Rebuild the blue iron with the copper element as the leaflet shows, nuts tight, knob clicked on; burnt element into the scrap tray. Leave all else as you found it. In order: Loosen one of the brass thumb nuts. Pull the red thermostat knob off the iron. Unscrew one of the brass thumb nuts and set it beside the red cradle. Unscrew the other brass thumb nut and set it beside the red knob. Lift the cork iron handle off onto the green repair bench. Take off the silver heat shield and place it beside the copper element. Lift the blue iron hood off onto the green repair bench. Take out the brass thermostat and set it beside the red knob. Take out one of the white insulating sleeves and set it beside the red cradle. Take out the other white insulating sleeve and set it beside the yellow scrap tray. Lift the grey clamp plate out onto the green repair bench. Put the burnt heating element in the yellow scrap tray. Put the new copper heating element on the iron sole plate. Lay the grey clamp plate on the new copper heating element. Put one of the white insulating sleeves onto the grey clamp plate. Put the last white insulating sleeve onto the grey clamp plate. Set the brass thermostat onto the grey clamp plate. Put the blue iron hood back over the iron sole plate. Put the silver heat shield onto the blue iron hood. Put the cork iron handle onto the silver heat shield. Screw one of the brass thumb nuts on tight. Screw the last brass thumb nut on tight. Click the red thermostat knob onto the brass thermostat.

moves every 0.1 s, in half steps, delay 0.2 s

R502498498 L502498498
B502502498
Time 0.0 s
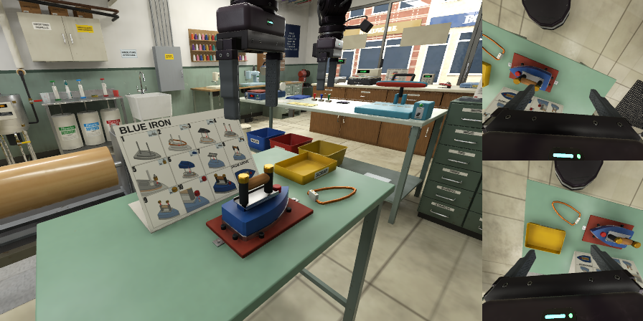C522 R564510432500600500446500416110e639436412 L506509340500600500446500416110e556436281

R504500499 B507508494
B514516489
B521523484
B528530479
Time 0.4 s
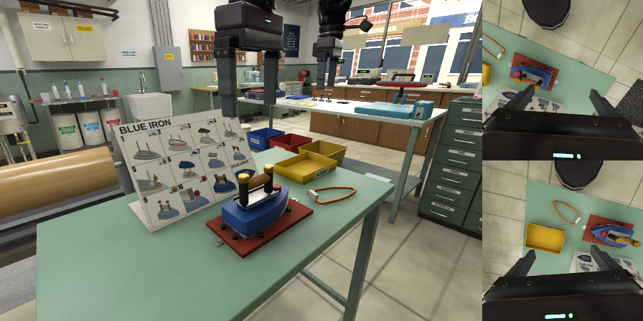C522 R563509433499600500445500417110e636436411 L503508342500600500445500417110e551436282

L495504495 B534536475
B538541471
B541544468
B544546466
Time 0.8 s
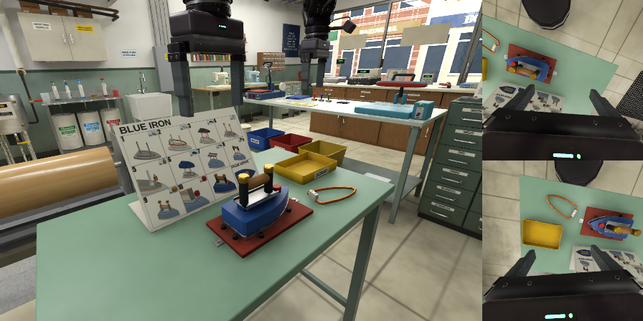C522 R551510434500600500439500421110e623436408 L484509348500600500439500421110e529436285

B545547466
B545547466
B544546467
B541544468
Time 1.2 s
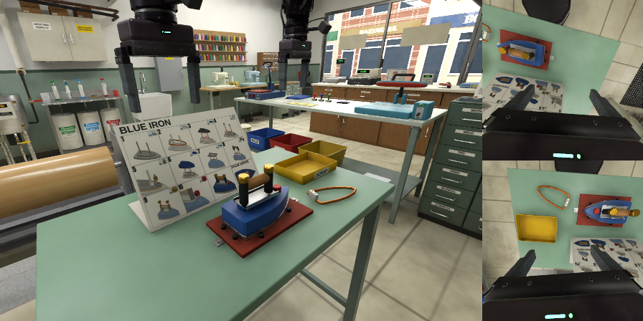C522 R537510438500600500431500428110e606436404 L462509359500600500431500428110e499436292

B538541471
B533536474
B528530478
B521523483
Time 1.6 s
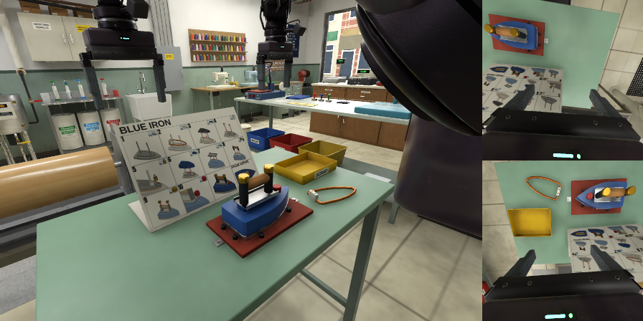C522 R525510443500600500425500434110e591436403 L442509371500600500425500434110e474436300

B515516489
B508509494
R507498497
hold
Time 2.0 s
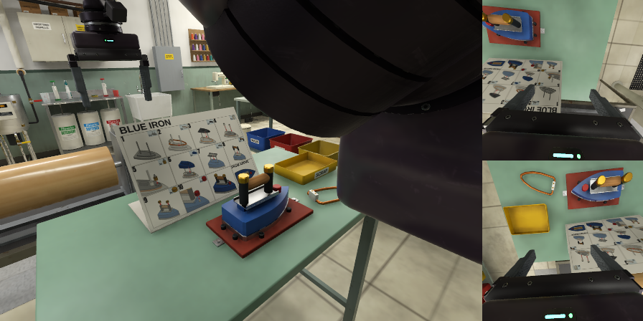C522 R520510445500600500422500437110e585436403 L435509377500600500422500437110e464436305

hold
hold
hold
hold
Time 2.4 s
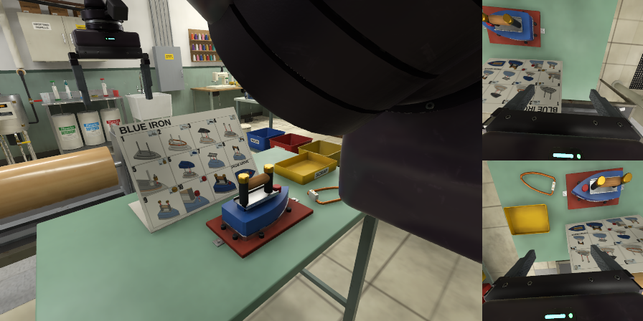C522 R521509445500600500422500437110e585436402 L436509376500600500422500437110e464436305

hold
hold
hold
R490504484484496516460 L516500502509504481460
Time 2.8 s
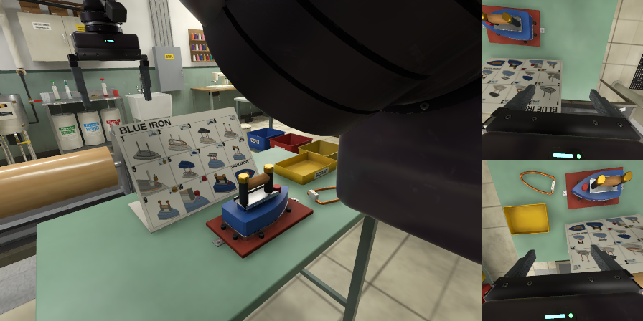C522 R520510445500600500422500437110e585436402 L435509376500600500422500437110e464436305

R476508472465490531460 L531504509520508458460
R465512461448480549460 L547502513532514434460
R463512446434472563500 L557494514542520419500
R475512432422474566460 L559490509547524416460
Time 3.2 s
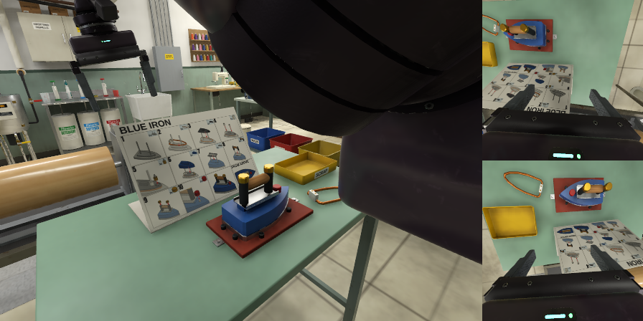C522 R514512438475592470435461435096e592443409 L443509379536592516425539447100e457442300

R493516420420480561460 L559486498546524420460
R513532411441490548466e592628537 L558484490549524428462
R529548409469496536500e605614515 L557484482553524439500
R534560418516496529500e598568492 L556490474560522460500
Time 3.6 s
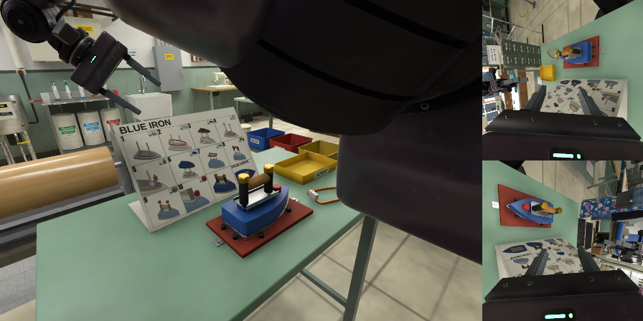C522 R513517424453555431465416458045e610467421 L454507380578555529450584477049e444460290

R532568430559490523500 L553498471569518486500
R527566441582474520500 L546508474574508521500e495564410
R525564453587454517500 L539518483574500547500
R524560461583438512500 L532520490571500565500
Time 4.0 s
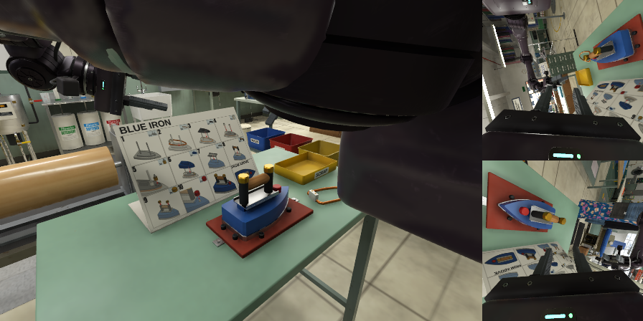C522 R520533407451570449490437423040e628475417 L466508374586532540454583533040e439479272

R521558465576428507500 L527522496570504575500
R518556462566420505500 L523522497565514580500
R512560457558418504500e438468509 L521520495559524583500
R505580468542436502500 L519518493552536584500
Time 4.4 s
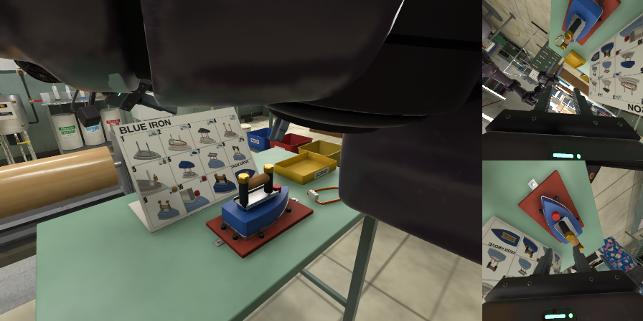C522 R524544400466589469536481408040e622469418 L471512373568549555428530563040e442480257

R501598482524460501500 L519518493547544584500
R503590492 L517518494541550583500e501474508
R507568497 L517516494535554582500
R506536499 L517514492531560579500
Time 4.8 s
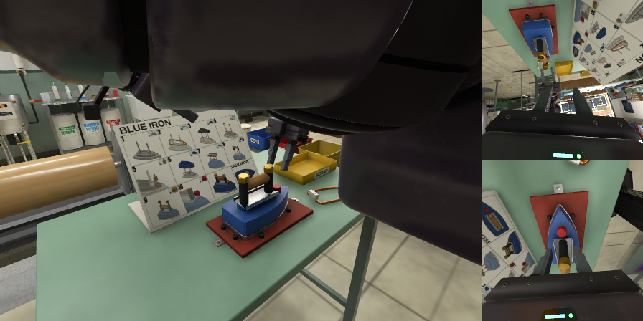C522 R524563395474594478565500424040e611471421 L474517372549565557455463581040e443476255

L517514492527566577500
R502498498500502500500 L515514492521570576500
L513514494518574573500
L515514496514578569500e500460542
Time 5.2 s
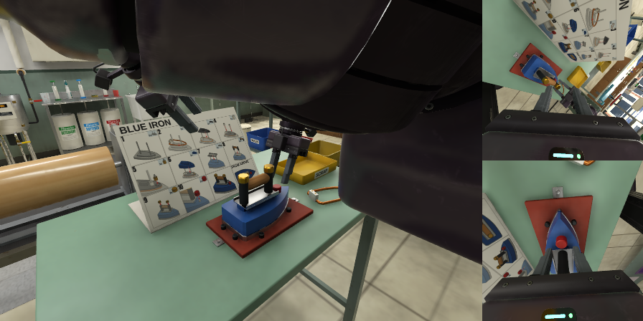C522 R524568395474594478564500423040e611473422 L477520371533579552526439575040e442470260

L517514496511580566500e503456547
L519512497507584564500e506456553
L520512499504586559500e510458558
L522512501500588555500e512458560
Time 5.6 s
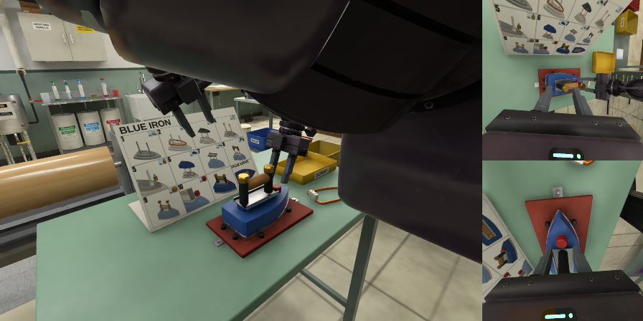C522 R524568396474594478564500423040e611473422 L480523370520588543587464534040e443462269

L522512501497590552500e517456565
L524512503495594548500e523456566
L526512504492596543500e527456567
L529512506488596539500e532458569
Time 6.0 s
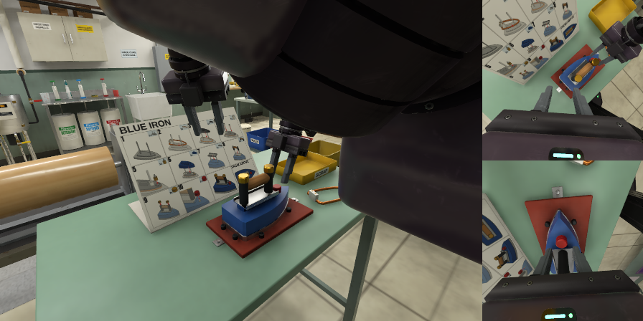C522 R524568396474594478564500423040e611473422 L485527371508595530591506459040e446452282

L533512509487598533500e538462572
L537514509484600526500e544466573
L539512512481600521500
L543512512479600517500
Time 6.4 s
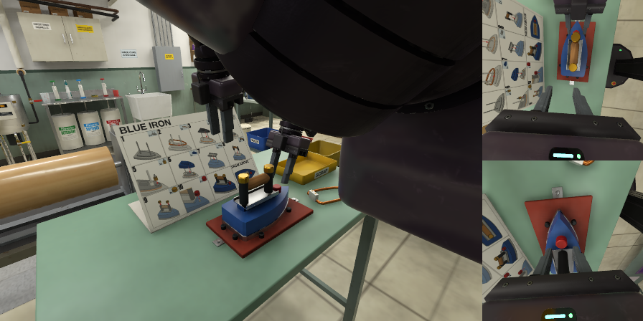C522 R524568396474594478564500423040e611473422 L492529373502598517545515412040e455443297

L544516514478596511500
L535548509483572504500
L520580503490542501500
L507584497496518499500
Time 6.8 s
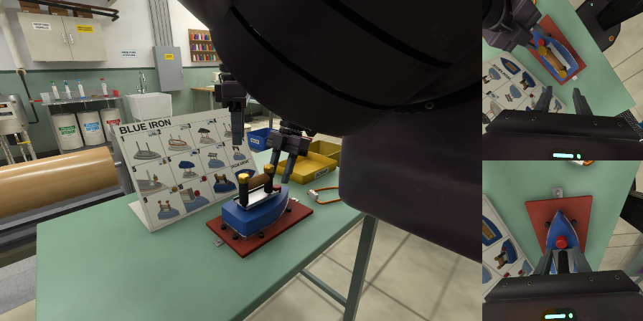C522 R525568396474594478564500423040e611473422 L500535377500600501478501402040e466440313

L501566496
L501536496
hold
hold
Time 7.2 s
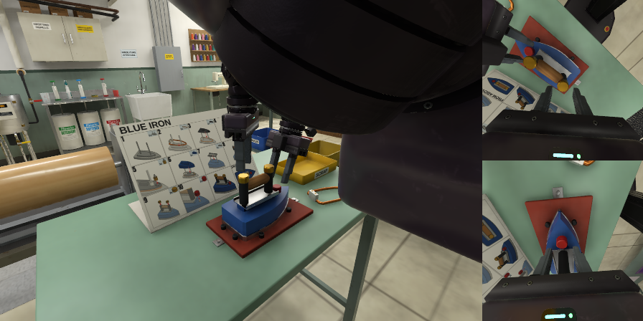C522 R524568396474594478564500423040e611473422 L501550377500600499470499404040e466446320

hold
hold
hold
R499498496 L499498496
L499498494
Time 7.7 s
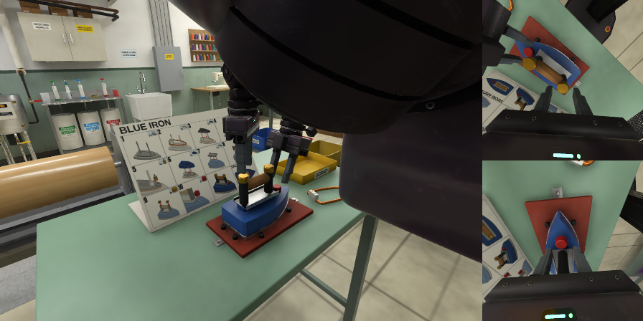C522 R525568396474594478564500423040e611473422 L502550377500600500471499404040e465446320

hold
L499498496
hold
hold
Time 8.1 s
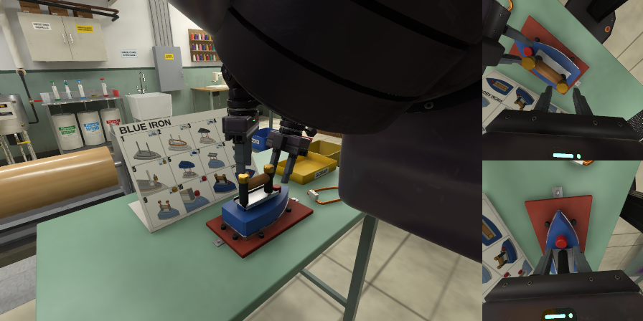C522 R524568396474594478564500423040e611473422 L501550376500600500471500404040e465446320

R499516496 L498516498
R497534495 L498534500502500500500
R496538497500502500500 L498538498e504516517
R498530500 L498530498
R500516498 L501518496
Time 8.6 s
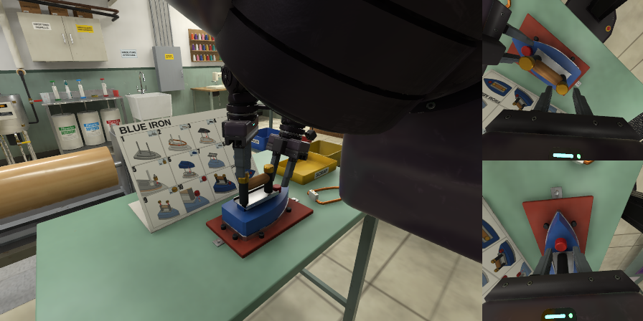C522 R524572395474594478564500423040e609476422 L501555377500600500471500404040e465449322

hold
hold
R501498496500500500460 L501498496500500500460
hold
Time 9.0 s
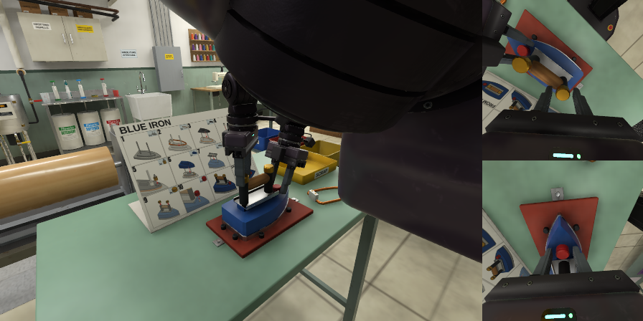C522 R524576395474594478563500422040e608477422 L501558377500600500471500404040e465450322

hold
hold
hold
hold
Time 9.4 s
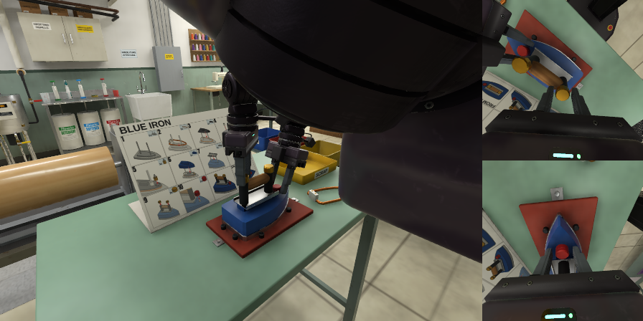C522 R524576395474594478563500422026e608477422 L501558377500600500471500404027e465450323

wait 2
R500498498
R500492498
R500486498
R501480496e496486497
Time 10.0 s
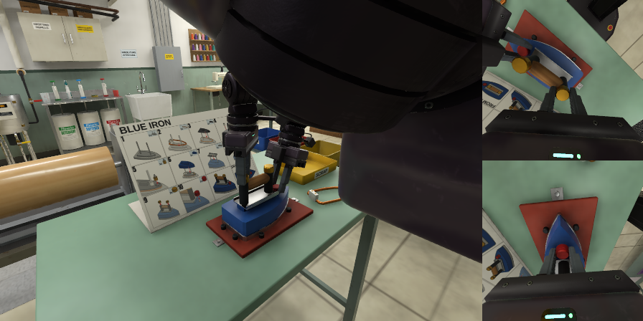C522 R524575396474594478563500422025e608477422 L501558377500600500471500404026e465450322

R500478498
R501482496
R501484496
R500488498
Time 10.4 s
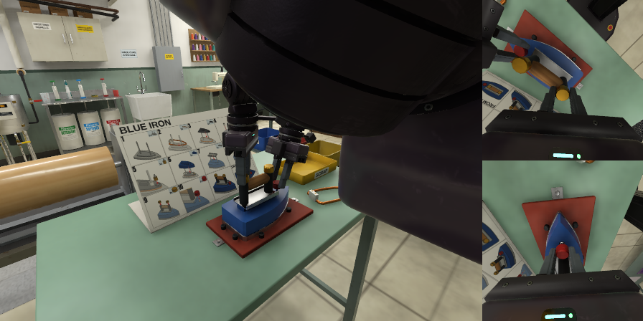C522 R524571395474594478563500422025e609474422 L501558377500600500471500404026e465450322

hold
hold
hold
R501482496
R507464495
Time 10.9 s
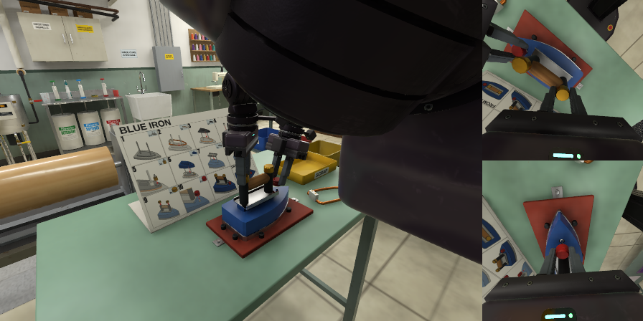C522 R524570396474594478563500422025e610474422 L501558377500600500471500404026e465450322

R523460493
R544472490 L498498498500492500500
R566502487 L498498498500452500500
R587532484 L498498498500408500500
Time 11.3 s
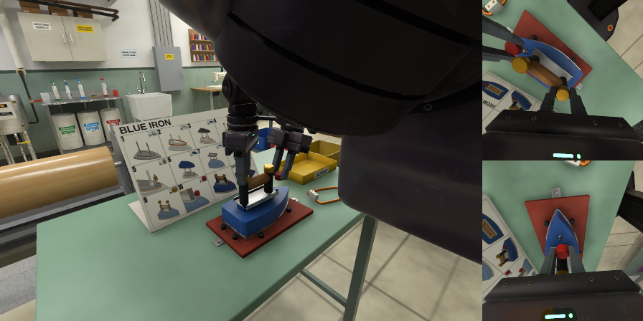C522 R527564395473594478563500422025e617472420 L501558377500600500471500404026e465450322

R598548482 L498498498500388500500
R598554482 L498498498500384500500
R587566482e578552461 L499498496500384500500e490520503
R571576486e557552466 L499498496500386500500e498504502
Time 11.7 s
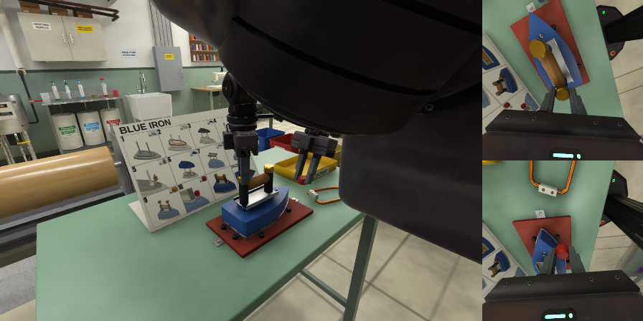C522 R547571392473594478563500422025e637479414 L501558377500600500538500407026e461456322

R544576492e524536485 L501498496500386500500e489530505
R519566497 L501498496500384500500
R503546496 L501498496500386500500e495518503
R501528496 L501498496500386500500e502502502
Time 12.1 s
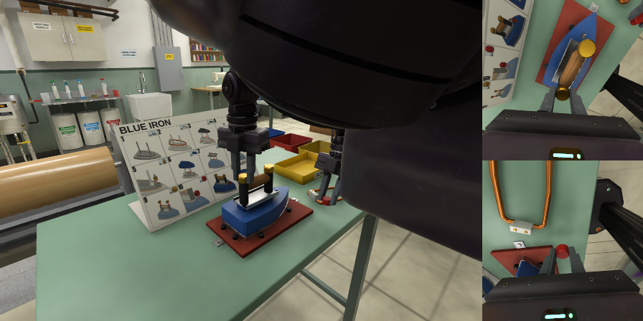C522 R560587390474594478563499422025e644488410 L501558377500600500595500470026e458462322

R503512496 L501498496500384500500e502502502
L501498496500384500500e502500502
L501498496500386500500
L501498496500386500500e502500502
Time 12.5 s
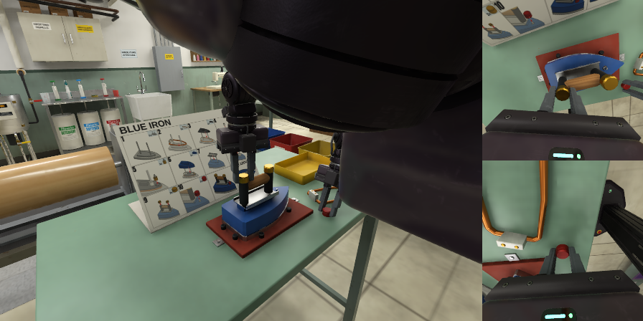C522 R560593390473594478563500423025e642489411 L501558377500600500584500554026e458462322

L503498496500384500500
R500500498 L503498496500386500500e504496503
L503498496500386500500e504498503
L503498496500384500500e502500502
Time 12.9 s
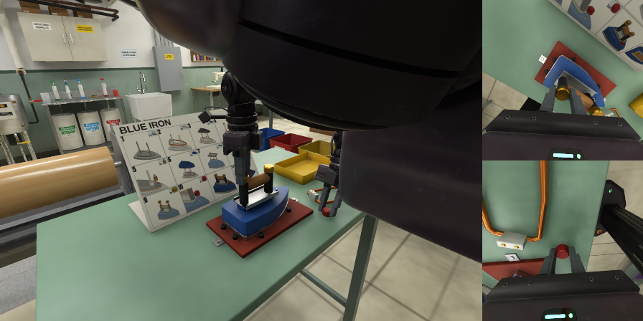C522 R560593390474594478563500423025e642489411 L501558377500600500513500599026e458462322

L503498496500384500500e502502502
L502498498500386500500e500504502
L502498498500386500500e502500502
L502498498500384500500e500502502
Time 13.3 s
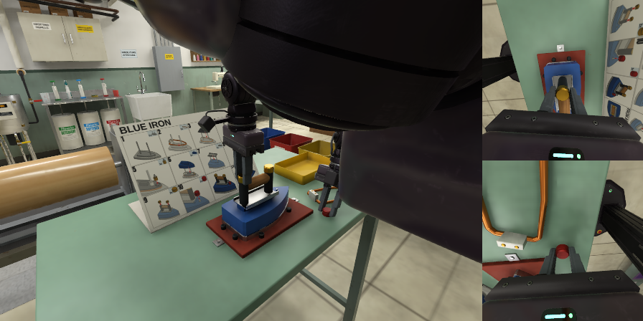C522 R560593390474594478563500423025e643489411 L501558377500600500433500574026e458462322

L502498498500384500500e502498502
R500500498500500500515 L500498498500394500510e500502502
L500498498500434500508
L500498498500476500500
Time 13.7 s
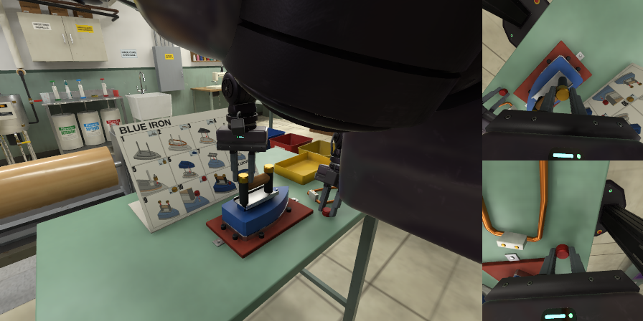C522 R560593390474594478563500423025e642489411 L501558377500600500400500497026e458462322

hold
hold
hold
L499498496500508500500
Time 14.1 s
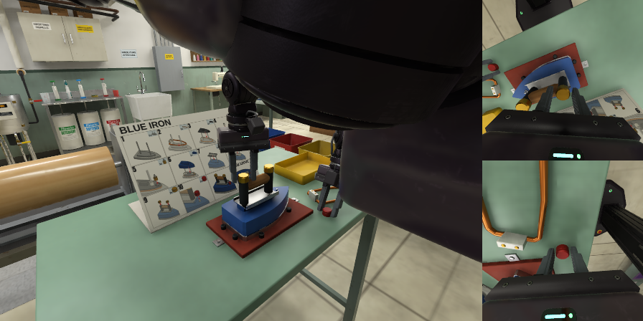C522 R560593390473594478563500422040e642489411 L501558377500600500403500477034e458463322

L499498496500548500500
L500498498500590500500e510478501
L500500498500608500500
L501500496500612500500e514472500
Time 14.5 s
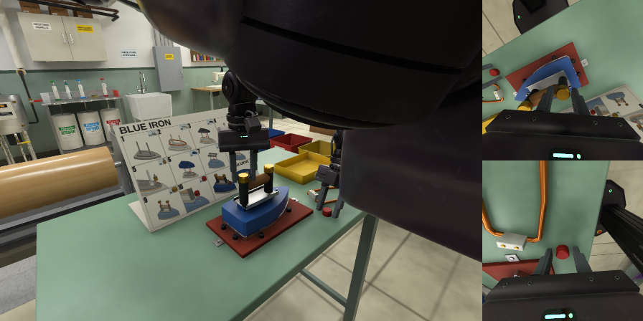C522 R560593390474594478563500423040e642489411 L501557377500600500401500513034e459460322

L501498496500614498500
L500498498500614498500
L498498498502612500500e520472503
L499498496502612500500
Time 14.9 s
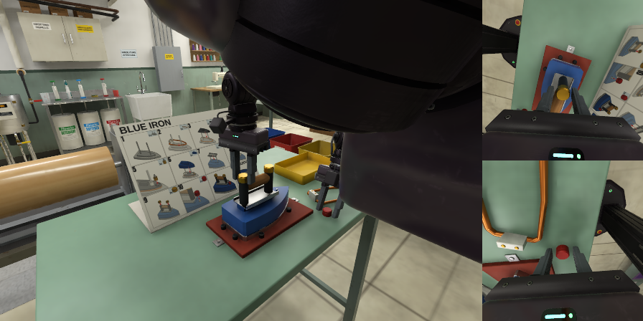C522 R560593390473594478563500423040e642489411 L501558377501600500436501577034e461455322

L501498496500614500500e524470503
L501500496500612500500
L500498498500612500500
L500498498500612500500e526472504
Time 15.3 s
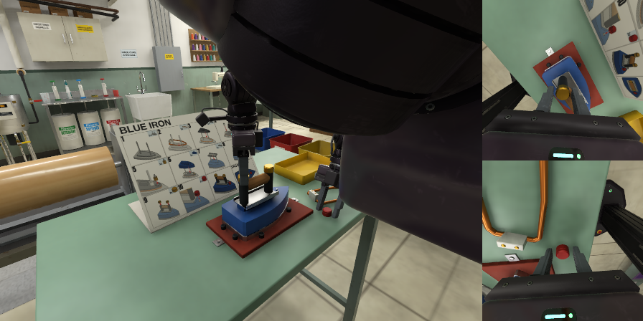C522 R560593390473594478563500423040e642489411 L501558377500600500516500599034e466448322

L498498498500612500500
L499498496500614498500e530472502
L501500496500614498500
L500498498502612500500e516488504
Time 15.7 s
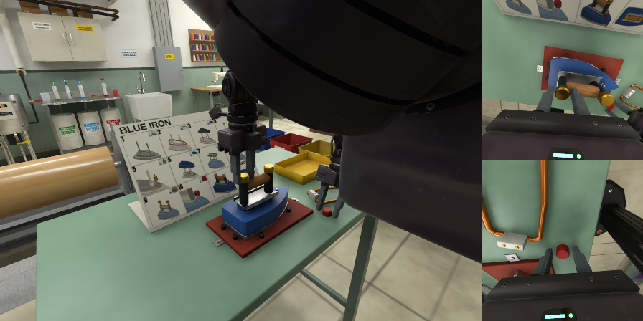C522 R560593390473594478563500423040e642489411 L501557377500600499585501553034e472442323

L500498498500612500500
L498500498500612498500e504500503
L499500496500612498500e492510501
L501498496500614500500e498504502
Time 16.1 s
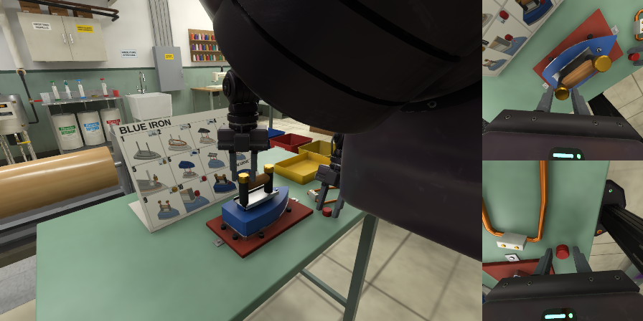C522 R560593390473594478563500423040e642489411 L501557377499600499595500470034e475439323

L498498498500614500500e502502502
L500498498500604500465
L501500496500564500500
L501500496500524500500
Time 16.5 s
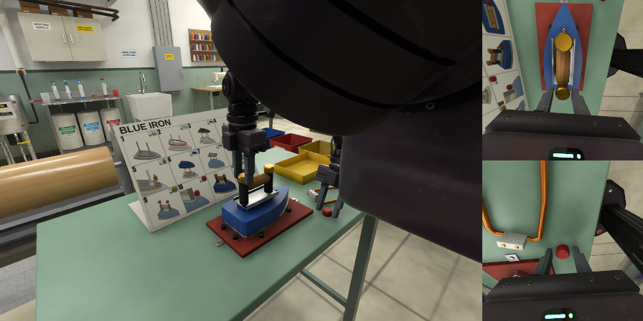C522 R560593390474594478563500423040e642489411 L501558377500600500540500409034e476439323

hold
L498498498
hold
hold
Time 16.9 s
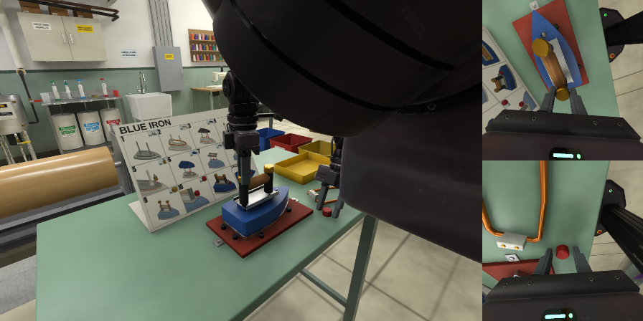C522 R560593390473594478563500423040e642489411 L501558377500600500522500402027e476439323

hold
L499498496500452500500
L499498496502404500500
L499498496502388500500
L499498496500388500500
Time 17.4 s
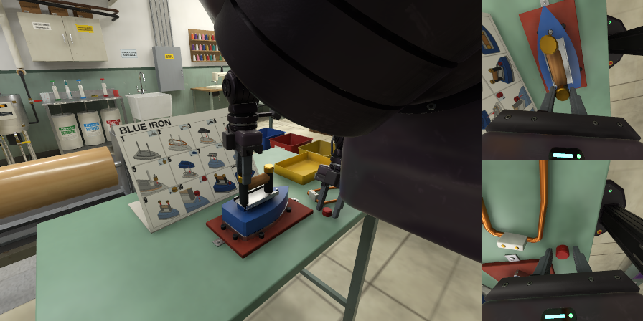C522 R560593390473594478563500422040e642489411 L501558377500600500563500422026e473441323

L499498496500386500500
L499498496500386500500e479526503
L501498496500388500500
L501498496500388500500
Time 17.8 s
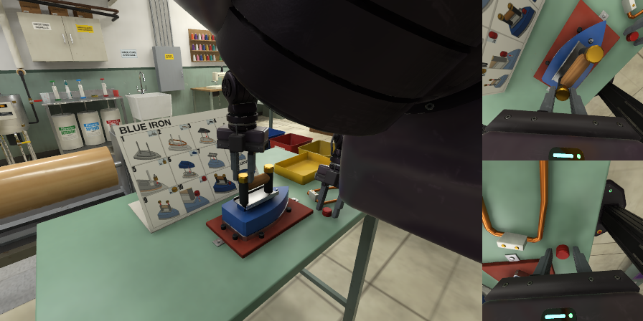C522 R560593390473594478563500422040e642489411 L501558377500600500600500497026e467447322

L501498496500386500500
L501498494500386500500e486528502
L501498496500388502500
L503498496500388502500
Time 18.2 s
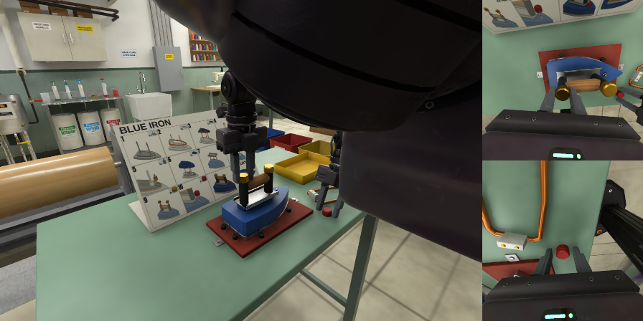C522 R560593390474594478563500423040e642489411 L501558377501600500575500566026e462454322

L503498496500386500500
L503498496500388500500e490524503
L503498496500388500500
L503498496500388498500e495518503
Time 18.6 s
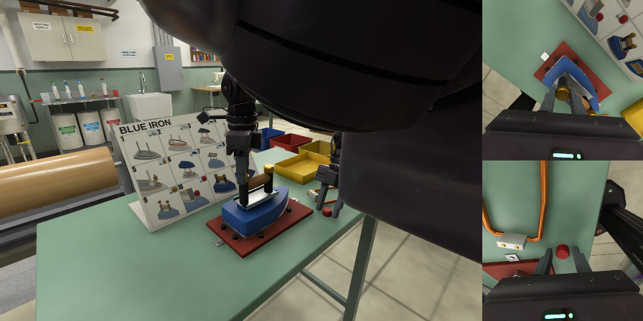C522 R560593390473594478563500423040e642489411 L501557377500600500489500599026e459460322

L502498498500388498500e500504502
L502498498500386500500
L502498498500386500500e502498502
L502498498500388500500
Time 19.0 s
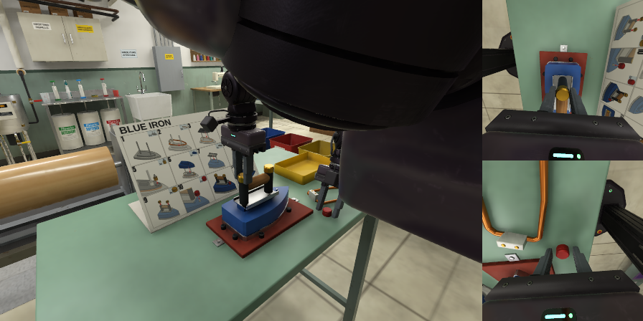C522 R560593390474594478563500423040e642489411 L501557376500600500417500556026e458463322

L502498498500388500500e496514501
L500498500502394500510e496510499
L500498500502434500508
hold
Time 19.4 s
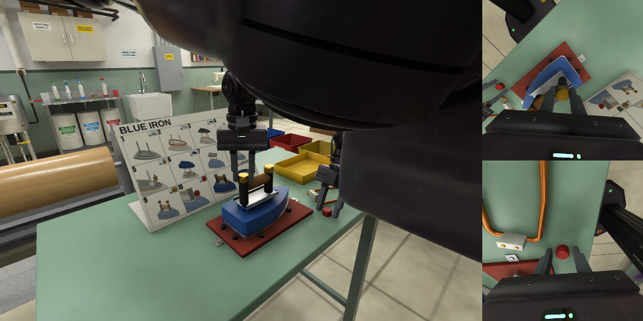C522 R560593390474594478563500423040e642489411 L501557376500600500401500488026e457464322

L500498500500496500500
hold
hold
L499498494502508500500
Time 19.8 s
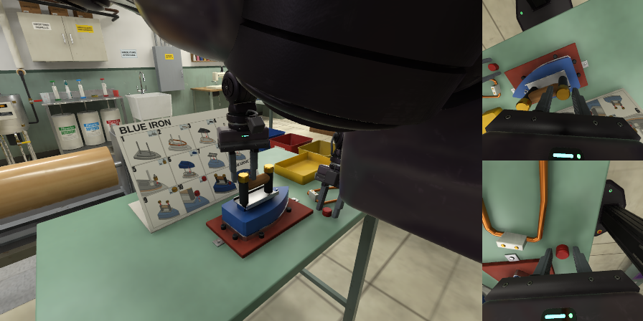C522 R560593390473594478563500422040e642489411 L501557377500600500403500477034e457464322

L499498494502548500500e506484499
L499498496500592500500
L500498498500610500500
L502500498500612500500e514474502
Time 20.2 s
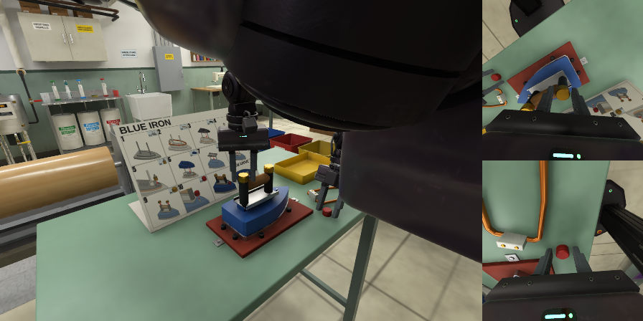C522 R560593390473594478563500423040e642489411 L501557377500600500403500523034e458461322

L500500498500612500500
L498498498500612500500
L499498496500612500500e518472503
L499498496500614500500
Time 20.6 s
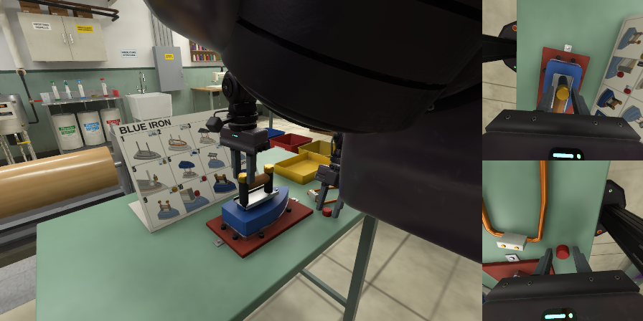C522 R560593390473594478563500423040e642489411 L501557377500600500444500583034e461456322

L501498496500614500500
L501498496500612500500e522472503
L500498498500612498500
L500498498500612498500e526472504
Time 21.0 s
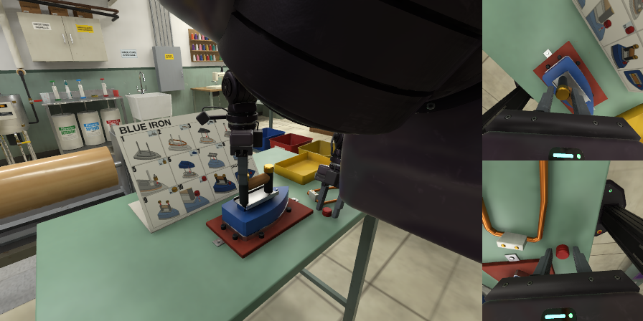C522 R560593390473594478563500423040e642489411 L501557377500600500537500593034e465449322

L499500496500612500500
L499500496502612500500
L500498498500614500500e530474502
L500498498500614500500
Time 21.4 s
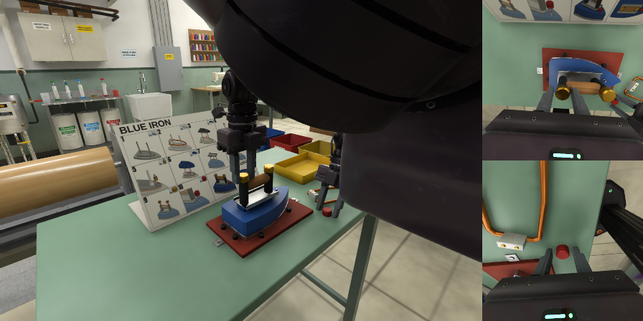C522 R560593390474594478563500423040e642489411 L501557377500600500594500533034e471443322

L500498498500612500500e516488502
L499498496500612498500e500500502
L499500496500612498500e502498502
L498500498500612500500e502502502
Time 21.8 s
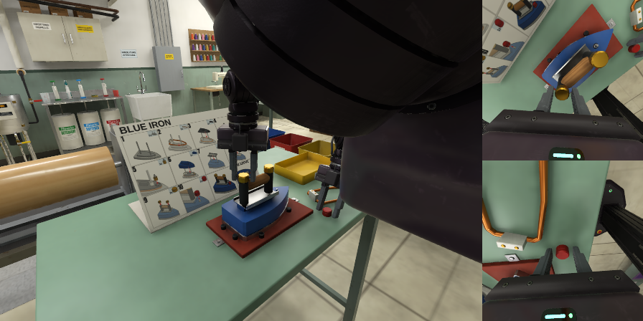C522 R560593390473594478563500422040e642489411 L501557377500600499587500451034e475440323

L500498498500612500500e498504502
L501498496500606500465e498504502
L501498496500566500500
L501500496500522500500
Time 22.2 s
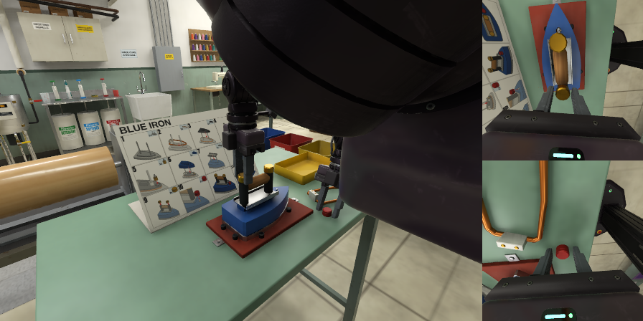C522 R560593390473594478563500423040e642489411 L501557377499600500532500405034e475440323

hold
hold
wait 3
L499500496500454500500
L499500496500406500500
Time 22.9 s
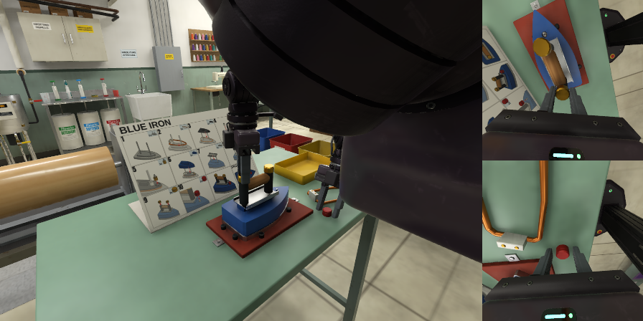C522 R560593390473594478563500422040e642489411 L501557377499600500523500403026e475439323

L499500496500388500500
L501500496500386500500
L501500496500386500500e477528503
L501500496502386500500
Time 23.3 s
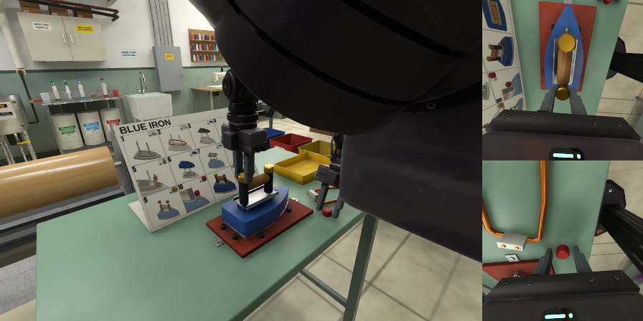C522 R560593390473594478563500422040e642489411 L501557377499600499578500437026e469445322

L501500496502386500500
L501500496500388500500
L501500496500388500500e485528504
L501500496500386500500
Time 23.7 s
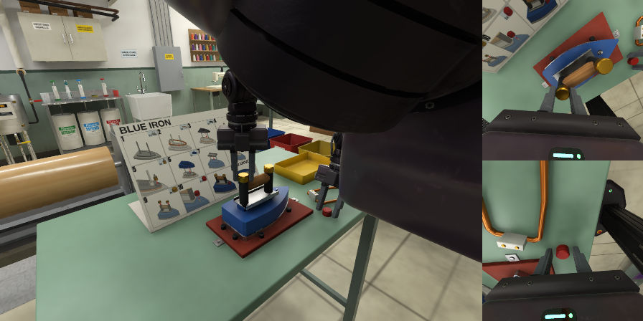C522 R560593390473594478563500423040e642489411 L501557377500600500598500518026e463452322

L501500496500386500500
L501500496500388500500
L503500496500388500500e490524503
L503498496500386500500
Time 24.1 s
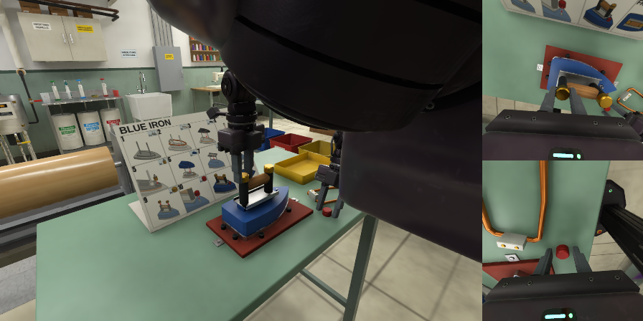C522 R560593390473594478563500423040e642489411 L501557377500600500551500586026e460458322

L503498496500386500500
L503498496500388500500e499508504
L502498498500388500500e502500502
L502498498500388500500e502498502
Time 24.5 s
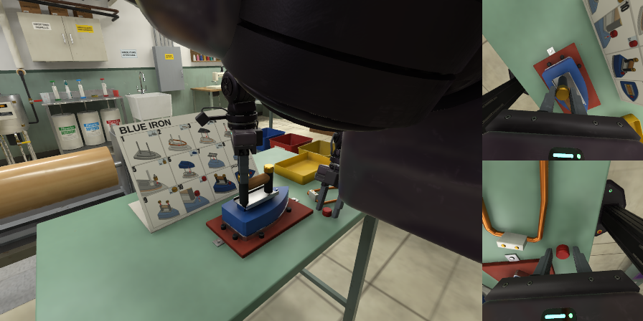C522 R560593390474594478563500423040e642489411 L501557377500600500458500591026e458462322

L502498498500388500500e502500502
L502498498500386500500e500502502
L500498498500386500500e502500502
L500498498500396500510
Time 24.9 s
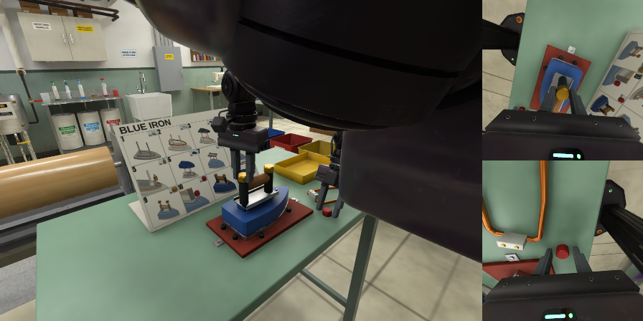C522 R560593390474594478563500423040e642489411 L501557377500600500407500538026e458462322

L500498498500434500508e498508502
hold
hold
hold
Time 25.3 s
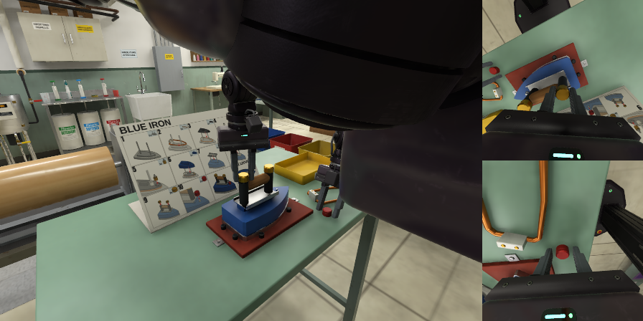C522 R560593390473594478563500423040e642489411 L501557377500600500403500478026e458462322

hold
L500500498502508500500
L499500496502548500500
L499498496500592500500e510480501
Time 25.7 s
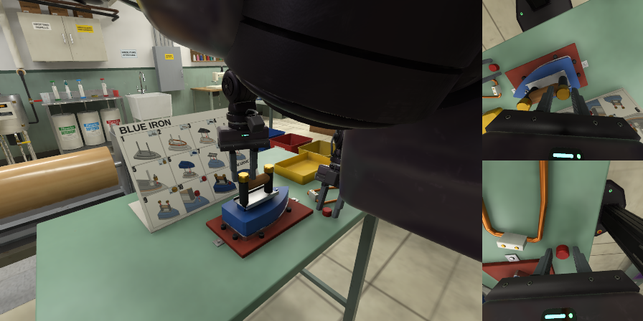C522 R560593390473594478563500422040e642489411 L501557377500600500402500478034e458462322

L501498496500610500500
L500498498500614500500e516472502
L500500498500616500500
L501500496500614500500e518472503
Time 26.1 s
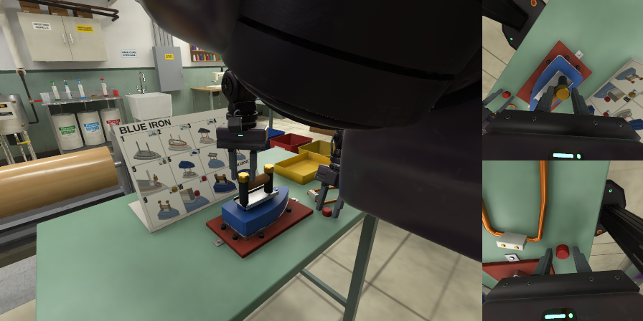C522 R560593390474594478563500423040e642489411 L501557377500600500410500544034e460457322

L499498496500614500500
L499498496500616500500
L500498498500616500500e522472503
L500498498500614500500
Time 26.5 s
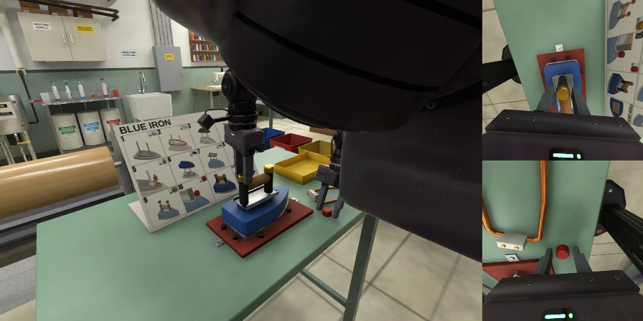C522 R560593390473594478563500423040e642489411 L501557377500600500476500597034e464451322

L501500496500614500500e526470504
L501500496500614498500
L498498498500616498500
L498498498500616500500e532472503
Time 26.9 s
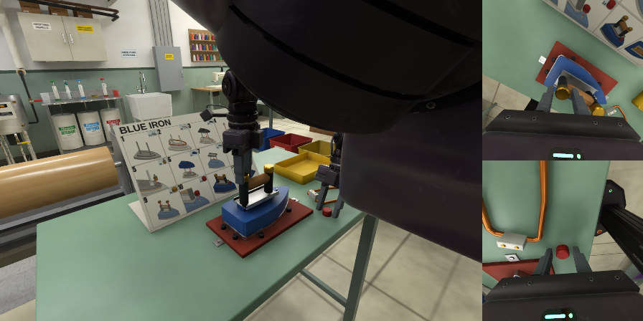C522 R560593390473594478563500423040e642489411 L501557377500600499559501581034e469445322

L500498498502614500500
L501498496500614500500e518486503
L501498496500614500500
L498500498500614498500e504498503
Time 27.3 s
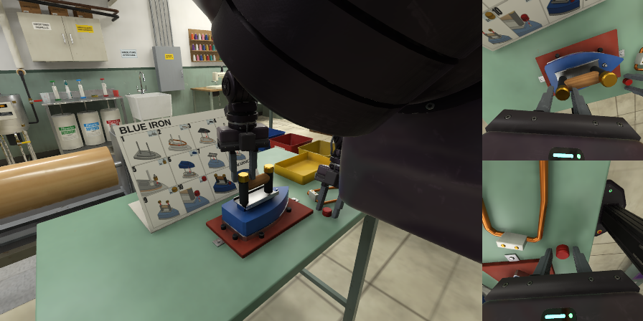C522 R560593390473594478563500423040e642489411 L501557377499600500600501507034e475440323

L499500496500616498500e492508501
L498498498500616500500e500502502
L499498496500614500500e502502502
L501498496500614500500e498504502
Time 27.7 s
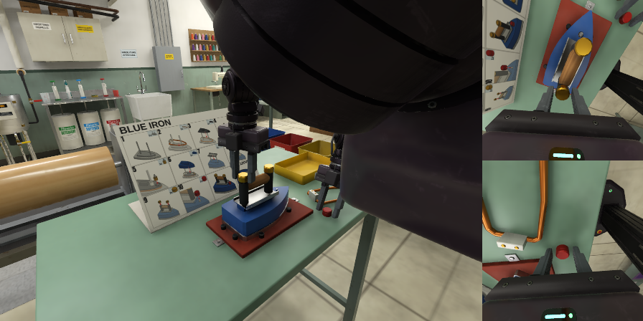C522 R560593390474594478563500423040e642489411 L501557377500600500569500428034e475439322

L502500498500616500500e502500502
L500500498500606500465e499504504
L498498498500566500500
L498498498500524498500
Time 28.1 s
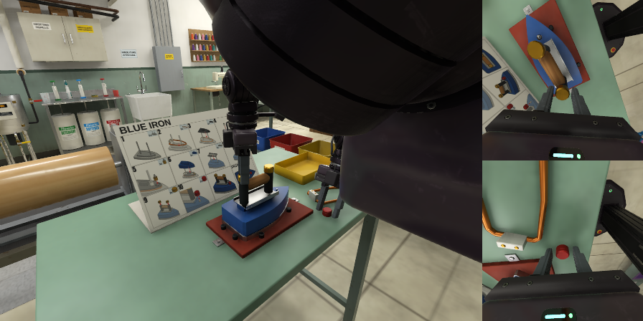C522 R560593390473594478563500423040e642489411 L501557377499600500490500401034e475439322

hold
L501500496
hold
hold
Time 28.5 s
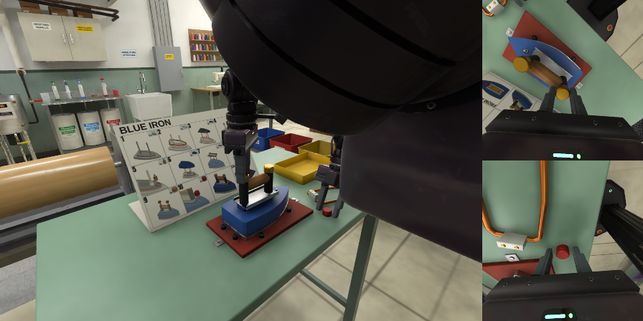C522 R560593390473594478563500423040e642489411 L501557377500600500470500404027e475439322

hold
L501498496500452500500
L501498496500402500500
L501498496500386500500
L500498498500386500500
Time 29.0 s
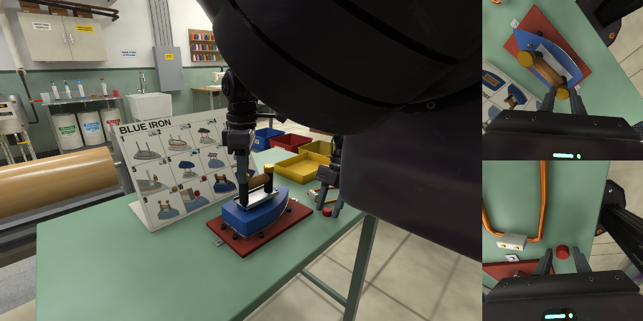C522 R560593390473594478563500423040e642489411 L501557377500600500506500400027e472442322

L500498498500384500500
L500496498500384500500
L500496498500384500500
L500496498500386500500e485526504
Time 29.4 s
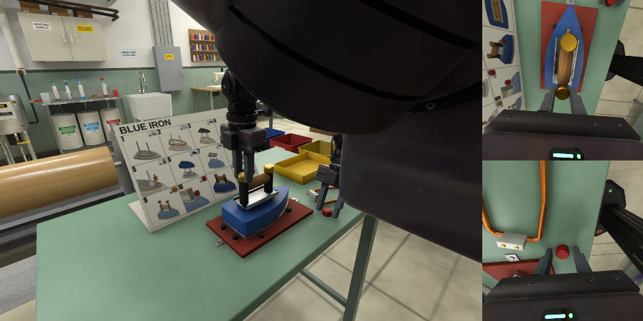C522 R560593390473594478563500423040e642489411 L501557377500600500586500450027e465449322

L500496498500386500500
L500496498500384500500
L500494498500384500500
L500494498500386500500e490524503
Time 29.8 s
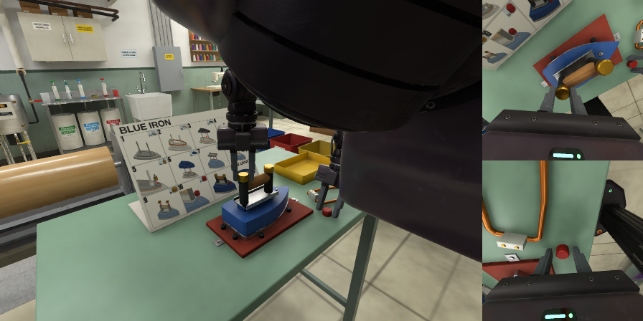C522 R560593390473594478563500422040e642489411 L501557377500600500597500523027e461455322

L500494498500386500500
L500494498500384500500
L500492498500384500500e500506502
L500492498500386500500e504496503
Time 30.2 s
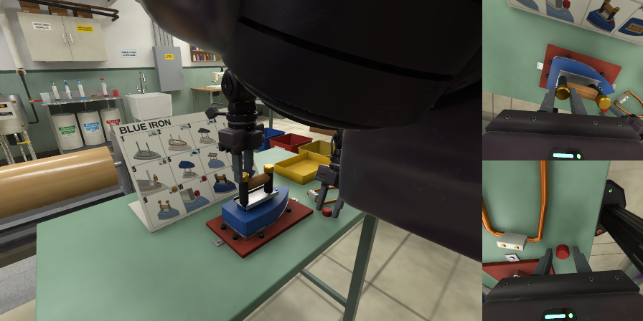C522 R560593390473594478563500423040e642489411 L501557377500600500545500590027e458461322

L500492498500386500500e504496503
L500492498500384500500e502496500
L501492496500384500500e504500503
L501490496500386500500e504494501
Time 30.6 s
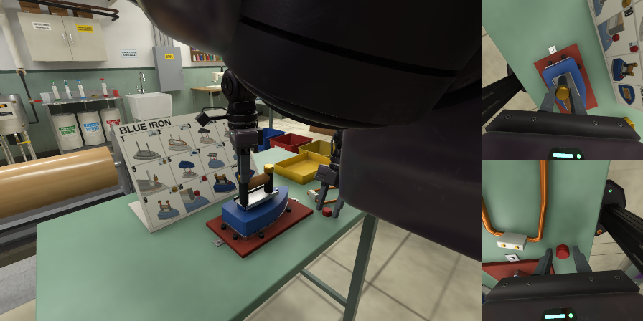C522 R560593390474594478563500423040e642489411 L501557377500600500460500592027e458461322

L501492496500386500500e500504502
L501500496500386500500e502500502
L499500496500384498500e504500503
L499498496500392500500
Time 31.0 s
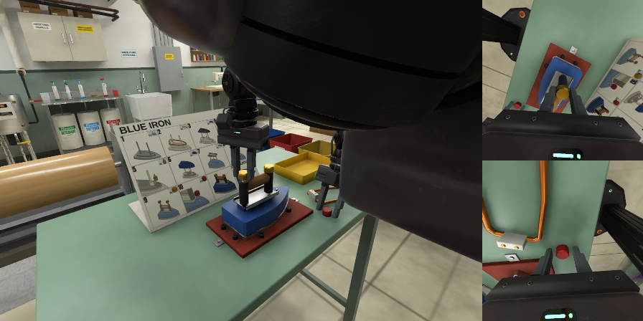C522 R560593390473594478563500423040e642489411 L501556377500600501404500529027e458460322

L500498498500434500500
hold
L501498496500496500500
hold
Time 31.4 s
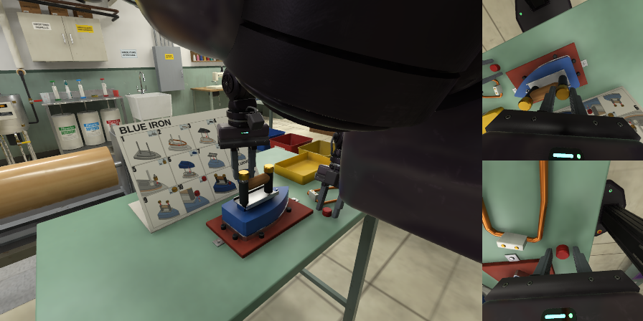C522 R560593390473594478563500423040e642489411 L501555377500600500402500478027e458462322

hold
hold
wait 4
R500478498 L501478496
R496454497502502500500 L499460494e506466489
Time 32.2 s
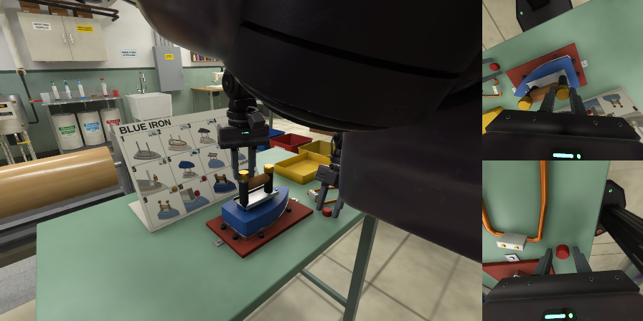C522 R560592390474594478563499423040e642489411 L501555377500600500403500477027e458462322

R482424497503512496500 L488456486e505454479
R466404497505524493500 L473468478e492468469
R442406498508542487500 L454506469e475498462
R421418501509558483500 L437544461e465520461
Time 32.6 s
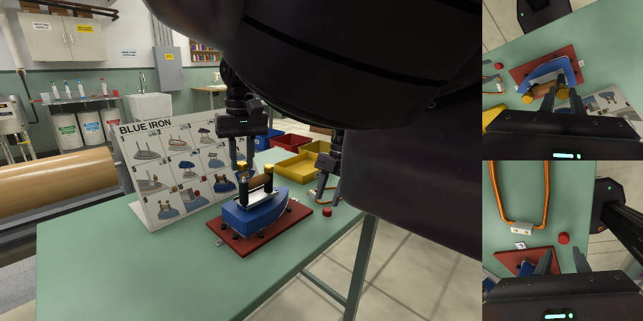C522 R556578390474595482556500417040e643486410 L499548375500600500403500477027e457455317

R409422501507566481500 L426568453
R407422501503568478500e339434539 L422576450
R409422497501570478500e340408513 L425578447e459552448
R416424494499568480500e353390483 L427576447e465550446
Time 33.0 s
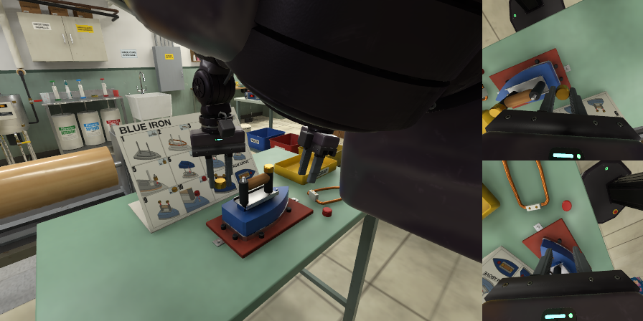C522 R538560391483599497512500401040e615475421 L483561366500600500403500477027e449461307

R426440493499560482500e381410469 L434584450e473546460
R438462495496552485500e404442468 L443590459e484546473
R460506496495536489500e428476478 L465586477500500500500e491550491
R478544501499520494500e449506491 L485576492e494558501
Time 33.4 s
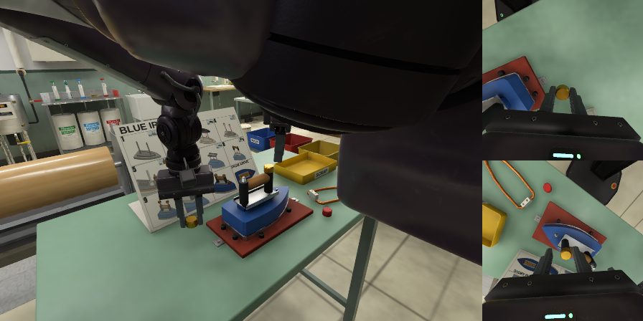C522 R521547390497600501466500406040e589456416 L468580355500600500403500477027e442472297

R494552501e469524502 L498554498e495552503
R502540500500502502500e485524506 L502530498e498536502
R505522497 L504512499
hold
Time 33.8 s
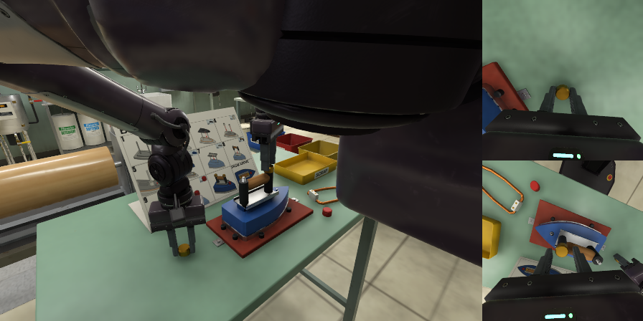C522 R517557390500600500458500409040e581458415 L466593354500600500403500477027e441482297

R502500498500500500500
hold
hold
hold
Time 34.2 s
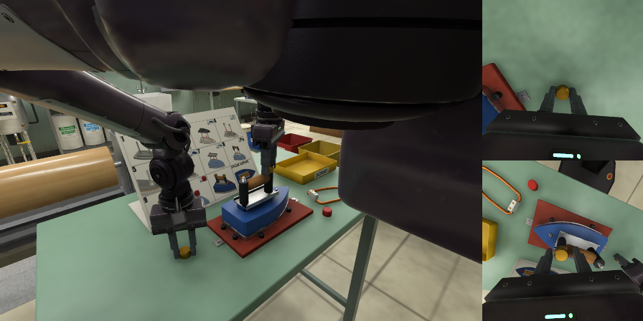C522 R517558390500600500458500409040e581459415 L466593354500600500403500477027e441483297

R504498501 L502498502
R506498501 L504498503
hold
hold
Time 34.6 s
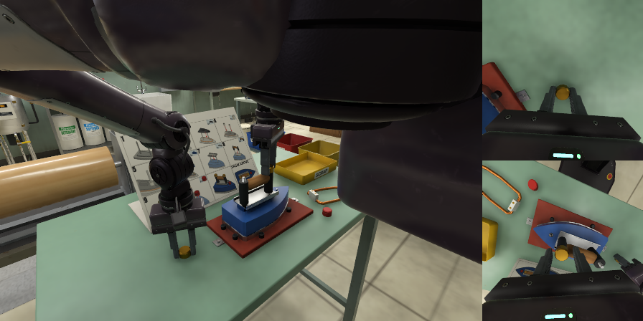C522 R518558390500600500458500409040e581459415 L466593354500600500403500477027e441483298

hold
R502498498500500500495
R504498499500500500460 L502500500500500500513
hold
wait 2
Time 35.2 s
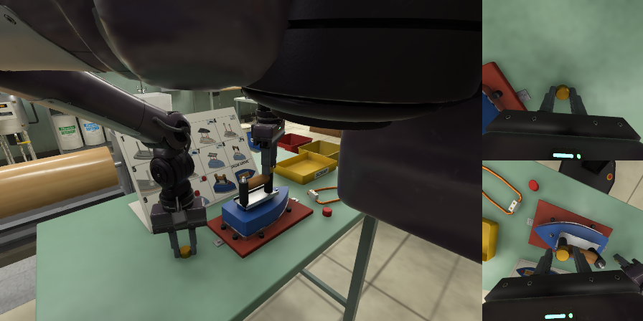C522 R518558390500600500458500409040e582459416 L466593355500600500403500477027e441483298

hold
L502498498
R502500500500492500500
R502500500500452500500
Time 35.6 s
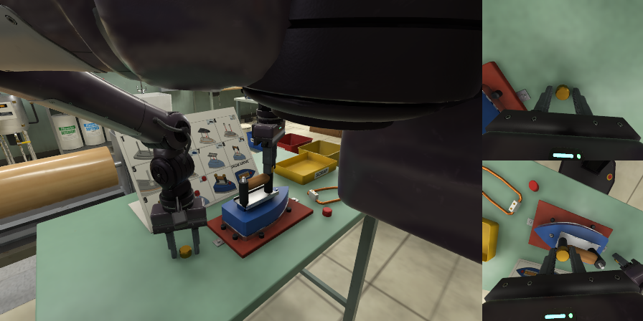C522 R518558390500600500458500409026e582459416 L466594355500600500403500477040e441483298

R502500500500408500500e492482489
R500500500500388500500
R500500498500384500500e492476487
R500500498500384500500
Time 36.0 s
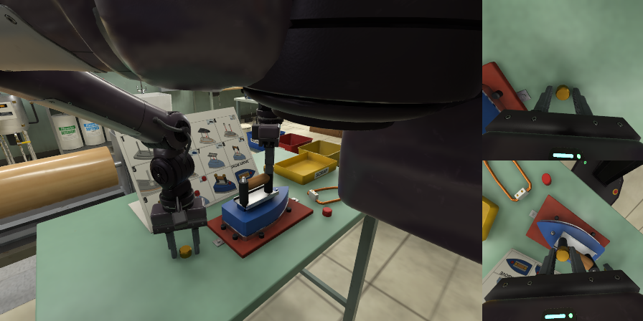C522 R518558391500600500503500400026e581455414 L466593355500600500403500477040e441483298

R501500496498386500500e490476484
R503500496498386500500
R503500496498384500500
R503500494500384500500e488476482
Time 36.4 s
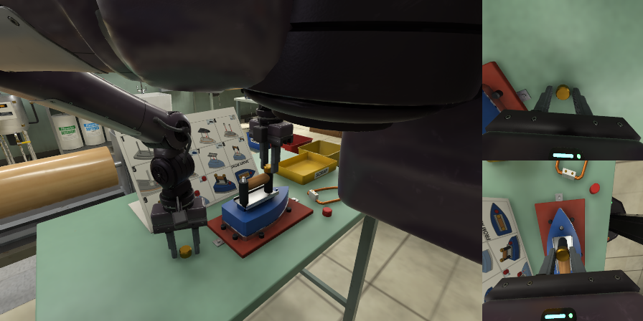C522 R518558391500600500578500438026e580450411 L466593355500600500403500477040e441483298

R503500494500384500500
R505500495500384500500e493492493
R505500495498384500500
R507500495498386500500e498504500
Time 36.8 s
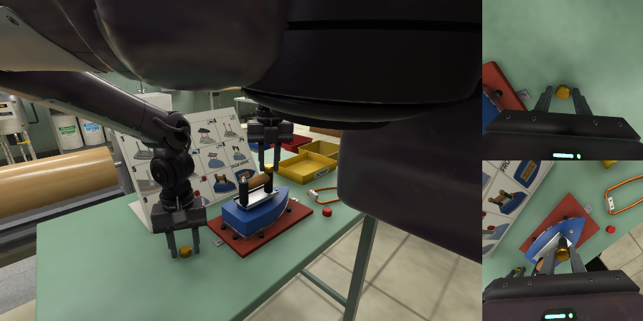C522 R518558391500600500598500520026e578445408 L466593355500600500403500477040e441483298

R507500495500386500500
R507500495500384500500e497506504
R509500495500384500500
R508500497500384498500e497506504
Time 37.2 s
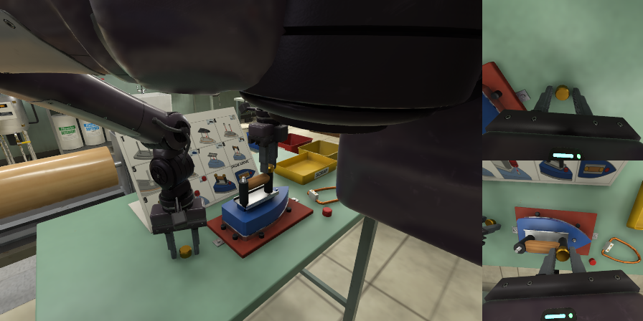C522 R517557391500600500548500588026e578445407 L466593355501600500403501477040e441483297

R508500497500384498500e496502499
R508500499500386498500e498504502
R508500499500386498500e496504501
R508500499500386500500e497506504
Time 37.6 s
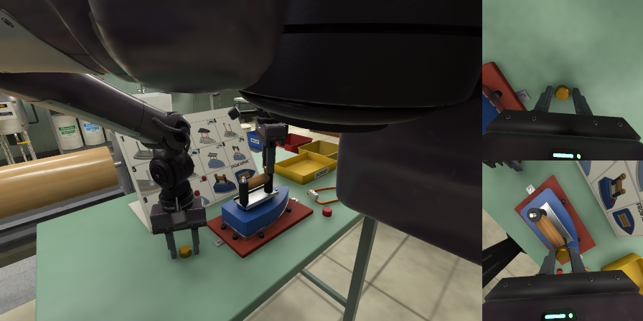C522 R517557390500600500453500588026e578445407 L466593354501600500403501477040e441483298

R508500501500384500500e498502502
R508500501500384500500e498504502
R506500501500394500510e495498495
R506500503500434500508
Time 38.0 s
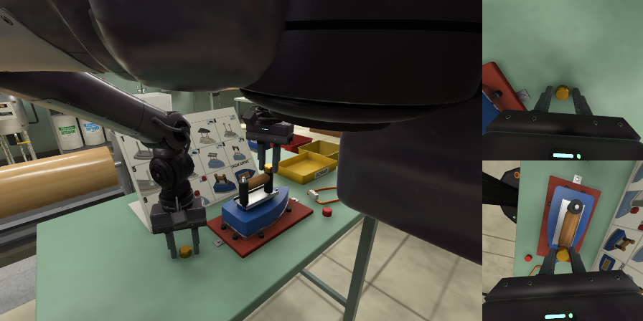C522 R518557390500600500405500531026e578445407 L466593354500600500403501477040e441483298

hold
hold
hold
hold
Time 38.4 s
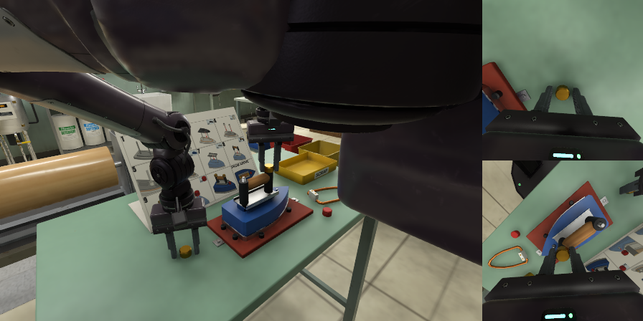C522 R518557390500600500400500491035e578444406 L466593354500600500403501477040e441483298

R502498498502508500500
R503498496502548500500
R503498496500590500500
R502500500500608500500
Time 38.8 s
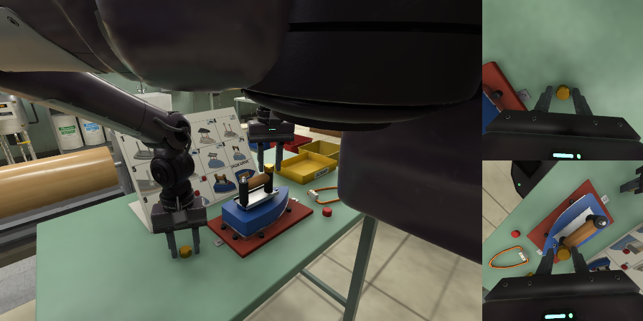C522 R518557391500600500400500498034e579445407 L466593355500600500403500477040e441483298

R502500502500612500500
R502500498500614500500
R502498498500614500500e502522512
R502498498500612500500
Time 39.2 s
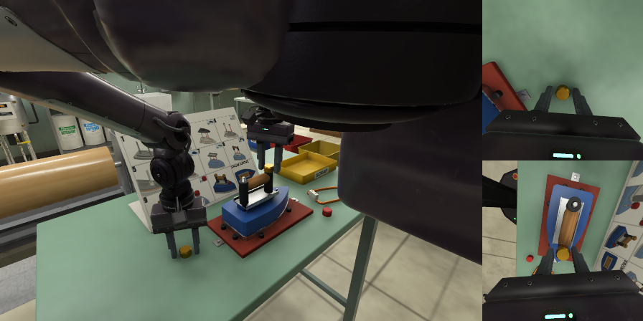C522 R518558391500600500438500579034e580451412 L466593355500600500403500477040e441483298

R502498498500612500500
R502500498500612500500
R502500498500614500500e499520508
R502498498502614500500
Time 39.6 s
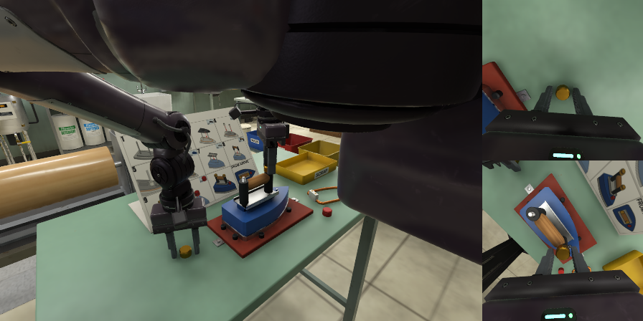C522 R518557391500600500519500598034e581457415 L466593354500600500403500477040e441483298

R502498498502612500500
R502500498500612500500
R502500500500612500500e499522508
R502500498500612500500e496500499
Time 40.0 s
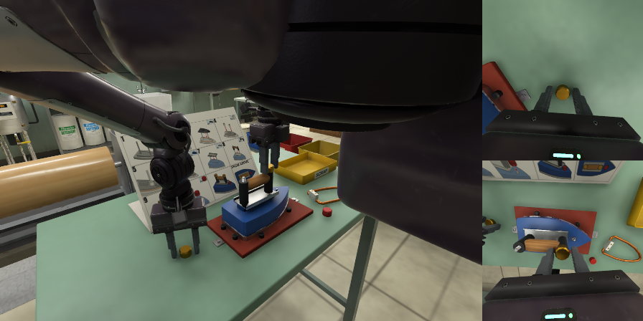C522 R518557390500600500587500550034e582461417 L466593354500600500403500477040e441483298

R502498498500612500500
R502498498500614500500e498508502
R502498498500614500500e498494498
R502498500500612500500
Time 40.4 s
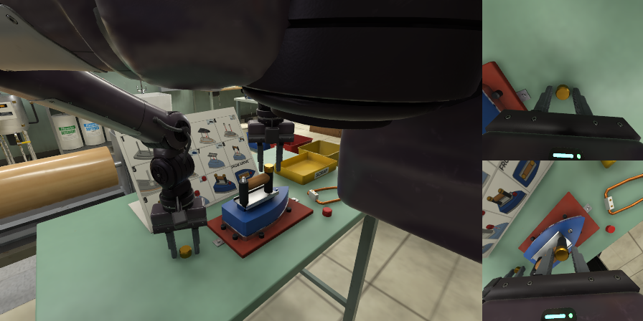C522 R518557390500600500597500478034e582462417 L466593355500600500403500477040e441483298

R502498498500612500500e500506502
R502500498500614500500e494496497
R502500498500606500465
R502498498500564500500
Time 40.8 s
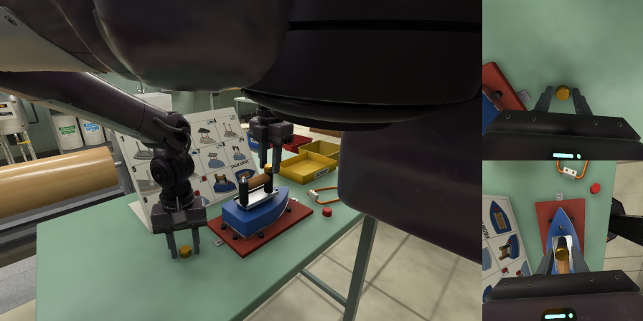C522 R518557391500600500547500412034e582462417 L466593355500600500403500477040e441483298

R502500500500522500500
hold
hold
R502500498
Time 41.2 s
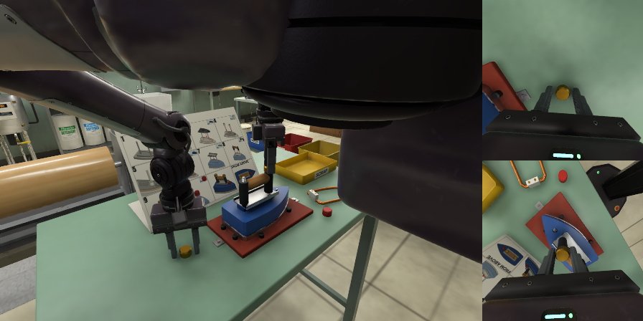C522 R518557391500600500508500400027e582463417 L466593355500600500403500477040e441483298

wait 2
R502500498500452500500e495486493
R502500498500404500500
R502500498500388500500
R503500496500388500500e492478489
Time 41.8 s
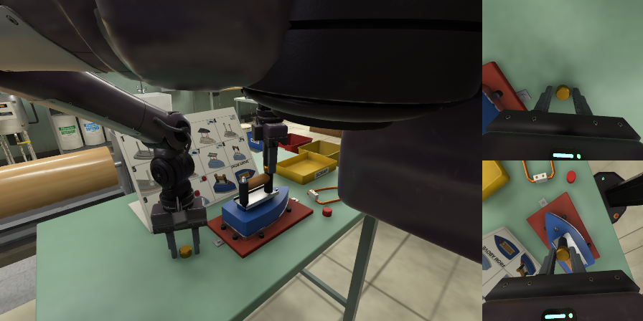C522 R518557391500600500543500410026e582461416 L466593355500600500403500477040e441483298

R503500496500388500500
R503500496500386500500
R503500496500386500500e492478487
R505500497500386500500
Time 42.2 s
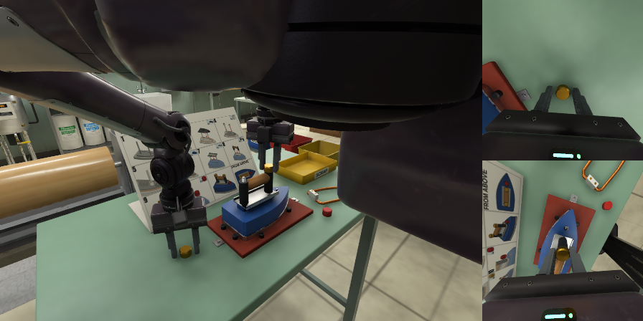C522 R518557391500600500596500472026e581456414 L466593355500600500403500477040e441483298

R505500495500388500500
R505500495500388500500e488476484
R507500495500386500500
R507500497500386500500
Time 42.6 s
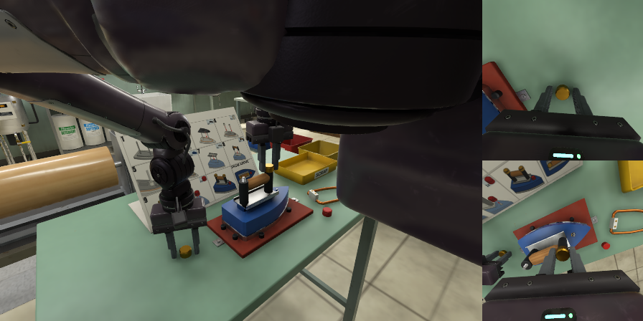C522 R518557391500600500577500563026e580450411 L466593355500600500403500477040e441483298

R507500497500388498500e489476480
R507500497500386498500
R507500497500386498500e493494495
R508500497500388498500
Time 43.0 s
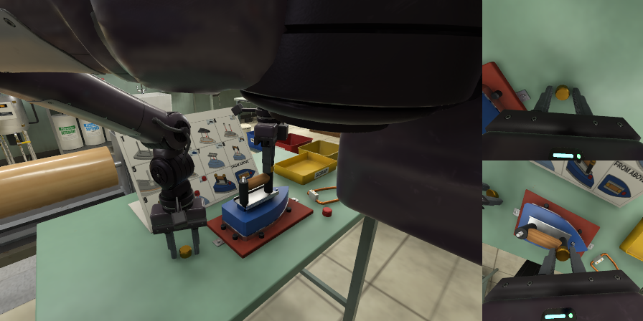C522 R517557391499600500513500599026e578445407 L466593354500600500403500477040e441483298

R508500499500388500500e498504502
R508500499500386500500e498504502
R508500499500386500500e498506502
R506500501500388500500e496502499
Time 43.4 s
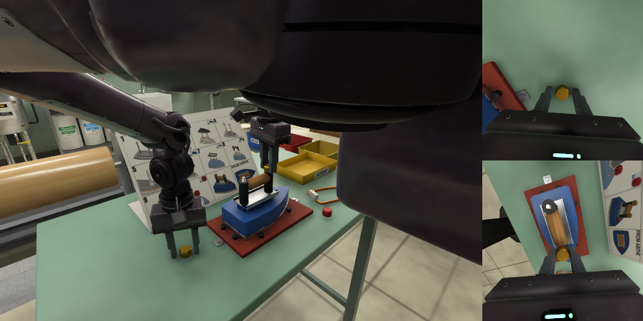C522 R517557390500600500434500575026e578444407 L466593354501600500403501477040e441483298

R506500501500388500500e498504502
R506500501500394500510
R506500501500436500508
R506500501502478500500
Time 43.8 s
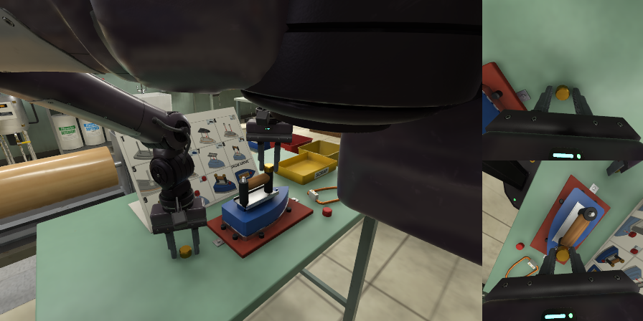C522 R518557390500600500400500501026e578444406 L466593354500600500403500477040e441483298

hold
hold
R502498500
R500498500500508500500
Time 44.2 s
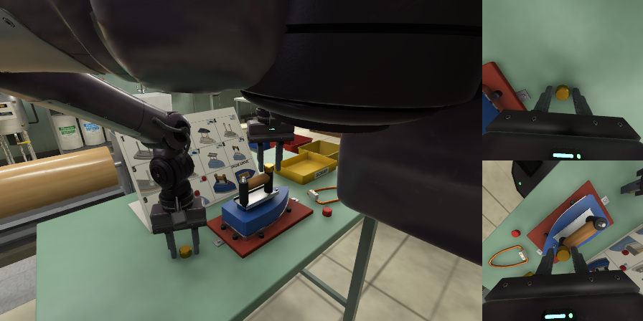C522 R518557390500600500400500491034e578443406 L466593355500600500403500477040e441483298

R500498500500548500500
R502498498500590500500
R504500501500610500500
R502500498500612500500
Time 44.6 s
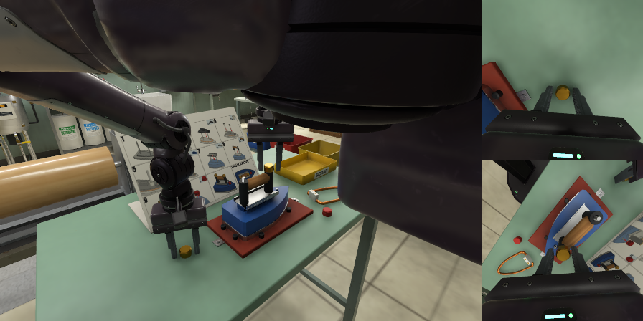C522 R518557390500600500403500526034e579446408 L466593354500600500403500477040e441483298

R502498498500612500500
R502498498502614500500e502524514
R502500498502614500500
R502500498500612500500
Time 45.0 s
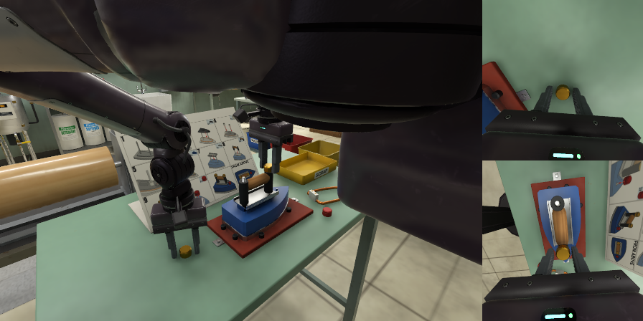C522 R518557391500600500457500590034e580452412 L466593355500600500403500477040e441483298

R502498500500612500500e502526512
R502498500500614500500
R502500498500612500500e501520508
R502500498500612500500
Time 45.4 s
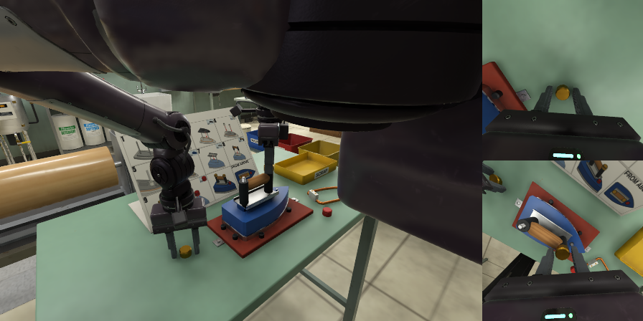C522 R518557391500600500540500592034e581457415 L466593355500600500403500477040e441483298

R502498498502612500500
R502500498500612500500
R502500498500614500500e496504499
R502498498500614498500e494492497
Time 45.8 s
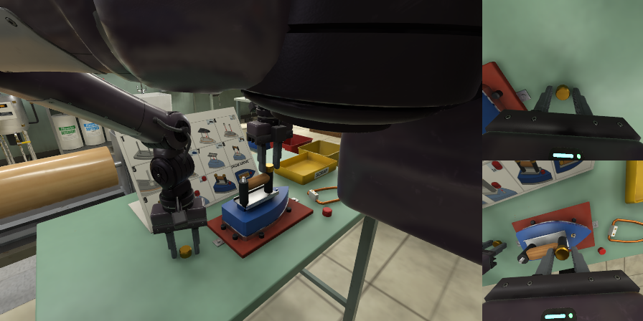C522 R518557391500600500598500520034e582462417 L466593355500600500403500477040e441483298

R502498498500612500500e496502499
R502500498500612500500e498498500
R504500499500614500500
R502498498500612500500e500506502
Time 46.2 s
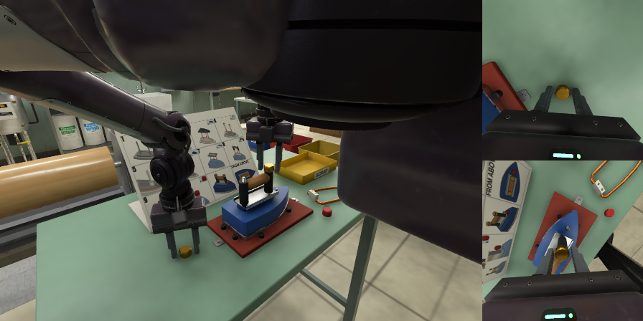C522 R518557391500600500585500448034e582461417 L466593354500600500403500477040e441483298

R502500498500612500500e495494495
R502498500500606500465
R502498498500566500500
hold
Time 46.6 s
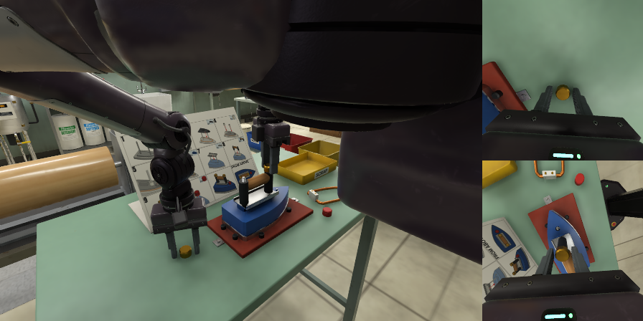C522 R518557390500600500512500401034e582462417 L466593354500600500403500477040e441483298

hold
R502498498500500500500
hold
hold
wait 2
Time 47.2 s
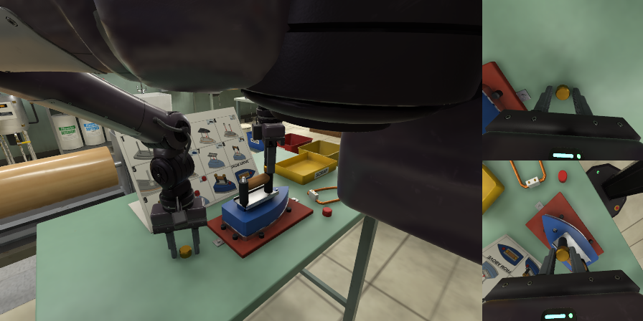C522 R518557391500600500509500400026e582463417 L466593355500600500403500477040e441483298

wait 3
R502498498500452500500e497488495 L503498496
R502498498500404500500
R502498498500388500500e492478489
R503498496500388500500
R503498496500388500500
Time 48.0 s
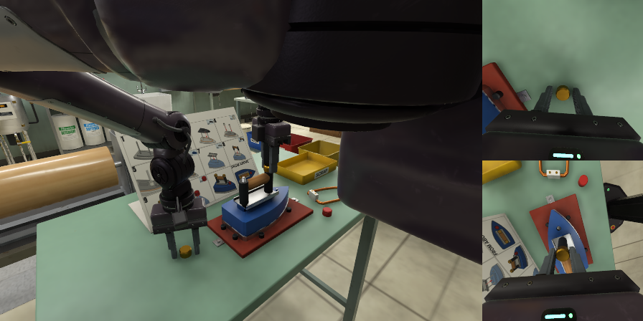C522 R518557391500600500561500421026e582459416 L466593354500600500403500477040e441483297

R503498496500388500500e492476487
R503498496500386500500
R505498497500386500500
R505498495500386500500e490476484
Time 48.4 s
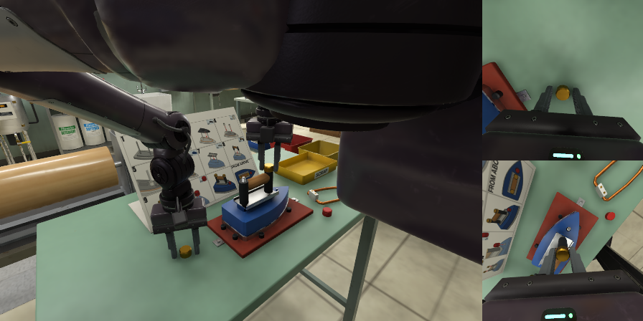C522 R518557391500600500600500493026e581454413 L466593354500600500403500477040e441483297

R505498495500386500500
R505498495500388500500
R507498497500388500500e489476480
R507498497500386498500
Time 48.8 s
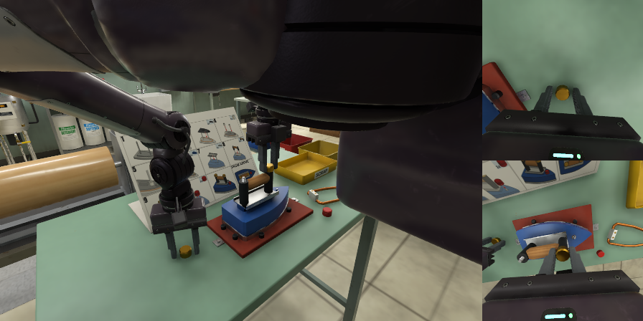C522 R517557391500600500570500571026e580449410 L466593354500600500403500477040e441483297

R507498497500386498500e493488491
R507498497500388500500 L502498500
R508498497500388500500e496500497
R508498499500386498500e498502502
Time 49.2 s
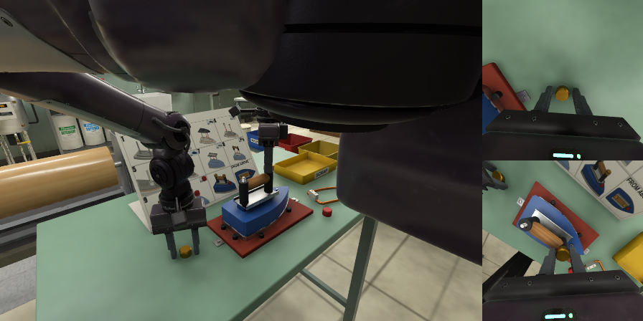C522 R517557391500600500492500600026e578445407 L466593354500600500403500477040e441483297

R508498499500386498500e494498497
R506498499500388500500e496500499
R506498501500388500500e496500497
R506498501500386500500e498504500
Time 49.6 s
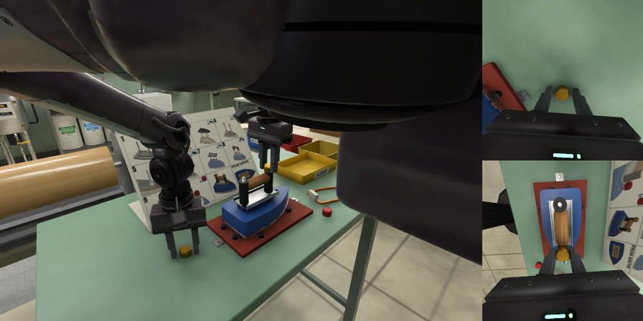C522 R518557390500600500419500559026e578444407 L466593354501600500403501477040e441483297

R506498501500394500510
R506498501500436500508
R506498501500478500500
hold
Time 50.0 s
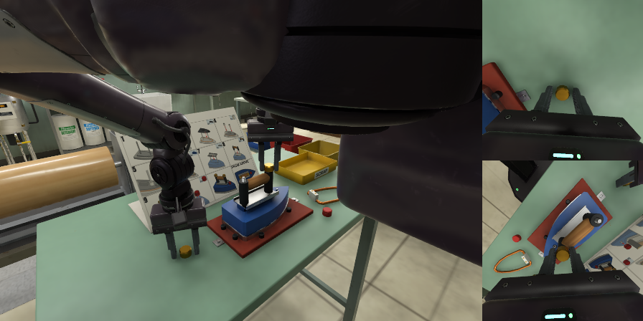C522 R518557390500600500400500493027e578443406 L466593354501600500403501477040e441483297

R502498500500508500500
R500500500502550500500
R500500498500592500500
R502498500500610500500
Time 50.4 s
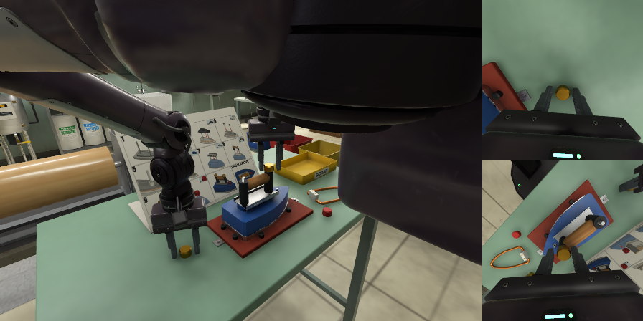C522 R518557390500600500400500507034e579444407 L466593354500600500403500477040e441483297

R504498501500614500500
R504500499500616500500
R502500498500616500500e500520512
R502498498500614500500
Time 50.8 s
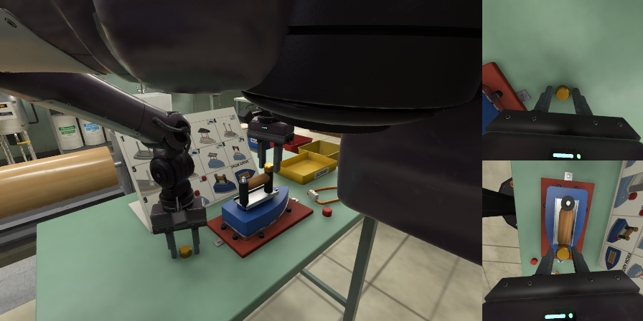C522 R518557391500600500449500586034e581451411 L466593354500600500403500477040e441483297

R502498498502614498500
R502500498500616500500
R500500498500616500500
R502500500500614500500e499522508
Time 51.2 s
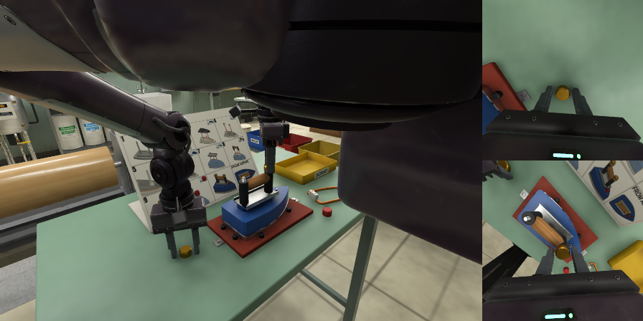C522 R518557390500600500523500597034e581456414 L466593354500600500403500477040e441483297

R502498500500614500500
R502498498500614500500
R503500496500614500500
R502500498502616498500e494500499
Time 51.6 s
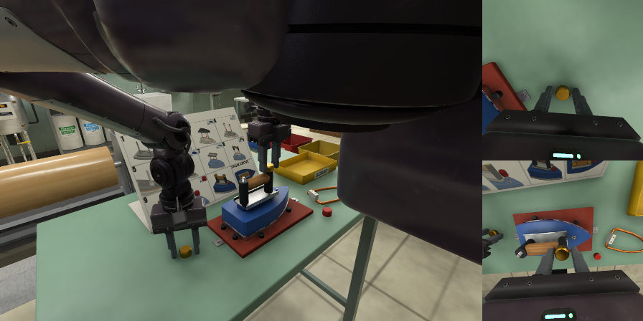C522 R518557391500600499589500546034e582461417 L466593354500600500403500477040e441483297

R502498500500616498500e496492497
R502498498500614500500e500504502
R502500498500614500500e498500500
R504500499500616500500
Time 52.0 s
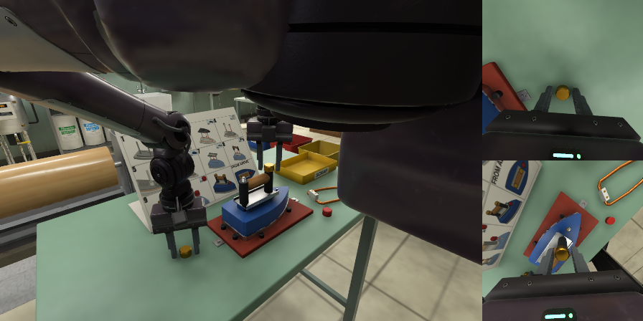C522 R518557391500600500592500461034e582462417 L466593354500600500403500477040e441483297

R502498498500616500500e496498497
R502498498500614500500e493494495
R502498498500614500500
R502500498500614500500e496502499
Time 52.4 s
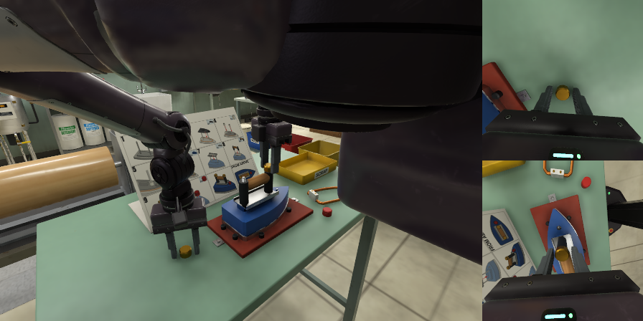C522 R518557391500600500529500404034e582461417 L466593354500600500403500477040e441483297

R502500500500608500466e493494495
R502498500500568500500
hold
R502498498
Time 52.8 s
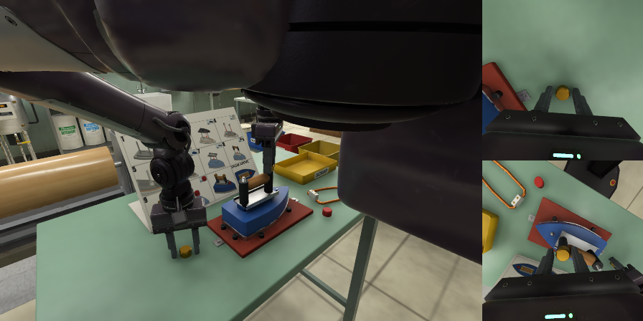C522 R518557391500600500459500409034e582461417 L466593354500600500403500477040e441483297

R502498498500500500500
hold
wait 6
R502496498500452500500
R502496498500402500500e495480491
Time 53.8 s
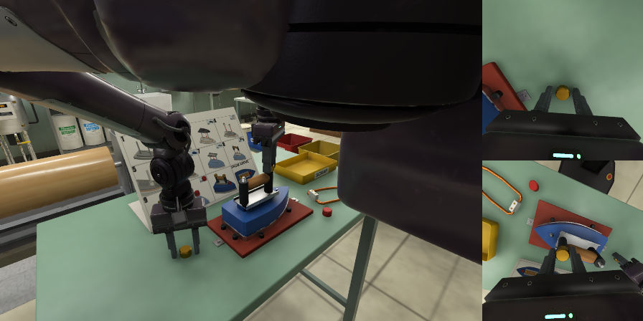C522 R518557391500600500458500409027e582461417 L466593354500600500403500477040e441483297

R502496498500386500500
R503496496500386500500e494476489
R503494496500384500500
R503494496500384500500e494474487
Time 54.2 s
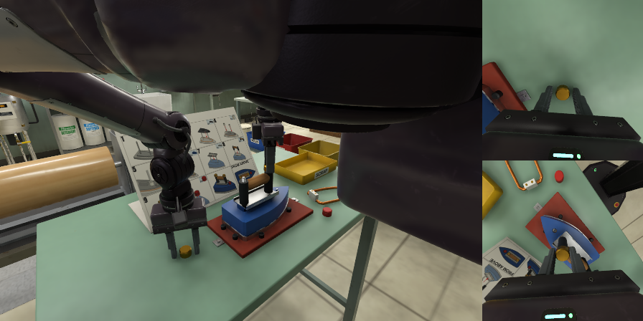C522 R518557391500600500524500403027e581457415 L466593354500600500403500477040e441483297

R503494496500386500500
R503494496500386500500e492474485
R503494496500384500500
R505492495500384500500
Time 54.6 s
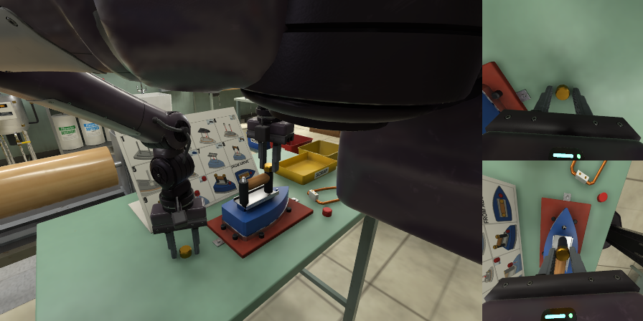C522 R518557391500600500590500456027e580451412 L466593354500600500403500477040e441483297

R505492495498384500500e493472481
R505492497498384500500e491468477
R505492497500386500500
R505492497500386500500e497490492
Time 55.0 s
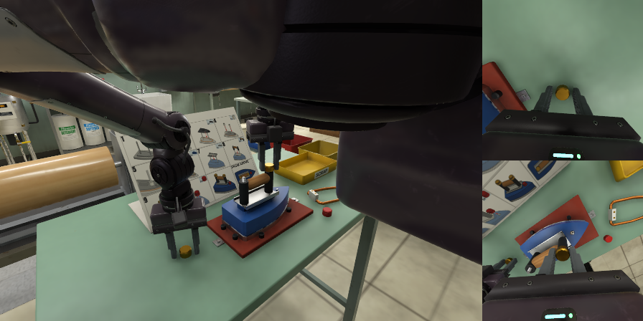C522 R518557391500600500591500541027e579446408 L466593355500600500403500477040e441483297

R505490497500384500500e497494495
R505490497500384500500e500500500
R505490497500384500500e498496498
R505490497500384500500e502498500
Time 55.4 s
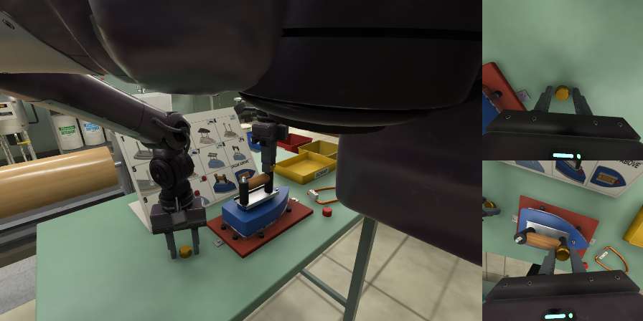C522 R518557391500600500527500596027e578444407 L466593354501600500403501477040e441483297

R504490499500386500500e500496498
R504488499498386500500e502502502
R504490499500384500500e500496498
R504498499500384500500e498504502
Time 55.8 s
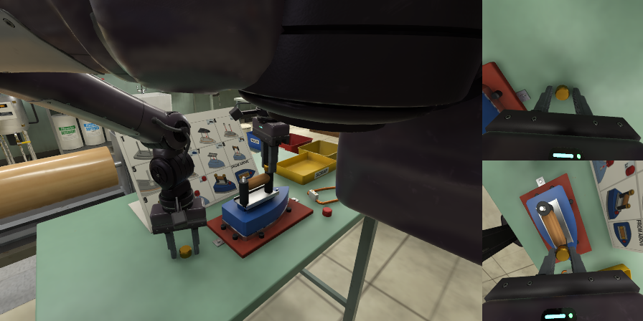C522 R518556390500600500444500583027e579443406 L466593354500600500403500477040e441483297

R504500499500386498500
R504500501500394500500
R502498500500434500500
R502498498500476500500
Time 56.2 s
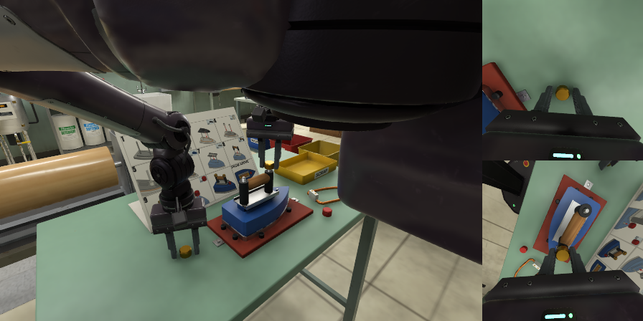C522 R518555390500600500401500511027e579442405 L466593354500600500403500477040e441483297

hold
R502498500500500500500
R502498500
R502496498 L502496498
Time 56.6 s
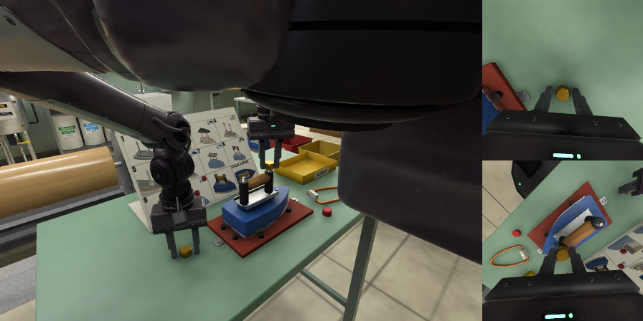C522 R518555390500600500400500491027e578441404 L466593354500600500403500477040e441483297

R504480499 L502478498
R506462499500502500500 L502454500500504500500
R520454499500504500500 L510430503500520500500
R538462499500508500500 L519416509500540500504
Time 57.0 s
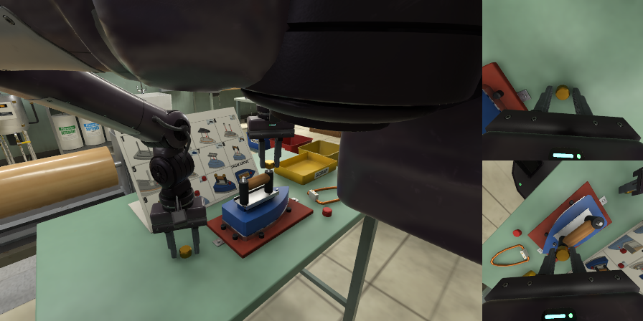C522 R518553391500600500400500491027e581439404 L466590354500600500403501478040e441481296

R562496503500516500500 L528424516500568502500e512450518
R582532506500524500500e558540543 L535440521500592502500e518450531
R594554506500526500500e573582567 L539450526500604500500e519456535
R600562506500526500500e583604567 L541452526498606500500e521460533
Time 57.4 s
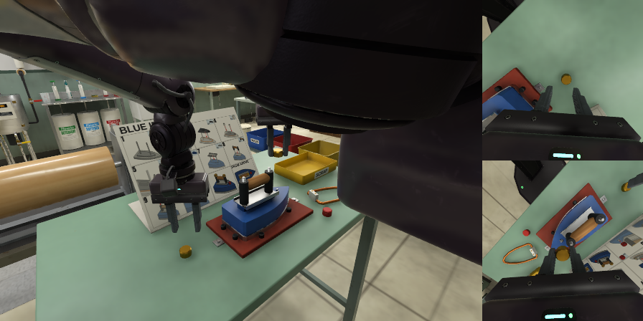C522 R528549391500600501400500501027e593440408 L470574357500600501402500518040e443470298

R602564507500526500500e590602547 L541452526500606500500e525458534
R603564503500526500500e597596528 L541452524500608500500e528458532
R601562500500528498500e602594511 L539452522500608500500e528458532
R599564502500528498500e604590495 L539454522500608500500e530458531
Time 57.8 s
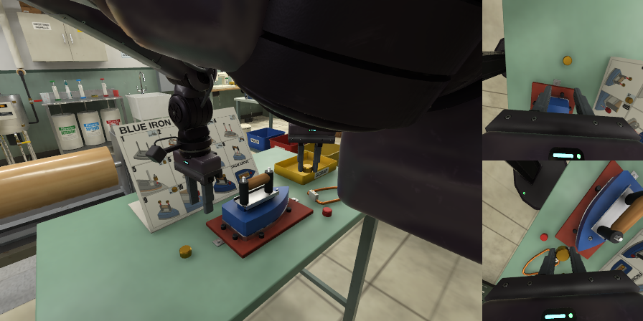C522 R549563393499600500402500521027e613462419 L479564363500600500445500583044e448461305

R587574502500524500500e596584481 L537458524500608500500e532460529
R570582502502518500500e578580477 L537462524500608500500e536462527
R544578502502510498500e540562486 L537466524500606500500e536464527
R518568501500506500500e508542497 L537472524500606498500e538466528
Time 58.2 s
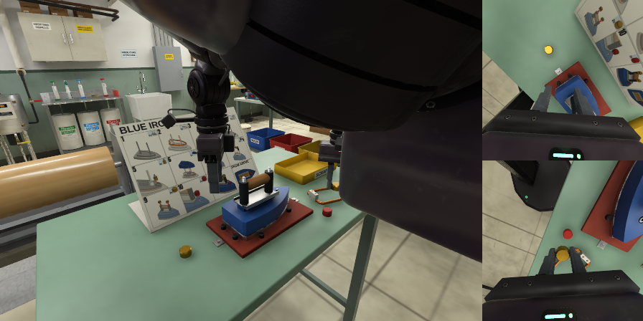C522 R570579393500600499408500539027e635481415 L487554369500600500524500597044e455451310

R502548498500502500500e495526503 L535478523500608498500
R499528496e498522502 L535482521500608500500
R499512496e497508504 L537486522500608500500
Re498502502 L539494522500608500500
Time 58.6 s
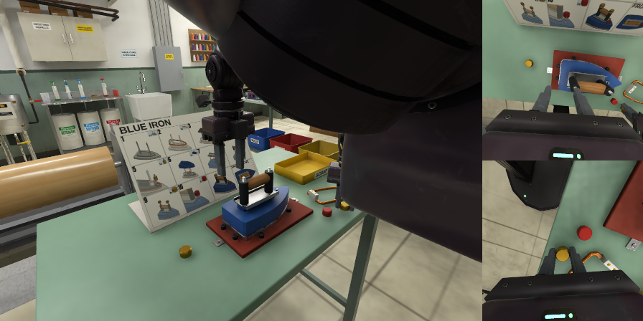C522 R574592394500600500409500542027e635489415 L495549374500600499587500549044e464444316

L539500524500608498500
L537506524500604498500
L532516519500596498500
L528528516502582498500
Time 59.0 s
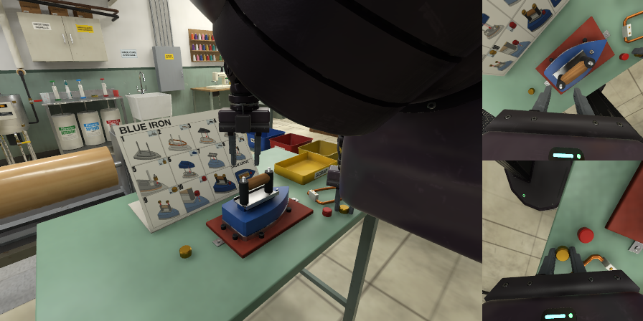C522 R574593394500600500409500542027e635489415 L505548381500600499592500461044e474440323

L519552511502556500500
L511570506502534500500
R500498498 L506562499e512532532
L500542498500504500500
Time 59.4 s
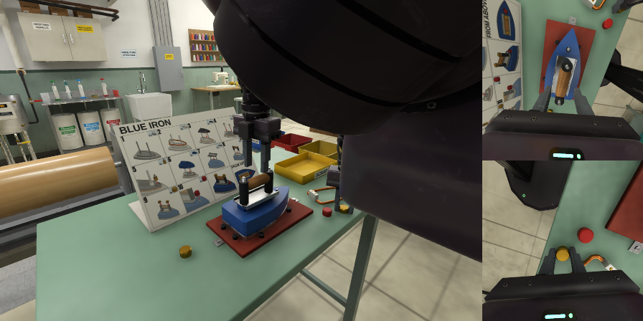C522 R574593394500600500409500542027e635489415 L509557384499600500567500426044e480444330

L499520496
hold
L501498496
hold
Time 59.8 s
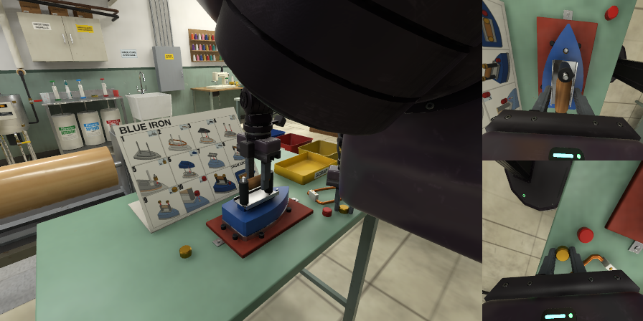C522 R574593394500600500409500542027e635489415 L510565384499600499564500423044e481446333

hold
hold
R498498498 L498498498
R496498497 L497498495
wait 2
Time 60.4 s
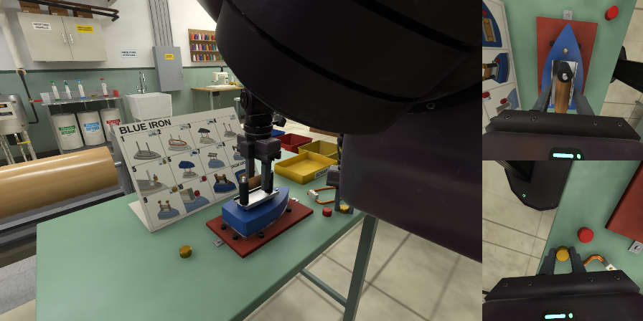C522 R574593394500600500409500542027e635489415 L510565384499600500564500423044e481446332

hold
L500500498500500498491
R501498496500500500513 L501500496502500498460
L501500496502500500460
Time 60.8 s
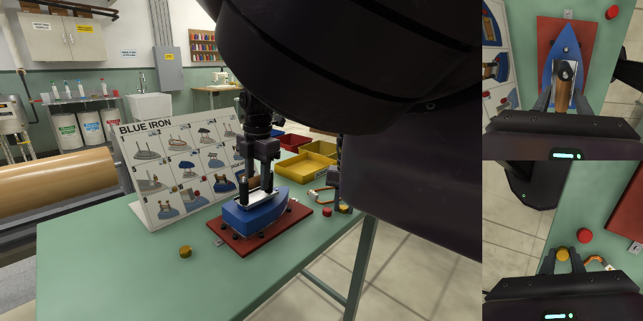C522 R573593394500600500409500542027e635489415 L510565384500600500564500423044e480446332

L501500496500500500460
L500498498500500500463
hold
hold
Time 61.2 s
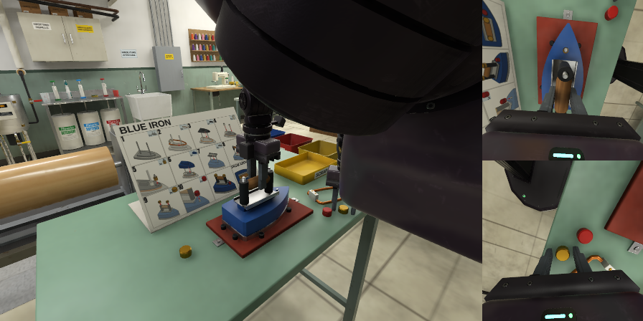C522 R573593394500600500409500542040e635489415 L510565384500600500564500423026e480447332

L499496496
L499476496
L501452496
L500426498
R500496498 L501406496
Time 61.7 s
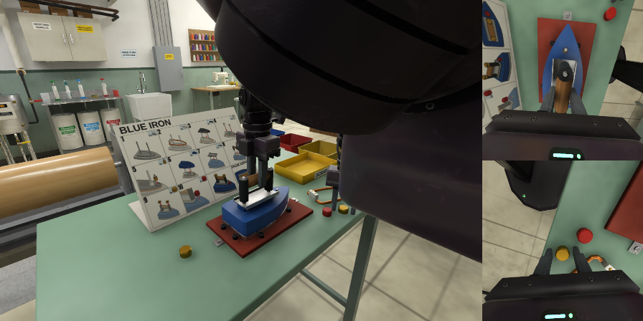C522 R573593394500600500409500542040e635489415 L509560384500600500564500423026e480444330

R500476498 L499400496
R496452497 L493406493
R477424495500504500500 L477430478
R453402489500510500528 L455460461e483474451
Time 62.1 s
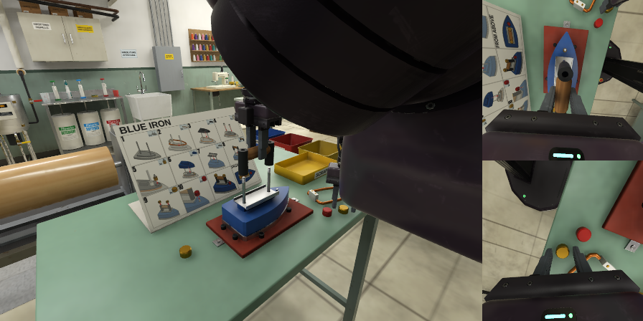C522 R573588394500600500409500542040e637488414 L509540383500600501564501423026e480433320

R425404485500516498500e420450533 L430500441e465488448
R404416482500518498500e386430536 L411532429e445506448
R394424481500520498500e374410520 L404546423e421534446
R394426481500522500500e383406501 L404546422e404560440
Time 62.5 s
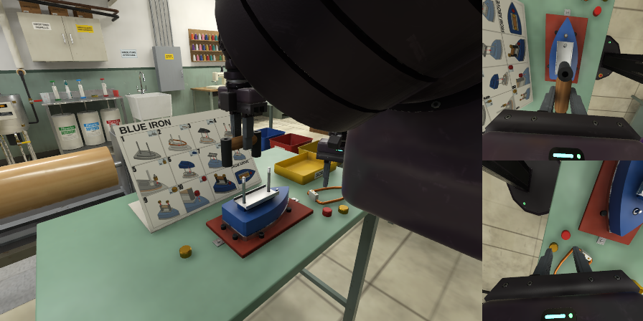C522 R558568391500600500414500551040e621477420 L495538372500600501564500423026e472431308

R398424481500522500500e395410485 L408546420e401578431
R398428479500520500500e402428478 L410544420e410588422
R392446478500522500500e398458475 L408546420e427588415
R388474480500522500500e392486476 L408546422e446584409
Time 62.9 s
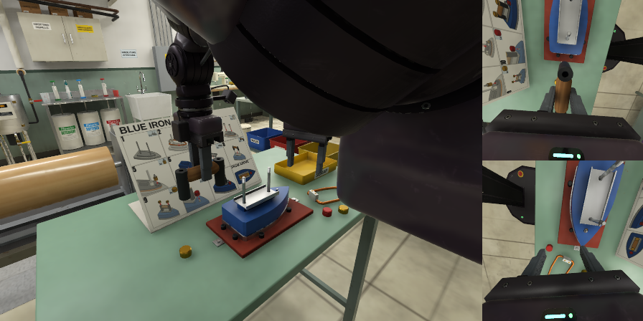C522 R535552388500600500424500565068e597458418 L474549356500600501564500423026e451446291

R395522483500520502500e394514481 L406546424e466568412
R411566485500518502500 L406546426e480560414
R449592491500512502500 L410546424e490560416
R482598497 L412546425e497562423
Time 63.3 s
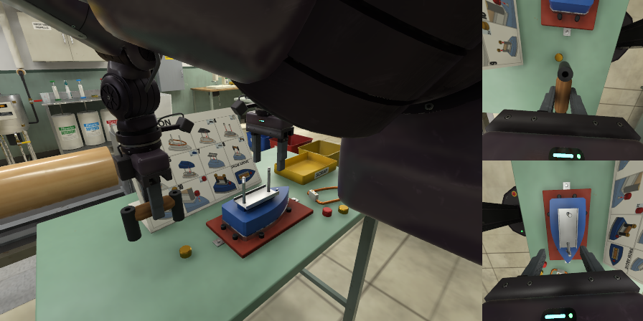C522 R512556384501600500435501576068e574459413 L453559339500600501564500423026e442462270

R500578500 L417552429e501560436
R506550501502500502500 L426564439e502554456
R506524501 L451574459e499546482
L477574480e495540507
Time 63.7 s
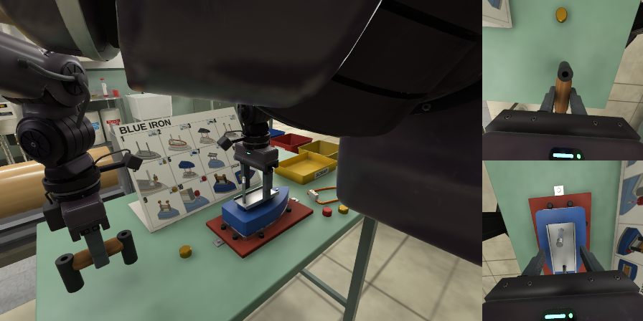C522 R509573383500600500437500577068e568468413 L434572323501600500564500423026e443476255

L493556495e494528511
L502532502e496520514
L506512503
L504502501
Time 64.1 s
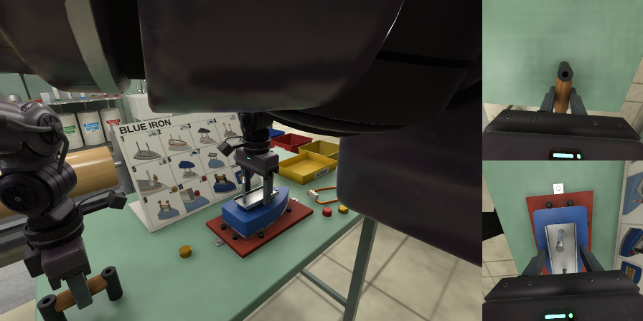C522 R509574383500600500437500577068e568469413 L431586320500600500564500423026e442482255

hold
hold
hold
hold
R504500501
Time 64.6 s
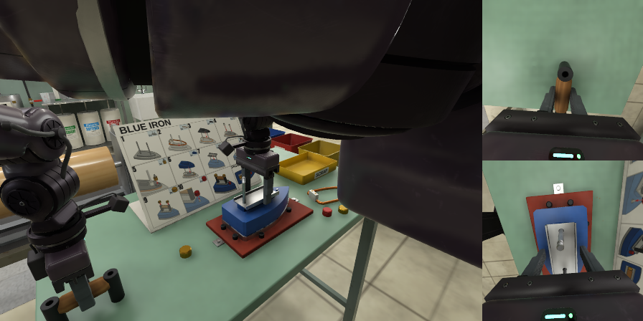C522 R509574383500600500437500577068e568469413 L431586321500600500564500423026e442482255

R506500501
hold
hold
hold
R502500500500500500493
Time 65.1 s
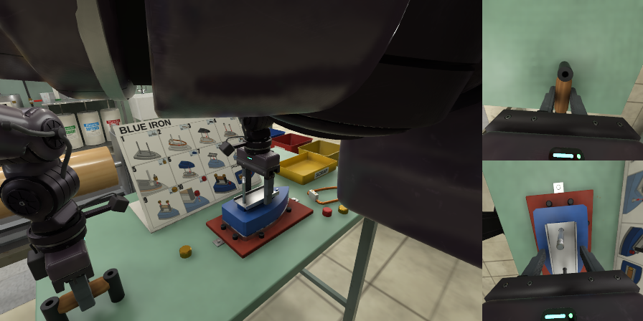C522 R509574383500600500437500577068e568469413 L431586321500600500564500423026e442482255

R502500500500500500460 L502500498500500500517
R502500500500500500460
R502498500500500500460
R502498500500500500460
R502498500500500500490
R504498499500500500490
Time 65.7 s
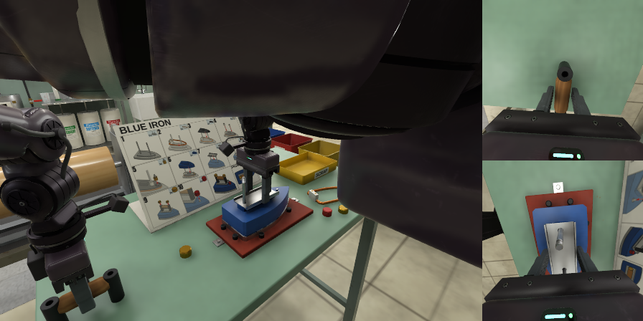C522 R509574384500600500437500577053e568470413 L431586320500600500564500423043e442482255

R504496499500500500490 L504492501
R502478500 L504476501
R502454500 L506456503
R502428498 L520436515
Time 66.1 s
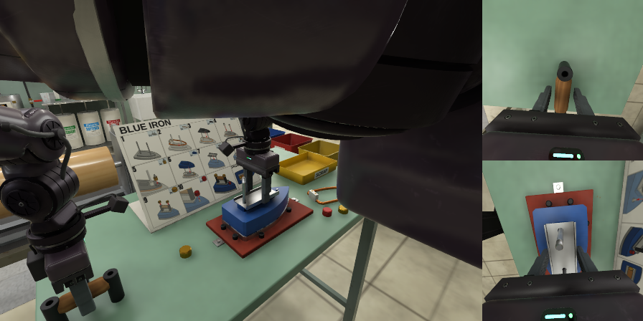C522 R509573384501600500437500577053e568469413 L431585320500600500564500423043e442482255

R504410499 L542428530500500500504
R508402503500502500500 L567444552
R515410508500506500500e530440490 L589468569
R537440522500516500500e545446494 L600482577
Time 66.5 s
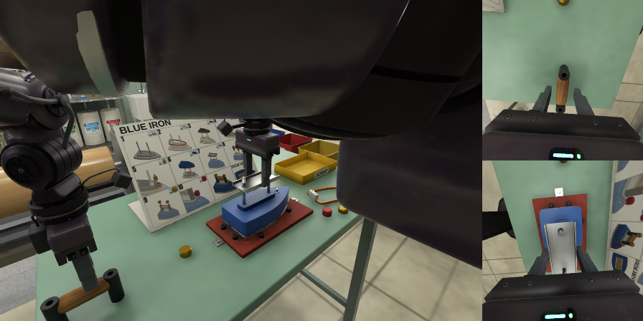C522 R510554384500600500437500578053e573459413 L439571327500600501564501423043e442479257

R562472535500528500500e565476511 L600486579
R586504549498538500500e585508526 L602488577e498480609
R601528559498544500500e599524530 L602486577e510468615
R606536562500546500500 L600486577e518474614
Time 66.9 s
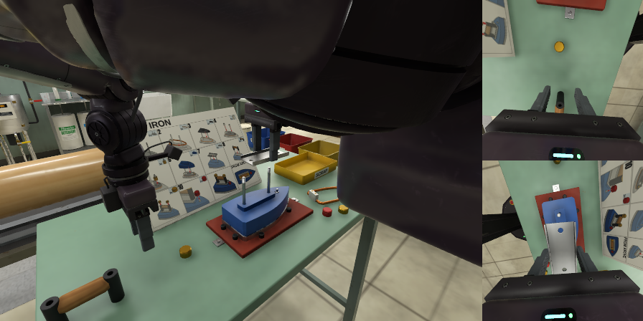C522 R519546389500600500450500586053e588453415 L458568342500600500564500423047e439474279

R607536560502546500500 L598484577e526486613
R605536560502546500500 L600486577e540478615
R603536559500548498500 L598486577e552474613
R603536559500548498500 L596486575e560486606
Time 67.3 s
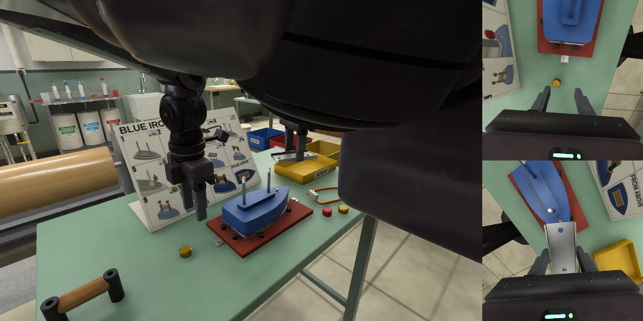C522 R542554403499600500483500598053e613461418 L480565360500600500564500423047e446468304

R603536559500546500500 L596488575e561498596
R605536560502546500500 L591496570
R603534559502546498500 L580510562
R601534559500546498500 L555538542
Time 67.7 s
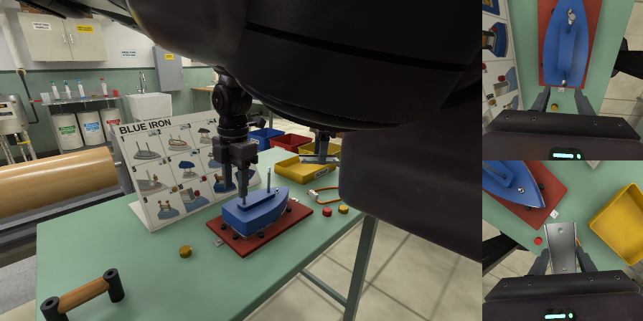C522 R564563417499600499519501598053e638472412 L501563377500600500564500423047e459467326

R601534559500548500500 L529562520
R601534559502548498500 L509560505
R601536559502546498500 L500542500
R593546556500542498500 L498520498
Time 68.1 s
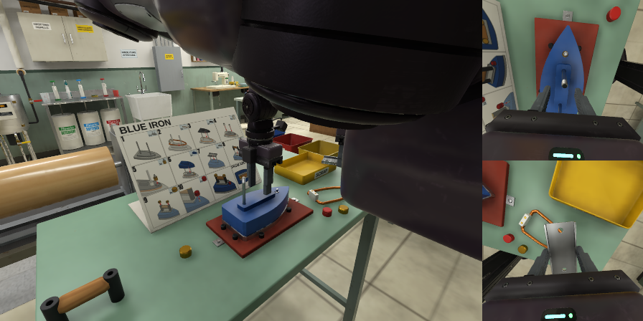C522 R587571431499600499552501585053e654484402 L512572385500600500564500423047e467474335

R582558548500538498500 L501506496
R554568532502524498500
R524570514502510500500
R505552505502504500500
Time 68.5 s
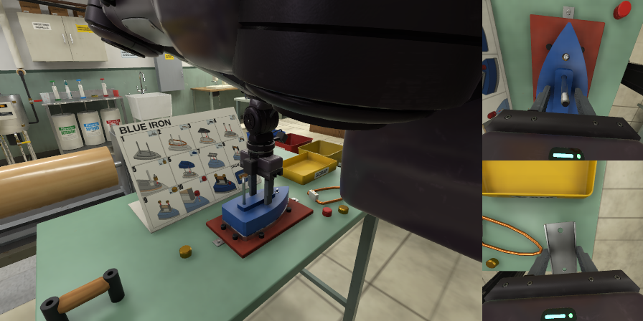C522 R608585442500600499576501565053e658488397 L512577385500600500564500423047e467476335

R498530500
R498512498
hold
hold
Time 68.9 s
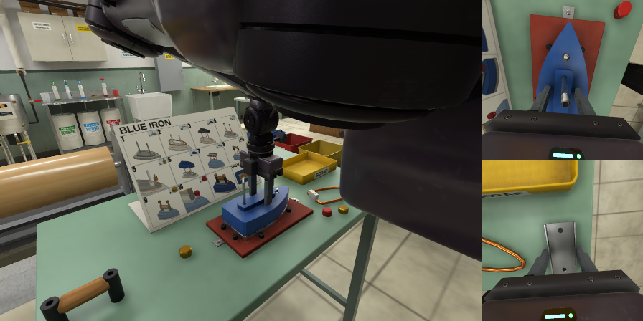C522 R608593443500600500577500563053e656487400 L512577385500600500564500423047e467476335

hold
R498498498502500500515 L498498498500500500460
L498498498500500500460
L500498498500500500460
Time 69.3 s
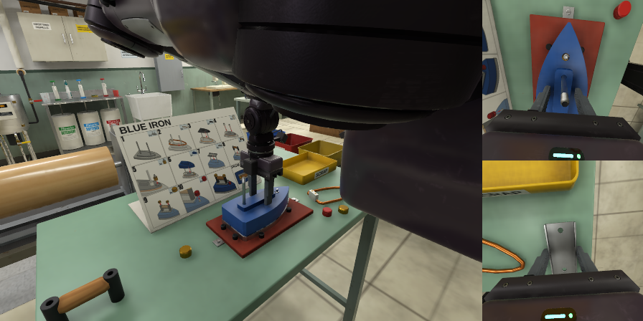C522 R608593443500600500577500563053e656487400 L512577385500600500564500423047e467476335

L501500496500500500460
L501500496500500500468
R501498496
R501494496 L499496496
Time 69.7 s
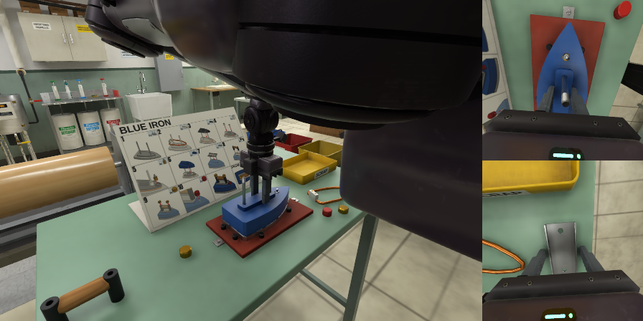C522 R608593443500600500577500563068e656487400 L512577385500600500564500423031e467476335

R498476498 L499478496
R495452495500496500500 L500454498
R474432482500486502500 L500426498
R450424469502474502466 L501408496e502442486
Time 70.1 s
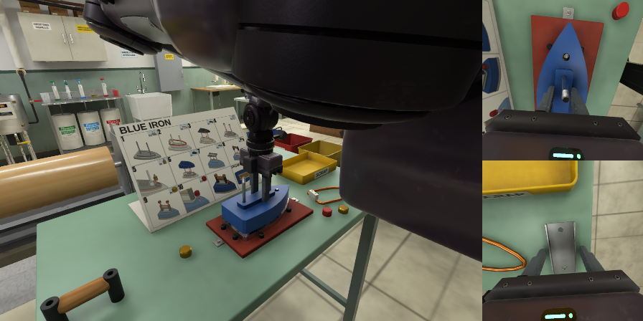C522 R608589443500600500577500564068e658488398 L512572386500600500564500423031e466473334

R420442452504458503500 L499400496e511422481
R397466441503444505500 L499400496e517420480
R386478435503438505500 L499402496e520422477
R384480433501438506500e442478552 L495406493500502500500e518426470
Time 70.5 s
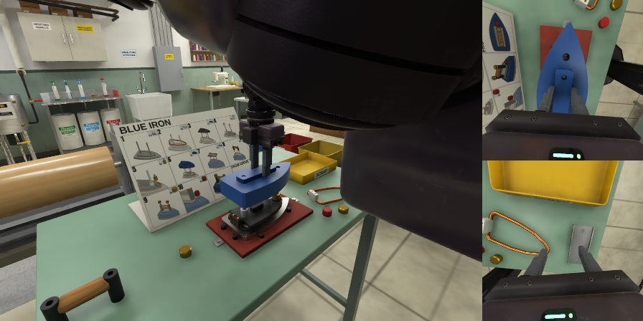C522 R592576434497600502554500584048e656486400 L512551385500600500564500423031e467458330

R385480431501438508500e434482553 L482424473500508500500e498444457
R385482431501438508500 L467448449500514500500e482454443
R382478433501438508500 L448482424500520500500e466466426
R385478431499438508500 L435514406500526500500e449488418
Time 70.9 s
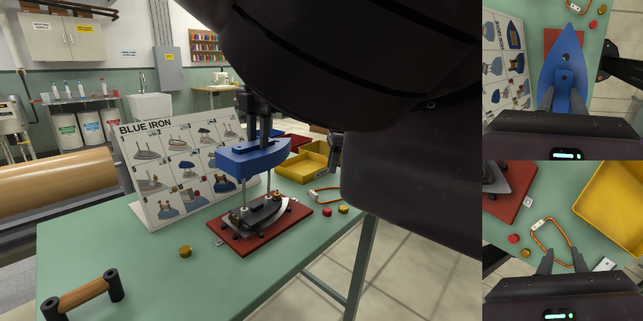C522 R563572418491600501503500600034e641480411 L507535378500600500558500418031e467444320

R385480431499438508500 L431536401500528500500e441510419
R387482431497440508500 L433548403498526500500e440530425
R394488436497442506500 L438558408498526500500e446538429
R405500442497448506500 L442566413500526500500e454540429
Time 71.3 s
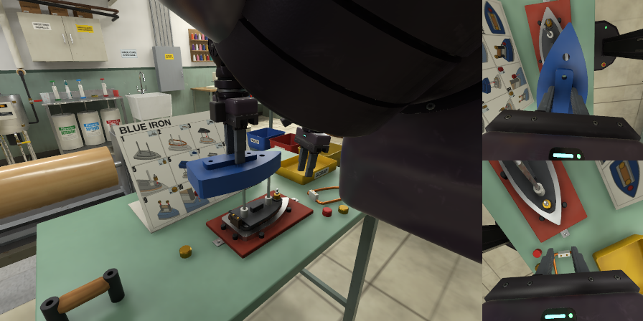C522 R541568405487599495463500593034e618475420 L493542359500600500542500409031e454446301

R432532456497462506500 L446574415500524500500e461542432
R461560474497478504500 L449582420500520500500e462560438
R485560490 L455588431500518502500e461582446
R498544498500498502500 L464594442498516502500e464600452
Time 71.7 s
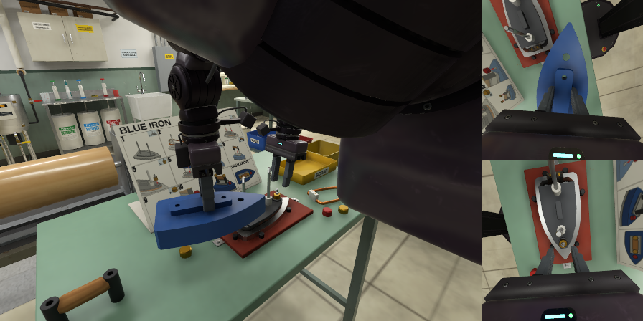C522 R525575396487599489437500578034e599477423 L481559341501600501525500403031e445456285

R504522501 L477590462498510502500e474594470
L490578482500504500500e488568496
R504500501 L499554494e495540507
L502530498e497526506
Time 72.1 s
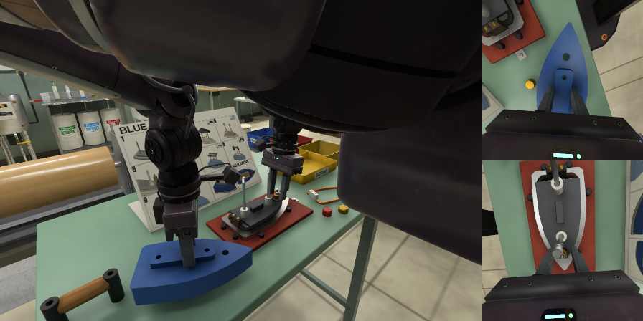C522 R524581396487598489436500577034e598480423 L475579333501600500517500401031e439475278

L502512500e499516504
hold
L502498500500500500500
hold
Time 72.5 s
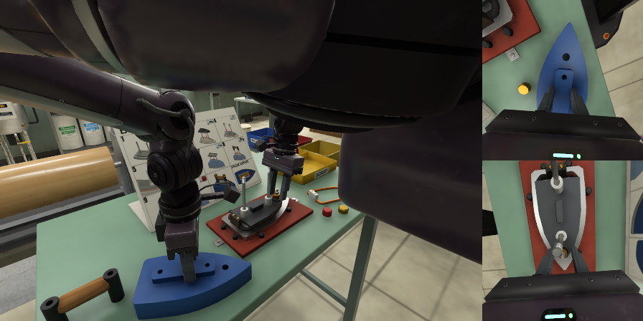C522 R524581396486598489436500577034e598480423 L475583333500600500516500401031e439479279

hold
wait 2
L504500501
hold
hold
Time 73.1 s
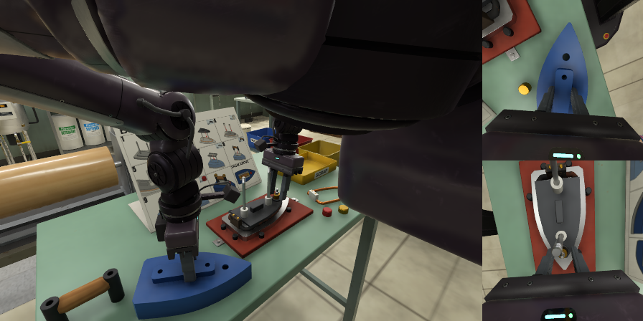C522 R524581396486598489436500577034e598480423 L475583333500600500516500401031e439479279

hold
L502498498
hold
hold
hold
R502498498500500500466 L502498500500500500517
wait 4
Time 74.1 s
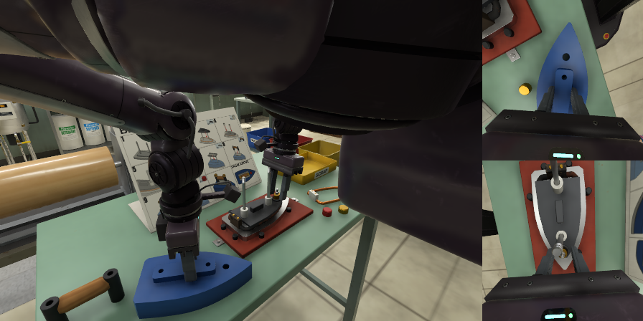C522 R524581396487598489436500577030e598480423 L475583333500600500516500401041e439479279

hold
R502492498 L500492498
R502472498 L502474498
R507454495 L507450505500498498500
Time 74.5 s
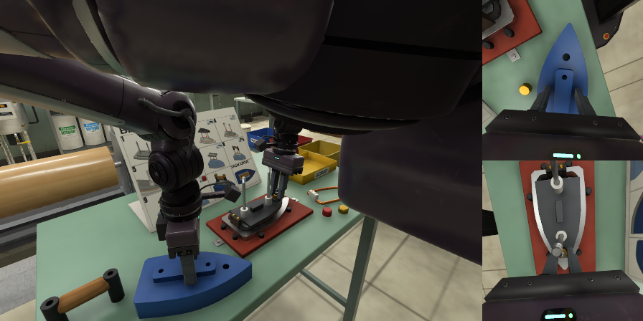C522 R524581396487598489436500577017e598480423 L475583333500600500516500401048e439478279

R523446483 L519424523501492494500
R543456468 L534414547504482486487
R568490449 L552428576505474479500
R582524437 L563444596508468475500e506484553
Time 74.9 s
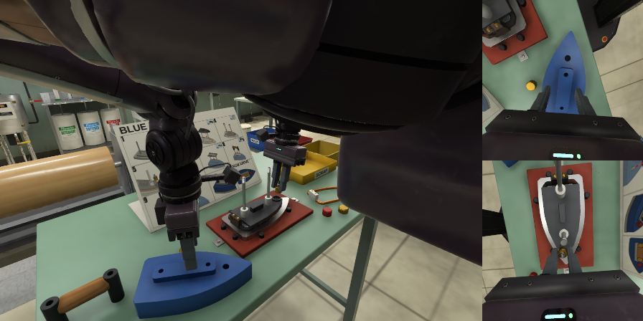C522 R527571393486598489436500577017e604475422 L477570337504600501521500402048e440473278

R582550437 L566450604510466473500e506492553
R568564447 L566452604514466472500e506502543
R541572468 L562458600516466474500e504508539
R516566484 L554470591515468478500
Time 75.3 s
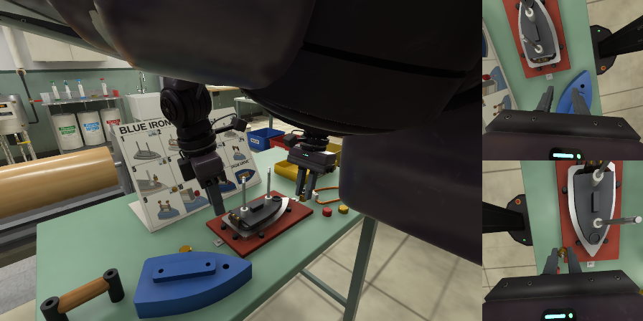C522 R544578381486598489436500577017e612481422 L491558358521597510544500410035e441471289

R505546495 L540494570513476482500
R500526498 L528530546510484487500
R500510498 L513572520
L504600503
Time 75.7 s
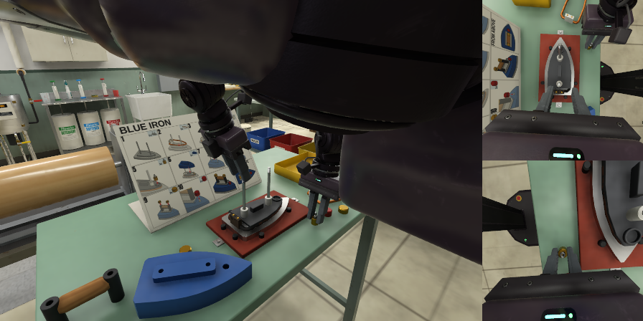C522 R548591378487598488436500577017e611488422 L502556377533591525562499422035e442476297

L499606496
L499592496
L499566496e504528513
L501538496
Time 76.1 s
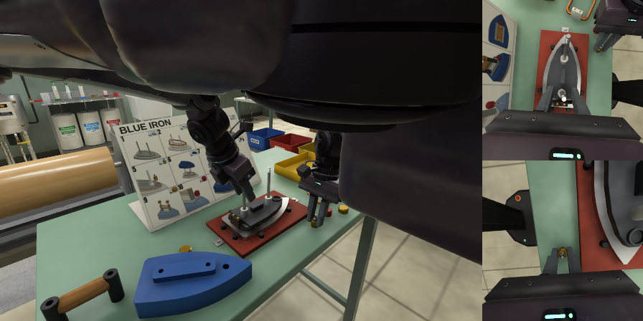C522 R548591378486598489436500577017e611488422 L502575378533591526563499422035e442487300

L500514498
hold
L500500498
hold
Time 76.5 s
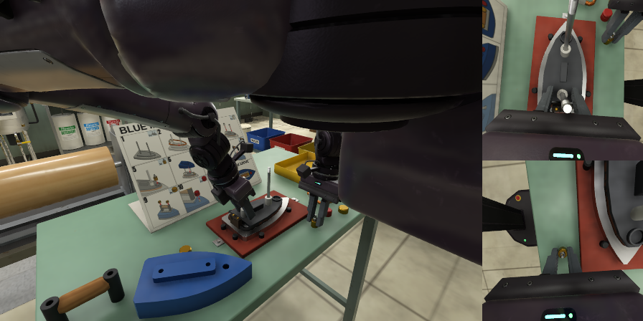C522 R548591378486598489436500577017e611488422 L502582378533591526563500422035e443488301

L501498496500498500492
hold
R500500498502500500517 L498498498500500500465
L498498498500500500500
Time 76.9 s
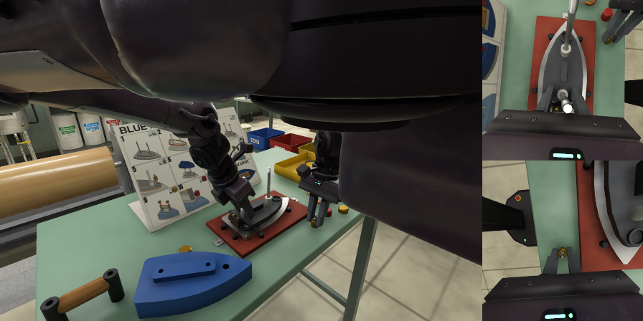C522 R548591378486598489436500577017e611488422 L502582377533591527563500423035e442488301

hold
hold
hold
hold
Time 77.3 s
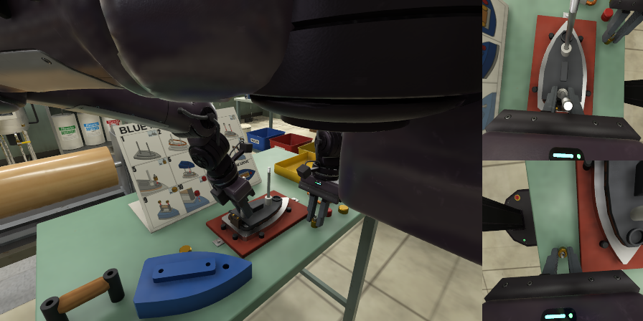C522 R548591378486599489436500577031e611488422 L502582377533591527563500423018e442488301

L502492498
L500474498
L500450498
L500426498
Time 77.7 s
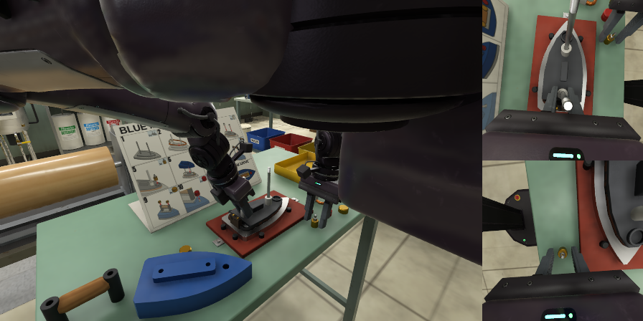C522 R548591378486599489436500577034e611488422 L502581377533591527563500423018e442487300

R500490498e496492499 L500410498
R500470498 L500406498
R494440501498500500500 L500406498
R481408507495500503500 L500408498e503454490
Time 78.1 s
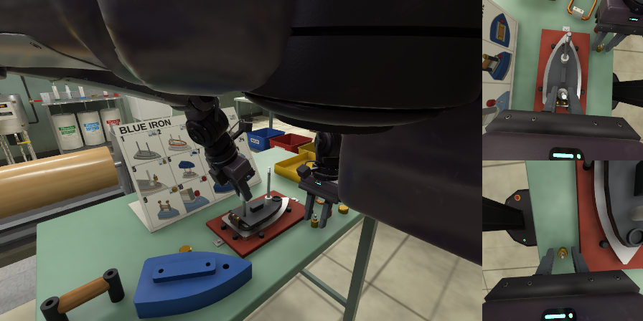C522 R548590378486598489436500577034e611486422 L502564377533591527564500423018e441479297

R463390515495500507500 L497418495e504456488
R442388522492500511500 L487440494
R428394526488500512500 L471474492
R425400528488500514500e501466494 L451520487
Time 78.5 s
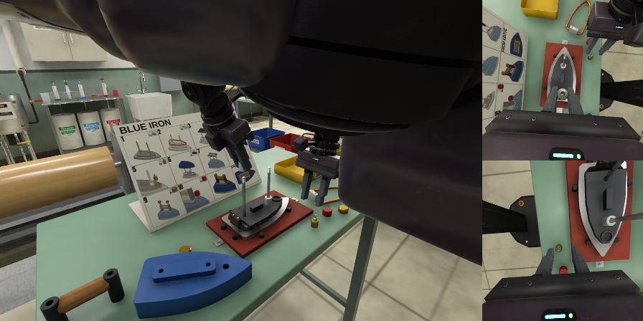C522 R540567381481597485437499577034e616476421 L500544377533591527563500423018e442470293

R427422528488500514500e494474497 L438558485
R432466525488500512500e481494503 L428580480
R442516522490500511500 L424588479
R457572516493500509500 L422590479
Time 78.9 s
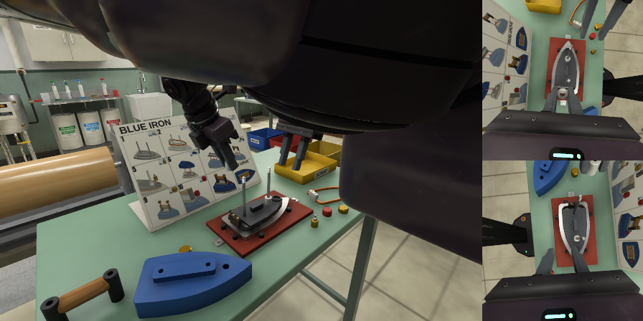C522 R526551387472593477437500577034e615471420 L490552375533591526563500423018e440475287

R474606510 L428592480
R492616503499500504500 L440598483
R500602500 L456596486
R504574499e481530503 L475586490
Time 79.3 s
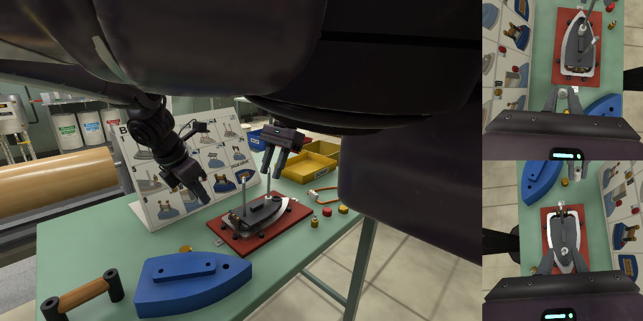C522 R517568390468591473436501577034e608481423 L473573370533591526563499423018e439484283

R505544497 L491568495
R504518499 L500544498
L502524498
L502508498
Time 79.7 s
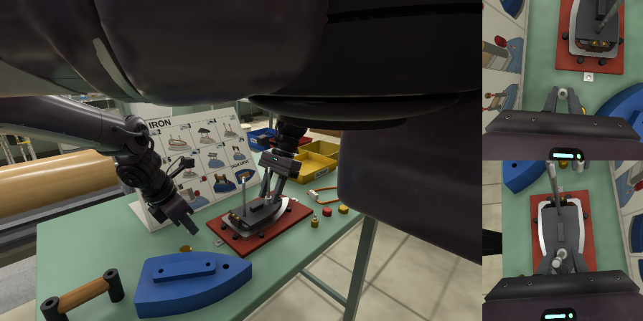C522 R517582390468591473436500577034e606485423 L468590369533591526563499423018e439490285

hold
hold
hold
hold
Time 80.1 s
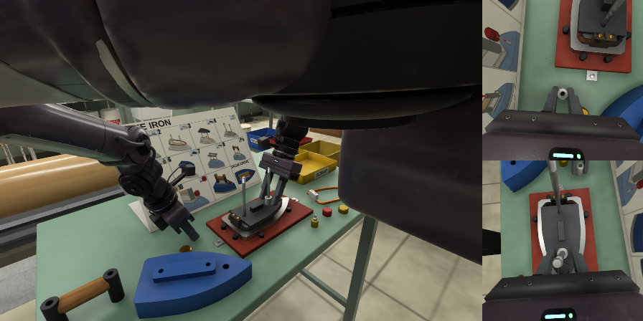C522 R517582390467591473437500577034e606485423 L468592369533591527563500423018e439491285

R501498496
hold
R500498498
hold
hold
R502500498500500500466 L502500500500500500516
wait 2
R500498500
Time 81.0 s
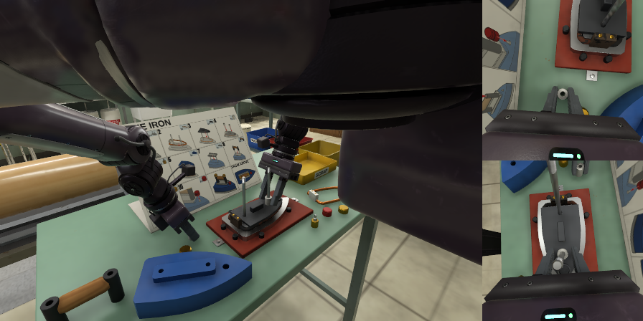C522 R517582390467591473437500577034e606485423 L468592369533591527563500423018e439491285

hold
hold
hold
R502482498
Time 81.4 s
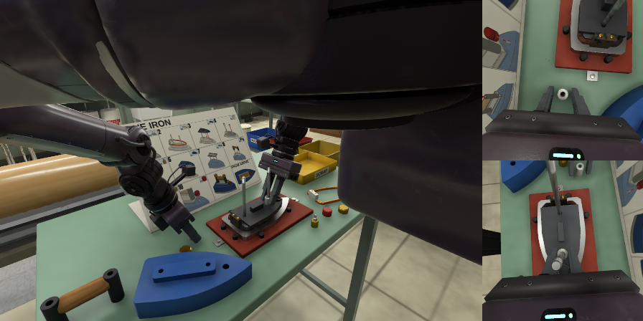C522 R517582390467591473437500577019e606485423 L468592369533591527563500423034e439491286

R502460498
R502434498
R502416498
R500406498 L502480498
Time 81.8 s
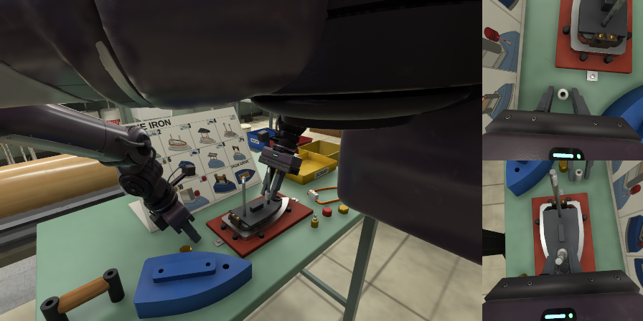C522 R517574390467591473437500577019e608482423 L468592369533591527563500423034e439491286

R500404498 L502458498
R502406500e511456494 L512428502497500504500e497464495
R504410503 L527402508495500505495e499452506
R514438516 L550396517492500511500e506450531
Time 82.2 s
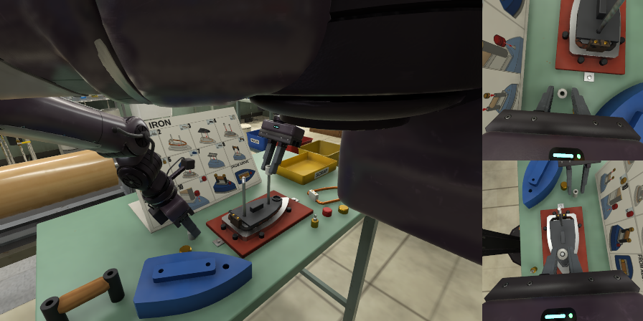C522 R517553390467591473437500577019e612473421 L469584369532591526564500423034e439487284

R523472534 L569402524488500514500e513448563
R532514555 L579406530486500516500
R545554569 L580410532485500518500
R549574578 L583422530483500520500
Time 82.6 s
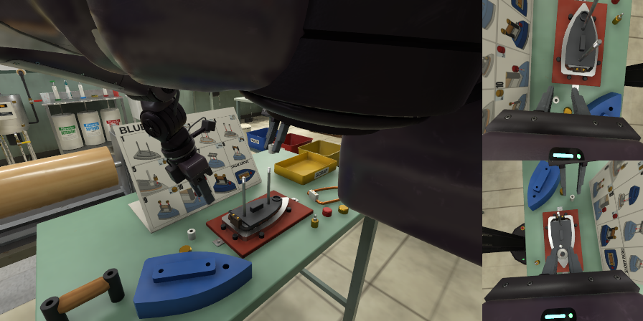C522 R521546397467591473436500577019e618471420 L482562374523595519564500423029e441475294

R551578580 L587434529483500518500
R549578580 L583478528485500518500e572450605
R549578578 L577528525488502516500e582470605
R544582571 L562572519488502514500
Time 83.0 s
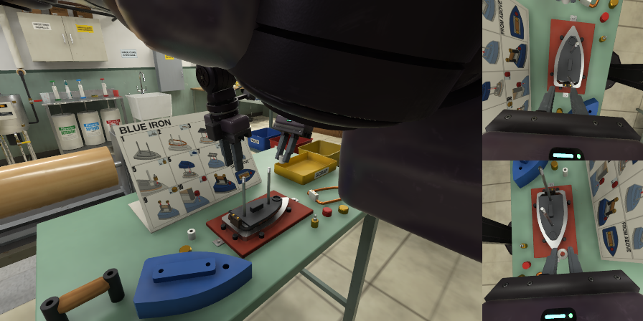C522 R532564415467590472436500577019e625478419 L500550381509599508564500423029e453463316

R536590560 L544602514490500511500
R523588538e477524509 L527610508
R510580518e472524510 L514604502500500502500
R502556502e477520509 L505578497
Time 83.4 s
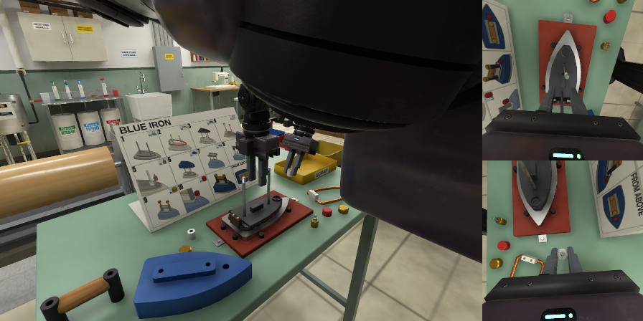C522 R541585429468590472436501577019e624484420 L511573386501600500564499423029e466470333

R503534496 L501550494
R503514496 L501526496
R501504496
hold
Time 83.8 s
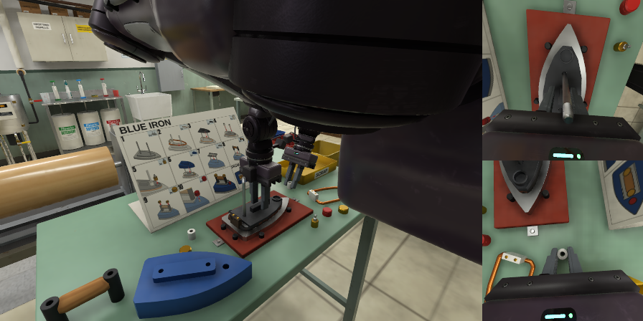C522 R541592429467591473436500577019e621487420 L512583385500600500564500423029e468478336

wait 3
L499498496
L497498495
hold
hold
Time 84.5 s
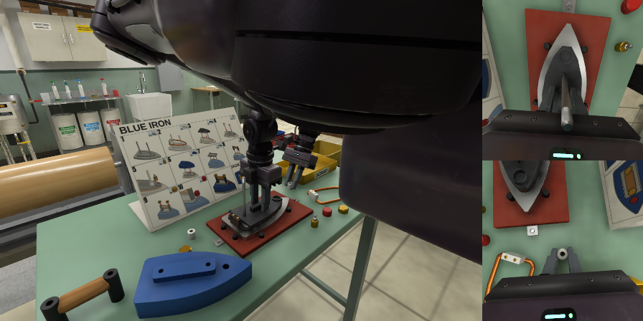C522 R541592429467591473436500577019e621487420 L511583385500600500564500423029e468478336

hold
R500500498500500500516 L501498496500500500470
hold
hold
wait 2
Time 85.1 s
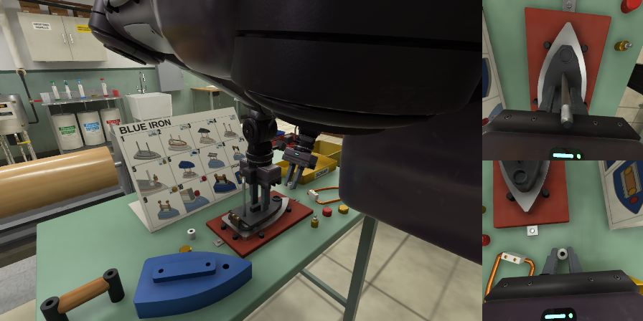C522 R541592429467591473436500577019e621487420 L511582385500600500564500423013e468478336

hold
L498492498
L498472498
L500442498
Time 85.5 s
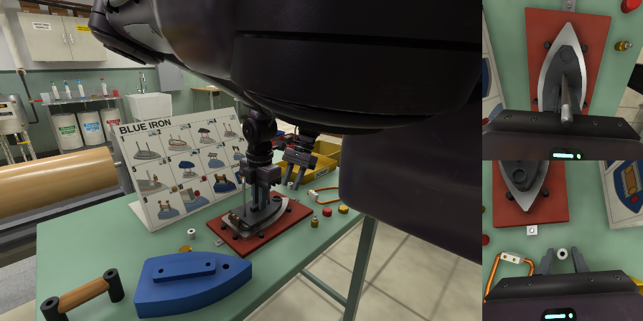C522 R541593429467591473436500577035e621487421 L511582385500600500564500423013e467478336

L500412498
R501488496 L501398496
R501470496 L501396496
R495446491500510500500 L499400496e511428481
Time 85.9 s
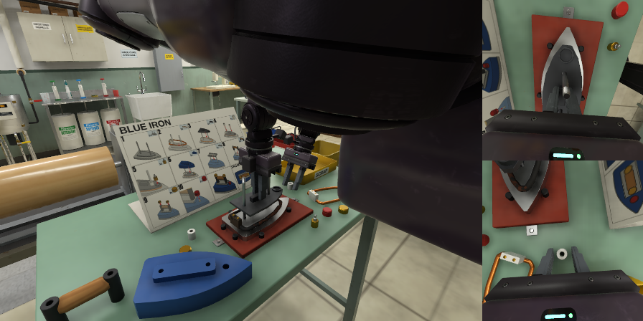C522 R541592429467591473436500577035e621486420 L511569385500600500564500423013e466468333

R481416481502530498500 L493400495e515420478
R468406467503552494519 L479414489e507432469
R458422454503574492500 L455444475e486460460
R453442447503588490500 L432474466e468484453
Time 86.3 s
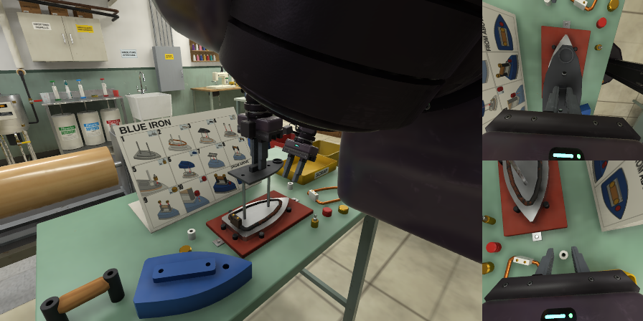C522 R538578427464591479449500586035e628482418 L510548385500600500564500423013e467453327

R451450448501588490500 L420498464
R454454453499582492500 L416514464
R460456454497580493500 L419526460
R465456450497582493500 L423530461
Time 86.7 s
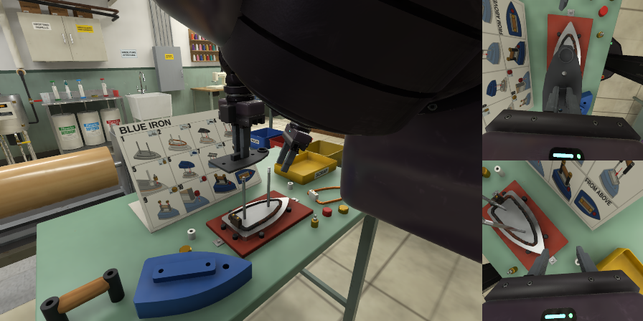C522 R528566417465594504510500600054e621479420 L495544378500600500564500423013e458452315

R465456448497582493500 L423532461
R461454446495584493500 L419536460
R460450444493588493500e362440478 L415540457
R459452437493592495500e365408452 L411542457
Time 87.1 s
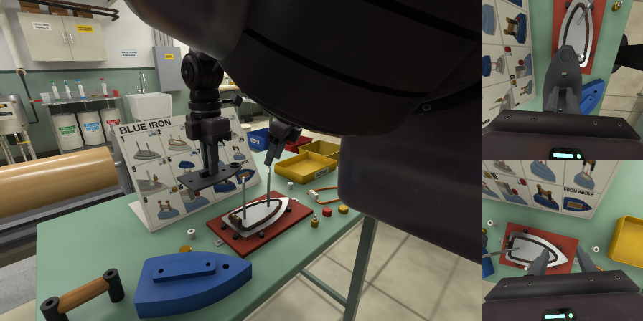C522 R520556406477595519565500576054e597473422 L478552370500600500563500423013e450456304

R455456433493600495500e373398429 L406546454
R454466429490606497500e383410412 L400548451e474540454
R452488426490608501500e398432408 L398548453e474546454
R452516426490608503500e409464416 L400554453e478554458
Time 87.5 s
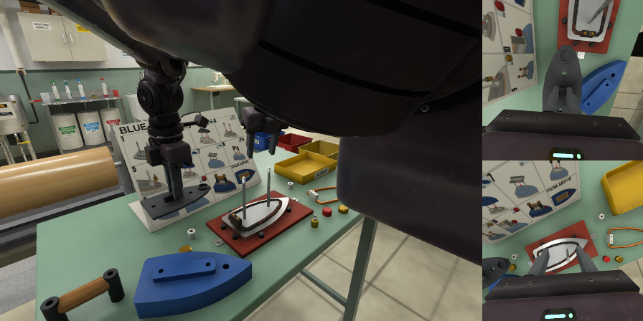C522 R510546393497597523599500514054e570453408 L457563361501600500563500423013e444463293

R452546428489606505500e417518444 L409562457e484554471
R459572437491594505500e427564475 L426570465e490556482
R474598458495564503500e442584494 L456574480
R487612478497532504500e456584498 L483568493
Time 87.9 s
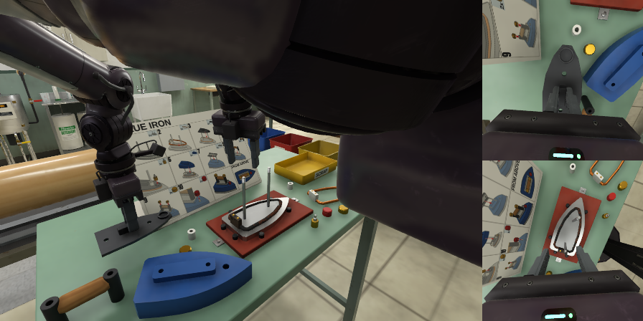C522 R497555375511599511574499433054e552454395 L433579350501600500564499423013e440475284

R499612492499512504500e469582502 L500548498
R504594499 L506524501
R506566499
R504540499 L504498501
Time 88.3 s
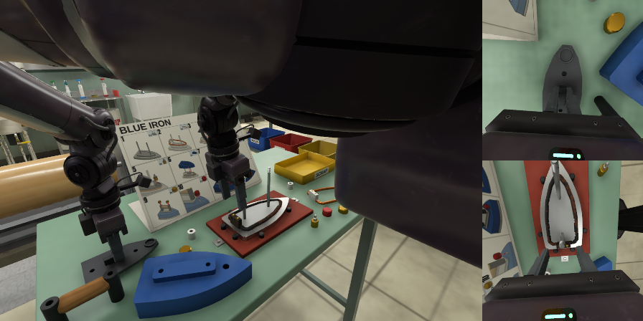C522 R495576373511599509563500422054e545471395 L431591349500600500564500423013e439481286

R502518500
hold
hold
hold
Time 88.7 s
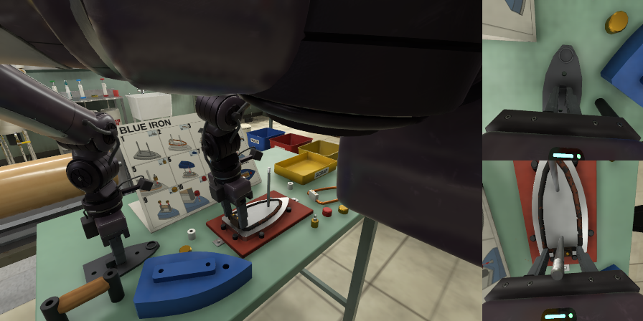C522 R495584372511599509563500422054e543475395 L431591349500600500564500423013e439481287

hold
hold
R504498501
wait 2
R504498499500502500490
R505498497500502500460 L502500498500500500516
R505500497500500500460
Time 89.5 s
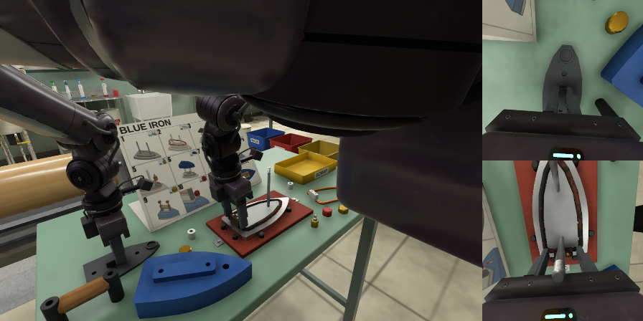C522 R495584373511599509562500422054e544475395 L431591349500600500564500423013e439481287

R504500499500500500460
R502498500500500500460
R502498500500500500490
R502498500500500500490
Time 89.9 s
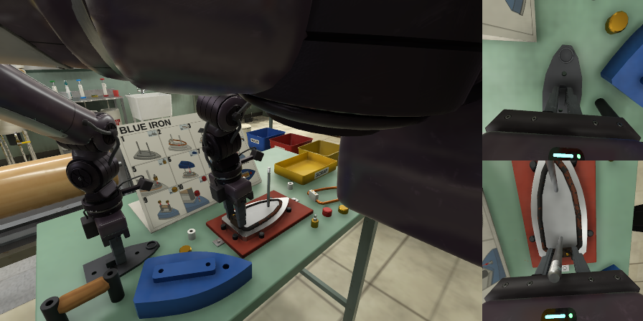C522 R496584372511599509562500422035e544475395 L431591349500600500564500423029e439481287

R504494501500500500490 L504494501
R504476499 L504478501
R504452499 L502458498
R504428501 L502434498
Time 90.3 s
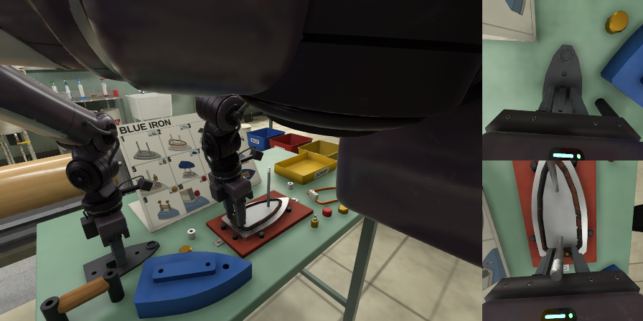C522 R496582372511599509563500422035e544474395 L431590349501600500564500423029e439480286

R502408500 L504422499
R502398498e518430490 L504436499
R504398499e519420481 L502464500
R504400503e522420475 L502506500
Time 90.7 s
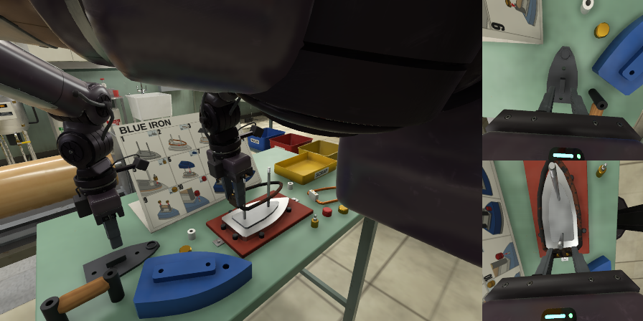C522 R496561372511599509563500422035e548462396 L431575349500600500564500423029e439474282

R507406507e527426478 L502538500
R520430529e537448497 L502548498
R537458554e546472521 L502536498
R555492579e555490540 L504518501
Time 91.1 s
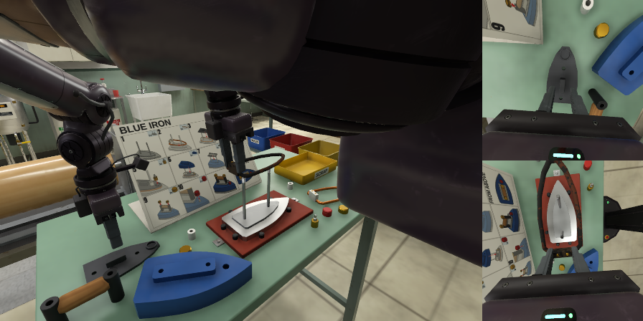C522 R498544377511599509563500422035e556446393 L431582349501600500564500423029e439477284

R567518597e560502549
R572530601e562512549
R572532601e562522549
R570532601e560522545
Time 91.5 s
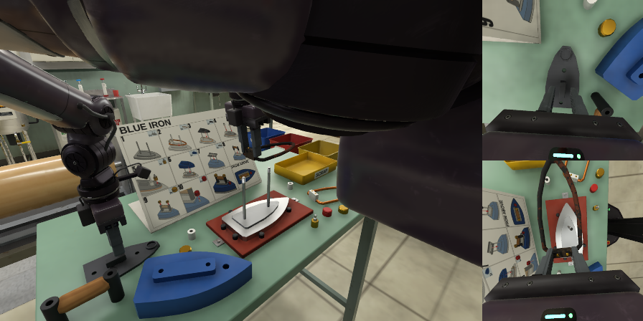C522 R512548398511599508563500422035e570446403 L431584349500600500564500423029e439478285

R570532603e558518535
R570530603e558524533 L502500498
R570530603e560538535
R570530603500502500500e556538530
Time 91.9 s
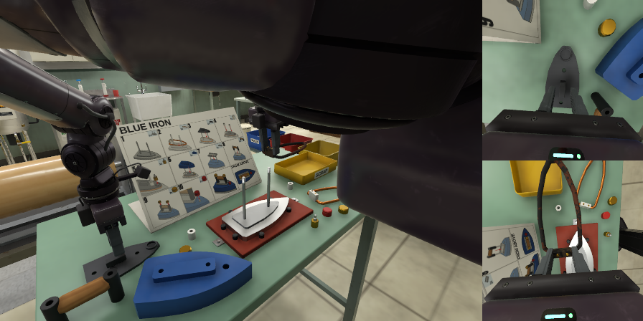C522 R525554418511599508563500422035e584450412 L431584349500600500564500423029e439478284

R572532603e551540526
R570532601e547546523
R567536597e539554522
R555550579e524554518
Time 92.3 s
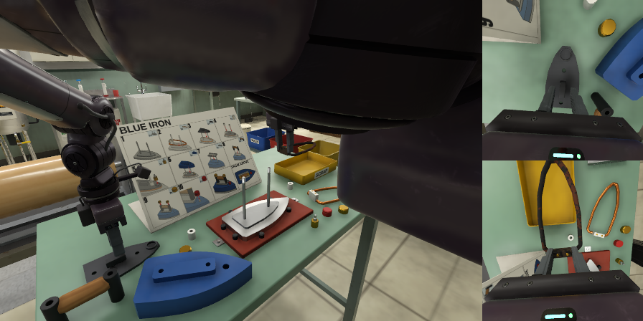C522 R540562440511599508562499422035e598459418 L431584349500600500564500423029e439478284

R538564556e506556515
R520560529e496550512
R507542509e493534507
R500520498
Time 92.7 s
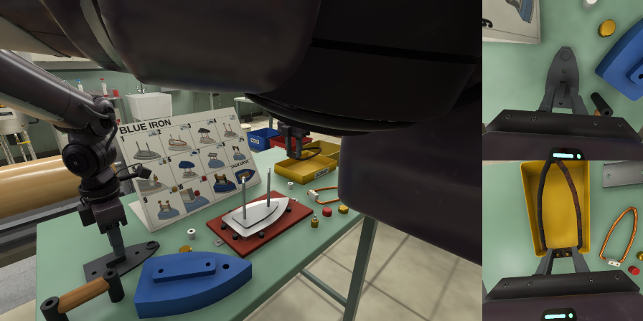C522 R549574454511599508562499422035e602471422 L431584349500600500564500423029e439478284

hold
hold
hold
hold
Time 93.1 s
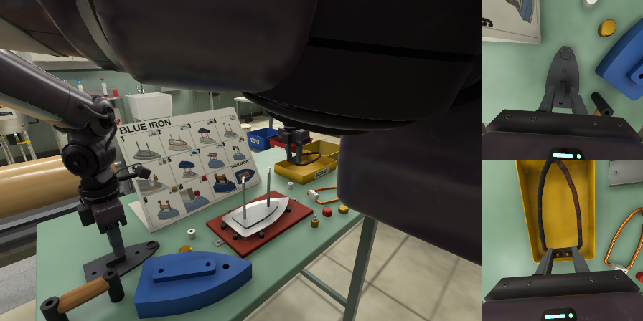C522 R549577454511599508562500422035e602473422 L431584349500600500564500423029e439478284

hold
R499498496 L502498498
L504498499
hold
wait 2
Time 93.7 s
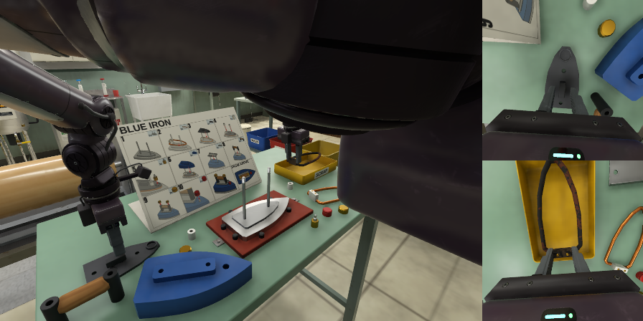C522 R549577454511599508562500422035e602473422 L431584349500600500564500423029e439478284

R502514498
R502532498e487528504
R500544498502500500500e491538505
R500548500e483538504
R502538498
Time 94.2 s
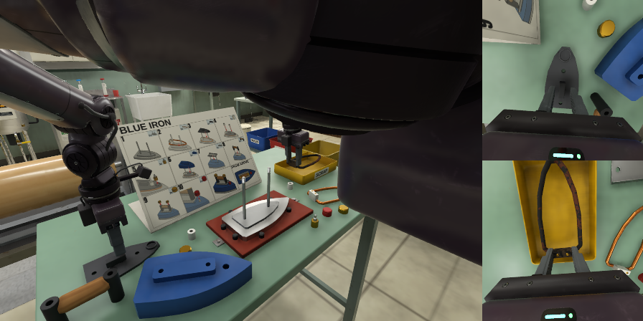C522 R549582454511599508562499422035e601477423 L431584349500600500564500423029e439478284

R502522498500500500519
R502510498
hold
hold
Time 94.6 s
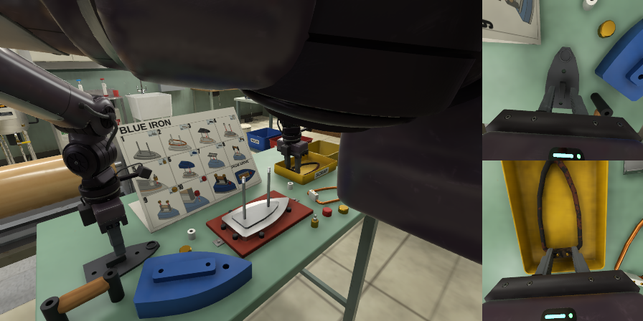C522 R549590454511599508562500422035e599481423 L431584349500600500564500423029e439478284

hold
hold
R502494498
R503474496
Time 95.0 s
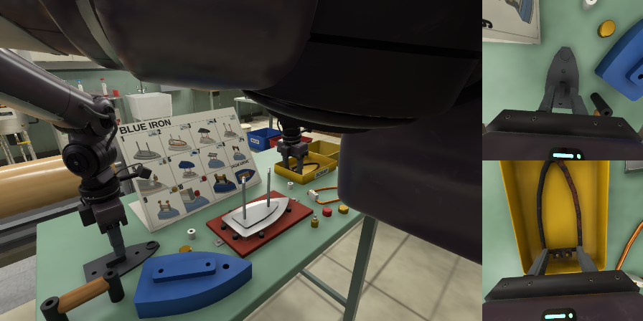C522 R549590454511599508562500422054e599481423 L431584349500600500564500423029e439478284

R503452492502502500500
R506436473500506500500
R512428445500512500500
R517446410500520500500
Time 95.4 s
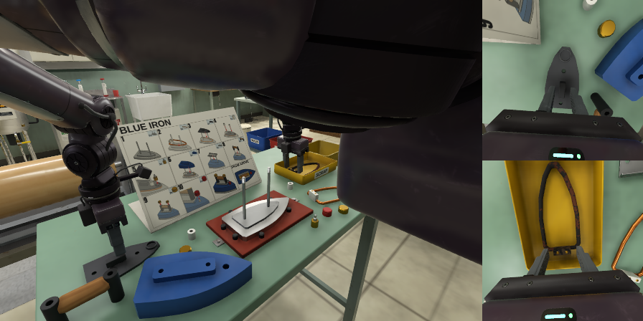C522 R549583453511599509561500421054e603477423 L431584349500600500564500423029e439478284

R523472382500528500500e529492496
R526486372500530498500e521496497
R526494376498528500500e508496497
R521518400498524500500e498506502
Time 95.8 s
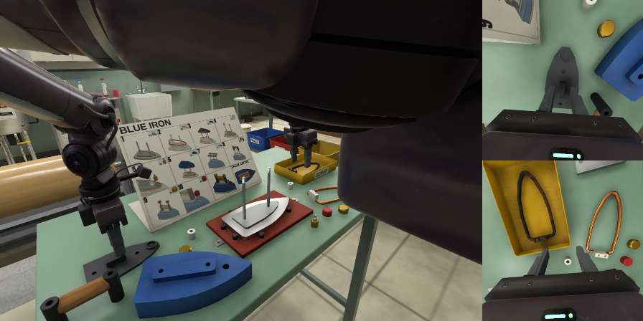C522 R554573429512599507545501411054e612474422 L431584349500600500564500423029e439478284

R515542427498518500500e483514504
R508550459e479520505
R504542484e485522504
R503522496
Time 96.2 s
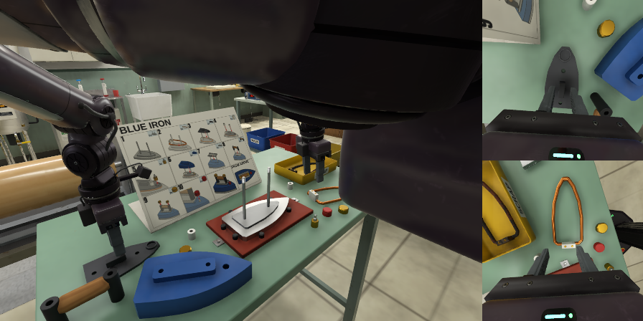C522 R557579413513599505533500406054e611476422 L431584349500600500564500423029e439478285

hold
R502498498
hold
hold
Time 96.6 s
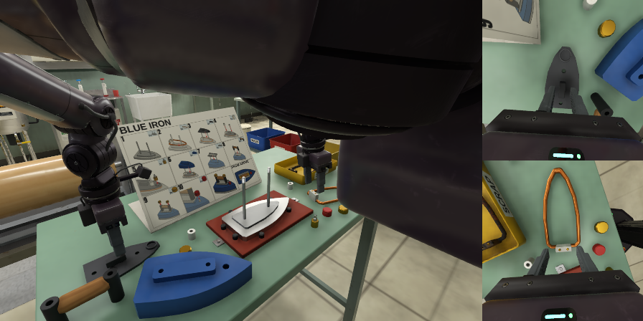C522 R557583412513599505533500406054e610478422 L431584349500600500564500423029e439478284

hold
R503516496500502500500
R503532496
R503534496
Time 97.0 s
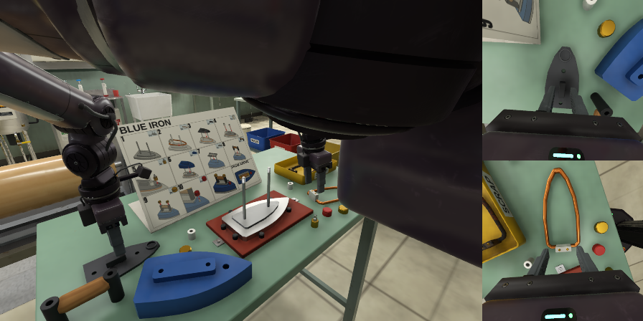C522 R557586412513599504532500405054e610478422 L431584349500600500564500423029e439478284

R500526498500500500460
R502514498500500500460
R500504498500500500460
hold
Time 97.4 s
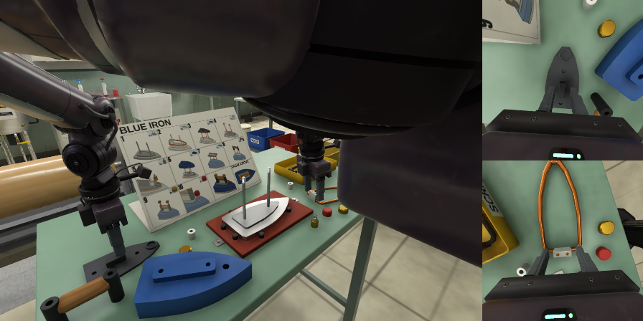C522 R557590412514599504532500405054e608482423 L431584349500600500564500423029e439478284

hold
hold
hold
R502498500500500500460
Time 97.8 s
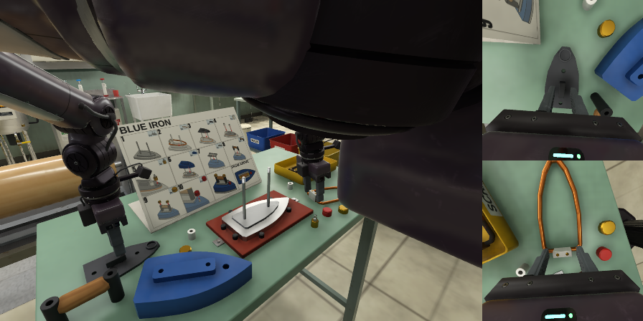C522 R557591412514599504532500405051e607482423 L431584349500600500564500423029e439478284

R502498500500500500463
hold
R502496498
R502476498
R499450496
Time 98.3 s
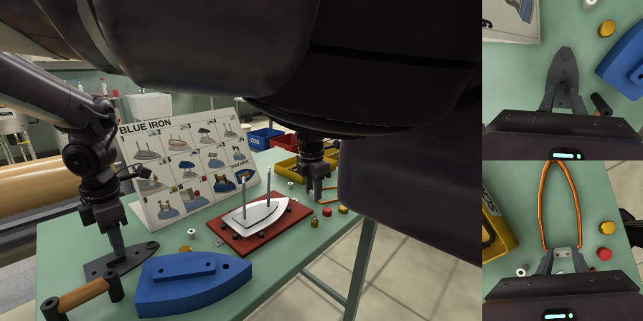C522 R557591412514599504532500405035e608482423 L431584349500600500564500423029e439478284

R482420487502498500500e494460497
R463398474500494500500e469436493
R439400459500490500500e437420489 L500500498
R421412446500486500500e410416479
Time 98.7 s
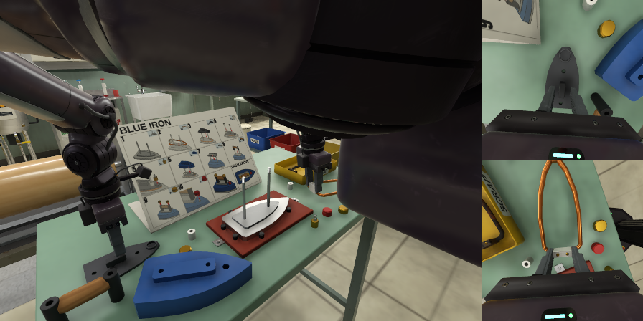C522 R554578410513599505533500406035e607473422 L431584349500600500564500423029e439478284

R414418441500484498500e400414467
R414420441500486498500e407426460
R412426441500486500500e410432449
R408434438500484500500e413446445
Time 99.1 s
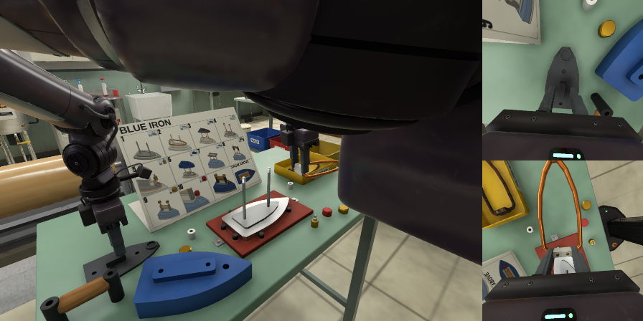C522 R537558399513599506543500410035e588455415 L431584349500600500564500423029e439478285

R402444435500482502500e410460440
R399458433500482502500e407464428
R400470435500482500500e408478424
R408484438500484500500e415498433
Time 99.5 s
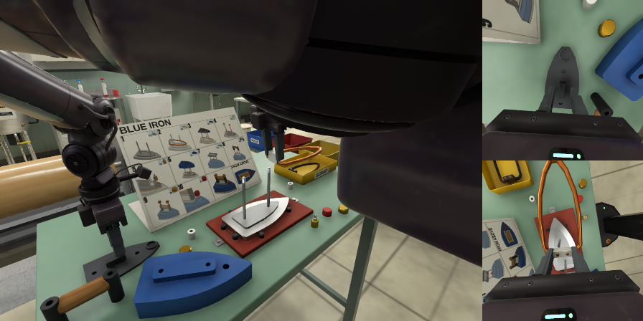C522 R515545385512599508553500415035e568444401 L431584349500600500564500423029e439478285

R430516452500488502500e430520454
R456556469500492502500e441540473
R481594489e450566499
R498616500
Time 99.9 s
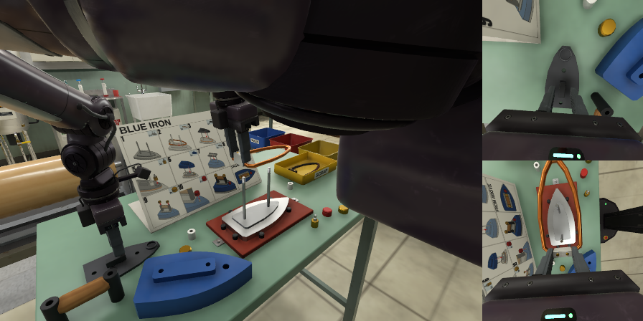C522 R497546373511599509562500422035e553447390 L431584349501600500564500423029e439478285

R506622501
R506610501
R506580499
R504550499
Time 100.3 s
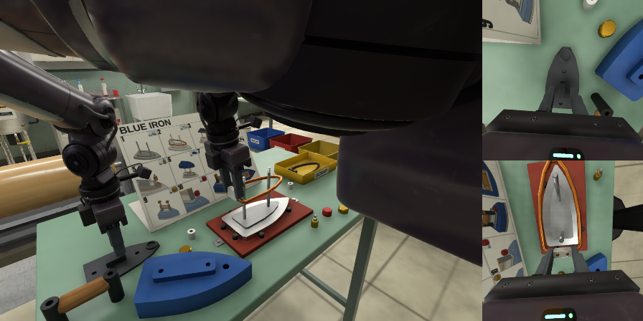C522 R495573372511599509563500422035e545463392 L431584349500600500564500423029e439478285

R504524501
hold
hold
hold
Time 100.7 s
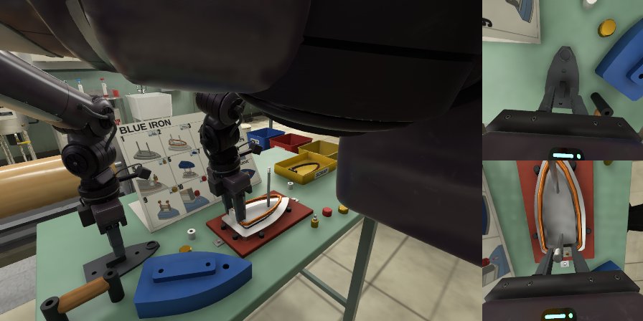C522 R495580372511599509563500422035e543468392 L431584349500600500564500423029e439478285

hold
hold
R506498501
hold
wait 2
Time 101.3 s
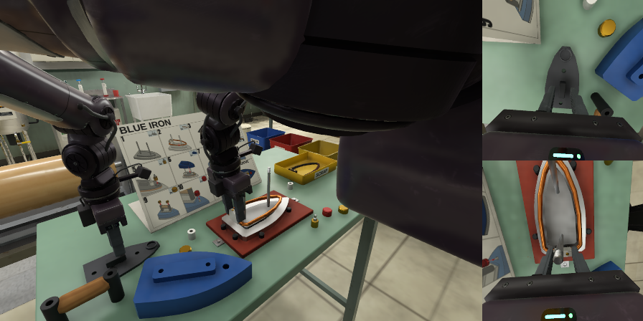C522 R495580372511599509563500422035e543468393 L431584349500600500564500423029e439478285

R504506501e499514504 L502514498500500502500
R504514501e497526506 L502530498
R502514500e497528506 L502532498
R502510498e497522504 L502526500
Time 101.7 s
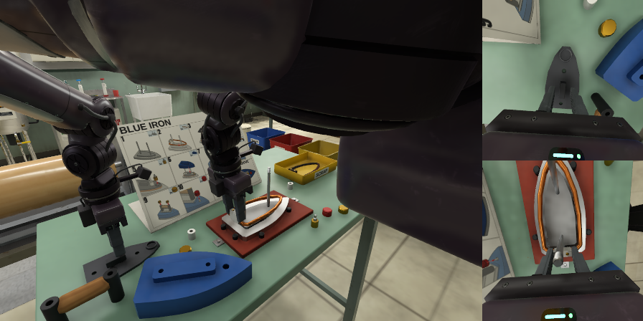C522 R496582372511599509563500422035e543471394 L431587349500600500564500423029e439479286

L504514499
R504500499 L504502501
hold
R504498501
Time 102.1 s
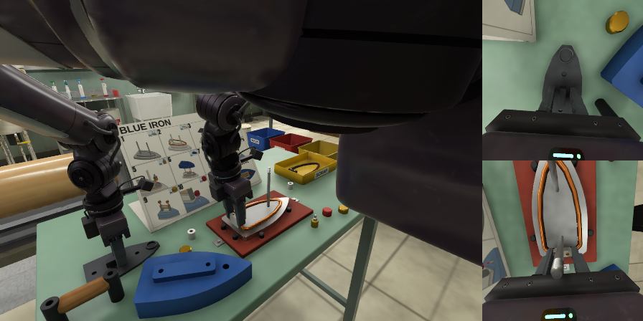C522 R495584372511599509563500422035e543473394 L431591349500600500564500423029e439481287

hold
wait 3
L504496501
hold
hold
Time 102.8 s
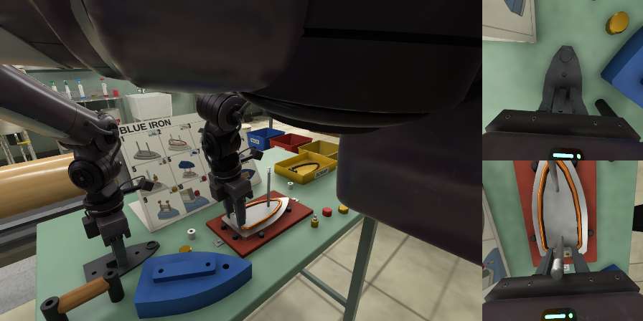C522 R495584372511599509563500422035e543473394 L431591349500600500564500423029e439481287

L502498498
hold
R502502498
R502504498500500500519 L502498498500500500470
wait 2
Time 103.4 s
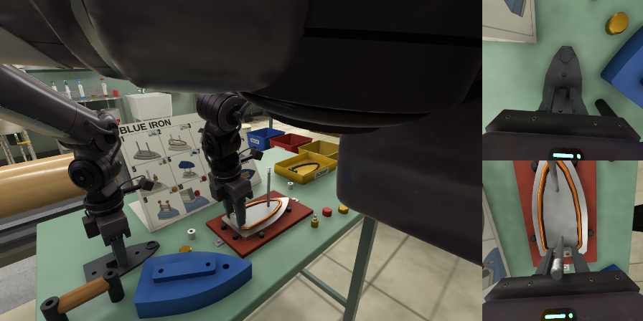C522 R495584372511599509563500422035e543473394 L431591349500600500564500423029e439481287

R504500501 L504498501
hold
hold
R504486499
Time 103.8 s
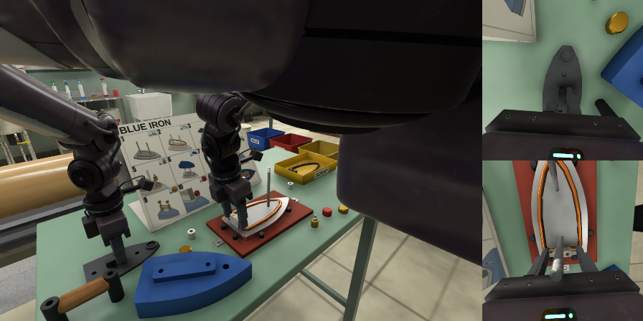C522 R495584372511599509563500422054e543474394 L431591349500600500564500423013e439481287

R504466499
R502438500
R502406500
R507384505500492500500 L504486501
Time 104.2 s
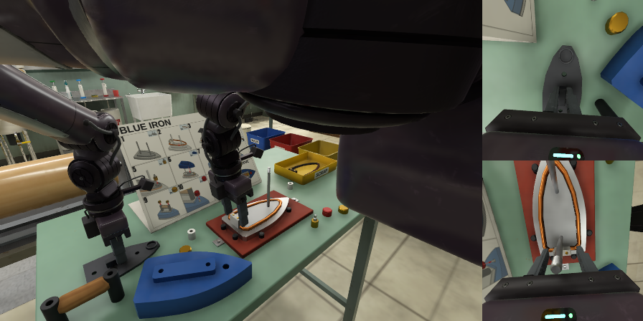C522 R496579372511599509563500422054e545469395 L431591349500600500564500423013e439481287

R514378514500478498500e534410489 L504466501
R528388532503454496481e544394478 L513434506
R545404553507424495500e561402487 L534404513
R555428567509404495500e572422502 L561400525
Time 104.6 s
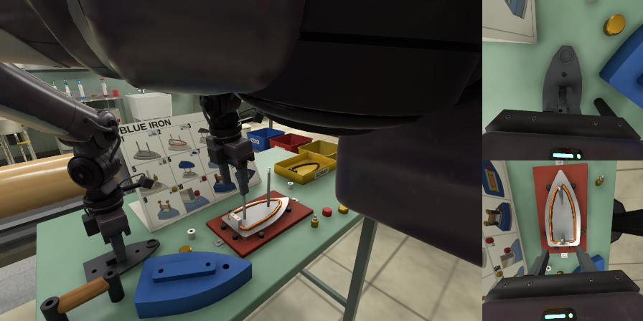C522 R497555375510599511572500430054e554450394 L431587350500600500564500423013e439478285

R558456573508396497500e579442511 L587418539
R556490577510394499500e582462520 L602434547
R552518574510392499500e581482528 L606438548
R549534568510394501500e584498536 L603440545e522462558
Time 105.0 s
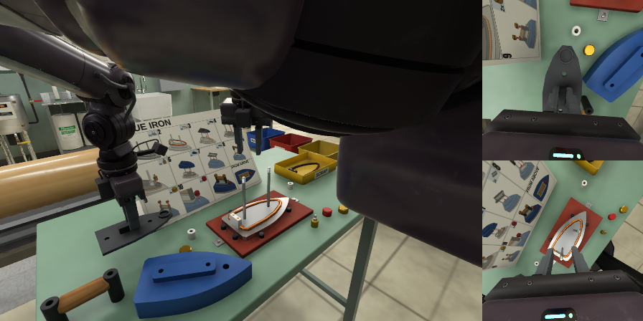C522 R508542389500598522600501496035e572436397 L446569356500600500564500423013e441470289

R548542561509398505500e587512543 L599442543e530454561
R547546555507406507500e589522543 L594446538e534454559
R543542549505416507500e586528537 L586450535e537454554
R540538544505422507500e587546541 L576454533e535462550
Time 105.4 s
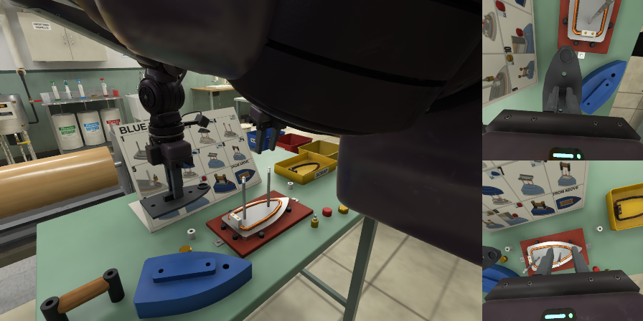C522 R518550404481596521574500567035e592437405 L468557366500600500564500423013e447461301

R536538542503424507500e600574549 L572458531e535472550
R539540540503424507500e603592543 L574460531e543466549
R540540542503424508500e591588527 L576462533e550464548
R542540542501420508500e566574516 L580464534e549474552
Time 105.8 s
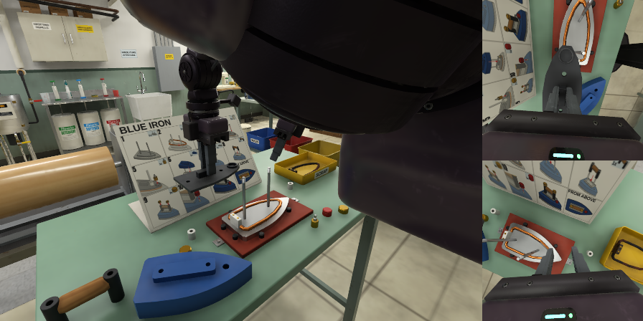C522 R526559415467594508524501597035e613452414 L485548373500600500564500423013e455453312

R544544543499414508500e536560513 L586470535e551488556
R542550542499416508500e504548515 L582482534e551496556
R535566535499430506500e483550520 L565512528
R527576524497450504500e471556522 L546536519
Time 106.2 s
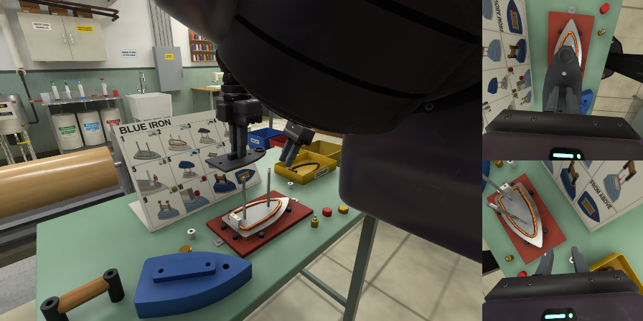C522 R536569425463592485464501593035e623465417 L503541382500600500564500423013e466449323

R513562508498474502500e475550517 L523544507
R504538501e491534509 L506532499
R501514496502498500500 L501514494
R501500494
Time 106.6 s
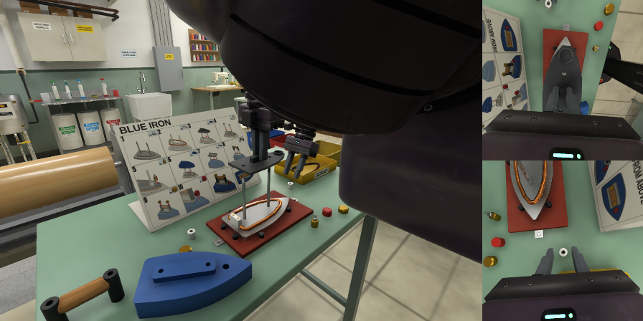C522 R541584430467590472437501577035e620475420 L512549386500600499564500423013e470454329

hold
hold
hold
L499496496
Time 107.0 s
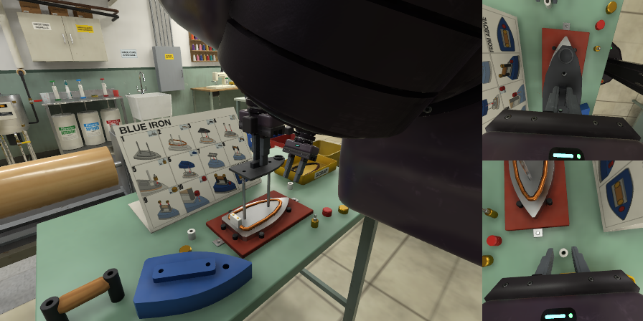C522 R541585429467591473436500577035e620476420 L512550386500600500564500423013e470455330

R497498495 L497496493
L497496493
R499498496
hold
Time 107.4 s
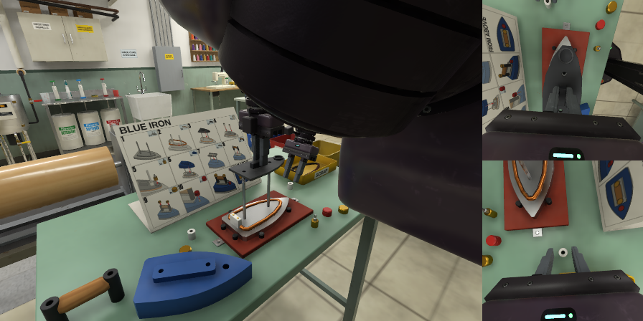C522 R541585429468591473436500577035e619476420 L511551385500600500564500423013e469455329

hold
R500514498e495516505 L501502496
R502530498e493534505 L499508496
R502534498e493534505 L499510496
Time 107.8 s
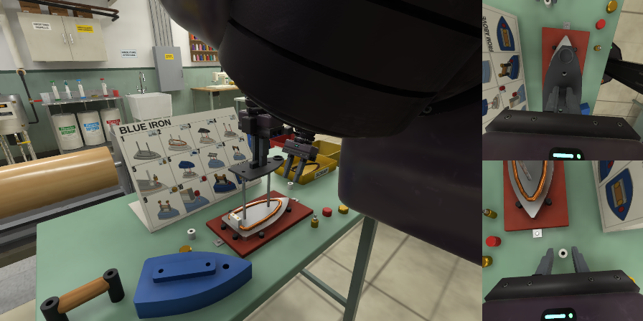C522 R541586429468591473436500577035e619477421 L511551385500600500564500423013e469455330

R500528498e495530505 L500508498
R500514498 L500502498
hold
hold
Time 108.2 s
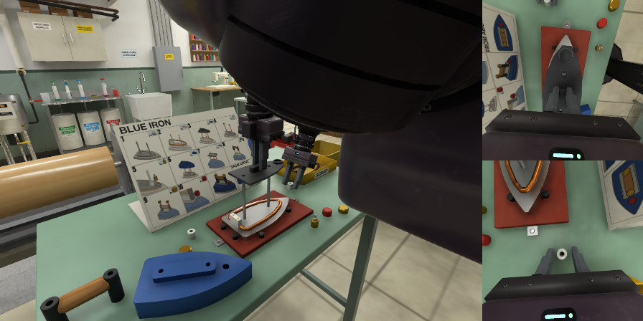C522 R541592429468591473436501577035e619483421 L511554385500600500564500423013e469456330

hold
hold
L501518496
L501546496
L501570496
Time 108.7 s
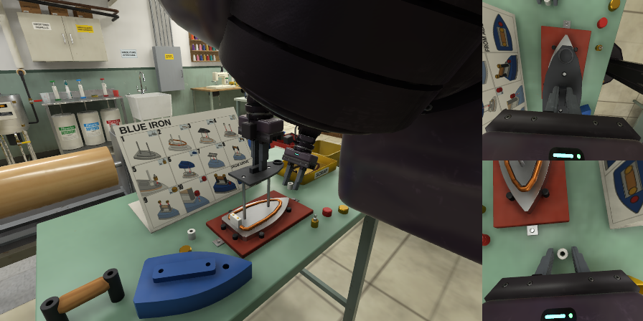C522 R541592429467591473436500577035e619483421 L511557385500600500564500423013e469457331

L498580498
L501584496
L501576496
L501554496
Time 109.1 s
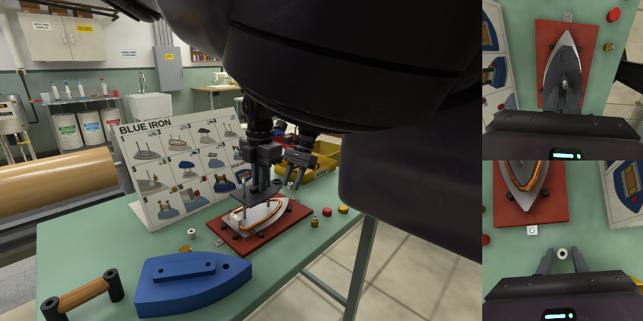C522 R541592429468591473436500577035e619483421 L511573385500600500564500423013e469467335

R501498496502500500465 L501534496502500500516
L498514498
L501500496
hold
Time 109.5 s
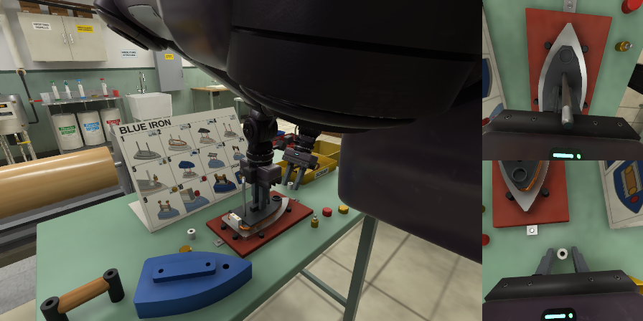C522 R541592429467591473436500577028e619483421 L511582385500600500564500423013e470473337

hold
hold
R498494498 L498496498
R498478498e506502499 L498480498
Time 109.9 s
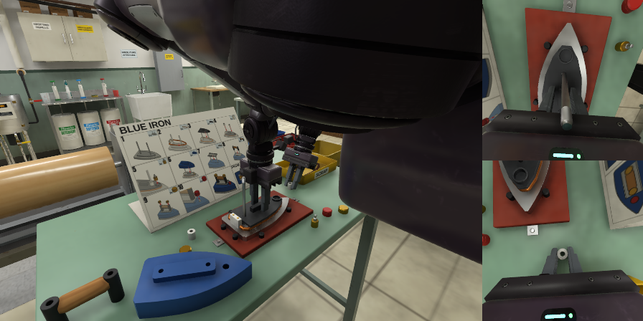C522 R541592429467591473436500577019e619483421 L511582385500600500564500423029e470473337

R499456496e519498497 L499456496
R497424490 L495424495500500498500
R491400480 L487400492503500496505
R474398456 L476390486505500495500
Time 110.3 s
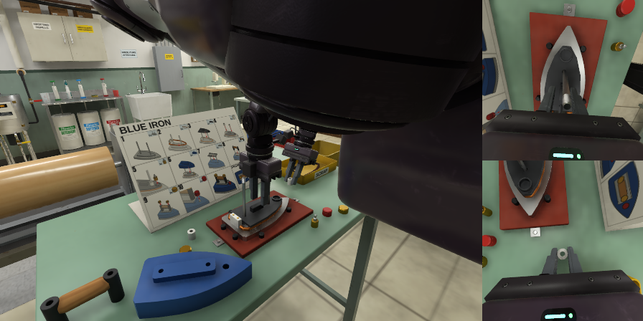C522 R541583429467591474436500577019e624481420 L511573385500600500564500423029e468467335

R459408433 L460392480505500493500
R453418420 L445414476508500487500e449458418
R449424416498500500500 L431444474512500484500
R449426416 L420490468515500482500
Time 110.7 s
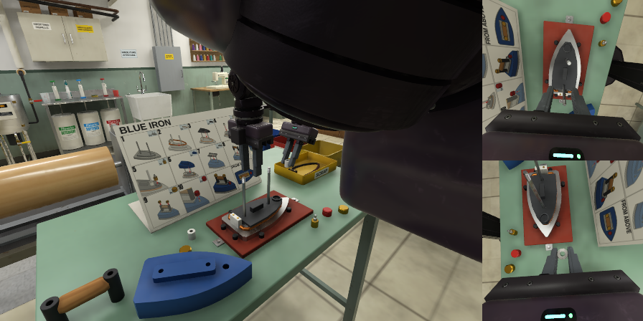C522 R532561414467591474437499577019e625475418 L501550381508599507564500423034e459456319

R451428416 L416532466515500480500
R455434421e461468504 L416562466515500482500
R460450430500500500500e457470504 L420576468514500484500
R470484445e459484504 L426582469514500484500
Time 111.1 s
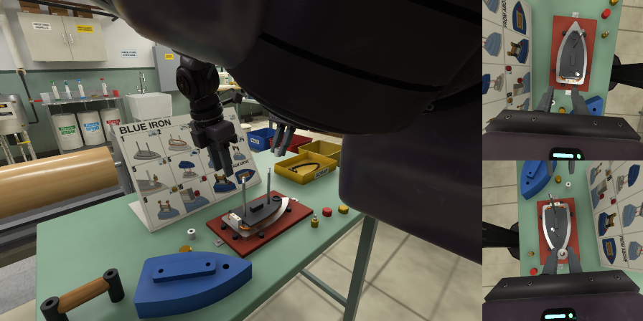C522 R522548399467591474437500577019e619469419 L484556375520596517563500423034e445463298

R479518461e465502507 L431584472512500484500
R489532480 L449584478510500487500
R499532494 L467582487507500493500e492560489
R504520501 L487564494
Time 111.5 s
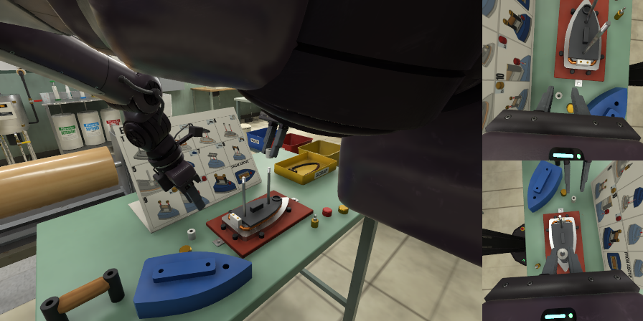C522 R517549390468591474437500577019e612468420 L470574370532591525563500423034e440475286

L498540498
L502518498
hold
hold
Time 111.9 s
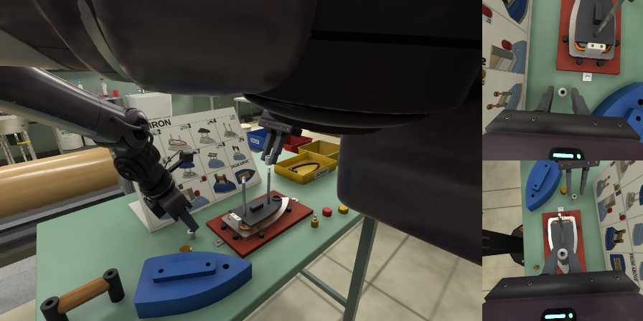C522 R517552390467591473437500577019e612469421 L468585369533591526563500422034e439482286

hold
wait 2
R502500498 L504498501
R504500499 L504496501
hold
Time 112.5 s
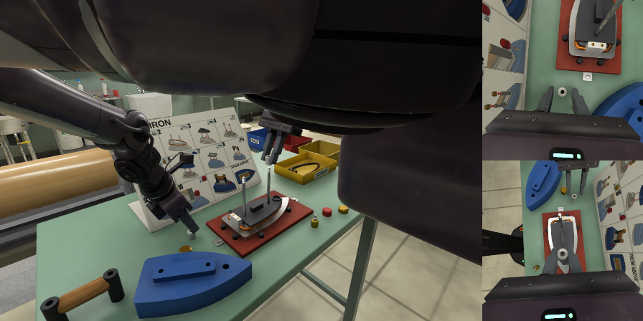C522 R517552390467591473437500577019e612469421 L468585369532591526563500423034e439482286

L502498498
hold
hold
R500504498 L502516498
R500510498 L500532498
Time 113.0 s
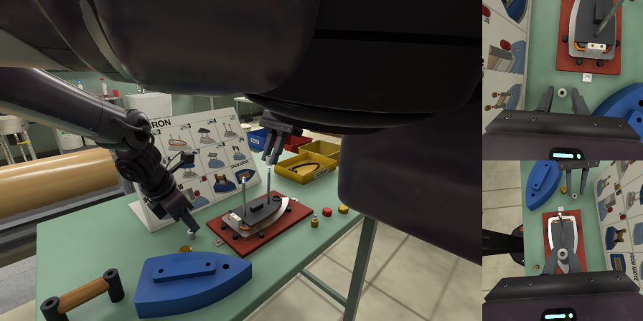C522 R517552390467591473437500577019e612469421 L468585369532591526563500423034e439482286

R500512498 L500534498
R500512498 L500528498502498500500
L503516496
hold
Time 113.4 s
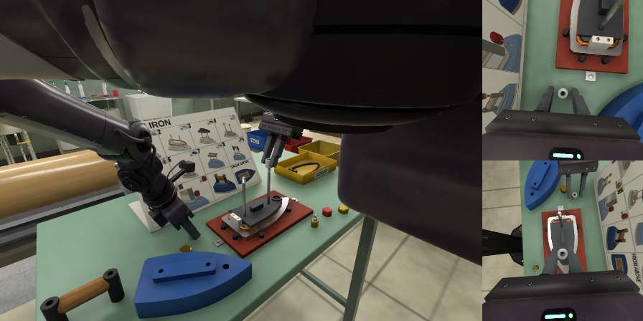C522 R517555390467591473437500577019e611471421 L468592369532591527564500423034e439485288

hold
hold
R502522498
R502546498
R502568498
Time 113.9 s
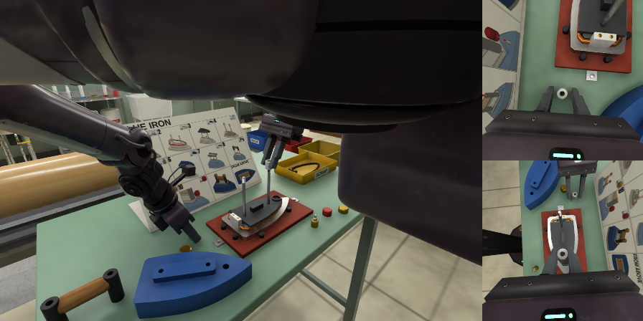C522 R517555390467591473437500577019e611471421 L468592369532591527564501423034e439486288

R502582500
R502584498
R502574498
R502554498e481520503
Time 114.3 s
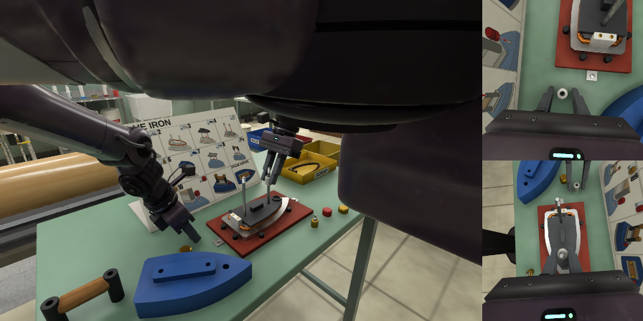C522 R517573390468591473437500577019e607479423 L468592369532591527564500423034e439486288

R502532498500502500516 L502498498500500500465
R502514498
hold
hold
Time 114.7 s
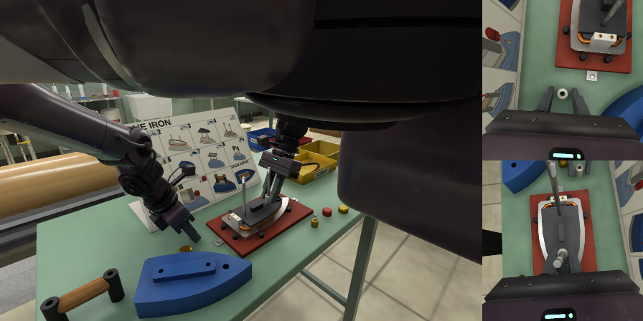C522 R517582390467591473437500578019e605483423 L468592369532591527564500423034e439485288

hold
hold
R502496500 L500496498
R502478500 L500478498
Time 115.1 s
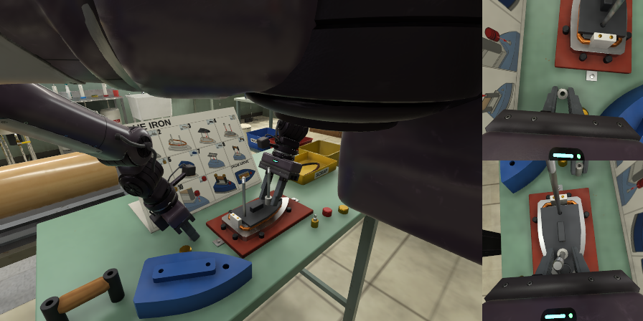C522 R517582390467591473437500578035e605483423 L468592369532591527564500423019e439486288

R500456498 L502452500
R500424498 L512416502
R504398499 L526392504
R515386494502500498500 L551388511
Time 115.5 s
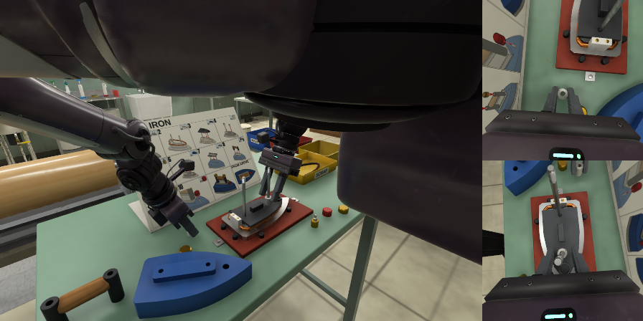C522 R517575390467591473437500578035e607479423 L468585369532591527564500423018e439481284

R528394488505500495500e526448488 L572398517
R543428482507498491500e524458489 L586404520
R558470476508498489500e522476491 L588408521
R569520472510500487500 L584418520
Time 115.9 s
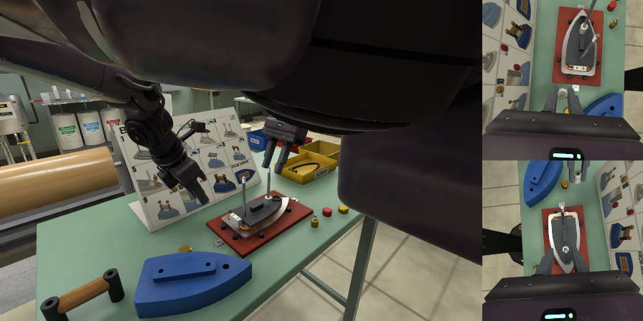C522 R521552389469592476437499578035e614469420 L480562372532591528564501423018e440472285

R575560468512500486500 L578432517
R578582467510500483500 L561468513e513482538
R575588468510500483500 L543504508500502498500e509496534
R558590474510500489500 L524530503e504508525
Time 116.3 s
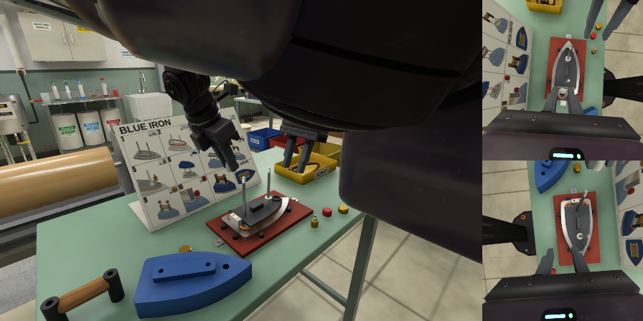C522 R536559382479596483437499578035e616471420 L498546376532591527564501423018e443466293

R537586481507498493500 L508534499e500514514
R518566488 L500522498e499514508
R505542495
R502520498
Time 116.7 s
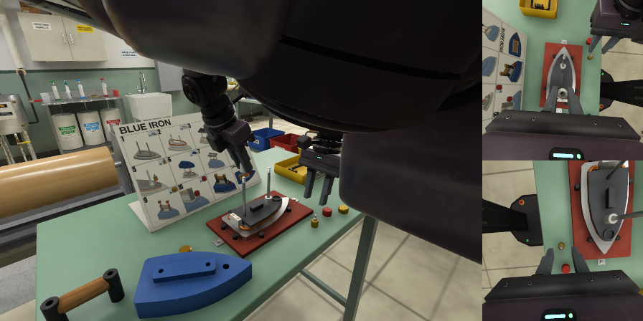C522 R547579378487598489436500577035e612478422 L502551377533591527563500423018e443468296

hold
hold
hold
hold
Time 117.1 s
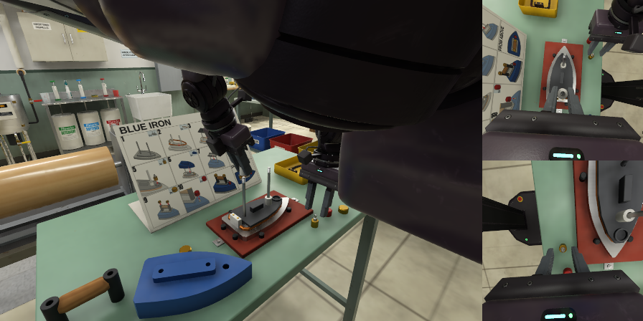C522 R548582378486598489436500577035e612480422 L502552377533590527563500423018e443468296

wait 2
R498498498 L500500498
hold
R500500498
hold
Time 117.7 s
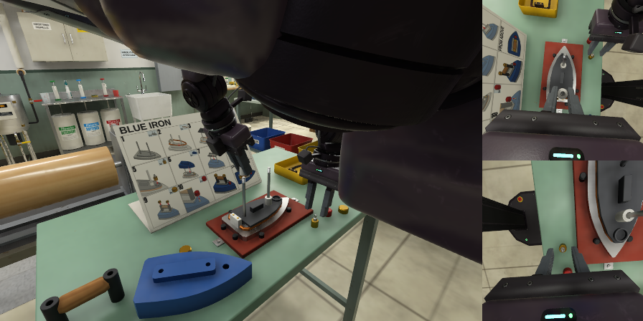C522 R547582378486598489436500577035e611480422 L502552377533590527563500423018e443468296

L501498496
R502508498 L501502496
R502528498e500530502 L500506498
R500540498e498540502 L502510498e499504504
R502538498 L502512500e501508508
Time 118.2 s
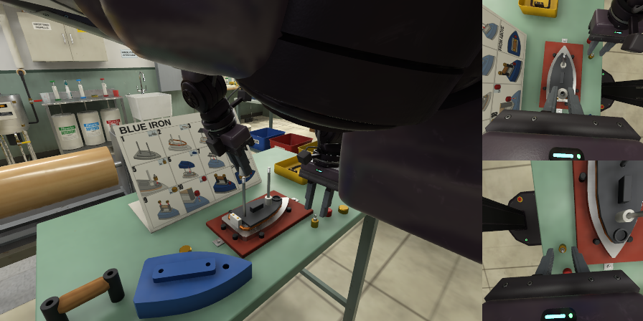C522 R547584378487598489436500577035e611483422 L502552377533590527563500423018e443468296

R500524500 L500510498e503506508
R500510498 Le501502504
L501500496
hold
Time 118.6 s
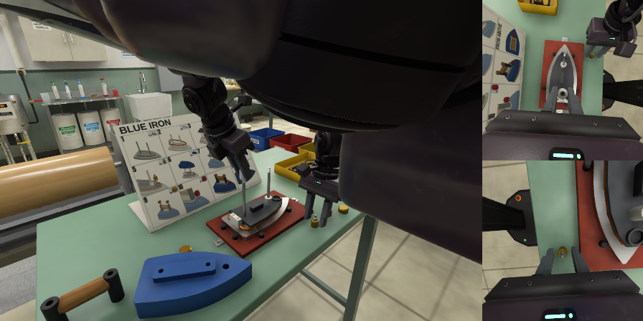C522 R547591378487598489436500577035e610487423 L502555377533591527563500423018e443469297

hold
L500522498
L500546498
L502568498
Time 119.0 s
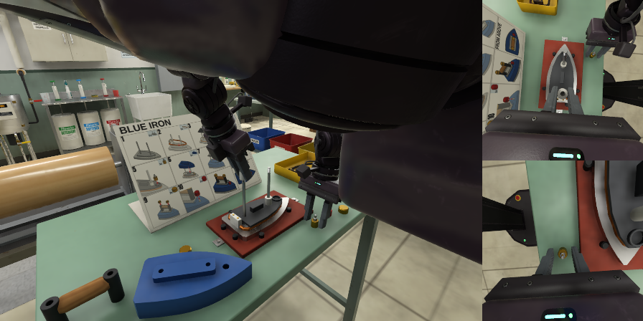C522 R547591378486598489436500577035e610487423 L502557377533591527563500423018e443470297

L502580498
L500584498
L500574498
L501554496
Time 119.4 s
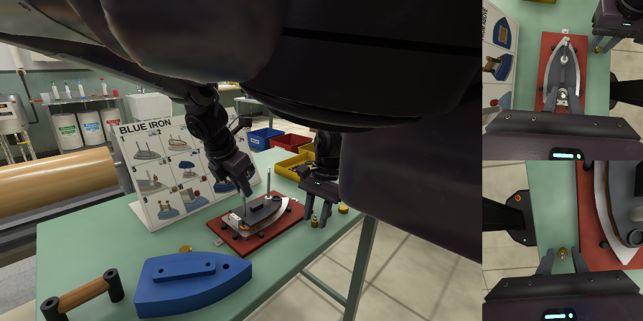C522 R547591378486598489436500577035e610487423 L502574377533591527563500423018e443479301

R502500498500502500465 L501532496500500502516
L500514498
hold
R500498498
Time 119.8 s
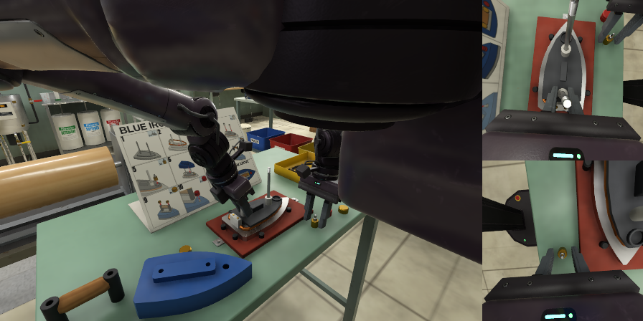C522 R547591378486598489437500578035e611487423 L502582377533591526563500422018e443483303

hold
hold
R500496498 L502494498
R500480498 L502476498
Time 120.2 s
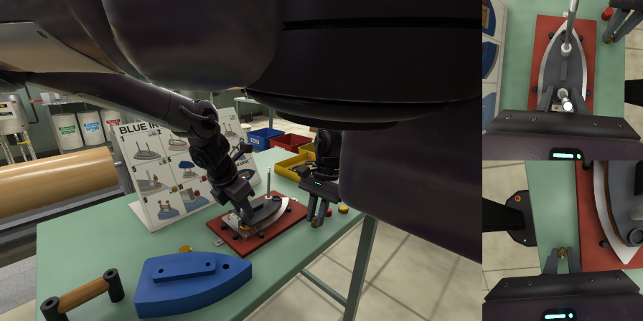C522 R547591378486598489437500578017e611487423 L502582377532591526563500423034e443484303

R500458500 L500454498
R495432503 L497430492500502500500e498460484
R482412512 L491420477497506504513e497448475
R457420530 L472440445492516511500e497450465
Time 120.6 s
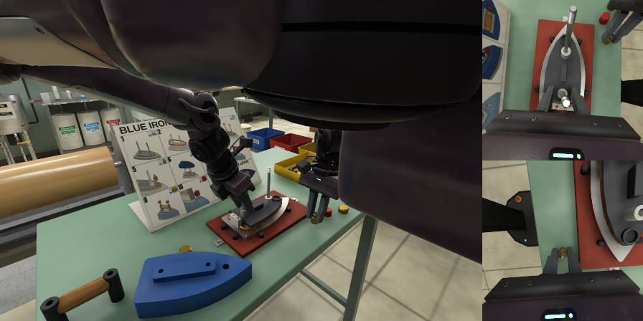C522 R547585378486598489437500578017e613482422 L502575377533591526563500422034e443478301

R432442549 L452470414487528520500
R419462559 L437490394484536526500
R421480559 L430498383484538528500
R439510544 L431500379486538530500
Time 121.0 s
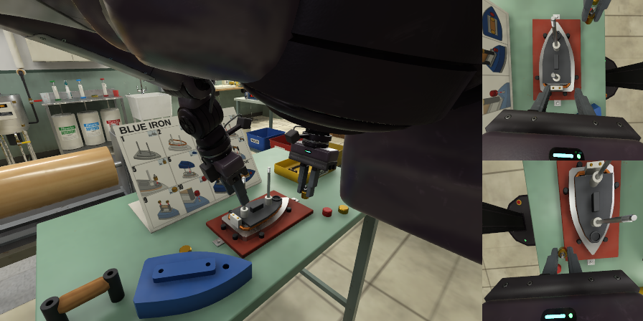C522 R536570386486598489437500578017e607475422 L494564364525595516550501414047e442468291

R462536527 L434504383488538531500e501480448
R484544514 L447526407490532525500e496504459
R497536504 L461548434493524519500e491536478
R502520502 L479552463496512512500e491544495
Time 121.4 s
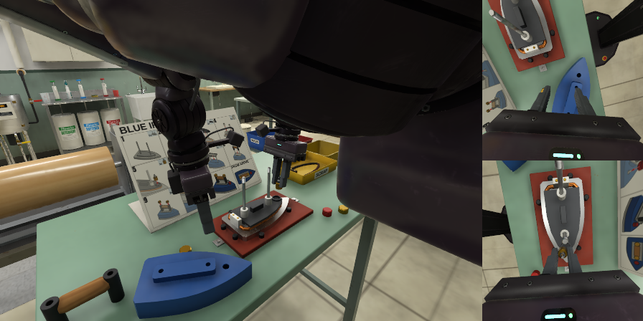C522 R524575395487598489437501578017e599477423 L478567338505600502522501403047e441466278

R502506500 L494542487e492538501
L499524496e495524503
Le499510506
hold
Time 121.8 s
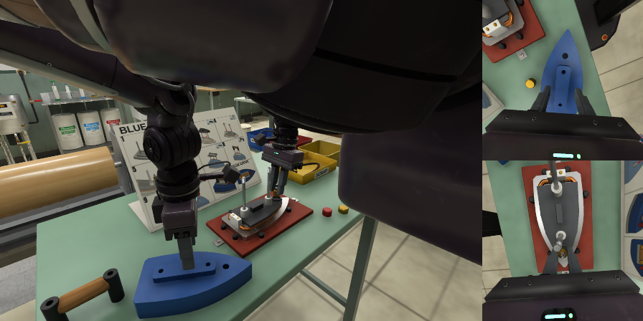C522 R524577396486598489437500578017e598479423 L475576333500600500517500401047e439474277

hold
L502498500500502500500
hold
R502500500
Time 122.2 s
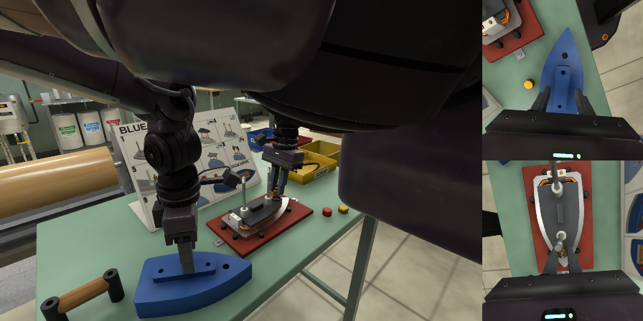C522 R524577396486598489437500578017e598478423 L475576333500600500517500401047e439474277

hold
hold
hold
R502500498495500507500 L502516498
R502504500488500514500 L502532500
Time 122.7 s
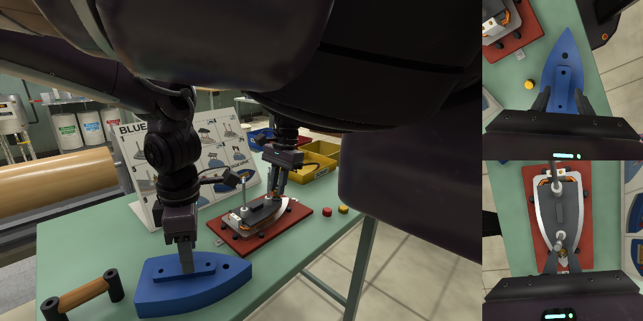C522 R524578396486598489437500578017e599479423 L475576333500600500516500401047e439474277

R502506500486500516500 L502534500
R502508500488500514500 L502528500500500502500e498524512
R502506500495500509500e518508499 L502516498
R504504499
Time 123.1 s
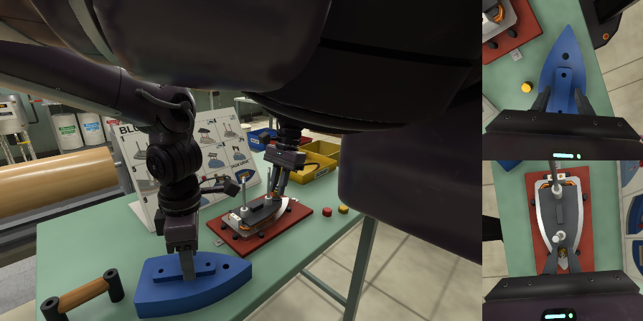C522 R524579396477596481437500578017e608482423 L475582333500600500516500401047e439478279

R502502500503500496500
R504502501507500493500
R502500500512500486500
R500500498515500482500
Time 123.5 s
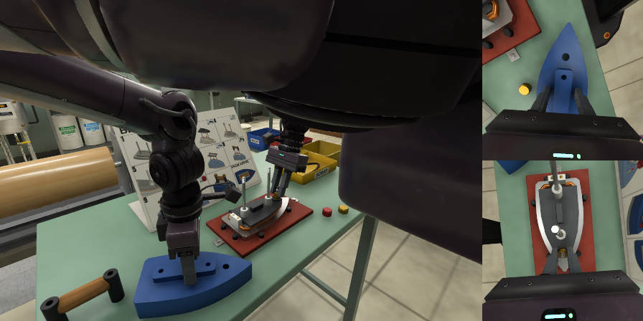C522 R524580396477595481437500578017e607482423 L475583333500600500516500401047e439478279

R500504498512500488500
R500506498505500495500
R502506498
hold
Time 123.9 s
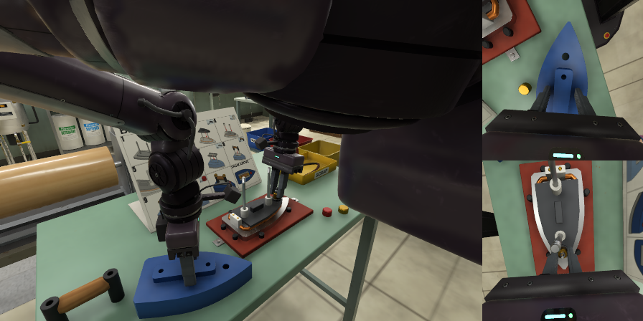C522 R524581396486598489437500578017e598480423 L475583333500600500516500401047e439478279

R502500498
hold
R502500498500500500517 L500500500500500500460
L502500498500500500460
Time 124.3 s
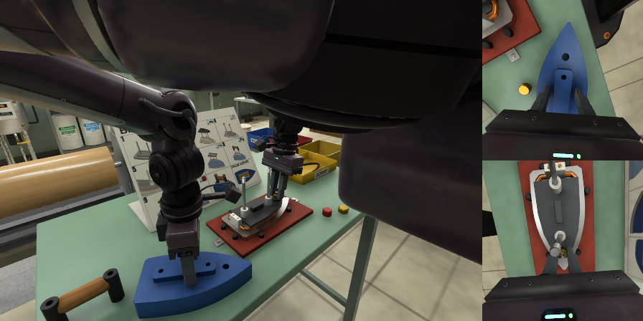C522 R524581396486598489437500578017e598480423 L475583333500600500516500401047e439478279

L502498498500500500460
L502498498500500500460
R500498498 L502498498500500500468
hold
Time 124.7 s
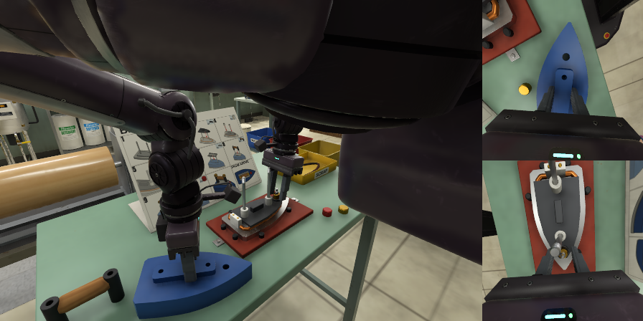C522 R524581396486598489437500578034e598480423 L475583333500600500516500401031e439478279

R500496498 L502494500
R502478498 L502478500
R506456501500502500500 L502454502
R523440511502512498500 L510424512500496500500
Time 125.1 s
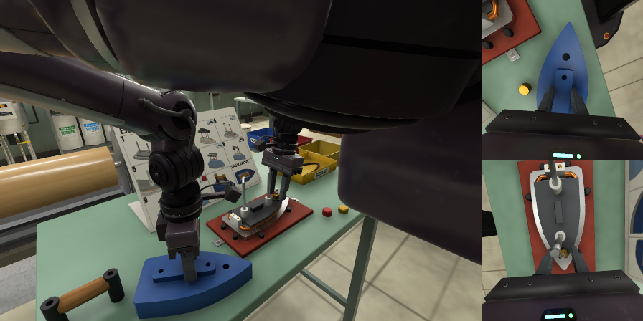C522 R524579396486598489437500578034e598480423 L475582333500600500516500401031e439478279

R545438525502522498534 L522402527500492500500
R575462541503538496500e582482492 L539400550500486500500e515442553
R599490557503552494500e599498486 L553410568500480502500e525426580
R610506564501558494500e606512477 L558416577500478502500e540416589
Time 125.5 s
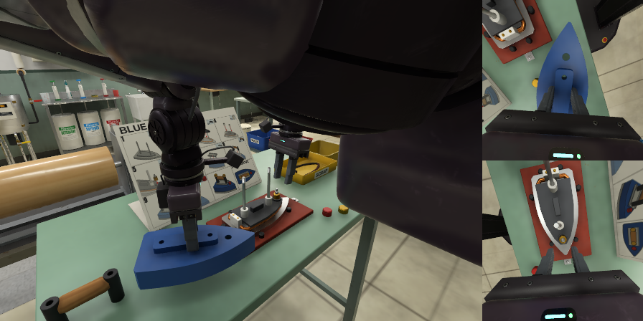C522 R533568401486599493451499587034e611474422 L479563339500600501523500403031e441468282

R614510565501560494500 L557420579500478500500e545426579
R614508561501560492500 L559424579500478500500e552438576
R611508558501558492500 L559430579500476500500e560442575
R611508558501558492500 L561442584500474500500e564456578
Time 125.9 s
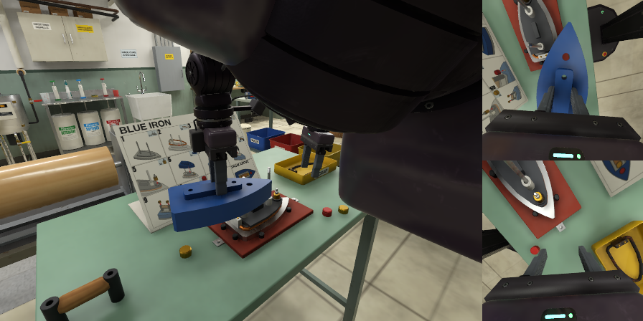C522 R561570417490599500500500600068e635478415 L493544359499600499541500409031e450452300

R611508560499560492500 L564452590502474500500e563476582
R611508560499560492500 L564464588502476498500e568478574
R611508560499558492500 L557476579502478498500e571478565
R611510556497558493500 L538508556502484500500e551500554
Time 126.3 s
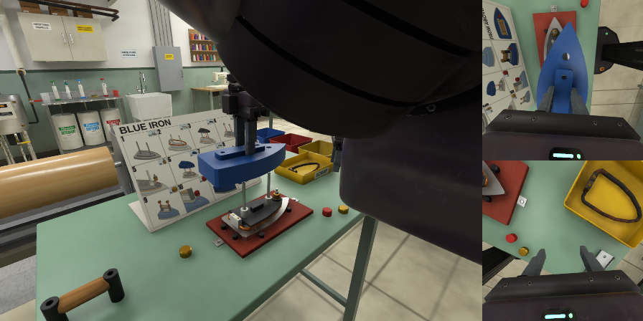C522 R585572431496600502544500590068e652484403 L507535379500600499558499419031e465444317

R605514554497556493500 L524536532502490500500e528522544
R581532542499546494500 L510544512
R555552528499532496500 L500536500500498500500
R528552514500516498500 L497520495
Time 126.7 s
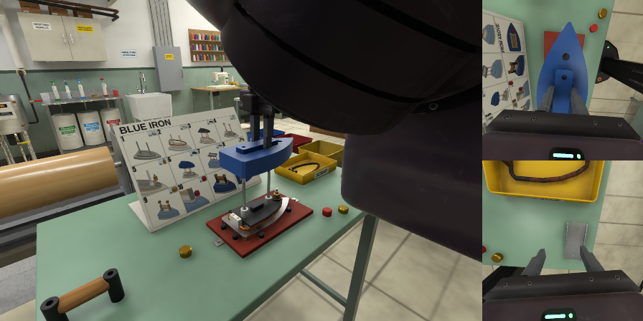C522 R606579442500600500575500567068e659488396 L512542386500600500563500423031e472446326

R512540504
R502520498
hold
R499498496500500500500
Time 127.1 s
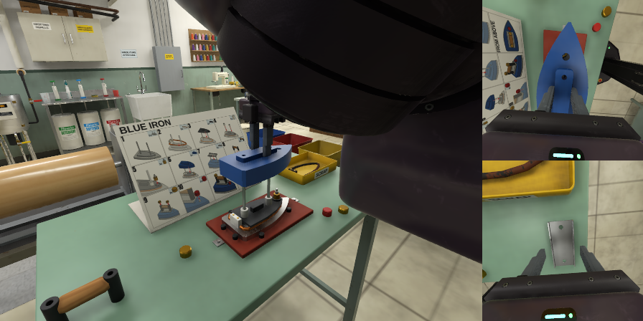C522 R608586443500600500577500563068e658488397 L512544386500600500564500423031e472448327

hold
hold
hold
hold
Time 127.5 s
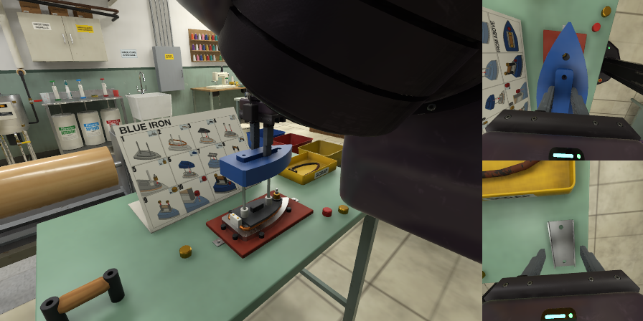C522 R608586443500600500577500563068e658488397 L512544386500600500564500423031e472448327

R499496496 L499498496
hold
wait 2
R502512500 L499518496
R506528503 L499538496
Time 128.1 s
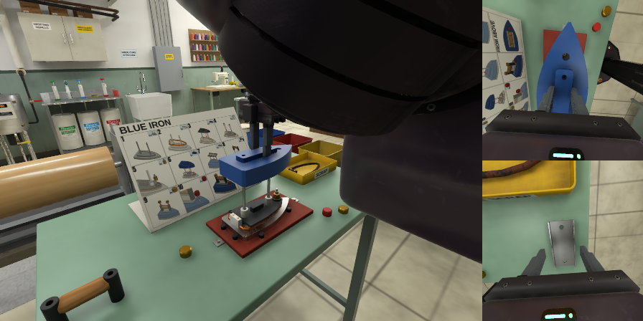C522 R608586443500600500577500563068e658488397 L512544385500600500564500423031e472448327

R504534501 L499544496
R500528498 L498538498502500500500
R501516496 L501526496
L501514494
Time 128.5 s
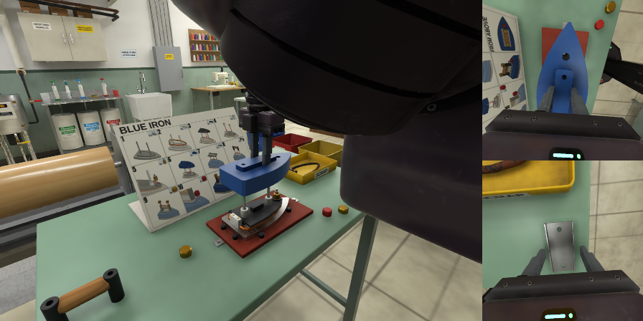C522 R609592444500600500577500563068e656487399 L512552385500600500564500423031e471453330

L501504496
hold
L500498498
hold
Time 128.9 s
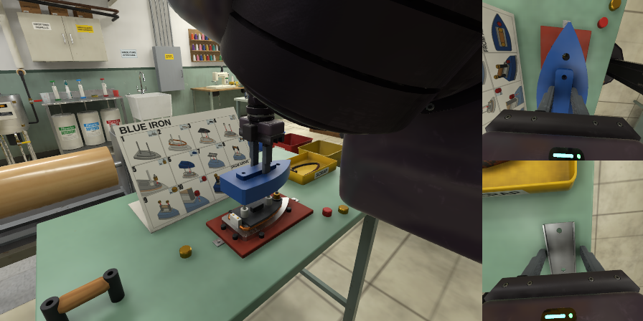C522 R609593444500600500577500563068e656487399 L512555385500600500564500423031e471454330

L499502496
L499520496
L501542496
L500564498
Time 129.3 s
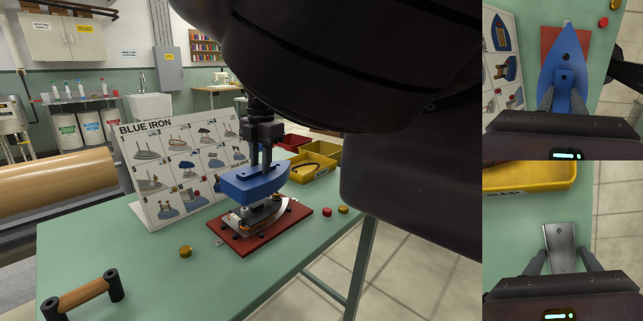C522 R609593444500600500577500563068e656487399 L512557385500600500564500423031e471455331

L500576498
L501562496
L499540496
L499526496
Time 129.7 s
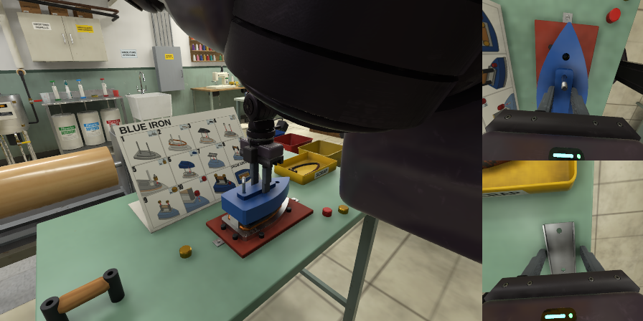C522 R609594444500600500577500563068e656487399 L512573386500600500564500423031e471464335

R501496496500500500460 L501520496500500500517
R500498498500500500460 L501510496
R500498498500500500460
R498498498500500500460
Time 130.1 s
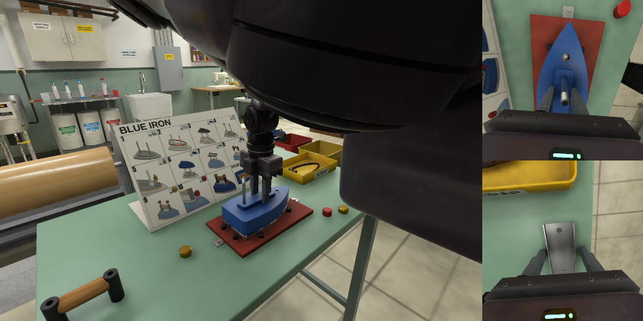C522 R609593444500600500577500563064e656487399 L512577385500600500564500423031e471467337

R498498498502500500460
R500498498502500500490
R501494496500500500490 L498496498
R501478496500500500490 L498480498
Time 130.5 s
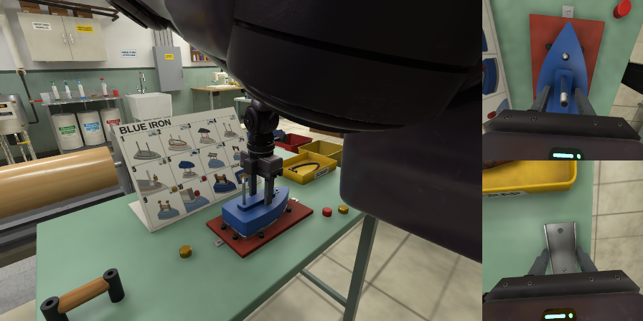C522 R609593444500600500577500563053e656487399 L512577385500600500564500423048e471467337

R495454495 L497460495
R480428485500492500500 L484442484
R458414472500480500500 L468434469500500500496e473454460
R428426453500468498500 L441454449e458460443
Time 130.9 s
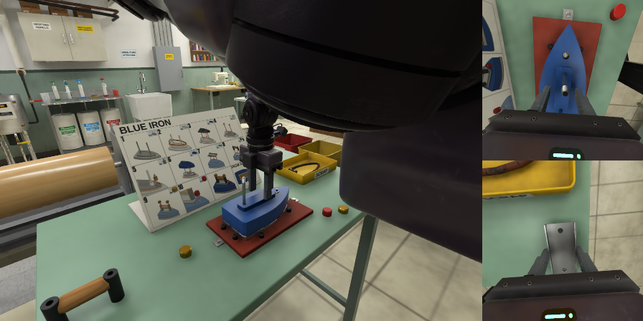C522 R607584443500600500576500565053e658488397 L510569384499600500564500423048e470462333

R408444440500458498500 L417480431e444476429
R398456437498454500500 L406496424e437488418
R396458436498454500500 L404500423e444492415
R398460437500454500500 L408502424500500500500e450498412
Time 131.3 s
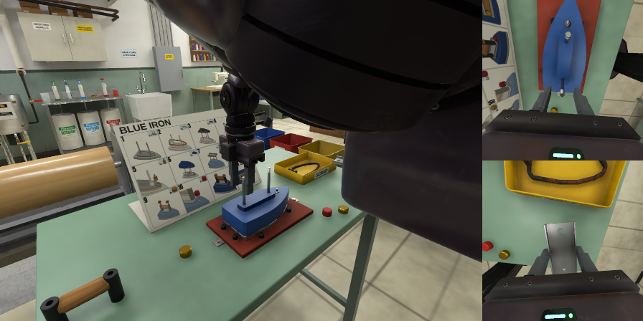C522 R589571432500600501554499584053e653485402 L494563371500600500564500423044e458455317

R398460435500454502500 L410502422e448516401
R399458433498454502500e410452550 L408500420e449530394
R398458435498454500500e397432544 L405500420e457536391
R398458437500454500500e388428534 L404502422e469538392
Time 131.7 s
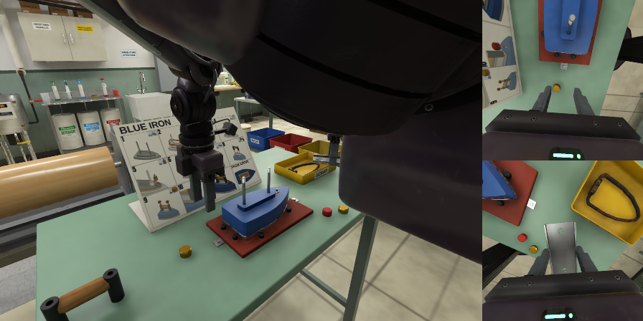C522 R563561416500600500517500599053e637477414 L471563353500600501564500423044e446458295

R398460437500454502500e384430520 L404504422e481542394
R400460435500454502500e382432505 L406502422
R400458437500454500500 L408500422
R400458437500454500500 L410502424
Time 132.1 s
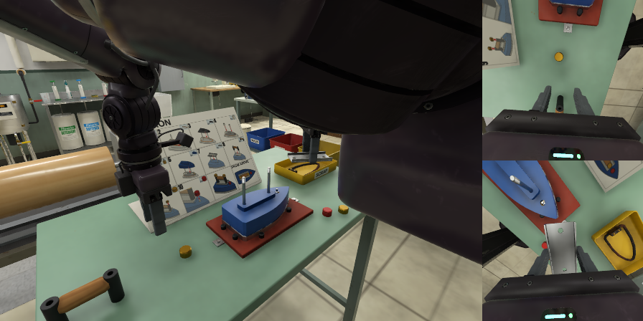C522 R543554404500600500486500599053e612461418 L452564338500600501564500423044e441466270

R400460437498454502500 L413510429
R404464440498454502500e397470473 L433532444
R411472445500458502500e402474466 L457550461e501536482
R430500455500468502500 L479550481e496534499
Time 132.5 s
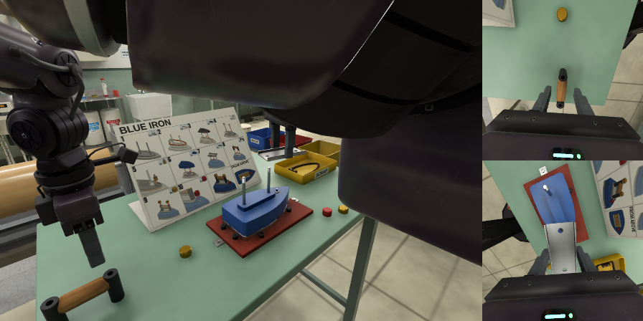C522 R521546391501600500453500588053e588453414 L434568323500600501564500423044e443473254

R454530471500478502500 L495538495e495518509
R480542487500488502500 L504516503
R496536497 L506502503
R504520499
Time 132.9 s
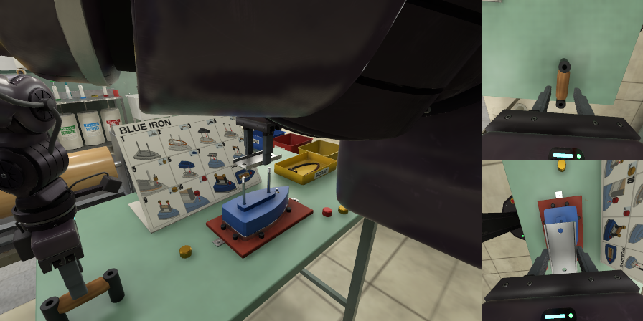C522 R509550384500600500437500578053e574454410 L431576320500600500564500423044e443478253

hold
R502500498
hold
hold
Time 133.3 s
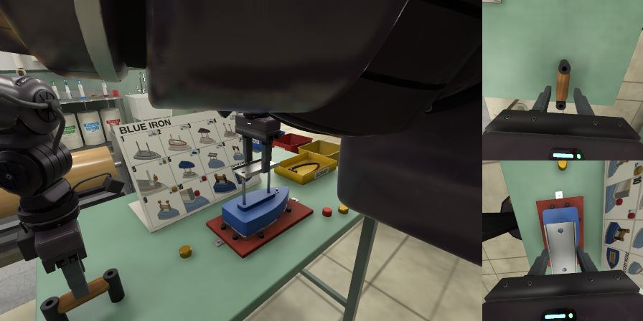C522 R509553383500600500437500578053e573455411 L431576320500600500564500423044e443478253

hold
R506498501 L506496501
R508498501 L508496503
R508498503
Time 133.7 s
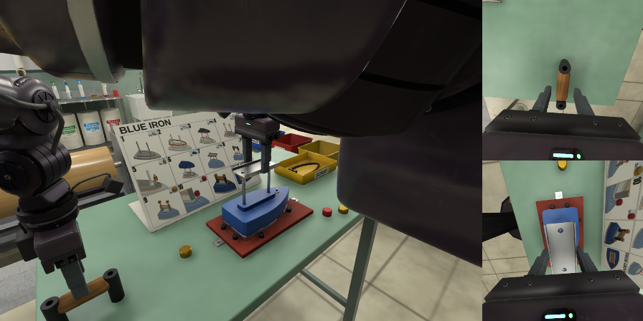C522 R509553384500600500437500578053e573455411 L431576321500600500564500423044e443478253

hold
hold
hold
R503504496500498500500 L500518498
R503510496 L500538498e494520513
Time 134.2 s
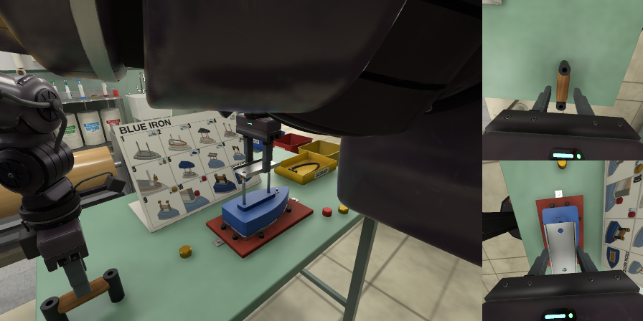C522 R510553384500600500437500578053e574455411 L431576321500600500564500423044e443478254

R502514498 L503544496e494526513
R502514500 L502536498e495522507
L502518500
L502504498500500500500
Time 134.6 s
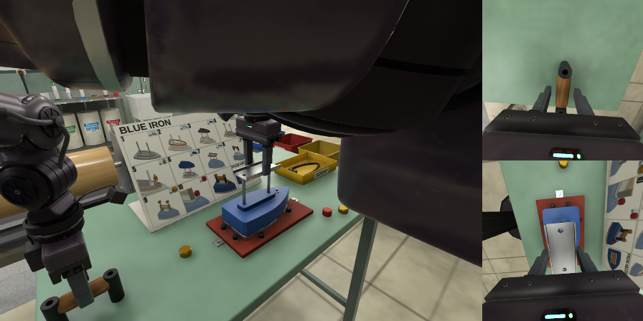C522 R510555384500600500437500577053e572457411 L431584321500600500564500423044e442482255

hold
hold
hold
hold
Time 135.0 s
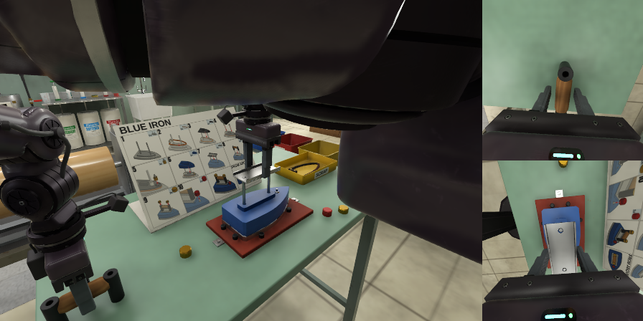C522 R510556384500600500437500577053e572457411 L431586321500600500564500423044e442483255

R504522501
R504548501
R504566501
R504572499
R504558499
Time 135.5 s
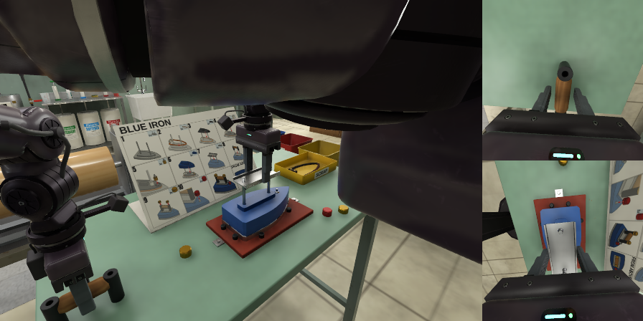C522 R509563384500600500437500578053e570462412 L431586321500600500564500423044e442483255

R504536499500500500515 L504498499500500500460
R504516499 L504498499500500500460
L504498499500500500460
hold
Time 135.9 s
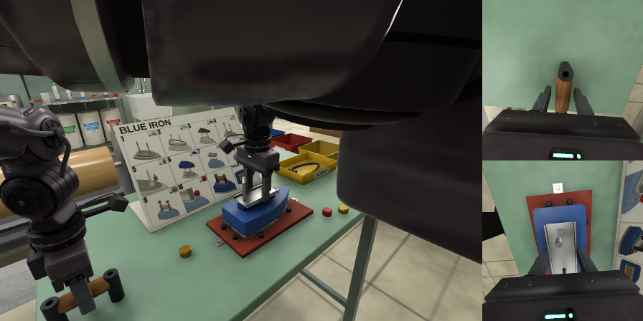C522 R509574384500600500437500578053e567467413 L431586321500600500564500423044e442483255

L502498500500500500470
hold
R502494500 L502494500
R502478500 L502478500
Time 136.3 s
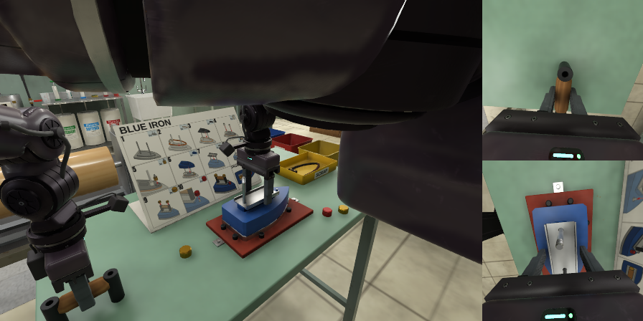C522 R510574383500600500437500578068e567467413 L431586321500600500564500423026e442483256

R504454501 L506454503
R508422499500498500500 L522428513
R516398502500496500472 L542412528
R548404507500492500500 L566420548
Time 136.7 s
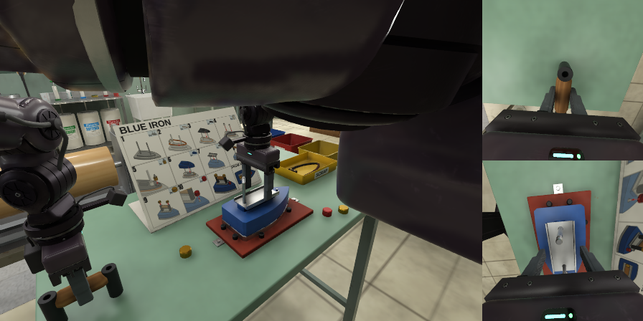C522 R510567384500600500437500577068e571462413 L432579321500600500564500423026e442481254

R581428514500486500500e584456506 L585440567e487468565
R604470519500480498500e595476512 L594452576e488452585
R617508519500476498500e598502518 L594452574e497438592
R617538517498476500500e596522520 L593452572e505440594
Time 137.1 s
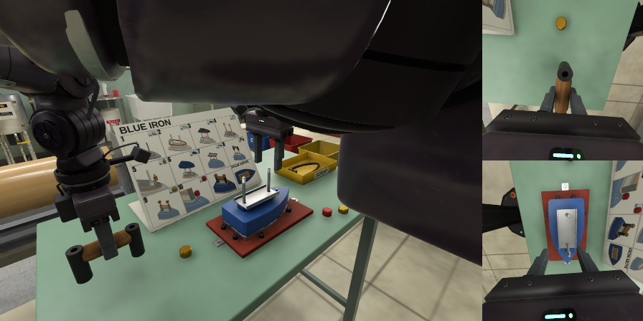C522 R525549386500600501429499570040e589453414 L449563335500600500564500423026e440474266

R611556516500478500500 L593454570e514440597
R609562514500478498500 L593456572e524446600
R609562514500478500500e602562507 L593456572e536446600
R607564515500480500500e613578498 L593454572e543448595
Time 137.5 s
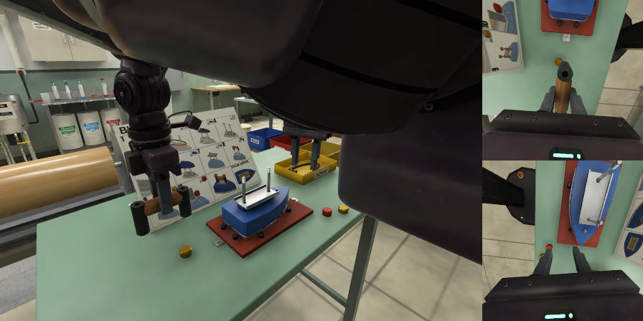C522 R546558390500600500419500558040e610459418 L467554349500600500564500423026e443460286

R603566515500480500500e613586484 L593452572e548458590
R579574509500484500500e588582480 L593454570e552470588
R554580506500490498500e553572483 L591456570e567460582
R526566502502494498500e521550493 L585460569e572462575
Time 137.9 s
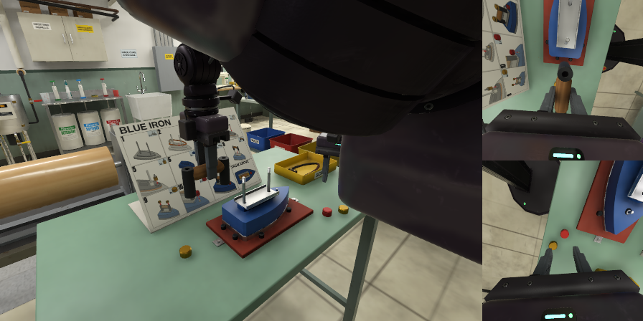C522 R569573393499600500411500545040e634477415 L487544366500600500564500423026e454450306

R508542499e504532501 L578468562e565482570
R498518498 L562498547e548502559
R498504498 L544528531
L522540513
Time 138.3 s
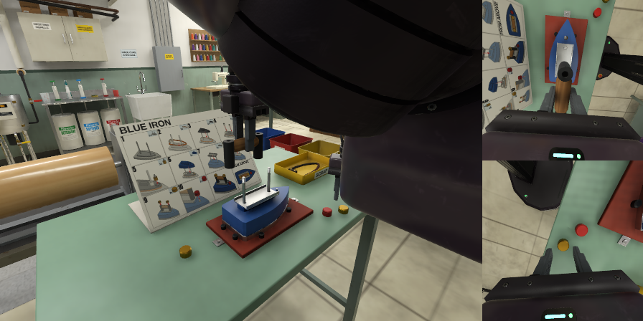C522 R574586394500600500409500542040e637485414 L506537381500600500563500423026e468445321

L506536503
L498520498
hold
hold
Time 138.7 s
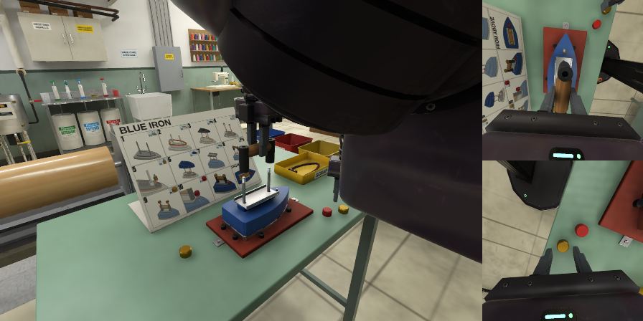C522 R574586394500600500409500542040e637485414 L510545384500600500564500423026e469449326

hold
hold
hold
R497498495 L499500496
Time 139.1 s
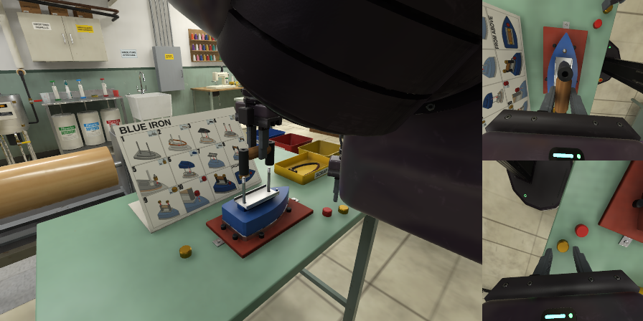C522 R574586394500600500409500542040e637485414 L510545384500600500564500423026e469449326

R495498493 L497500493
hold
hold
hold
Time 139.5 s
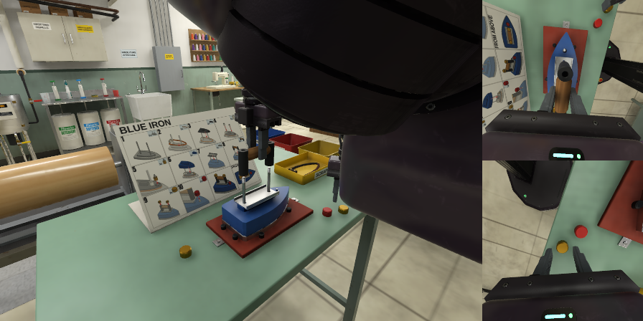C522 R573586394500600500409500542040e636485415 L509545384500600500564500423026e469449326

R500502498 L501500496
R500516498 L501504496
R500530498 L500510498500500502500
R501532496e496524501 L500512498
R500526498 L500512498
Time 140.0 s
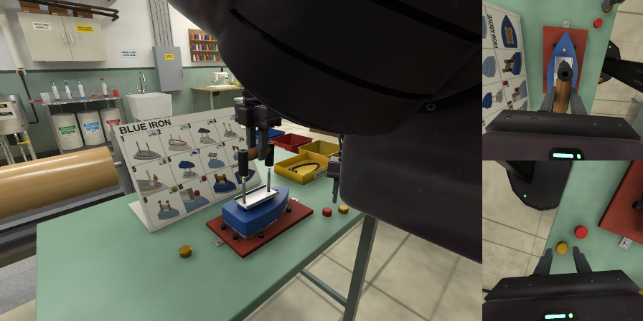C522 R573589394500600500409500542040e635486415 L510546384500600500564500423026e469450326

R503516496 L501508496
hold
hold
hold
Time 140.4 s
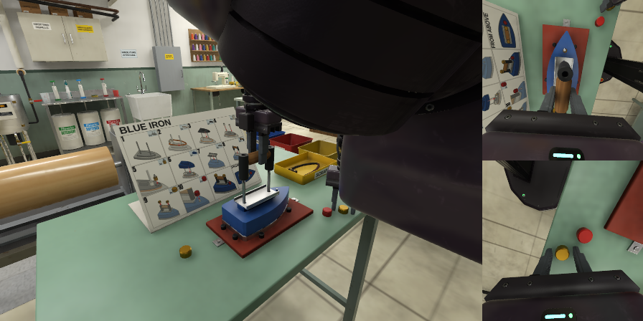C522 R573594394500600500409500542040e635489415 L510548384499600500563500423026e469451327

L500520498
L500544498
L501562496
L499568496
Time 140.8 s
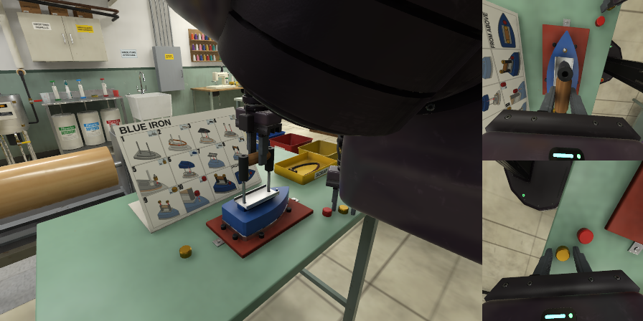C522 R573594394500600500409500542040e635489415 L510552384499600500564500423026e469454329

L499554496
R501498496500500500460 L501532496502500498517
L501514496
hold
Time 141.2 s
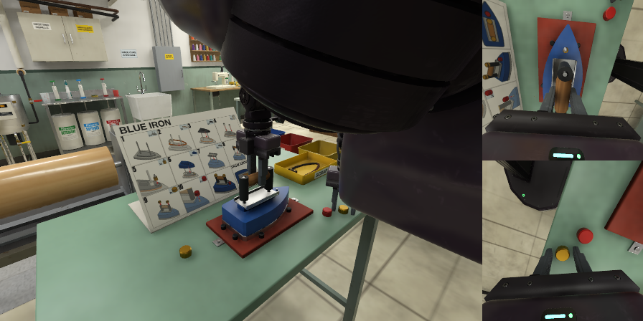C522 R573594394500600500409500542040e635489415 L510565384500600500563500423026e468460332

hold
hold
hold
L500494498
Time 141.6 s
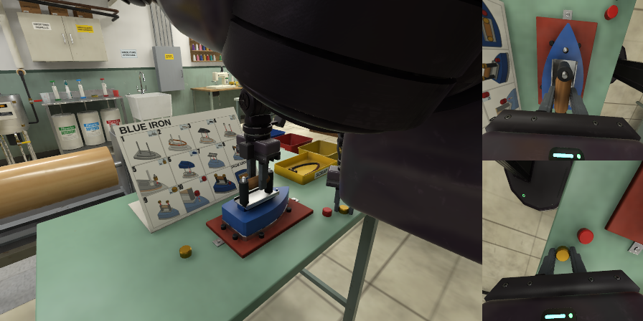C522 R574594393500600500409500542027e635489415 L510566384500600500563500423043e468461332

L500478498
L499458496500496500500
L493440493500484500500
R498496498 L487432490500466500496
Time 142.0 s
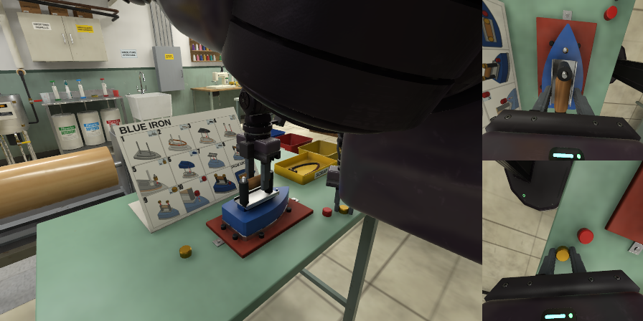C522 R574594394500600500409500542027e635489415 L510563384500600500564500423043e468458330

R498480498 L478448483500440500500
R498456498 L469470475500416500500e475498474
R492426497 L464484473498402500500
R480404495500496500500 L464490473500398500500e478498473
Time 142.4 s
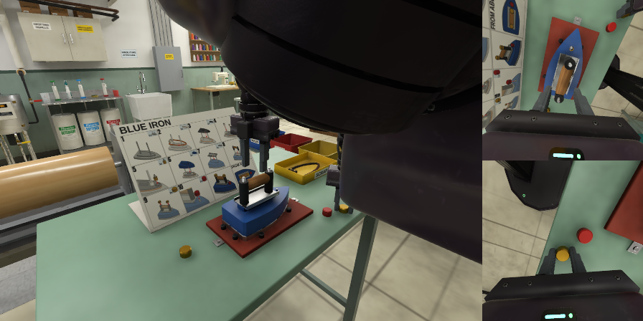C522 R573591394500600500409500542027e636488414 L506551381500600500586500449039e463455324

R454402495500486500500 L462496470500394500500e478498471
R428408494500480498500e420444533 L462500472500394500500e480498471
R410418493500476498500e394416531 L461506474500394500500e481502475
R404424494500474498500e393400515 L460508472500396500500e477512475
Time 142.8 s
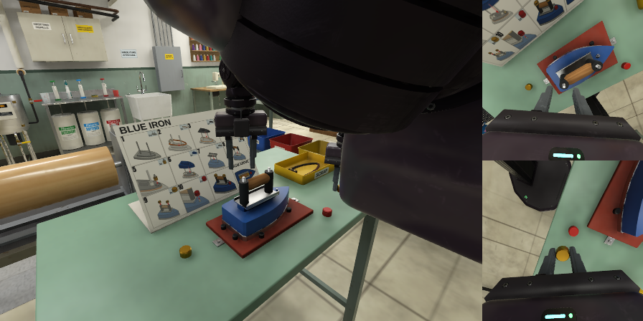C522 R564569393499600500406499534027e629479418 L497549375500600500594500535039e458455317

R406426493500474500500e401404498 L462512470500394500500e473524474
R406426491500474500500e411416485 L464518471500394500500e479512475
R406426491500474500500e416434482 L466522471500396502500e483510475
R406428491500474502500e421438472 L466526473500396502500e477524475
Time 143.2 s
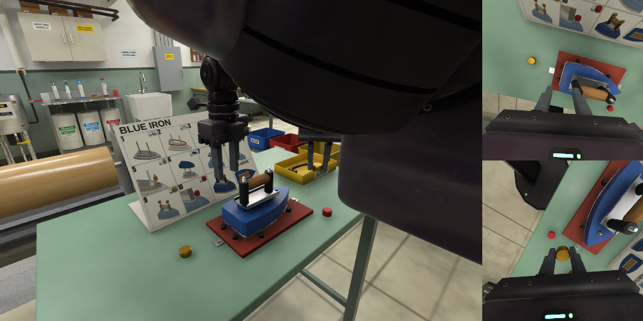C522 R545555392500600500401500517027e607458418 L489552370501600500549500587039e452457310

R412436493500476502500e430440468 L464532473500394500500e473536474
R422452495500480500500e436458470 L461536474500394500500e474538472
R440486495500484500500 L464538473500394500500e478538473
R462520497500488500500 L466538473500394500500e480540473
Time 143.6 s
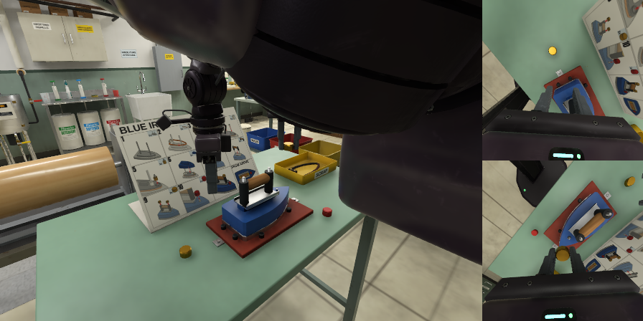C522 R526540391500600500400500499027e591446411 L481558365500600500472500596039e447464304

R482534499500494502500 L465536475500394500500e482536471
R496532499 L465536475500396500500e486534474
R504520499 L467538475500400500500
L469542475500406502500
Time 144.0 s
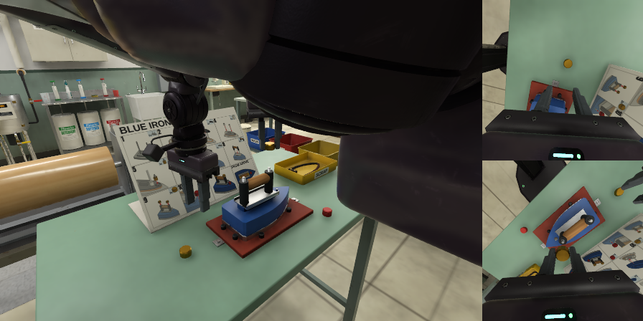C522 R518545391500600500400500491027e585448411 L472568358501600500407501537039e442471296

L477556480500426502500
L484566488500450500500
R502498500 L493560495500474500500
L500542498500492500500
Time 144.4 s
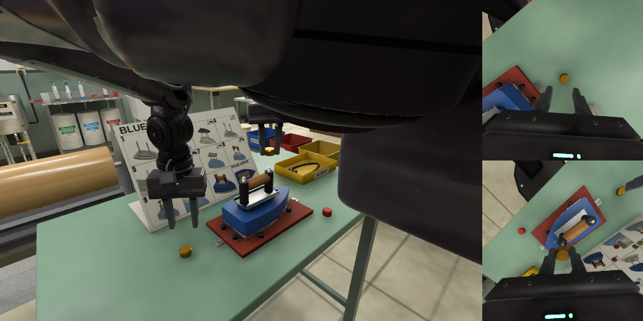C522 R518546390500600500400500491027e584449412 L466578355500600500401500485039e440480293

L502520498
hold
hold
hold
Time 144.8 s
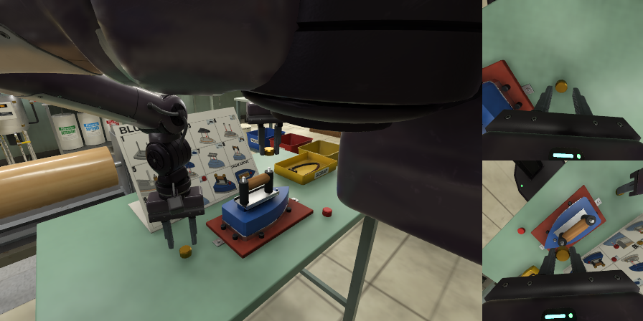C522 R518546391500600500400500491027e584449412 L465586354500600500403500478039e440484293

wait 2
R504500501 L504498501
L506498503
hold
R504498499
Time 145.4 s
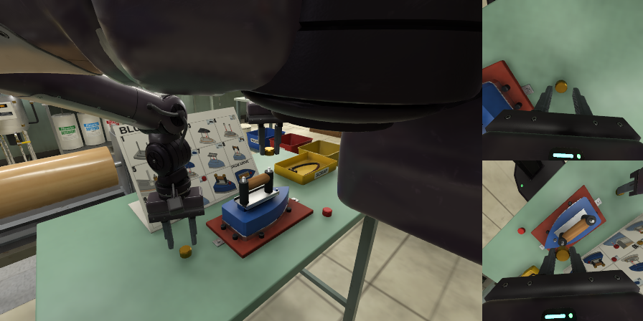C522 R518546391500600500400500491027e585449412 L466586354500600500402500478039e440484294

L502498498
hold
R502508498
R502528498
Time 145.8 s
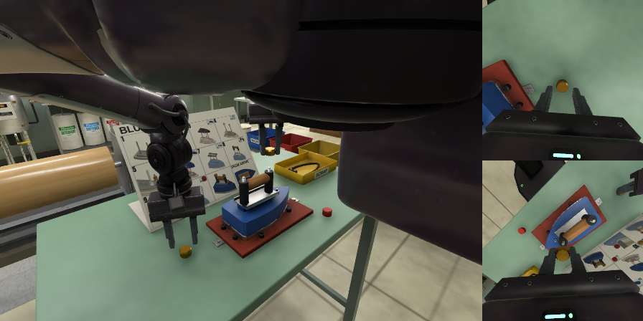C522 R518546391500600500400500491027e585449412 L466586355500600500402500478039e440484294

R502540498
R502538500
R502530500
R502518498
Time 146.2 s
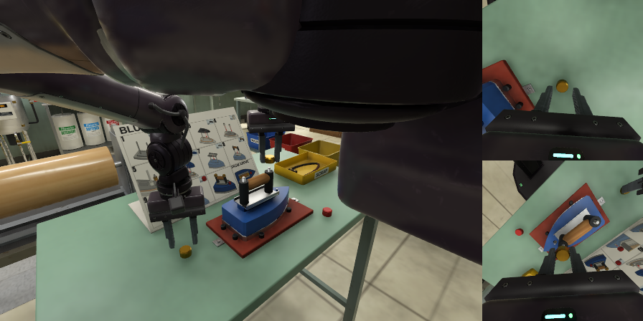C522 R518553391500600500400500491027e582453413 L466586355500600500402500478039e440484294

R502510498
hold
hold
hold
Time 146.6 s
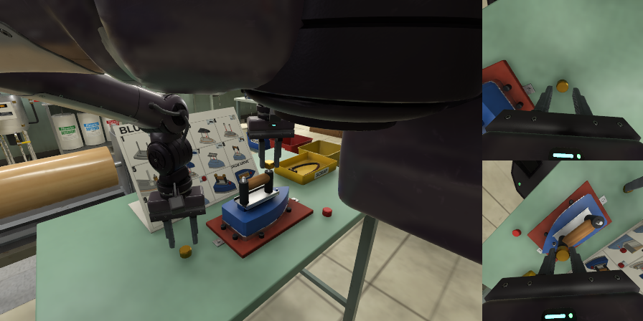C522 R518555391499600500400499491027e582454413 L466586354500600500402500478039e440483294

R502502498
R502498498
R502496498
hold
R502502498
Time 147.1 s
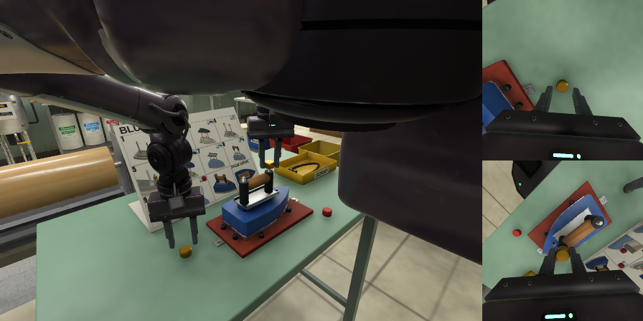C522 R518555391500600500400500491027e582454413 L466586355500600500402500478039e440484294

R502508498
R502506498
hold
hold
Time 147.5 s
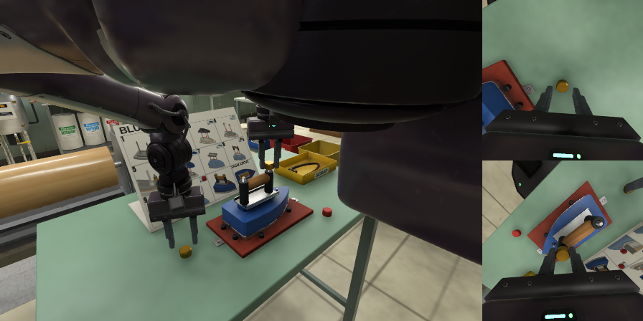C522 R518556390500600500400500491027e581454413 L466586354500600500402500478039e440483294

hold
R502504498
R502508498500508500500
R502506500500548500500
R502504500500592500500
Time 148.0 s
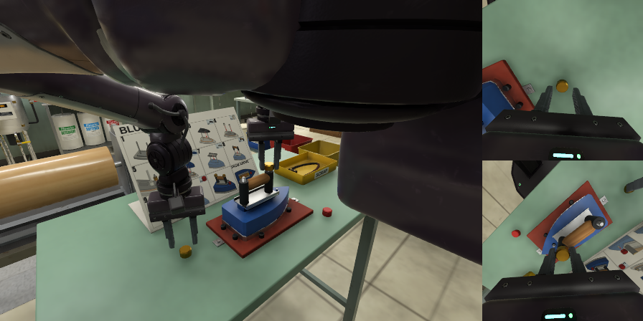C522 R518557390500600500400500492027e581455414 L466586355500600500402500478039e440483294

R502504500500612500500
R504504501500616500500e501524508
R504504501500616500500
R504504501500616500500
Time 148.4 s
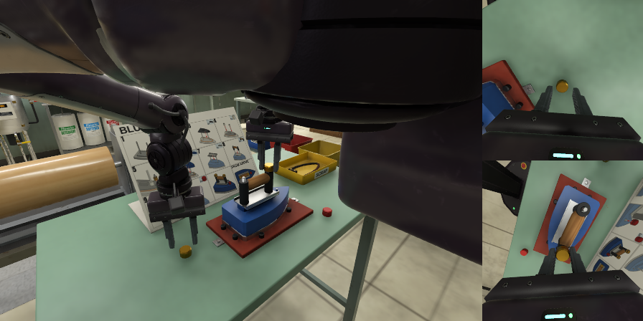C522 R518557390500600500417500556027e582459416 L466586355500600500402500478039e440484294

R504504501500616500500e496508501
R504504499500618500500e492498497
R504504499500618500500
R504504499500616500500e498504502
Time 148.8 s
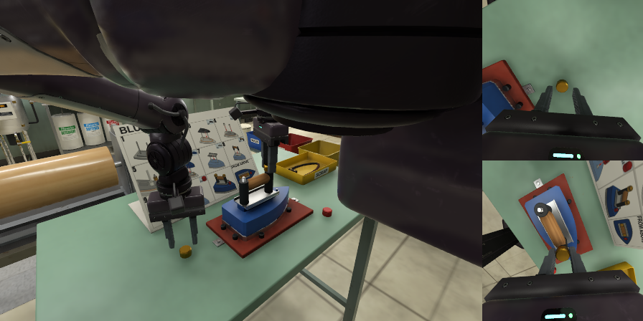C522 R518557391500600500500500600027e582461416 L466586355500600500402500478039e440484294

R504504499500616500500e496500499
R504504499500616500500e496504499
R505504497498616500500e498504500
R505504497498616500500
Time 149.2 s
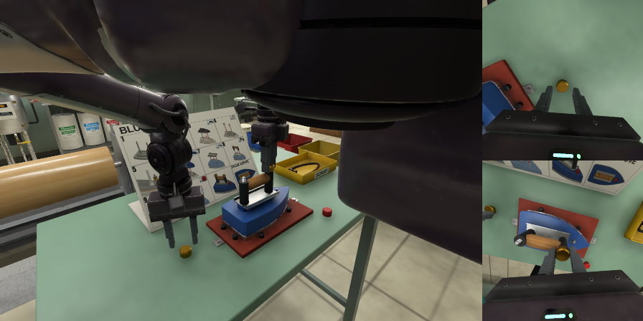C522 R518557391500600500577500564027e582462417 L466586354500600500402500478039e440484294

R505504497500616500500e498506502
R503504496500616500500e494496497
R503504496500616500500
R503504496500616500500e496502499
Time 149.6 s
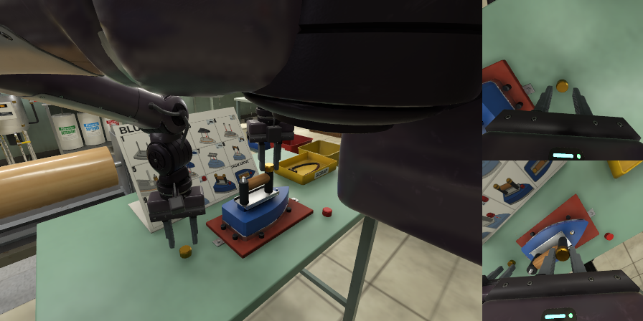C522 R518557391500600500600500493027e582461417 L466586355500600500402500478039e440484294

R503504496498618500500e494498497
R503504496500616500500e498504502
R500504498500616500500e494502499
R500504498498616500500
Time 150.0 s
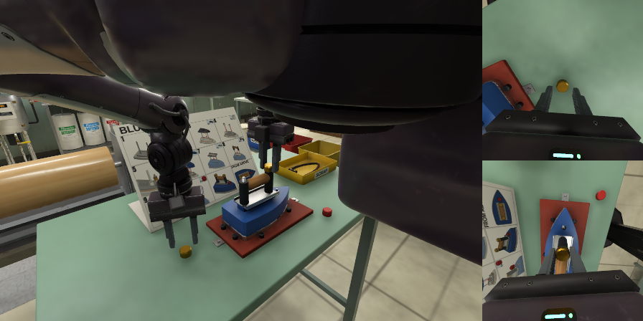C522 R518557391500600500559500419027e582462417 L466586355500600500402500478039e440484294

R500504498500616500500e498506502
R500504498500608500510e496496497
R500504498500568500508
R500504500500526500500
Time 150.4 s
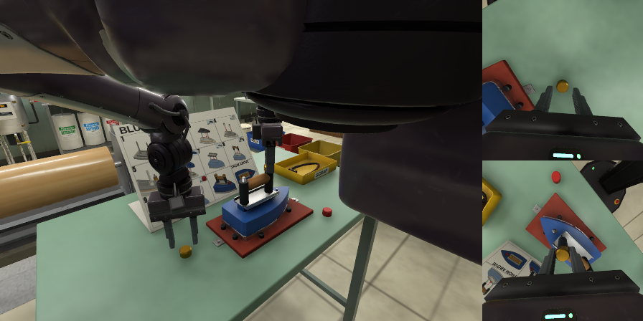C522 R518557391500600500477500403027e582462417 L466586355500600500402500478039e440484294

hold
R502502498
hold
R505498497500492502500
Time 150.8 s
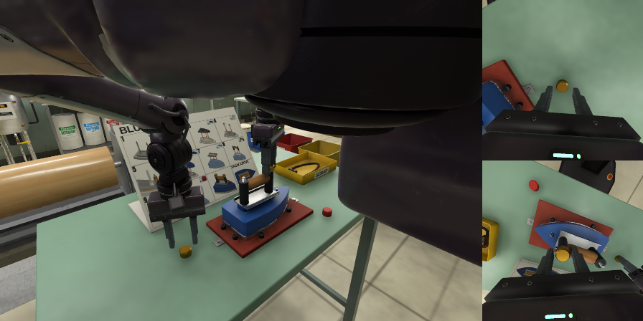C522 R518558391501600500457500410035e582462417 L466586355501600500402500478039e440484294

R502498498500452502500e497488495
R502498500500410500500
R502498498500390500500
R502500498500388500500e494478489
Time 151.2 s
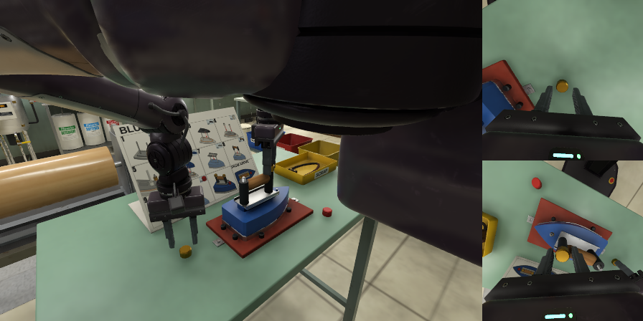C522 R518558391500600500481500402035e582460416 L466586355500600500402500478039e440483294

R502500498500388500500
R502498498500388500500e494476487
R502498498500386502500
R502498500500386500500e492478487
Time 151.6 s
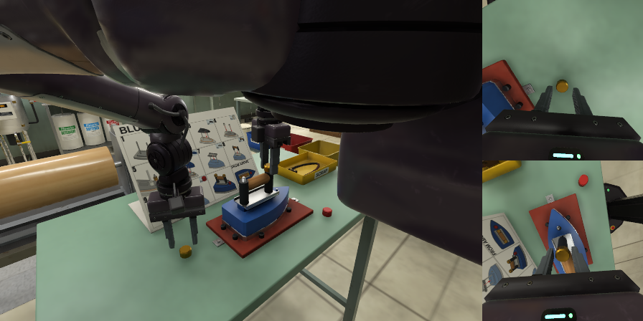C522 R518558390500600500569500428035e581455413 L466586355500600500402500478039e440484294

R502498500500388500500
R502498498500388502500e490474482
R502498498500388500500
R502498500500388500500
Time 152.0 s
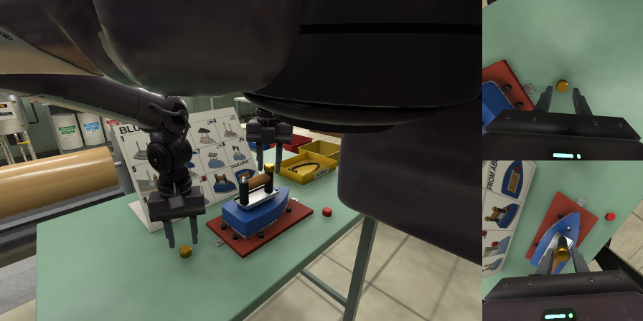C522 R518558390500600500600500506035e580449410 L466586355500600500402500478039e440484294

R502498498500386502500
R502498498500386502500e497494493
R504498499500388500500
R502498498500388500500e496502499
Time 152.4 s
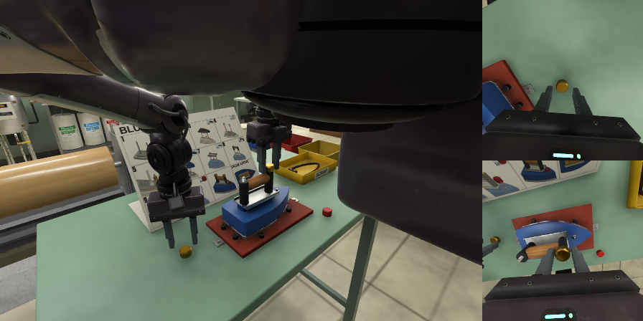C522 R518557391500600500569500572035e579445407 L466586355500600500402500478039e440484294

R502498500500388500500
R502500500500388500500e498504502
R502498498500386500500
R502498498500386500500e499506504
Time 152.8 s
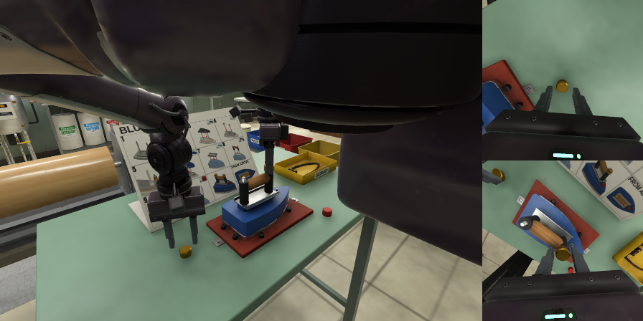C522 R518557391500600500491500600035e578445407 L466586355500600500402500478039e440484294

R502498500500388500500
R504500501498396500465e499506504
R502498498500434500500
hold
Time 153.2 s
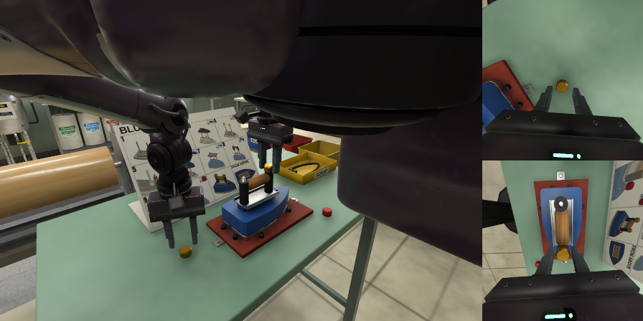C522 R518557391500600500419500559035e578445407 L466586355500600500402500478039e440484294

hold
hold
hold
hold
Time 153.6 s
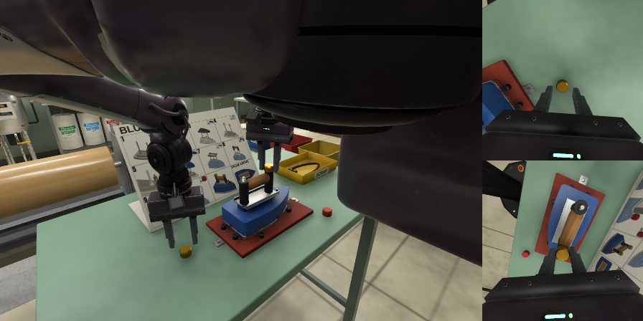C522 R518557391500600500410500543027e578445407 L466586355500600500402500478039e440484294

hold
R502500498500546500500
R502500498500594500500
R502500498500612500500
R502500498500614500500
R502500498500612500500
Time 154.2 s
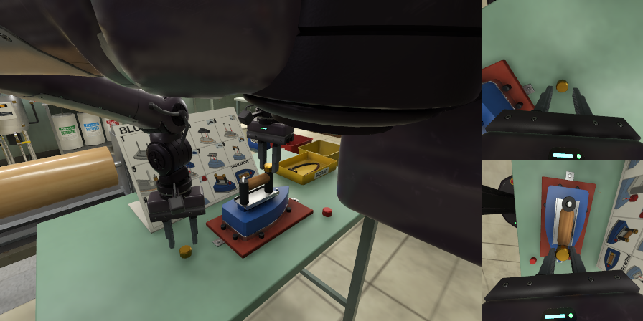C522 R518557391500600500437500578027e579449410 L466586355500600500402500478039e440484294

R502500498500614500500e502526514
R502500498500614500500
R502500498500612500500
R502500498500612500500e501524510
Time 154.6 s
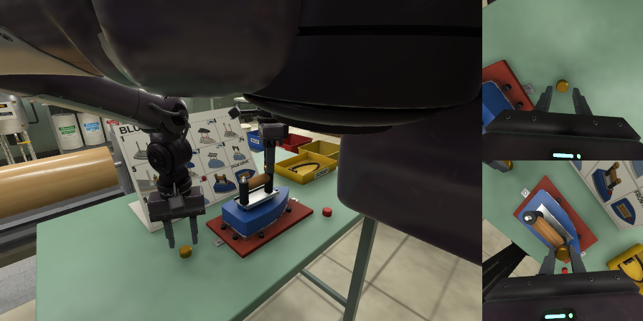C522 R518557391500600500518500598027e581455413 L466586355500600500402500478039e440484294

R502500498502614500500
R502500498502614500500
R502500498500612500500
R502500498500612500500e497520506
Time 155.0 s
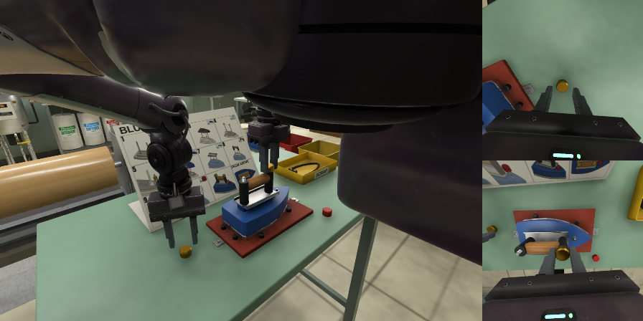C522 R518557391500600500586500551027e582460416 L466586355500600500402500478039e440484294

R502500498500614500500e494498497
R502500498500614500500e496496497
R502500498500612500500
R502500498500612500500e496502499
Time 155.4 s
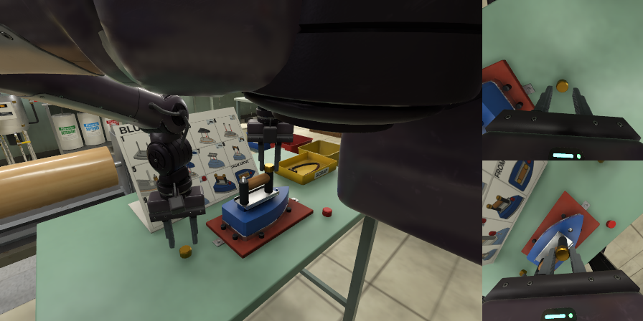C522 R518557391500600500595500468027e582461417 L466586355500600500402500478039e440484294

R502500498500614500500e494496497
R502500498500614500500e496500499
R502500498500612500500e498498500
R502500498500612500500
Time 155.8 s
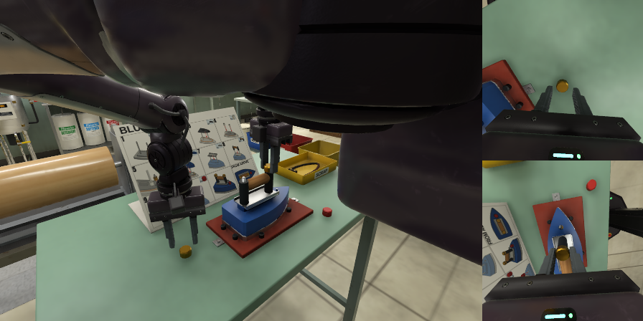C522 R518557391500600500538500407027e582462417 L466586355500600500402500478039e440484294

R502500498500606500510e501516506
R502500498500566500508
R502500498500524500500
hold
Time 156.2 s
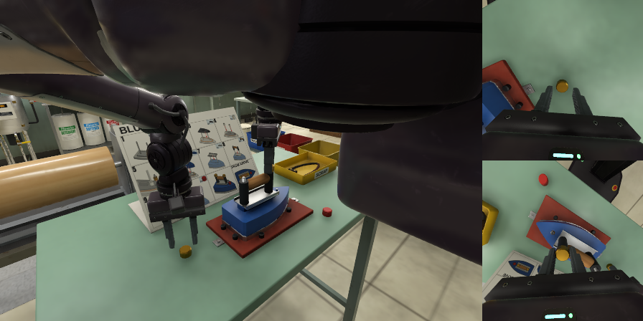C522 R518557391500600500459500409032e582463417 L466586355500600500402500478039e440484294

R502498500500492500500
R502498500500452500500
R502498498500408500500e495482493
R502498498500390500500
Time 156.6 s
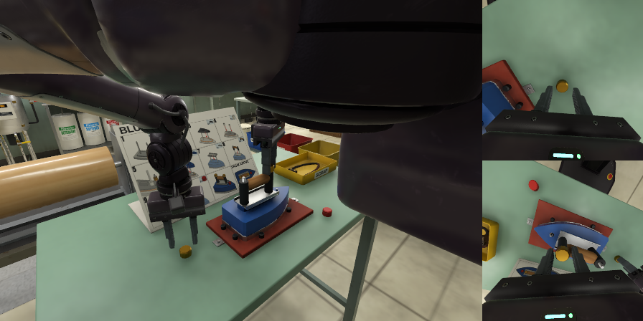C522 R518558391500600500471500404035e582463417 L466586355500600500402500478039e440484294

R502498498500388500500e495478491
R502500498500388500500
R502500498500386500500e494478489
R504500499500386500500
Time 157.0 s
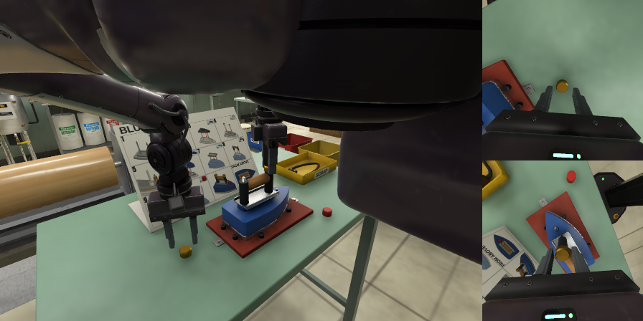C522 R518557391500600500552500415035e581458415 L466586355500600500402500478039e440483294

R502498500500388500500e494476487
R502498500500388502500
R502498498500388500500
R502498498500388500500e490474484
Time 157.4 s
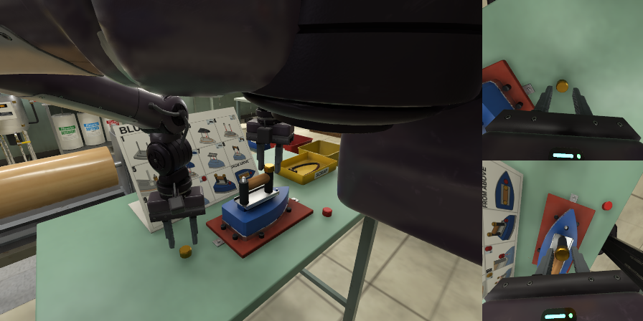C522 R518558391500600500599500484035e581453413 L466586355500600500402500478039e440484294

R500498500500386500500
R502498498500386500500
R502500498500388500500e491476480
R502500498500388502500e494482485
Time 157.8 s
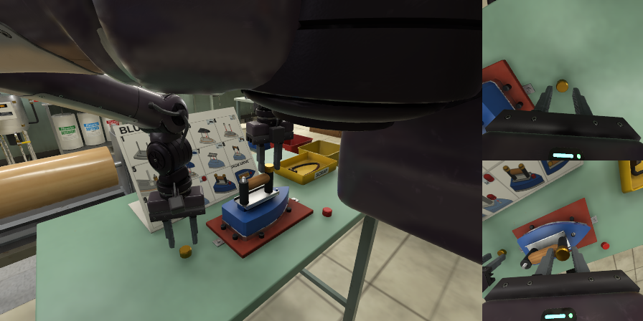C522 R518557390500600500576500565035e579448409 L466586355500600500402500478039e440483294

R504498499498386500500e499496496
R504498499498388500500e498502502
R502498500500388500500e498502502
R502500500500386502500e498502500
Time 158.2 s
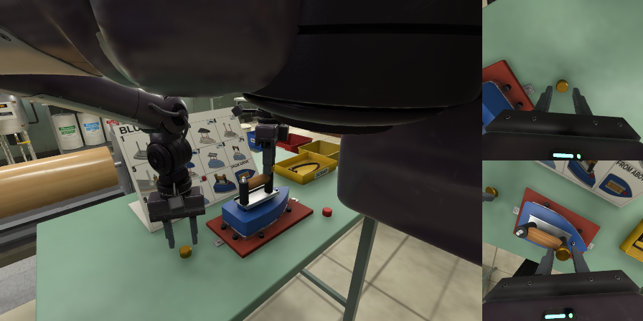C522 R518557390501600500502500600035e578445407 L466586355500600500402500478039e440484294

R502500498500386502500e498502500
R502498498500388500500e496502499
R502498498500396500465e496504501
R502500498500434500500
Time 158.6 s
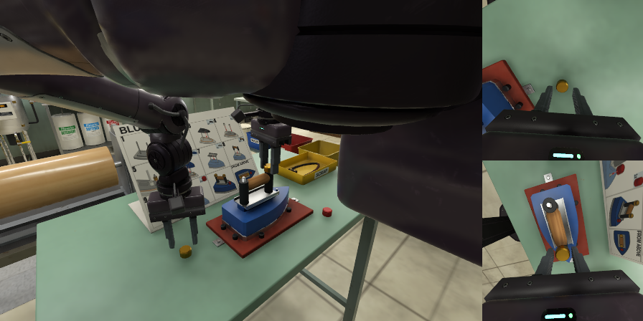C522 R518558391500600500433500574035e578445407 L466586355500600500402500478039e440484294

hold
hold
R502498500500500500500
hold
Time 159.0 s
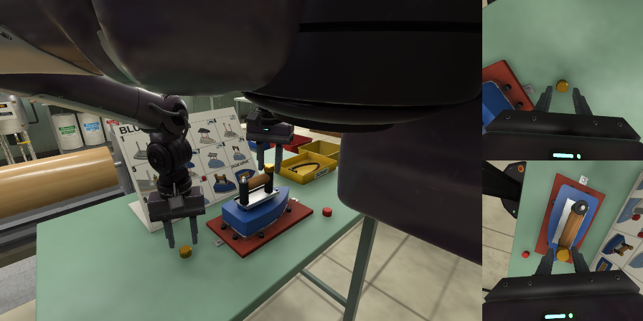C522 R518558390500600500409500542027e578445407 L466586355500600500402500478039e440484294

hold
hold
R502498498500548500500
R502498498500596500500
R502498498500612500500
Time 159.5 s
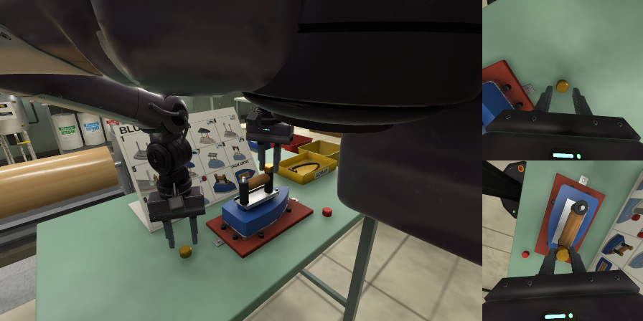C522 R518558390500600500423500563027e578446408 L466586355500600500402500478039e440484294

R504498499500612500500
R504498499500612500500
R504498499500612500500e502524512
R502498498500612500500
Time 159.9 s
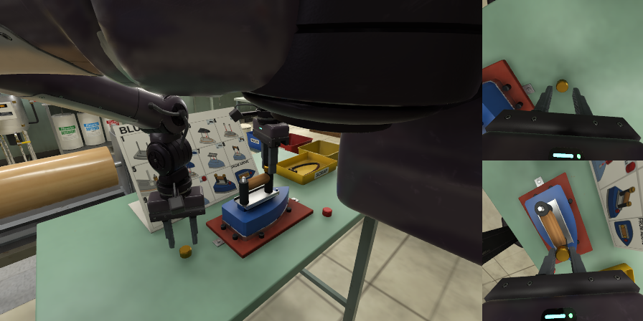C522 R518558391500600500486500599027e580452412 L466586355501600500402500478039e440484294

R502498498500614500500
R502498498500614500500e501524510
R502498498500612500500
R502498498500612500500
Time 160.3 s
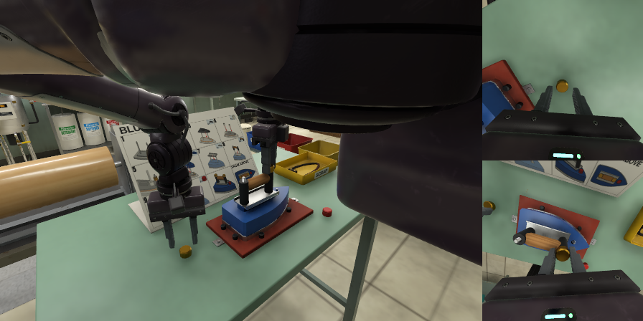C522 R518558391500600500566500575027e581457415 L466586355500600500402500478039e440484294

R502498498500614500500e501522508
R502498498500614500500
R502498498500612500500e498506502
R502498498500612500500e494496497
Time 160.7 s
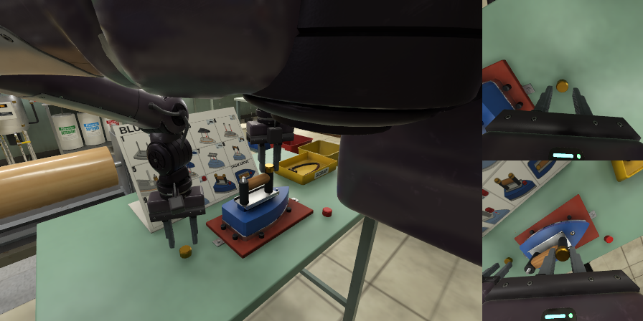C522 R518558391500600500600500500027e582462417 L466586355500600500402500478039e440484294

R502498498500614500500
R502498498500614500500e496502499
R502498498500612500500e496494497
R502498498500612500500e496502499
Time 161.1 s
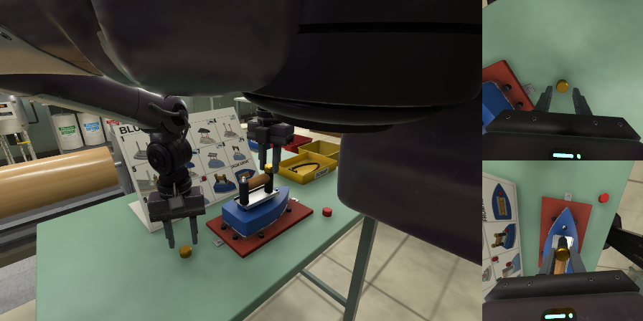C522 R518558391500600500557500418027e582462417 L466586355500600500402500478039e440484294

R502498498500614500500e496498497
R502498498500614500500
R502498498500606500510e497512504
R502498498500566500508
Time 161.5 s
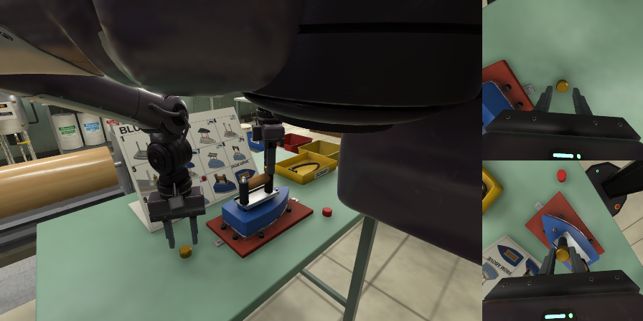C522 R518558391500600500486500401027e582463417 L466586355500600500402500478039e440484294

hold
hold
R502498498500492500500
R502500500500452500500
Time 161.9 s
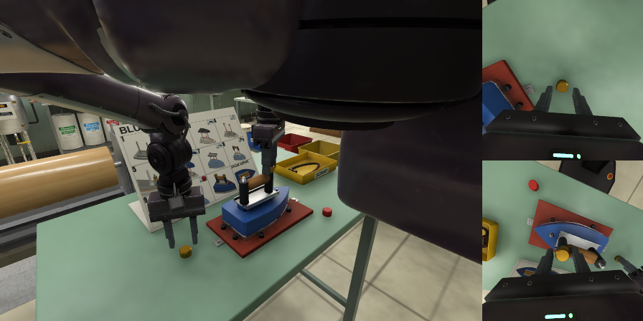C522 R518558390500600500458500409037e582463417 L466586355500600500402500478039e440483294

R502500500500408500500e495484493
R502498498500388500500
R502498498500386500500e494478489
R504500499500386500500
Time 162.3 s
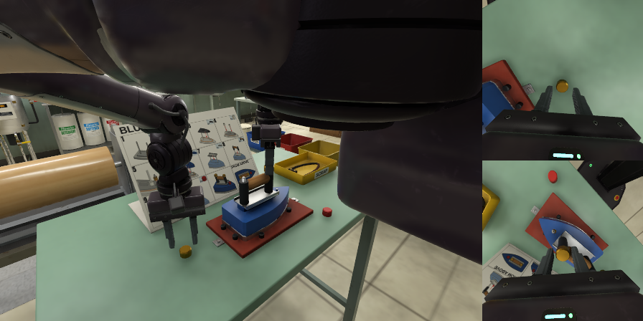C522 R518558391500600500514500401035e582460416 L466586355500600500402500478039e440483294

R502498498500384500500e494476489
R502498498500384500500
R502498498500386500500
R502500498500386500500e492476485
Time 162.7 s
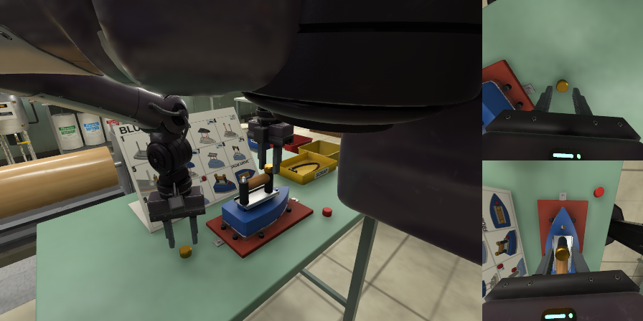C522 R518558390500600500585500447035e581455414 L466586355500600500402500478039e440483294

R502500500500386502500
R502498500500384502500
R502498498500384500500e488474482
R502498498500386500500
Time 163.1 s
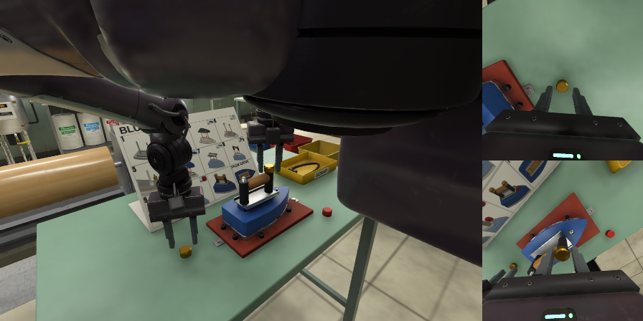C522 R518558391500600500595500531035e580450411 L466586355500600500402500478039e440484294

R502498498500386500500
R502498498500386500500e495492493
R504498501500384500500
R502500500500384502500e498502500
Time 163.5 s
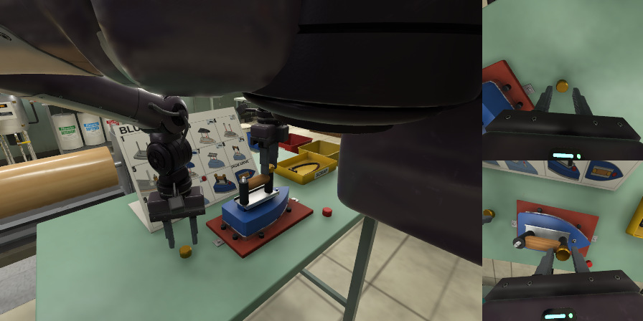C522 R518558390500600500528500596035e578446407 L466586354500600500402500478039e440484294

R502500498500386502500
R504500499500386500500e497506504
R502498498500384500500
R502498500500384500500e498504502
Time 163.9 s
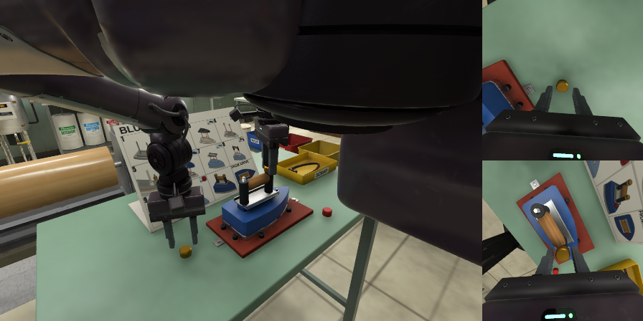C522 R518558390500600500453500588035e578445407 L466586355500600500402500478039e440484294

R502498500500386500500e498506502
R502500498500386500500e497508504
R502498498500394500465
R502498498500434500500
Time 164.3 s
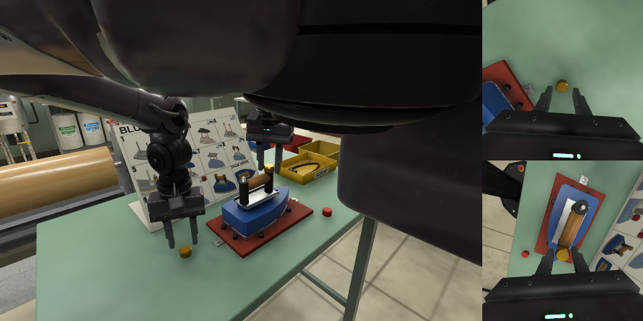C522 R518558391500600500402500521035e578445407 L466586355500600500402500478039e440484294

R502498498500476500500
hold
hold
hold
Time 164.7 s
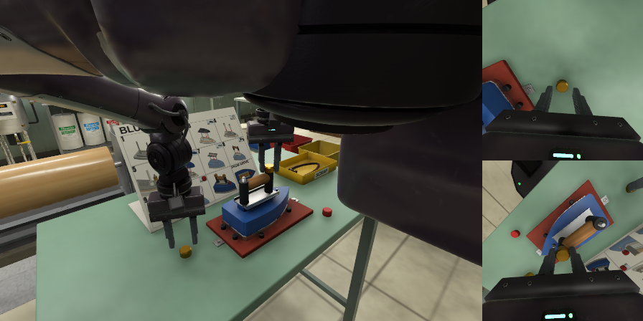C522 R518558390500600500400500491026e578444406 L466586355500600500402500478039e440484294

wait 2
R502500500500548500500 L504516499
R502500500500596500500 L505532497500498502500
R502500500500612500500 L504534499
R504500501500612500500 L502526500
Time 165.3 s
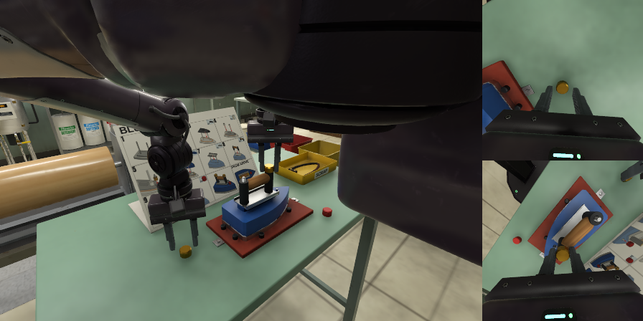C522 R518558390500600500404500526026e579447408 L466590354500600500403500477039e441486295

R504500501500612500500e504524515 L502514500
R504500501500612500500 L502504498
R504500499500614500500
R504500499500614500500
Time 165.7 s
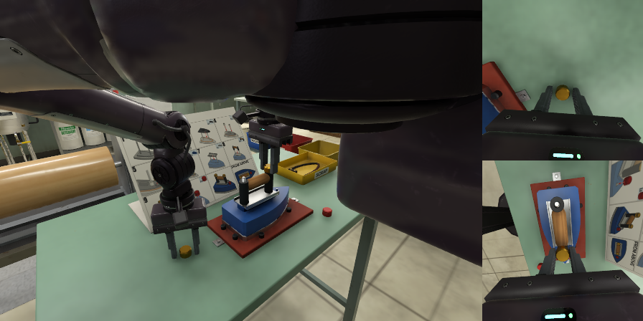C522 R518558390500600500456500590026e580452412 L466594354500600500403500477039e441488296

R504500499500612500500e499524510
R504500499500612500500
R504500499500612500500
R504500499500612500500
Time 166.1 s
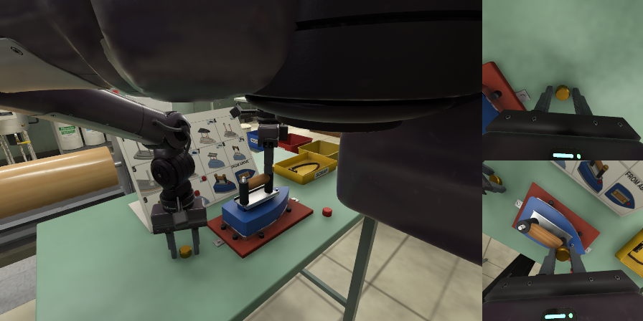C522 R518558391500600500549500587026e581458415 L466594354500600500403500477039e441488296

R504500499500614500500e497520506
R504500499500614500500
R503500496500612500500e496506501
R503500496500612500500e494498497
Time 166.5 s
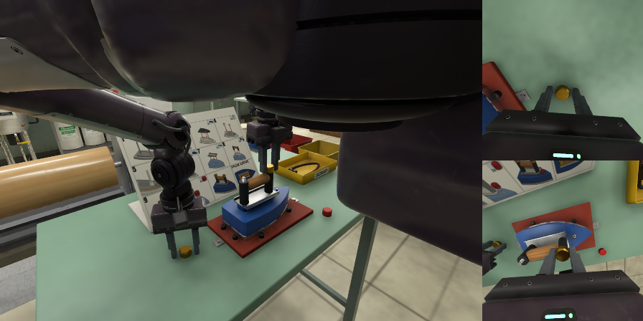C522 R518558391500600500598500520026e582463417 L466594354500600500403500477039e441488296

R503500496500612500500
R503500496500612500500e498498500
R502500498498614500500
R502500498500614500500e498504502
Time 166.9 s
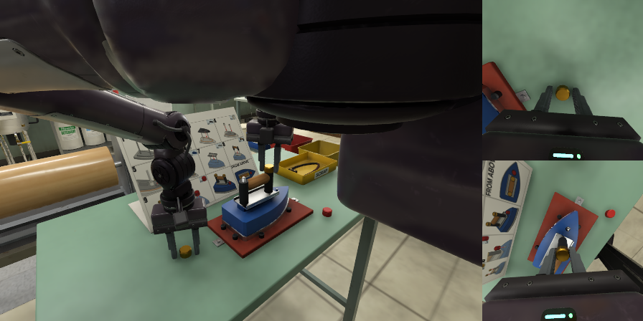C522 R518558391500600500586500448026e582462417 L466594355500600500403500477039e441488296

R502500498500614500500e494496497
R502500498500614500500
R502500498500614500500e494500497
R502500498500606500500e495492495
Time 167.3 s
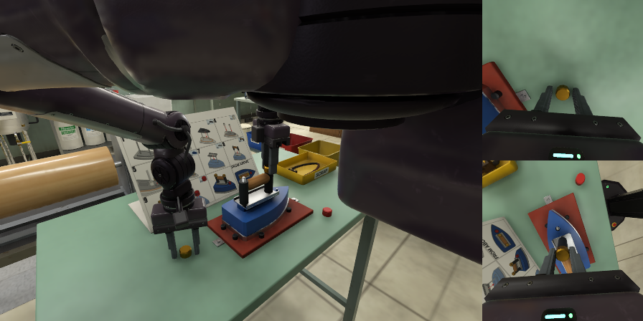C522 R518558391500600500517500402026e582463417 L466594354500600500403500477039e441488296

R502500498500568500500 L502498498
hold
hold
hold
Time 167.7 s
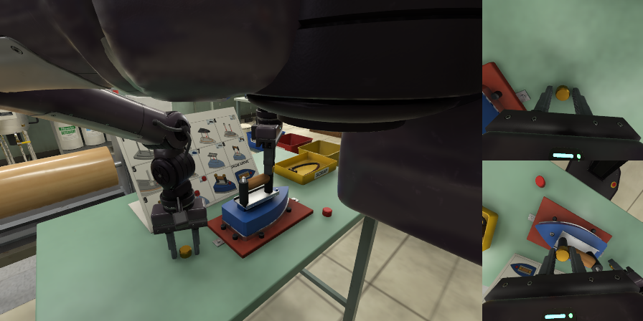C522 R518558391500600500469500405027e582462417 L466594354500600500403500477039e441488296

R500500498500504502513 L502498498500500500460
hold
hold
hold
hold
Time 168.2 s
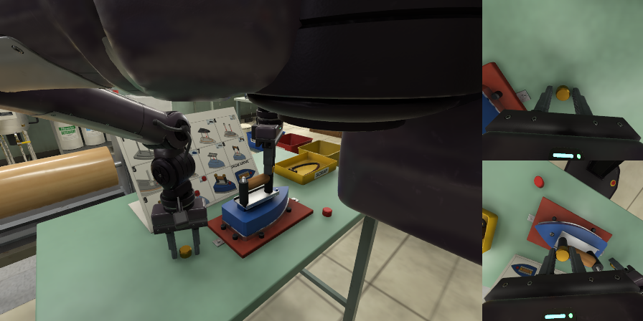C522 R518558390500600500468500405031e582462417 L466594354500600500403500477031e441488296

R502498500
R504486501 L500488498
R504464499 L502468498
R512452498500494502500 L506438503
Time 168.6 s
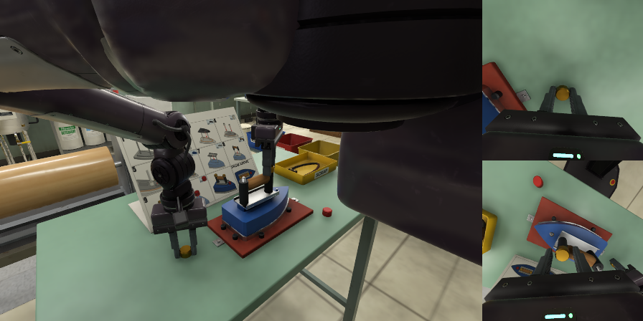C522 R518556391500600500467500406040e582462417 L466592354500600500403500477027e441487295

R528454500501482504500e539470498 L513406506
R550480503503466510500e566478503 L530392516e505444509
R576522503503448519500e601508515 L550394529500500500500e521420537
R594554504501436522500e631542517 L567402542e530412557
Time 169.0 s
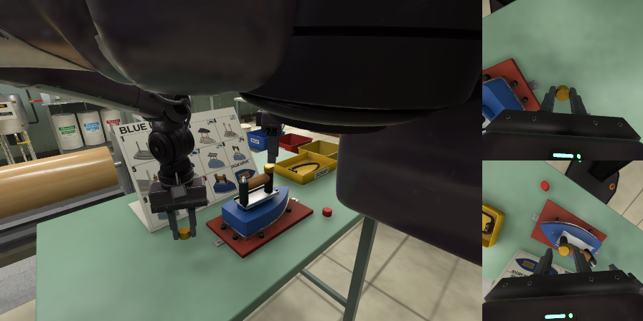C522 R523549391496600501481500402040e592456417 L469575356500600500403500477027e441479294

R603566503497432524500e653564506 L574408549e542414561
R599568498495432523500e660576487 L574414547e544430557
R594566495493434521500e653580465 L569418542e547434549
R582566492493440519500e630582452 L563422537e548440543
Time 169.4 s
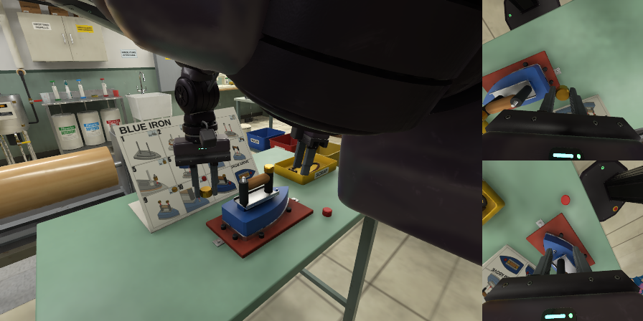C522 R547565391478597491536499407040e625469417 L486552367499600500403500477027e449460306

R564578491494454515500e587574458 L560428535e547454539
R545582494495468509500e542554476 L552446532e539472538
R524566499497482504500e511534494 L541484526e529494537
R506542501e495518503 L528518518e517510533
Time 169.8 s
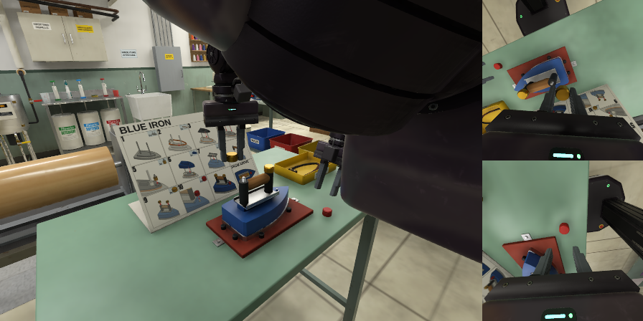C522 R560581390473594478563500422040e645484409 L499539375500600500403500477027e458450314

R498518500 L513534506
L504530499
R501496496 L501516494
hold
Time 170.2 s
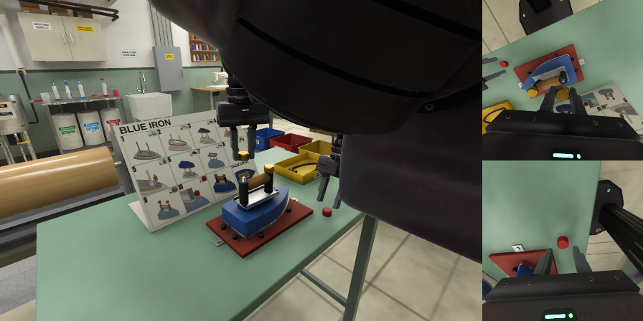C522 R560585391474594478564500423040e645487409 L501545377500600500403500477027e460453319

hold
hold
hold
hold
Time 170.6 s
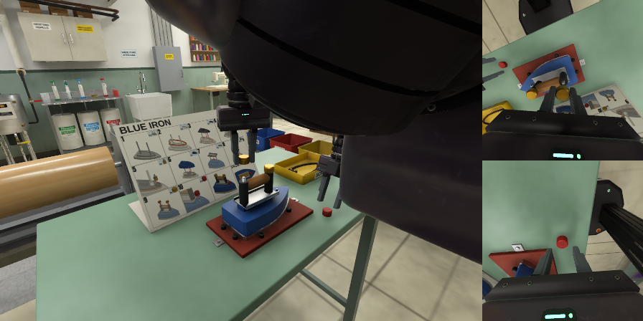C522 R560585391473594478563500423040e645487409 L501546377500600500403500477027e460453319

R497498495 L499500496
L497500493
hold
hold
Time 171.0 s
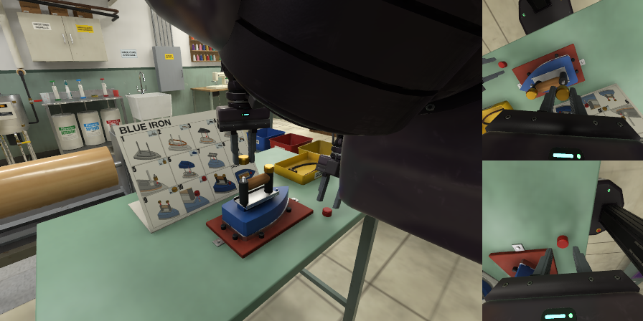C522 R560585390473594478563500423040e645487409 L501546377500600500403500477027e460453319

L500498498
hold
L501510496
L501528496
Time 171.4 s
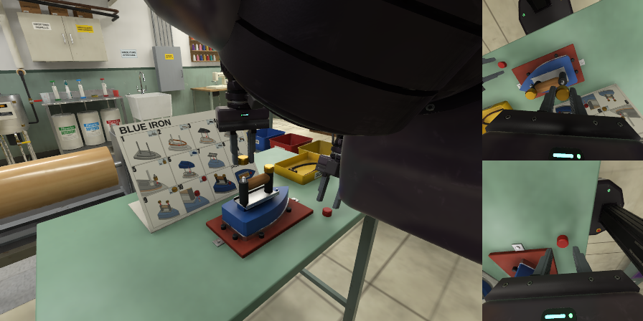C522 R560585390473594478563500423040e645487409 L501546377500600500403500477027e460453319

L499540496
L498538498
L500528498
L501518496
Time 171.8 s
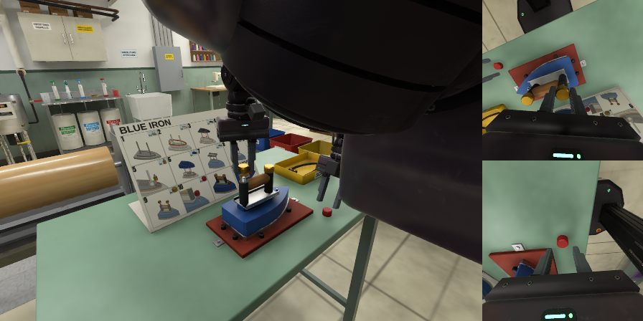C522 R560585390474594478563500423040e645487409 L501553377500600500403500477027e459457321

L501510496
hold
hold
hold
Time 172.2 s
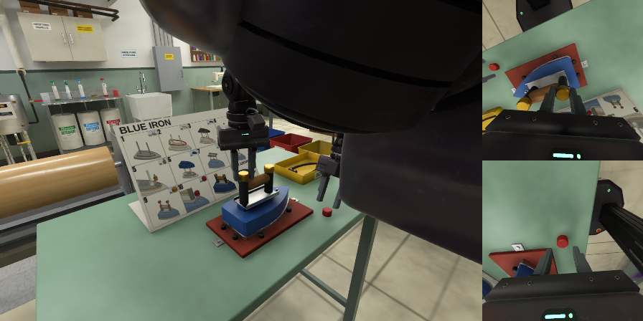C522 R560585390473594478563500423040e645487409 L501556377500600500403500477027e459459322

L500502498
L500506498500508500500e505496505
L500506498500550500500e511486506
L500504498500592500500
L500504498500612500500
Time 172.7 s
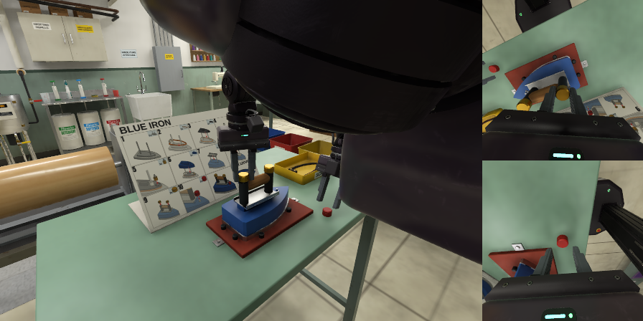C522 R560585390473594478563500423040e645486409 L501557377500600500400500502027e460457322

L500504498500616500500e518474503
L500504498500616500500
L500504498500618500500e522472503
L500504498500618500500
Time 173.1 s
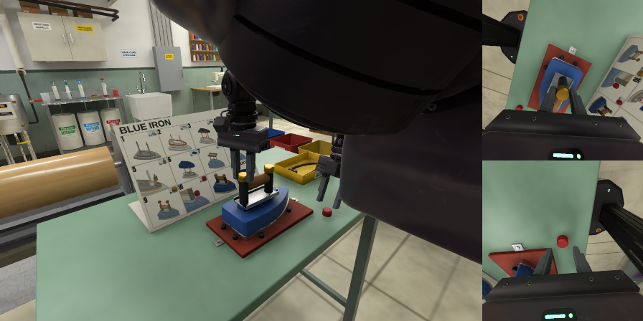C522 R560585390474594478563500423040e645486409 L501557377500600500428500570027e463452322

L502504498500616500500e525472506
L503504496500616500500
L503504496500618500500e528474504
L503504496500618500500
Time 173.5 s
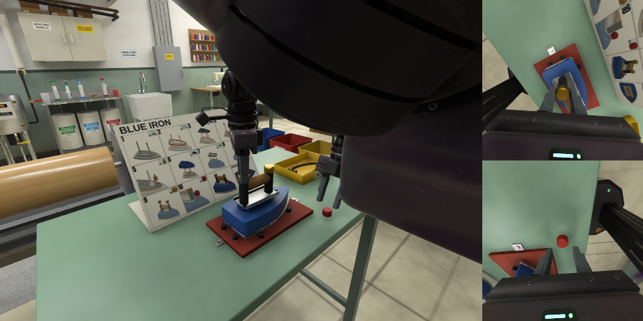C522 R560585390474594478563500423040e644486409 L501557377500600500507500600027e469445322

L501504496500616500500
L501504496500616500500e517490507
L501504496500616500500e513494506
L501504496498618500500e507500505
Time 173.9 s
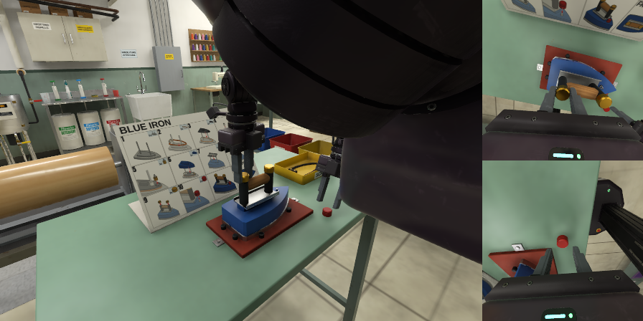C522 R560585390473594478563500423040e645486409 L501557377500600500587500549027e473441322

L501504496500618500500e503504505
L501504496500616500500e503502505
L501504496500616500500e501504506
L501504496500616500500e499504506
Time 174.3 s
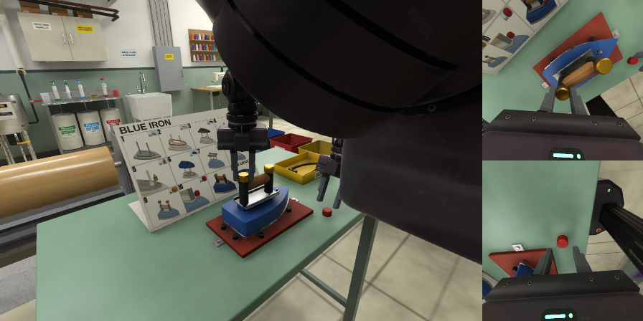C522 R560585390473594478563500423040e645487409 L501557377500600500597500475027e475440322

L499504496500616500500e503502505
L499504496500616500500e499506504
L499504496500618500500e501504504
L499504496500616500500e503502505
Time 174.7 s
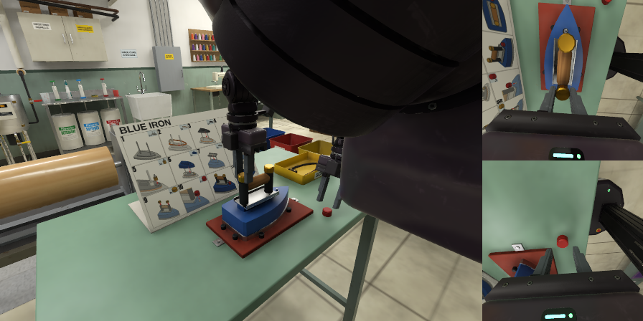C522 R560585390474594478563500423040e645486409 L501557377500600500543500410027e475440322

R498498498 L499504496500608500510e495510505
L499504496500568500508
L498504498500526500500
hold
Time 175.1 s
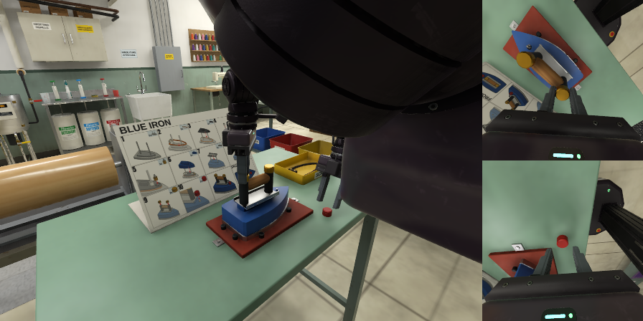C522 R560585390473594478563500423040e644486409 L501557377500600500473500404027e474440322

hold
hold
L501498494500492500500
L501498494500452500500
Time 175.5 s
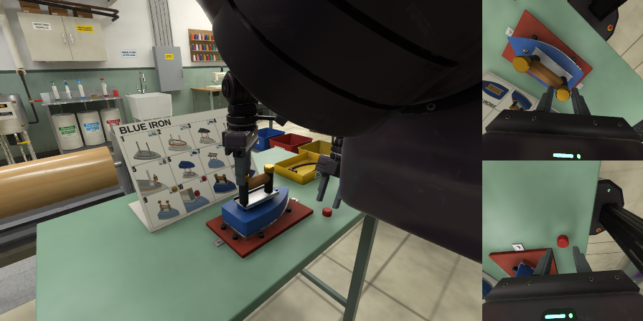C522 R559585390474594478563500423040e644486409 L501558377500600500471500404035e474440323

L501498496500410500500
L498500498500390500500
L498500498500388500500
L500498498500388500500
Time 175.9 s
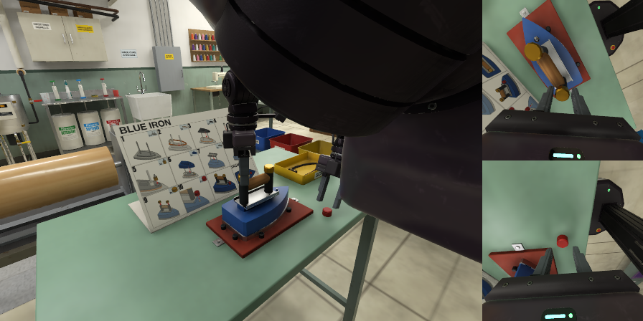C522 R560585390473594478563500423040e644486409 L501558377500600500527500404035e470444322

L500498498500386502500
L501498496500388502500
L501498496502388500500e482526499
L501500496502388500500
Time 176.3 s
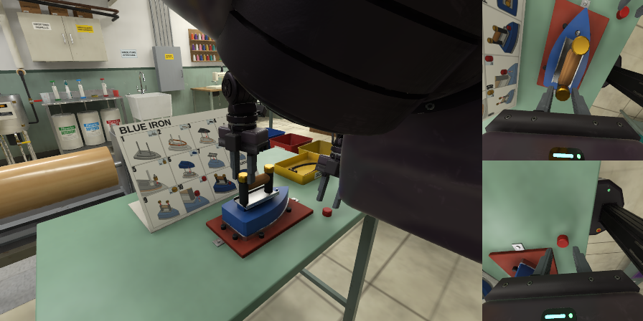C522 R560585390473594478563500423040e645486409 L501557377500600500594500467035e464451322

L499500496500388500500
L500498498500386500500
L500498498500386500500e490526503
L500500498500388500500
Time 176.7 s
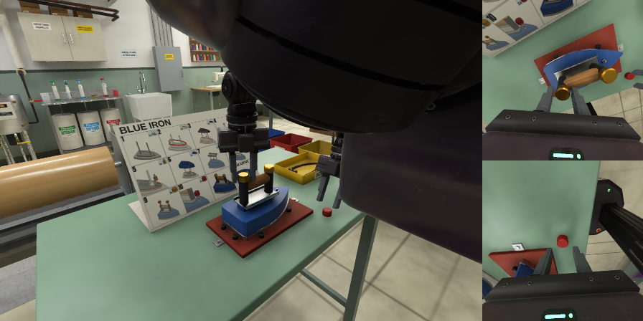C522 R560585390474594478563500423040e645486409 L501557377500600500592500540035e460458322

L500498498500388500500
L501498496500388500500e495514503
L499500496500386500500e502498502
L499500496500386500500
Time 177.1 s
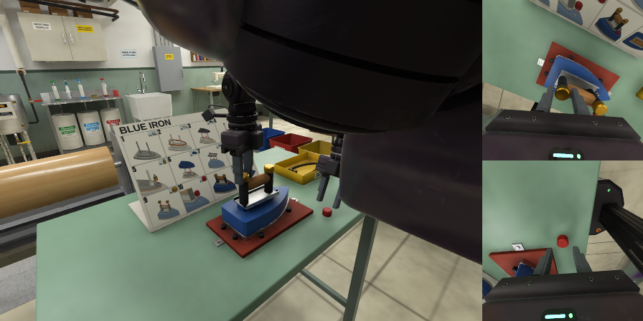C522 R560585390473594478563500423040e645486409 L501557377500600500530500595035e458462322

L501498496500388500500e504500503
L500498498500388500500
L500498498500388500500e507494505
L499498496500386500500
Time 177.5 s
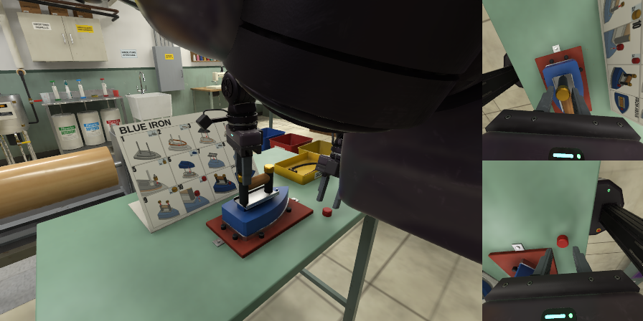C522 R560585390473594478563500423040e645487409 L501557377500600500447500585035e458463322

L499498496500394500465e502502502
L501500496500434500500
L500498498500478500500
hold
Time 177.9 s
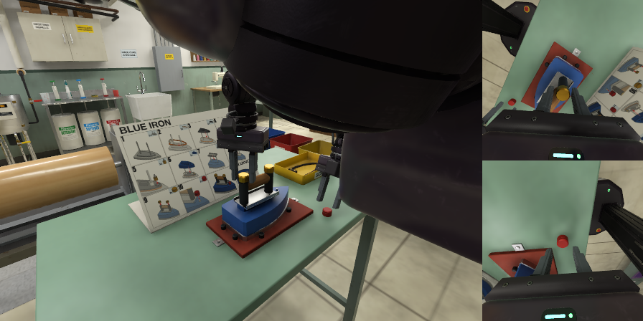C522 R560585390474594478563500423040e645487409 L501557377500600500405500530032e458462322

hold
hold
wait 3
L500500498500548500500e508486503
L500500498500596500500
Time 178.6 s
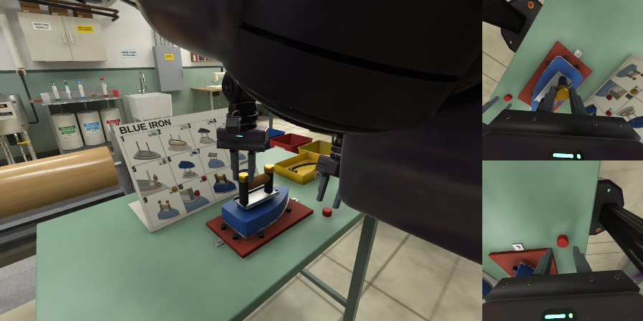C522 R560585390474594478563500423040e645487409 L501557377500600500406500533027e458462322

L501500496500612500500
L501500496500612500500e516474502
L501500496500612500500
L501500496500612500500
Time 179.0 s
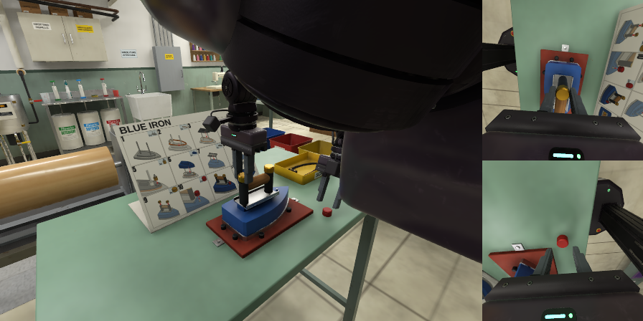C522 R560585390474594478563500423040e644486409 L501557377500600500452500588027e461456322

L501500496500614500500e520472503
L501500496500614500500
L501500496500612500500
L501500496500612500500e526474504
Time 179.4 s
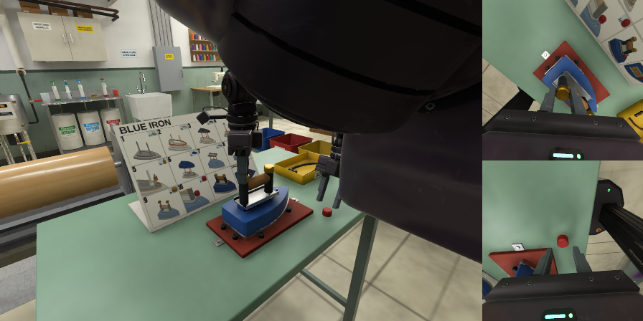C522 R560585390473594478563500423040e644486409 L501557377500600500535500593027e464450322

L501500496500612500500
L501500496500612500500
L501500496500614500500e531474507
L501500496500614500500
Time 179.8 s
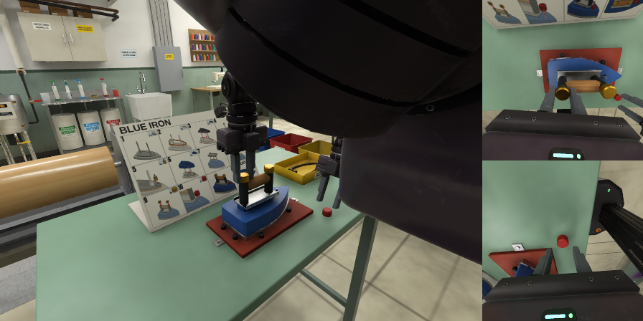C522 R560585390473594478563500423040e645487409 L501557377500600500594500535027e469445322

L501500496500612500500
L501500496500612500500e516490504
L501500496500614500500e501502504
L501500496500614500500e503502505
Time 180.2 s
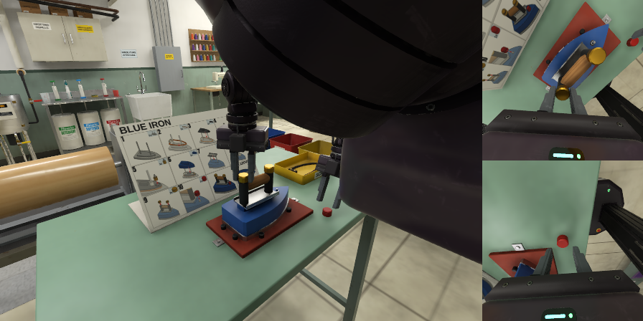C522 R560585390473594478563500423040e645486409 L501557377500600500582500443027e475440322

L501500496500612500500e501504504
L501500496500612500500e495506503
L501500496500614500500e501502504
L501500496500606500510e499504504
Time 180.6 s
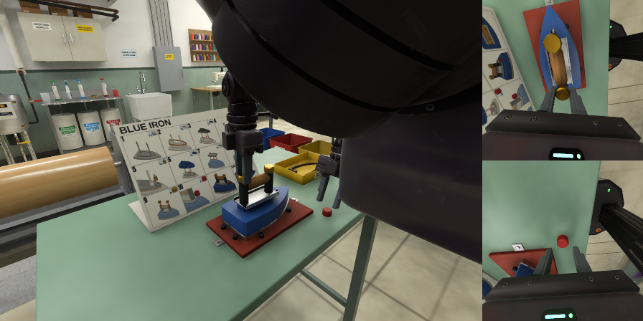C522 R560585390473594478563500423040e645486409 L501557377500600500521500402027e474440322

L501500496500566500508
hold
hold
L498498498500492500500
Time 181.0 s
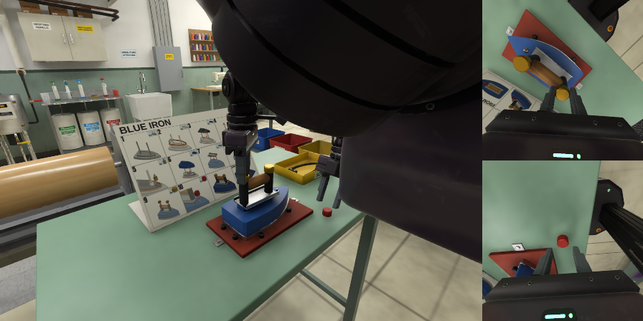C522 R560585390474594478563500423040e645486409 L501558376500600500470500404037e475440323

L498498500500452500500
L498498500500410500500
L498500498502390500500
L501500496502386500500
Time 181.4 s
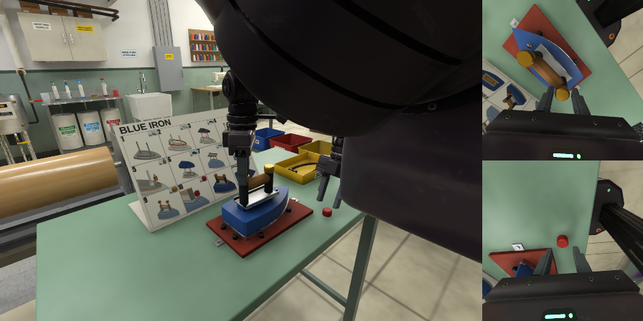C522 R560585390473594478563500423040e644486409 L501558377500600499516499401035e472442323

L501498496500388500500
L500498498500388500500
L500500498500388500500
L500500498500386500500
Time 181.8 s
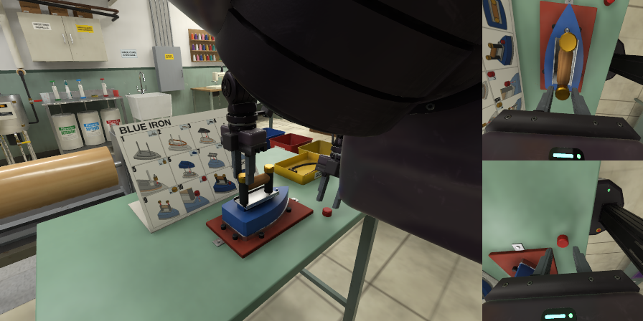C522 R560585390473594478563500423040e645486409 L501558377500600500585500448035e465449322

L501498496500388500500e486526502
L499498496500388502500
L501498496500388502500
L500500498500386500500
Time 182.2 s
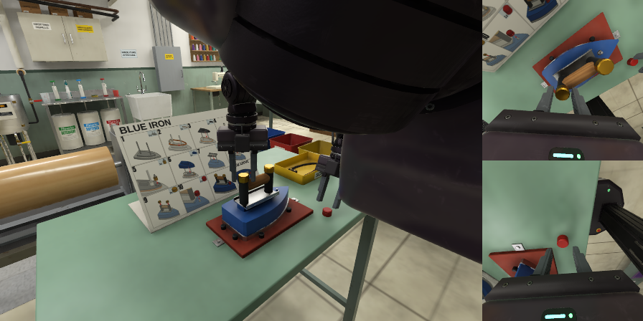C522 R560585390474594478563500423040e645486409 L501557377500600500598500519035e461455322

L498500498500386500500e490526503
L498500498500388500500
L500498498500388500500e496512501
L501498496500388500500e502502502
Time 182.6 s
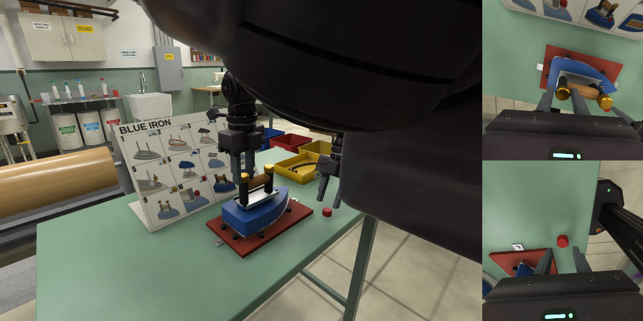C522 R560585390473594478563500423040e645486409 L501558377500600500540500592035e458462322

L501498496500388502500e501504504
L501500496500386500500e503500505
L501500496500386500500
L501498496500388500500e504498503
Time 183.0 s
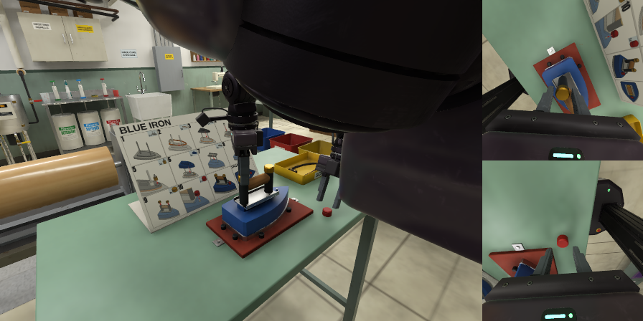C522 R560585390473594478563500423040e645486409 L501558377500600500466500594035e458462322

L498500498500388500500e504498503
L498498498500394500465e502502502
L501498496500434500500
L501498496500478500500
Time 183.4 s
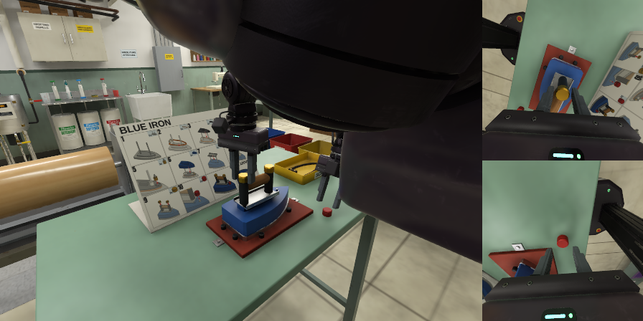C522 R560585390474594478563500423040e645486409 L501558377500600500408500538035e458462322

hold
hold
hold
hold
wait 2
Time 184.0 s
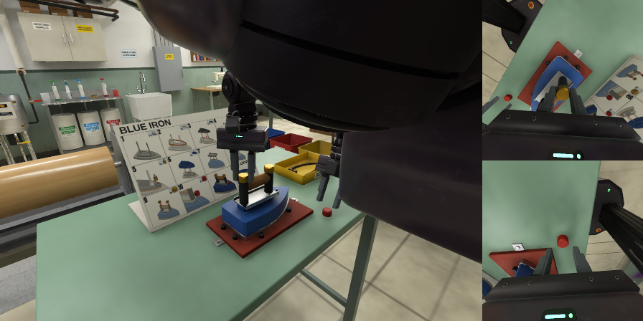C522 R560585390474594478563500423040e645486409 L501557377500600500404500529027e458462322

L500500498500548500500e508486503
L500500498500594500500
L501500496500610500500
L501500496500612500500e516474502
L501500496500614500500
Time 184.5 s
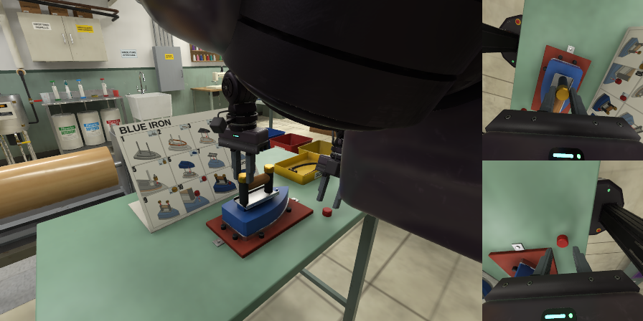C522 R560585390473594478563500423040e644486409 L501557377500600500434500576027e460459322

L501500496500614500500e520472503
L501500496500614500500
L501500496500612500500
L501500496500612500500e522472503
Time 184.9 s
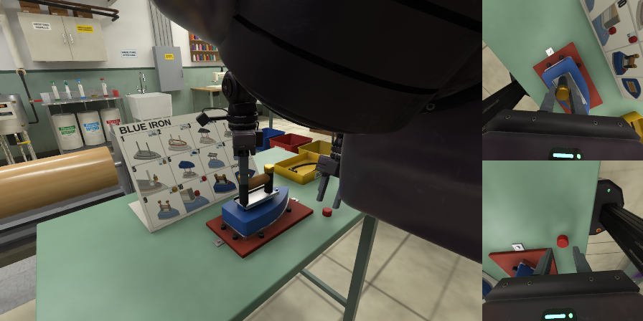C522 R560585390474594478563500423040e645486409 L501557377500600500515500599027e463452322

L501500496500614500500
L501500496500614500500
L501500496500612500500e528474504
L501500496500612500500
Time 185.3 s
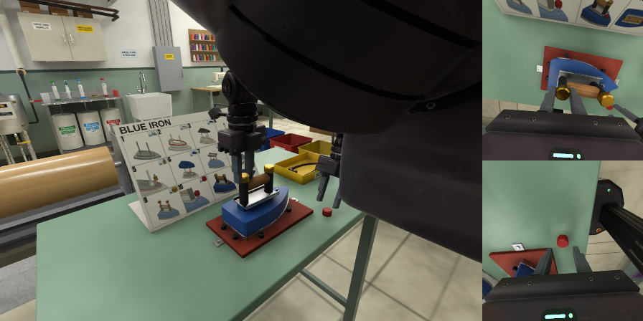C522 R560585390474594478563500423040e644486409 L501558377500600500590500544027e468446322

L501500496500612500500
L501500496500612500500
L501500496498614500500e518490505
L501500496498614500500e505502505
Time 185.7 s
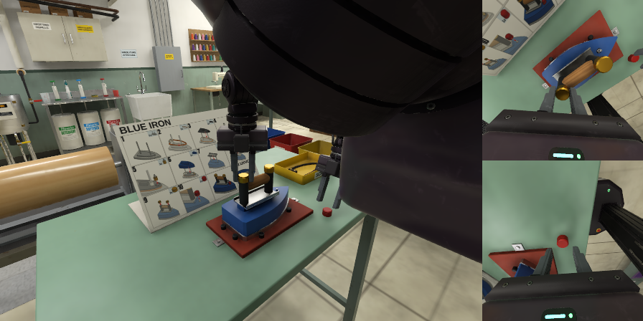C522 R560585390474594478563500423040e644486409 L501558377500600500592500462027e474440322

L501500496500612500500e501504504
L501500496500612500500e499502504
L501500496500612500500e499504504
L501500496500614500500e503500505
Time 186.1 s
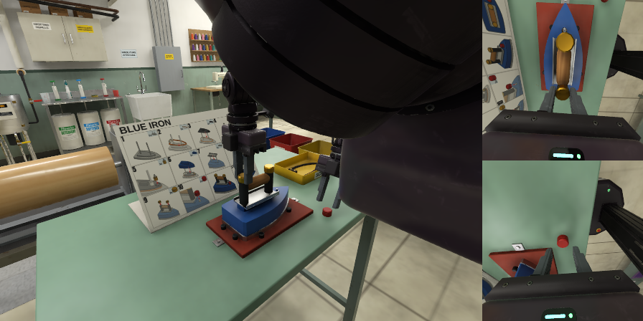C522 R559585390473594478563500423040e645486409 L501558377500600500541500409027e475440323

L501500496500606500510e499504504
L501500496500566500508
hold
hold
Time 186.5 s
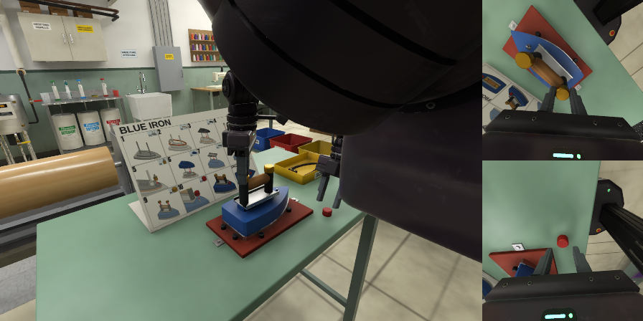C522 R560585390474594478563500423040e644486409 L501558376500600500471500404037e475440323

L498498500500492500500
L498498500500452500500
L498500498500408500500
L499500496500388500500
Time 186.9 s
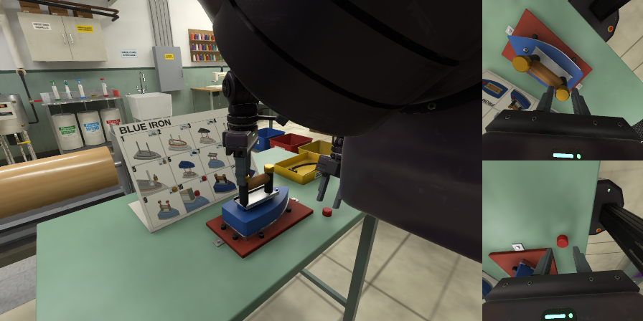C522 R560585390473594478563500423040e644486409 L501558377500600500486500401035e473441323

L501498496500384500500
L500498498502386500500
L500500498502386500500
L501500496500386500500
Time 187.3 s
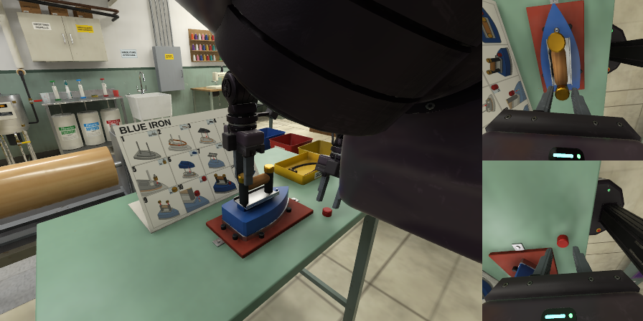C522 R559585390474594478563500423040e644486409 L501558377500600500566500425035e467448322

L500498498500384500500e485528504
L500498498500384500500
L500498498500386500500
L501500496500386500500
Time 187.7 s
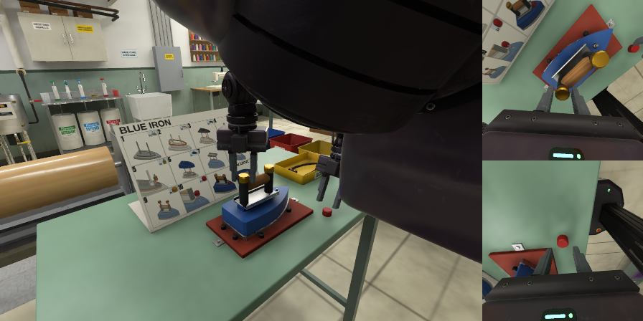C522 R560585390473594478563500423040e645486409 L501558377500600500600500502035e462454322

L499500496500386500500e490526503
L499500496500384500500
L500498498500384502500
L500498498500386502500e497516506
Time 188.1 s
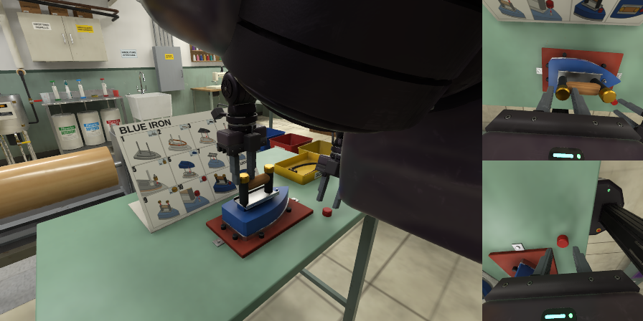C522 R560585390473594478563500423040e645486409 L501558377500600500563500578035e459460322

L500500498500386500500e502500502
L501500496500386500500e502502502
L501498496500386500500e504498503
L501498496500384500500
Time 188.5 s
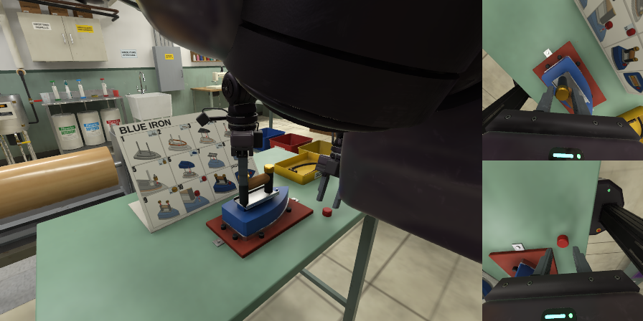C522 R560585390474594478563500423040e645487409 L501558377500600500481500598035e458462322

L501500496500384500500e502500502
L498500498500384500500e502498502
L498498498500386500500e502498502
L501498496500386500500e502500502
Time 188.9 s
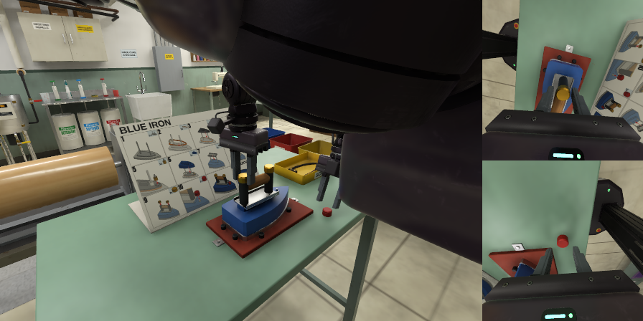C522 R560585390473594478563500423040e645486409 L501558377500600500408500538035e458462322

L501498496500394500465
L500498498500434500500
L498500498500476500500
hold
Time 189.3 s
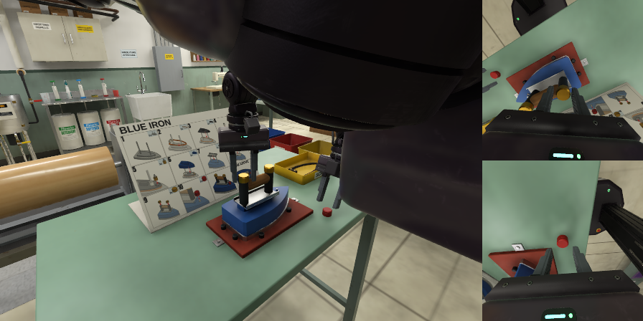C522 R560585390474594478563500423040e644486409 L501558377500600500402500479029e457464322

hold
hold
R502516498 L501500496500548500500e506486501
R504532499e493516503 L501500496500596500500
R504534499 L501500496500612500500
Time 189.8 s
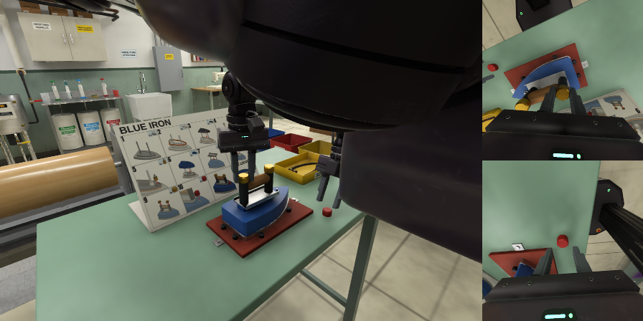C522 R560586390473594478563500423040e644487410 L501558377500600500400500491026e458463322

R503526496 L501500496500612500500e512476502
R500514498 L501500496500612498500
L501500496500612498500e516472502
L501500496500612500500
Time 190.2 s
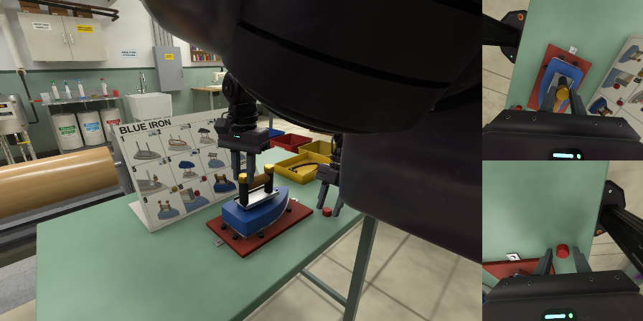C522 R560593390474594478563500423040e643489411 L501558377500600500428500569026e460457322

L501500496500614500500
L501500496500614500500e522474503
L501500496500612500500
L501500496500612500500
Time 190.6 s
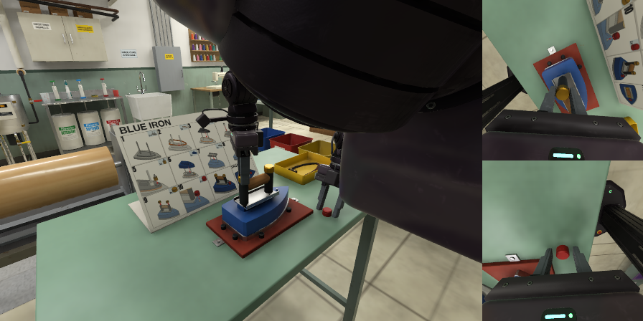C522 R560593391474594478563500423040e643489411 L501558377500600500505500600026e464451322

L501500496500614500500e526472504
L501500496500614500500
L500500498500612500500
L500500498500612500500e531474507
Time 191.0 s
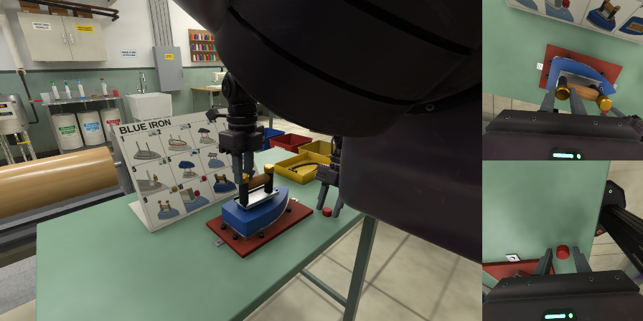C522 R560593391473594478563500423040e643489411 L501558377500600500585500553026e469445322

L500500498500612500500
L500500498500612500500e514492504
R498500498 L501500496500614500500e500504502
L501500496500614500500e501502504
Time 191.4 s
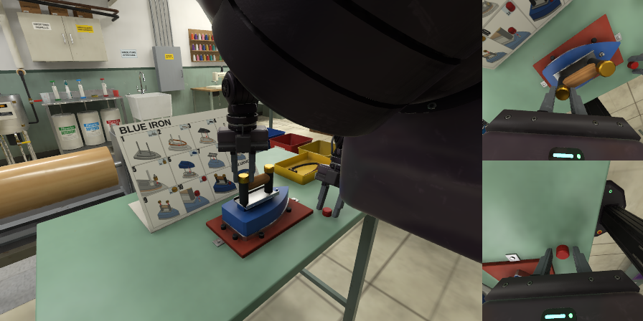C522 R560593391474594478563500423040e643489411 L501558377500600500596500471026e474440323

L501500496500612500500e499504504
L501500496500612500500e499504504
L501500496500614500500e503502505
L501500496500614500500e499504504
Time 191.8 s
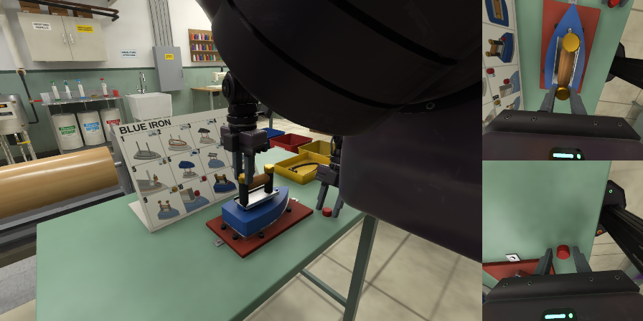C522 R560593391474594478563500423040e642489411 L501558377500600500551500414026e474440323

L501500496500606500500
L501500496500568500500
hold
hold
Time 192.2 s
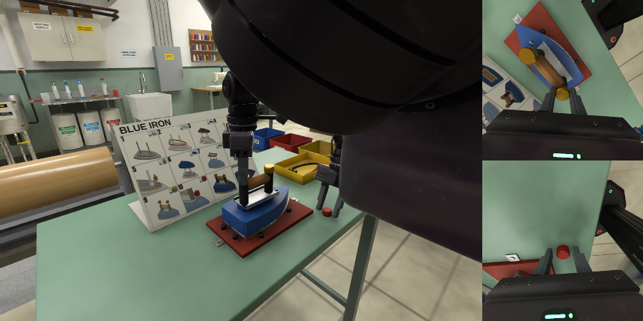C522 R560593391473594478563500423040e642489411 L501558377500600500484500401026e476439323

hold
R501498496502500500460 L501500496498504500514
hold
L499500496500502500500
hold
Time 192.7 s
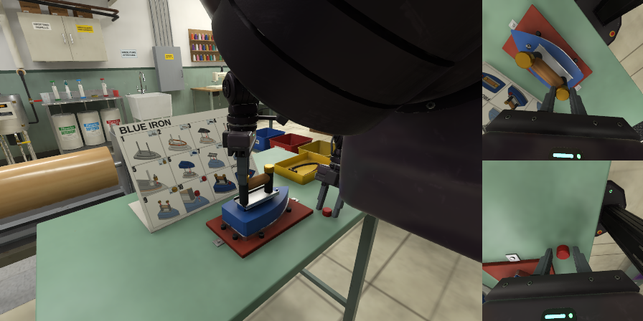C522 R560593390473594479563501423040e643489411 L501558377500600500481500402026e476439323

hold
hold
hold
L500498498
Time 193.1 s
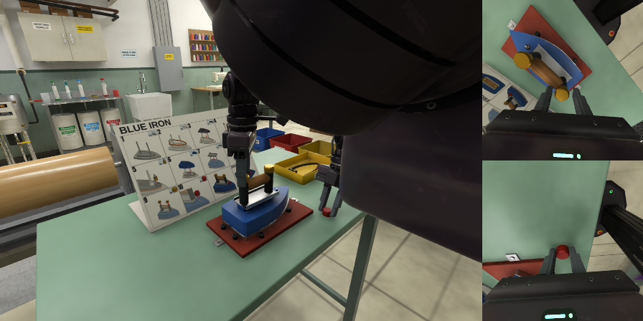C522 R560593390473594479563500423025e643489411 L501558376500600500481500402040e476439323

R500486498 L500488498
R500464498 L500472498
R490432499 L493454491
R474404500 L482438481
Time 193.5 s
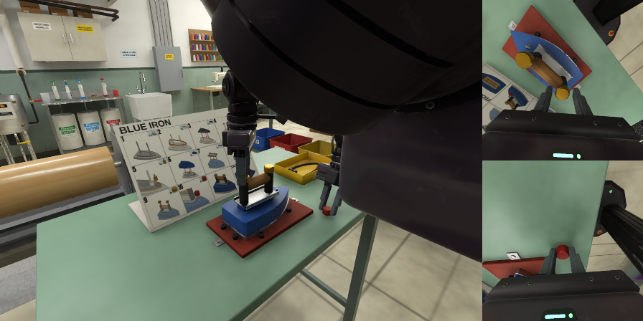C522 R560589391473594479563501423025e644488410 L501555377499600500481500402040e476438322

R445398504 L461444464500500498540e468482441
R412416509 L435472444500500498540e443502433
R387434514 L417496433500500500540e423526428
R381444515 L407508428500500500540e418540424
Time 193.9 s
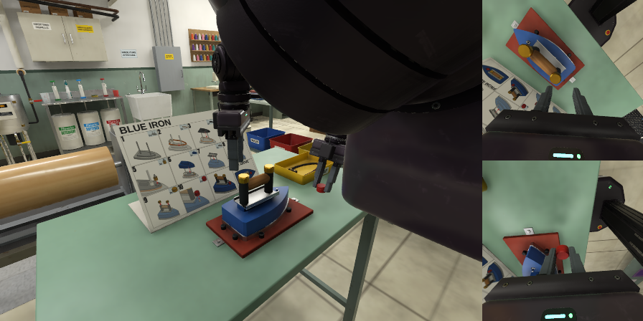C522 R549569392473594479563501423025e638483414 L493545369500600500481500402040e469434309

R397468511 L416512427498500500540e424550422
R424502507 L429508433500500502540e438554426
R455528504 L445504448500500502528e458544441
R484538502 L465502465e471534461
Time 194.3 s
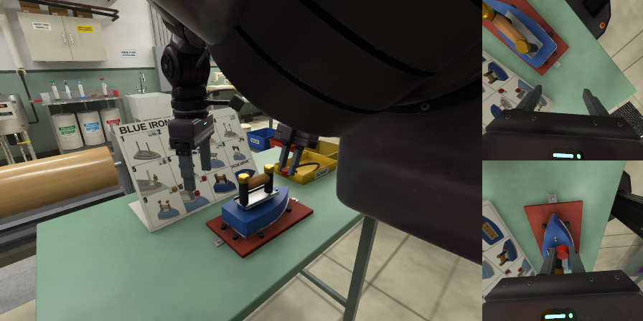C522 R526563395474594478564500423025e616479421 L474547355501600501481501402096e452444291

R498532500 L481502479e482524481
R502516502 Le494512497
hold
hold
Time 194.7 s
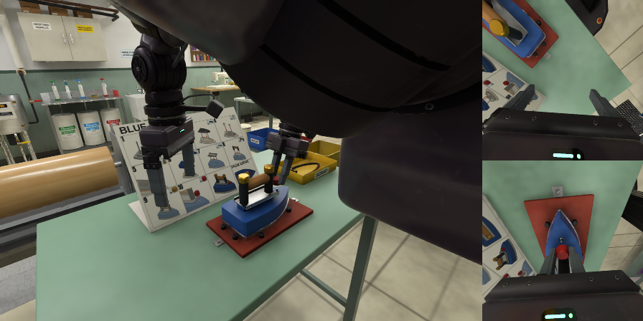C522 R524570396473594479563500423025e612481422 L468548350500600500480500402110e448449284

R503498496
hold
hold
R504500499
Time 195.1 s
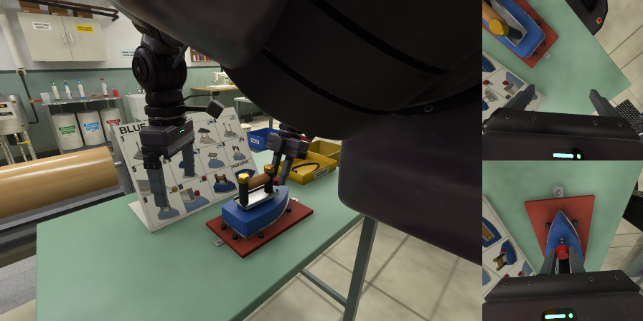C522 R524570395473594479563501423025e612481422 L469548350500600500481500402110e448449284

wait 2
L502498498
R500498498
R500500498
R502512498
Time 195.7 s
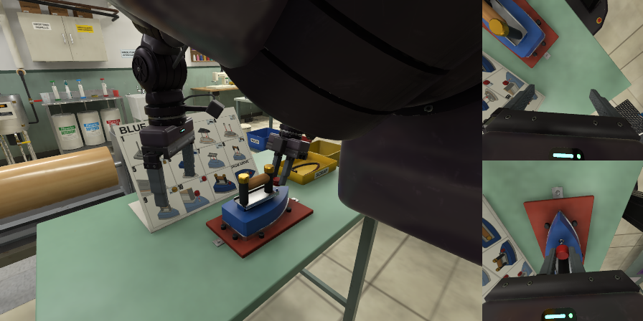C522 R524570395473594479563500423025e613482422 L469548350500600500481500402110e448449284

R502522498498502500500
R502522498
R500516500500500500500
hold
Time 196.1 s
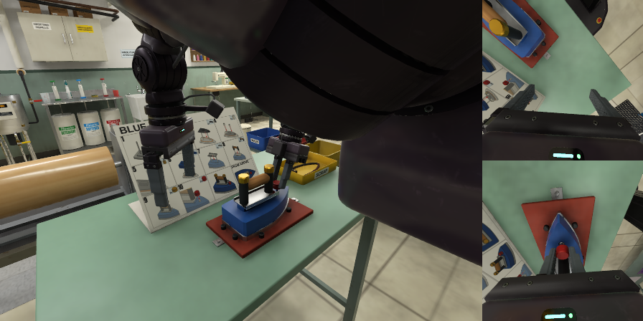C522 R524574395473594478563500422025e612483422 L469548350500600500481500402110e448449284

R502508498
hold
hold
R502502498
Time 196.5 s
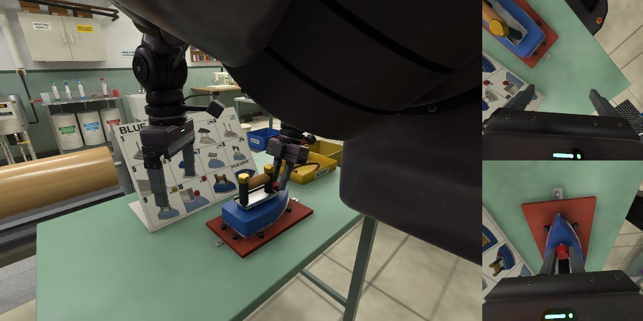C522 R524574396473594478563500422025e612483422 L469548350500600500481500402110e448449284

R502498498
R500496498
hold
R500502498
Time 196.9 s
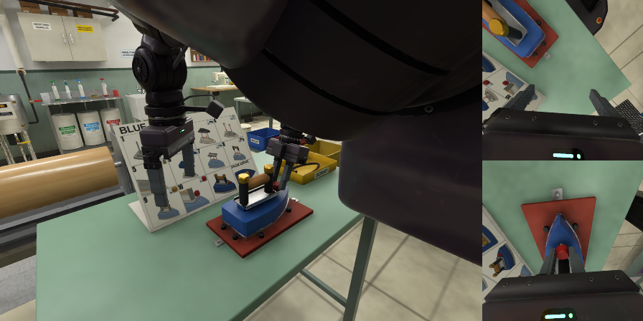C522 R524573396474594478563500422025e612483422 L468548350500600500481500402110e448449284

R502508498
R502508498
hold
hold
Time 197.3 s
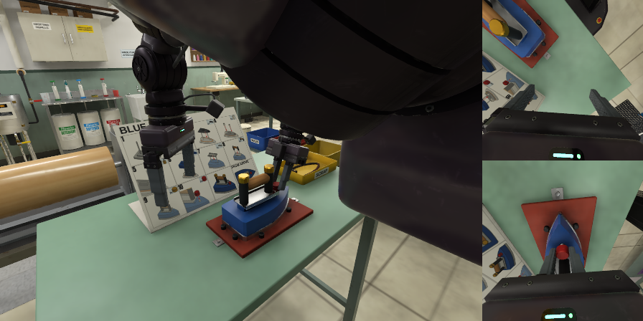C522 R524574396473594478563500422025e612484422 L469548350500600500481500402110e448449284

R503500496
R501496496
R498494498
hold
R501502496
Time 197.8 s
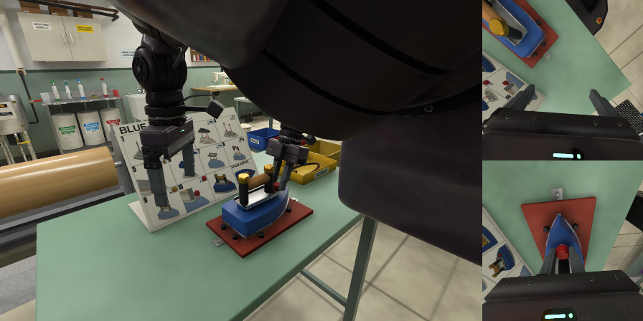C522 R524574396474594478563500422025e612484422 L469548350500600500481500402110e448449284

R502508498
R502508498
hold
hold
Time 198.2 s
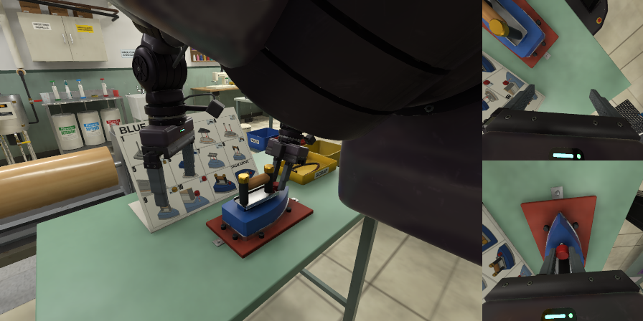C522 R524574395473594478563500422025e612484422 L469548350500600500481500402110e448449284

R502502498
R504498501
R504496501
hold
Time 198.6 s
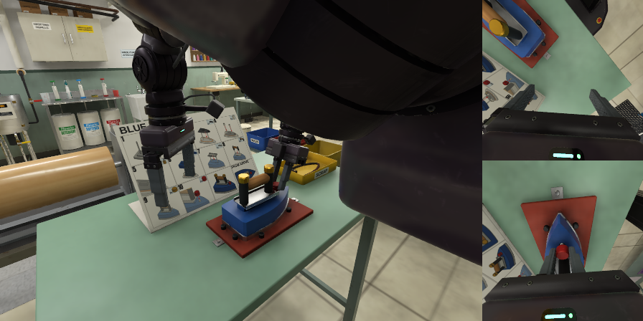C522 R524573395473594478563500422025e612484422 L469548350500600500481500402110e448449284

R504502499
R502508498
R502508498
hold
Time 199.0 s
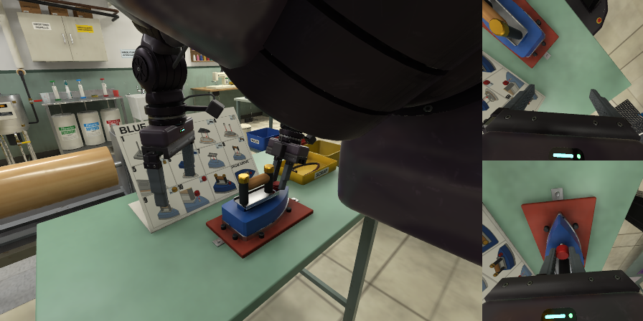C522 R524574396473594478563500422025e612484422 L469548350500600500481500402110e448449284

hold
L502500498
hold
R500504498e492496501
R500512498
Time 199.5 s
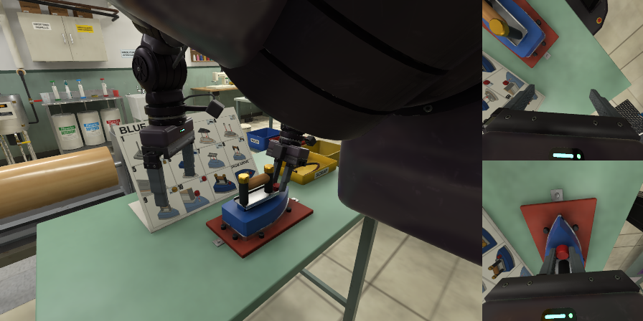C522 R524575396474594478563500422025e612484422 L469548350500600500481500402110e448449284

R500514498
R502518498
hold
hold
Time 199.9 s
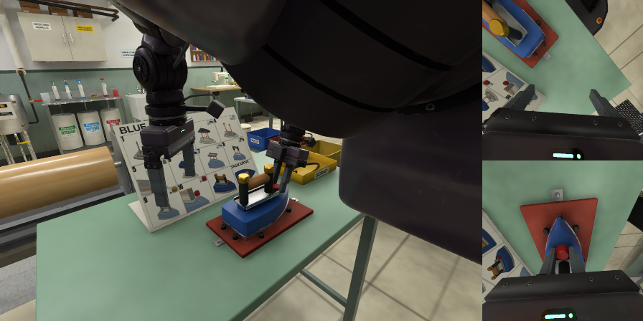C522 R524576396473594478563500422025e612484422 L469548350500600500481500402110e448449284

R502506498
R502496498
R502494498
hold
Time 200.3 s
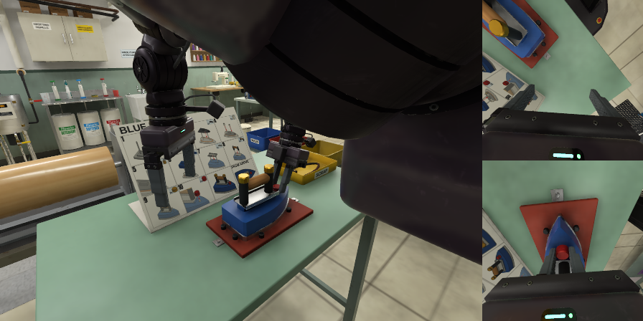C522 R524576396473594478563500422025e612484422 L469548350500600500481500402110e448449284

hold
R503496496
hold
hold
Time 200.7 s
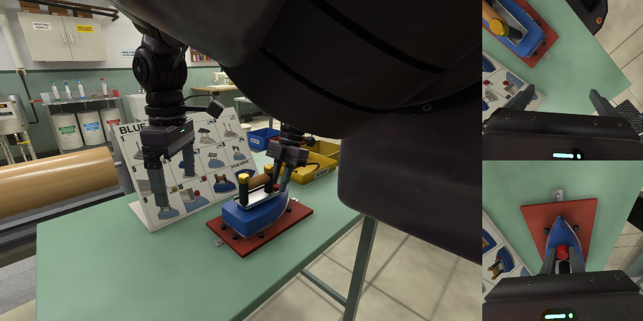C522 R524575396473594478563500422025e612484422 L469548350500600500481500402110e448449284

R500502500
R500506498500500500515
hold
R502500498
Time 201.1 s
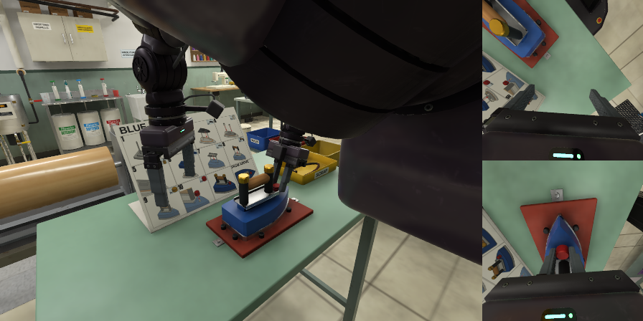C522 R524576396474594478563500422025e612484422 L469548350500600500481500402110e448449284

hold
hold
hold
R500496498
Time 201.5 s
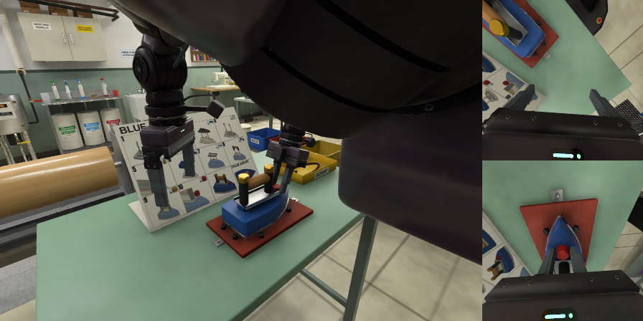C522 R524576396474594478563500422040e612484422 L469548350500600500481500402110e448449284

R500480498
R504458501
R517434510
R533420525500500500540
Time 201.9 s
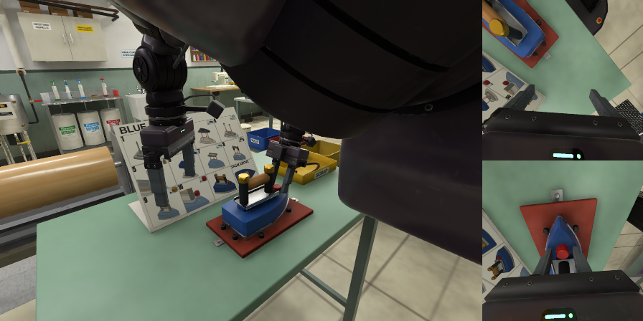C522 R524573396473594478563500422040e613483422 L469548350500600500481500402110e448449284

R556428544500500500540e565470481
R576446560500500500540
R587456569500500500540
R587462569500500500540
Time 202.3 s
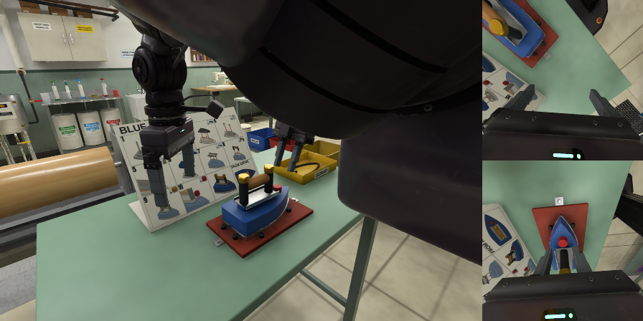C522 R533558403473594479563500422048e628477418 L469548350500600500481500402110e448449284

R580466564500500498540
R569470556500500498500
R549478539
R533486523
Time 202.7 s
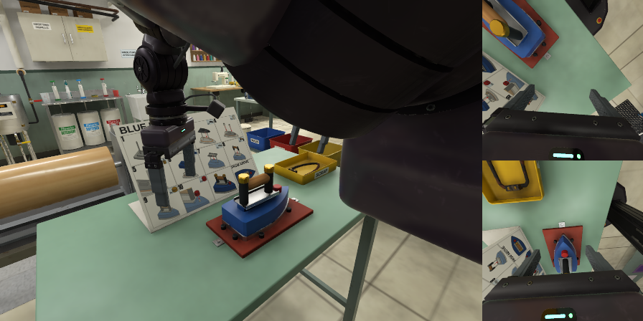C522 R551550418473594478563500422104e642479411 L469548350500600500481500402110e448449284

R517492510
hold
hold
hold
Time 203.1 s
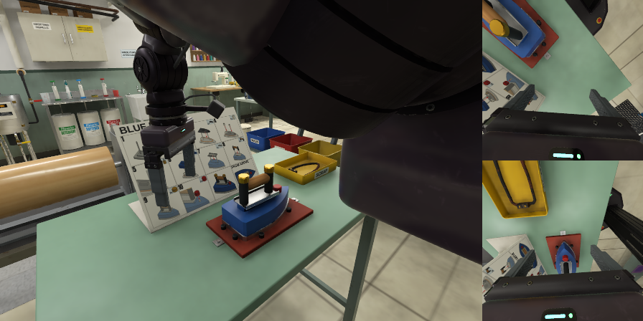C522 R557547423473594478563500422110e644479409 L469548350500600500481500402110e448449284

hold
hold
hold
hold
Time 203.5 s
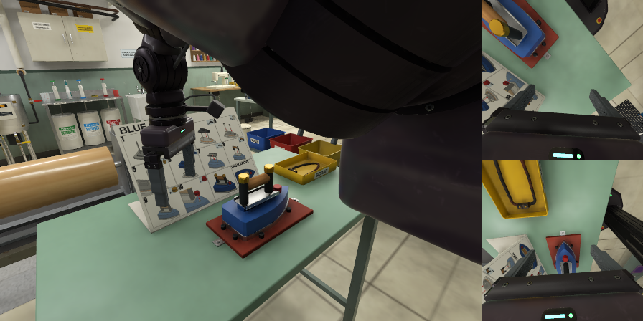C522 R557547423473594478563500422110e644479409 L469548350500600500481500402110e448449284

hold
hold
hold
hold
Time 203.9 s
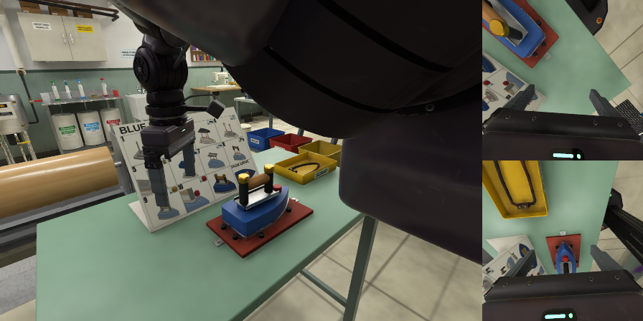C522 R557547423473594478563500422110e644479409 L469548350500600500481500402110e448449284

hold
hold
hold
hold
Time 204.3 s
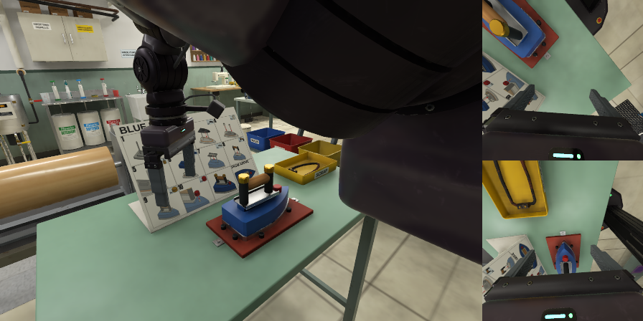C522 R557547423473594478563500422110e644479409 L469548350500600500481500402110e448449284

done
